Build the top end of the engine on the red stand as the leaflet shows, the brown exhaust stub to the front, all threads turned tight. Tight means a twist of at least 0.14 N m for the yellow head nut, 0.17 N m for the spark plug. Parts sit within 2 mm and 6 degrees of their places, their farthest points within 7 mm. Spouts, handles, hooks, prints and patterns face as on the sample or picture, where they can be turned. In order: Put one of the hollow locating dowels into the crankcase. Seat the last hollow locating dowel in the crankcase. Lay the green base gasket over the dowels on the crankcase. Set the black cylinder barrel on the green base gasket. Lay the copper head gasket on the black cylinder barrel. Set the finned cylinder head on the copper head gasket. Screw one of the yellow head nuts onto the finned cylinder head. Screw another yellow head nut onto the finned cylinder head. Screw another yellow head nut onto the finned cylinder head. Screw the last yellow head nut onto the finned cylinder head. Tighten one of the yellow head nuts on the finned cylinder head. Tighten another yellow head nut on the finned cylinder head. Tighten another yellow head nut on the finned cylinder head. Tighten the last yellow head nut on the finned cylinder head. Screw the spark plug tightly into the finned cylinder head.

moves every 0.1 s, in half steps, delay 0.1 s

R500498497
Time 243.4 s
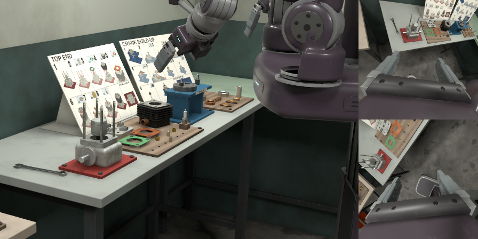C515 R562553693472594521589517543094e570448635 L497556602464565567578481560094e543456550

B501498498
B504493493
R499500502 L500498500 B508485487
L497500503 B512477480
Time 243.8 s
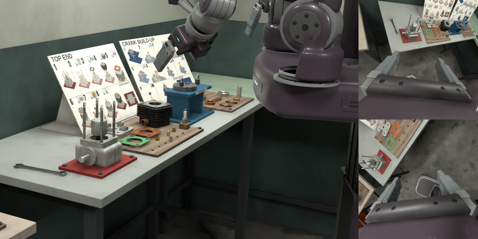C515 R563553694472594521589517542094e570448636 L497556604465565568579481558094e542456552

B516469473
B520462467
R498502506 B523456461
B525451456
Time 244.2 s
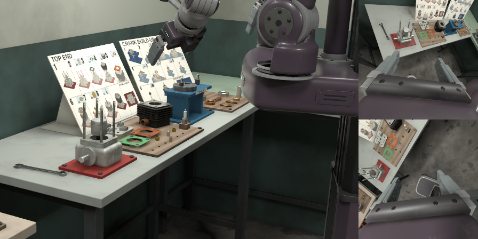C515 R566553710474594523593517534094e568448650 L492556626471565571584481551094e534456568

B527447453
B528443450
B529439447
B531437445
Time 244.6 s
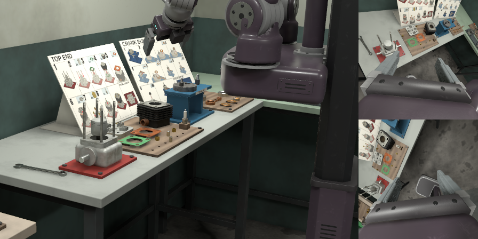C515 R574553736478594527596517520094e568448675 L489556663482565574590481539094e523456598

B532437444
B531437444
B530437445
B530439446
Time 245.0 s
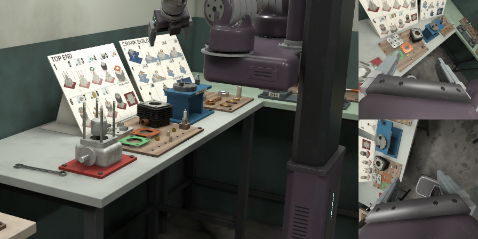C515 R588553764483594530598517504094e573448704 L493556707494565576595481523094e515456636

B529443449
B527447453
B524451457
B522457462
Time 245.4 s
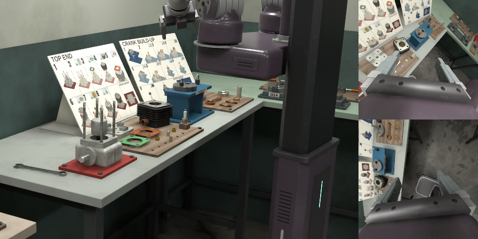C515 R605553787487594532598517489094e581448730 L502556744506565576598481509094e514456672

B519464467
B515470473
B512477480
B508485487
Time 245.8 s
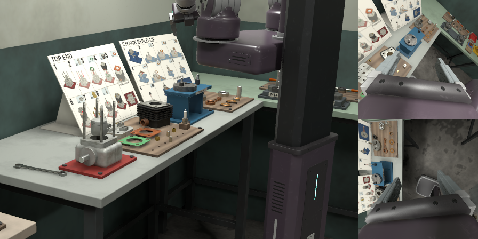C515 R618553799490594533596517480094e588448746 L511556766513565575598481500094e516456695

B504493494
hold
hold
hold
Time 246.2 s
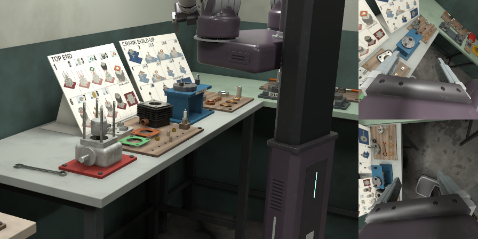C515 R620553801491594533596517478094e590448750 L513556770514565575598481498094e517456701

hold
hold
hold
hold
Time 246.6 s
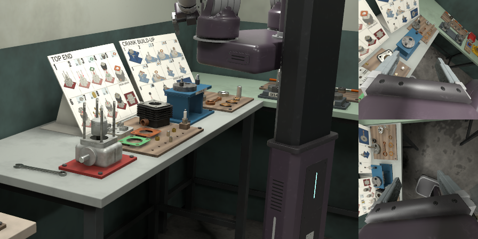C515 R620553801491594533596517478094e591448751 L513556770514565575598481498094e517456701

hold
hold
E510501
E533503
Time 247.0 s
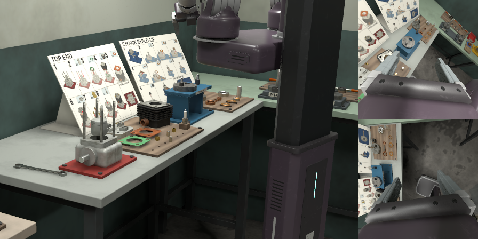C515 R620553801491594534596517478094e591448751 L513556770514565575598481498094e517456701

E564505
E597508
E625510
E643511
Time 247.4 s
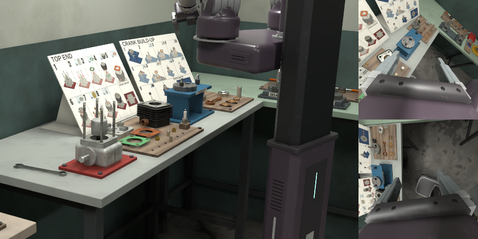C515 R620553801491594533596517478094e591448751 L513556770514565575598481498094e517456701

E651512
E646511
E631510
E605508
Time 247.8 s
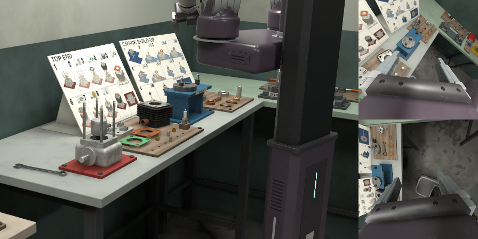C515 R620553801491594533596517478094e591448751 L513556770514565575598481498094e517456701

E571506
hold
hold
hold
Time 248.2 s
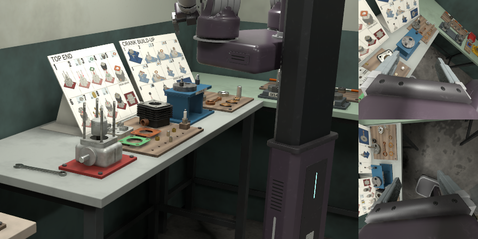C515 R620553801491594533596517478094e591448751 L513556770514565575598481498094e517456701

hold
hold
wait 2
R485504501500490500460 L492506496497490497460
R469510502497476499460 L482514491493478492460
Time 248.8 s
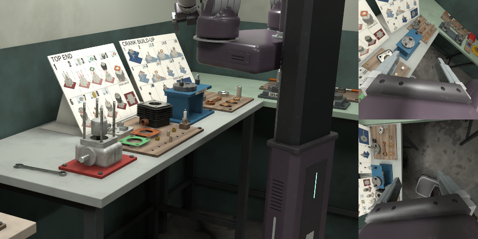C515 R620553801490594533596517479088e591448751 L513556770513565575598481499091e517456701

R444518502496456499460 L468528486486460484460
R419526504494438500468 L454542477482442477500
R401532506496424501500 L448550471478428472500
R390534505497416505500 L445556463475420468500
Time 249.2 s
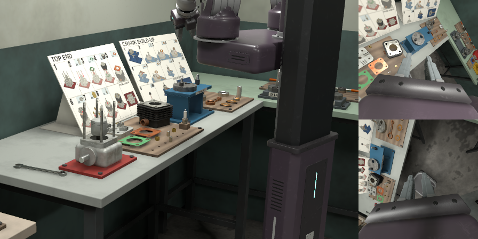C515 R606558802480595524598516514022e593448753 L505563766499572570589469534036e517457703

R387534504501414510500 L447558457474416467500
R388534506504414513500 L452558453476414466500
R387534504508414516500 L460556450476412468500
R387532504511414520500 L467554446478412467500
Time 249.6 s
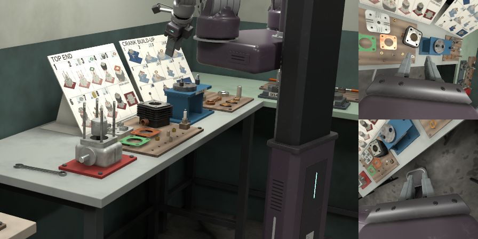C515 R583566803464593507569521569022e595451764 L495576757482585549543462582036e515461709

R387532504512416523500e479536583 L475554443481414468500
R387532504515418527500e472540585 L481554443481414468500
R389532504517420530500e463548578 L487552443481412468500
R391530503520422533500e456554570 L492550444482412470500
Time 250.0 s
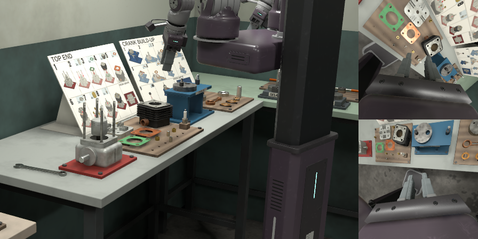C515 R559573804451586488512521597022e591459781 L490587746481595524476472593036e510465716

R398528503520428535500e455556560 L499548446482414470500
R410524503520438533500e457556548 L506546447482414470500
R435518501513456527500 L513544451484414472500
R460508499508472518500 L516542454485414473500
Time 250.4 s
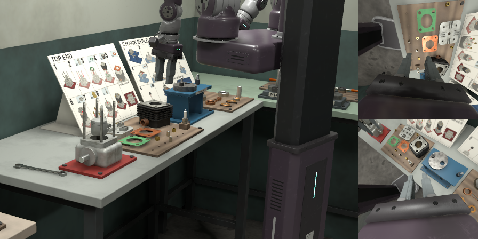C515 R539580805443577471460505592022e581470794 L490598735496600503420495560036e500471724

R483502499505488509500 L519538458485414473500
L521536463484412472500
L524534471484414472500
R499498498501500502500 L523534475484414472500
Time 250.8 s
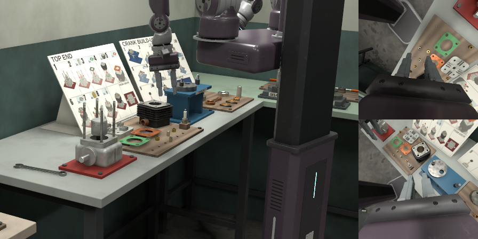C515 R536580805441574468453501588022e578474797 L494606728519598496402519498036e487480728

L523532480484414472500
L523530486483414470500
L522528490483416470500
L520528496483416470500
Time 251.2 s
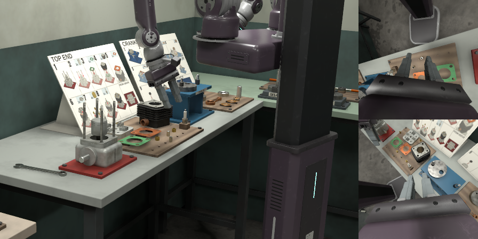C515 R536580805441574468452500588022e578474797 L499614724541591503430534438036e474491725

L515526499483414470500
L511526502485414469500
Re499500498 L508526504487416468500e447564448
L503526508487416468500
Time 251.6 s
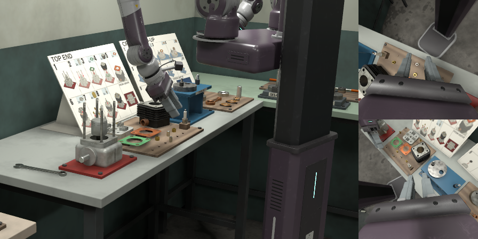C515 R536580805441574468453500588022e578474797 L502620725554581524490534407036e463503716

L497526509487414467500
L492526509489414466500
L488526508491416467500
L481528506493416467500
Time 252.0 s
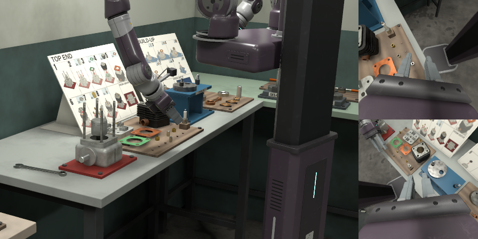C515 R536580805441574468453500588022e578474797 L500626727549571551555520419036e454518704

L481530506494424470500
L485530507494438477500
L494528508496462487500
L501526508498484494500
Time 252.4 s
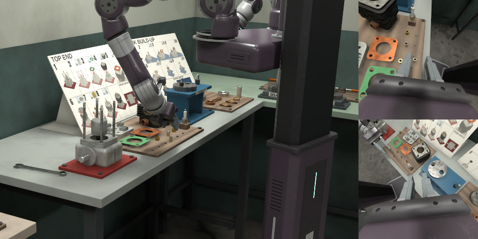C515 R535580805441574468453500588022e578474797 L496632728532564569590501457036e452531691

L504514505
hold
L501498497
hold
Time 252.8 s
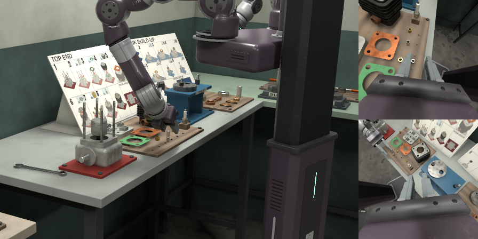C515 R536580805441574468453500588022e578474797 L496635729531564570592500460036e452535691

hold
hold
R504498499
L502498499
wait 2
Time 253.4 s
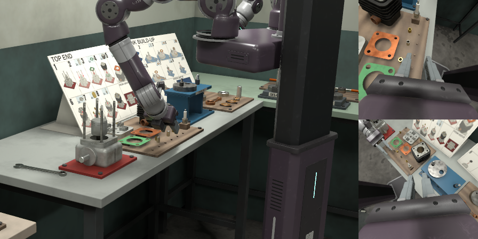C515 R536580805441574468453500588022e578474797 L496635729531564570592500460036e452535691

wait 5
L500496500500502500486
L494494500500506500500
L484492501498514501500
L476490504498522501500
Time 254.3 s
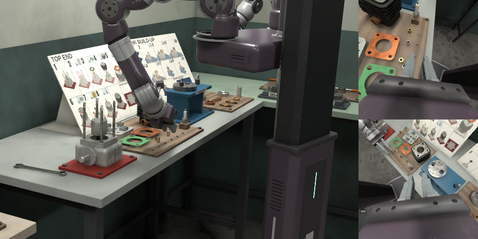C515 R536580805441574468453500588022e578474797 L495634729533564569590500457022e452534692

L471486508500528500500
L468486506502530499500
L472492503502528499500
L477500501502524499500
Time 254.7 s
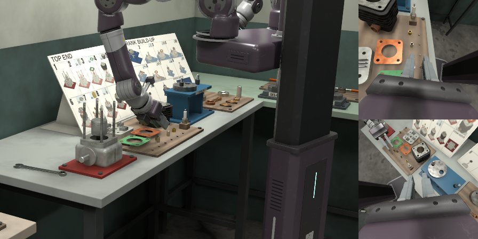C515 R536580805441574468453500588022e578474797 L489632731546565561580500440022e451528697

L485510501500514500500
L496516501500506500500
L504512499
hold
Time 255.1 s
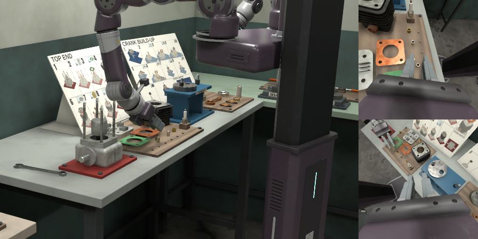C515 R536580805441574468453500588022e578474797 L486634731552564556574499432022e451529699

L502498499
hold
L502500499
L505506496
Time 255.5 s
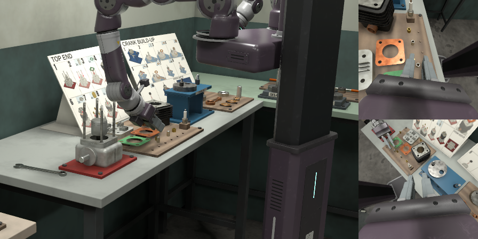C515 R536580805441574468453500588022e578474797 L486635731552564556574499432022e451529699

L508512493501500502500
L506520494
L503528497
L501526497
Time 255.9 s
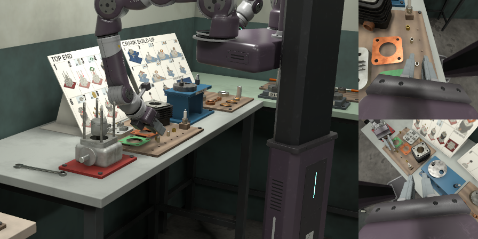C515 R536580805441574468453500588022e578474797 L487638730552564556574500432022e451532699

L501520497
L502510499
hold
hold
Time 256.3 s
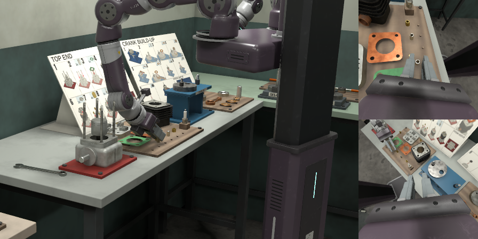C515 R536580805441574468453500588022e578474797 L487642730552564556574500432022e451537698

L501498497500500500478
hold
L502500499
hold
hold
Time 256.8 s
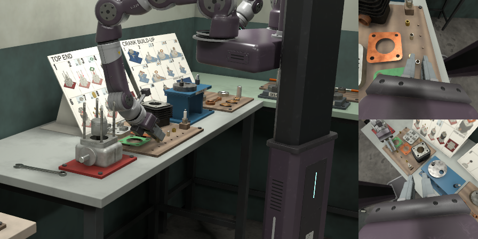C515 R536580805441574468453500588022e578474797 L487642730552564556574500432010e451537698

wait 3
R497504491 L502486499
R491514480 L499474498500498500500
R480530467500502500500 L494462489498494501500
R471544453502504499500 L491454480496488501500
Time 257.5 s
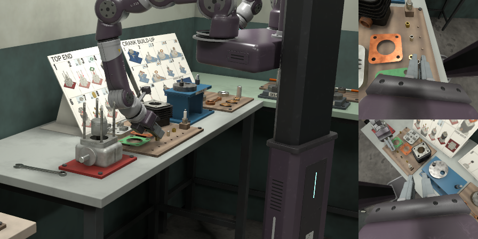C515 R535582803441574468453500588022e577475797 L487640730551565557574500433010e451534698

R464554438502506499500 L479442463491478503500
R462560431500506500500 L469434447487468504500
R459562429500506500500 L464430436487462504500
R459562429501506502500 L461428435487460504500
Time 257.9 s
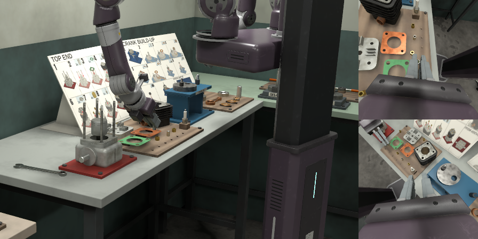C515 R527593791441575470455501589022e569483795 L483628723540570560584499446010e450520688

R459562429501506502500 L459428434489456504500
R460564431502506499500 L460428431492454503500
R460564431502506499500 L457430430495454504500
R459562429501506502500 L457430428497454505500
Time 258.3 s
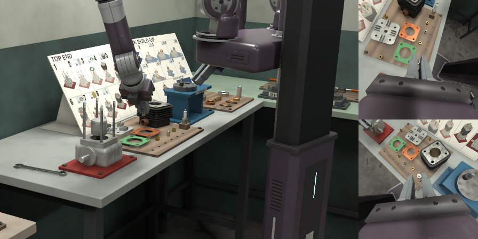C515 R518607776440575472459501591022e557495788 L474613708517575563597498476010e455501669

R459562429501508502500 L455432429499452504500
R459562429501508502500 L454434425501450504500
R459562429501506502500 L452440421504448505500
R461560433501506502500 L451446417508446506500
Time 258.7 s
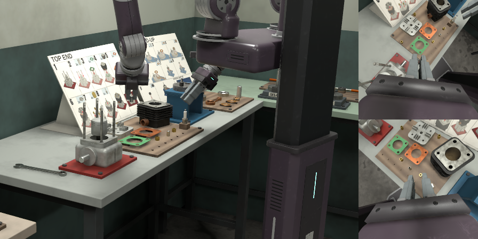C515 R509621761439575476463500593022e546509775 L464598692492576564599501511010e467486653

R466554444 L447462412513444506500
R473546458498504501500 L447478410517444507500
R482536477 L452496419517452507500
R490526489 L464508436515464506500
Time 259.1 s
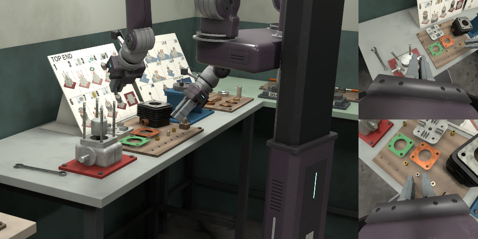C515 R501634749438575478466500594022e539521762 L453590673463570562587502550010e478481640

R495512497 L478516459508480504500
L489518479503492501500
R501498502 L497512492
hold
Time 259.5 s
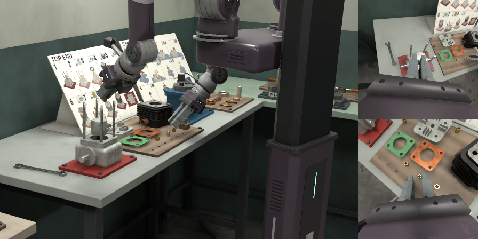C515 R500637748437575478467500594022e538525761 L448593663451564559577500564010e480487632

L503500501
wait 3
R501500502
hold
hold
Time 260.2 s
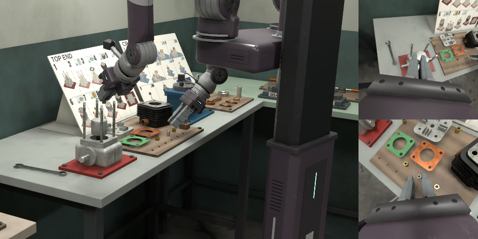C515 R500637748437575478467500594022e538525761 L447594663451564559577500564010e479488632

L501496502
R503498501
L503498501
hold
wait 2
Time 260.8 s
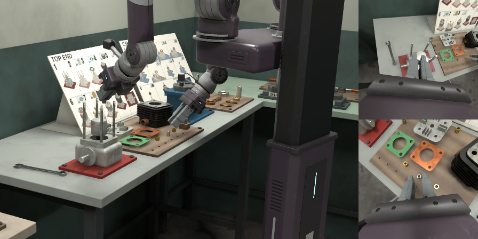C515 R500637748437575478467500594022e538525761 L447593663451564559577500564010e479488632

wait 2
L500500506
L495502510
L493502511
L495502510
L498502507
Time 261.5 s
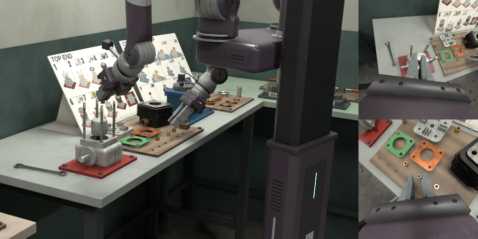C515 R500637748437575478467500594022e538525761 L446594665451564559577500564010e478488633

L501502502
L503504501
L503506501
L502506499
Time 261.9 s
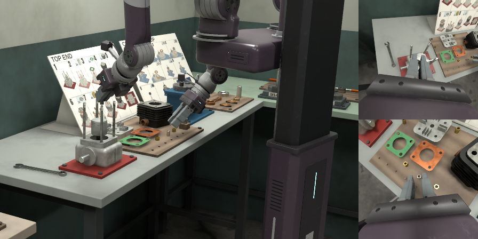C515 R500637748437575478467500594022e538525761 L446595665451564559577500564010e477490633

L502506499
hold
hold
hold
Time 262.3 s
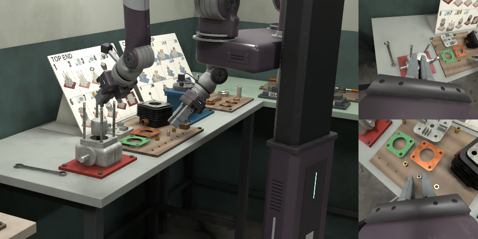C515 R500637748437575478467500594022e538525761 L446597665451564559577500564010e477491633

L503510501
L503526501
L503548501
L503566501
L503576501
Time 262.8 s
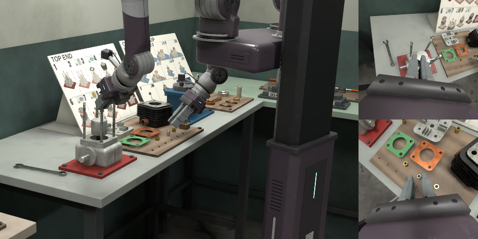C515 R500637748437575478467500594022e538525761 L446602665451564559577500564010e475497631

L503576501
L503564501
L503548501
L503536501
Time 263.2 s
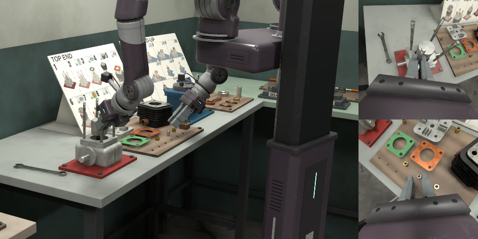C515 R500637748437575478467500594022e538525761 L445618665451564559577500564010e472512628

L503534501
L503544501
L503544501
L503534503
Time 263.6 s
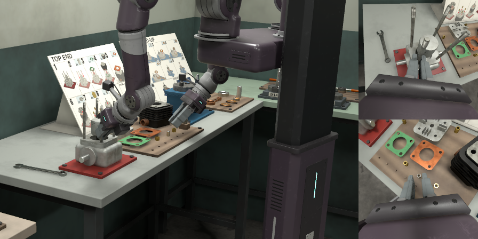C515 R500637748437575478467500594022e538525761 L445622665449562560577501564010e472519627

hold
hold
hold
L503512501
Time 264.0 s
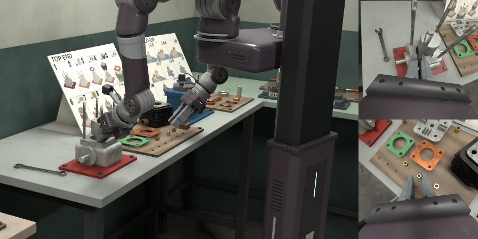C515 R500637748437575478467500594022e538525761 L445625665449562560577501564010e472520627

L503508501
L503504501
L504500501
L504498501
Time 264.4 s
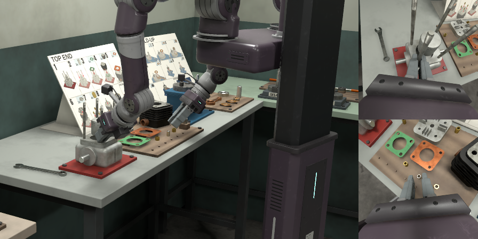C515 R500637748437575478467500594022e538525761 L445625665450563559577501564010e472520628

hold
hold
L503498501500500500500
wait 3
L503498501500500500510
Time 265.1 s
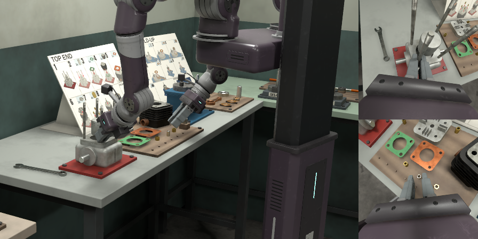C515 R500637748437575478467500594022e538525761 L445625665450564559577501564010e472519628

L504498501499500498505
hold
hold
hold
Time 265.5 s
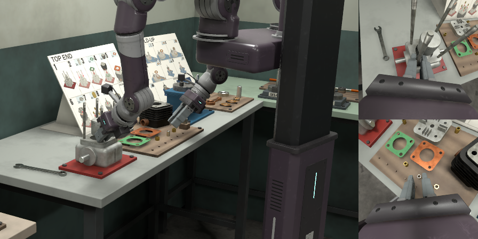C515 R500637748437575478467500594022e538525761 L446625665451564559577500564015e472519628

hold
R496504499
R489508498501500502500
R482516496
R479520494
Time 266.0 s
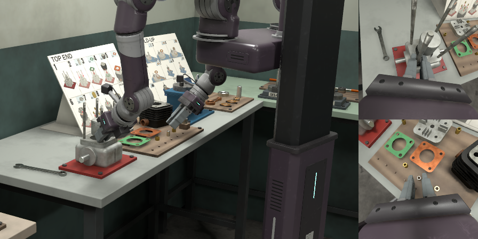C515 R498639747437574478467500594022e538526761 L446624665451564559577500564015e472519628

R488520496e504524492
R497516499
R503508501
R503502501
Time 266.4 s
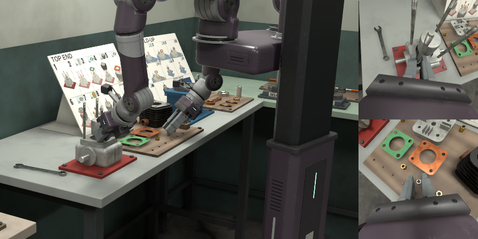C515 R495643747437574478467500594022e538531759 L446624665451564559577500564015e472519628

hold
hold
R502498499500500500478
hold
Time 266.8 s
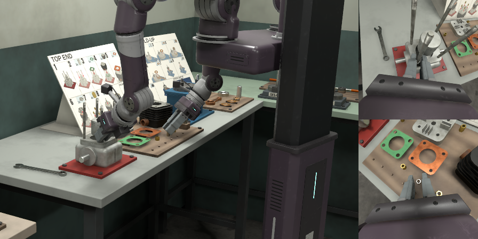C515 R495643747437574478467500594021e538531759 L446625665451564559577500564015e472519628

hold
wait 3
R500488500 L508492493
R496474495 L514484485
R481460475500498500500 L519476475
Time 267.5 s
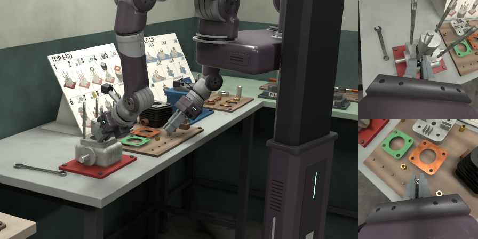C515 R495642746437574478467500594010e538530759 L446624664451564559577500564015e473519627

R466454455500496500500 L522470465
R450446439500494500500 L515460451497498499500
R443440431498494501500 L504448437497498499540
R440436429498492501500 L499440429499498498540
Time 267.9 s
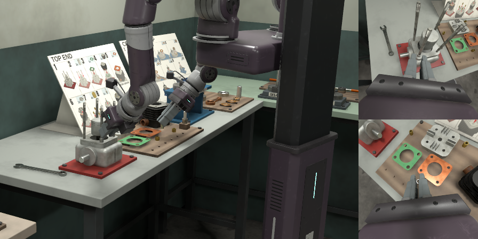C515 R488633738437575477465499594010e536522752 L450618657451565558576500564015e479512623

R440436429498492501500 L500438426499498498540
R442436429500494500500 L500442430497498499540
R442438429500494500500 L500450439497498499539
R440436429500494500500 L500464456
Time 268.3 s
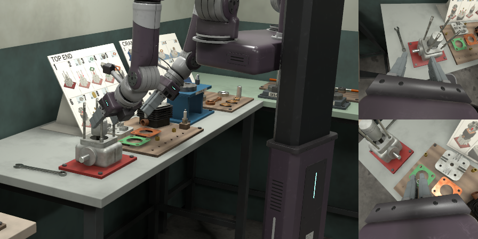C515 R475620722439575474460499592010e535512742 L450605641451566556575500566069e486500620

R440436429498492501500 L500478475
R440438429498492501500 L499488490
R441438431500494500500
R441436431500494500500
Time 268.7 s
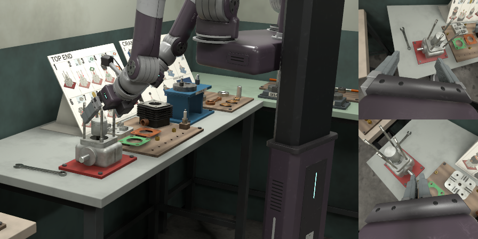C515 R462607707440574471456500590010e533506735 L450600634451567556575500566094e489496619

R445440430498494501500
R449450437498494501500
R454466446
R468488462
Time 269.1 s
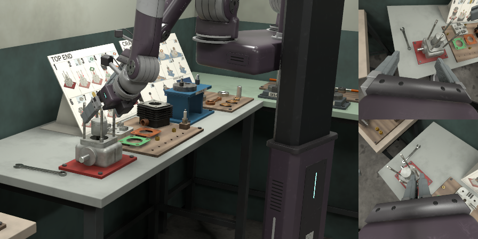C515 R449595692441575468452500588010e527500727 L450600634451567556575500566094e489496619

R481506481499498503500
R492508494
R500502500
R503498501500500500500
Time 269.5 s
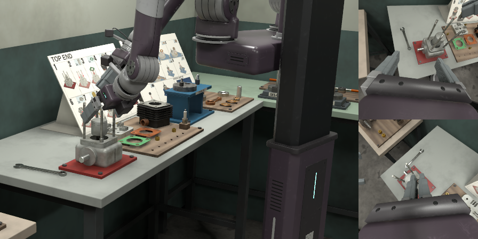C515 R444595686441574467451499587010e524502724 L450600634451567556575500566094e489496619

hold
hold
hold
hold
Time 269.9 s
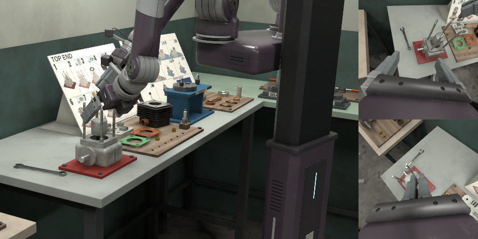C515 R444595686442574467451499587010e524502724 L450600634451567556575500566094e489496619

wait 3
R497502499
R491506497
R486506496
R487506498
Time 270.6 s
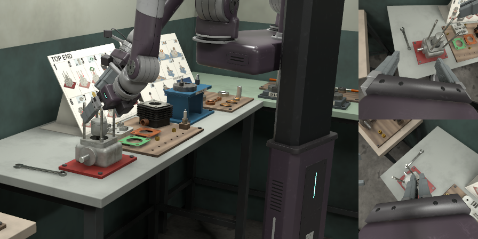C515 R443595686442574467451499587010e523503724 L450600634451567556575500566094e489496619

R494504500
R498502501
R503504501
R504506501
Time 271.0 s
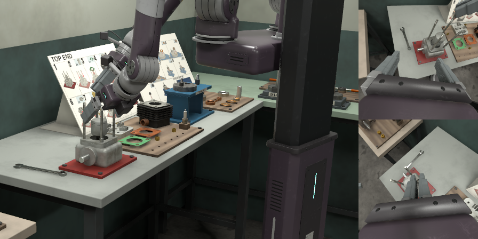C515 R441597685442574467451499587010e521505723 L450600634451567556575500566094e489496619

R503506501
R503506501
R503504503
hold
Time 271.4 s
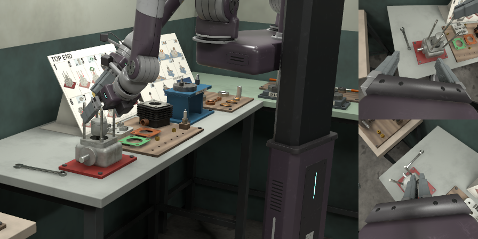C515 R441598685442574467451499587010e521506723 L450600634451567556575500566094e489496619

hold
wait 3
R505498503
hold
hold
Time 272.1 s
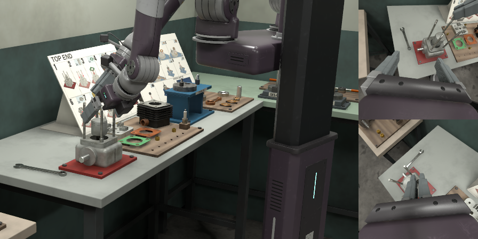C515 R441598685442574467451499587010e521507723 L450600634451567556575500566094e489496619

R505506503
R505514503
R505520503
R505520503
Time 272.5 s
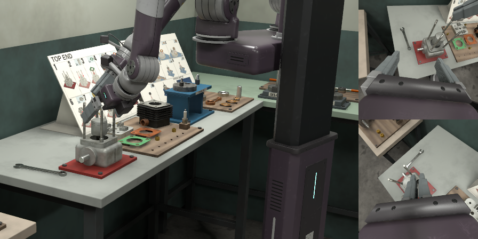C515 R441600685441574467451499587010e521508723 L450600634451567556575500566094e489496619

R505514503498500501500
R505506503497500505500
R505500503495500510500
R505496503492500513500
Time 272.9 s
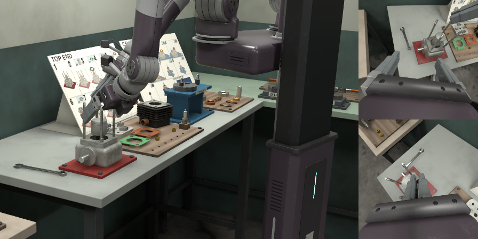C515 R441603685440573466451500587010e522512724 L450600634451567556575500566094e489496619

R505496503491500516500
R505496503491500516500e532540514 Le499502496
R505496503494500513500
R506496504496500508500
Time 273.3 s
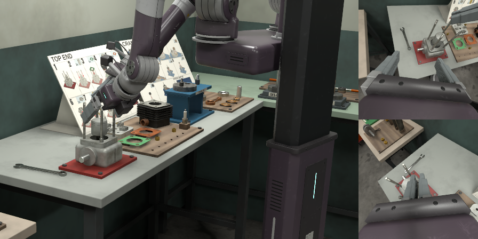C515 R441603685433564462451500587010e528519727 L450600634451567556575500566094e489495619

hold
R505496503501500497500
R505496503503500495500
R505496503503500495500
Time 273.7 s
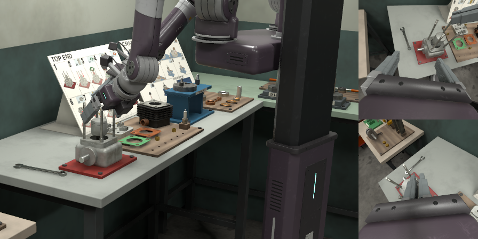C515 R441603685432562461451500587010e530521727 L449600634451567556575500566094e489495619

hold
hold
hold
hold
R505498503e487486494 Le496504499
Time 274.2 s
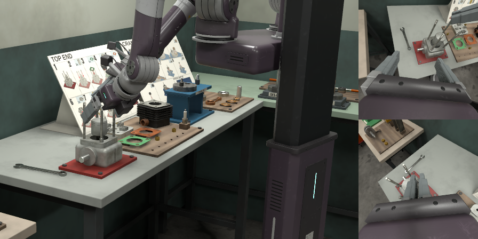C515 R441603685433564462451500587010e529520727 L450600634451567556575500566094e489495619

Re478478491 Le497506499
Re477476489 L503498501e500504500
R503498503e480478490 Le500504500
Re478478491 Le501502502
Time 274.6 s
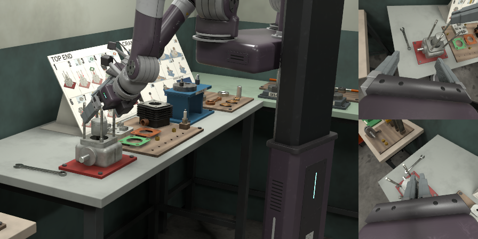C515 R441603685433564462451500587010e525516725 L450600634451567556575500566094e489496619

Re480482490 Le501504504
R503506503502500499500
R503518503
R505540503
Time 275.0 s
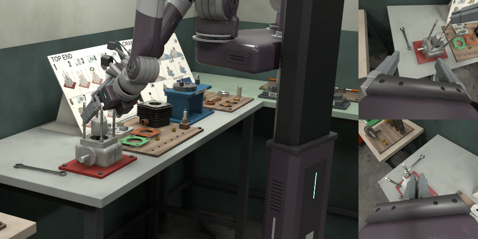C515 R441603685433564462451499587010e522513724 L450600634451567556575500566094e490496620

R505562503
R505572503
R506570504
R506558504
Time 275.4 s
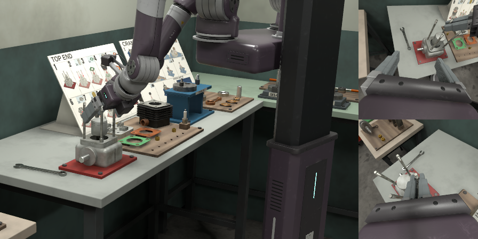C515 R441614685433564462451499587010e521523724 L450600634451567556575500566094e490496620

R506546504
R506538504
R508542506
R508554506
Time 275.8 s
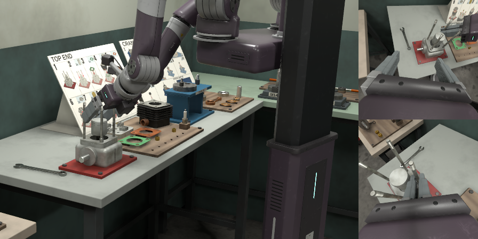C515 R441621685432562462451499587010e520531724 L450599634451567556575500566094e490496619

R508564506
R509560508
hold
hold
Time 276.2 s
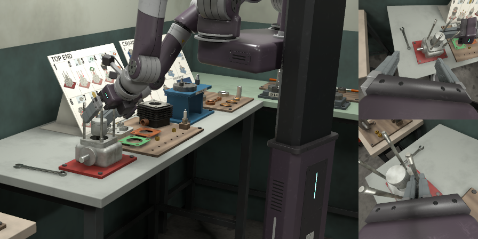C515 R441625685431561461451499587010e521536724 L450600634451567556575500566094e489496619

hold
hold
hold
hold
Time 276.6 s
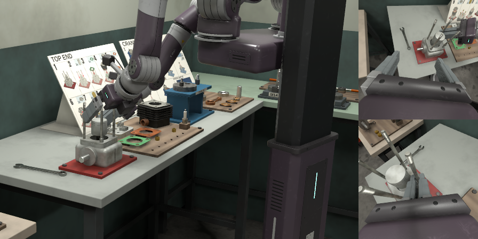C515 R441625685431561461450499587010e521536724 L450600634451567556575500566094e489496619

Re496516495 Le499500498
hold
Re494514494 Le499500498
R511542507
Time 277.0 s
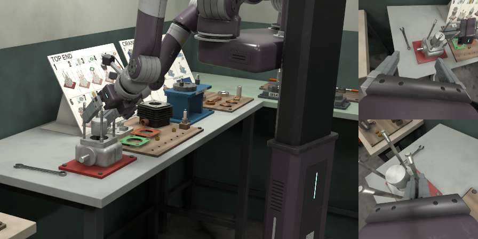C515 R441625685431561461450499587010e520535724 L450600634451567556575500566094e489496619

R511546507
R511548507
R511552507
hold
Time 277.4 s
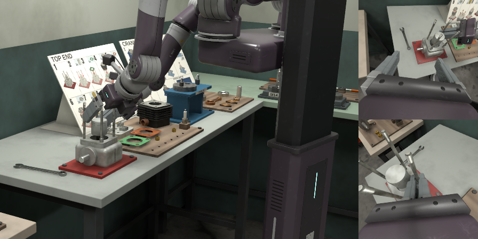C515 R441625685430560461451499587010e519535723 L451599634450567556575500566094e489496619

hold
hold
R511550507
R511540507
R508528506
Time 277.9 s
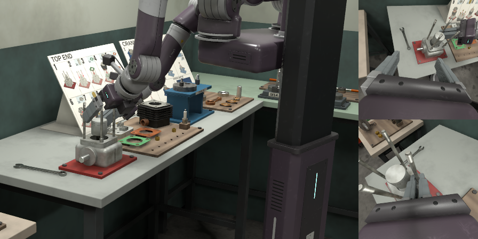C515 R441625685430560461451499587010e519535723 L451600634450567556575500566094e489496619

R508514504
R507504502
R505500503
hold
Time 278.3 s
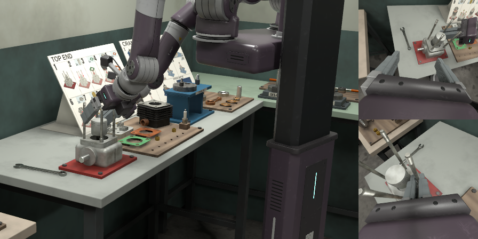C515 R441625685432563462451499587010e519533723 L449600634451567556575500566094e489496619

hold
hold
R503498501500500500500
hold
hold
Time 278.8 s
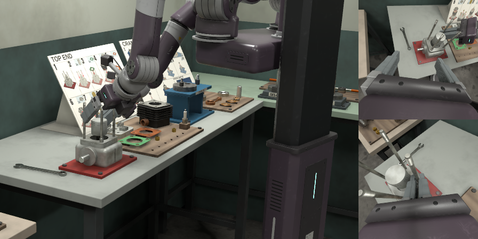C515 R441625685433564462451499587010e519532723 L450600634451567556575500566094e489495619

hold
hold
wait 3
R503498501500500500510
R503498501500500500505
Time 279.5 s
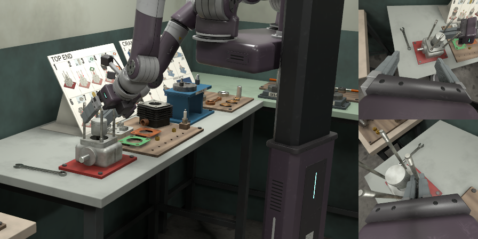C515 R441625685433564462451499587010e519533723 L450600634451567556575500566094e489496619

R505498503
R507498502499500498500
hold
hold
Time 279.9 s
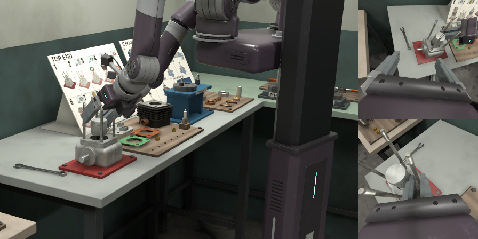C515 R442625685433564462451500587015e519532723 L450600634451567556575500566094e489496619

R501500502
hold
hold
R501494502499500503500
R500490500497500505500
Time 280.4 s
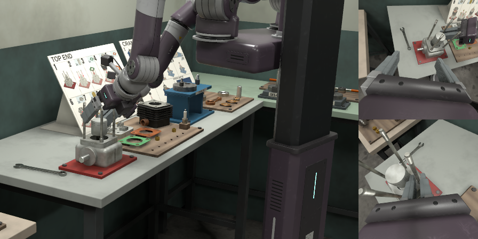C515 R441625685433564462451500587015e519532723 L450600634451567556575500566094e489496619

R500486500496500508500e507506502 Le499506498
R500484500495500510500e515508506 Le500504500
R498484501494500508500e511508507
R501488502496500506500e506506504
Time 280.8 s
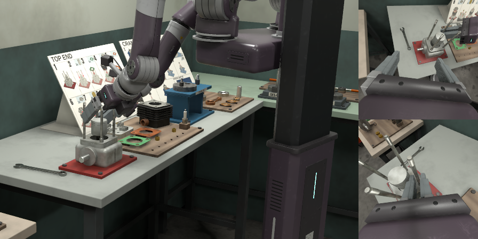C515 R441622685430560461451500587015e521532724 L450600634451567556575500566094e490496619

Re502504499
hold
hold
R501498502500500500493
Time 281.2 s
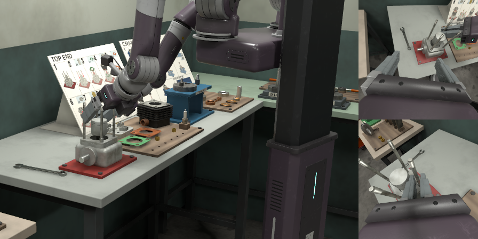C515 R441621685429557460451500587015e521533724 L450600634451567556575500566094e489496619

hold
hold
hold
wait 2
R503506501
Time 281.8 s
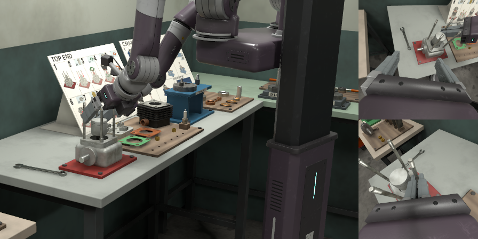C515 R441621685429557460451500587007e521533724 L450600634451567556575500566094e489496619

R503514501
R505526503
R506536504
R506540504
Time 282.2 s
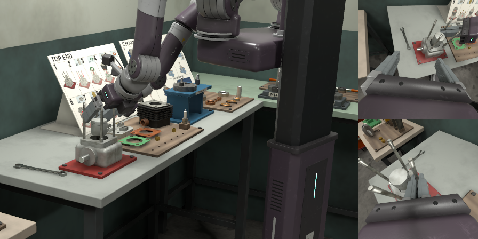C515 R441622685428556459451500587008e521534724 L450600634451567556575500566094e489496619

R508536504
hold
hold
R508526504
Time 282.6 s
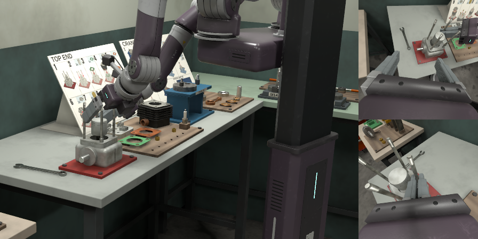C515 R441622685427554459451500587007e522536724 L450600634451567556575500566094e489496619

R506514504
R505504503
R503494503503500495507
R503492503
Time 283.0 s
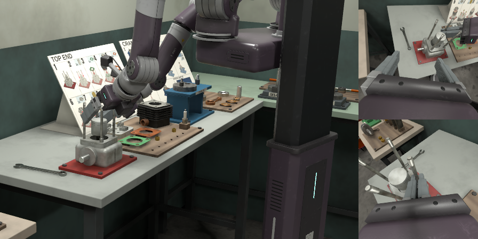C515 R441622685428557460451500587007e521534724 L449600634451567556575500566094e489496619

R503492501
hold
hold
hold
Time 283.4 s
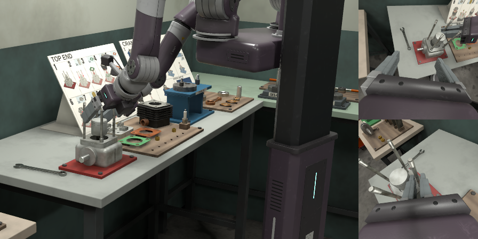C515 R441621685429557460451500587014e521533724 L450600634451567556575500566094e489496619

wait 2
Re503504501 Le501502502
R503496501e503504501 L503496501e503504503
R501496502e499502498 Le504504505
Re497502499 Le504504507
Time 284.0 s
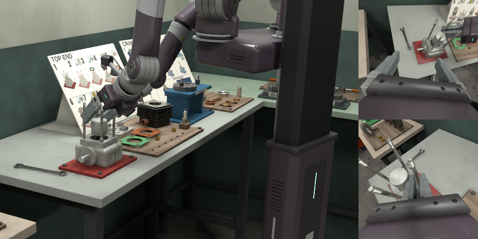C515 R441621685429557460451500587014e522533724 L450600634451567556575500566094e490496620

Re502504499 L501498502e504506507
Re503506501 Le502506506
Re502504499 L501498502e501506504
Re499504498 Le501506504
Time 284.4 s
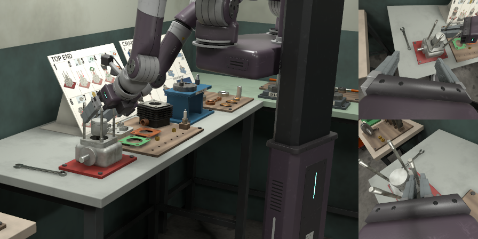C515 R441621685429557460451500587014e522533724 L450600634451567556575500566094e491496621

R503500501e499504498 Le501506504
Re500504500 Le501506502
Re500504500 L501500502e500506500
R503500501e499504498 Le500506500
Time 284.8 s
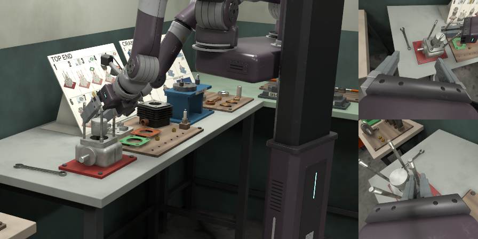C515 R441621685429557460451500587014e522533724 L450600634451567556575500566094e491497622

Re499504498 Le500506500
Re500504500 Le502504499
Re500504500 L503498501e502504499
Re500504500 Le502504499
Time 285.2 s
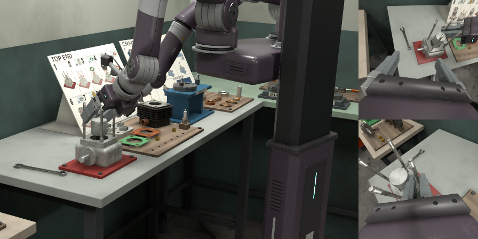C515 R441621685429557460451500587014e522534724 L450600634451567556575500566094e491497623

Re499502498 Le500504500
hold
hold
R501500502
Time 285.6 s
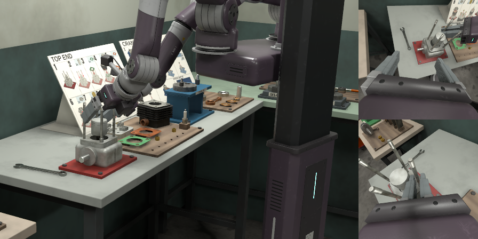C515 R441621685429557460451500587014e522533724 L450600634451567556575500566094e492497623

R498498501
R498496501
R498496501
hold
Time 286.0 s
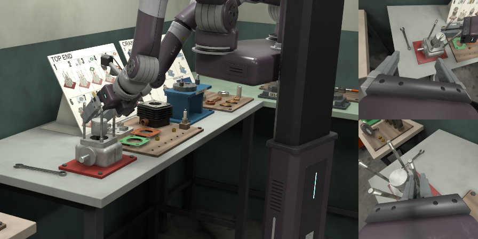C515 R440621685429558460451500587014e522534724 L450600634451567556575500566094e492497623

R501498502501500502494
hold
R501498502500500500500
hold
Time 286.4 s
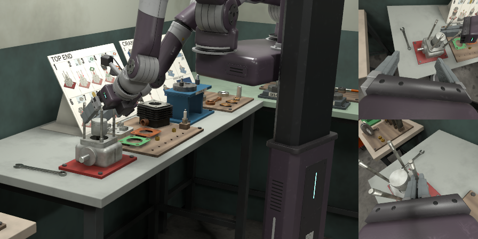C515 R440621685429557460451500587007e522534724 L450600634451567556575500566094e492497623

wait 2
R503506503
R503514503
R504526505
R506538504
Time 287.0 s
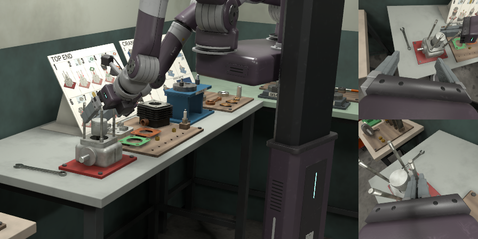C515 R440621685428557459451500587007e522534724 L450600634451567556575500566094e492497623

R506542504501500497500
R508546506
R514546510
hold
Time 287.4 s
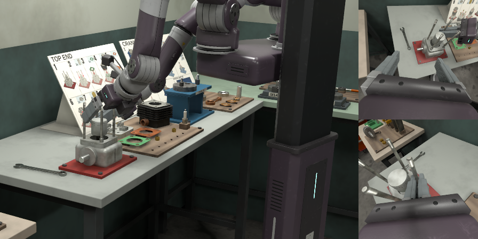C515 R439623684426553458450500587008e522538725 L450600634451567556575500566094e492497623

hold
R514550510
R514554510
R514556510
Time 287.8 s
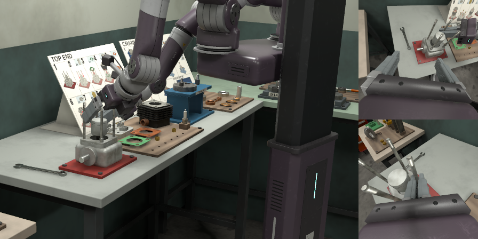C515 R439623684426552458450500587008e522539725 L450600634451567556575500566094e491498623

hold
hold
R514548510
R513542508
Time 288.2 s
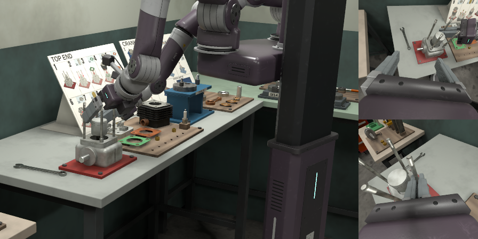C515 R439623684426552458450500587008e522539725 L450600634451567556575500566094e491498623

R511528507
R511514507
R508506506
R508500506
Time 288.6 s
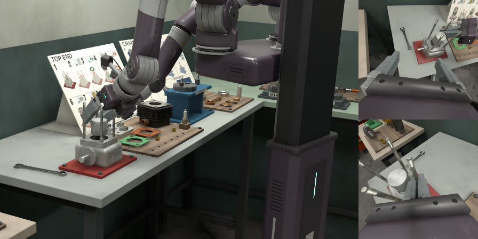C515 R440623684427554458450500587008e522537725 L449600634451567556575500566094e492497623

R508498506
R511498507
hold
hold
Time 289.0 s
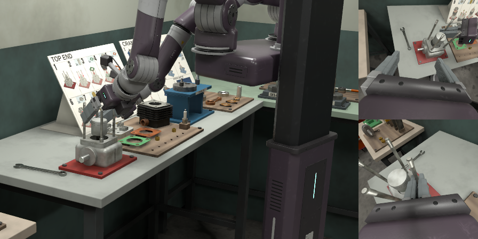C515 R440623684428555459450500587008e522536725 L449600634451567556575500566094e492497623

hold
R511504509
R513510508
R514520510
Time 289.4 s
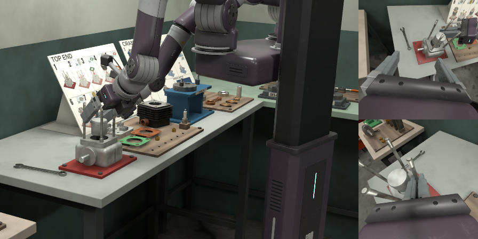C515 R440623684428555459450500587008e522536725 L450600634451567556575500566094e492497623

R516530509
R516538511
R516544511
R516546511
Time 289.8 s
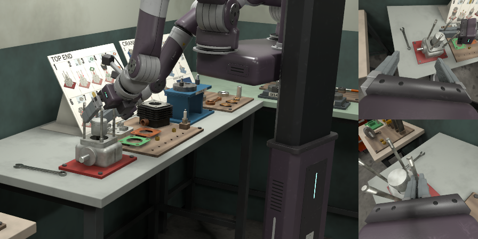C515 R440623684426553458450500587008e522538725 L450599634451567556575500566094e492497623

hold
hold
R518550511
R519554513
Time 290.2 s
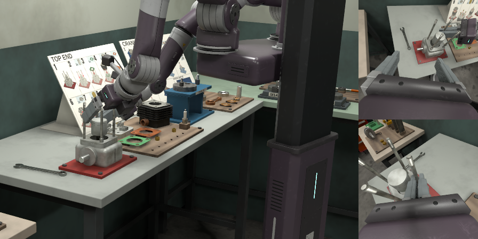C515 R440623684426552458450500587008e522539725 L450600634451567556575500566094e492497623

R519554513
hold
hold
R519544513
R516538511
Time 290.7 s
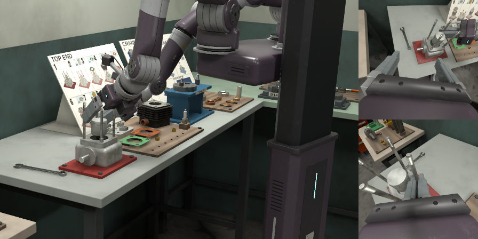C515 R439623684426552458450500587008e522539725 L450600634451567556575500566094e492497623

R514526510
R513514508
R511506507
R509500508
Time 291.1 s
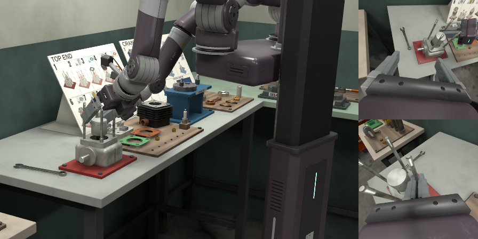C515 R439623684427554458450500587008e522538725 L450600634451567556575500566094e492497623

hold
hold
R503498503500500500500
hold
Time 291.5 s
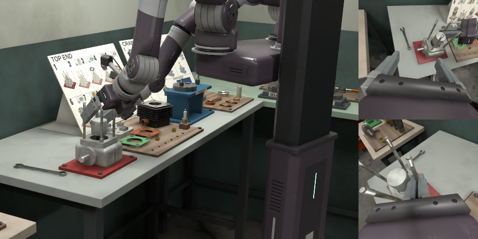C515 R440623684428555458450500587008e522537725 L450600634451567556575500566094e492497623

R503498503
hold
R503498501500500500500
hold
hold
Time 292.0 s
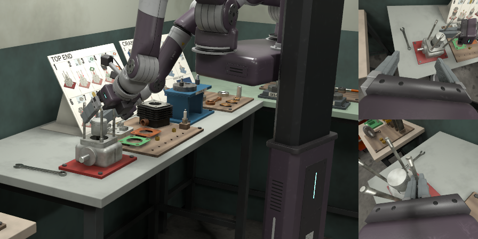C515 R440623684427554458450500587008e522537725 L450600634451567556575500566094e492497623

hold
R503498501500500500507
R503498503501500497500
R508500506504500494500
R508500506
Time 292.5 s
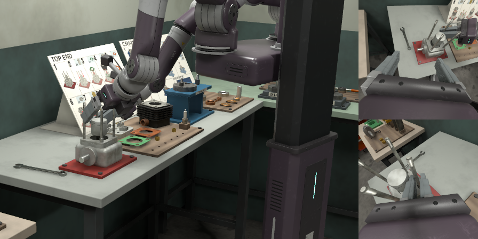C515 R440623684427555458450500587015e522537725 L450600634451567556575500566094e492497623

R505500503501500497500
hold
hold
R501498502
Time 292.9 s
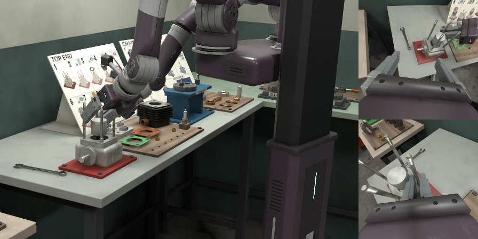C515 R441623685429557459450500587015e522536725 L450600634451567556575500566094e492497623

hold
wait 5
R501494502
R503490501500500500494
R503492501
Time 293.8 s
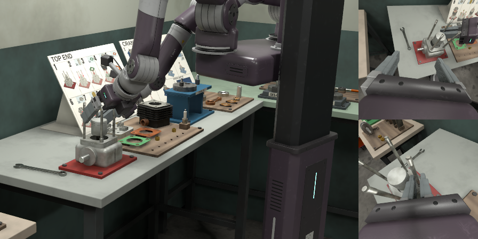C515 R440623685429557459450500587015e522536725 L450600634451567556575500566094e492497623

hold
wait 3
R503504503
R506514504
R508526506
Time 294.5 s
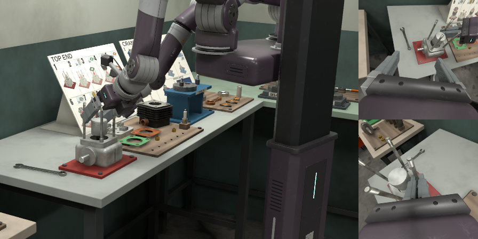C515 R440622685429557459450500587007e522535725 L450600634451567556575500566094e492497623

R511536507
R513546508
R516554509
R516554511
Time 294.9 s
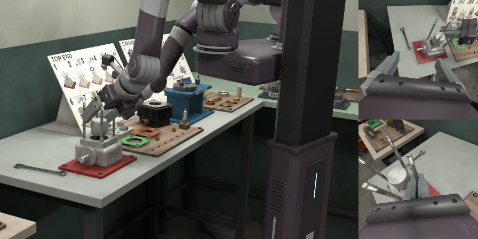C515 R440623685427553458450500587008e522538725 L450600634451567556575500566094e492497623

hold
hold
hold
R516556511
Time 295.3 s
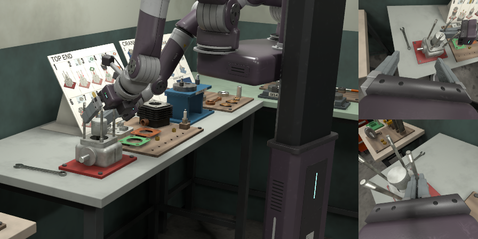C515 R440623685426552457450500587008e522539725 L450600634451567556575500566094e491498623

R518560511
hold
hold
R516552509
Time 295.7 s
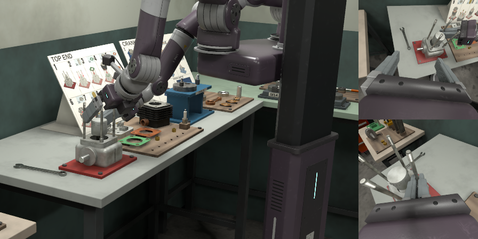C515 R440623685425551457450500587008e522540725 L450600634451567556575500566094e491498623

R513542508
R511530507
R506516504
R503506503
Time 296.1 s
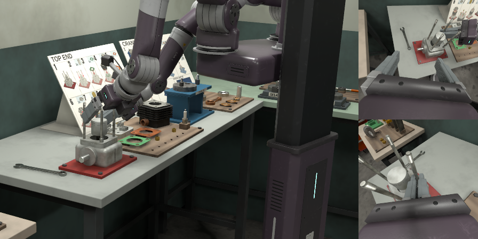C515 R440623685427554458450500587008e522538725 L450600634451567556575500566094e491498623

R501498502
hold
hold
R503498503
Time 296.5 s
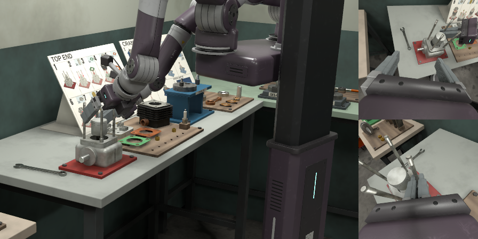C515 R440623685429557459450500587007e522536725 L450600634451567556575500566094e492497623

hold
R503498503500502500507
hold
R503496501500500500500
hold
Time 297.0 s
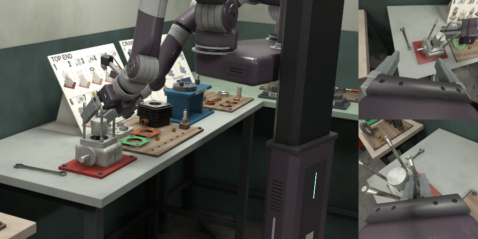C515 R440623685429557460451500587014e522536724 L450600634451567556575500566094e492497623

R501500502
hold
hold
hold
R510492505
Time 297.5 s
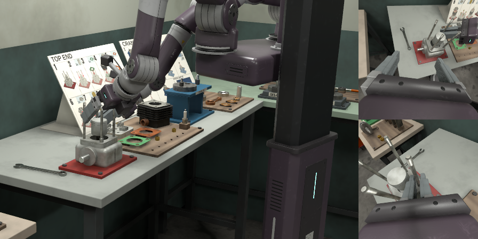C515 R440623685429557460451500587014e522536725 L450600634451567556575500566094e492497623

R518488511
R529484518499498498500
R536484526499494496500
R537496536499484490500
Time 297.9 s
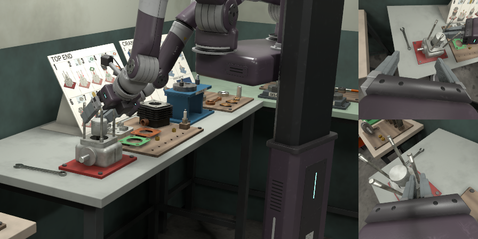C515 R444621687429557459450500587014e523532726 L450600634451567556575500566094e492497623

R537514549497472484500
R543524566499464485500
R552526580503462491540
R554524585505462496540
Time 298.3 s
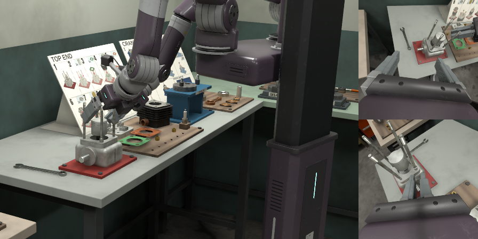C515 R452623697442562447436506577014e520527736 L450600634451567556575500566094e492497623

R556524585504464501540
R553530583506464504539
R550536578504468507500
R539540565503474508500
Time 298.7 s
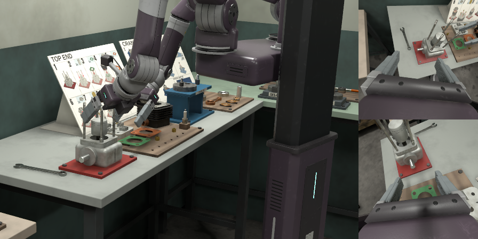C515 R463628714458564436418503558094e518528752 L450600634451567556575500566094e492497623

R531542547502480506500
R517536526503488501500
R507526508
R502514499
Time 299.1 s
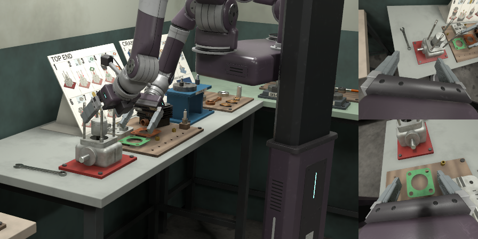C515 R469636725465564431411500545094e518537761 L450600634451567556575500566094e492497623

hold
hold
hold
R501502496
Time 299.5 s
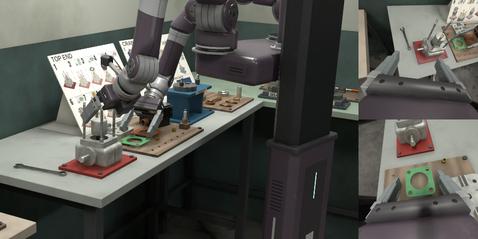C515 R469638724466564431410500544094e518538761 L450600634451567556575500566094e492497623

R499510490
R498518488502500499500
R499524492501500497500
R499522496
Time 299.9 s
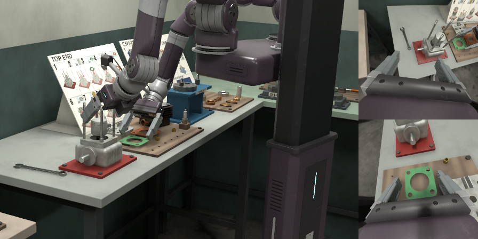C515 R469641722466565432410500544094e518541760 L450600634451567556575500566094e492497623

R502518499
R503510501
hold
hold
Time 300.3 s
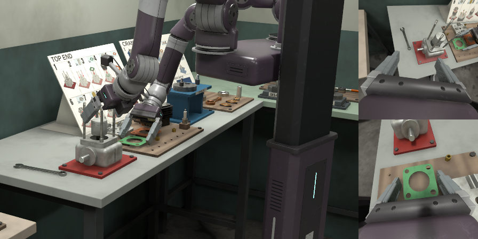C515 R469645722466565432410500544094e518545759 L450600634451567556575500566094e492497623

R502498499500500500497
R502498499500500500496
hold
R503498501500500500497
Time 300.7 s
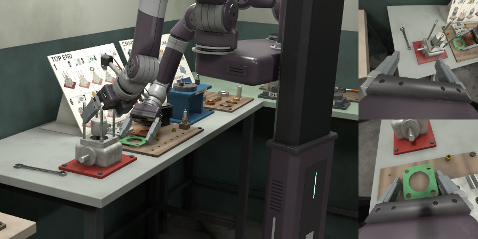C515 R469645722466565432410500544090e518545759 L450600634451567556575500566094e492497623

hold
R503498501500500500497
hold
R503500501500500500497
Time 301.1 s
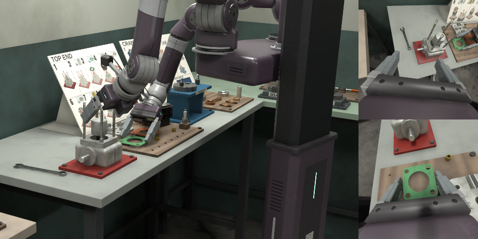C515 R469645722467565432410500544083e518545759 L450600634451567556575500566094e492497623

hold
hold
R502500499500500500496
R502500499500500500509
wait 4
R502488499
R499474498
R494454487
R489440472
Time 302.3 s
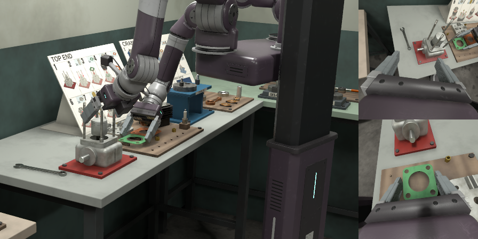C515 R469642722466565432411500545084e517542759 L450600634451567556575500566094e492497623

R483424461
R478414453
R476410449
R476410449
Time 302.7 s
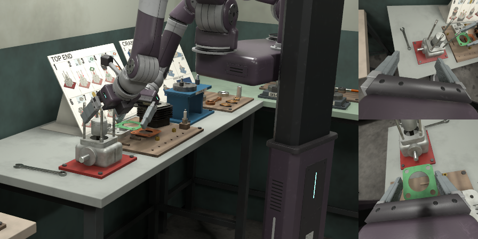C515 R465627714466565432411500545084e517528753 L450600634451567556575500566094e492497623

R474410448
R474412448499498498500
R475416445
R473418439
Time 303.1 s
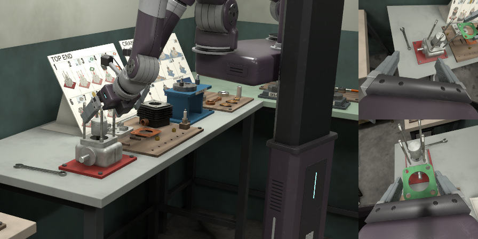C515 R459609703467566432410501545084e518514746 L450600634451567556575500566094e492497623

R469430432500500500500
R466446429
R467476433500500500500
R473504444
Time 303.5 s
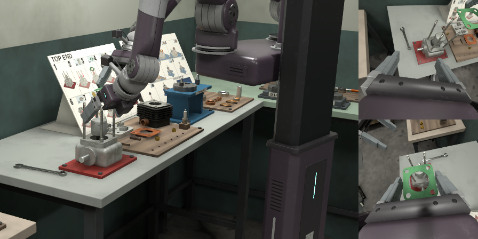C515 R452594689468566433410501544084e520508738 L450600634451567556575500566094e492497623

R483518461
R491520480
R498512494
R503504501500500500500
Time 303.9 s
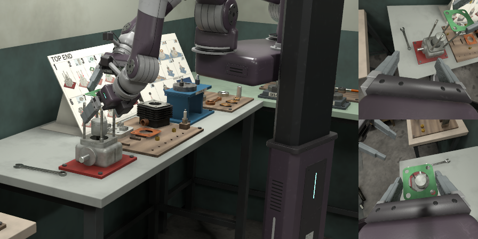C515 R447596679468567433410501544084e518514733 L450600634451567556575500566094e492497623

hold
hold
hold
hold
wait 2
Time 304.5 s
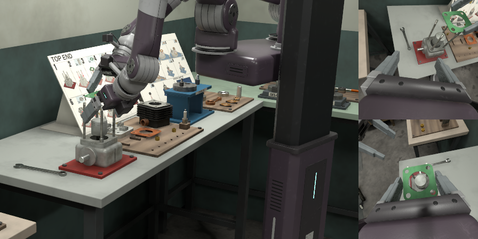C515 R447597679468567433410501544084e518514732 L450600634451567556575500566094e492497623

hold
R497502492
R494506483499500503500
R490510478
R490512478499500503500
R496512487499500503500
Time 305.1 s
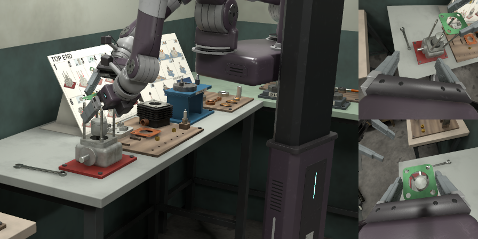C515 R446599676467566432410501544084e517518731 L450600634451567556575500566094e492497623

R501514497
R503520503
R503530503
R501548502
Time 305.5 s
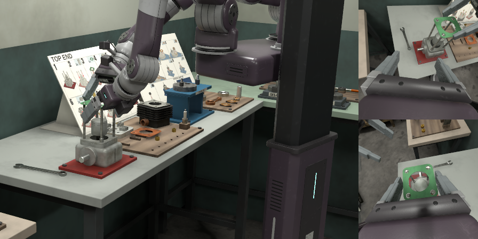C515 R445603674467566432410500544084e516522730 L450600634451567556575500566094e492497623

R503568501
R503574503
R503568503
R501550504
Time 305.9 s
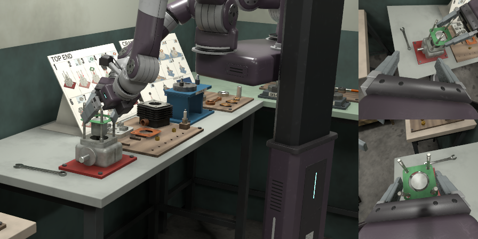C515 R445616674467566432410500544084e515534729 L450600634451567556575500566094e492497623

R503532503
R503514503
hold
hold
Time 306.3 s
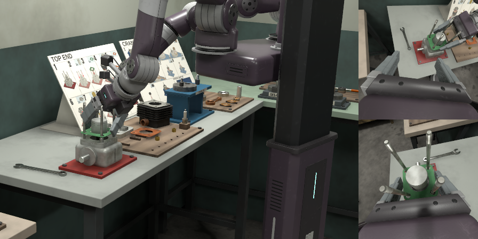C515 R445624675467565432410500544084e516542730 L450600634451567556575500566094e492497623

hold
hold
R502504499
R502510499500502500500
R502512499
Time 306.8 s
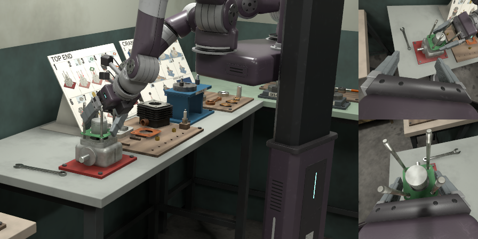C515 R445625674467566432410500544084e516543730 L450600634451567556575500566094e492497623

R503512501
hold
hold
R503500501501500502510
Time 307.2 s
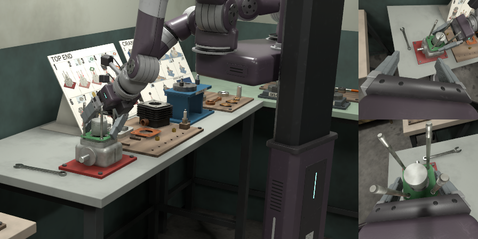C515 R445626674466565432411500545084e516545729 L450600634451567556575500566094e492497623

R503500501501500502508
R503500501500500500500
hold
hold
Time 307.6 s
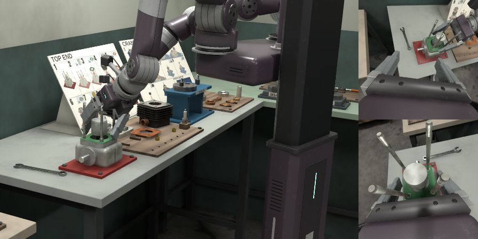C515 R445627674466565432411500545092e516545729 L450600634451567556575500566094e492497623

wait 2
R508492510 L504496511497508503500
R512482523 L508494525492522509500
R520466542 L514488548484542516500
R531454559 L519484568479562524500
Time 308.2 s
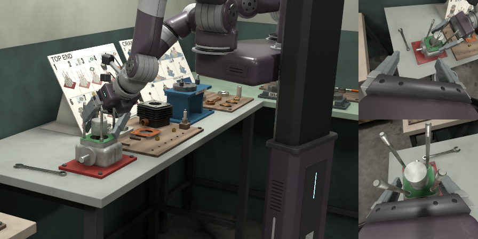C515 R446625676466565432411500545092e516542730 L450600636453567558580504560094e491497624

R542448574500502500500 L523480581476576529500
R551452582501504497500 L525480587475582532500
R557462586503506497500 L526480588475584534500
R563470586503510497460 L526480588478586535500
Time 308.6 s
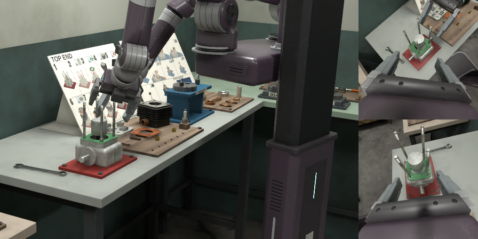C515 R454615691465565433412500547092e518524738 L454596652472571565595529510094e486491633

R565472586503512495460 L525482587482586535500
R565474586504512494460 L526488584484586535500
R565474586504512494473 L526494584487588536500
R565474588503512497500 L526502584489588535500
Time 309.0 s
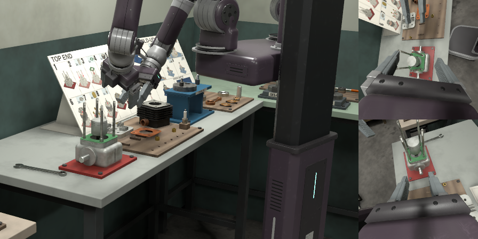C515 R467609709461568438416501554049e524510748 L459593671495576564571548449094e481484647

R565474588503512497500e532452550 L526508582493588536500
R565474588503512497500e533454548 L525512580495588535500
R565474586503512497500e538458550 L522516579497588535500
R565476586503512497500e540460550 L522520579500588532500
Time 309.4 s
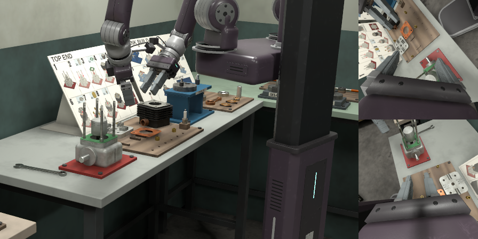C515 R480604728456570443421501562031e532499759 L464595689514582555510555417094e476482663

R565474588503512497500 L522520579502588531500
R565474588503512495500 L522520577503588533500
R565474588503512497500 L520520578505588532500
R565472588503514497500 L520520578506590530500
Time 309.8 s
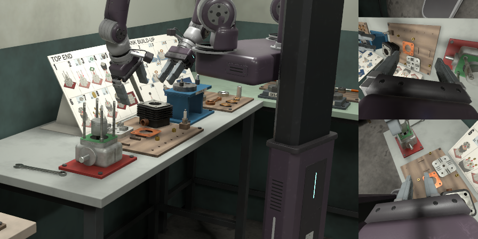C515 R494598747453572449428501569031e541491770 L468600706526587541444549433094e473484682

R565474588501514497500 L517520576507590527500
R565474588501512497500 L517520576509590527500
R565474588503512497500 L516520579510590524500
R567474587503514497500 L514520580510590524500
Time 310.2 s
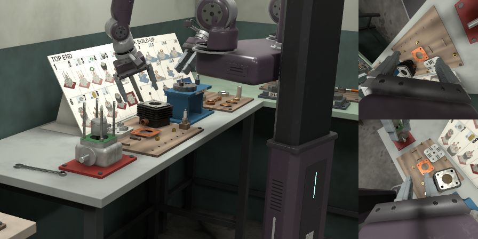C515 R507593765448573454435501576031e553484780 L472605723531592525407535488094e476487700

R567474587502514499500 L514520578510590522500
R565472588502512499500 L514520578511590521500
R565472588501512497500 L512520580511592520500
R565474586501512497500e530490515 L512518580511592520500e528522571
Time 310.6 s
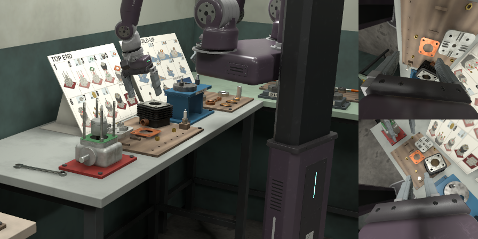C515 R521587784444573461443500582031e566479788 L475609740528595511417518553094e481491717

R560476579501512497500e548488524 L512516580510592518500e517510539
R553478571502512499500e523492513 L510516581512592517500e532524559
R541484552502508499500e530496513 L510516581510592518500
R525488532502504499500e516498509 L510514581510592516500
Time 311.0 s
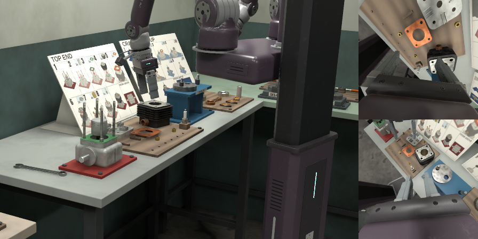C515 R533582801442574466450500587031e577476793 L478613758519598501469505595094e488496731

R511494515 L508514582509592514500
R503498503500502500500 L508516582509590514500
L508518573509582514500
L507520563506568513500
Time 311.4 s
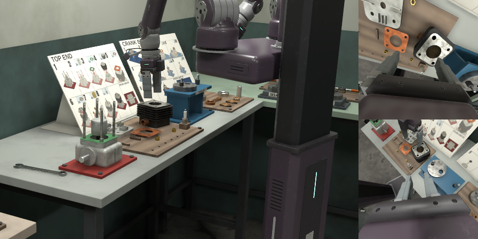C515 R536581806441574468452500588031e579476794 L480617776507600497537500593094e495503742

L503522539505544509500
L499524517503520503500
L499516503
hold
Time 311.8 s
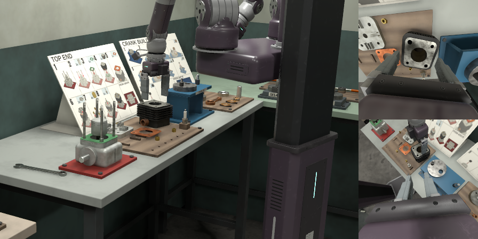C515 R536581806441574468452500588031e579476794 L482622785500600499567501574094e499510747

hold
hold
hold
hold
R500498494 L498498494
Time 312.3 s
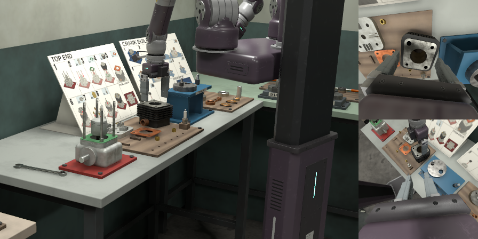C515 R536581806441574468452500588031e579476794 L481622786500600499567501574094e498510747

R499496492
R498496494 L498498494
hold
hold
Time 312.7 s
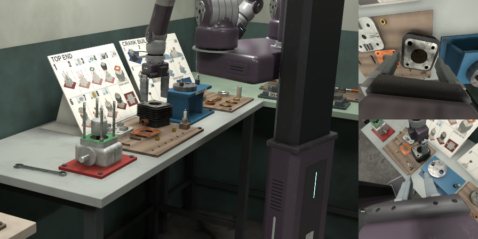C515 R536580805441574468452500588031e579476794 L481622785500600499567500574094e498510747

hold
L504508499
L506520498503500501500
L506526498
L503522497
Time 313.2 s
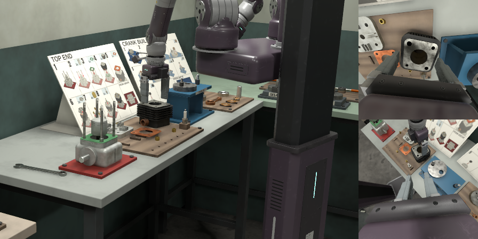C515 R536580805441574468452500588031e579476794 L482624785500600500567500574094e498512747

L501512497
hold
hold
L499498498500500500478
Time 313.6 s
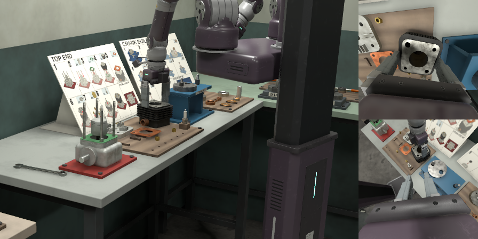C515 R536580805441574468452500588031e579476794 L482628785500600500567500574094e498514748

hold
hold
hold
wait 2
R494506487500498500500 L499488498
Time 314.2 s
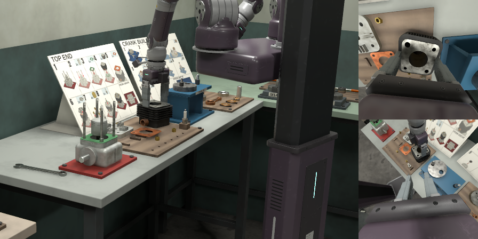C515 R536580805441574468452500588031e579476794 L482628785500600500567500574084e498514748

R484516478500494500500 L498476494500498500500
R470532462500488500500 L494462481500490500500
R456546445500484500500 L488456464500482500500
R447554431498482501500 L483448444500474500500
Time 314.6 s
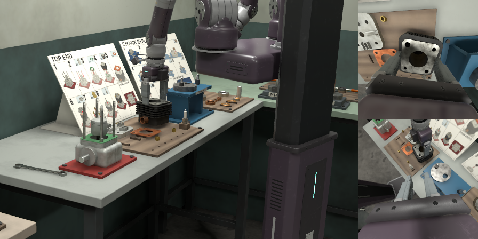C515 R531586800443574464447500585031e576478795 L481624783500600500563500578084e498511747

R442560427498480501500 L480448433500466500500
R441562425499478503500 L476450430500464500500
R439564426499478503500 L478454429498464501500
R439564426497480503500 L476454430498464501500
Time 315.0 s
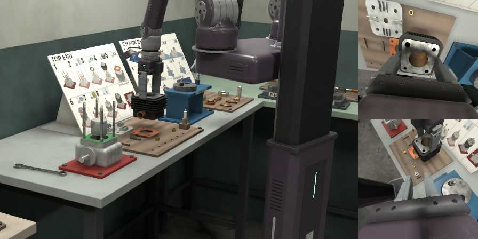C515 R518599785449573454434501575031e562489796 L476615769500600500542500591084e495500739

R440562427497480505500 L478454429500464500500
R442562427497480505500 L478454429500462500500
R442562427497480505500 L478452429498462501500
R442562427496480506500 L478452429498464501500
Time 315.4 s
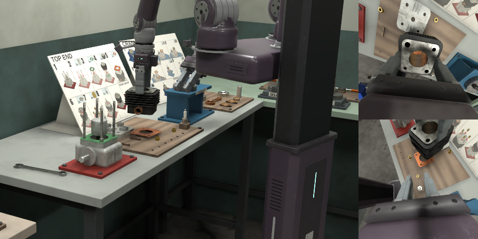C515 R505613770456571445423502564031e546503792 L471608754500600500515500599084e492490729

R442562429496480506500 L478452429500464500500
R442562429496480508500 L478452429500464500500
R443560431496482508500 L479452431500464500500
R450556439496484506500 L479452431500464500500
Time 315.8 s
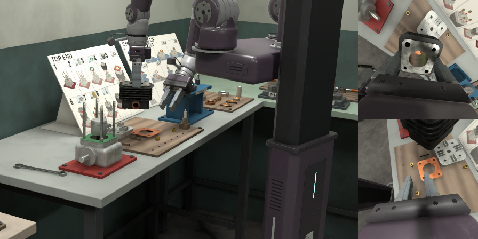C515 R492627755462567436414501551031e532519785 L466599739499600500488500599084e491482717

R461550452496488506500 L479452431498462501500
R478540472497494505500 L479452431498464501500
R491528486 L480452433500464500500
R500514494 L481454432500464500500
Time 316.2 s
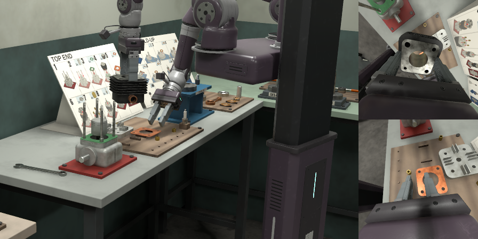C515 R485637746466565432410500544031e526534778 L461591723500600499462501592084e491475706

L479454431499462503500
L479456431499464503500
R503498501 L477456432501464502500
L477458432500464500500
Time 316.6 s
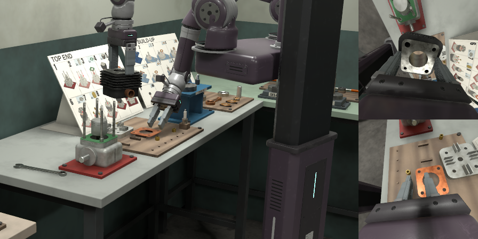C515 R485639746465564432411500545031e525536778 L456583708500600499438501578084e493470696

L478460434498462501500
L480462433499462503500
L478464434501464502500
L481472437500470500500
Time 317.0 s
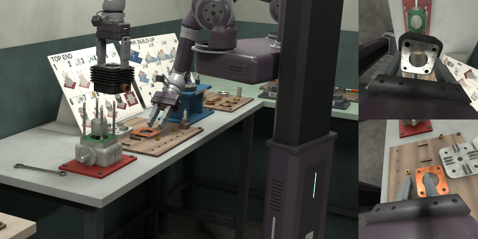C515 R485639746465564432411500545031e525536778 L451577693500600498419501558084e495467688

L483482444499476503500
L489496461499486503500
L495504479500494500500
L499502492500498500500
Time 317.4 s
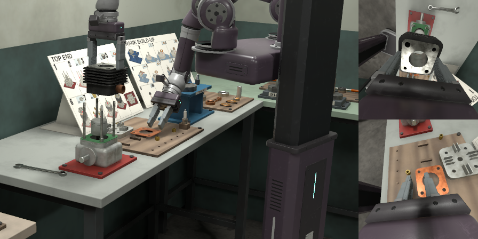C515 R485639746465565432411500545031e525536778 L447577683500600498411501545084e494467683

hold
hold
hold
hold
hold
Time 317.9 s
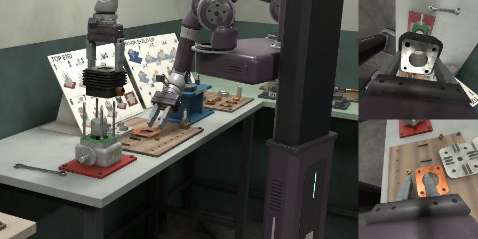C515 R485639746465564432411500545031e525536778 L447578682500600498411500545084e492467682

R505498503 L505488503
hold
hold
hold
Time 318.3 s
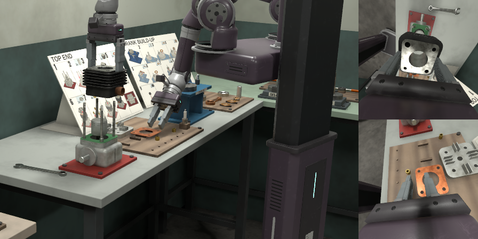C515 R485639746465564432411500545031e526536778 L447578683500600498411500545084e493467682

hold
hold
R504498501
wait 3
L503492495
L497496486
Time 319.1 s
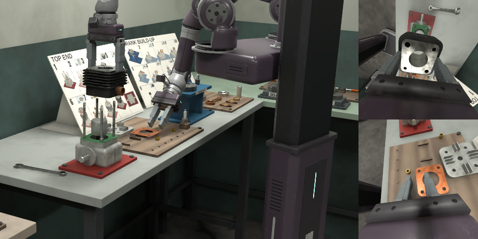C515 R485639746465564432411500545031e526536778 L447578683500600498411500545084e493467682

L494500475
L490502470503500501500
L494500475
L496498482
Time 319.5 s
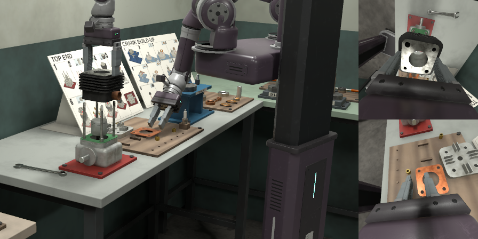C515 R485639746465565432411500545031e526536778 L445580677499600500411500545084e490469680

L501494491
L504494499
L504494501
L504496501
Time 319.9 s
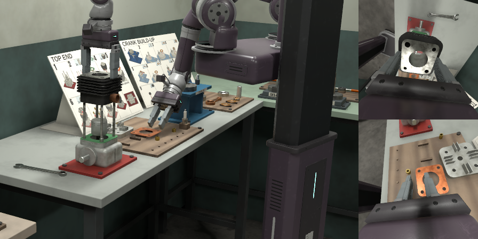C515 R485639746465564432411500545031e526536778 L444581676499600499411500545084e488470679

L504498499
L504498501
hold
hold
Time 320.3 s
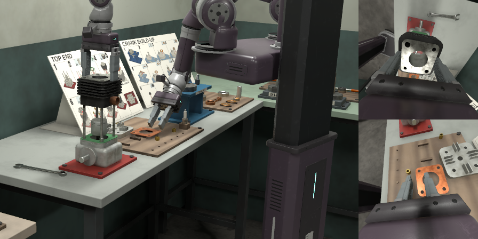C515 R485639746465565432411500545031e526536778 L444583676499600500411500545084e487471679

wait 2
L504498501
L504512501
L504530501
L504542501
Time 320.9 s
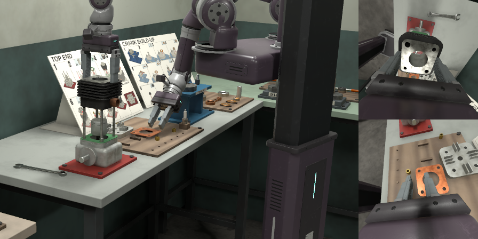C515 R485639746465565432411500545031e526536778 L444585676499600499411499545084e486472679

L504550501
L504550501
L506546500
L506538500
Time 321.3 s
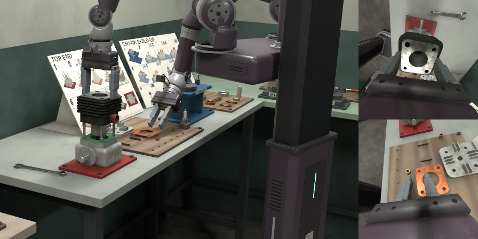C515 R485639746465565432411500545031e526536778 L444598675499600499410499545084e478480678

L507526502
L504516501
L504512501
L504510501
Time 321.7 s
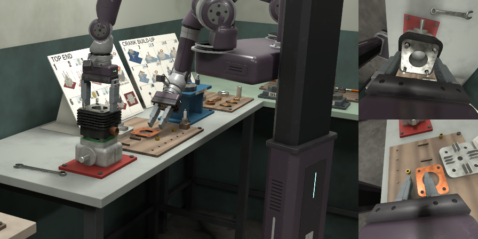C515 R485639746465565432411500545031e526536778 L444607675499600499411499545084e473486678

L504508501
L505506503
L507508502
hold
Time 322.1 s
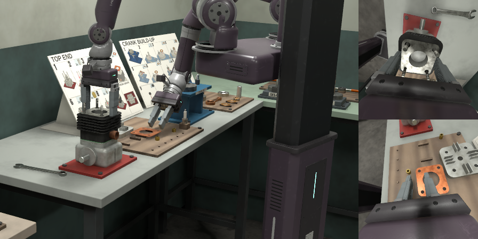C515 R485639746465564432411499545031e526536778 L444609675499600500411500545084e471488678

hold
hold
L505504503
L504498501
L504494501
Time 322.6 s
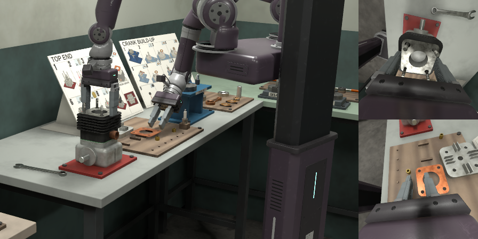C515 R485639746465564432411499545031e526536778 L444609675499600499410500545084e471488678

L504490501
hold
hold
L504498501500500500510
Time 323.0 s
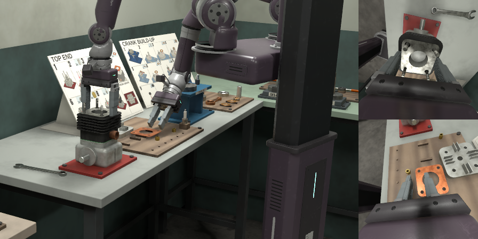C515 R485639746465565432411500545031e526536778 L444609675499600499410500545084e472488678

hold
hold
L503498501
hold
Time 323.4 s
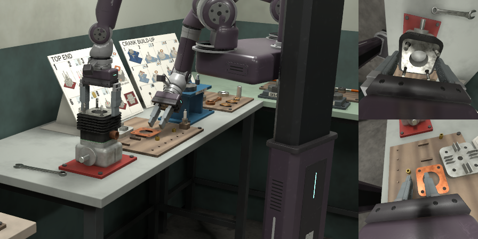C515 R485639746465564432411499545031e526536778 L444609675499600499410500545094e472488678

hold
hold
R497506492500498500500
R493514485499498498500
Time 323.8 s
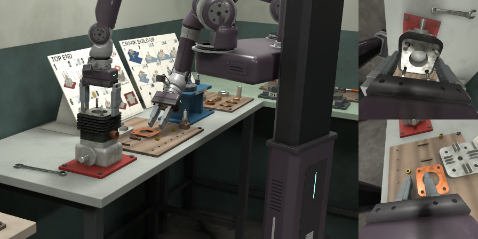C515 R485639746465564432411500545031e526536778 L444609676499600499410500545094e472488678

R494520487
R500522494
R502514499
hold
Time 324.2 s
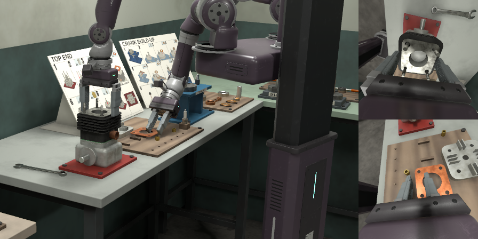C515 R484644744467565431410501544031e525540776 L444609676499600499410500545094e472488678

hold
R502498499500500500497
R502498499500500500496
R502498499500500500497
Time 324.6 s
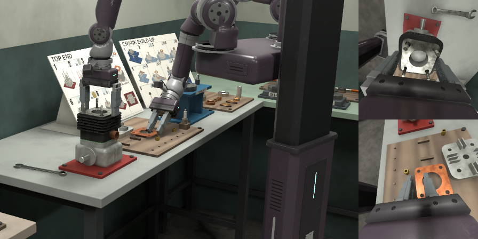C515 R484644744467565431410501544027e525541776 L444609676499600499410500545094e472488678

hold
R504498501500500500497
hold
R502498499500500500497
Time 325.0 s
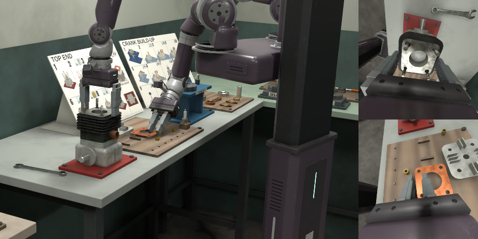C515 R484644744467565431410501544022e525541776 L444609676499600499410500545094e472488678

hold
R502498499501500502497
hold
R503498501500500500497
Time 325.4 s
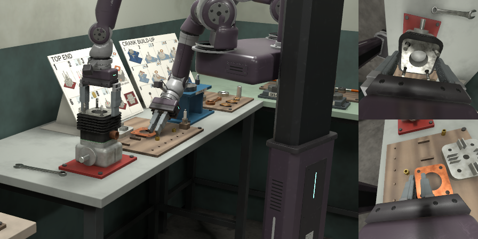C515 R484644744467565432410500544017e525541776 L444609676499600499410500545094e472488678

hold
hold
R502498499500500500496
R502498499500500500508
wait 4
R502486499 L502486499
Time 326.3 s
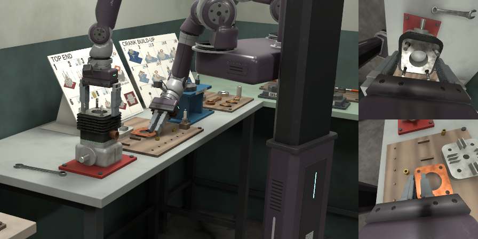C515 R484644744467565431410501544017e524541776 L444609676499600499410500545094e472488678

R500472494 L502474499
R491456473 L504456492500498500500
R483446449 L504444482500492500500
R474436431 L507450451500478500500
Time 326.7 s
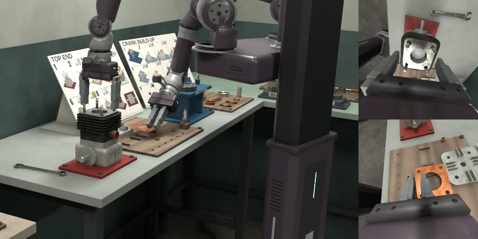C515 R482637740467565432410501544017e524536774 L444602674499600499410500543094e474484677

R470428424 L507466422500464500460
R469424422 L509476406502456499460
R470422424 L510478404499454498460
R471420425 L510478404499454498470
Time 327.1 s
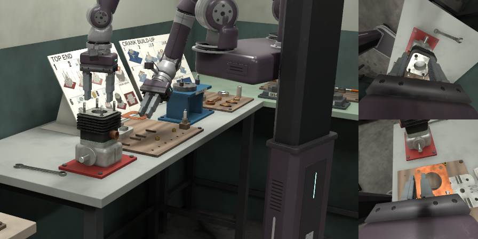C515 R475622724467566432410501544017e522523762 L445595658499600501402499518054e480479669

R471420427 L510478404497454499500
R473420425 L510478404498454501500
R472422423 L510478404498454501500
R469426420 L508480411497458499500
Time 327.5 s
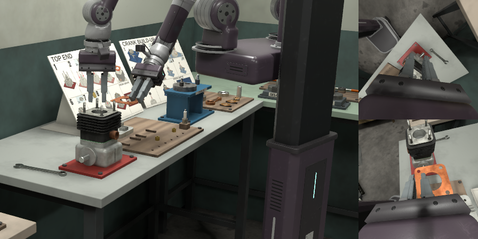C515 R469606708467565432410501544017e523510750 L447590637499600500401500484024e483478659

R467434416 L509484425499466498500
R464452411 L506488447499476498500
R463470409 L506492466497484499500
R468490418 L503496484498492501500
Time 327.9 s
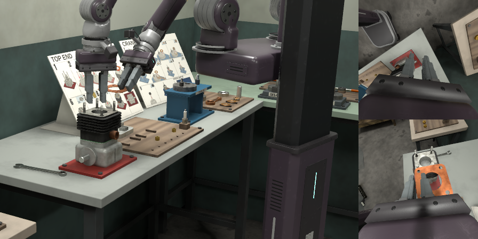C515 R461594689467566432410501544017e524503739 L448588623500600500407501463024e485479651

R473506433
R483518457
R492520477
R497512492
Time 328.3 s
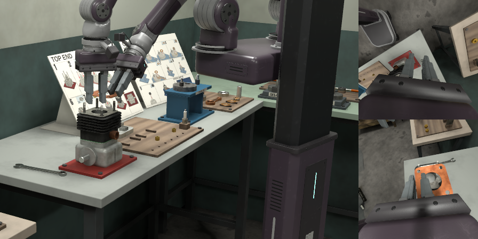C515 R455596676467566432410501544017e522509731 L448587621500600500408500460024e486479650

hold
hold
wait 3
L501498502
R503500501
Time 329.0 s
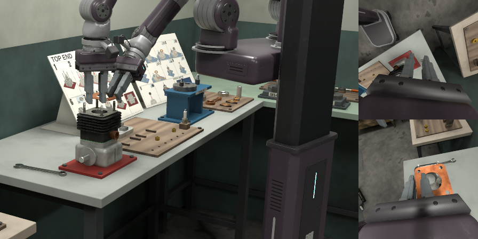C515 R455597675467565432410500544017e522511730 L448587622500600500408500460024e486479650

hold
hold
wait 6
R497500491
R490502478
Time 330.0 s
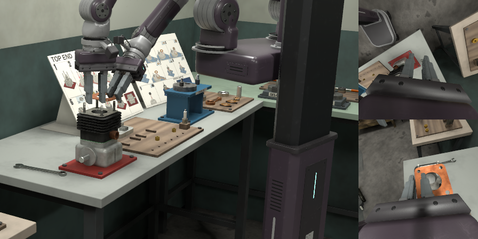C515 R455598675467565432410500544017e521511730 L448587622500600500408500460024e485479650

R487504473498500501500
R488504477
R496506487
R501506496
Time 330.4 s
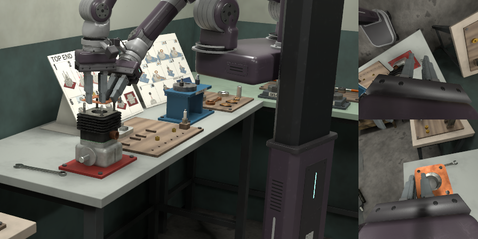C515 R452599670467565431410501544017e520515727 L448588622500600500408500460024e485479650

R503506501
R503510501
R503518501
R503524501
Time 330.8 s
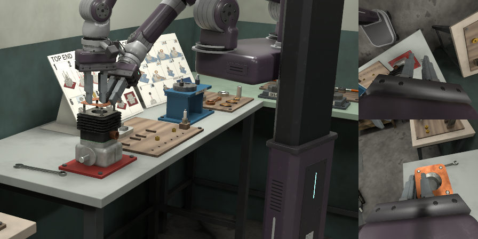C515 R452601669467565431410501544017e520517727 L448587622500600500408500460024e485479650

R503524501
R503522503
hold
R503502501
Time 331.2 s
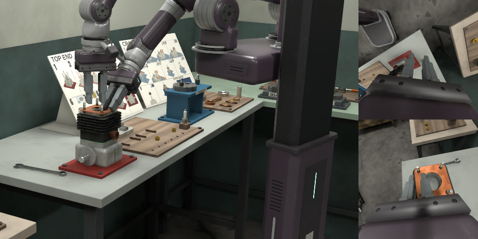C515 R452606669467565431410501544017e519522727 L448588622500600500408500460024e485479650

hold
hold
R504500501500500500510
R503500501500500500508
hold
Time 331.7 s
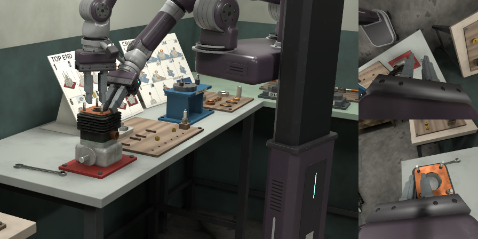C515 R452607670467565431410501544017e519522727 L448587622500600500408500460024e485479650

R502496499
hold
hold
hold
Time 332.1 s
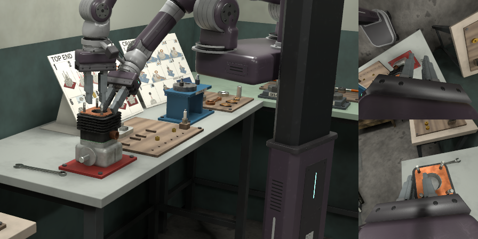C515 R452607669467565431410501544025e519522726 L448587622500600500408500460024e485479650

R503486501
R503472503
R503456509
R504448520
R506454551502500499500
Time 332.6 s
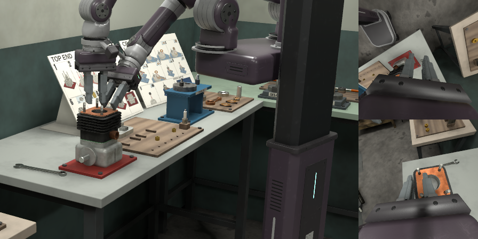C515 R452602670467565431410501544025e520518727 L448588622500600500408500460024e485479650

R509472583502498499510
R511492602502498499500
R512510606504498499500
R511528602504498499500
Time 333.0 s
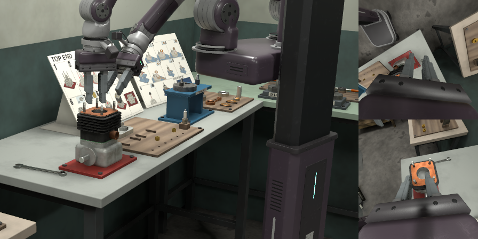C515 R453595685467565432410500544035e521509736 L448587622500600500408500460024e485479650

R512542597504498499500
R512554593504498499500
R510556592504498499500
R511558589
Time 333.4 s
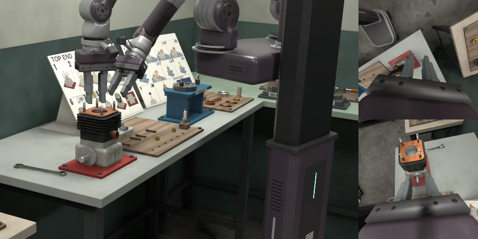C515 R455604706468567433410500543035e519512748 L448587622500600500408500460024e485479650

R511558589504498499500
R511558589
R512556591504500499500
R512554591504500499500
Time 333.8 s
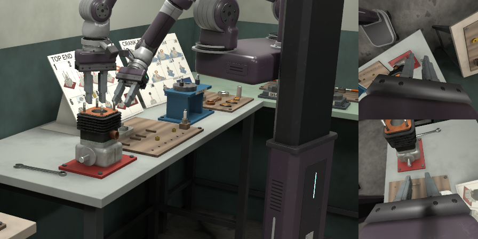C515 R457616725470569434409500541035e517522760 L448587622500600500408500460024e485479650

R510550587
R509546577502498499500
R507544559
R505536532503500501500
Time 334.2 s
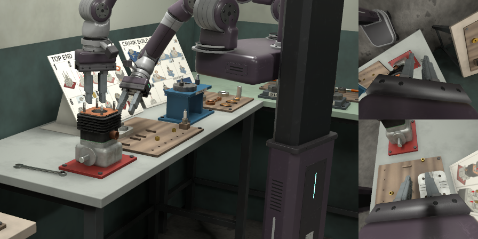C515 R459628744472570434408501540035e517534771 L448587622500600500408500460024e485479650

R501526510
R502514499
hold
hold
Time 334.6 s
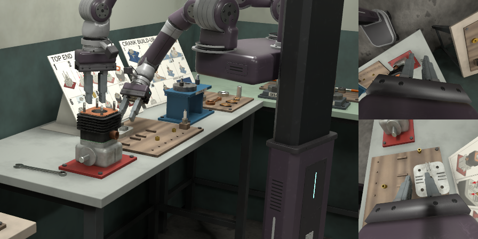C515 R459634748471570435408500540035e518540774 L448588622500600500408500460024e485479650

hold
R503498501
hold
R501500497
R499506492
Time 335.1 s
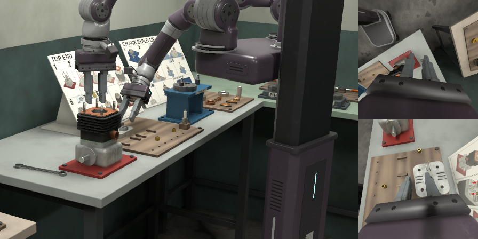C515 R459634748471570435408500540035e518540774 L448587622500600500408500460024e485479650

R496514489
R496524489
R499526492
R501522496500500500500
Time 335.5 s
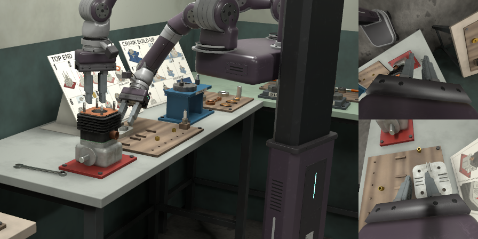C515 R458638746472570435408500540035e518544772 L448588622500600500408500460024e485479650

R502512499
hold
hold
R502498499
R502498499500500500477
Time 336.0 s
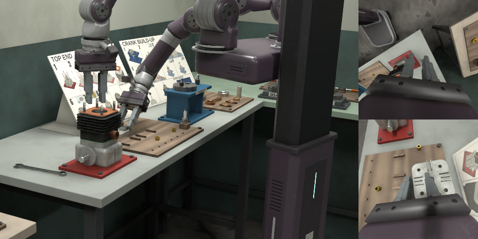C515 R458641745472570435408500540035e518548772 L448587622500600500408500460024e485479650

hold
hold
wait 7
R503486497
R502472493
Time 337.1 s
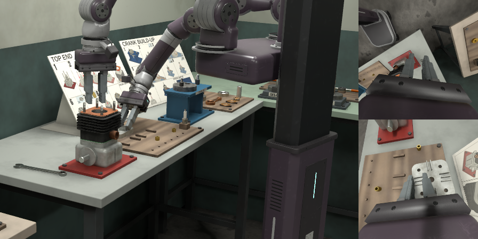C515 R458641745472570435408500540023e518548772 L448587622500600500408500460024e485479650

R501454477
R502440457501500502500
R501430441
R502422430
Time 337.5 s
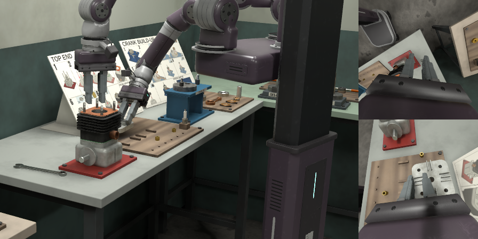C515 R458633740472571435409500541023e517538769 L448587622500600500408500460024e485479650

R502418425498502501500
R501416428
R502416430
R502414430
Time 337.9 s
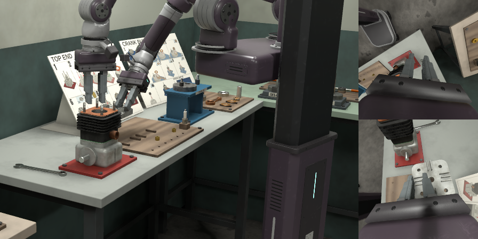C515 R458617725471571436409501542023e517521759 L448588622500600500408500460024e485479650

R501414428499500503500
R501416428
R502420425501502502500
R503426421
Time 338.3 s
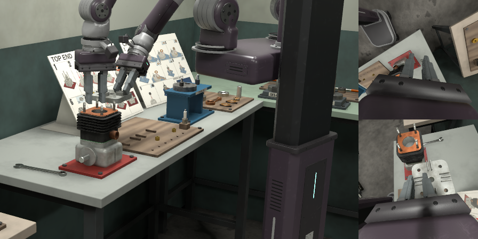C515 R458600710470571436409500542023e521507749 L448588622500600500408500460024e485479650

R502442413498500501500
R501460409498500501500
R502486417499502503500
R502502432499502503500
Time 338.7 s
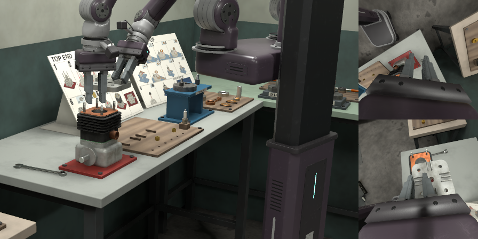C515 R457589691470572437410501543023e524499738 L448587622500600500408500460024e485479650

R502514457
R501514478
R502510493
hold
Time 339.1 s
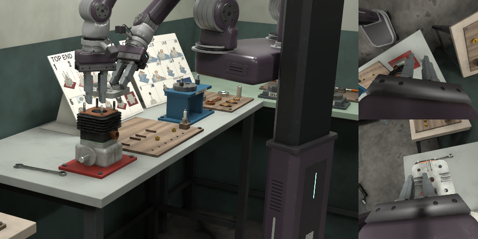C515 R457591680469571437410501544023e524503732 L448588622500600500408500460024e485479650

hold
hold
hold
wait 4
R499498492
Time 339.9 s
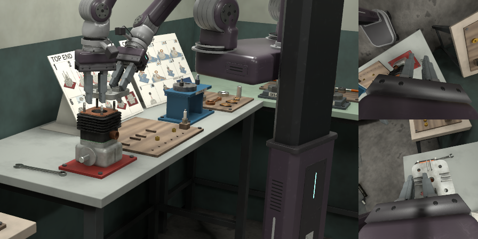C515 R457592680469571437410500544023e524503732 L448588622500600500408500460024e485479650

R494500481501500504500
R487502467
R482502460501502504500
R486502465
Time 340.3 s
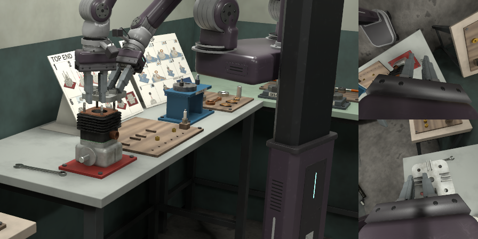C515 R455593675469571437410499544023e523506729 L448587622500600500408500460024e485479650

R491500473
R496498489
R502500499
R501500502
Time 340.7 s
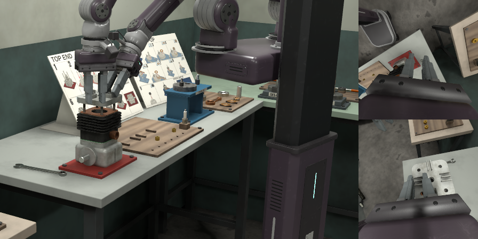C515 R453594670468571438411499545023e522509726 L448588622500600500408500460024e485479650

R503502501
R503504501
R503504501
hold
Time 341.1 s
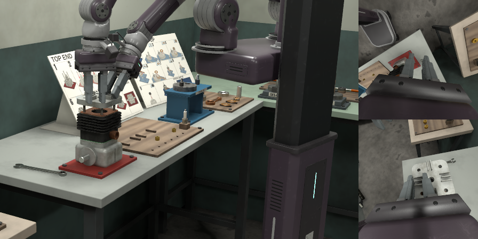C515 R452596670468571438411499545023e522510726 L448588622500600500408500460024e485479650

hold
hold
R503506501
R503518501
R505522503
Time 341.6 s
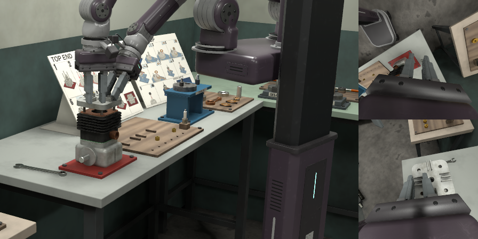C515 R453598670468571438411499545023e521511725 L448587622500600500408500460024e485479650

R503518503
R503514501
R503508501
R504502501
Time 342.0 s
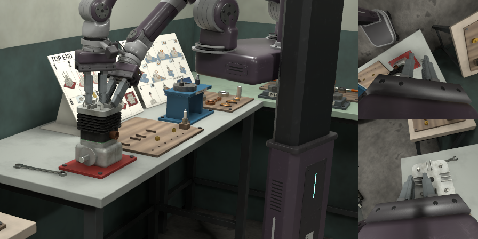C515 R452602670468571437411499545023e521515725 L448588622500600500408500460024e485479650

hold
hold
R503496501501500502500
hold
hold
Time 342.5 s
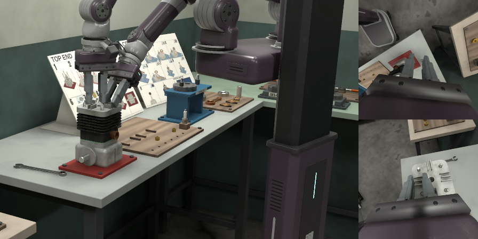C515 R452602670467571437411498545023e521516725 L448588622500600500408500460024e485479650

hold
R503496501
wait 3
R503496501501500502510
R503500501500500500507
R504502501
R504504501
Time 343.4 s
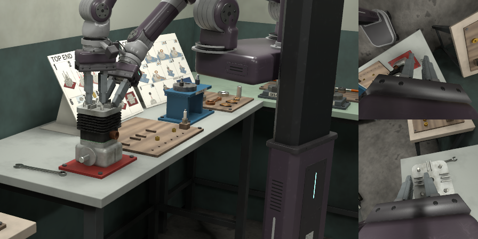C515 R452602670467571437411498545030e521515725 L448587622500600500408500460024e485479650

hold
R503502501
hold
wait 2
R504490501 L507500515500496500500
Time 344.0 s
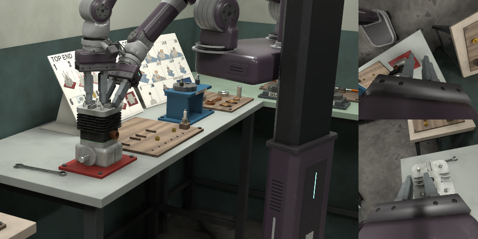C515 R452602670467571437411498545030e521516725 L448587622500600500408500460024e485479650

R506478506 L512502530500492500500
R518472528502504499500 L521504556498484501500
R535476554501506497500 L531508580500476500500
R549482576501508497500 L539510597500472500500
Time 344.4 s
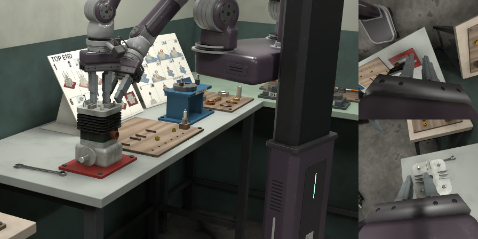C515 R455598674466571439412498547030e522511726 L451589630500600499412500453024e486477654

R557486588501510497500 L541514604500470500500
R558488592503512497500 L540516605500470500500
R558488592503512497500 L540520605502470499500
R558490590503512497500 L540522605502470499500
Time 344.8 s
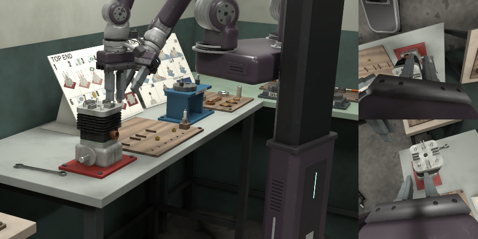C515 R466595692462572442416499554030e528500735 L459592652500600499424499434024e488474664

R558490592501510497500 L541524604502470499500
R559490594501510497500 L541526602500470500500
R561488593501512497500 L539528603500470500500
R560488592504512499500 L539528603503470501500
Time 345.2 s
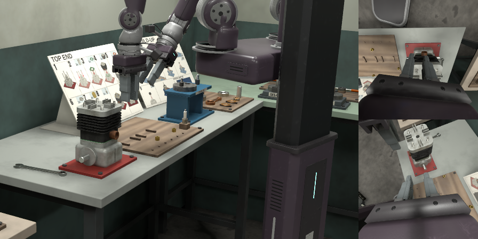C515 R478593712459573446420500561030e537492745 L467598674500600498441499419024e488475676

R558488592502512499500 L541530602503470501500
R558490592501512497500e520486527 L541532602502470499500e502528575
R558490592501512497500e509482527 L539534603502470499500e516532579
R559488594501510497500e506480530 L536534602501470502500e526536578
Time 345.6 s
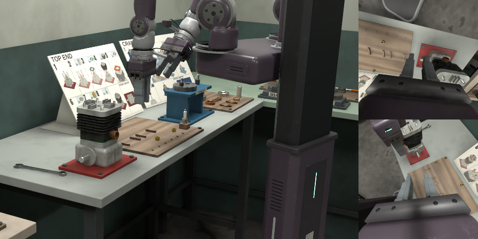C515 R490590731454574450426500568030e545486755 L475606696501600499460500408024e486479691

R559486594502510499500e509480533 L536534602500470500500e532538576
R561488593502512499500 L536536602501470502500e535540573
R561488593501512497500 L540538600503472501500e531542574
R561488593501512497500 L538540601503472501500e527542575
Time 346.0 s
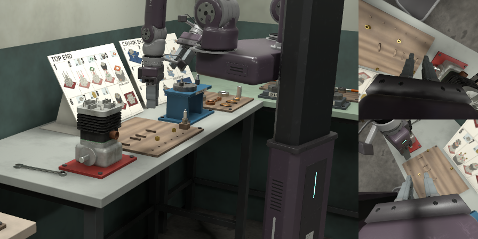C515 R502588751450574455432500574030e551480767 L482614718500600499481499402024e492487708

R559486594502512499500e523490530 L536542600502472499500e526544578
R560488592502512499500 L534544600502472499500e529548573
R561488593499512498500 L536546600502472499500e532552569
R560488592499512498500 L537548597503472501500e532556565
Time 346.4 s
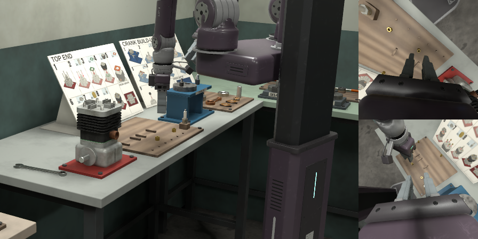C515 R515585770447574460439499579030e560476778 L490623739500600499502499400024e497497725

R560488592502512499500 L534548596503472501500e532558559
R560488592502512499500 L532548582502476499500
R558488590499512498500 L526544565502480499500
R553488583499510498500 L516538541502488499500
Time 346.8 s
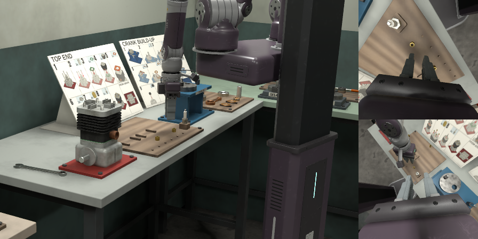C515 R527582790443574464447500585030e571475787 L497634758500600499521499402024e504509738

R548492573502508499500 L508530518
R536494549502506499500 L504516505504498501500
R521494531
R511496513499502498500 L499498498
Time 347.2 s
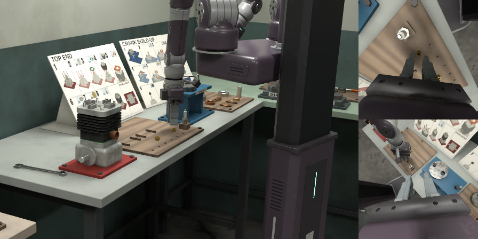C515 R536580804441574467451500587030e578475794 L499639762500600500525500403024e506516742

hold
hold
hold
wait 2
R498498494 L498500494
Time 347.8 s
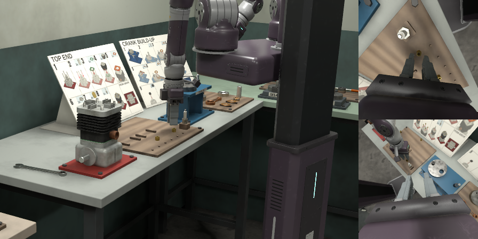C515 R537580805441574467452500588030e579475795 L499639762500600500525500403024e506516742

hold
R498498494
R499498496
hold
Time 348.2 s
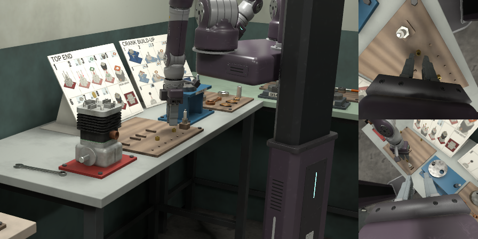C515 R536580805441574467452501588030e579475794 L498639762500600500525500403024e505516741

hold
L506506500
L513516502500498500500
L511522502
L506522500
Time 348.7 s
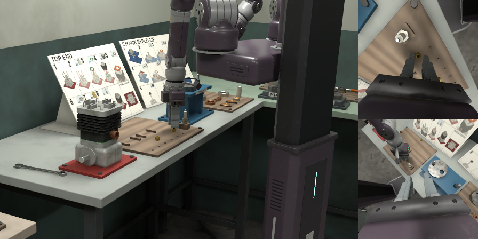C515 R536580805441574467452500588030e579475794 L500642762500600500526500403024e506518742

L502514499
hold
hold
L501498496500500500476
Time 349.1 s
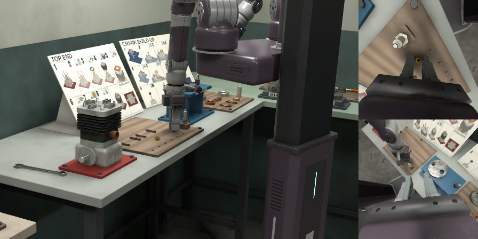C515 R536580805441574467452500588030e579475794 L500644763500600500526500403024e507521743

hold
hold
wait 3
L499488496500498500500
L495474491500494500500
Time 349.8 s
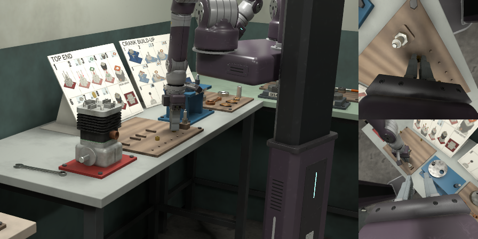C515 R536580805441574467452500588030e579475794 L500644762500600500526500403012e507521743

L485464469500480500500
L473458444500464500500
L462452426500450500500
L457448417498444501500
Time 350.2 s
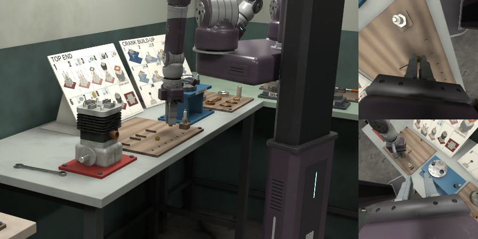C515 R536580805441574467452501588030e579475794 L496636755500600501544501410012e504513739

L456446413498442501500
L457444411497440499500
L456442413498440501500
L457440415498442501500
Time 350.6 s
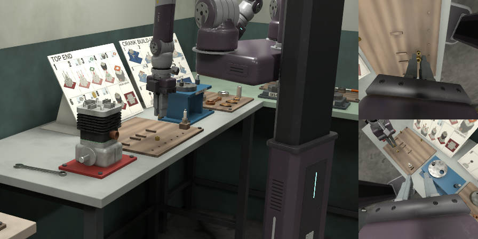C515 R536580805441574467452501588030e579475794 L486624737501600501578500437012e496501726

L459440415498442501500
L457440415498442501500
L457440415497442499500
L457440415497442499500
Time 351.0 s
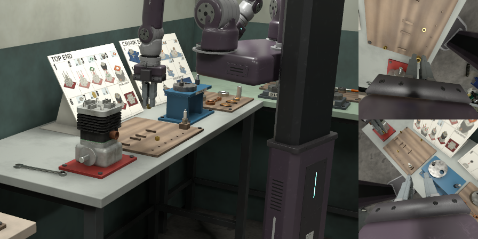C515 R536580805441574467452501588030e579475795 L477612719500600501597500475012e491488711

L457442415498442501500
L456444413498440501500
L453448410498438501500
L452454408497438499500
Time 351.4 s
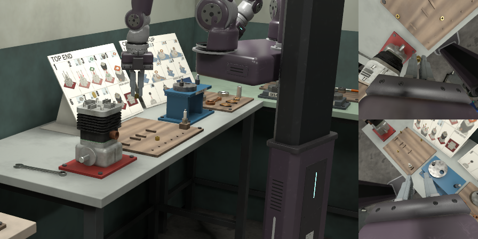C515 R536580805441574467452501588030e579475795 L468600701500600502598499519012e491479694

L452464408497438499500
L452474408496438501500
L452486408496438501500
L452496408498440501500
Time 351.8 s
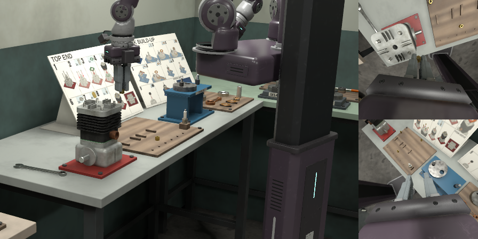C515 R536580805441574467452500588030e579475795 L458593681500600501580499560012e491475682

L458506419497448499500
L467512433496458499500
L476518455496476501500
L487518473499490503500
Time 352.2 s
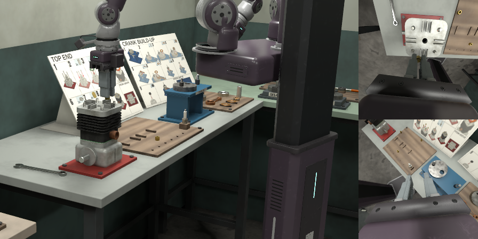C515 R536580804441574467452500588030e579475794 L450594666501600501554499584012e485478673

L496512487
hold
hold
hold
hold
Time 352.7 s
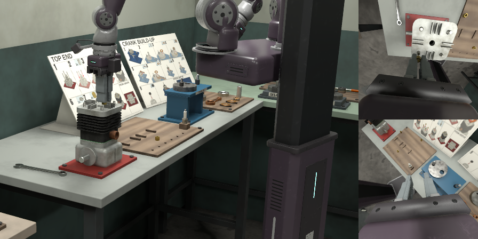C515 R536580804442574467452500588030e579475794 L448597663499600500552500585012e483480671

hold
L503498501
hold
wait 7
L498500501
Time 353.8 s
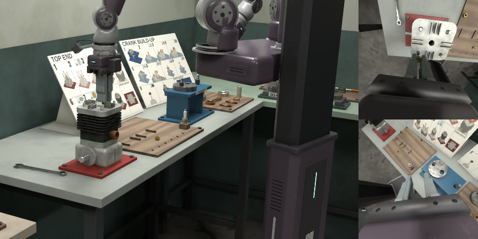C515 R536580804442574467452500588030e579475794 L449597664500600500552500585012e483480671

L494500502
L492500503
L492498503
L496500501
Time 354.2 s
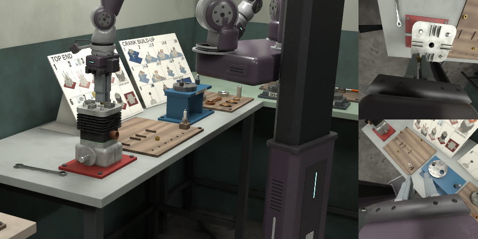C515 R536580804442574468452500588030e579475794 L447597664500600500552500585012e482481671

L500502500
L502504499
L502504499
L502506499
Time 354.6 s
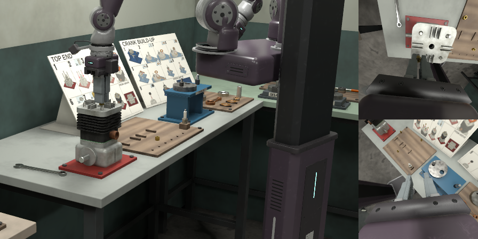C515 R536580804442574467452500588030e579475794 L447598664500600500552500585012e482481672

L502504499
L502502499
hold
hold
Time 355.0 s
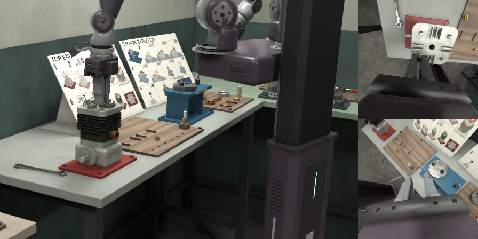C515 R536580804442574467452500588030e579475794 L446599664500600500552500585012e481482671

hold
L502500499
L502502499
L502504499
L502506499500502500500
L502504499500514500500
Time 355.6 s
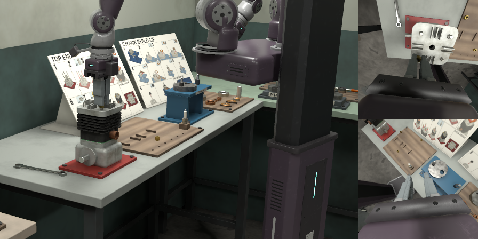C515 R536580804442574468452500588030e579475794 L447600664500600500552500585012e481482671

L502500499500532500500
L502500499500564500500
L502500499500594500500
L502500499500606500500
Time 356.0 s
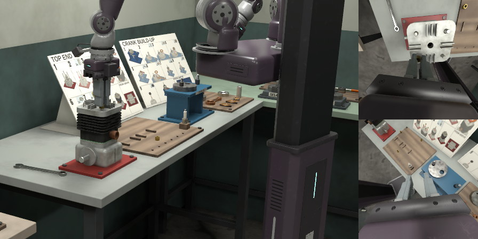C515 R536580804442574467452500588030e579475794 L447600664500600500572500569012e480483671

L502500499500608500500
L502500499502610499500
L502500499502610499500
L502500499500608500500
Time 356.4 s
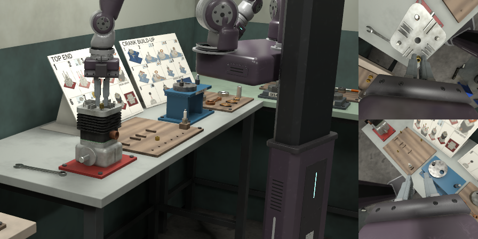C515 R536580804442574467452500588030e579475794 L447600664500600500600500496012e480483671

L502500499502608499500
L502500499502608499500
L502500499502608499500
L502500499502610499500
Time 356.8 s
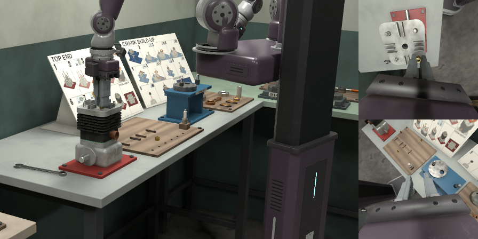C515 R536580804442574467452500588030e579475794 L447600664500600500566500425012e480483671

L502500499502610499500
L502500499502608499500
L502500499502608499500
Re501500502 L502500499502608499500e506504500
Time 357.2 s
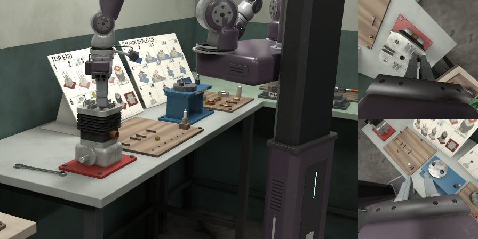C515 R536580804442574467452500588030e579475794 L447600664500600499491499400012e480483671

L502500499502608499500
L502500499502610499500
L502500499502610499500
L502500499502608499500
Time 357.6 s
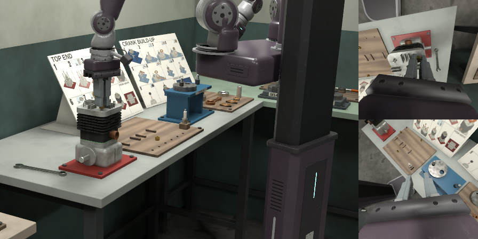C515 R536580805441574468452500588030e579475795 L447600664499600499422499438012e481483672

L502498499502608499500
L502498499502608499500
L502498499502608499500
L502498499502608499500
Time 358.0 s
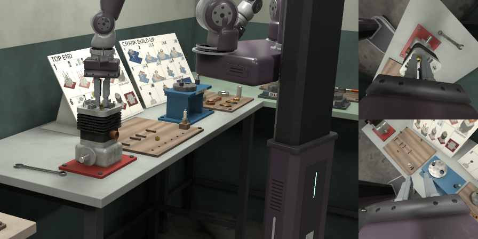C515 R536580804442574468452500588030e579475795 L447600664499600500401499513012e481483672

L502498499502604499500
L502498499501580497500
L502498499502548499510
L502492499502508499505
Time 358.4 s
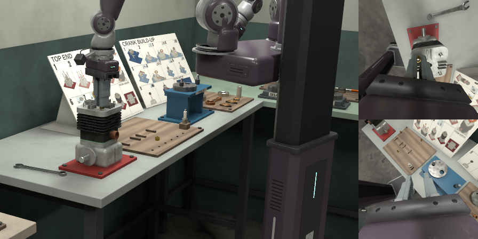C515 R536580805442574467452500588030e579475795 L447600664499600500434500575012e481483671

L502488499499472498500
L502490499499432498500
L503496501500404500500
L502498499500390500500
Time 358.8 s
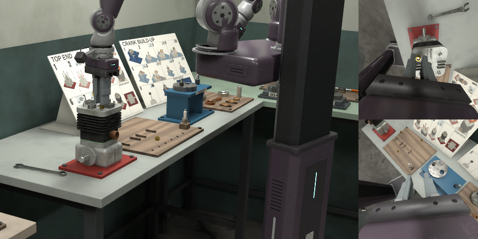C515 R536580804442574468452500588030e579475795 L447599664500600500422500563017e481482672

L502498499500388500500
L502498499499388498500
L502498499499388498500
L502500499498388501500
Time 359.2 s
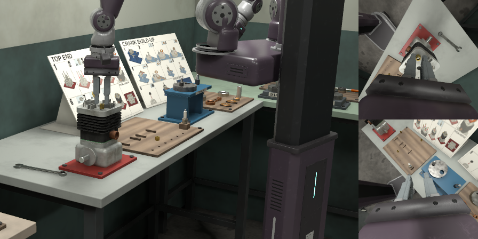C515 R536580804442574468452500588030e579475795 L447599664500600500401500486017e481482672

L502500499498388501500
L502498499500388500500
L502498499500388500500
L502498499500388500500
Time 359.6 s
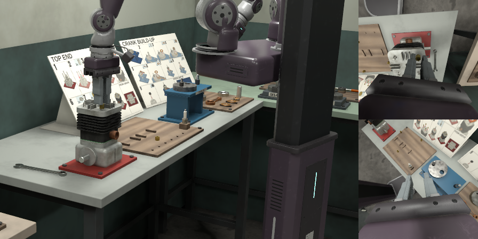C515 R536580804442574467452500588030e579475795 L447599664500600500444500417017e481482672

L502498499500388500500
L502498499500388500500
L502498499500388500500
L502498499500388500500
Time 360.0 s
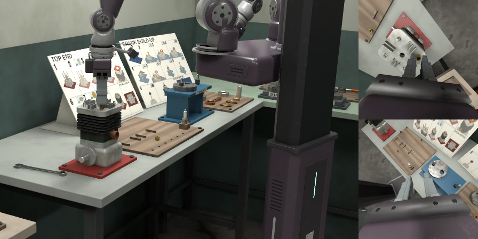C515 R536580804442574468452500588030e579475795 L447599664500600500523500403017e481482672

L502500499500388500500
L502500499500388500500
L502498499500388500500
L502498499500388500500
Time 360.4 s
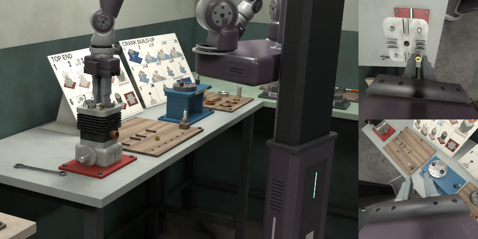C515 R536580804442574468452500588030e579475795 L447599664500600500588500452017e481482671

L502498499500388500500
L502498499500386500500
L502498499500388500500
L502498499500388500500
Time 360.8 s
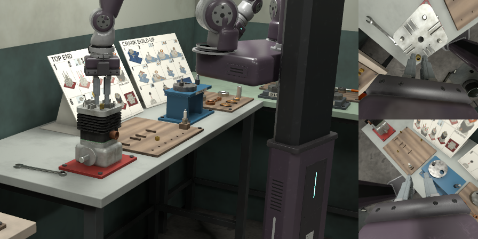C515 R536580804442574468452500588030e579475795 L447599664500600500594500533017e481482671

Re501500502 L502500499499392498500e505504503
L502506499499418498500
L502510499498450501500
L502508499498476501500
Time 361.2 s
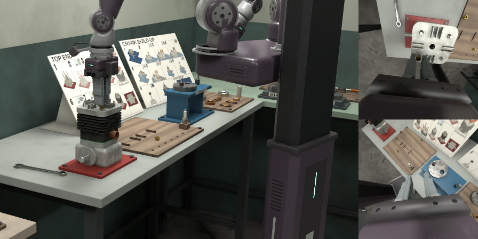C515 R536580804442574467452501588030e579475795 L447599664500600501547499588017e481483671

hold
hold
hold
L502498499501516502483
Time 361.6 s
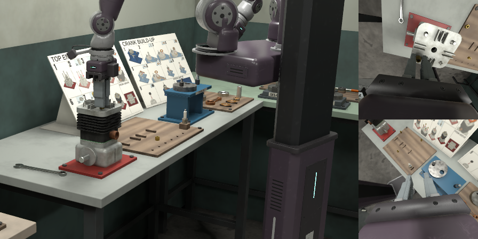C515 R536580804442574467452500588030e579475795 L447600664500600500537500593017e480483671

L502498499501536502500
L502498499500568500500
L502498499502596499500
L502498499502610499500
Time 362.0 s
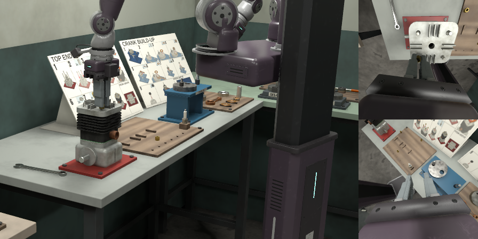C515 R536580804442574467452500588030e579475795 L447600664500600500569500573012e481483671

L502498499502612499500
L502498499502612499500
L502498499502612499500
L502498499502612499500
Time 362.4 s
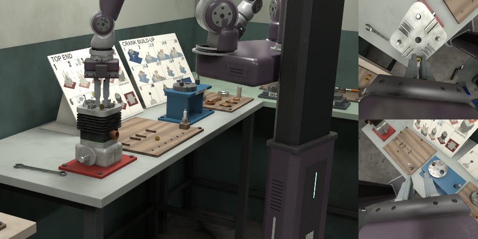C515 R536580804442574467452500588030e579475795 L447601664500600500600500498012e480483671

L502498499502612499500
L502498499502612499500
L502498499502612499500
L502498499502612499500
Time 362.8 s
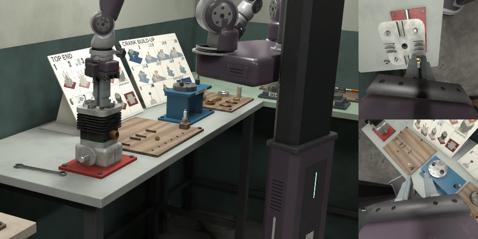C515 R536580805442574467452500588030e579475795 L447601664500600499566500425012e480483672

L502498499502612499500
L502498499502612499500
L502498499502612499500
L502498499502612499500
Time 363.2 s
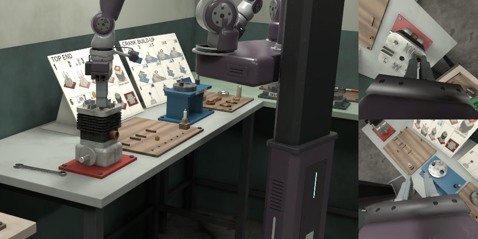C515 R536580805442574467452500588030e579475795 L447601664499600499489499401012e480483672

L502498499502612499500
L502498499502612499500
L502498499501612497500
L502498499501612497500
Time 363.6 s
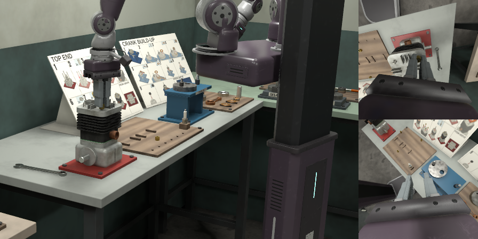C515 R536580804442574467452500588030e579475795 L447601664499600499419499441012e480483672

L502498499501612497500
L502498499502612499500
L502498499502612499500
L502498499500612500500
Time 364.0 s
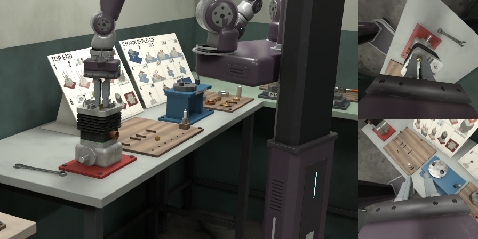C515 R536580804442574467452500588030e579475795 L447601664499600500402499521012e480483671

L502498499500608500500
L502498499500582500500
L502496499500548500510
L502492499500510500505
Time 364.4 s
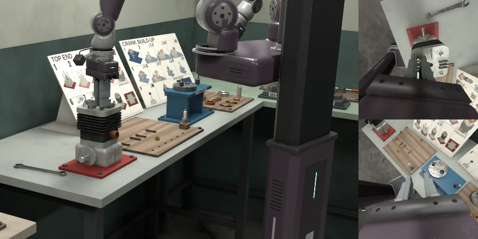C515 R536580804442574468452500588030e579475795 L447601664499600500437500578012e480483671

L502486499500474500500
L502488499500434500500
L502494499500402500500
L502498499499390498500
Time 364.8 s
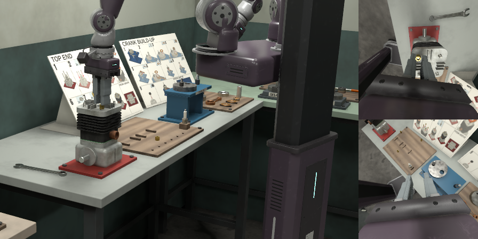C515 R536580804442574467452500588030e579475795 L447599664499600500417499556017e481482671

L502500499499388498500
L502500499500388500500
L502498499500388500500
L502498499500388500500
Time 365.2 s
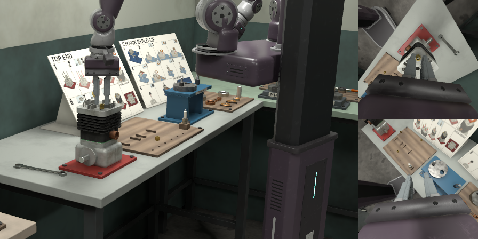C515 R536580804442574467452500588030e579475795 L447599664500600500403500476017e481482671

L502498499500388500500
L502500499499388498500
L502498499499388498500
L502498499500388500500
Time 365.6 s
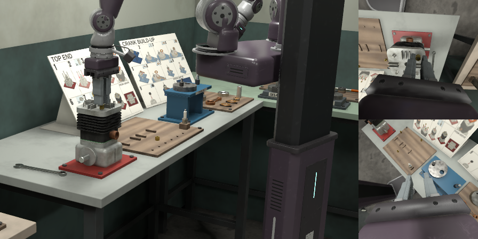C515 R536580804442574467452500588030e579475795 L447599664500600500452500412017e481482671

L502498499498388501500
Re501500502 L502498499500388500500e505504503
L502498499500388500500
R502500499 L502498499500388500500
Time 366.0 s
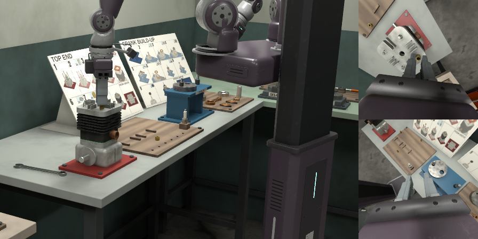C515 R536580805441574468452500588030e579475795 L447599664500600500533500406017e481482672

L502498499500388500500
L502500499500388500500
L502500499500388500500
L502498499500388500500
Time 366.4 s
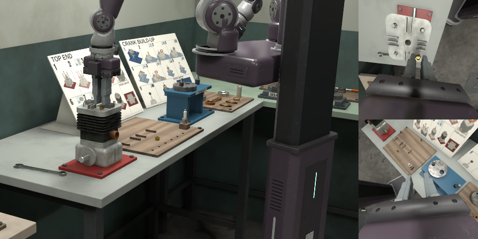C515 R536580805442574468452500588030e579475795 L447599664500600500592500461017e481482671

L502498499500386500500
L502498499499388498500
L502498499499388498500
L502498499498388501500
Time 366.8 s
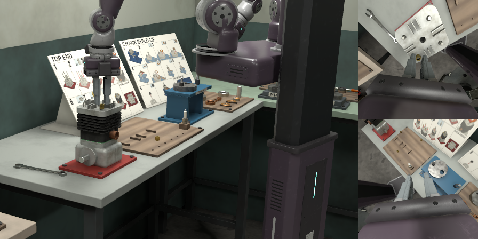C515 R536580805442574468452500588030e579475795 L447599664500600501591499542017e481482671

L502500499498392501500
L502506499500418500500
L502510499500448500500
L502508499500476500500
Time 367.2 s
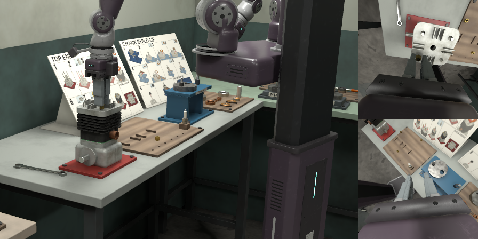C515 R536580805442574467452500588030e579475795 L447600664500600500543500590017e481482671

hold
hold
hold
L502498499500516500483
L502498499500536500500
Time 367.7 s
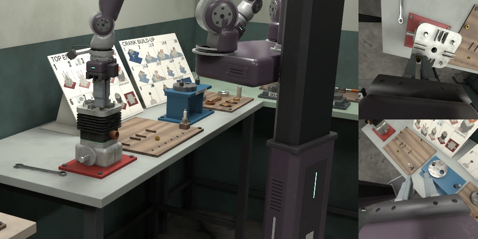C515 R536580805442574467452500588030e579475795 L447601664500600500537500593017e480483671

L502498499501568502500
L502498499501596502500
L502498499500610500500
L502498499500612500500
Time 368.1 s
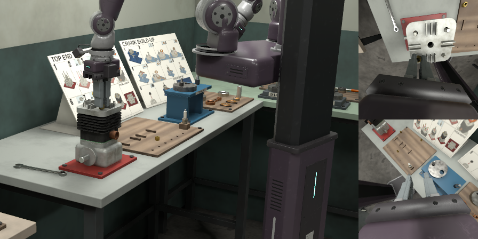C515 R536580805442574468452500588030e579475795 L447601664500600500575500566012e480483671

L502498499503612501500
L502498499502612499500
L502498499500612500500
L502498499501612502500
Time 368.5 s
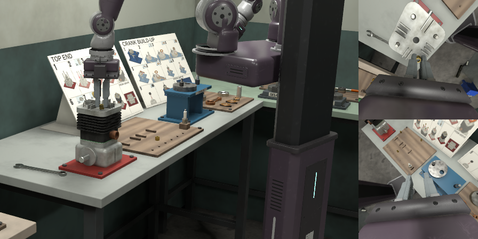C515 R536580805442574467452500588030e579475795 L447601664500600500599500488012e480483671

L502498499503612501500
L502498499502612499500
L502498499502612499500
L502498499502612499500
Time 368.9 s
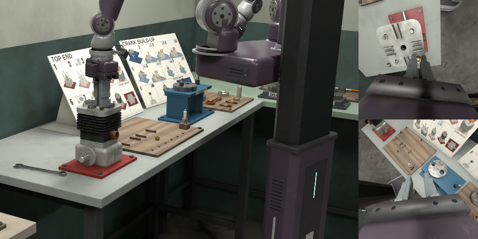C515 R536580805442574467452500588030e579475795 L447601664500600500558500418012e480483671

L502498499502612499500
L502498499502612499500
L502498499502612499500
L502498499502612499500
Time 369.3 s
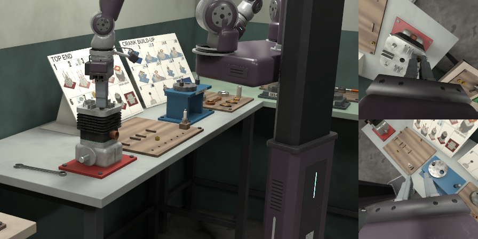C515 R536580805442574467452500588030e579475795 L447601664500600499479499402012e480483672

L502498499502612499500
L502498499502612499500
L502498499502612499500
L502498499502612499500
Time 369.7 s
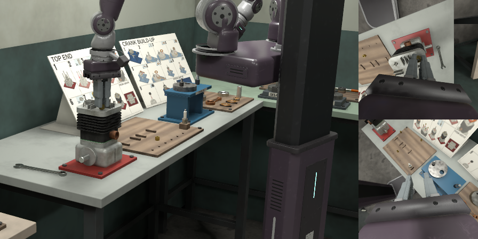C515 R536580805442574468452500588030e579475795 L447601664499600500413499450012e480483671

L502498499502612499500
L502498499500612500500
L502498499500612500500
L502498499500608500500
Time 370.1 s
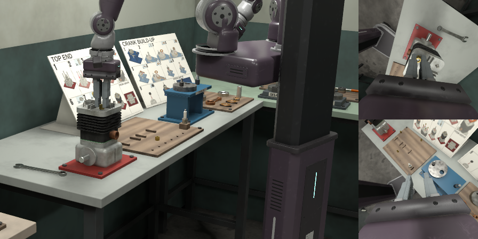C515 R536580805442574467452500588030e579475795 L447601664500600500405500531012e479483671

L502498499502582499500
L502498499503550501510
L502492499501510502505
L502486499500472500500
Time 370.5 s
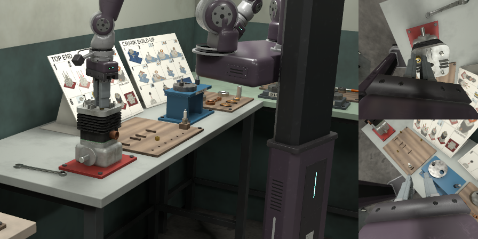C515 R536580805442574467452500588030e579475795 L447601664500600500439500580022e479483671

L502488499500432500500
L502494499500404500500
L502498499500390500500
L502500499500388500500
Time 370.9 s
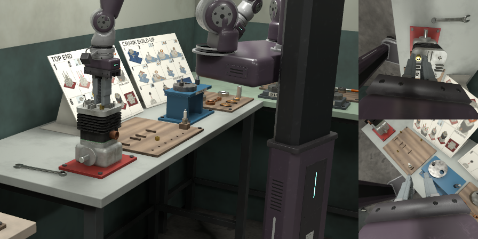C515 R536580805442574467452500588030e579475795 L447599664499600500412500547017e481482671

L502500499500388500500
L502498499500388500500
L502498499499388498500
L502498499499388498500
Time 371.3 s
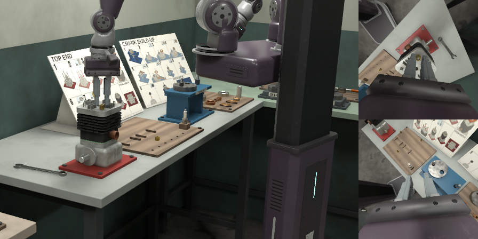C515 R536580805442574468452500588030e579475795 L447599664499600500406499466017e480482671

L502500499500388500500
L502500499500388500500
L502498499500388500500
L502498499500388500500
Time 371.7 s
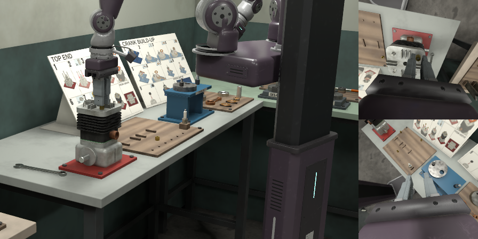C515 R536580805442574467452500588030e579475795 L447599664500600500462500408017e480482671

L502498499500388500500
L502498499500388500500
L502498499500388500500
L502498499499388498500
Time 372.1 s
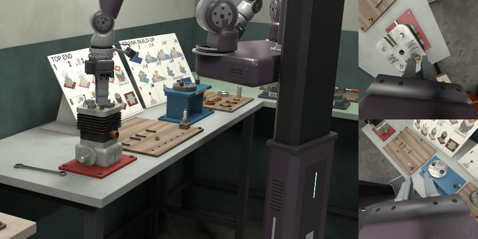C515 R536580805442574467452500588030e579475795 L447599664500600500543500410017e480482671

L502498499499388498500
L502498499498388501500
L502498499498388501500
L503498501500388500500
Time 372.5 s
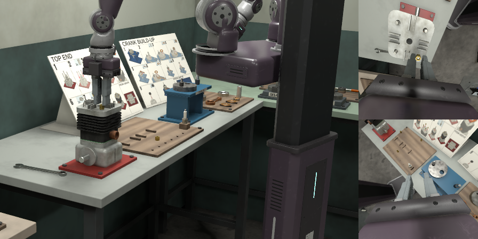C515 R536580805442574468452500588030e579475795 L447599664500600500596500471017e480482671

L502498499500386500500
L502500499500388500500
L502500499498388501500
L502500499498392501500
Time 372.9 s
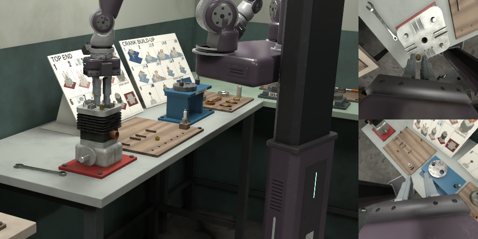C515 R536580805442574467452500588030e579475795 L447599664500600501586500552017e480482671

L500504500500418500500
L502510499500450500500
L502508499500476500500
hold
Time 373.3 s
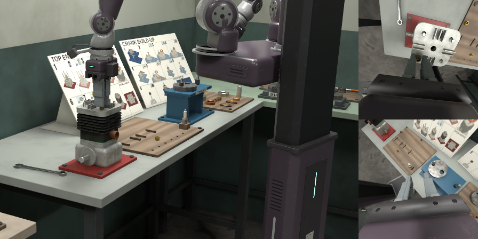C515 R536580805442574467452500588030e579475795 L447601664500600500541500591017e479483671

hold
hold
hold
L502498499500516500483
L502498499500536500500
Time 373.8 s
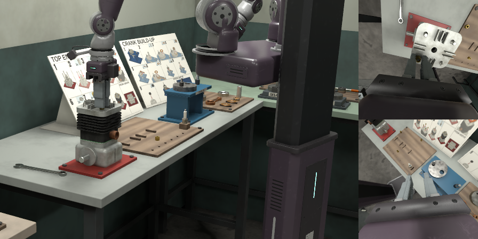C515 R536580805442574467452500588030e579475795 L447601664500600500539500592017e479483671

L502498499500568500500
L502498499501596502500
L502498499501610502500
L502498499500612500500
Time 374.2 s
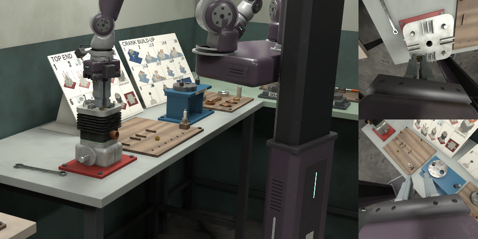C515 R536580805442574467452500588030e579475795 L447601664500600500582500557012e479483671

L502498499500612500500
L502498499502612499500
L502498499502612499500
L502498499500612500500
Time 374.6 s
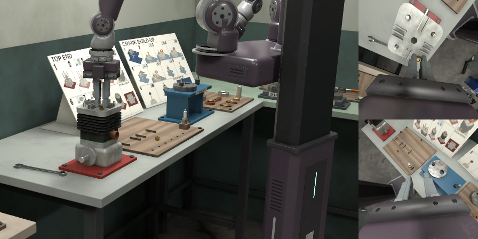C515 R536580805442574467452500588030e579475795 L447601664500600500597500478012e479483671

L502498499501612502500
L502498499503612501500
L502498499502612499500
L502498499502612499500
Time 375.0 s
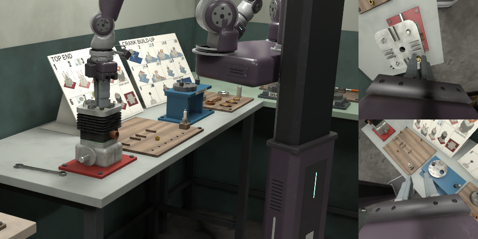C515 R536580805442574467452500588030e579475795 L447601664500600500549500413012e479483671

L502498499503612501500
L502498499503612501500
L502498499502612499500
L502498499500612500500
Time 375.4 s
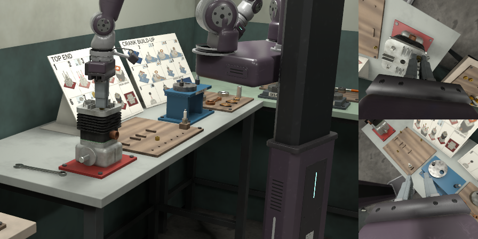C515 R536580805442574468452500588030e579475795 L447601664500600500468500405012e479483671

L502498499500612500500
L502498499500612500500
L502498499500612500500
L502498499500612500500
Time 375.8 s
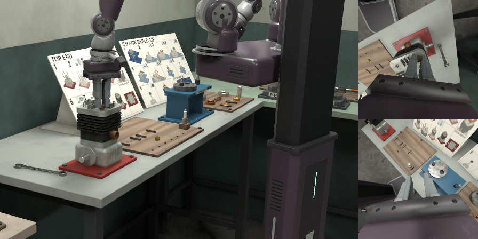C515 R536580805442574468452500588030e579475795 L447601664500600500408500460012e479483671

L502498499502612499500
L502498499502612499500
L502498499500612500500
L502498499501608502500
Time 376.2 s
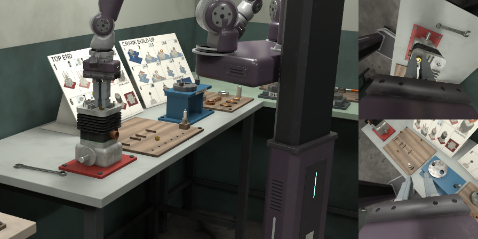C515 R536580805442574468452500588030e579475795 L447601664500600500409500541012e479483671

L502498499501582502500
L502498499501548502510
L502492499500508500504
L502486499500474500500
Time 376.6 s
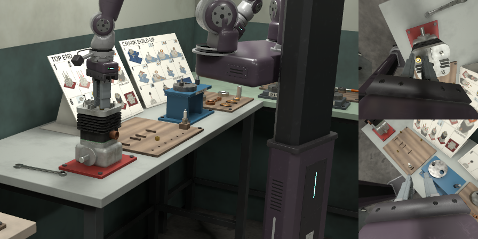C515 R536580805442574468452500588030e579475795 L447601664500600500440500580022e479483671

L502488499500434500500
L502496499500402500500
L502500499500390500500
L502498499500388500500
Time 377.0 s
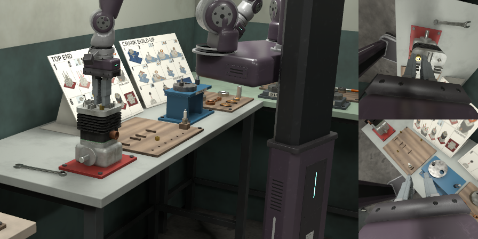C515 R536580805442574467452500588030e579475795 L447599664500600500407500537016e480482671

L502498499500388500500
L502498499500388500500
L502500499499388498500
L502498499499388498500
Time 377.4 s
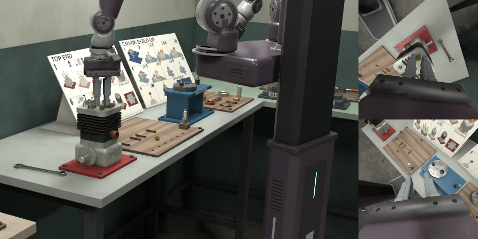C515 R536580805442574468452500588030e579475795 L447599664500600500410500456016e480482671

L502498499498388501500
L502498499498388501500
L503498501500388500500
L502498499500388500500
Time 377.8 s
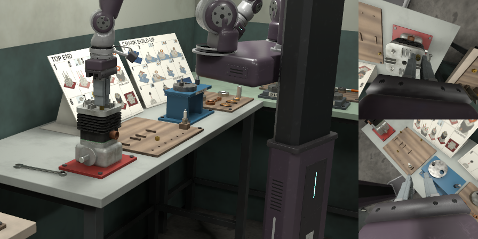C515 R536580805442574467452500588030e579475795 L447599664500600500472500404016e479482671

L502498499500388500500
L502500499500388500500
L502498499500388500500
L502498499500388500500
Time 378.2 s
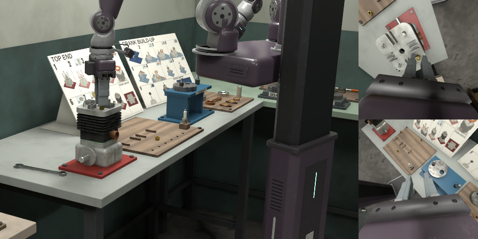C515 R536580805442574468452500588030e579475795 L447600664500600500552500415016e479482671

L502498499500388500500
L502498499500388500500
L502498499500388500500
L502498499500388500500
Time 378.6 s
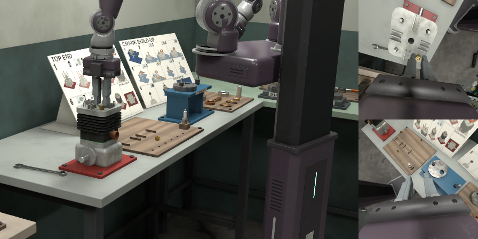C515 R536580805442574467452500588030e579475795 L447599664500600500598500481016e479482671

L502498499500388500500
L502498499500388500500
L502500499499388498500
L502500499497392499500
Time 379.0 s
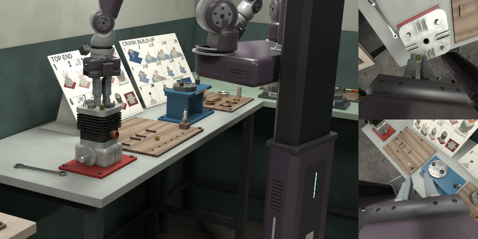C515 R536580805442574468452500588030e579475795 L447599664500600501580500560016e479481671

L502506499498418501500
L502510499500448500500
L502508499500476500500
hold
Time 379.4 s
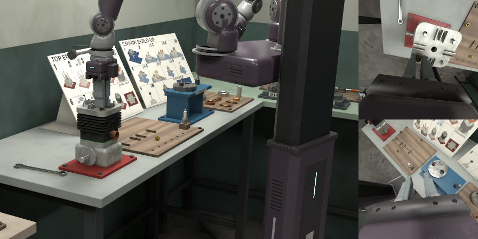C515 R536580805442574467452500588030e579475795 L447601664500600500538499592016e478482671

hold
hold
L502498499500514500484
L502498499500532500500
L502498499501562502500
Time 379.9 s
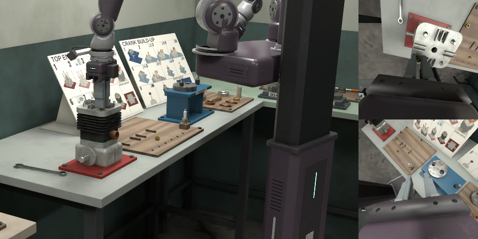C515 R536580805442574467452500588030e579475795 L447601664500600500541500591012e478483671

L502498499503590501500
L502498499500604500500
L502498499500606500500
L502498499500606500500
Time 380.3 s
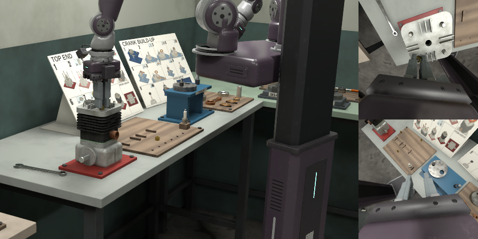C515 R536580804442574468452500588030e579475795 L447601664500600500585500552012e478483671

L502498499502606499500
L502498499502604499500
L502498499502604499500
L502498499503606501500
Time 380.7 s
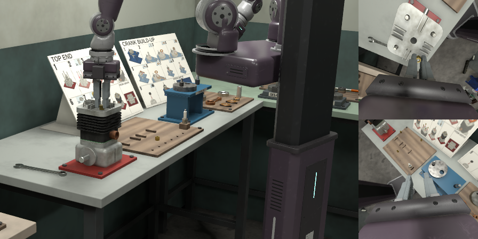C515 R536580805442574468452500588030e579475795 L447601664500600500597500477012e478483671

L502498499503606501500
L502498499503606501500
L502498499503606501500
L502498499502606499500
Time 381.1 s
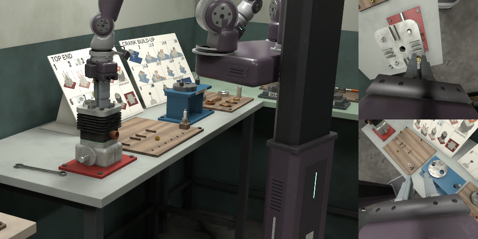C515 R536580805442574467452500588030e579475795 L447601664500600500552500415012e478483671

L502498499502604499500
L502498499502604499500
L502498499502602499500
L502498499502576499500
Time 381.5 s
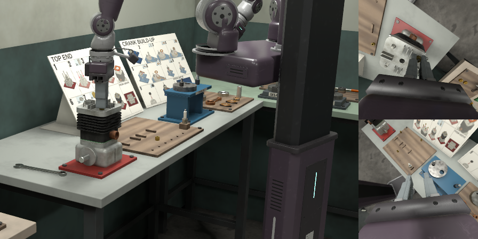C515 R536580805442574467452500588030e579475795 L447601664500600499477499403012e478483671

L502498499502546499500
L502498499502522499500
hold
hold
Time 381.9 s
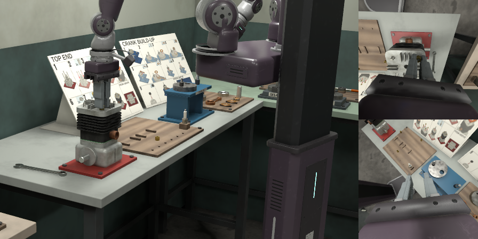C515 R536580805442574467452500588030e579475795 L447601664500600499441499419012e478483671

L502498499502500499510
L502498499502500499504
hold
L502498499500500500500
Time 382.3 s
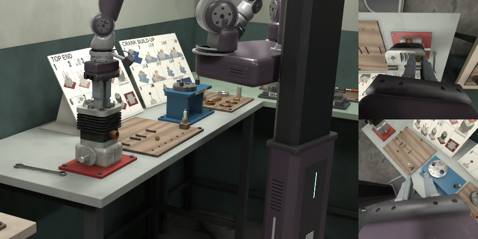C515 R536580805442574467452500588030e579475795 L447601664500600500440500420016e478483671

hold
hold
hold
hold
L502488499
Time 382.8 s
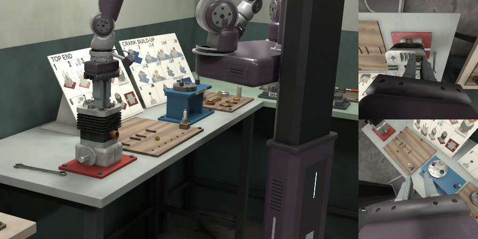C515 R536580805442574467452500588030e579475795 L447601664500600500440500420016e478483671

L503478503
L511476515500496500500
L522478533500490500500
L532482559500484500500
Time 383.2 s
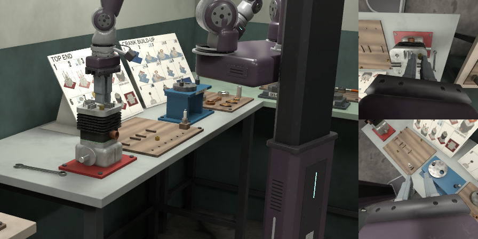C515 R536580804442574468452500588030e579475795 L448598667500600500442500418016e480480672

L543488578500480500500
L549500589500478500500
L552512592502476499500
L552526592502476499500
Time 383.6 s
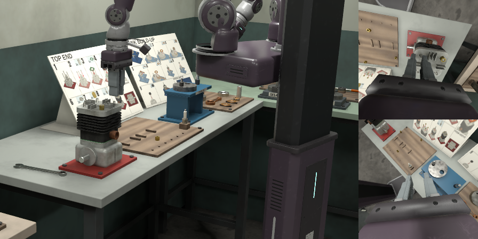C515 R536580805442574468452500588030e579475795 L457597684499600499455499411016e485476682

L549536589502476499500
L548542587502476499500
L548548585502478499508
L546552581502480499500
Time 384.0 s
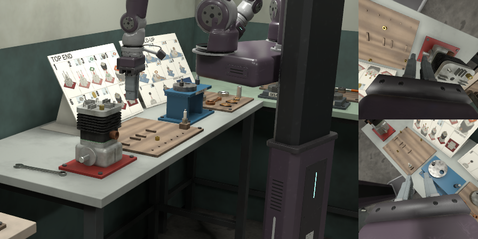C515 R536580805442574468452500588030e579475795 L467605703500600499472499404016e485480695

L544558580502480499500
Re501500502 L543564576502480499500e508560573
L541568573502480499500
L539574567501482502500
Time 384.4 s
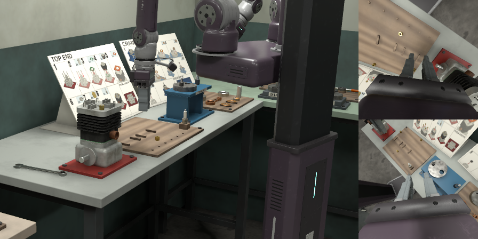C515 R536581805442574468452501588030e579475795 L476618720500600499486499401024e485491711

L534576563501484502500
L526568552501486502500
L520556540503490501500
L512544523502494499500
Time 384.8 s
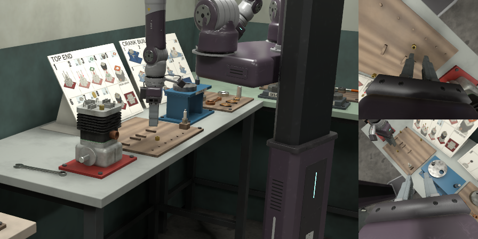C515 R536581805442574468452500588030e579475795 L483634732500600499497499400024e486506727

L506530511
L501516504
Le528512463
Le526506464
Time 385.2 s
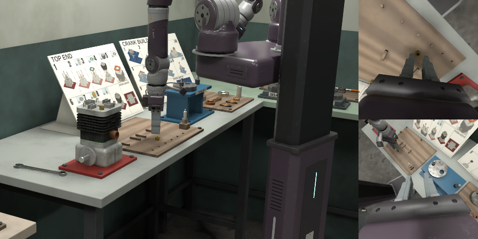C515 R536580805441574467452500588030e579475795 L484639735500600499499499400024e489513729

Le525506466
Le525506466
Le525506468
Le523506467
L499498496
Le523506467
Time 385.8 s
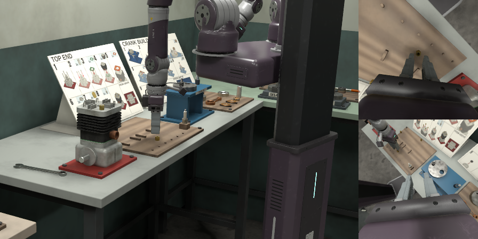C515 R536580805441574467452500588030e579475795 L484639735500600500499500400024e489513729

Le523506469
Le526506470
Le526506470
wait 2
L508508499500498500500
L515518501
L513522500
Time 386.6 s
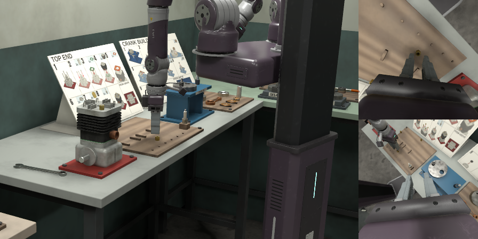C515 R536580805441574467452500588030e579475795 L484640735500600499500499400024e489514729

L506522498
L501514497
hold
L500498500503500501500
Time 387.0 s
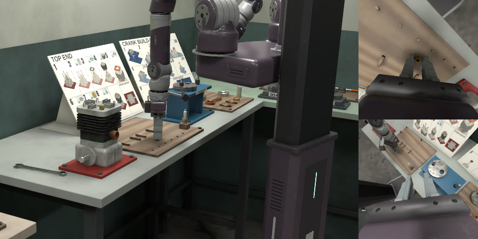C515 R536580805441574467452500588030e579475795 L486645735501600499500499400024e491519729

hold
hold
L499498498500500500476
hold
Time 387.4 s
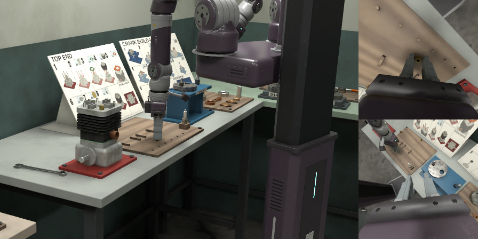C515 R536580805441574467452500588030e579475795 L486645735500600500500500400024e492519728

hold
hold
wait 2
L499486498500498500500
L496474495500492500500
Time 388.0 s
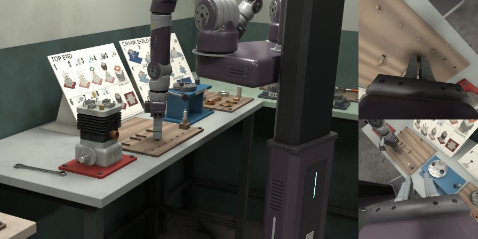C515 R536580805441574467452500588030e579475795 L486645735500600500500500400012e492519728

L484464478500470500500
L470456462500444500500
L459446446500422500500
L450438439498410501500
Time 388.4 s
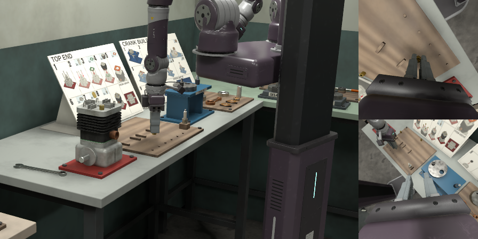C515 R536580805441574467452501588030e579475795 L482637731500600500522500402012e489511723

L449432435498406501500
L451430436498408501500
L455430441498414501500
L456434445498418501500
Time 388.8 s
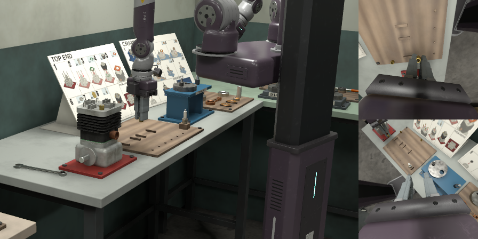C515 R536580805441574467452501588030e579475795 L471623719500600501578501437012e480497712

L466450456498436501500
L482470470497460499500
L489482480498474501500
L491484486498480501500
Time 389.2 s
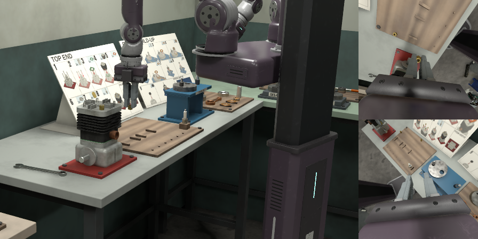C515 R536580805441574467452500588030e579475795 L464612710500600501598500479012e472486705

L491484486500480500500
L491484486500478500500
L489482485500478500500
Re500500500 L489482485497480499500e506486485
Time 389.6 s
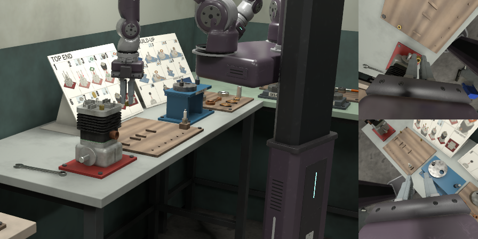C515 R536580805441574467452500588030e579475795 L461608707500600501600500494012e471482703

L483478480498472501500
L473458458496444501500
L456440443498418501500
L449450437500408500500
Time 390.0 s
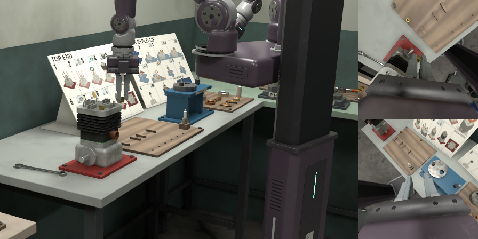C515 R536580805442574467452500588030e579475795 L457603702499600500598500520012e473478697

L449462437499408498500
L452478444497420499500
L459492455498436501500
L472506467499462503500
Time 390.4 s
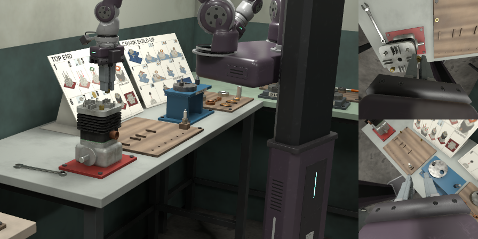C515 R536580804441574467452500588030e579475795 L446595689501600500567499575012e475475686

L485512480499484503500
L495510491
L501502497
hold
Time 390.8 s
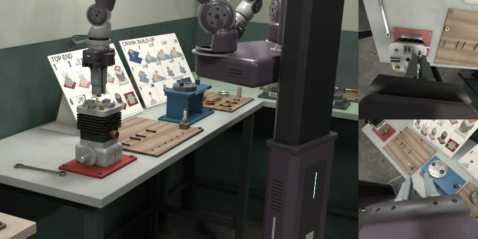C515 R536580805442574468452500588030e579475795 L442597684500600500552500585012e472477683

hold
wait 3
L504498501
hold
hold
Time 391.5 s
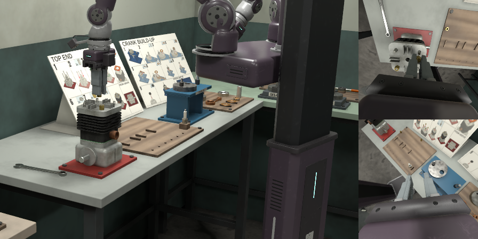C515 R536580805442574467452500588030e579475795 L442597685499600500552501585012e472477684

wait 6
L498500501
L495500504
L494502506
L494502506
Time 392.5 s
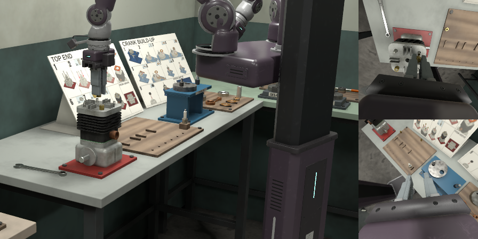C515 R536580805442574467452500588030e579475795 L442597685500600500552501585012e472477684

L497502503
hold
L501502497
L501504497
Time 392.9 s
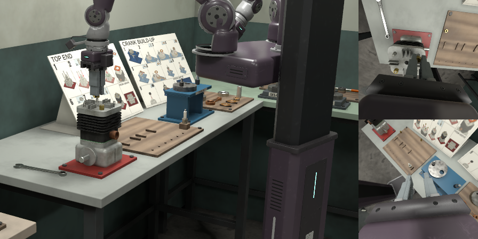C515 R536580805442574467452500588030e579475795 L441598686500600500552501585012e471478685

L502506499
L502504499
L502502499
hold
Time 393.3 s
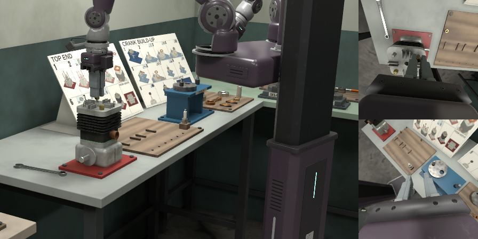C515 R536580805442574467452500588030e579475795 L440599686500600500552501585012e470479685

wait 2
L502500499
L502504499
L502506499
L502504499500502500500
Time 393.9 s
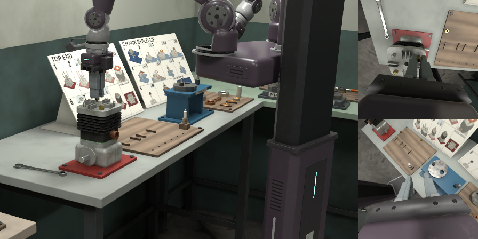C515 R536580805442574467452500588030e579475795 L441600686500600500552500585012e469479685

L502502499500514500500
L502502499500532500500
L502502499500564500500
L502502499502594499500
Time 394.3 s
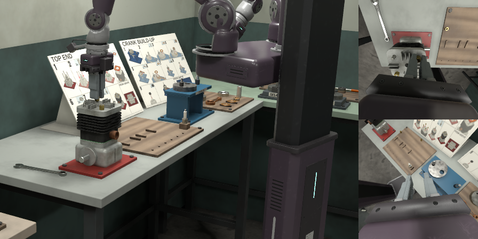C515 R536580805441574467452500588030e579475795 L440600686499600500562501579012e469480685

L502502499502608499500
L504502499500610500500
L504502499500610500500
L504502499501610497500
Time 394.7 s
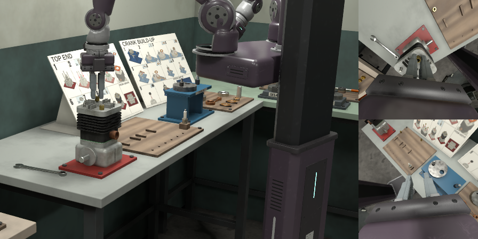C515 R536580805441574467452500588030e579475795 L441600686499600500599501516012e469480685

L504502499501610497500
L504502499502608499500
L502502499502610499500
L502502499499610498500
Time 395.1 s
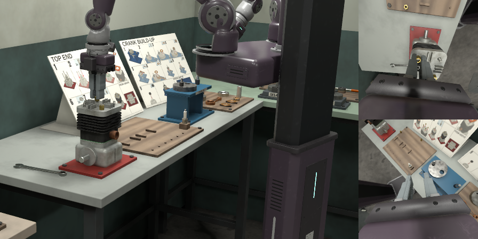C515 R536580805441574467452500588030e579475795 L441600686499600500580501440012e469480685

L502502499499610498500
L502502499501610497500
L502500499501610497500
L502500499500610500500
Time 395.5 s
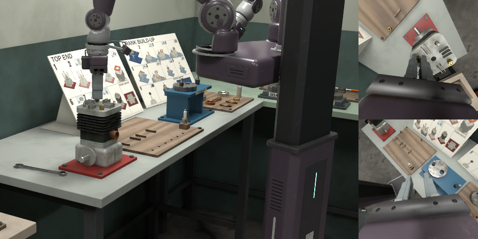C515 R536580804441574468452500588030e579475795 L441600686499600500512500401012e469480685

L502500499500610500500
L502500499501610497500
L502500499502610499500
L502500499500608500500
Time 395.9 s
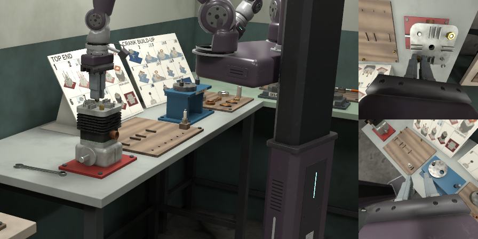C515 R536580804442574467452500588030e579475795 L441600686500600500436500423012e469480684

L502500499500608500500
L502500499502608499500
L502500499502608499500
L502500499502608499500
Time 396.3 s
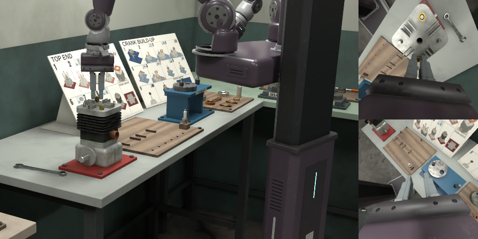C515 R536580805442574467452500588030e579475795 L441600686499600500400499493012e469480684

L502500499502608499500
L502500499501604497500
L502500499501578497500
L502498499500546500510
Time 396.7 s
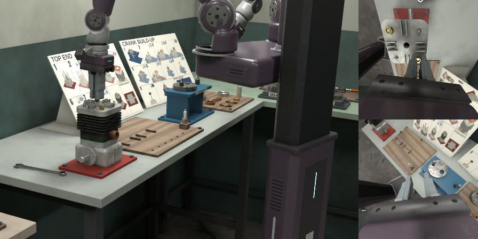C515 R536580805442574467452500588030e579475795 L440600686500600500425500567012e469480684

L502494499500508500505
L504488499502472499500
L504490499500432500500
L504496499499404498500
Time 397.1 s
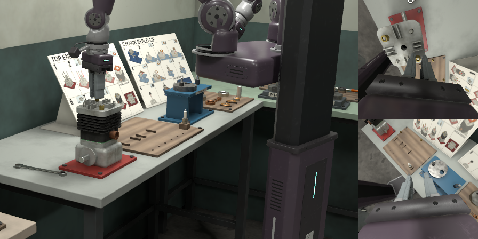C515 R536580805442574467452500588030e579475795 L440599686499600500433500574017e470479684

L503498501499392498500
L500498500500388500500
L500498500498388501500
L502498499500388500500
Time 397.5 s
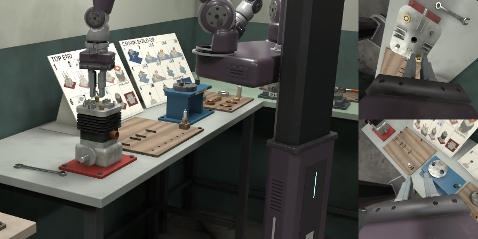C515 R536580805442574467452500588030e579475795 L441599686500600500400500507017e470479684

L502498499500388500500
L501498497498386501500
L502498499498388501500
L502498499500388500500
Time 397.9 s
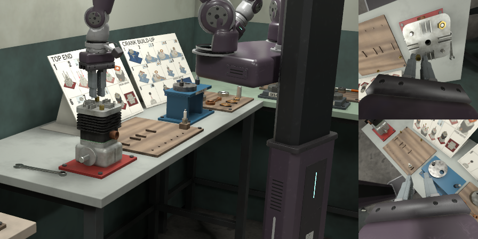C515 R536580805442574468452500588030e579475795 L441599686500600500428500430017e471479684

L502498499500388500500
L502498499500388500500
L502500499500388500500
L502500499500388500500
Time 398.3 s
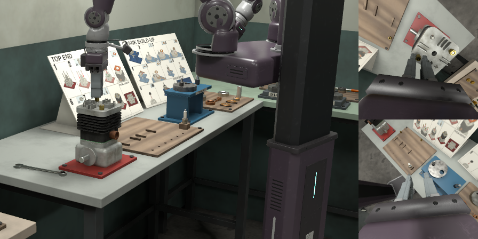C515 R536580805442574467452500588030e579475795 L441599686500600500503500400017e471479684

L502498499498388501500
L502498499498388501500
L502498499500388500500
L501498497500388500500
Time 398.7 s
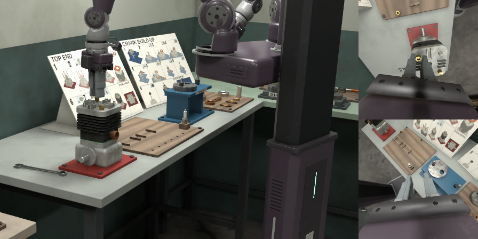C515 R536580805442574467452500588030e579475795 L441599686500600500576500435017e471479685

L501498497498388501500
L502498499498388501500
L503498501501388502500
L504498499501388502500
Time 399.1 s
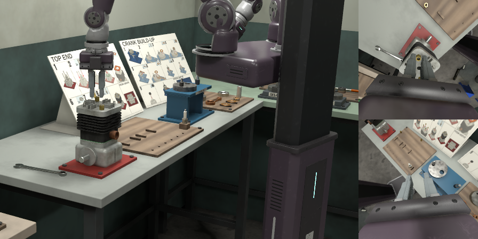C515 R536580805442574468452500588030e579475795 L440599686500600500599500513017e471479684

L504498499500388500500
L502500499500392500500
L502506499498418501500
L502510499498448501500
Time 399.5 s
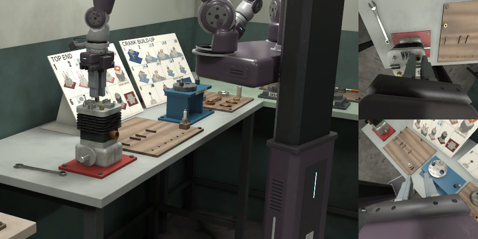C515 R536580805442574467452500588030e579475795 L441599686500600500558500581017e471479684

L502508499500476500500
hold
L501498497500500500500
hold
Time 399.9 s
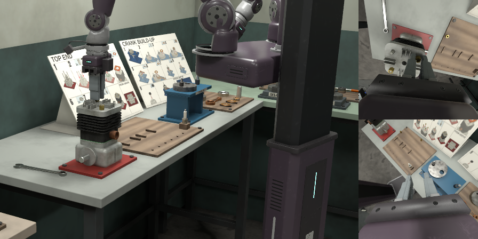C515 R536580805442574467452500588030e579475795 L441601686500600500537500593017e470481684

L502498499
L502498499500502500483
L502498499500516500500
L502498499500536500500
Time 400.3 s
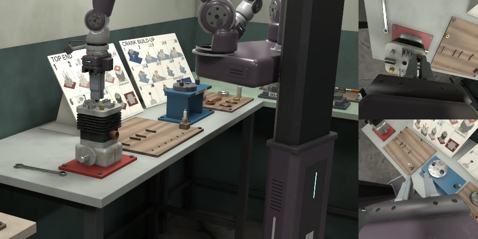C515 R536580805442574467452500588030e579475795 L441601686500600500539500592012e470481684

L502498499500568500500
L502498499502596499500
L502498499502608499500
L502498499502612499500
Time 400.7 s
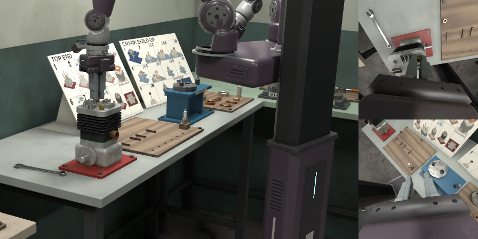C515 R536580805442574467452500588030e579475795 L441601686500600500582500557012e470481685

L502498499502612499500
L502498499502612499500
L502498499502612499500
L502498499502612499500
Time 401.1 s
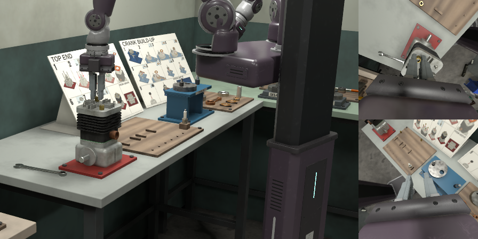C515 R536580805442574467452500588030e579475795 L441601686499600499598501478012e470481685

L502498499501612497500
L502498499501612497500
L502498499502612499500
L502498499502612499500
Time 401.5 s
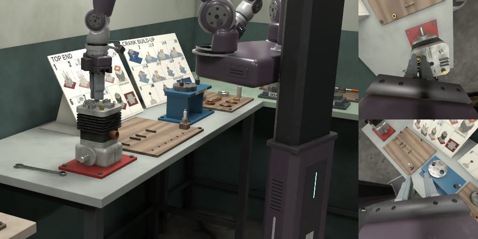C515 R536580805442574467452500588030e579475795 L441601686499600500549500413012e470481685

L502498499501612497500
L502498499501612497500
L502498499501612497500
L502498499501612497500
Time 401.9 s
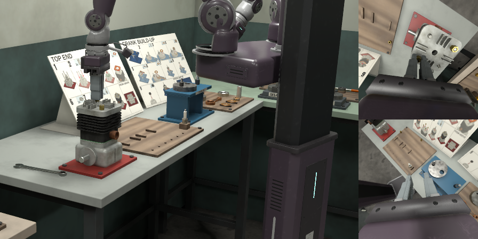C515 R536580805442574467452500588030e579475795 L441601686499600500469499405012e470481685

L502498499502612499500
L502498499502612499500
L502498499502612499500
L502498499502612499500
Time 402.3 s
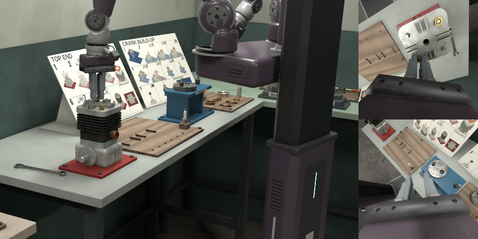C515 R536580805442574467452500588030e579475795 L441601686499600500409499459012e471481684

L502498499499612498500
L502498499499612498500
L502498499502612499500
L502498499502608499500
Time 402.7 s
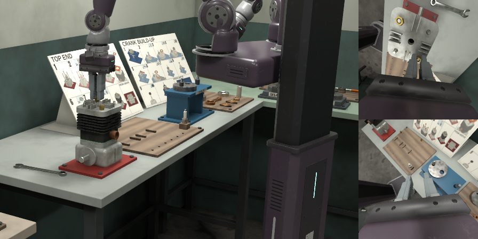C515 R536580805442574468452500588030e579475795 L441601686499600500409500540012e471481685

L502498499500582500500
L502498499500548500510
L502492499500508500505
L504486499499472498500
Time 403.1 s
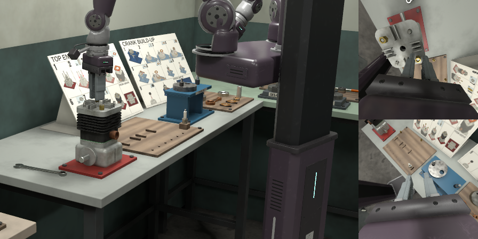C515 R536580805442574467452500588030e579475795 L441601686499600500440500580021e471481685

L504488499500434500500
Re499500498 L502494499500404500500e496494499
L501498497500390500500
L501500497500388500500
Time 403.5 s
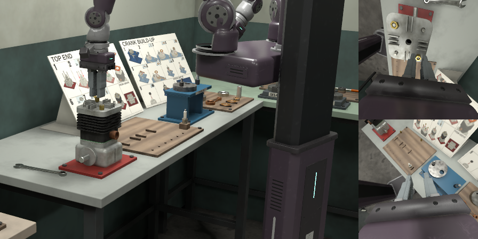C515 R536580805441574467452500588030e579475795 L441599686500600500407500537017e471480684

L502500499500388500500
L502498499500388500500
L502498499500388500500
L502498499500388500500
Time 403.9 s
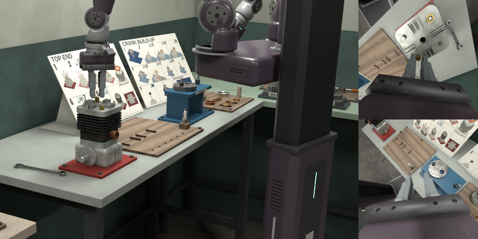C515 R536580805442574467452500588030e579475795 L441599686500600500410500456017e471480684

L502498499498388501500
L502498499498388501500
L502498499500388500500
L502498499500388500500
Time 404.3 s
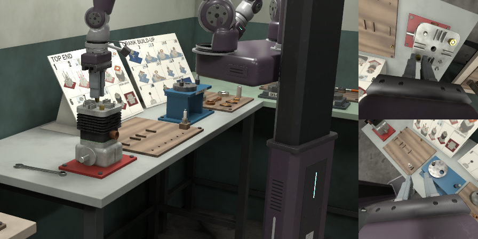C515 R536580805442574467452500588030e579475795 L441599686500600499472499404017e471480685

L502498499500388500500
L502498499500388500500
L502498499500388500500
L502498499500388500500
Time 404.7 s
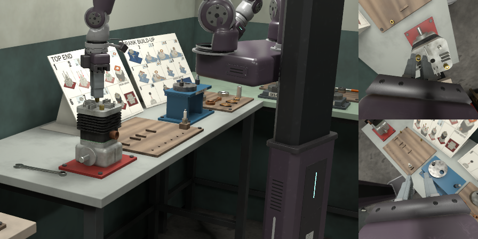C515 R536580805442574467452500588030e579475795 L441599686500600500552500415017e471480684

L504500499500388500500
L504500499500388500500
L502498499498388501500
L502498499498388501500
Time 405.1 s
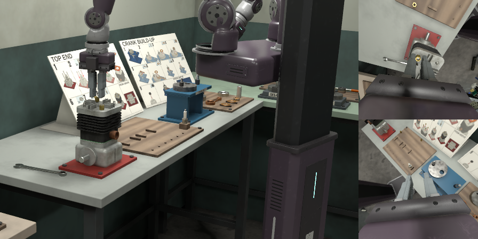C515 R536580805442574467452500588030e579475795 L441599686500600500598500481017e471480684

L502498499500388500500
L501498497500388500500
L501498497498388501500
L502500499498392501500
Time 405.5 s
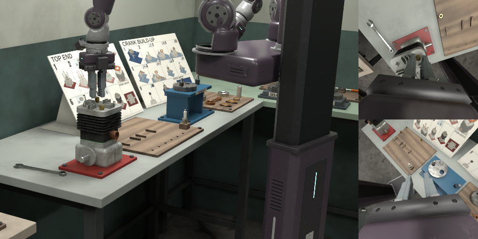C515 R536580805442574467452500588030e579475795 L441599686500600500580500560017e471480684

L503504501500418500500
L502510499500448500500
L501508497500476500500
L502502499501492502500
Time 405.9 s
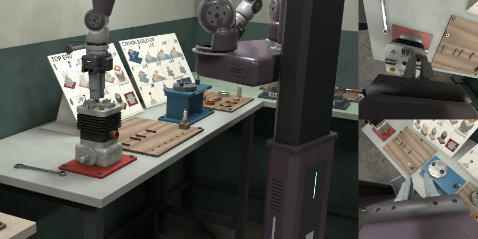C515 R536580805442574467452500588030e579475795 L441601686501600500538500592017e471481684

hold
hold
L502498499500518500483
L502498499500538500500
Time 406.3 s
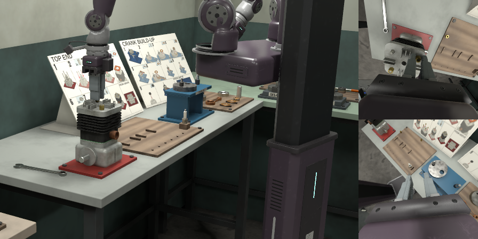C515 R536580805442574467452500588030e579475795 L441601686500600500538500592017e471481684

L502498499500568500500
L502498499500596500500
L502498499500610500500
L502498499500612500500
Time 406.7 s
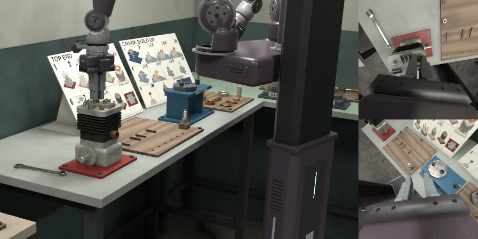C515 R536580805442574467452500588030e579475795 L441601686500600500582500558012e471481684

L502498499502612499500
L502498499502612499500
L502498499500612500500
L502498499500612500500
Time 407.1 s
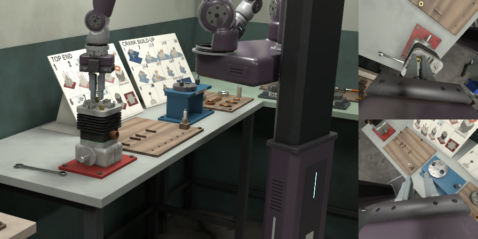C515 R536580805442574467452500588030e579475795 L441601686500600500598500478012e471481684

L502498499502612499500
L502498499502612499500
L502498499502612499500
L502498499502612499500
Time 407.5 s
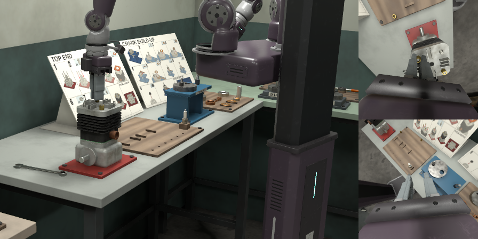C515 R536580805442574467452500588030e579475795 L441601686500600500549500413012e471481684

L502498499502612499500
L502498499502612499500
L502498499502612499500
L502498499502612499500
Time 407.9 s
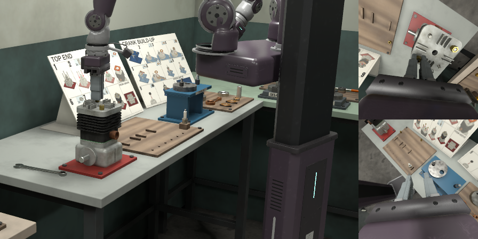C515 R536580805442574467452500588030e579475795 L441601686499600499468499405012e471481685

L502498499501612497500
L502498499501612497500
L502498499502612499500
L502498499502612499500
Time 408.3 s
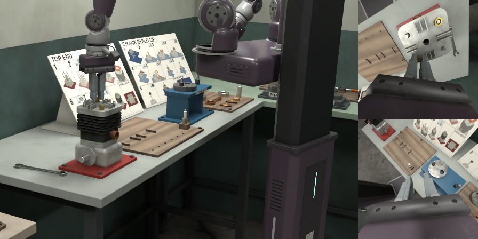C515 R536580805442574467452500588030e579475795 L441601686499600500409499459012e471482684

L502498499502612499500
L502498499500612500500
L502498499500612500500
L502498499500608500500
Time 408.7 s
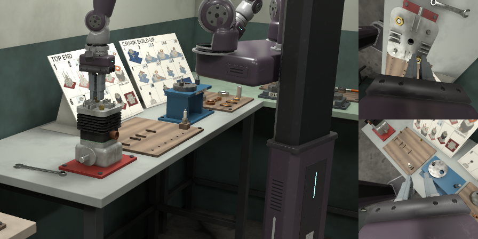C515 R536580805442574467452500588030e579475795 L441601686500600500409500540012e471482684

L502498499500582500500
L502498499500548500510
L502492499500508500505
L502486499500474500500
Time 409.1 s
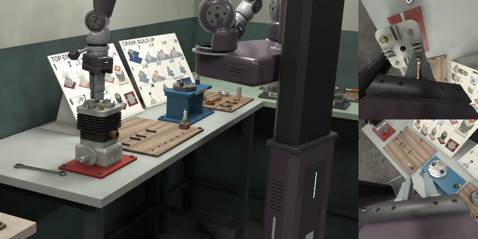C515 R536580805442574467452500588030e579475795 L441601686500600500440500580012e471482684

L502486499500434500500
L502484499500404500500
L502484499500390500500
Re498500501 L506490500500388500500e496494501
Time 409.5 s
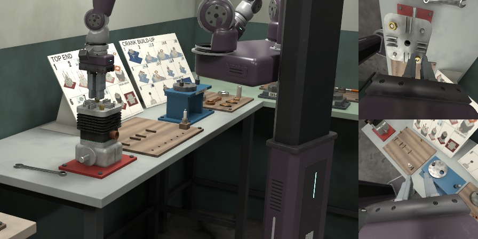C515 R536580804442574468452500588030e579475795 L440600686499600500407499537017e472481684

L504500501499388498500
L500502500499388498500
L499502498500386500500
L504498499500386500500
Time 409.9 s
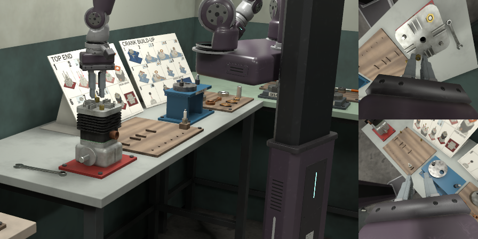C515 R536580805442574467452500588030e579475795 L440599686500600500410500456017e471480684

L506498498500388500500
L504498499500388500500
L502498499500388500500
L500498500500388500500
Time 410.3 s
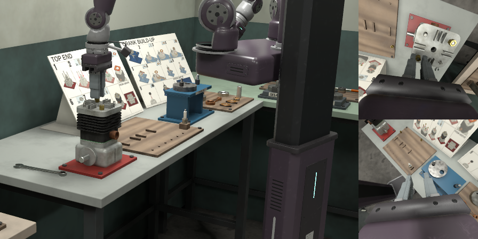C515 R536580805441574468452500588030e579475795 L441599686500600500472500404017e472480684

L502498499497388499500
L502498499499388498500
L502498499500388500500
L503498497498388501500
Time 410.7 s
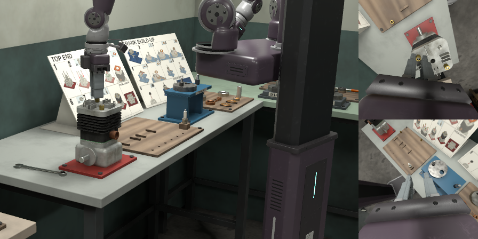C515 R536580805442574467452500588030e579475795 L441599686500600500553500415017e472480684

L502498499498388501500
L502498499501388502500
L502498499501388502500
L502498499500388500500
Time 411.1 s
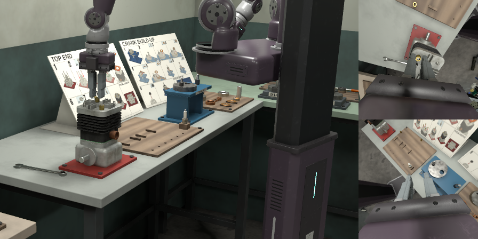C515 R536580805442574467452500588030e579475795 L441599686500600500598500482017e472480684

L502498499500388500500
L502500499498388501500
L502498499498388501500
L502500499500392500500
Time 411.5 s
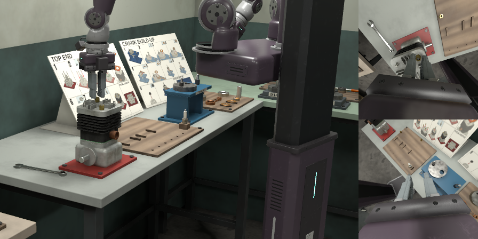C515 R536580805442574468452500588030e579475795 L441599686500600500580500560017e472480684

L503504497500418500500
L504510499500450500500
L502508499500476500500
hold
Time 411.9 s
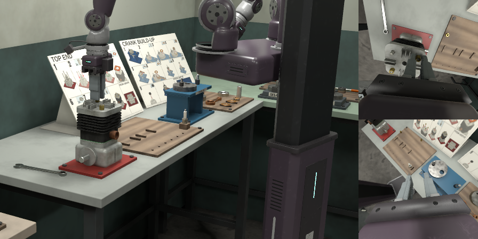C515 R536580805442574468452500588030e579475795 L441601686500600500538500592017e471481684

hold
hold
L502498499500516500483
L502498499500536500500
L502498499501568502500
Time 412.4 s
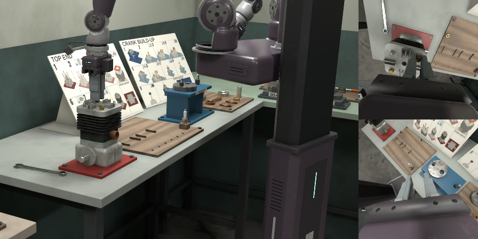C515 R536580805442574467452500588030e579475795 L441601686500600500541500591014e471482684

L502498499501596502500
L502498499500610500500
L502498499500612500500
L502498499502612499500
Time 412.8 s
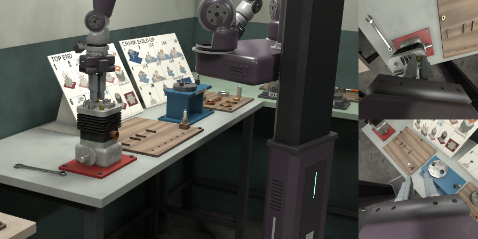C515 R536580805442574467452500588030e579475795 L441601686500600500587500549013e471482684

L502498499502612499500
L502498499502612499500
L502498499502612499500
L502498499502612499500
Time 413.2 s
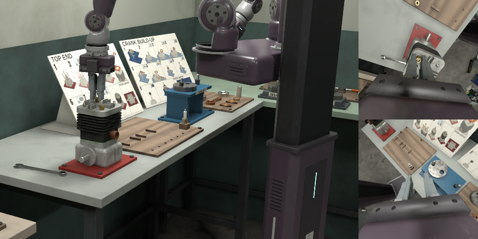C515 R536580805442574467452500588030e579475795 L441601686500600499595500468013e471482684

L502498499502612499500
L502498499502612499500
L502498499502612499500
L504498499501612497500
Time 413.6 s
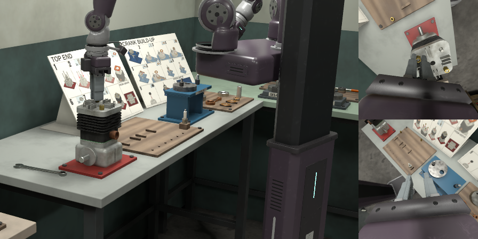C515 R536580805442574467452500588030e579475795 L440601686499600500540500408013e471482684

L504498499501612497500
L504498499502612499500
L504498499502612499500
L504498499502612499500
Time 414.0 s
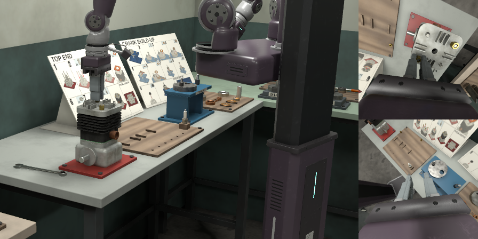C515 R536580805442574467452500588030e579475795 L440601686499600500459499409013e471482684

L504498499501612497500
L504498499501612497500
L504498499501612497500
L502498499501612497500
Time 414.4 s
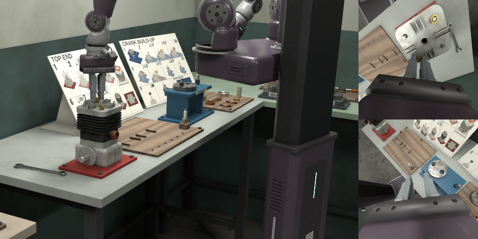C515 R536580805442574467452500588030e579475795 L441601686499600500405499469013e471482684

L502498499501612497500
L502498499501612497500
L501498497499608498500
L501498497500582500500
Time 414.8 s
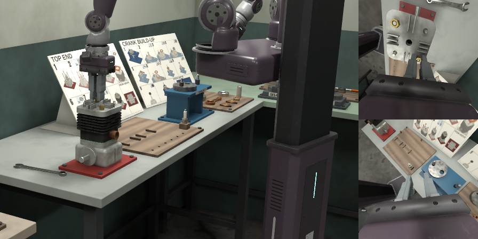C515 R536580805442574467452500588030e579475795 L441601686500600500413500549013e471482684

L501498497500550500510
L502492499500510500503
L502486499500472500500
L503488497500432500500
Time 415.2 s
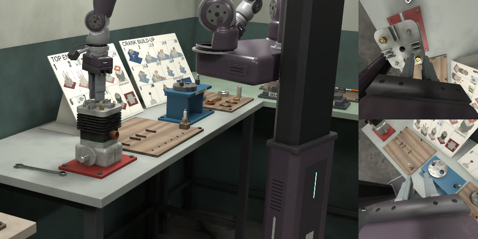C515 R536580805442574467452500588030e579475795 L440601686500600500439500579016e472482684

L504494499500404500500
L502498499499390498500
L502498499499388498500
L502498499498388501500
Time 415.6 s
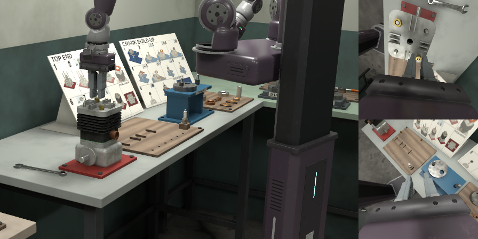C515 R536580805442574467452500588030e579475795 L441600686500600500404500527016e473481684

L502498499498388501500
L502500499500388500500
L502500499500388500500
L502498499500388500500
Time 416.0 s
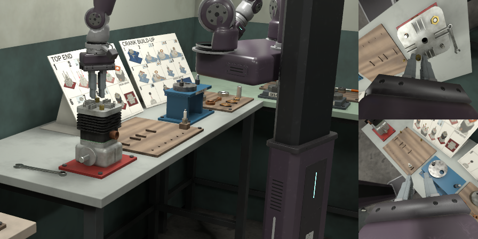C515 R536580805442574467452500588030e579475795 L441600686500600500415500447016e473481684

L502498499500388500500
L501498497500388500500
L501498497500388500500
L502498499500388500500
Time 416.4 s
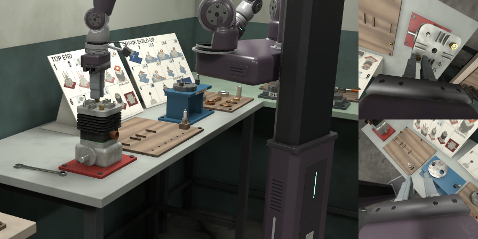C515 R536580805442574467452500588030e579475795 L441600686500600500482500402016e473481684

L502498499498388501500
L502498499498388501500
L502498499500388500500
L502498499500388500500
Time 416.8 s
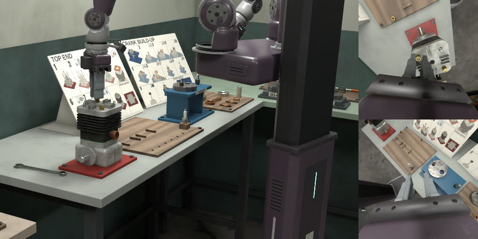C515 R536580805442574467452500588030e579475795 L441600686500600499561500421016e473481684

L504498499500386500500
L504498499500388500500
L502498499498388501500
L502498499498388501500
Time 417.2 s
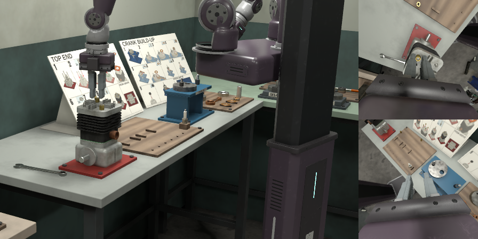C515 R536580805442574467452500588030e579475795 L441600686500600500600500492016e473481684

L502498499500388500500
L501498497501388502500
L502500499498392501500
L502506499498418501500
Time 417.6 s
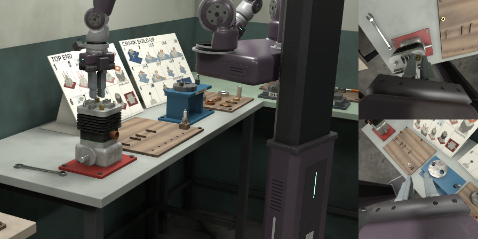C515 R536580805442574467452500588030e579475795 L441600686500600500573500568016e473481684

L502510499500450500500
L502508499500476500500
hold
hold
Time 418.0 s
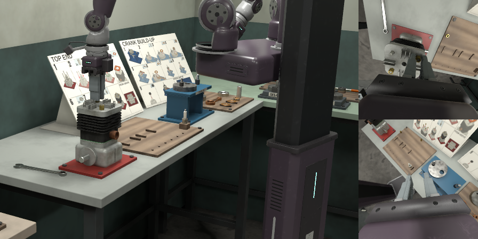C515 R536580805442574467452500588030e579475795 L441601686500600500537500593016e472482684

hold
hold
L502498499500514500484
L502498499500536500500
L502498499500568500500
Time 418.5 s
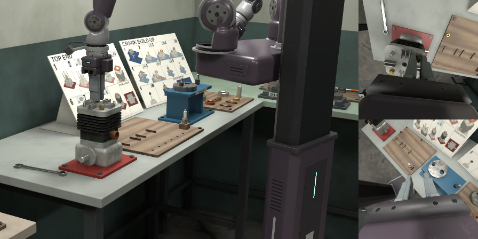C515 R536580805442574467452500588030e579475795 L441601686500600500544500590013e472483684

L502498499502596499500
L502498499502610499500
L502498499502612499500
L502498499502612499500
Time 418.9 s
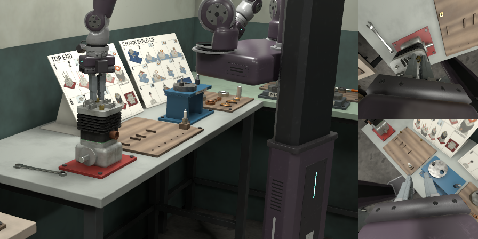C515 R536580805442574467452500588030e579475795 L441601686500600499592500539013e472483685

L502498499502612499500
L502498499502612499500
L502498499502612499500
L502498499502612499500
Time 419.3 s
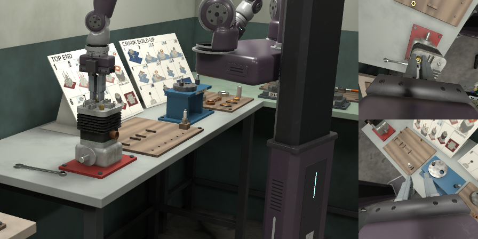C515 R536580805442574467452500588030e579475795 L441602686499600499591500458013e472482685

L502498499501612497500
L502498499501612497500
L502498499502612499500
L502498499502612499500
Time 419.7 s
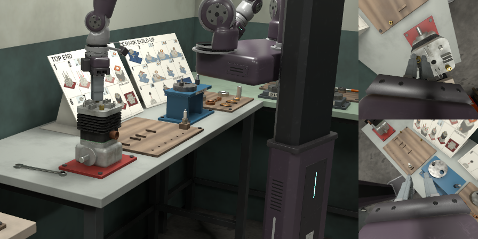C515 R536580805442574467452500588030e579475795 L441602686500600500530500405013e472483684

L502498499502612499500
L502498499502612499500
L502498499502612499500
L502498499502612499500
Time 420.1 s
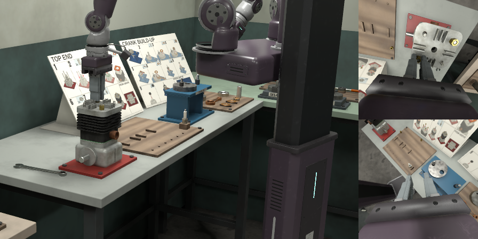C515 R536580805442574467452500588030e579475795 L441602686499600500450499413013e472483684

L502498499501612497500
L502498499501612497500
L502498499501606497500
L502498499501580497500
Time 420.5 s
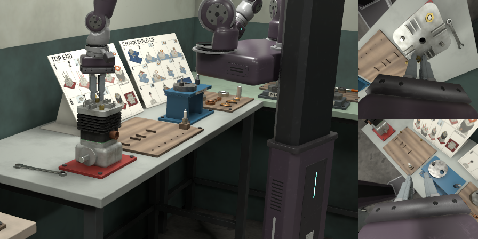C515 R536580805442574467452500588030e579475795 L441602686499600500402499478013e472483684

L502498499501550497500
L502498499501526497500
hold
hold
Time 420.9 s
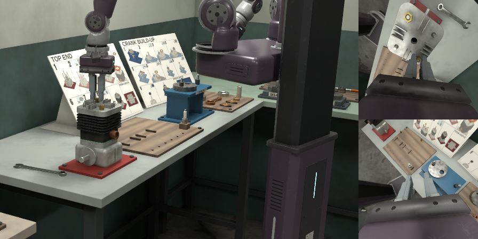C515 R536580805442574467452500588030e579475795 L441602686499600500401499511013e472483684

hold
L502498499500500500510
L502498499500500500503
hold
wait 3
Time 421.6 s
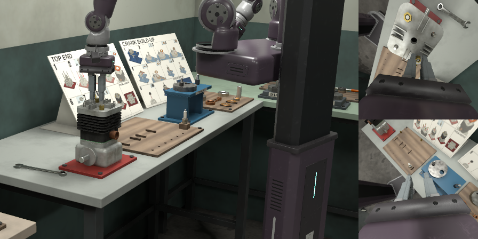C515 R536580805442574467452500588030e579475795 L440602686499600500401499512016e472483684

hold
L504488499
L503478501500496500500
L501480508500480500500
L502490518500460500500
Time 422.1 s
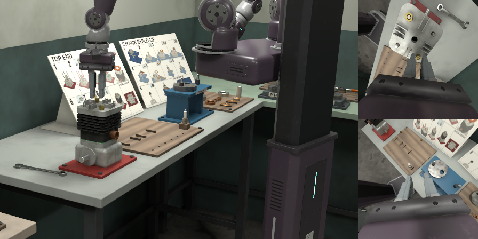C515 R536580805442574468452500588030e579475795 L441599686499600500400500509016e474481684

L502502531500436500500
L501510540500418500500
L500516544500408500500
L500522544500404500500
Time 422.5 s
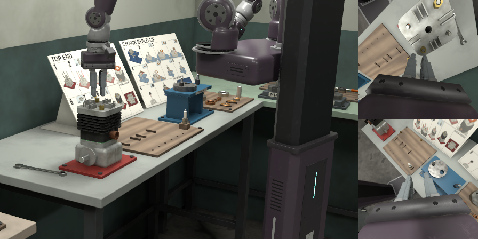C515 R536580805442574468452500588030e579475795 L440600694500600500409500459016e473482688

L500524544500402500500
L503528546500402500500
L503532546501404502500
L503538546501404502508
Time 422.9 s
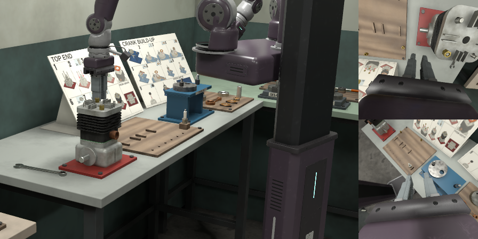C515 R536580805442574468452500588030e579475795 L440606704500600499458499409016e471486695

L500550544501402502500
L500562544500402500500
L502578544502406499500
L501590542501412502500
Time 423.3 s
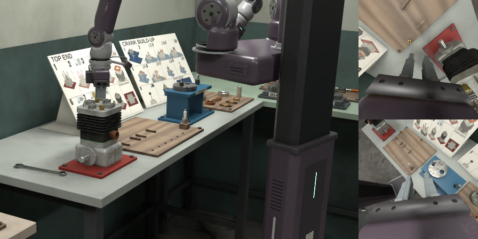C515 R536580805441574468452500588030e579475795 L440618714501600499528499404024e467496703

L501586534501426502500
L502572525501446502500
L503552514501468502500
L504534507503486501500
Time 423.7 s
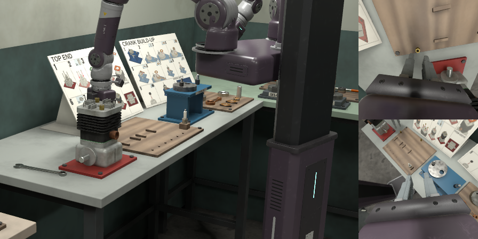C515 R536580805442574468452500588030e579475795 L440636721501600499570499428024e462512711

L503516501
L502504499501500502500
hold
hold
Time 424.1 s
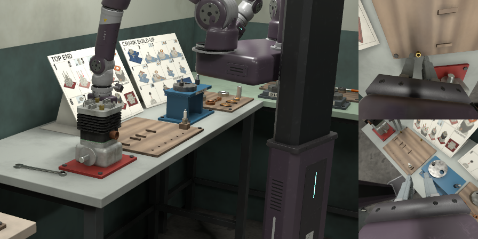C515 R536580805442574468452500588030e579475795 L440639721500600500572500431024e461517712

L503508501
L506518504
L505524503500498500500
L504522501
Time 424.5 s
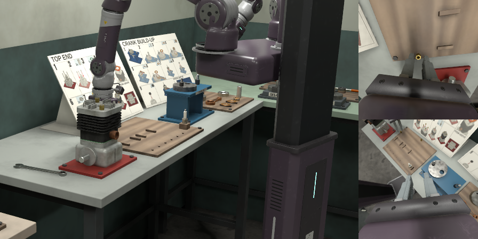C515 R536580805442574467452500588030e579475795 L441642722500600500572500431024e461518712

L502512499
hold
hold
L502498499500500500476
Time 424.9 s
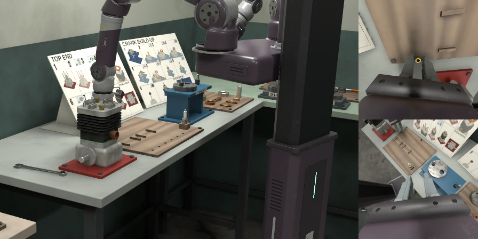C515 R536580805442574467452500588030e579475795 L441644722500600500573500432024e461521713

hold
hold
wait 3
L499486498
L501472496501498502500
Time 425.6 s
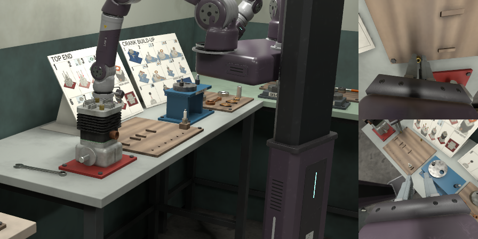C515 R536580805442574467452500588030e579475795 L441644722500600500573499432012e461521713

L507452483500486500500
L512436466500474500500
L514420455500464500500
L516410448499456498500
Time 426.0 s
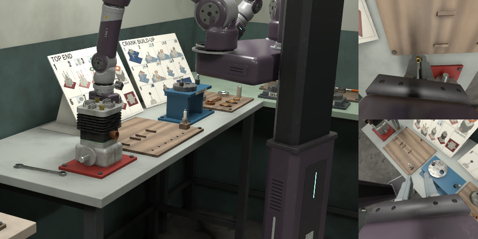C515 R536580805442574467452501588030e579475795 L442635719499600500579501439012e462512710

L519408445499452498500
L521408442499452498500
L520410440499450498500
L519410439499448498500
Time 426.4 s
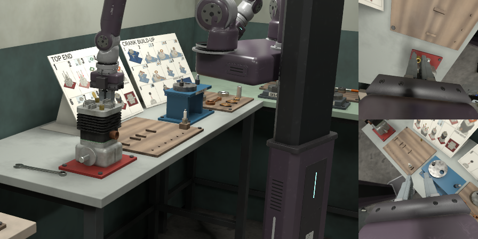C515 R536580805442574467452501588030e579475795 L446616708499600501595501468012e469493700

L521414436497446499500
L521420432497444499500
L523438429499442498500
L523460431499442498500
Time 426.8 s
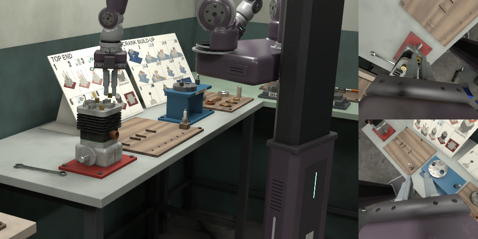C515 R536580805442574467452501588030e579475795 L450598694499600500600501507012e479478689

L521486436497448499500
L517506444497458499500e496500470
L512518460497474499500e483510476
L509520476e484514484
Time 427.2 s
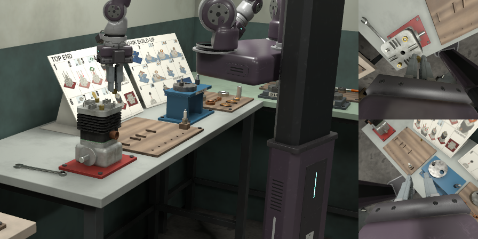C515 R536580805441574467452500588030e579475795 L454594681500600500590500543012e483474681

L504514488500498500500e491510492
Le497504497
hold
hold
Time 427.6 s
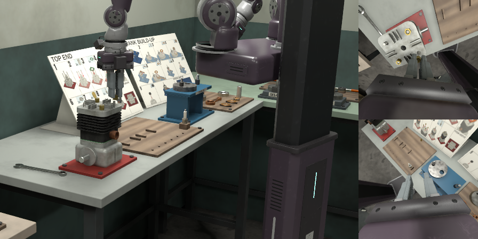C515 R536580805442574467452500588030e579475795 L455597677500600500588500547012e481475679

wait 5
L501500502
L497500505
L496502508
L496502508
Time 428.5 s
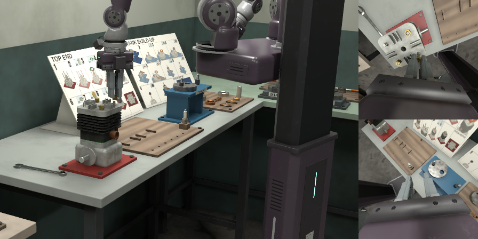C515 R536580805442574467452500588030e579475795 L454597678500600500588500548012e481476679

L499502504
L501502502
L502504499
L502504499
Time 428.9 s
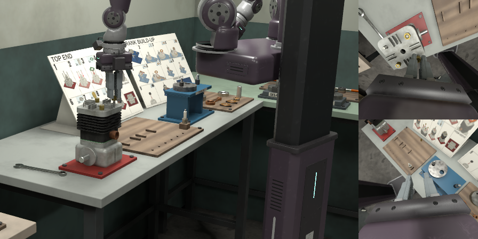C515 R536580805442574467452500588030e579475795 L454598679500600500588500547012e480476680

L502504499
L502504499
hold
L501500497
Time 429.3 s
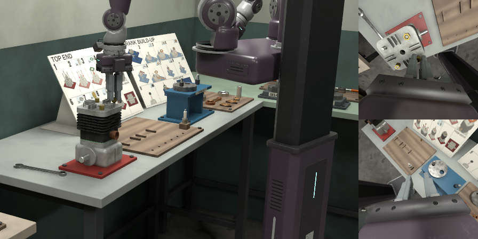C515 R536580805442574467452500588030e579475795 L454599679500600500588500547012e479477680

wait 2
L502500499
L502504499
L502506499
L502506499500502500500
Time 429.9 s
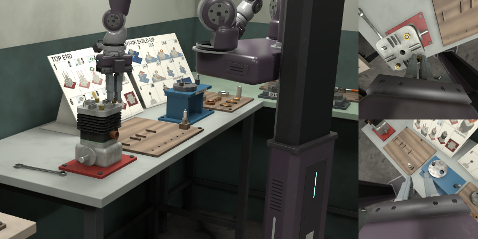C515 R536580805442574467452500588030e579475795 L454600679500600500588500547012e478478680

L502502499501514502500
L502502499501530502500
L502502499500562500500
L502502499500590500500
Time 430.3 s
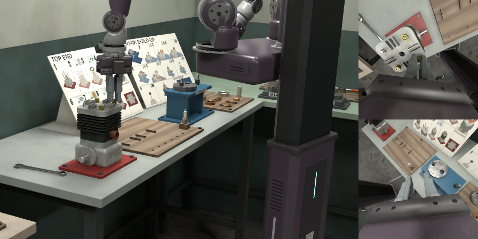C515 R536580805441574467452500588030e579475795 L454600679500600500593500538012e478478680

L502502499501602502500
L502502499503604501500
L502502499503606501500
L501502497503606501500
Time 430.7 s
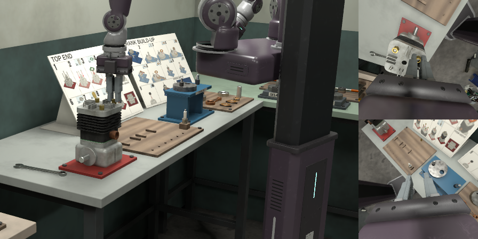C515 R536580805441574467452500588030e579475795 L454600679500600500595500469012e478478680

L501502497502606499500
L501502497502604499500
L501502497502604499500
L501502497502606499500
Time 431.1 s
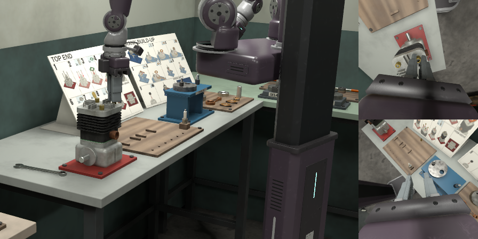C515 R536580805441574467452500588030e579475795 L454600679500600500546500411012e478478680

L501502497502606499500
L501502497502606499500
L501502497502606499500
L501502497502606499500
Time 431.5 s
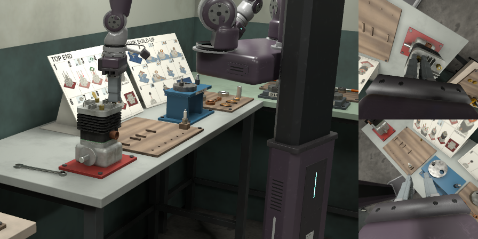C515 R536580805441574467452500588030e579475795 L454600679500600500471499404012e479478680

L501500497502604499500
L501500497502604499500
L501500497502606499500
L501500497501606497500
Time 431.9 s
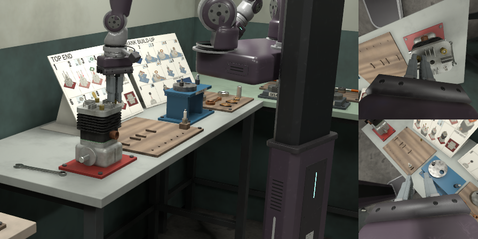C515 R536580805442574467452500588030e579475795 L454600679499600499412499452012e479478680

L500500500501604497500
L500500500501604497500
L500500500501604497500
L502500499501600497500
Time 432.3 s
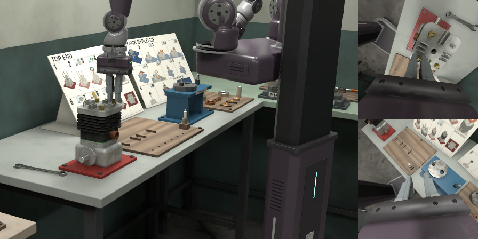C515 R536580805441574467452500588030e579475795 L454600679499600499404500528012e479478680

L502500499501576497500
L502500499501544497510
L502494499501506497505
L500488500500472500500
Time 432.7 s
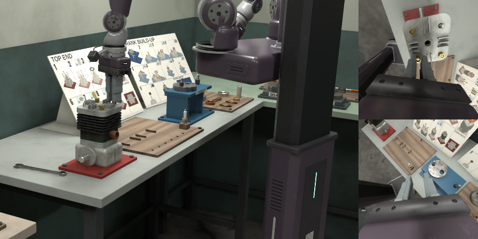C515 R536580805442574467452500588030e579475795 L454600679500600500433500574021e478478680

L501488502500434500500
L503494501500404500500
L502498499500390500500
L501498497500388500500
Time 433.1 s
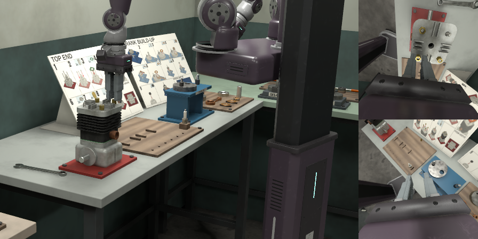C515 R536580805442574467452500588030e579475795 L454599679500600500408500540017e480477680

L501498497499386498500
L502500499499388498500
L502500499498388501500
L502498499498388501500
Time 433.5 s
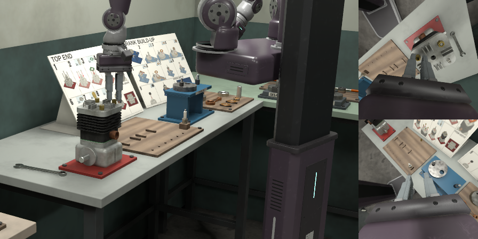C515 R536580805442574468452500588030e579475795 L454599679501600500409501458017e479477680

L502498499500388500500
L502498499500388500500
L502498499500388500500
L502498499500388500500
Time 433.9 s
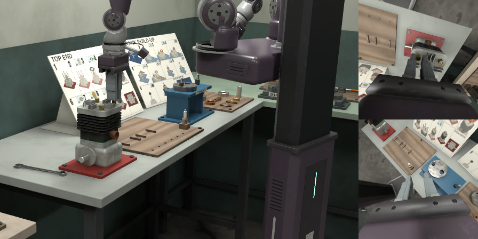C515 R536580805442574467452500588030e579475795 L454599679500600500470500405017e479477680

L502500499500388500500
L502500499499388498500
L502498499499388498500
L502498499498388501500
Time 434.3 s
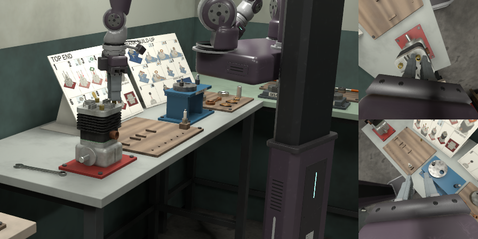C515 R536580805442574467452500588030e579475795 L454599679500600500550500414017e479477680

L502498499498388501500
L502498499500388500500
L501498497500388500500
L501500497498388501500
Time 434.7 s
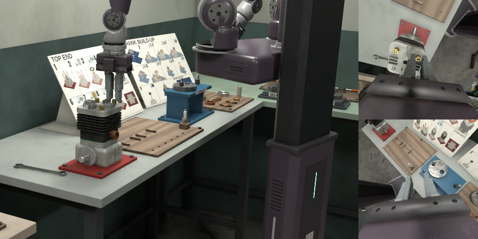C515 R536580805442574467452500588030e579475795 L454599679500600500598500479017e479477680

L502500499498388501500
L502498499500388500500
L502498499500388500500
L502500499498392501500
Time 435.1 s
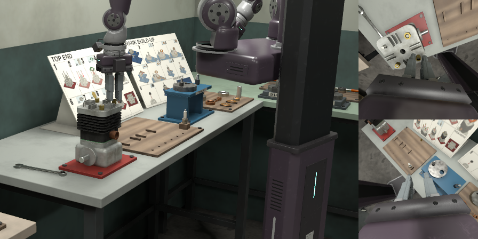C515 R536580805442574467452500588030e579475795 L454599679500600500581500558017e479477680

L502506499498418501500
L502510499500448500500
L502506499500476500500
L501502497500492500500
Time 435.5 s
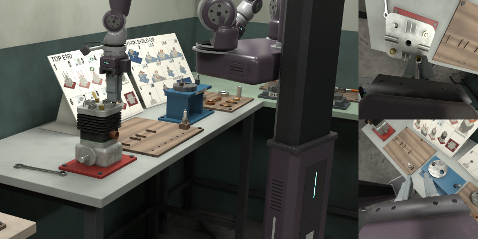C515 R536580805442574467452500588030e579475795 L454600679500600500533500594017e478478680

hold
L502498499
L502498499500504500483
L502498499500516500500
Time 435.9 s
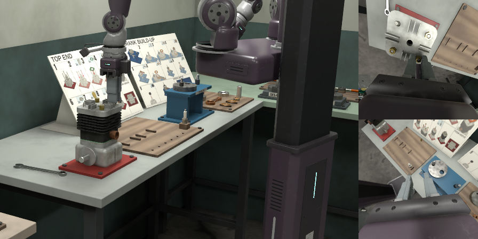C515 R536580805442574467452500588030e579475795 L454601679500600500529500596017e478479680

L502498499501536502500
L502498499501568502500
L502498499500596500500
L501498497502610499500
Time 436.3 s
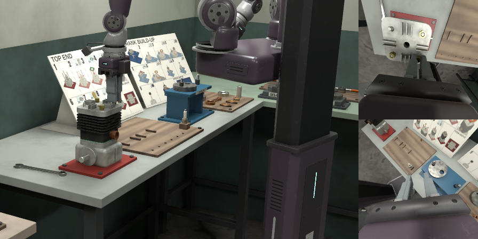C515 R536580805442574467452500588030e579475795 L454601679500600500555500584012e478478680

L501498497502612499500
L501498497502612499500
L501498497502612499500
L501498497502612499500
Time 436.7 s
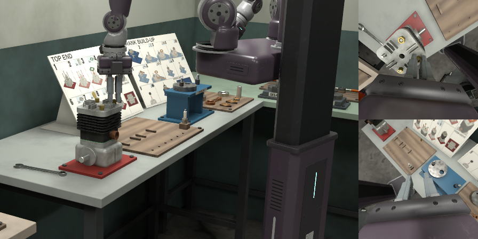C515 R536580805442574467452500588030e579475795 L454601679500600499599500517012e478478680

L501498497502612499500
L501498497502612499500
L501498497502612499500
L501498497502612499500
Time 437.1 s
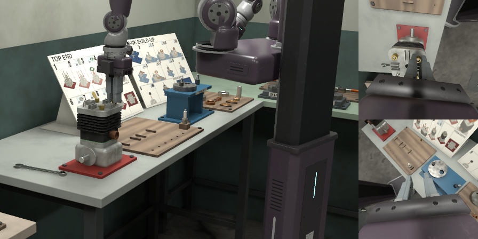C515 R536580805442574467452500588030e579475795 L454601679499600499579500438012e478478680

L501498497501612497500
L502498499501612497500
L502498499501612497500
L501498497501612497500
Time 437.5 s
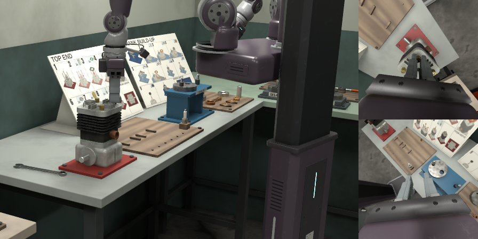C515 R536580805442574467452500588030e579475795 L454601679499600500507500400012e478478680

L501498497501612497500
L502498499501612497500
L502498499502612499500
L502498499502612499500
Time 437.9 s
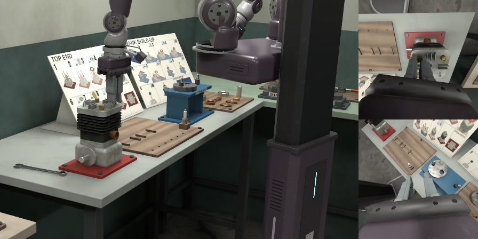C515 R536580805442574467452500588030e579475795 L454601679500600500431499428012e478479680

L502498499501612497500
L502498499501612497500
L502498499501612497500
L502498499501612497500
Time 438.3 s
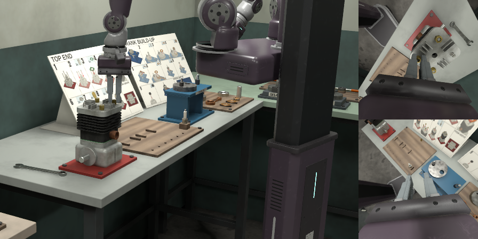C515 R536580805442574467452500588030e579475795 L454601679500600500400500503012e478479680

L502498499502606499500
L502498499502582499500
L502498499501550497510
L502492499499508498505
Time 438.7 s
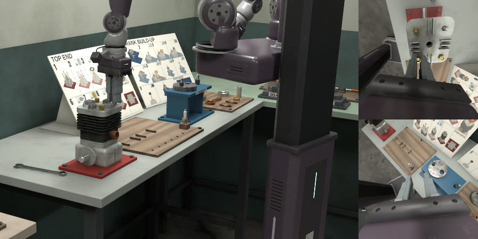C515 R536580805442574467452500588030e579475795 L454601679500600500428500569012e478479680

L500486500500472500500
L500488500500434500500
L502496499500404500500
L502500499500390500500
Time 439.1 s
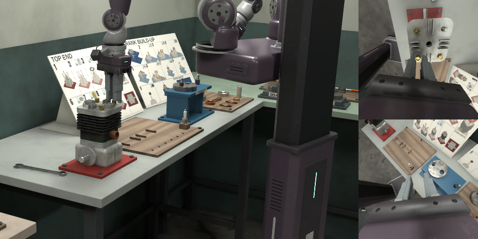C515 R536580805442574467452500588030e579475795 L454599679500600500418501557017e479477680

L504498499500388500500
L504498499500388500500
L502498499500388500500
L502498499498388501500
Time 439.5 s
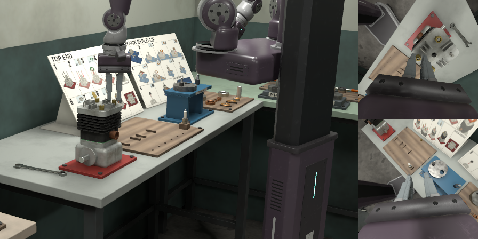C515 R536580805442574467452500588030e579475795 L454599679500600500402500478017e479477680

L502498499497388499500
L502500499500388500500
L502500499500388500500
L501498497500386500500
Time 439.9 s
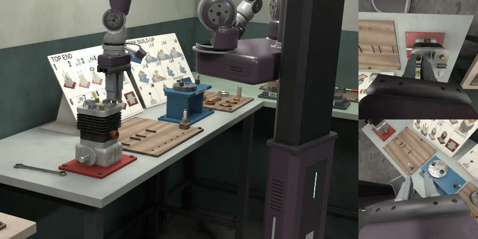C515 R536580805442574467452500588030e579475795 L454599679500600500450500413017e479477680

L499498498500388500500
L502498499500388500500
L502498499498388501500
L502498499498388501500
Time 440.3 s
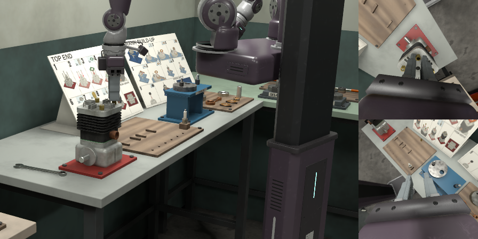C515 R536580805442574467452500588030e579475795 L454599679500600500531500405017e479477680

L502498499500388500500
L502498499500388500500
L502500499500388500500
L502500499500388500500
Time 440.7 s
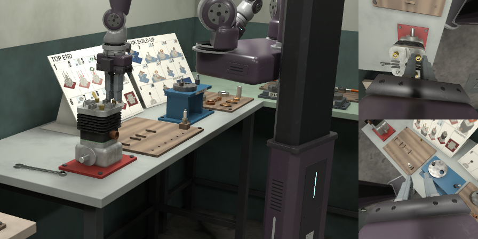C515 R536580805442574467452500588030e579475795 L454599679500600500591500459017e479477680

L502498499500388500500
L502498499498388501500
L502498499498388501500
L502498499500388500500
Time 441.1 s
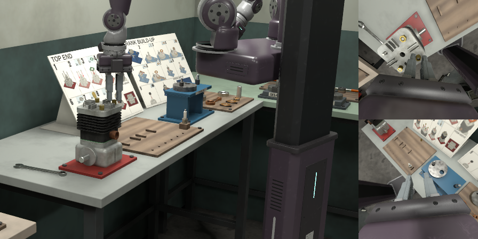C515 R536580805442574467452500588030e579475795 L454599679500600500591500540017e479477680

L501500497500392500500
L501506497498418501500
L502510499498448501500
L502508499500476500500
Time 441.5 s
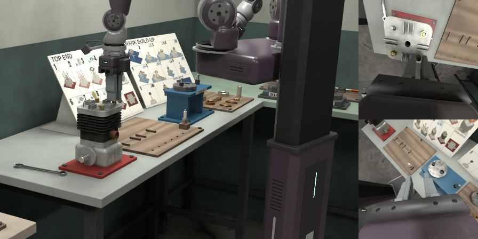C515 R536580805442574467452500588030e579475795 L454600679500600500540500592017e479478680

L502502499
hold
L502498499500500500500
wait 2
L502498499500516500483
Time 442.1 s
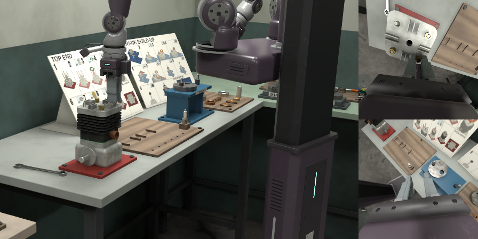C515 R536580805442574467452500588030e579475795 L454601679500600500529500596017e478479680

L502498499500536500500
L502498499501568502500
L502498499503596501500
L502498499502610499500
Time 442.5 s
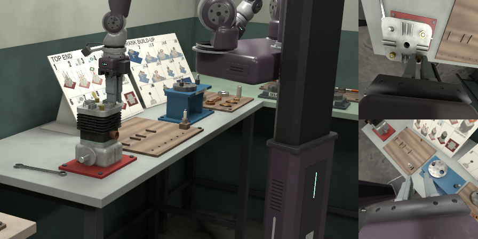C515 R536580805442574467452500588030e579475795 L454601679500600500554500584017e478479680

L501500497500612500500
L501500497500612500500
L501500497502612499500
L501500497502612499500
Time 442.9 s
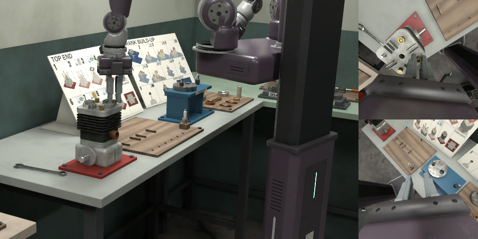C515 R536580805441574467452500588030e579475795 L454601679500600500599500517013e478479680

L501500497502612499500
L501500497502612499500
L501500497502612499500
L501500497500612500500
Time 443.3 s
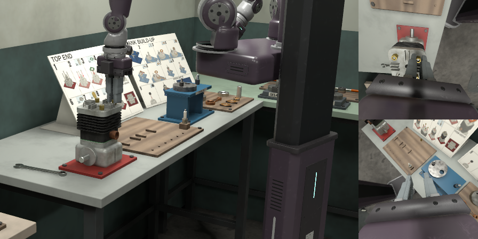C515 R536580805441574467452500588030e579475795 L454601679500600500579500438013e478479680

L501500497502612499500
L501500497502612499500
L499500498502612499500
L499500498502612499500
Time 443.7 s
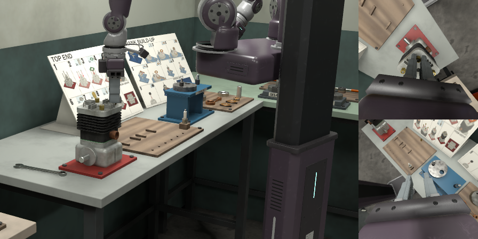C515 R536580805442574467452500588030e579475795 L454601679500600500508500400013e478479680

L500500500502612499500
L500500500502612499500
L502500499502612499500
L502500499504612499500
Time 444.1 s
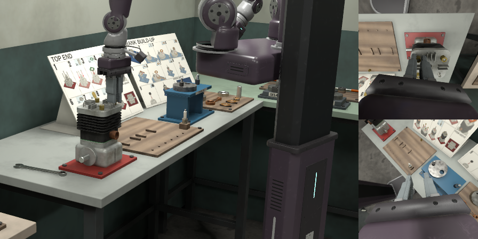C515 R536580805441574467452500588030e579475795 L454601679500600499431499427013e478479680

L502500499504612499500
L502500499501612497500
L502500499501614497500
L502500499501614497500
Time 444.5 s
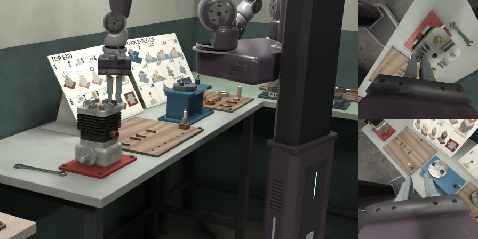C515 R536580805442574467452500588030e579475795 L454601679500600500400500502013e478479680

L502500499502608499500
L502500499500582500500
L502498499500548500510
L502492499500508500503
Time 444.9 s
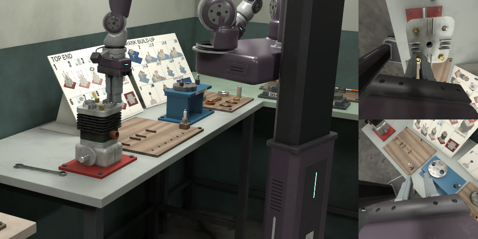C515 R536580805442574467452500588030e579475795 L454601679500600500428500570013e478479680

L502486499500472500500
L500488500500434500500
L502494499500404500500
L502498499500390500500
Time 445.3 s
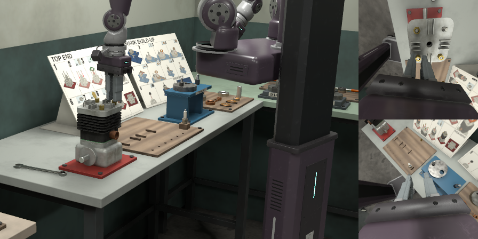C515 R536580805442574467452500588030e579475795 L454599679500600500418500557016e479478680

L502500499499388498500
L501500497499388498500
L501498497498388501500
L502498499498388501500
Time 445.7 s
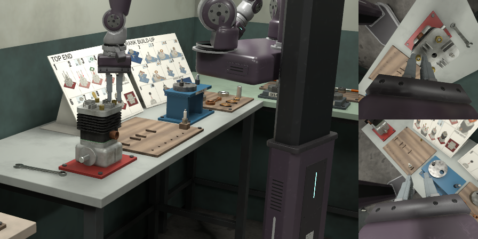C515 R536580805442574467452500588030e579475795 L454600679501600500402501478016e479478680

L503498501500388500500
L502498499500388500500
L501498497500388500500
L502498499500388500500
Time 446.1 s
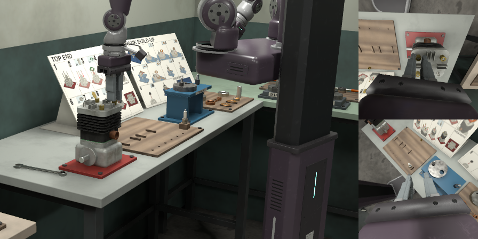C515 R536580805442574467452500588030e579475795 L454599679500600500451500413016e479478680

L502498499500388500500
L502498499497388499500
L502500499497388499500
L500500500500388500500
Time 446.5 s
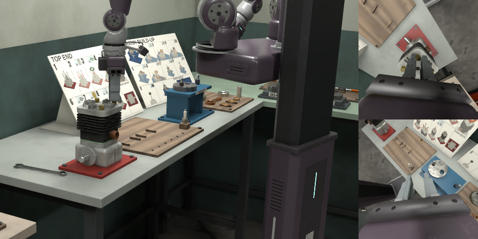C515 R536580805442574467452500588030e579475795 L454599679500600500531500405016e479478680

L502498499501388502500
L501498497500386500500
L502498499500388500500
L502498499498388501500
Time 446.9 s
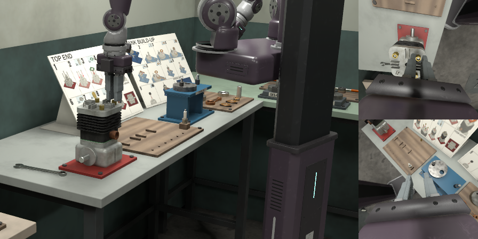C515 R536580805442574467452500588030e579475795 L454599679500600500591500460016e479478680

L502498499498388501500
L502500499500388500500
L502500499500388500500
L502498499498388501500
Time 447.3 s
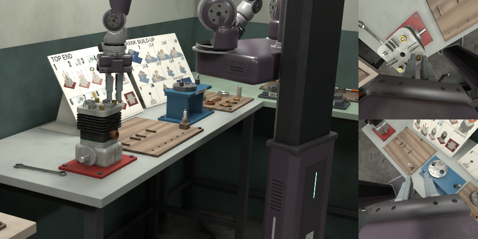C515 R536580805442574467452500588030e579475795 L454599679500600500591500540016e479478680

L502500499498392501500
L502506499500418500500
L501510497500448500500
L501506497500476500500
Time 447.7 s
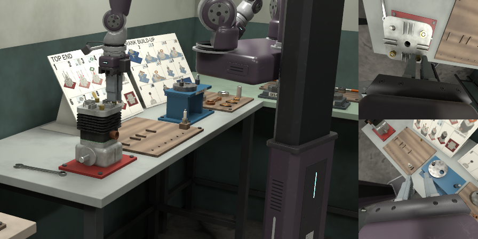C515 R536580805442574467452500588030e579475795 L454600679500600500540500592016e478478680

L502502499
hold
hold
L502498499500516500484
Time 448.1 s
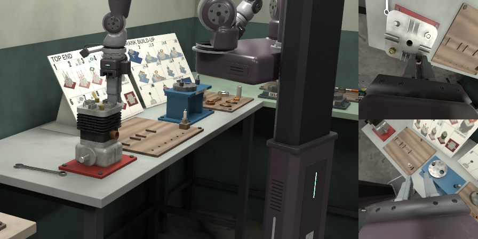C515 R536580805442574467452500588030e579475795 L454601679500600500530500596016e478479680

L502498499500536500500
L501498497500568500500
L502498499501596502500
L502498499503610501500
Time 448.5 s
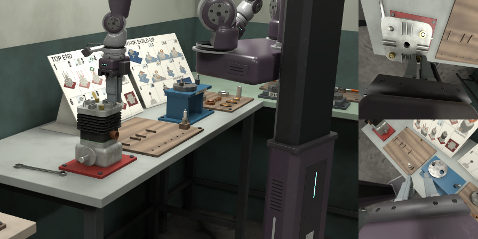C515 R536580805442574467452500588030e579475795 L454601679500600500554500584013e478479680

L502498499502612499500
L502498499502612499500
L502498499502612499500
L502498499502612499500
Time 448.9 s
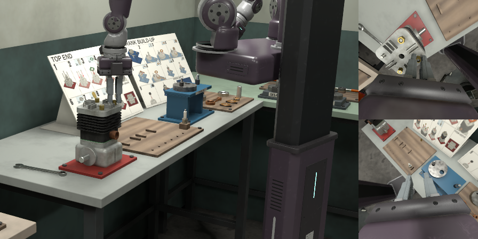C515 R536580805442574467452500588030e579475795 L454601679500600500599500517013e478479680

L502498499502612499500
L502498499502612499500
L502498499502612499500
L502498499502612499500
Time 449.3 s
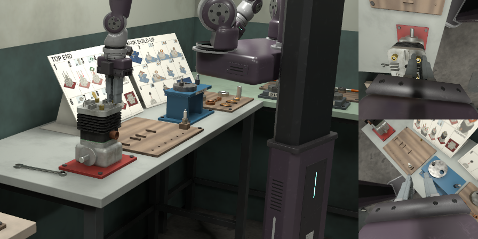C515 R536580805442574467452500588030e579475795 L454601679499600500579500438013e478479680

L502498499501612497500
L502498499501612497500
L502498499502612499500
L502498499502612499500
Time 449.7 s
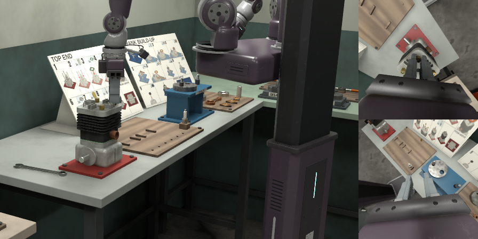C515 R536580805442574467452500588030e579475795 L454601679500600500508500400013e478479680

L502498499502612499500
L502498499502612499500
Re499500498 L502498499502612499500e491498499
L502498499502612499500
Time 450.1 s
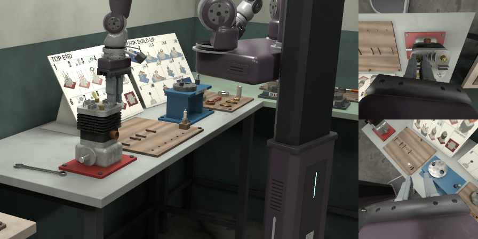C515 R536580805442574467452500588030e579475795 L454601679500600500431499428013e478479680

L502498499501612497500
L502498499501612497500
L502498499501612497500
L502498499501612497500
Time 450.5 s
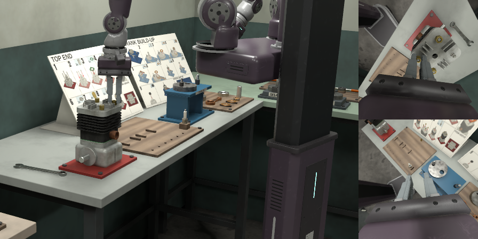C515 R536580805442574467452500588030e579475795 L454602679500600499400500502013e477479680

L502498499501608497500
L502498499501582497500
L501498497501548497510
L501492497500510500503
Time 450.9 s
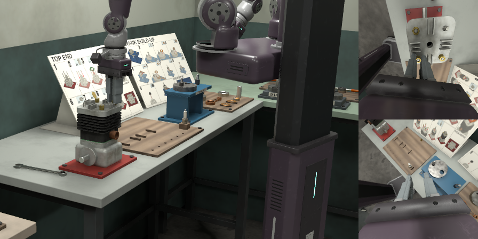C515 R536580805442574468452500588030e579475795 L454602679500600500428500569013e477479680

L502486499500474500500
L503488501499432498500
L502494499499402498500
L501498497500390500500
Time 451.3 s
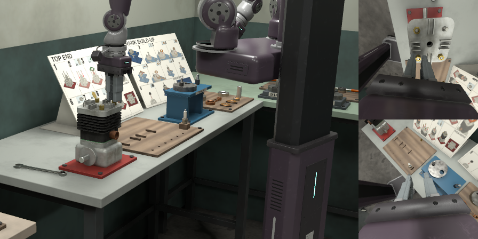C515 R536580805442574467452500588030e579475795 L454600679500600500418500557016e478478680

L501500497500388500500
L502500499500388500500
L502498499498388501500
L502498499498388501500
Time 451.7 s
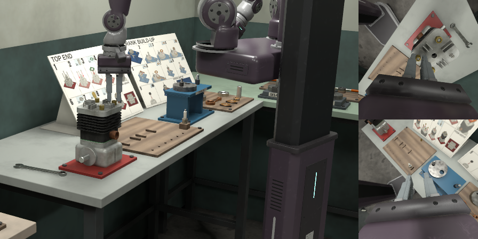C515 R536580805442574467452500588030e579475795 L454600679500600500402500478016e478478680

L502498499500388500500
L502498499500388500500
L502498499500388500500
L502498499500388500500
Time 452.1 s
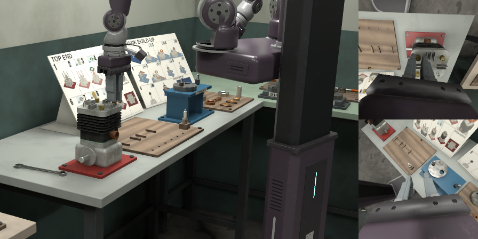C515 R536580805442574467452500588030e579475795 L454600679500600500451500413016e478478680

L502498499500388500500
L502500499499388498500
L502500499499388498500
L499498498498388501500
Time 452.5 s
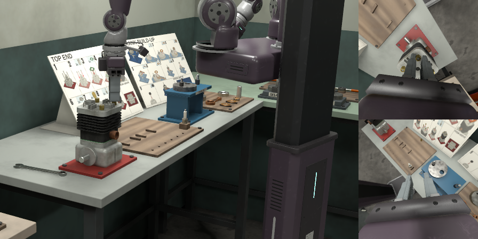C515 R536580805442574467452500588030e579475795 L454600679500600500531500405016e478478680

L501498497498388501500
L502498499500388500500
L502498499500388500500
L502498499498388501500
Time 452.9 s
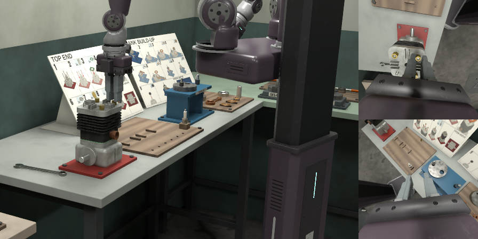C515 R536580805442574467452500588030e579475795 L454600679500600500591500459016e478478680

L502498499498388501500
L502498499498388501500
L502498499500388500500
L502498499500388500500
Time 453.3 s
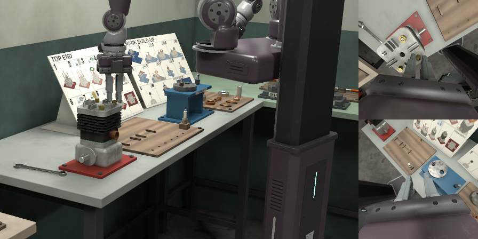C515 R536580805442574467452500588030e579475795 L454600679500600500591500540016e478478680

L501500497498392501500
L502506499498418501500
L502510499500448500500
L502508499500476500500
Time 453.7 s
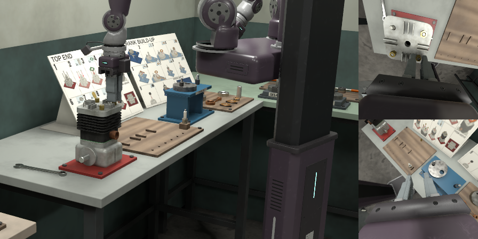C515 R536580805442574467452500588030e579475795 L454600679500600500540500592016e477478680

hold
hold
hold
hold
L502498499500514500483
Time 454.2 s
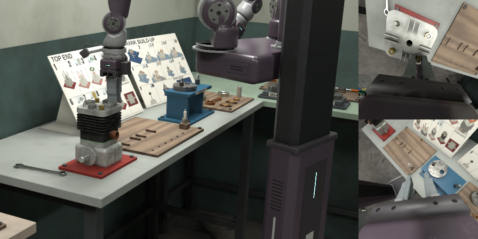C515 R536580805442574467452500588030e579475795 L454602679500600500530500595016e477479680

L502498499500532500500
L502498499501564502500
L502498499501592502500
L502498499502604499500
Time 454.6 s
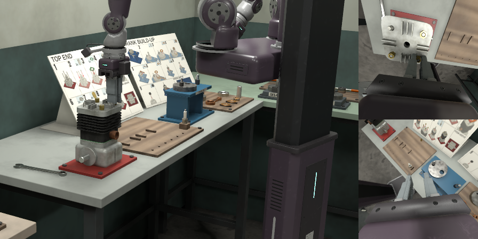C515 R536580805442574467452500588030e579475795 L454602679500600500553500585013e477479680

L502498499502608499500
L502498499502608499500
L502498499502606499500
L502498499502606499500
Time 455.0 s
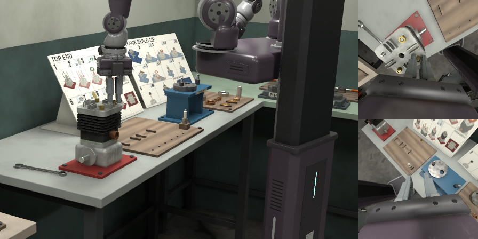C515 R536580805442574467452500588030e579475795 L454602679500600499598500522013e477479680

L502498499502608499500
L502498499502608499500
L502498499501606497500
L502498499501606497500
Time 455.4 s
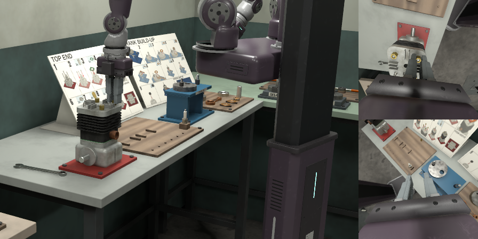C515 R536580805442574467452500588030e579475795 L454602679499600500584500446013e477479680

L502498499501608497500
L502498499502608499500
L502498499502608499500
L502498499502608499500
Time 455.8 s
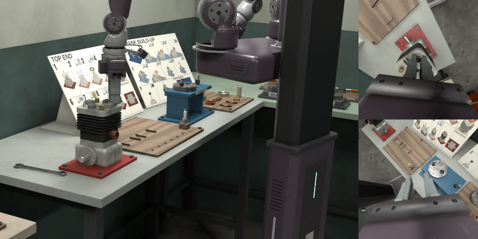C515 R536580805442574467452500588030e579475795 L454602679500600500520500402013e477479680

L502498499502606499500
L502498499502606499500
L502498499502608499500
L502498499502608499500
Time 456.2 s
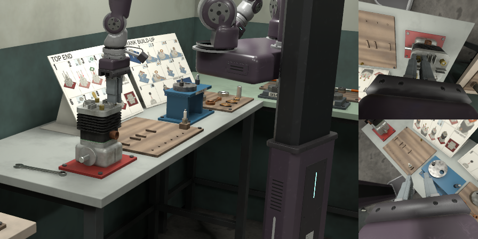C515 R536580805442574467452500588030e579475795 L454602679500600500444499417013e477479680

L502498499501606497500
L502498499501606497500
L502498499501608497500
L502498499501608497500
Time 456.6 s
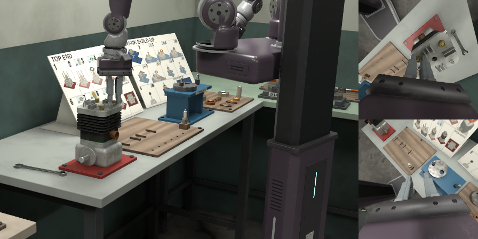C515 R536580805442574467452500588030e579475795 L454602679499600500402499482013e477479680

L502498499501602497500
L502498499501578497500
L502498499501548497500
L501498497499522498500
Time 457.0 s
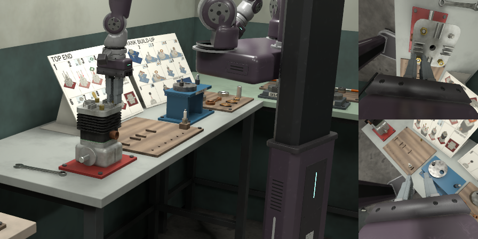C515 R536580805442574467452500588030e579475795 L454602679500600500414500551013e477479680

L501498497499508498500
hold
hold
L502498499500500500510
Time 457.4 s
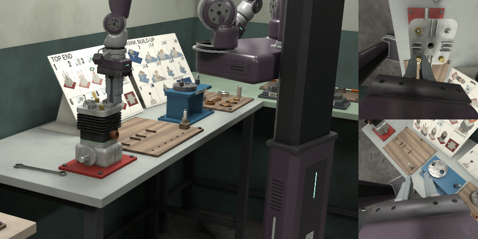C515 R536580805441574467452500588030e579475795 L454602679500600500420500560013e477479680

hold
hold
hold
hold
L502498499500500500493
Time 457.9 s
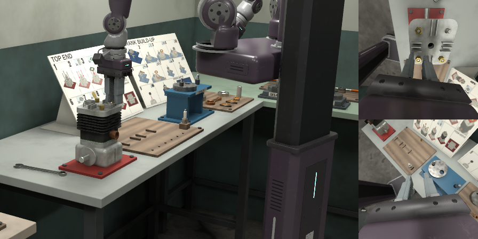C515 R536580805442574467452500588030e579475795 L454602679500600500420500560023e477479680

hold
hold
hold
hold
hold
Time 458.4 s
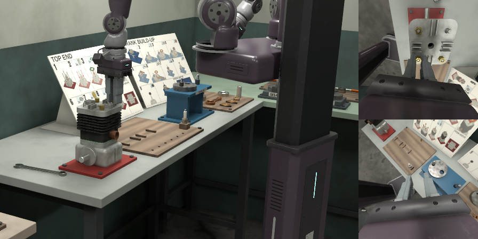C515 R536580805442574467452500588030e579475795 L454602679500600500420500560016e477479680

hold
L502488499
L501480502500498500500
L501482515500492500500
L500488532500486500500
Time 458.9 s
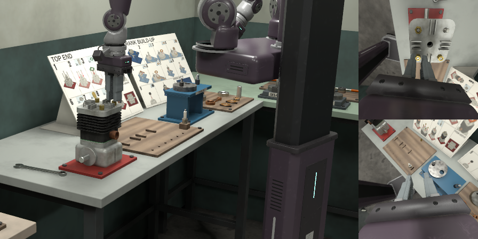C515 R536580805442574467452500588030e579475795 L454599680500600500419500559016e479478680

L499496553500478500500
L496504571500470500508
L496512582500464500500
L495516586502464499500
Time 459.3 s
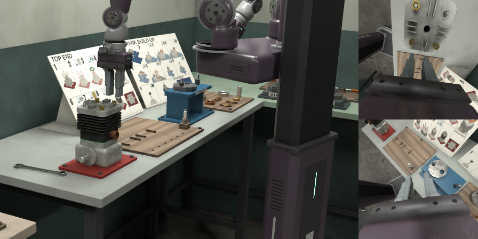C515 R536580805442574468452500588030e579475795 L453599692500600499410500543024e479477687

L496522588502464499500
L498526587502462499500
L497532585500462500500
L495534586501462502500
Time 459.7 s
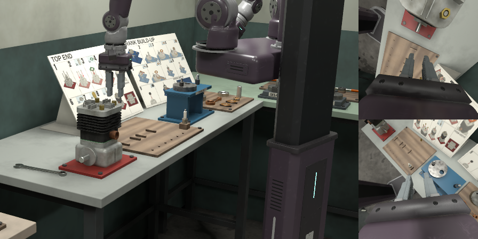C515 R536580805442574468452500588030e579475795 L452604711501600499401501516024e477482700

L496538588503462501500
L496540588503462501500
L495542586503464501500
L495544586503464501500
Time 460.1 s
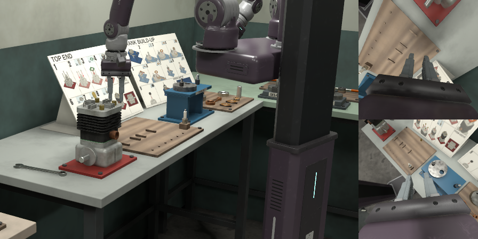C515 R536580805442574468452500588030e579475795 L451613730500600499401500488024e475491714

L495544586502462499500
L495542586502462499500
L495542586503464501500
L495544586501464502500
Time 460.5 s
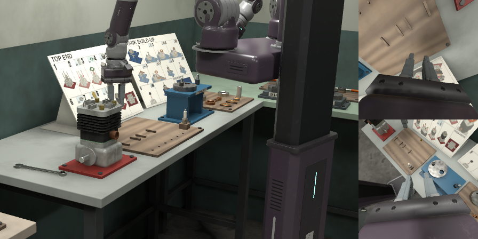C515 R536580805442574468452500588030e579475795 L449622749501600499408500462024e474503726

L495544586501462502500
L495544584503462501500
L495544573503468501500
L498542558503474501500
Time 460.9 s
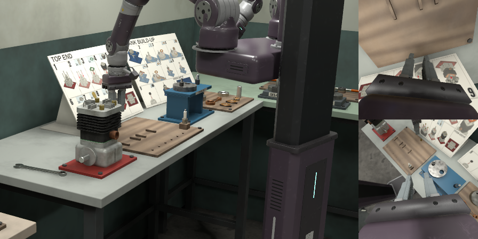C515 R536580805441574468452500588030e579475795 L448631767500600499421500438024e476517736

L501536534503484501500
L502528512
L501514502
L499504498
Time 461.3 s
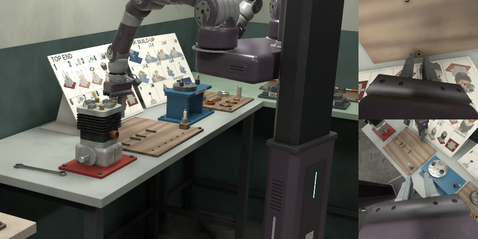C515 R536580805441574467452500588030e579475795 L448639774500600499427500431024e477528740

hold
hold
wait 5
L504506492500498500500
L509516489
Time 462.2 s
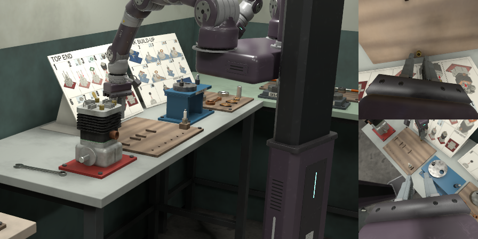C515 R536580805441574467452500588030e579475795 L448639774500600500427500431024e477528740

L508522491
L503522497
L501514497
hold
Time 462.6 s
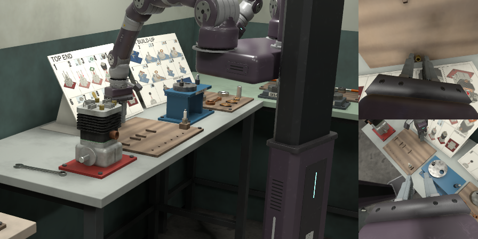C515 R536580805441574467452500588030e579475795 L449643773500600500428500431024e477531740

hold
L501498497500500500476
hold
hold
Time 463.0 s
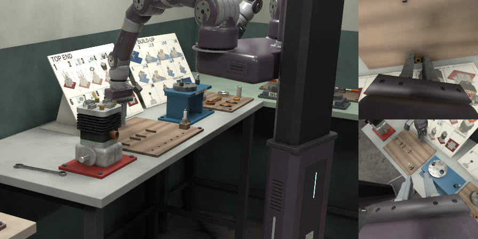C515 R536580805441574467452500588030e579475795 L449644773500600500428500431013e477532740

hold
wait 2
L499486498
L499474492500494500500
L496464470500476500500
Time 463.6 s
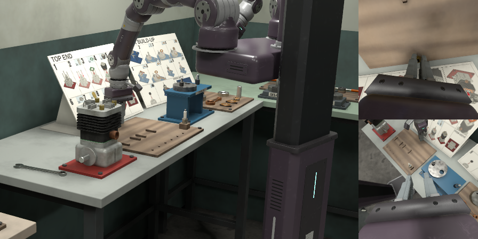C515 R536580805441574467452501588030e579475795 L449642773500600500428500430012e477531740

L493460443500456500500
L489452424500440500500
L488448413499430498500
L488444409499426498500
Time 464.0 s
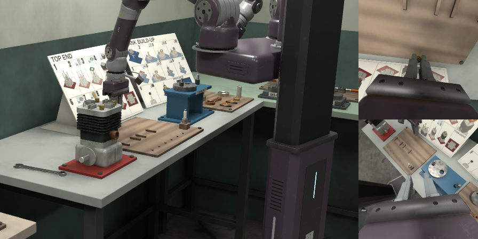C515 R536580805441574467452501588030e579475795 L447633760500600501457501410012e475520735

L488442407497426499500
L488440409497428499500
L488440409498428501500
L488440409498428501500
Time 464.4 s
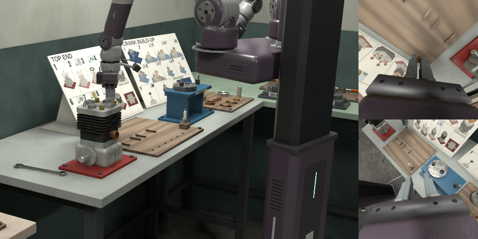C515 R536580805441574467452501588030e579475795 L445621741500600501509501400012e471505723

L487438411497428499500
L487438411497428499500
L487438411497428499500
L488440409498426501500
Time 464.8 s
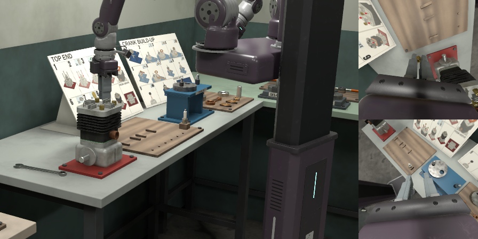C515 R536580805441574467452501588030e579475795 L442608722500600501559501419012e471492709

L488444409498426501500
L488448407497424499500
L485454404497422499500
L486464403497422499500
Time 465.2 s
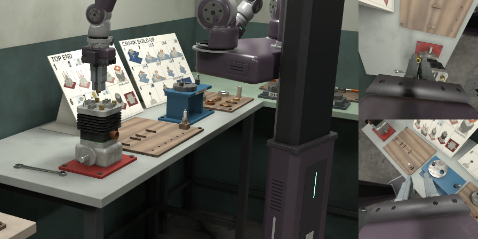C515 R536580805441574467452500588030e579475795 L439597703500600501593500462012e474482696

L486472403498422501500
L486484403498422501500
L489496405498424501500
L490506415497436499500
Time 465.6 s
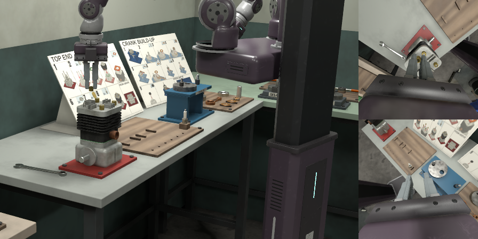C515 R536580805441574467452500588030e579475795 L436592683500600501598500519012e476478683

L492514431497452499500
L493518454498472501500
L497518473499488503500
L500510487
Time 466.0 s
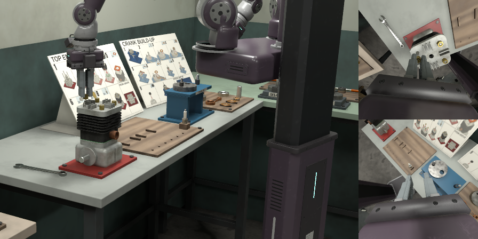C515 R536580804442574467452500588030e579475795 L434596670500600500588500547012e473481675

L503502495500498500500
hold
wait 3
L503500501
hold
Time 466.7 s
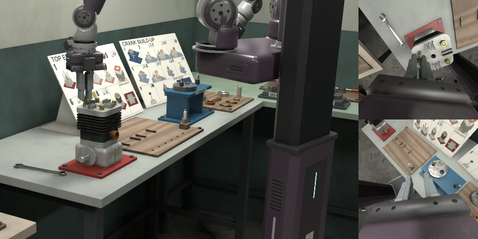C515 R536580805442574467452500588030e579475795 L434597669500600500588500548012e472482674

L504498501
hold
hold
hold
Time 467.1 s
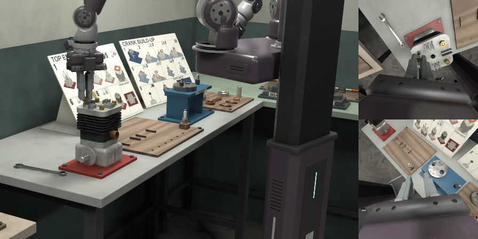C515 R536580805442574467452500588030e579475795 L434597669500600500588500548012e472482674

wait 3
L502498499
hold
L499498503
L498500507
L499500509
L498500507
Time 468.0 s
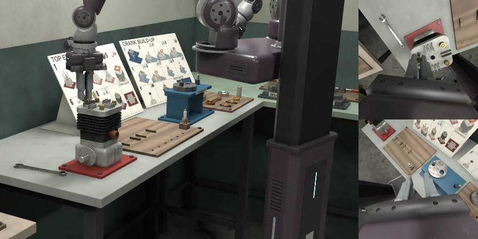C515 R536580805442574468452500588030e579475795 L434597670500600500588500548012e472482675

L497502505
L501502502
L502502499
L502504499
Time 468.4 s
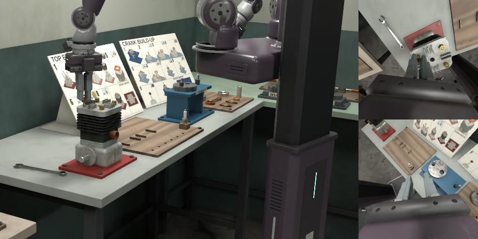C515 R536580805442574467452500588030e579475795 L433598671500600500588500548012e471483675

L502504499
L502504499
hold
L502500499
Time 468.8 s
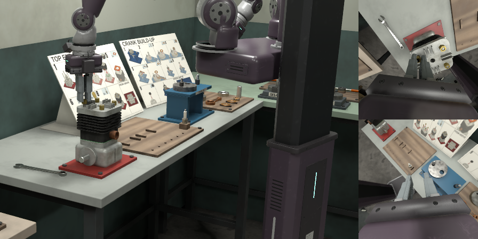C515 R536580805442574467452500588030e579475795 L433599671500600500588500548012e471484675

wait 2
L502500499
L502502499
L504504499
L502504499500502500500
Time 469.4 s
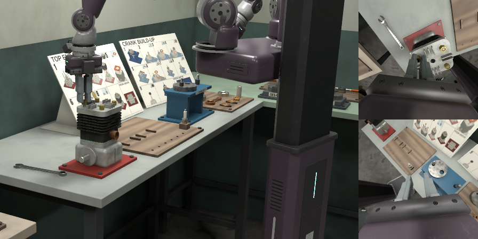C515 R536580805442574467452500588030e579475795 L433600671500600500588500548012e470484675

L502502499500514500500
L502502499500532500500
L502502499500562500500
L502502499500588500500
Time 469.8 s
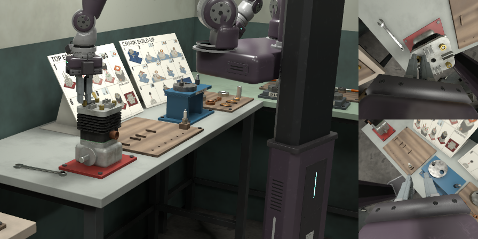C515 R536580805441574467452500588030e579475795 L433600671500600500593500538012e470485675

L502502499500602500500
L502502499500604500500
L502502499502604499500
L502502499502606499500
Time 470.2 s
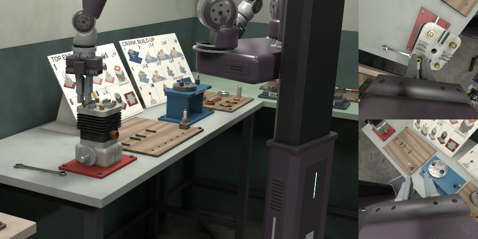C515 R536580805441574467452500588030e579475795 L433600671500600500595500469012e470485675

L502502499502606499500
L502502499502604499500
L502502499502604499500
L501502497502604499500
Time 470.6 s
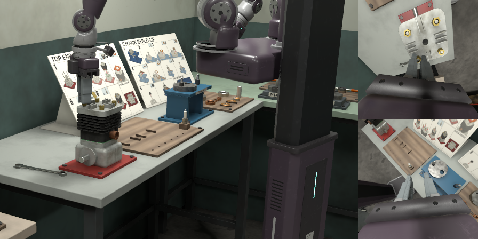C515 R536580805441574467452500588030e579475795 L433600671500600500547500412012e470485675

L501502497502604499500
L502502499502604499500
L502500499502606499500
L502500499502606499500
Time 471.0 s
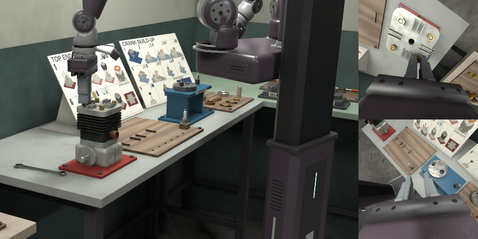C515 R536580805441574467452500588030e579475795 L433600671500600500473500404012e470485675

L502500499502604499500
L500500500502602499500
L500500500502604499500
L500500500502604499500
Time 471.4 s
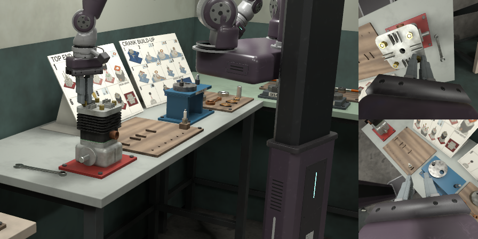C515 R536580805442574467452500588030e579475795 L433600671500600499413500451012e470485675

L500500500502604499500
L502500499502602499500
L502500499501602497500
L500500500501598497500
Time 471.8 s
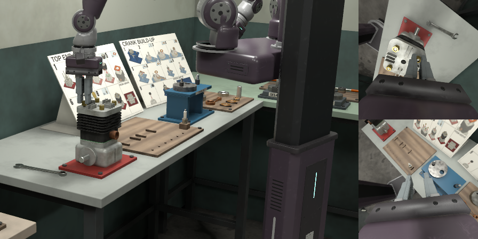C515 R536580805442574467452500588030e579475795 L433600671499600499403500525012e470485675

L502500499502576499500
L502498499502544499510
L502492499500506500505
L503486501500472500500
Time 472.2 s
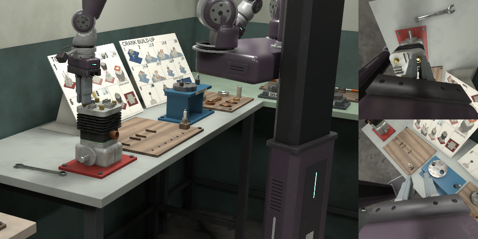C515 R536580805442574467452500588030e579475795 L433600671500600500431500572017e470485675

L504488501500434500500
L504494499500404500500
L502498499500390500500
L502500499500388500500
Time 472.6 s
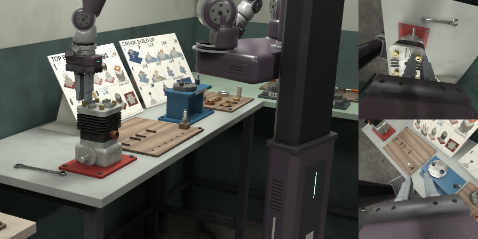C515 R536580805442574467452500588030e579475795 L433598671500600500407500536017e471484675

L502500499500388500500
L502498499500388500500
L502498499500388500500
L502498499500388500500
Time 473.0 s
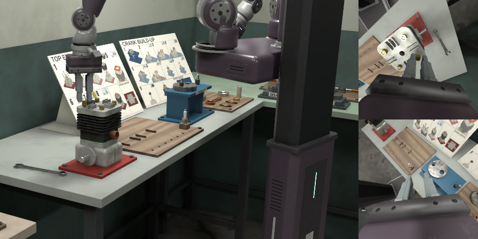C515 R536580805442574467452500588030e579475795 L433599671500600500410500456017e471484675

L502498499500388500500
L502498499500388500500
L502498499499388498500
L504498499499388498500
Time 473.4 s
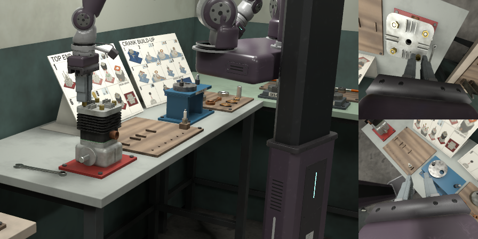C515 R536580805442574467452500588030e579475795 L433599671500600500473500404017e471484675

L502498499500388500500
L502498499498388501500
L502498499498388501500
L502498499500388500500
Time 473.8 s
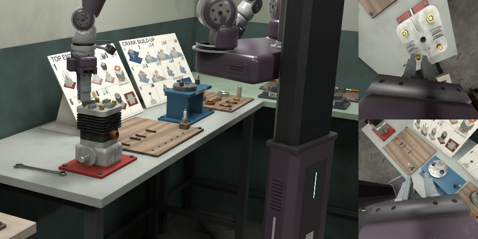C515 R536580805442574468452500588030e579475795 L433599671500600500553500415017e471484675

L502498499500388500500
L504498499500388500500
L504498499498388501500
L502498499498386501500
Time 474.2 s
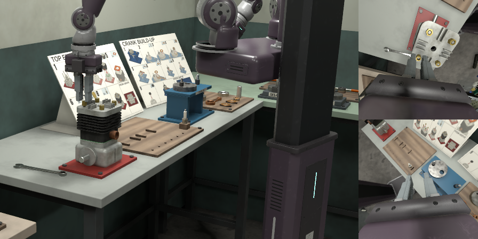C515 R536580805442574467452500588030e579475795 L433599671500600500598500482017e471484675

L503498501500388500500
L502498499500388500500
L502498499498388501500
L502500499498392501500
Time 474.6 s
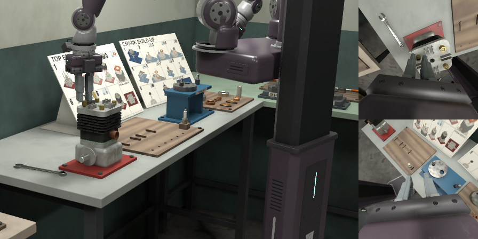C515 R536580805442574467452500588030e579475795 L433599671500600500579500561017e471484675

L502506499500418500500
L502510499500448500500
L502506499500476500500
hold
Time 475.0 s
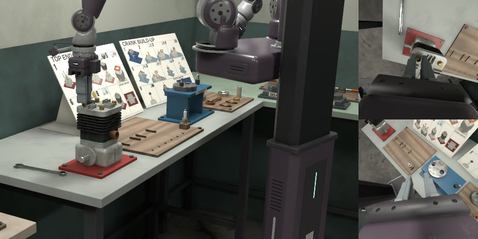C515 R536580805442574467452500588030e579475795 L433600671500600500529500596017e470485675

hold
L504498499501516502483
L502498499501536502500
L502498499500568500500
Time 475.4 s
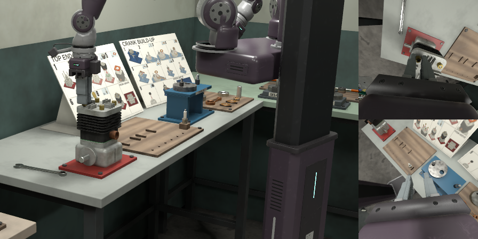C515 R536580805442574467452500588030e579475795 L433600671500600500531500595017e470485675

L502498499500596500500
L502498499501610502500
L502498499501612502500
L502498499500612500500
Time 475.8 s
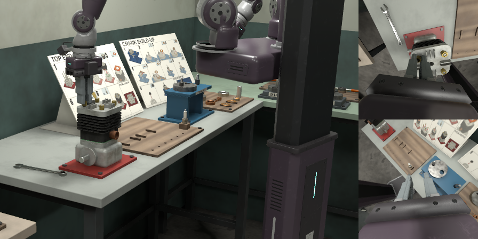C515 R536580805442574467452500588030e579475795 L433600671500600500581500558012e470485675

L502498499502612499500
L502498499502612499500
L502498499503612501500
L502498499503612501500
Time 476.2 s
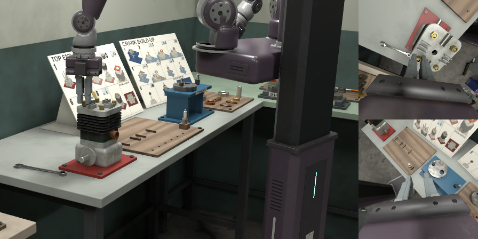C515 R536580805442574467452500588030e579475795 L433600671500600500598500479012e470485675

L502498499502612499500
L502498499503612501500
L502498499503612501500
L502498499502612499500
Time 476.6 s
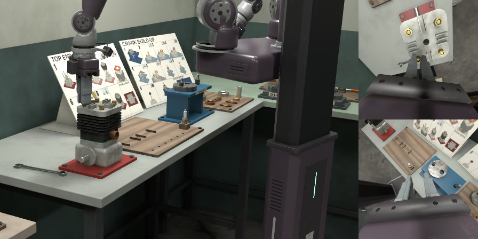C515 R536580805442574467452500588030e579475795 L433601671500600500550500413012e470485675

L502498499502612499500
L502498499502612499500
L502498499502612499500
L502498499502612499500
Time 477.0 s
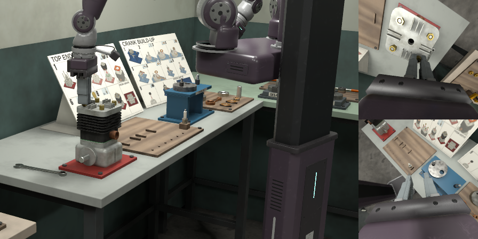C515 R536580805442574467452500588030e579475795 L433601671500600499469499405012e470485675

L502498499502612499500
L502498499502612499500
L502498499502612499500
L502498499502612499500
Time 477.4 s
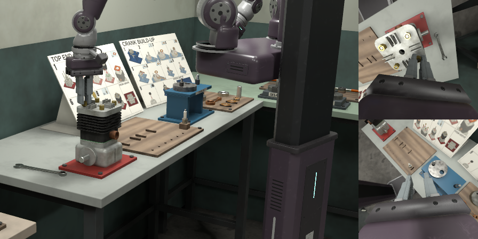C515 R536580805442574467452500588030e579475795 L433601671500600500409499459012e471485675

L502498499502612499500
L502498499502612499500
L502498499500608500500
L502498499500582500500
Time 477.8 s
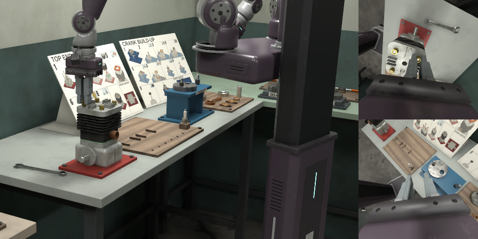C515 R536580805442574467452500588030e579475795 L433601671500600500408500540012e470485675

L502498499500550500510
L502492499500510500505
L502486499500472500500
L504488499500432500500
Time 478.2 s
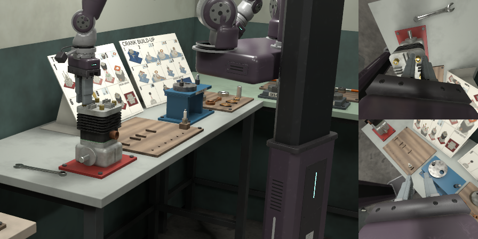C515 R536580805442574467452500588030e579475795 L433600671500600500430500572017e471485675

L504494499500404500500
L502498499500390500500
L502500499500388500500
L502500499500388500500
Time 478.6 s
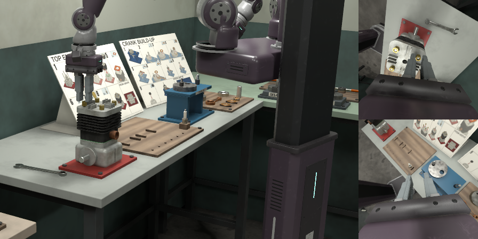C515 R536580805442574467452500588030e579475795 L433599671500600500401500516017e471484675

L502498499499388498500
L502498499499388498500
L502498499498388501500
L502498499498388501500
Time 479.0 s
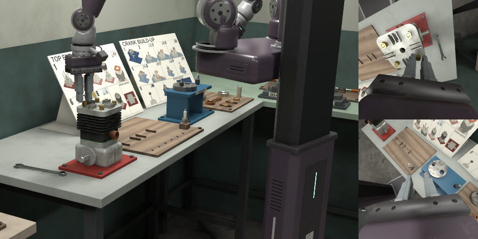C515 R536580805442574467452500588030e579475795 L433599671501600500422501438017e471484675

L504498499500388500500
L504498499500388500500
L502498499500388500500
L502498499500388500500
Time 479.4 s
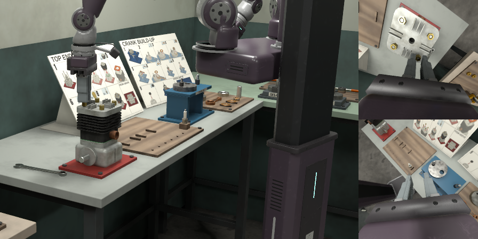C515 R536580805442574467452500588030e579475795 L433599671500600500493500400017e471484675

L502498499500388500500
L502498499500388500500
L502498499498388501500
L502498499498388501500
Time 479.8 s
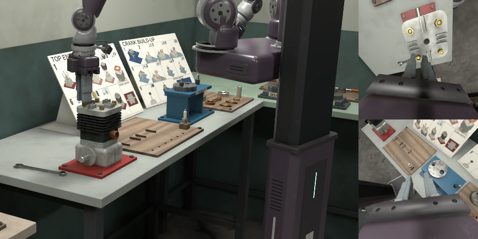C515 R536580805442574467452500588030e579475795 L433599671500600500569500428017e471484675

L502498499500388500500
L502498499500388500500
L502498499500388500500
L502498499500388500500
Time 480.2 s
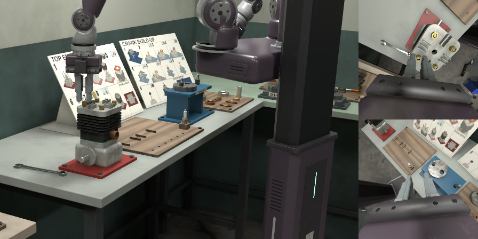C515 R536580805442574467452500588030e579475795 L433599671500600500600500503017e471484675

L504498499498388501500
L504498499498388501500
L502500499500392500500
L502504499500418500500
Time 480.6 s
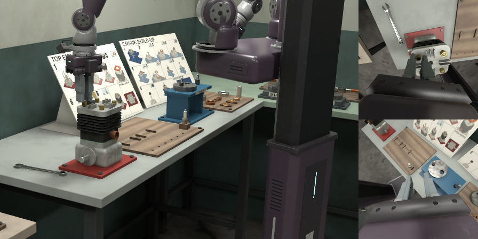C515 R536580805442574467452500588030e579475795 L433599671500600500565500576017e471484675

L502510499500448500500
L502508499500476500500
hold
hold
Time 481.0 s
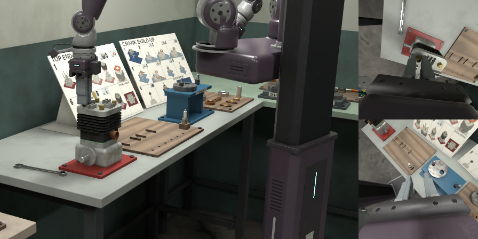C515 R536580805442574467452500588030e579475795 L433601671500600500527500596017e470485675

L502498499500516500483
L502498499500536500500
L502498499501568502500
L502498499501596502500
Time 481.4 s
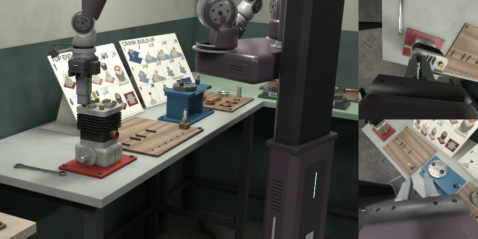C515 R536580805442574467452500588030e579475795 L433601671500600500538500592012e470486675

L502498499501610502500
L502498499501612502500
L502498499501612502500
L502498499503612501500
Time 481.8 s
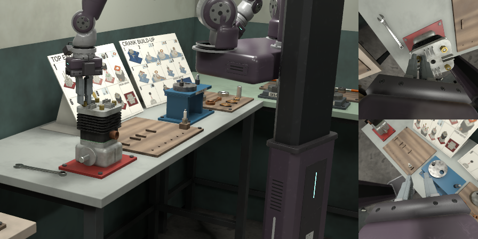C515 R536580805442574467452500588030e579475795 L433601671500600500592500540012e470485675

L502498499503612501500
L502498499503612501500
L502498499503612501500
L502498499502612499500
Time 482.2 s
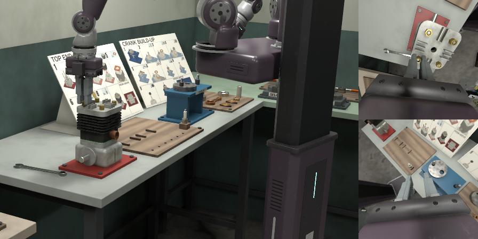C515 R536580805442574467452500588030e579475795 L433601671500600499591500459012e470485675

L502498499502612499500
L502498499502612499500
L502498499504612499500
L502498499504612499500
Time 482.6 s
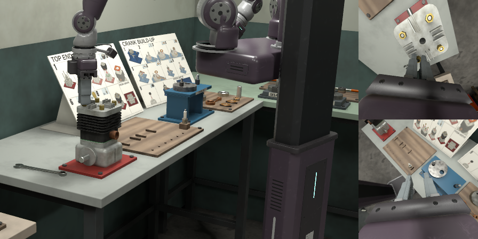C515 R536580805442574467452500588030e579475795 L433601671500600499531499405012e471485675

L502498499502612499500
L502498499502612499500
L502498499502612499500
L502498499502612499500
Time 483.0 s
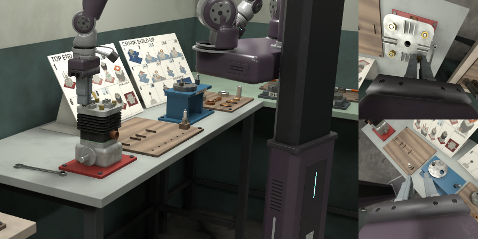C515 R536580805442574467452500588030e579475795 L433601671500600500450499413012e471485675

L502498499502612499500
L502498499502612499500
L502498499502612499500
L502498499502612499500
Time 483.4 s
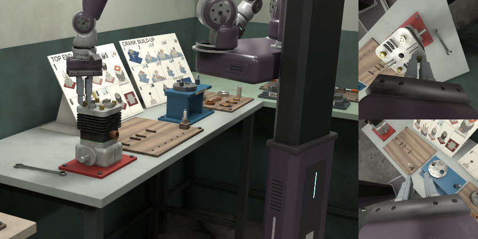C515 R536580805442574467452500588030e579475795 L433601671500600500402500479012e471486675

L502498499502612499500
L502498499502608499500
L502498499502582499500
L502496499500548500510
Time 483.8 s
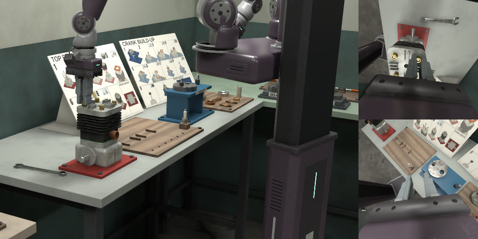C515 R536580805442574467452500588030e579475795 L433601671500600500418500557012e471486675

L502490499500508500505
L502486499502474499500
L504490499502434499500
L504496499499404498500
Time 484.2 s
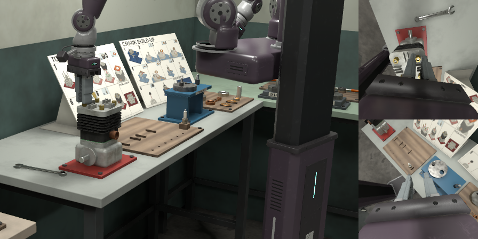C515 R536580805442574467452500588030e579475795 L433600671500600500425500566017e471485675

L502498499499390498500
L503498501500388500500
L503498501498388501500
L504498499497388499500
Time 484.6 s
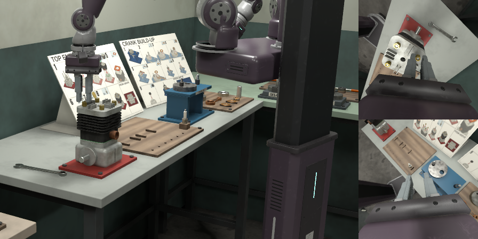C515 R536580805442574467452500588030e579475795 L433599671500600500400500496017e471484675

L502498499500388500500
L502498499500388500500
L502498499500388500500
L502498499500388500500
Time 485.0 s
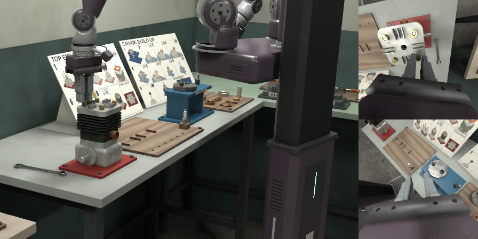C515 R536580805442574467452500588030e579475795 L433599671500600500436500423017e471484675

L504498499500386500500
L504498499500386500500
L502498499500388500500
L502498499500388500500
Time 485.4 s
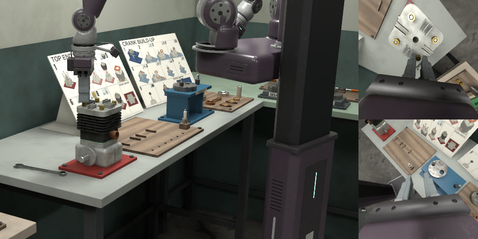C515 R536580805442574467452500588030e579475795 L433599671500600500515500401017e471484675

L502498499500388500500
L502498499499388498500
L502498499497388499500
L502500499498388501500
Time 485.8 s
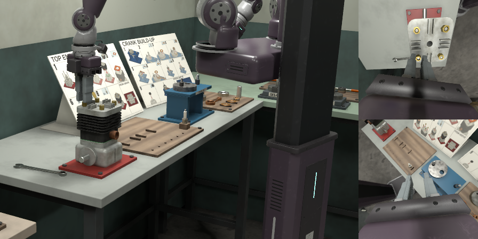C515 R536580805442574467452500588030e579475795 L433599671500600500583500444017e471484675

L502500499500388500500
L504498499500388500500
L502498499498388501500
L502498499498388501500
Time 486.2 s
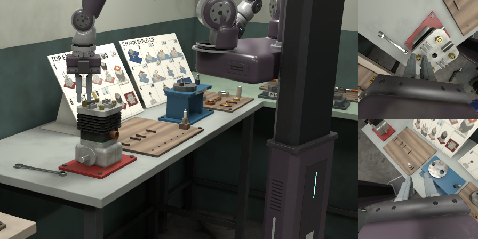C515 R536580805442574467452500588030e579475795 L433599671500600500597500524017e471484675

L502498499500388500500
L504498499500394500500
L504504499498418501500
L502510499498448501500
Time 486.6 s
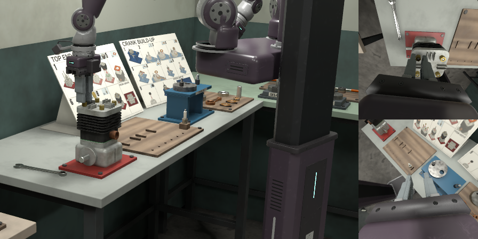C515 R536580805442574467452500588030e579475795 L433599671500600500549500587017e471485675

L502508499500476500500
hold
hold
hold
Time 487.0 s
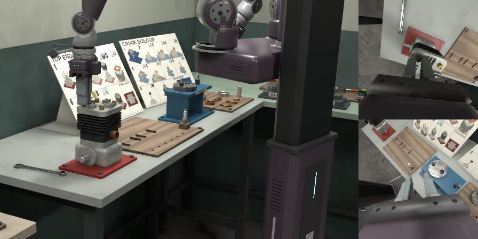C515 R536580805442574467452500588030e579475795 L433601671500600500527500596017e470486675

L502498499501516502483
L502498499501536502500
L502498499500568500500
L502498499500596500500
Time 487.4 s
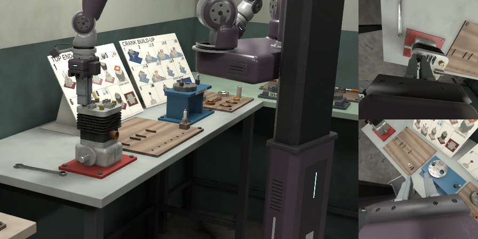C515 R536580805442574467452500588030e579475795 L433601671500600500544500590012e470486675

L502498499501610502500
L502498499502612499500
L502498499502612499500
L502498499503612501500
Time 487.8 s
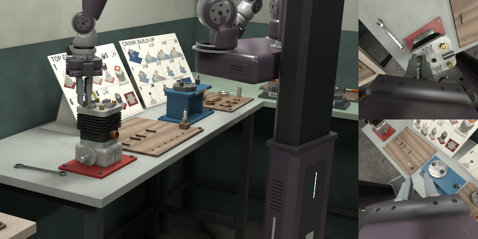C515 R536580805442574467452500588030e579475795 L433601671500600500595500530012e470486675

L502498499503612501500
L502498499502612499500
L502498499502612499500
L502498499502612499500
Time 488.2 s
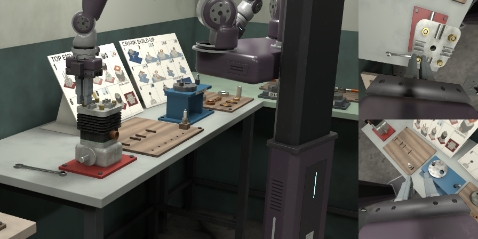C515 R536580805442574467452500588030e579475795 L433601671500600500586500449012e470486675

L502498499503612501500
L502498499503612501500
L502498499502612499500
L502498499502612499500
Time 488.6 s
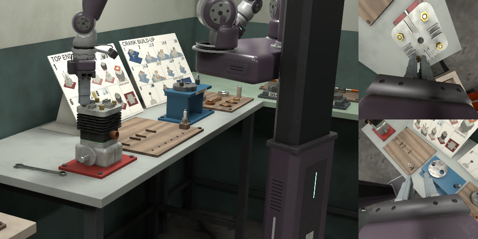C515 R536580805442574467452500588030e579475795 L433601671500600499521500402012e471486675

L502498499502612499500
L502498499502612499500
L502498499502612499500
L502498499502612499500
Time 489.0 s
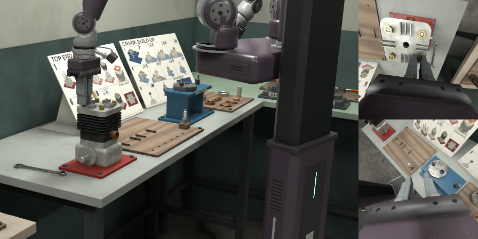C515 R536580805442574467452500588030e579475795 L433601671499600499441499419012e471486675

L502498499501612497500
L502498499501612497500
L502498499501612497500
L502498499502612499500
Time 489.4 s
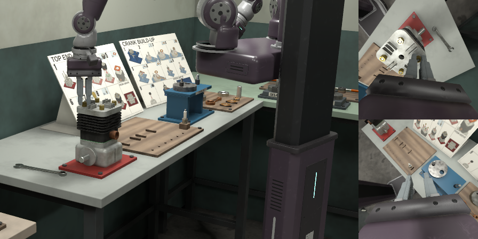C515 R536580805442574467452500588030e579475795 L433601671500600500401500489012e471486675

L502498499502612499500
L502498499500608500500
L502498499500582500500
L502498499500548500510
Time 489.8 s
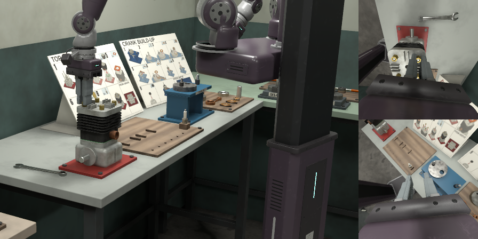C515 R536580805442574468452500588030e579475795 L433601671500600500422500563012e470486675

L502492499500508500505
L502486499500474500500
L502484499500434500500
L502484499500404500500
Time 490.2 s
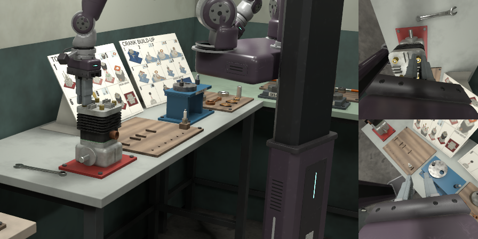C515 R535580804442574468452501588030e579475795 L433601671500600500421500561016e471486675

L506492500500390500500
L504500501500388500500
L502500499499388498500
L502500499499388498500
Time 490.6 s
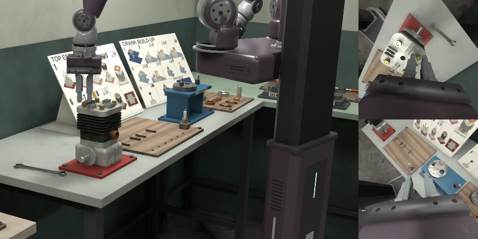C515 R536580805441574467452500588030e579475795 L433599671500600500401500485017e471485675

L502498499499388498500
L502498499500388500500
L502498499498388501500
L504498499498388501500
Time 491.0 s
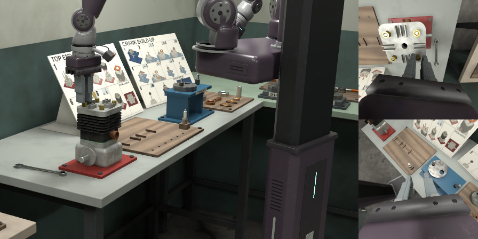C515 R536580805442574467452500588030e579475795 L433599671500600500444500417017e471485675

L502498499500388500500
L502498499500386500500
L502498499500386500500
L502498499500388500500
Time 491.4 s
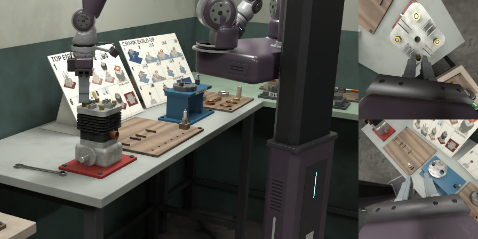C515 R536580805442574467452500588030e579475795 L433599671500600500525500403017e471485675

L502498499500388500500
L504498499500388500500
L504498499500388500500
L502498499500388500500
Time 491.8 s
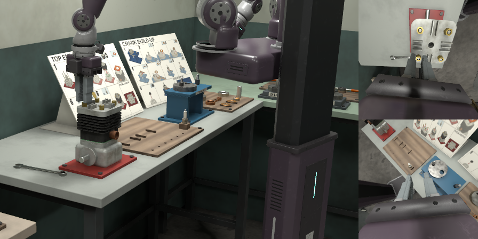C515 R536580805442574467452500588030e579475795 L433599671500600500588500453017e471485675

L502498499498388501500
L502498499498388501500
L502498499500388500500
L502498499500388500500
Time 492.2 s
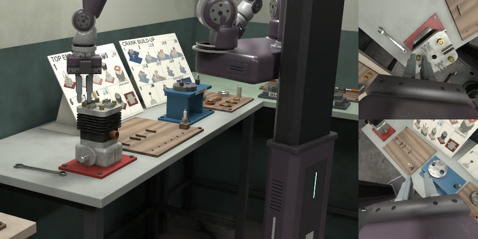C515 R536580805442574467452500588030e579475795 L433599671500600500594500534017e471485675

L502498499500388500500
L502500499500394500500
L504506499500418500500
L504510499498448501500
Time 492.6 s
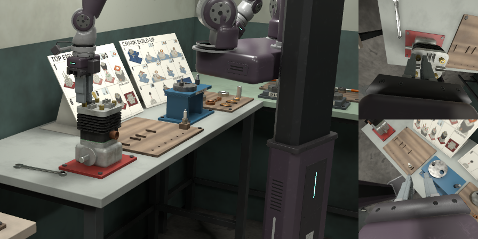C515 R536580805442574467452500588030e579475795 L433600671500600500542500591017e471485675

L502508499498476501500
hold
L502498499500500500500
hold
L502496499500502500483
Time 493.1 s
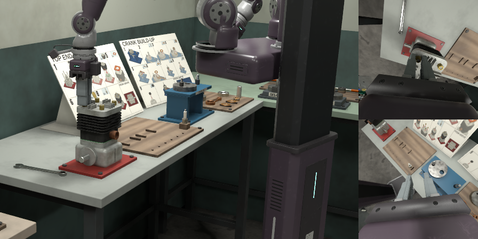C515 R536580805442574467452500588030e579475795 L433601671500600500527500596017e470486675

L502498499500516500500
L502498499500534500500
L502498499503566501500
L502498499503596501500
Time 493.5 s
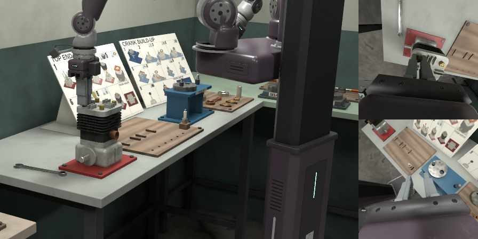C515 R536580805442574467452500588030e579475795 L433601671500600500544500590012e470486675

L502498499500610500500
L502498499500612500500
L502498499500612500500
L502498499502612499500
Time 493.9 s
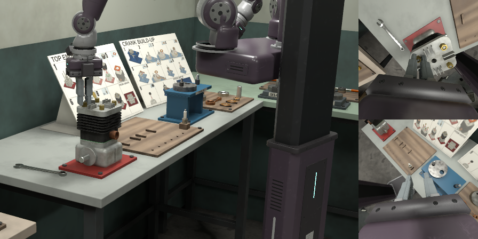C515 R536580805442574467452500588030e579475795 L433601671500600500595500531012e470486675

L502498499502612499500
L502498499502612499500
L502498499502612499500
L502498499502612499500
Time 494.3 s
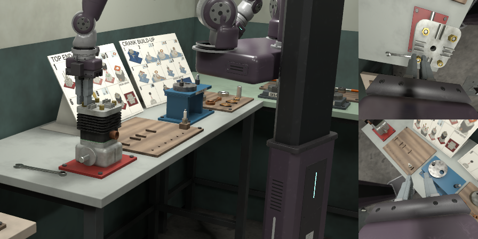C515 R536580805442574467452500588030e579475795 L433601671500600500587500450012e470486675

L502498499503612501500
L502498499503612501500
L502498499503612501500
L502498499502612499500
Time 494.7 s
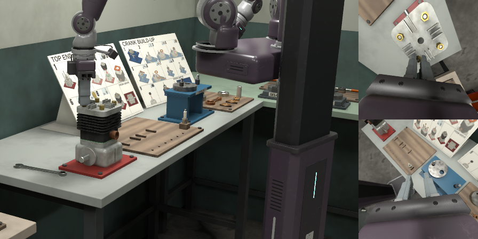C515 R536580805442574467452500588030e579475795 L433601671500600500521500402012e470486675

L502498499502612499500
L502498499502612499500
L502498499502612499500
L502498499502608499500
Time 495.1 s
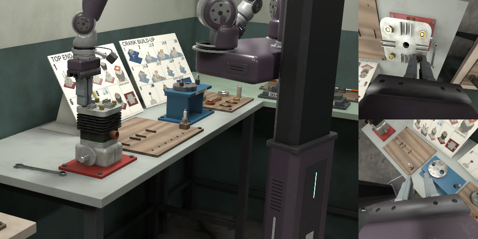C515 R536580805442574467452500588030e579475795 L433601671500600499442499419012e470486675

L502498499502582499500
L502498499502550499500
L502498499502524499500
hold
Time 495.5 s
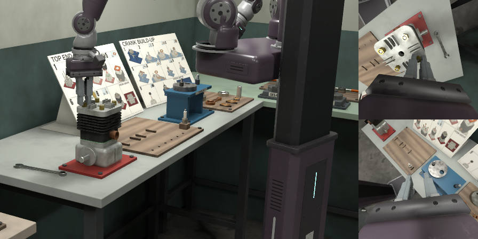C515 R536580805442574467452500588030e579475795 L433601671500600500409500459012e470486675

hold
L502498499499500498510
L502498499499500498504
hold
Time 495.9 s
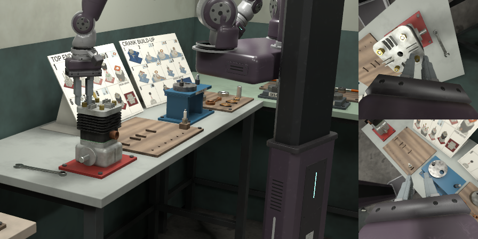C515 R536580804442574468452500588030e579475795 L432601671500600500408500460022e470486675

hold
hold
hold
hold
hold
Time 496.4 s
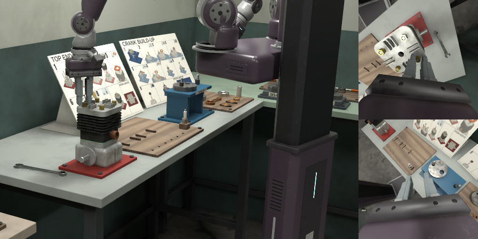C515 R536580805442574468452500588030e579475795 L433601671501600500408500460016e470486675

hold
L504486499
L502476499501494502500
L502476499501472502500
L502486499500446500500
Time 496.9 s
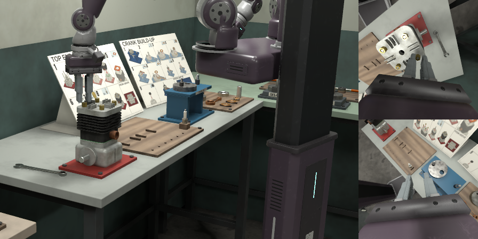C515 R536580805442574468452500588030e579475795 L433599671500600500410500456016e471484675

L501492497499426498500
L499496498500414500500
L499498498500410500500
L501498497500408500500
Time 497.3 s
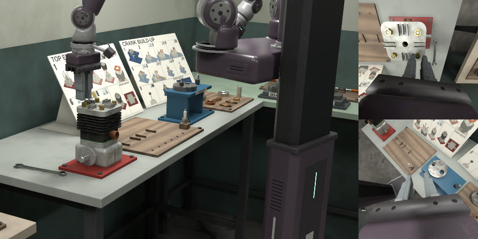C515 R536580805442574467452500588030e579475795 L433597671500600500448500415016e472483675

L501498496500408500500
L501498496500408500500
L501498497500408500500
L501500497500408500500
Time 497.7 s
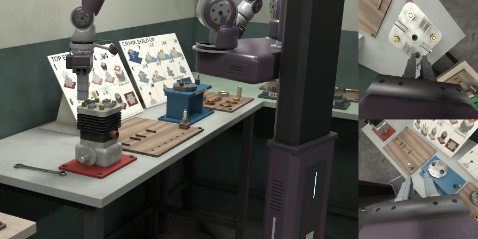C515 R536580805442574467452500588030e579475795 L432597670500600500513500401016e472484675

L501502497500412500500
L501504497500416500500
L501504497498432501500
L501508497498452501500
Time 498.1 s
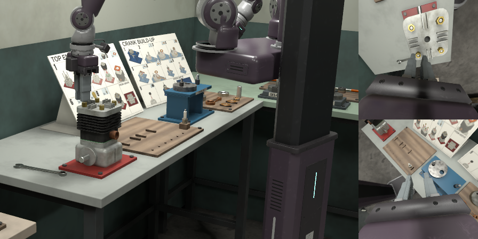C515 R536580805442574467452500588030e579475795 L432598670500600500570500428016e472484674

L502514499500474500500
L502516499
L502510499
hold
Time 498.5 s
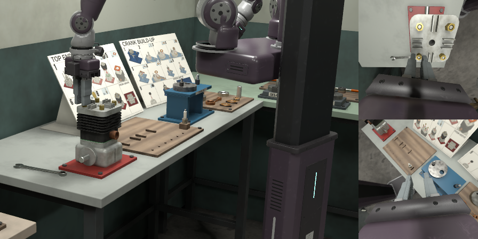C515 R536580805442574467452500588030e579475795 L432601670500600500581500441016e470486674

hold
hold
L502498499500506500491
L502498499500514500500
L500498500500524500500
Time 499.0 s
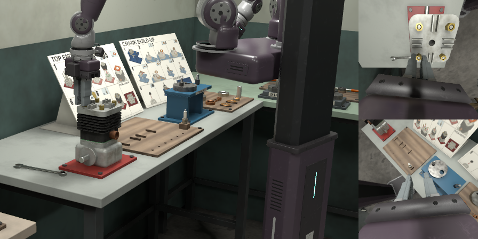C515 R536580805442574467452500588030e579475795 L432602670500600500580500439013e470486674

L500498500500532500500
L500498500500536500500
L500498500500536500504
L500498500500536500500
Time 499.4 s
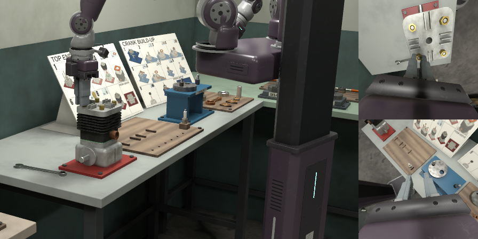C515 R536580805442574467452500588030e579475795 L432602670500600500565500424012e470487675

L501498502500536500500
L501498502502536499500
L501498502503536501500
L501498502501536502500
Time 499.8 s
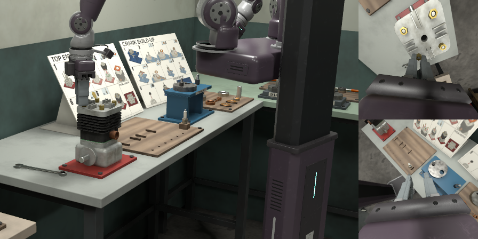C515 R536580805442574468452500588030e579475795 L432602670500600500542500409012e470487675

L501498502500536500500
L501498502500536500500
L501498502500536500500
L501498502502536499500
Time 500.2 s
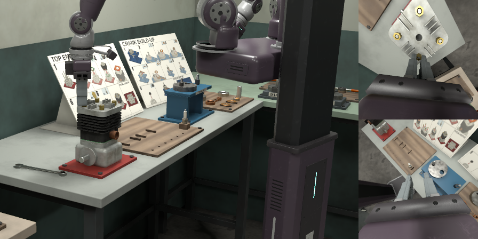C515 R536580805442574468452500588030e579475795 L432602671500600500516500401012e469487675

L501498502502536499500
L501498502502538499500
L503498501500538500500
L503498501501538502500
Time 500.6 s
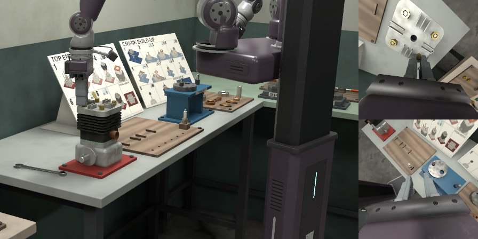C515 R536580805442574467452500588030e579475795 L432602671500600500489500401012e469487675

L503498501503538501500
L503498501502538499500
L503498501500536500500
L503498501500526500500
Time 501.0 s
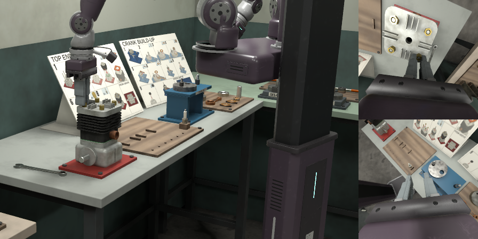C515 R536580805442574467452500588030e579475795 L432602672500600500463500407012e470487675

L502498499500514500500
L502498499500510500500
L502498499500510500500
L502498499500510500500
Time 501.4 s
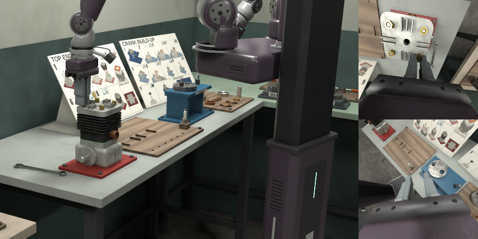C515 R536580805442574467452500588030e579475795 L432602672500600500452500412012e470487676

L502498499500508500500
hold
hold
L502498499500504500510
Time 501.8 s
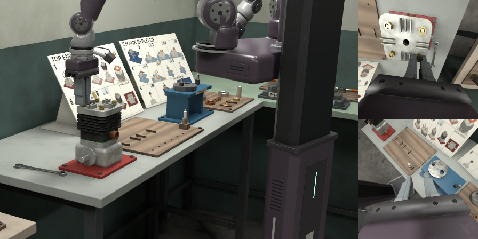C515 R536580805442574467452500588030e579475795 L432602672500600500449500414012e470487676

L502498499500504500504
hold
hold
hold
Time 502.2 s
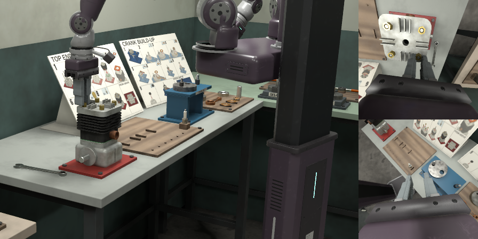C515 R536580805442574467452500588030e579475795 L432602672500600500448500415016e470487676

hold
L504486499500498500500
L507476502500490500500
L519478506500468500500
L534488512500442500500
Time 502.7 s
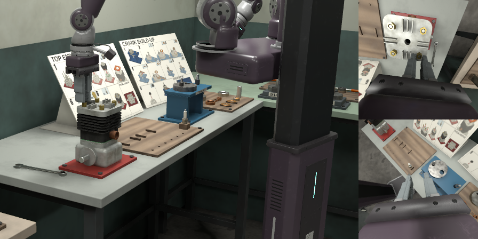C515 R536580805442574468452500588030e579475795 L432599672500600500453500412016e471485676

L545492514500422500500
L552494516500412500500
L554498518500406500500
L554498518500406500500
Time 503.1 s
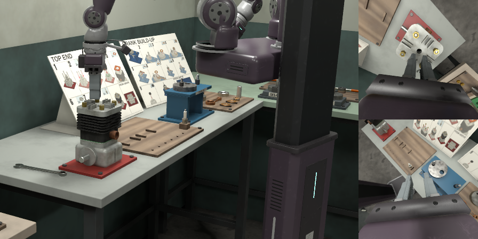C515 R536580805442574467452500588030e579475795 L442598676500600500510500400016e476481678

L553500518500408500500
L548504518500414500500
L540506512500430500500
L530508507500448500500
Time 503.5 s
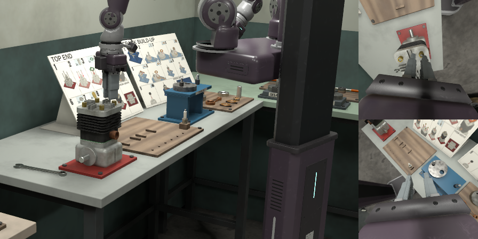C515 R536580805442574467452500588030e579475795 L452598680499600500568500427016e480478680

L518514504501472497500
L505518503502490499500
L502512499
hold
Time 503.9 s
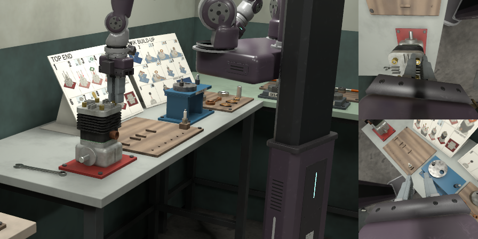C515 R536580805442574467452500588030e579475795 L455602681500600500581500441016e480479681

hold
L502498499
L502498499500502500491
L502498499500506500500
L503500497500512500500
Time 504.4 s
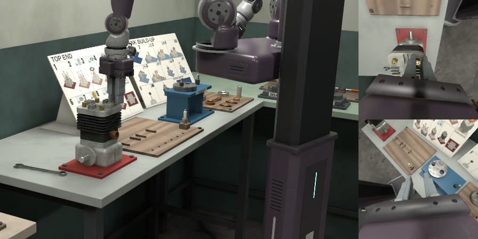C515 R536580805442574467452500588030e579475795 L455602681500600500580500440014e479480681

L503500497500524500500
L503500497500534500500
L503500497500536500500
L503500497500538500500
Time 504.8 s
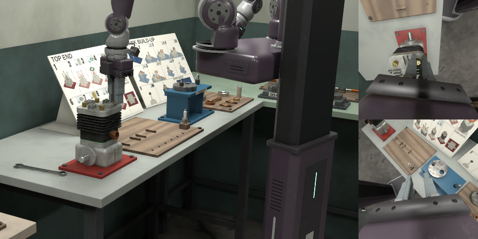C515 R536580805441574467452500588030e579475795 L455602680500600500570500428014e479480681

L503498497500538500500
L503498497500538500500
L503498497500538500500
L503498497500538500500
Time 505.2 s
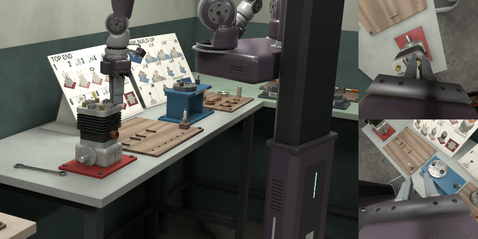C515 R536580805442574467452500588030e579475795 L456602680500600500548500412014e480480680

L503498497500538500500
L503498497500536500500
L503498497500528500500
L501498497500520500500
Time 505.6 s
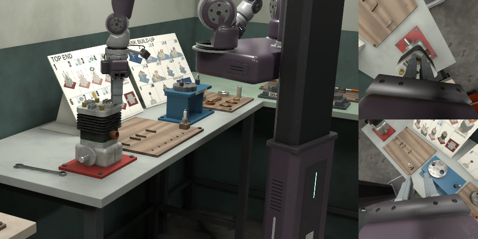C515 R536580805442574467452500588030e579475795 L456602680500600500524500403014e480480680

L501498497500516500500
L501498497500516500500
L501498497500514500500
L501498497500514500500
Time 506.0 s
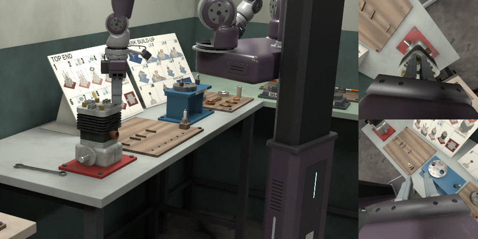C515 R536580805442574467452500588030e579475795 L456602679500600500513500401014e480480680

L501500497500516500500
L501500497500516500500
L501500497500516500500
L501500497500516500500
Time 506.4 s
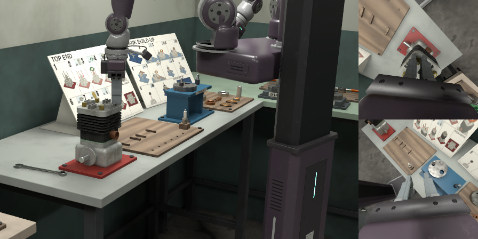C515 R536580805441574467452500588030e579475795 L456602679500600500504500400014e480480680

L501500497500516500500
L501500497500516500500
L501500497500524500500
L501500497500534500500
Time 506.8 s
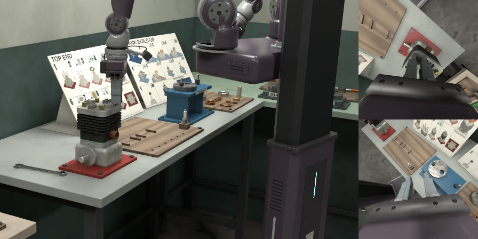C515 R536580805441574467452500588030e579475795 L456602679500600500495500400013e480480680

L501500496500540500500
L501500496500538500500
L501500497500538500500
L501500497501536502500
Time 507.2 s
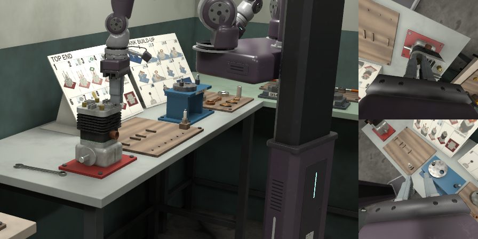C515 R536580805441574467452500588030e579475795 L456602679500600500469500405013e480480679

L499500498501530502500
L499500498500522500500
hold
hold
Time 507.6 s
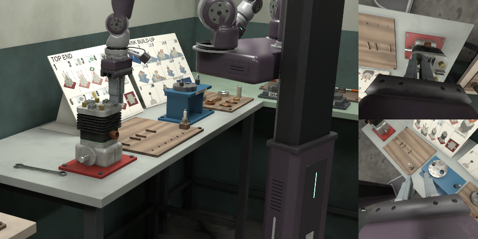C515 R536580805441574467452500588030e579475795 L456602678500600500450500413012e480480679

hold
L502500499500504500510
L502500499500504500504
hold
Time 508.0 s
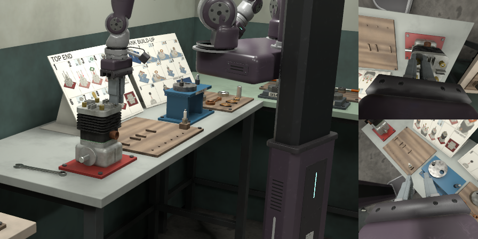C515 R536580805441574467452500588030e579475795 L456602678500600500449500414019e480480679

hold
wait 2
L502488499
L499478496
L492476482500504500500
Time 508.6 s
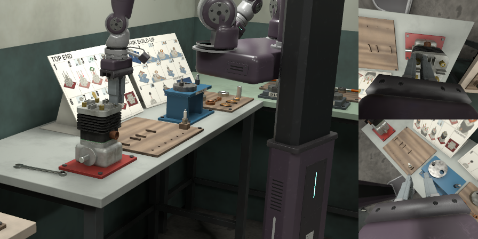C515 R536580805442574467452500588030e579475795 L456601678500600500448500415016e480479679

L484480465502506499500
L475490445502508499500
L472500436500510500500
L476508447498508501500
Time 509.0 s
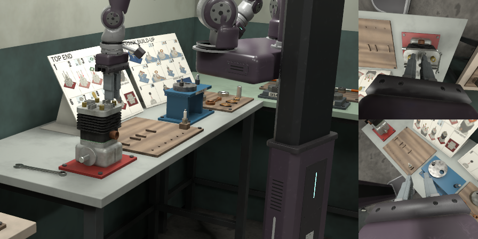C515 R536580805441574467452500588030e579475795 L452597671500600501444501417016e481477675

L484514465498506501500
L494518483
L500516494
L502508499
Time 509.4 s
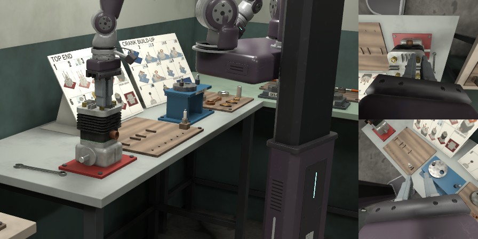C515 R536580804442574468452500588030e579475795 L448600663501600500440501420016e478481670

hold
hold
hold
L500498500500506500491
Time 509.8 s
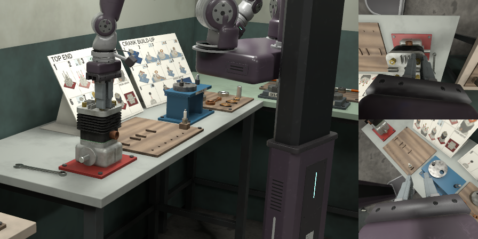C515 R536580805442574468452500588030e579475795 L448601663500600500441500420016e477482670

L499498498500514500500
L499498498500524500500
L499498498500532500500
L499498498500536500500
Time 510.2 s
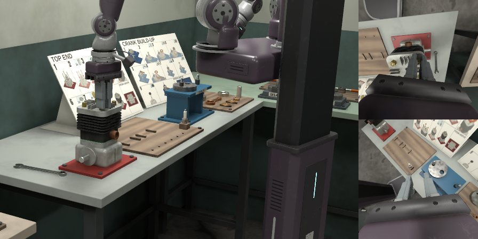C515 R536580805442574467452500588030e579475795 L448601663500600500431500428012e477482670

L499498498502536499500
L499498498502536499500
L499498498500536500500
L499498498500536500500
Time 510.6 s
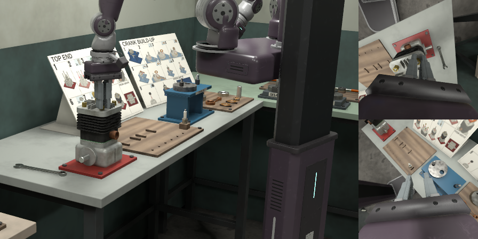C515 R536580805442574468452500588030e579475795 L448601663500600500414500450012e477482670

L500498500500536500500
L500498500500536500500
L500498500500536500500
L500498500502536499500
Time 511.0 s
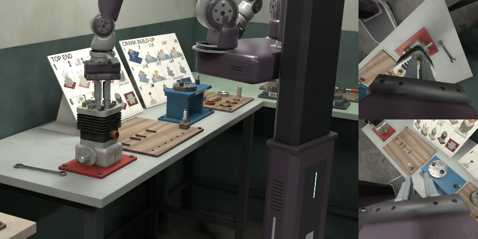C515 R536580804442574468452500588030e579475795 L447602662500600500403500475012e477482670

L500498500502536499500
L500498500500536500500
L500498500501536502500
L500498500501536502500
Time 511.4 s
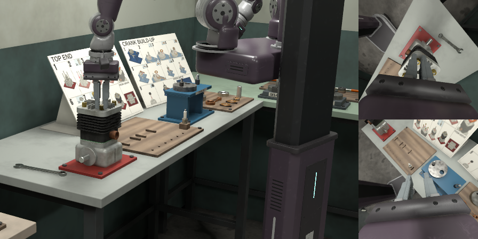C515 R536580804442574468452500588030e579475795 L447602662500600500400500502012e476482670

L500498500502536499500
L500498500502536499500
L500498500501536502500
L500498500501536502500
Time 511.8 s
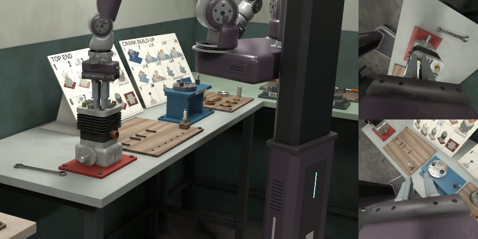C515 R536580805442574467452500588030e579475795 L446602662500600500404501528012e476482670

L501498502501536502500
L501498502502532499500
L503498501502524499500
hold
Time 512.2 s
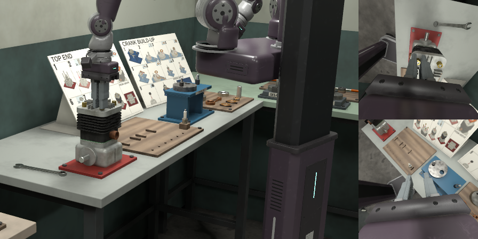C515 R536580804442574468452500588030e579475795 L446602663500600500413501549012e476482670

L502498499501506502500
hold
hold
L502498499500502500510
L502498499500502500505
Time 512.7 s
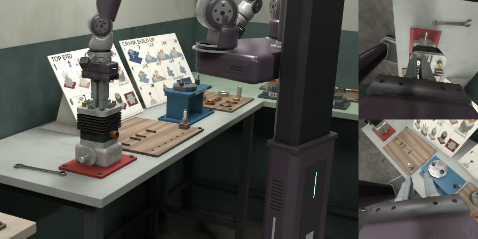C515 R536580805442574467452500588030e579475795 L446602663500600500414500551012e476482670

hold
hold
hold
hold
L503486501
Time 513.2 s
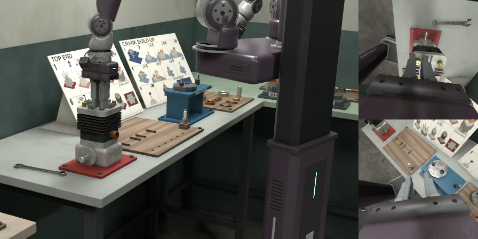C515 R536580805442574467452500588030e579475795 L446601663500600500415500552017e476482670

L501476504500492500500
L498478518500468500500
L494488532500442500500
L489494544500422500500
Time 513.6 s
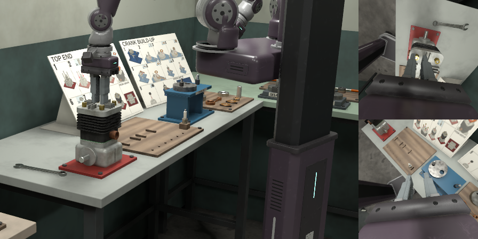C515 R536580804442574468452500588030e579475795 L445598665500600500407500538017e478480671

L488496551500412500500
L488498553500406500500
L488500553500406500500
L488502551500408500500
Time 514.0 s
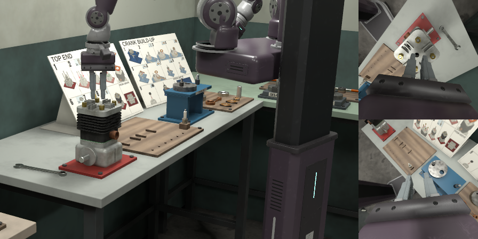C515 R536580805442574468452500588030e579475795 L442598676500600500404500474017e477480677

L489502548500412500500
L492506539500428500500
L494510527501448502500
L498514513503472501500
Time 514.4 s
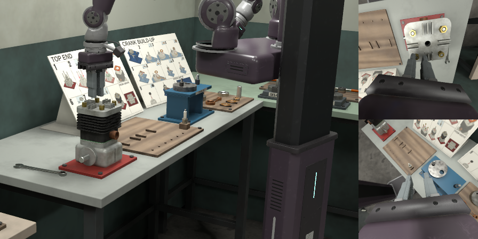C515 R536580805442574468452500588030e579475795 L440599686500600499434500425017e475482684

L501516504502490499500
L502510499
hold
L502498499501500502500
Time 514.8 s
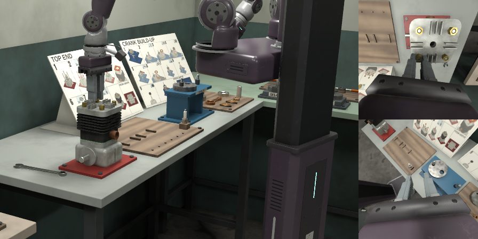C515 R536580805442574468452500588030e579475795 L439602687501600500440500420017e473484685

hold
hold
L502500499500506500490
L502500499500514500500
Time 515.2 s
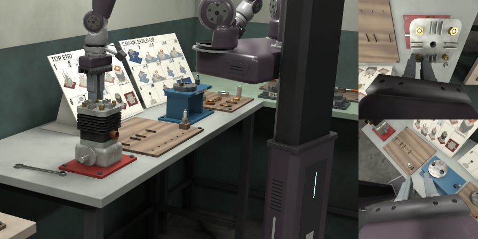C515 R536580805442574467452500588030e579475795 L439602687500600500440500420016e473484685

L504498501500524500500
L504498501500532500500
L504498501500536500500
L504498501500536500500
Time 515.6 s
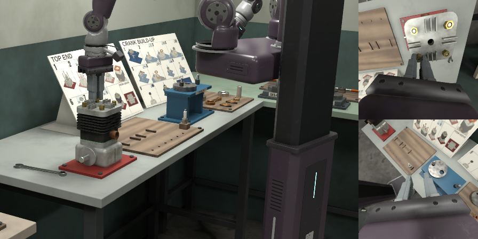C515 R536580805442574467452500588030e579475795 L439602687500600500426500433013e473484685

L504498501500536500500
L504498501500536500500
L504498501500538500500
L504498501500538500500
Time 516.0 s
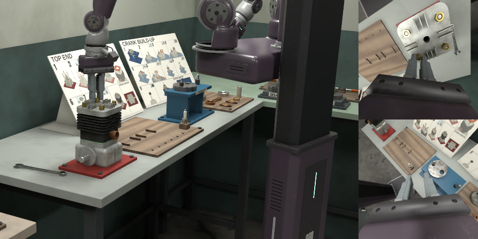C515 R536580805442574467452500588030e579475795 L440602687500600500411500455013e473484685

L504498501500538500500
L504498501502536499500
L504498499502528499500
L504498499500520500500
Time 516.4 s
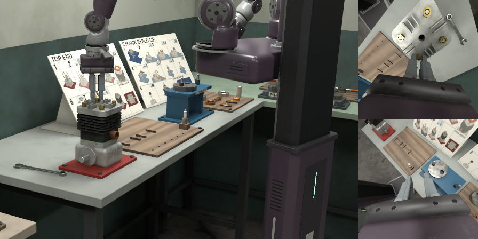C515 R536580805442574467452500588030e579475795 L440602688500600500402500478013e473484685

L504498499500516500500
L504498499500516500500
L504498499500516500500
L504498499500516500500
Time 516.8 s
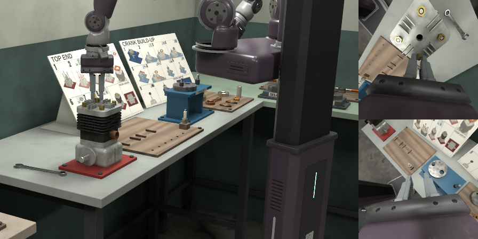C515 R536580805442574467452500588030e579475795 L440602688500600500401500488013e473483685

L504498499500516500500
L504498499500516500500
L504498499500516500500
L504498499500518500500
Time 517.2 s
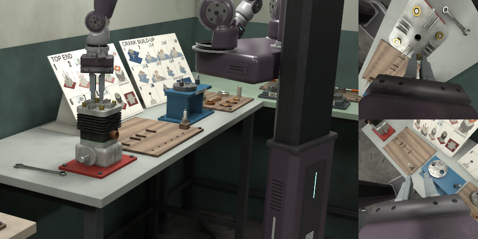C515 R536580805442574467452500588030e579475795 L440602688500600500400500496013e473483685

L504498499500518500500
L502498499500498500500
hold
hold
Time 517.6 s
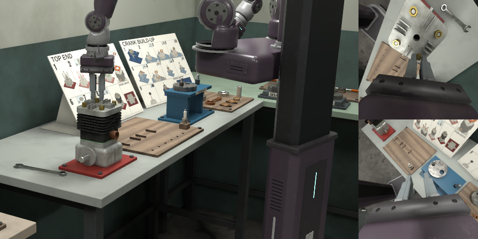C515 R536580805442574467452500588030e579475795 L441602688500600500400500501013e474483685

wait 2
L504498499500506500500
L504498499500514500500
L504498499500516500500
hold
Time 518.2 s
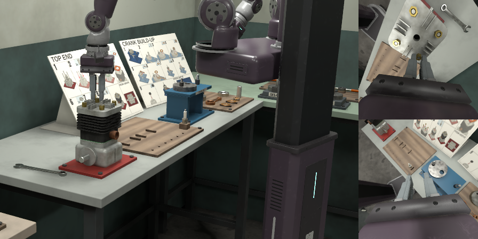C515 R536580805442574467452500588030e579475795 L441602688500600500400500503013e474483685

hold
L502498499500504500510
L502498499500504500504
hold
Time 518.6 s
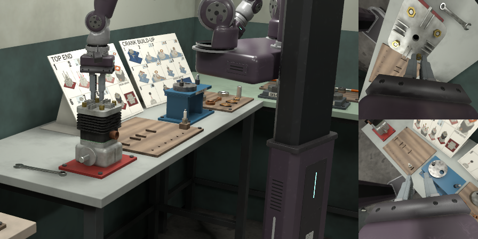C515 R536580805442574467452500588030e579475795 L441602688500600500400500506015e474483685

hold
hold
hold
hold
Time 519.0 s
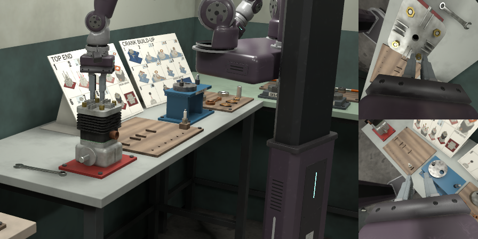C515 R536580805442574467452500588030e579475795 L441602688500600500400500507017e473483685

L504488499
L505478503500498500500
L517484520500488500500
L534500539500476500500
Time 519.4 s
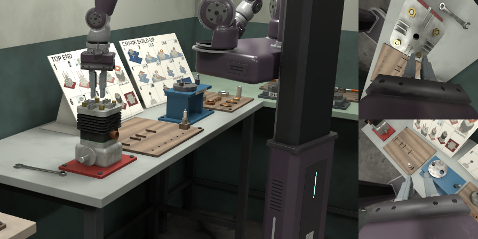C515 R536580805442574468452500588030e579475795 L441599688500600500400500506017e475482685

L552512561500464500500
L562518576500456500516
L568520583500452500500
L570520584500452500500
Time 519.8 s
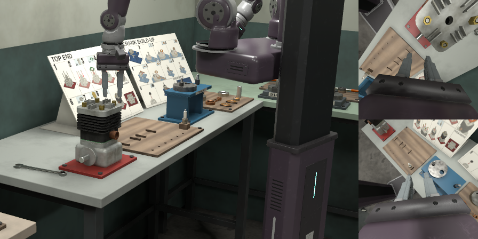C515 R536580805442574468452500588030e579475795 L452602702500600499402499478033e478481694

L571522586502452499500
L570522584503450501500
L570522584502450499500
L570522584502450499500
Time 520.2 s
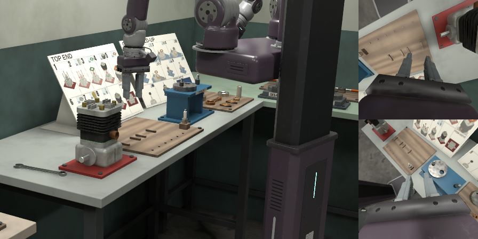C515 R536580805442574468452500588030e579475795 L467607721499600499417499444033e484483708

L569522586502450499500
L569522586502452499500
L569522586502452499500
L569522586502450499500
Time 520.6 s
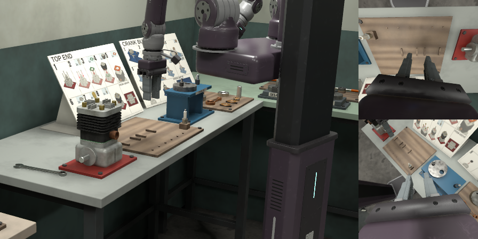C515 R536580805442574468452500588030e579475795 L481612740499600499442498419033e493488723

L569522586502450499500
L569522585502450499500
L569522585504450499500
L567522585504452499500
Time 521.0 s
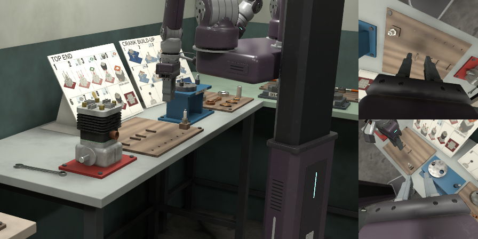C515 R536580805442574468452500588030e579475795 L496617758499600498476498403033e504494736

L560524577502458499500
L550526561502464499500
L531526536502478499500
L514524516504490499500
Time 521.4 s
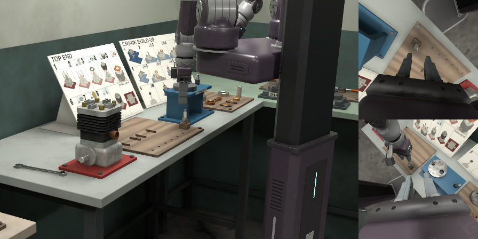C515 R536581805441574467452500588030e579475795 L508622773499600499505499400033e513501745

L505514503
L501504497
hold
L500498500500500500500
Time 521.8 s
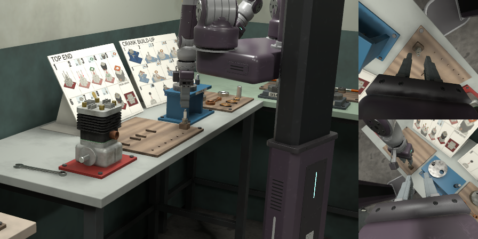C515 R536580805441574467452500588030e579475795 L509625774500600500507500400033e515505747

hold
L499500498
hold
L501512497
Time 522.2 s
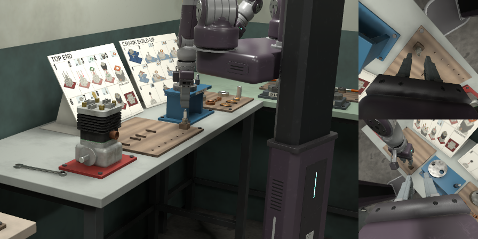C515 R536580805441574467452501588030e579475795 L509625775500600500507500400033e514505747

L504526499
L506540498
L506548498
L501544497
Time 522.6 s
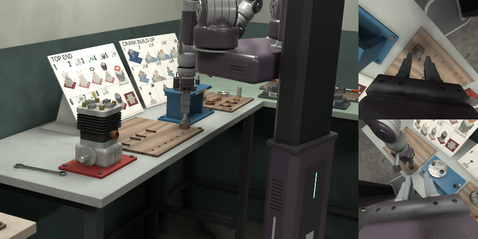C515 R536580805441574467452500588030e579475795 L510632775500600499507499400033e515510749

L501532497
L501516496
hold
L499498498
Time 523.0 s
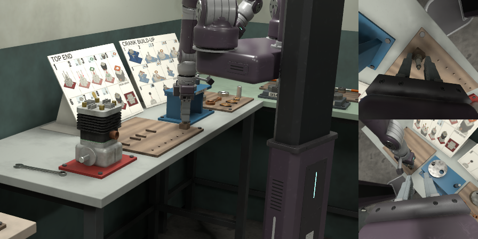C515 R536580805441574467452500588030e579475795 L510638775500600500507500400033e515516751

hold
L500498500502500499467
hold
hold
hold
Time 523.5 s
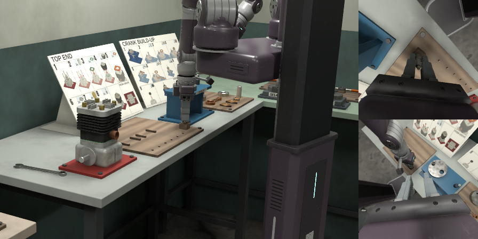C515 R536580805441574467452500588030e579475795 L510638775500600500507500400018e514516750

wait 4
L499498496
hold
L499498496
hold
hold
L501486497
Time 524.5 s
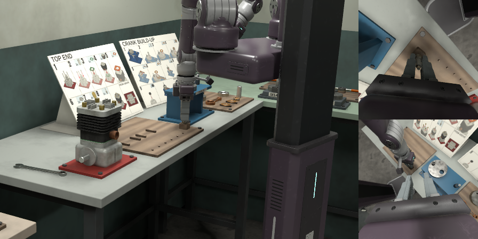C515 R536580805441574467452500588030e579475795 L510638775500600500507500400018e514516750

L501472496
L497462491500496500500
L490458482498488501500
L475460462498468501500
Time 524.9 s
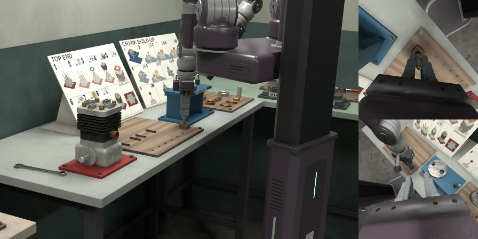C515 R536580805441574467452501588030e579475795 L509632774500600501509501400018e514512749

L460464438500448500500
L450464422500436500500
L447462412498430501500
L445460411498428501500
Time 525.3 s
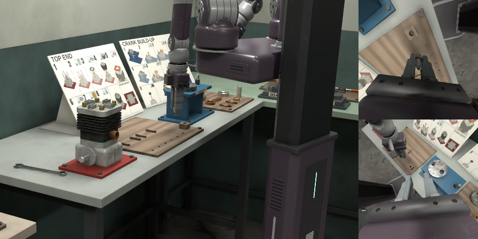C515 R536580805441574467452501588030e579475795 L500624761500600501546501411018e508502742

L445460413498428501500
L445460413498428501500
L445460413498426501500
L445458413498426501500
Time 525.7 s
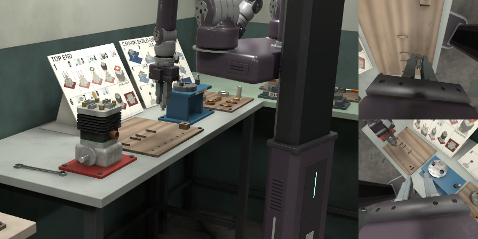C515 R536580805441574467452501588030e579475795 L488616742500600501585500448018e498492730

L445458413498428501500
L445458413498428501500
L445458413498428501500
L445460413498428501500
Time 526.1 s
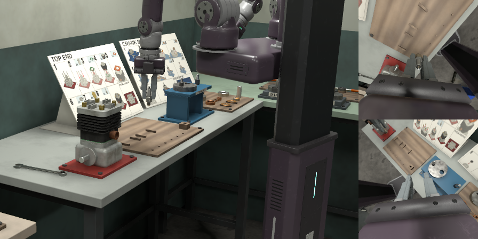C515 R536580805441574467452501588030e579475795 L477607724500600501600500499018e490484715

L445460411498428501500
L443460412498428501500
L443462412496426501500
L443466412496426499500
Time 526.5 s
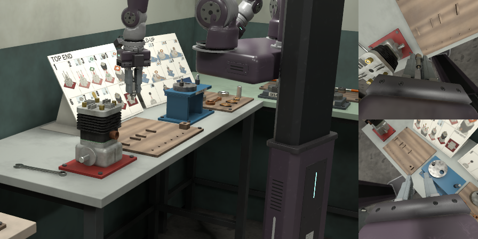C515 R536580805441574467452501588030e579475795 L465599706500600501586499550018e486477698

L443468412497428499500
L443468412498428501500
L445472413496428501500
L451482424496438501500
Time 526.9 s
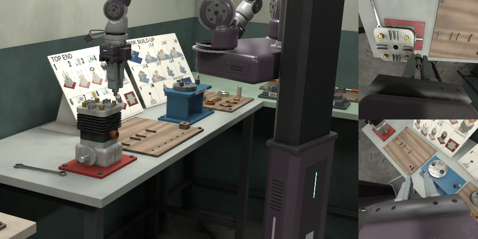C515 R536580805441574467452500588030e579475795 L453592687500600501548499588018e485474685

L459494436498452501500
L473506456498472501500
L483514474498488501500
L494512487
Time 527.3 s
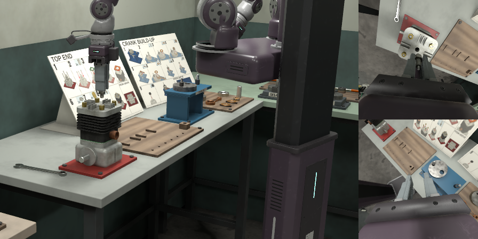C515 R536580804441574467452500588030e579475795 L445592675500600500520500598018e481475678

hold
hold
hold
hold
hold
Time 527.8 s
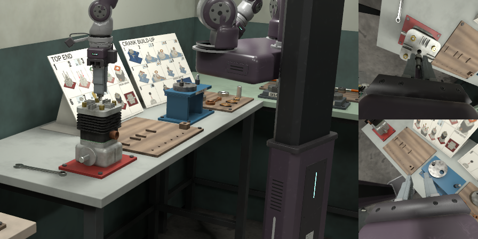C515 R536580805442574467452500588030e579475795 L444593674500600500520500598018e480476677

L503498501
hold
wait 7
L500504500
L498512501
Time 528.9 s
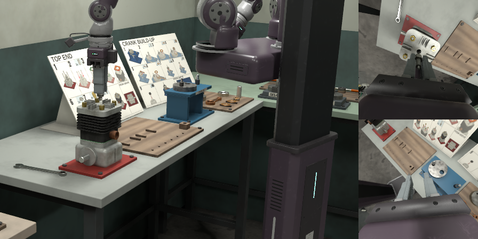C515 R536580805442574467452500588030e579475795 L444593675500600500520500598018e480476678

L498514501
L498514501
L500508500
L500504500
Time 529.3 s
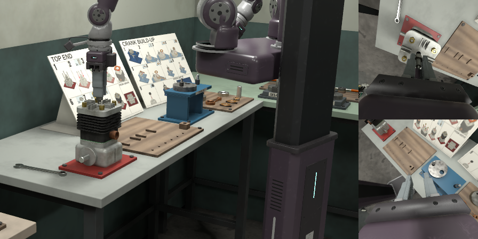C515 R536580805442574467452500588030e579475795 L444596675500600500520500598018e478479678

L502502499
L502504499
L502504499
L502504499
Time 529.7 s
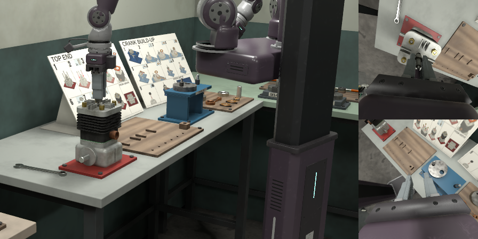C515 R536580805442574467452500588030e579475795 L444597675500600500520500598018e477480678

L504502499
hold
hold
hold
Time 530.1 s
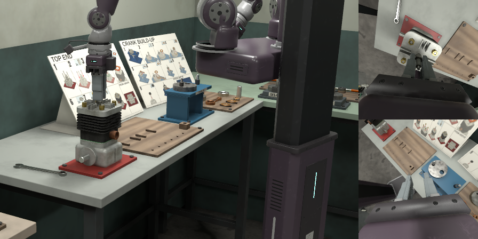C515 R536580805442574467452500588030e579475795 L444598675500600500520500598018e476480677

L502502499
L502506499500502500500
L502504499500514500500
L501500497501532502500
L501500497500562500500
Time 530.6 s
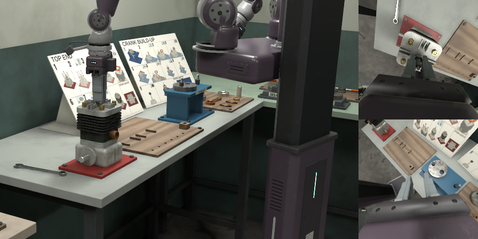C515 R536580805442574467452500588030e579475795 L444599675500600500524500597018e476481677

L501500497500590500500
L499500498501602502500
L499500498500604500500
L499500498502606499500
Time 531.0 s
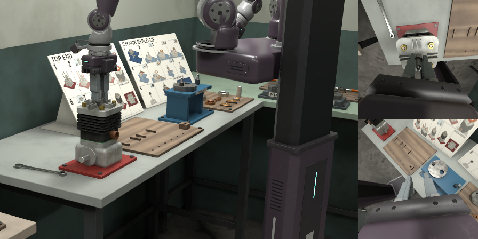C515 R536580805441574467452500588030e579475795 L444599675500600500574500568018e476481677

L499500498503606501500
L499500498502606499500
L499500498502604499500
L499500498502604499500
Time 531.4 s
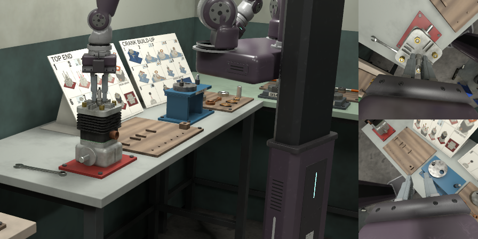C515 R536580805441574467452500588030e579475795 L444599675500600499600500495018e476481678

L499500498502606499500
L499500498502606499500
L499500498501604497500
L499500498501604497500
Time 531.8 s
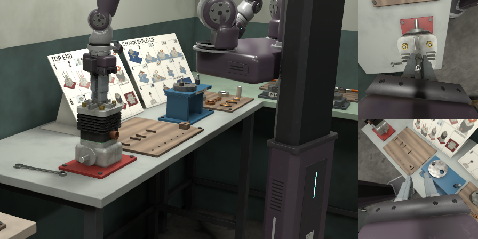C515 R536580805441574467452500588030e579475795 L444599675499600499568500426018e476481678

L499498498501606497500
L499498498501606497500
L499498498501604497500
L499498498501604497500
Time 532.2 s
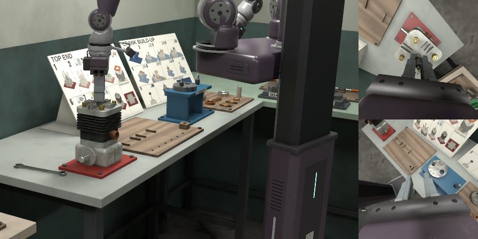C515 R536580805441574467452500588030e579475795 L444599675499600499496499400018e476481678

L499498498501604497500
L499498498501606497500
L499498498499606498500
L499498498499604498500
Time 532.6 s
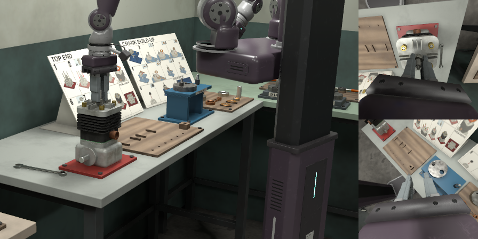C515 R536580805441574467452500588030e579475795 L444599675499600500427499432018e476481678

L499498498499604498500
L499498498499606498500
L501498497499606498500
L501498497499604498500
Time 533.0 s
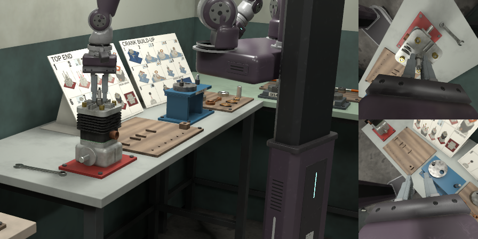C515 R536580805441574467452500588030e579475795 L444599675499600500400499503018e476481678

L501498497499604498500
L501498497499606498500
L501498497499600498500
L501498497499576498500
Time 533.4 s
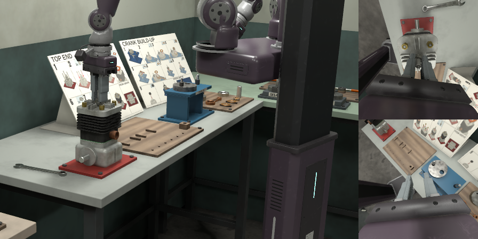C515 R536580805442574467452500588030e579475795 L444599675499600500431500573018e476481678

L501498497500544500510
L499498498499506498509
L499498498499472498500
L501498497500434500500
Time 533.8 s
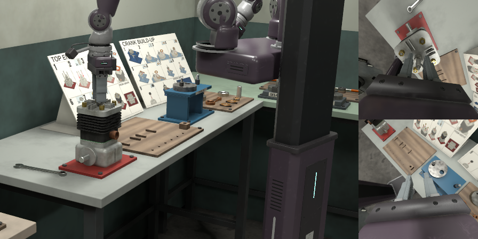C515 R536580805442574467452500588030e579475795 L444599675500600500460500592027e476481677

L504498499500404500500
L502498499500390500500
L502498499498388501500
L502498499497388499500
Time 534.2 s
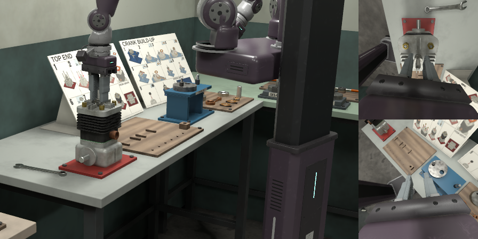C515 R536580805442574467452500588030e579475795 L443599675500600500414500551027e476481677

L502496499499388498500
L502496499500388500500
L502498499498388501500
L502498499498388501500
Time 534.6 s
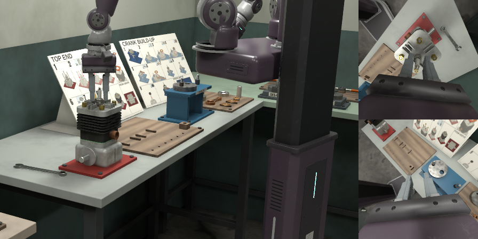C515 R536580805442574467452500588030e579475795 L443599675500600500404500471027e476481677

L502498499500388500500
L502498499500386500500
L502498499500386500500
L502498499500388500500
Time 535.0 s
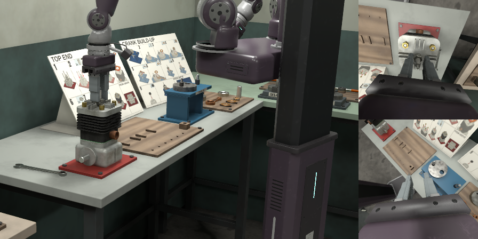C515 R536580805442574467452500588030e579475795 L443599675500600500458500409027e476481678

L504498499500388500500
L504498499498388501500
L502498499498388501500
L502500499500388500500
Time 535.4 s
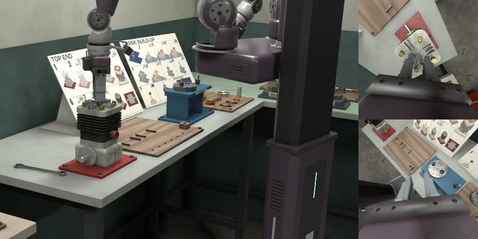C515 R536580805442574467452500588030e579475795 L444599675500600500539500408027e476480678

L502500499500388500500
L502498499500388500500
L502498499500388500500
L502498499498388501500
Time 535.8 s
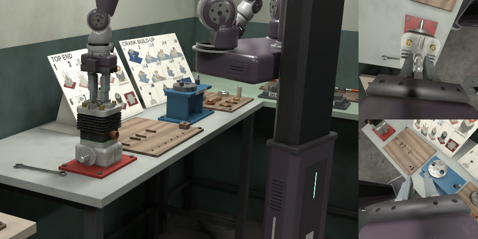C515 R536580805442574467452500588030e579475795 L443599675500600500594500467027e476481677

L502498499498388501500
L502498499500388500500
L502498499500394500500
L502498499498418501500
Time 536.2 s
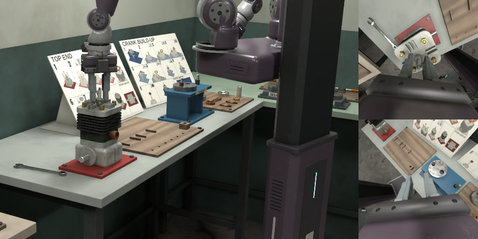C515 R536580805442574467452500588030e579475795 L443599675500600500588500548027e476481677

L502498499498448501500
L502498499500476500500
hold
hold
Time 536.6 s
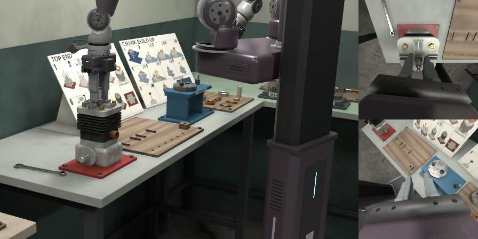C515 R536580805442574467452500588030e579475795 L443599675500600500560500580027e476481678

L501498497501516502473
L502498499501536502500
L501498497500568500500
L501498497500596500500
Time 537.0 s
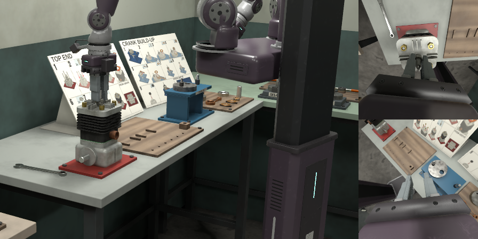C515 R536580805442574467452501588030e579475795 L444599675500600500569500572018e476481677

L501498497503610501500
L501498497503614501500
L501498497502614499500
L501498497502612499500
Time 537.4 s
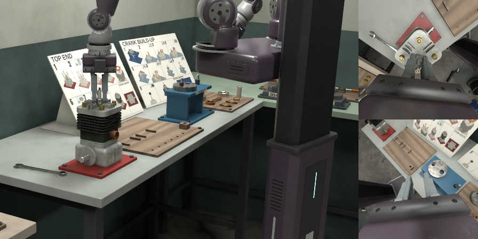C515 R536580805442574467452501588030e579475795 L444599675500600500600500504018e476481678

L499498496502612499500
L499498496502612499500
L499498496502612499500
L499498496502612499500
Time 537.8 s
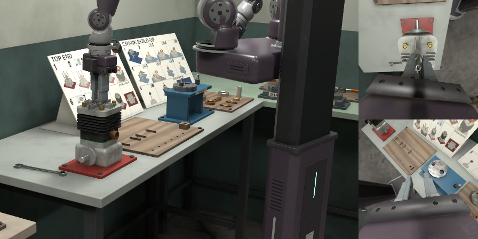C515 R536580805441574467452500588030e579475795 L444599675500600499570500429018e476481678

L499498498502614499500
L499498498501614497500
L499498498501612497500
L499498498501612497500
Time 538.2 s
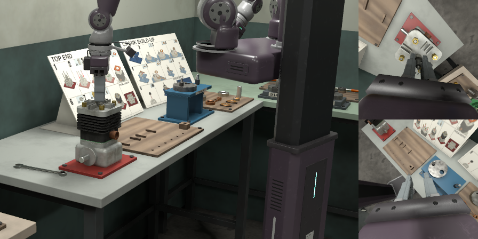C515 R536580805441574467452500588030e579475795 L444599675499600499494499400018e476480678

L499498498501612497500
L499498498501612497500
L499498498501614497500
L499498498501614497500
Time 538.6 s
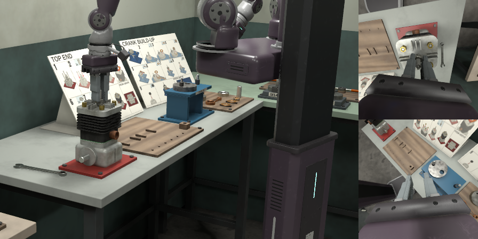C515 R536580805441574467452500588030e579475795 L444599675499600499423499437018e476480678

L499500498501612497500
L499500498501612497500
L499498498501612497500
L500498500501612497500
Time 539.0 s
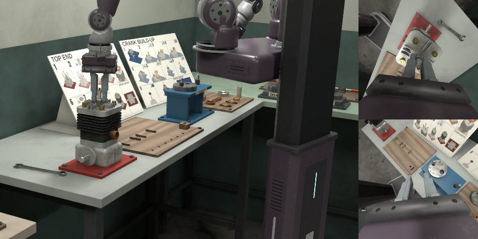C515 R536580805441574467452500588030e579475795 L444599675499600500401499515018e476481678

L500498500501612497500
L502498499501608497500
L501498497499582498500
L501498497499550498510
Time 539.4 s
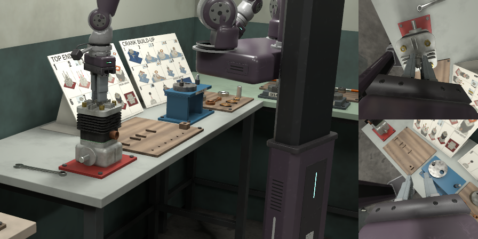C515 R536580805442574468452500588030e579475795 L444599675499600500444500583018e476481677

L501498497499510498509
L501498497499472498500
L502500499500434500500
L502500499500404500500
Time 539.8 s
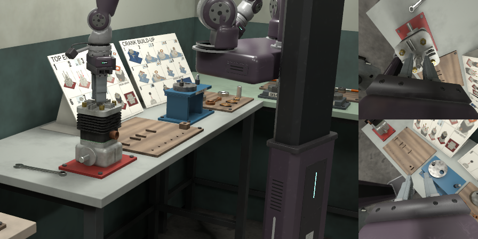C515 R536580805442574467452500588030e579475795 L443599675500600500454500589027e476481677

L502498499500390500500
L502498499500388500500
L504498499497388499500
L504498499497388499500
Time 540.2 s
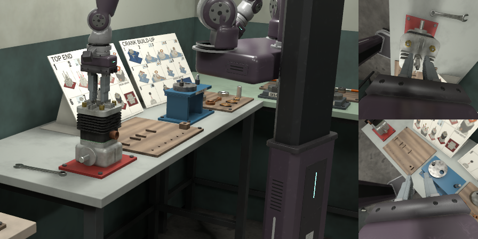C515 R536580805442574467452500588030e579475795 L443599675500600500405499532027e476481677

L502498499500388500500
L502498499500388500500
L502498499500388500500
L502498499498388501500
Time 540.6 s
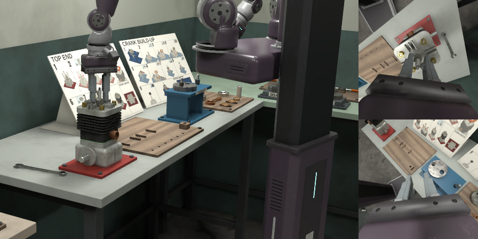C515 R536580805442574467452500588030e579475795 L443599675500600500413500452027e476481677

L502500499498388501500
L502500499500388500500
L502498499500388500500
L502498499500388500500
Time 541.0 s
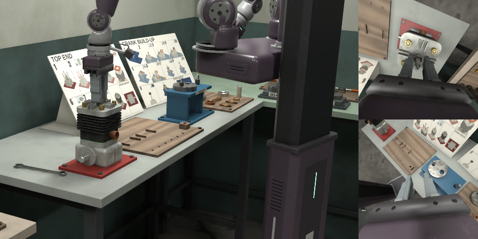C515 R536580805442574467452500588030e579475795 L443599675500600500477500403027e476481677

L502498499500388500500
L502498499500386500500
L502498499500388500500
L502498499498388501500
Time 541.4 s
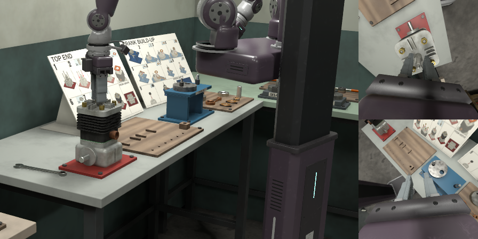C515 R536580805442574467452500588030e579475795 L443599675500600500557500418027e475481677

L502498499498388501500
L502498499500388500500
L502498499500388500500
L502498499500388500500
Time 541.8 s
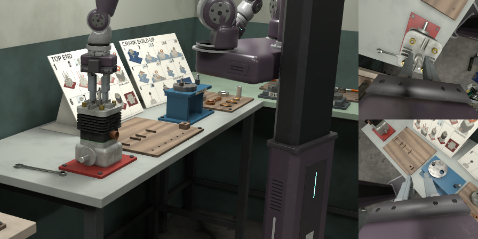C515 R536580805442574467452500588030e579475795 L443599675500600500599500487027e476481677

L502498499498388501500
L504498499498392501500
L502498499500418500500
L502500499500448500500
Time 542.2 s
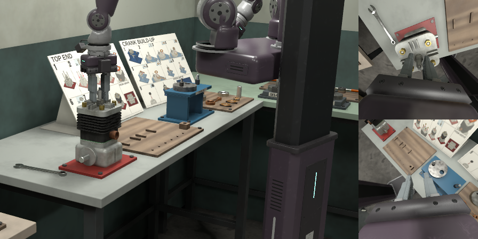C515 R536580805442574467452500588030e579475795 L443599675500600500577500564027e476481677

L502500499500476500500
hold
hold
L502498499500516500473
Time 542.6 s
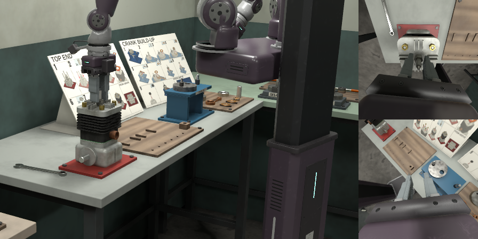C515 R536580805442574467452500588030e579475795 L443599675500600500560500580027e475481677

L502498499501536502500
L501498497501568502500
L501498497501596502500
L501498497501610502500
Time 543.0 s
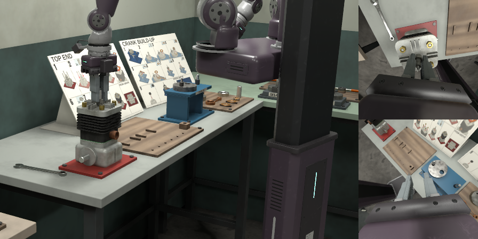C515 R536580805442574467452500588030e579475795 L444599675500600500579500561018e475481677

L501498497501614502500
L501498497502614499500
L499498498502612499500
L499498498502612499500
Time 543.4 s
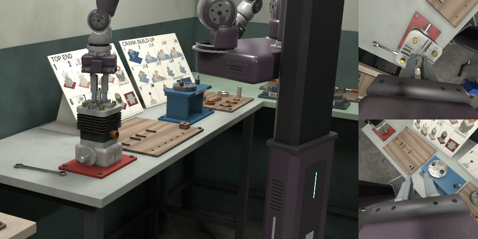C515 R536580805442574467452500588030e579475795 L444599675500600499599500483018e476481678

L499498498502612499500
L499498498504612499500
L499498498504612499500
L499498498502612499500
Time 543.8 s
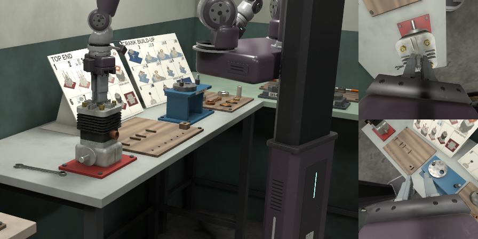C515 R536580805441574467452500588030e579475795 L444599675500600499554500416018e476481678

L499498498502614499500
L499498498502614499500
L499498498502612499500
L499498498502612499500
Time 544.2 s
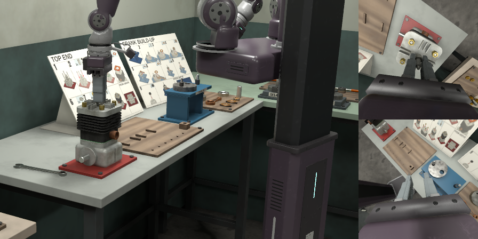C515 R536580805441574467452500588030e579475795 L444599675500600499474499404018e476481678

L499498498501612497500
L499498498501612497500
L499498498501612497500
L499498498501612497500
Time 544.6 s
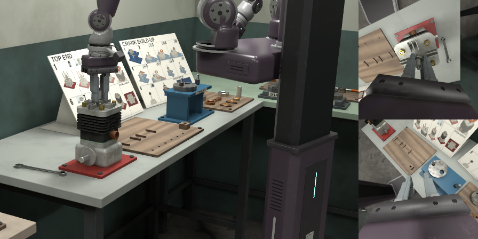C515 R536580805441574467452500588030e579475795 L444599675499600499411499454018e476481678

L499498498501612497500
L499498498501614497500
L499498498501614497500
L499498498501612497500
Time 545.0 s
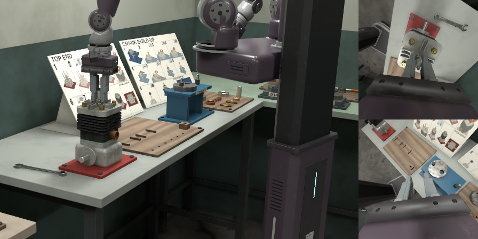C515 R536580805441574467452500588030e579475795 L444600675499600500407499535018e476481678

L499498498501606497500
L501498497499582498500
L501498497499550498510
L501498497499510498509
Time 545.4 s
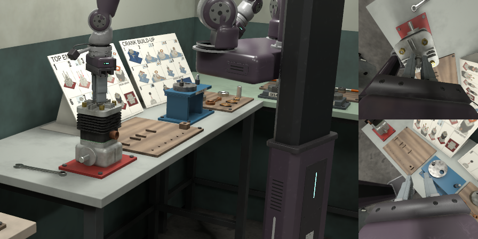C515 R536580805441574467452500588030e579475795 L444600675499600500455500589018e476481677

L501498497499472498500
L502498499500432500500
L502498499500404500500
L504498499500390500500
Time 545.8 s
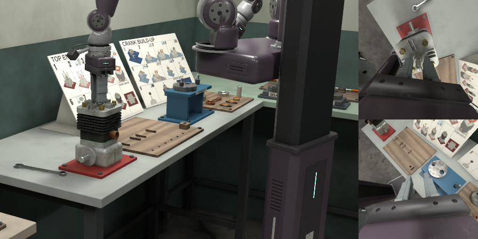C515 R536580805442574467452500588030e579475795 L443599675500600500441500581027e475481677

L502498499498388501500
L502498499497388499500
L502498499500388500500
L502498499500388500500
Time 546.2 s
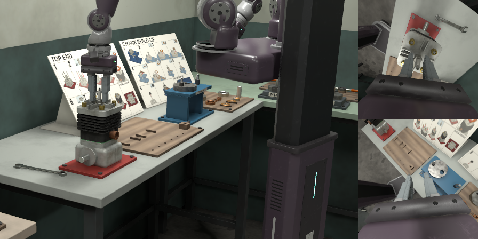C515 R536580805442574467452500588030e579475795 L443599675500600500401500512027e475481678

L502498499500388500500
L502498499500388500500
L502500499500388500500
L502500499500388500500
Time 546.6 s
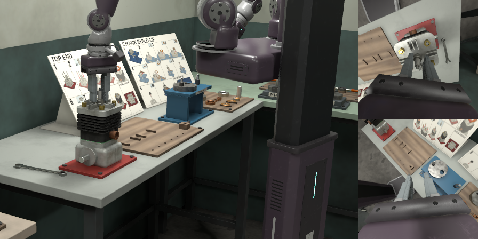C515 R536580805442574467452500588030e579475795 L443599675500600500425500434027e476481677

L502498499497388499500
L504498499499388498500
L502498499500388500500
L502498499498388501500
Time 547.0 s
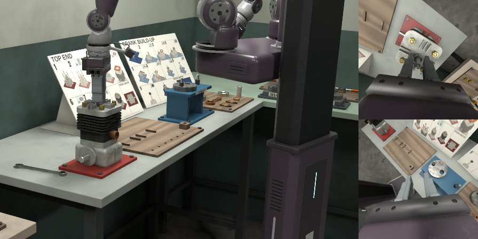C515 R536580805442574467452500588030e579475795 L443599675501600500498500400027e475481677

L502498499498388501500
L502498499500388500500
L502498499500388500500
L502498499500388500500
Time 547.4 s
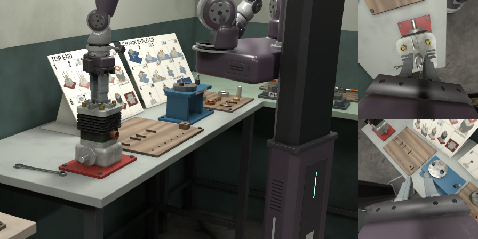C515 R536580805442574467452500588030e579475795 L443599675500600500573500431027e475481677

L502498499498388501500
L502498499498388501500
L502498499498388501500
L502498499500388500500
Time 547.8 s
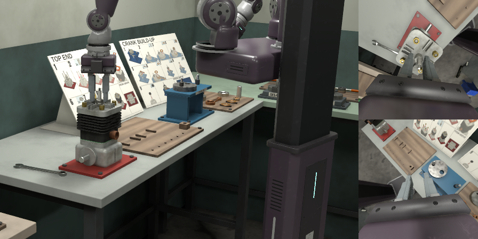C515 R536580805442574467452500588030e579475795 L443599675500600500600500507027e475481677

L502500499501392502500
L504500499498418501500
L504498499498448501500
L502498499500476500500
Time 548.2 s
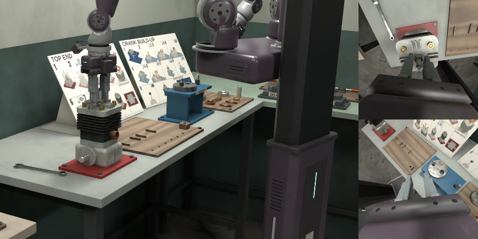C515 R536580805442574467452500588030e579475795 L443600675500600500568500573027e475481677

hold
hold
L502498499500516500473
L502498499500536500500
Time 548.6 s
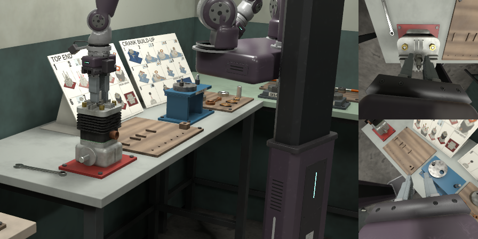C515 R536580805442574467452500588030e579475795 L443600675500600500560500580027e475481677

L502498499501568502500
L499498498501596502500
L499498498503610501500
L499498498503612501500
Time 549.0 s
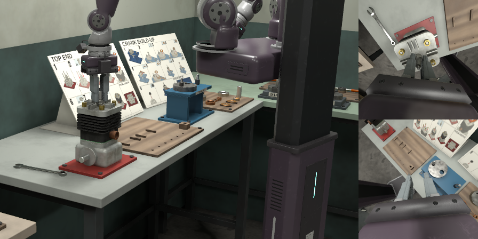C515 R536580805442574467452500588030e579475795 L444600675500600500590500544018e475481678

L499498498503612501500
L499498498503612501500
L499498498502612499500
L499498498502612499500
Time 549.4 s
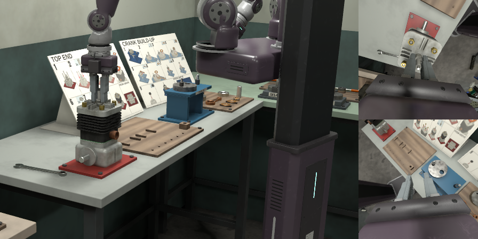C515 R536580805441574467452500588030e579475795 L444600675500600499593500463018e475481678

L501498497502612499500
L501498497504612499500
L501498497504612499500
L501498497502612499500
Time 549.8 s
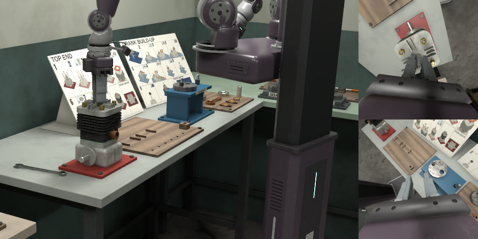C515 R536580805442574467452500588030e579475795 L444600675500600499535499406018e476481678

L501498497502612499500
L501498497502612499500
L501498497501612497500
L501498497501612497500
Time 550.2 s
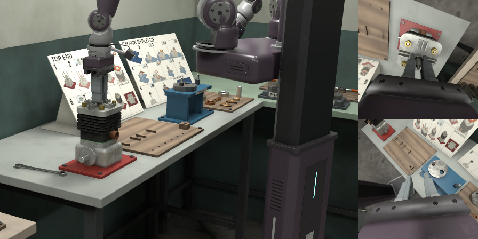C515 R536580805441574467452500588030e579475795 L444600675499600499455499411018e476481678

L501498497501612497500
L501498497501612497500
L501498497501612497500
L501498497501612497500
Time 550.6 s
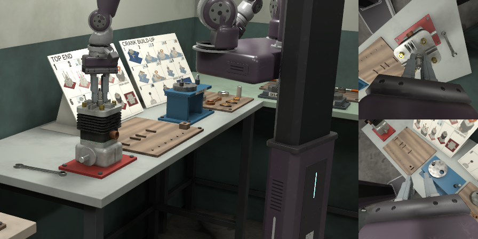C515 R536580805441574467452500588030e579475795 L444600675499600499404499474018e476481678

L501498497501612497500
L501498497501612497500
L499498498499612498500
L499498498499608498500
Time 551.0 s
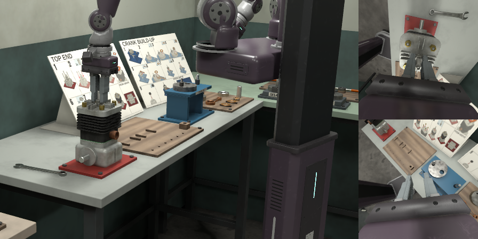C515 R536580805441574467452500588030e579475795 L444600675499600500416499554018e476481677

L499498498499582498500
L499498498499548498510
L499498498499508498509
L501498497499474498500
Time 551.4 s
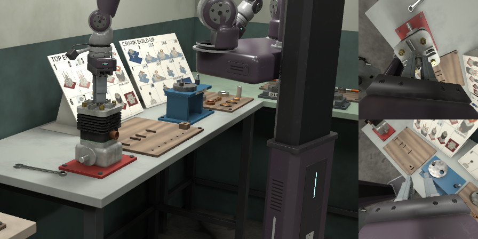C515 R536580805441574467452500588030e579475795 L443600675499600500461499592029e476481677

L504498499500434500500
L504498499500402500500
L504498499499390498500
L502498499497388499500
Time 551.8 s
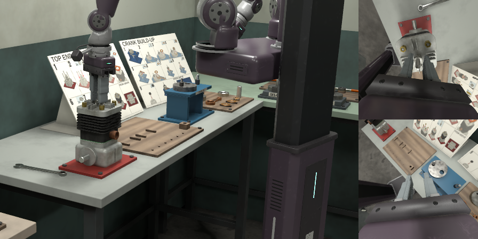C515 R536580805442574467452500588030e579475795 L443600675500600500426500567027e475481677

L502500499498388501500
L502500499500388500500
L502498499500388500500
L502498499498388501500
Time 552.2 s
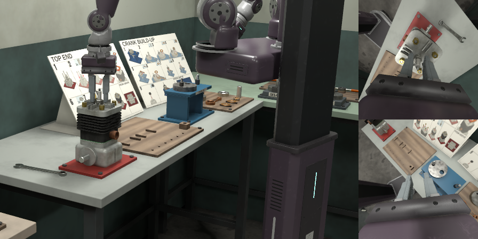C515 R536580805442574467452500588030e579475795 L443600675500600500400500491027e475481677

L502498499498388501500
L502498499500388500500
L502498499500388500500
L501498497500388500500
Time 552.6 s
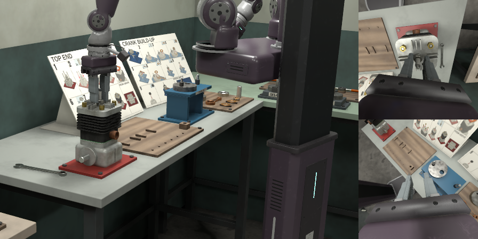C515 R536580805442574467452500588030e579475795 L443600675500600500440500420027e475481678

L502498499500388500500
L502498499500388500500
L502498499500388500500
L502498499500388500500
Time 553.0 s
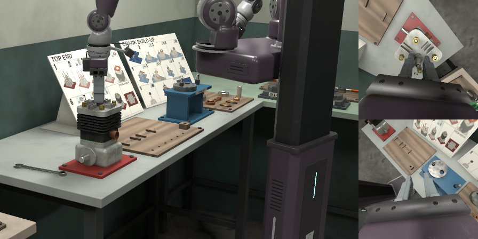C515 R536580805442574467452500588030e579475795 L443600675500600500518500402027e475481677

L502500499498388501500
L504500499498388501500
L502498499500388500500
L502498499500388500500
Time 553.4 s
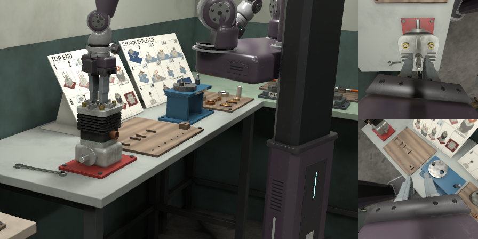C515 R536580805442574467452500588030e579475795 L443600675500600500585500448027e475481678

L502498499500388500500
L502498499500388500500
L502498499498388501500
L502498499498392501500
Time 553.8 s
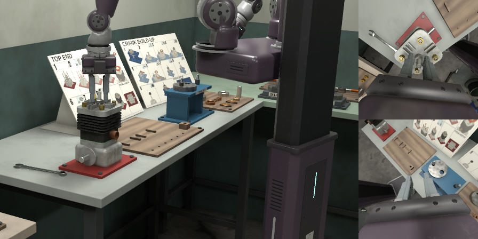C515 R536580805442574467452500588030e579475795 L443600675500600500596500528027e475481677

L502498499500418500500
L502498499500448500500
L502498499500476500500
hold
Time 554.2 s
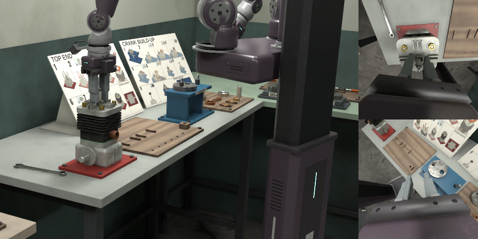C515 R536580805442574467452500588030e579475795 L443600675500600500562500578027e475481677

hold
L502498499500516500484
L502498499500536500500
L501500497501564502500
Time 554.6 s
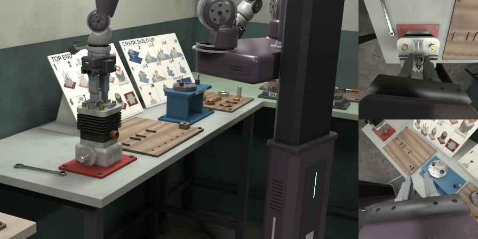C515 R536580805442574467452500588030e579475795 L444600675501600500563499577019e475481677

L501500497501588502500
L501500497501598502500
L501500497501600502500
L501500497503600501500
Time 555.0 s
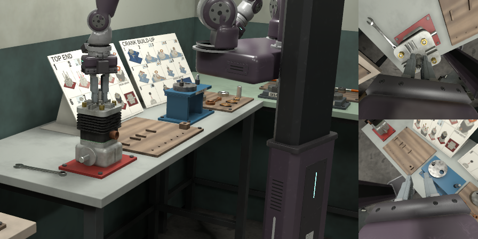C515 R536580805442574467452500588030e579475795 L444600675500600500595500530019e475481677

L499500498503602501500
L499500498502602499500
L499500498502600499500
L499500498502600499500
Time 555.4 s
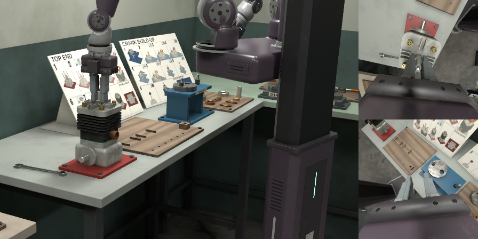C515 R536580805441574467452500588030e579475795 L444600675500600499590499457019e475481678

L499500498502600499500
L499500498502600499500
L499500498502600499500
L499500498502600499500
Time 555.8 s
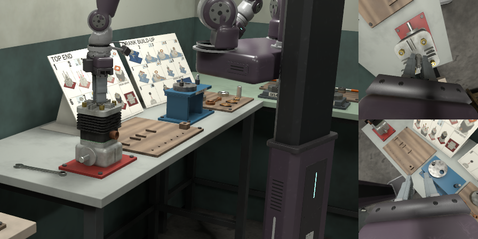C515 R536580805441574467452500588030e579475795 L444600675500600499537499407019e475481678

L499500498502600499500
L499500498502600499500
L499500498501596497500
L499500498501576497500
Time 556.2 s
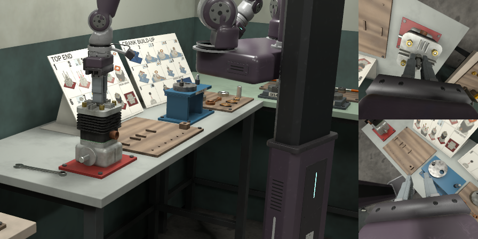C515 R536580805441574467452500588030e579475795 L444600675499600499464499407019e475481678

L499500498502554499500
L499500498502544499500
L499500498502542499500
L499498498502540499500
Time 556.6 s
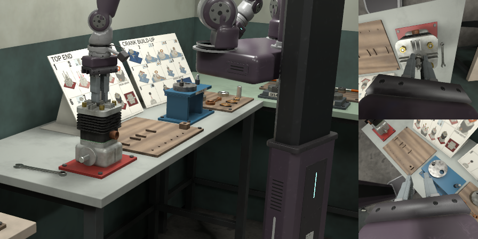C515 R536580805441574467452500588030e579475795 L444600675499600499426499433019e475481678

L499498498501540497500
L499498498501542497500
L499498498502542499500
L499498498502542499500
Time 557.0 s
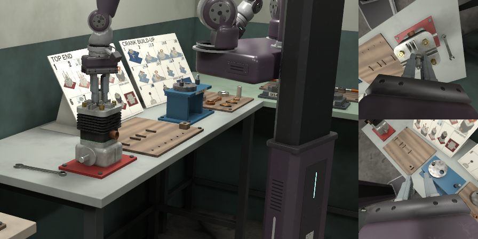C515 R536580805441574467452500588030e579475795 L444600675500600499409499458019e475481678

L499498498502540499500
L499498498502532499500
L501498497498488501500
hold
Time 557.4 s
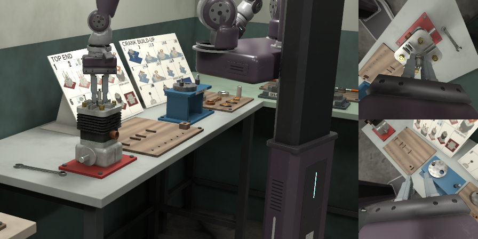C515 R536580805442574467452500588030e579475795 L444600675500600500402500481019e475481677

hold
hold
hold
L500498500500504500500
L500498500500506500500
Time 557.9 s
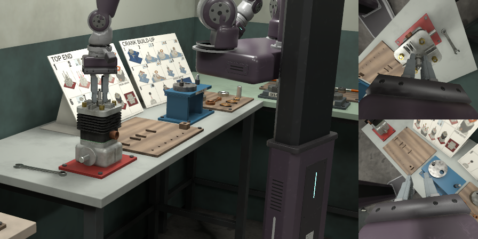C515 R536580805442574467452500588030e579475795 L444600675500600499404500473019e475481678

hold
hold
L502498499500504500510
L502498499500504500509
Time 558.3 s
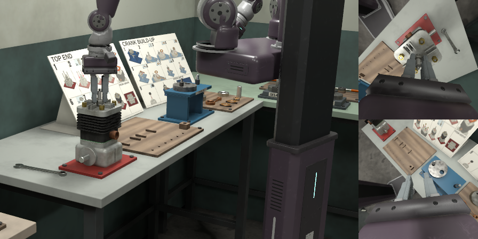C515 R536580805442574467452500588030e579475795 L444600675500600499404500474019e475481678

hold
hold
hold
hold
hold
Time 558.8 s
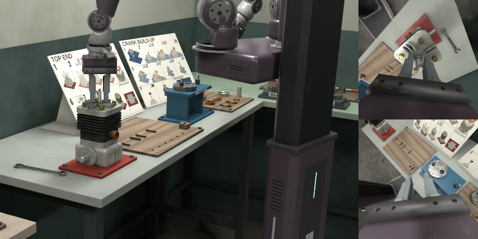C515 R536580805442574467452500588030e579475795 L444600675500600499403500475028e475481678

L501486497
L501472497
L501452497
L504438492500500500532
L509434472
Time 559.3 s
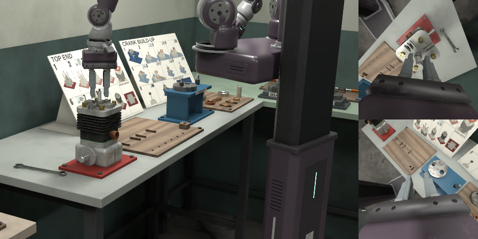C515 R536580805442574467452500588030e579475795 L443594675500600499403499475028e479477678

L514438447
L519444424502500499500
L521448413
L521452413
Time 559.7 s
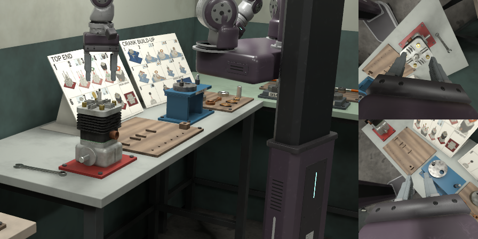C515 R536580805442574467452501588030e579475795 L446581665499600500403499476060e488470673

L520456422
L514468442
L509480463
L504492482
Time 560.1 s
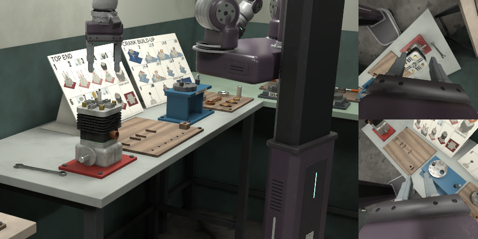C515 R536580804441574467452500588030e579475795 L450572649499600500403499476060e495466668

hold
L502498499
hold
hold
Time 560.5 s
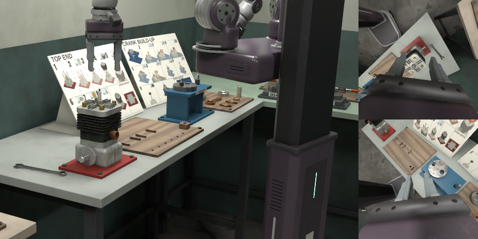C515 R536580804442574468452500588030e579475795 L450571647500600500403500475060e495466667

hold
hold
hold
hold
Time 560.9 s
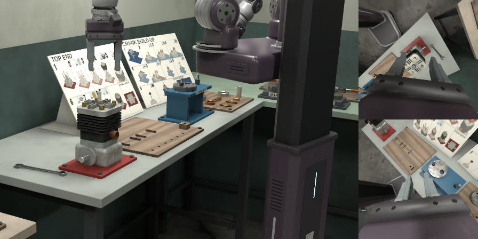C515 R536580804442574468452500588030e579475795 L450571647500600500403500475060e495466667

hold
hold
hold
hold
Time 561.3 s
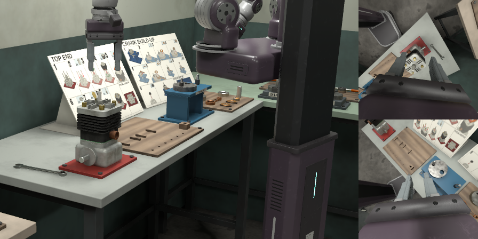C515 R536580804442574468452500588030e579475795 L450571647500600500403500475060e495466667

done
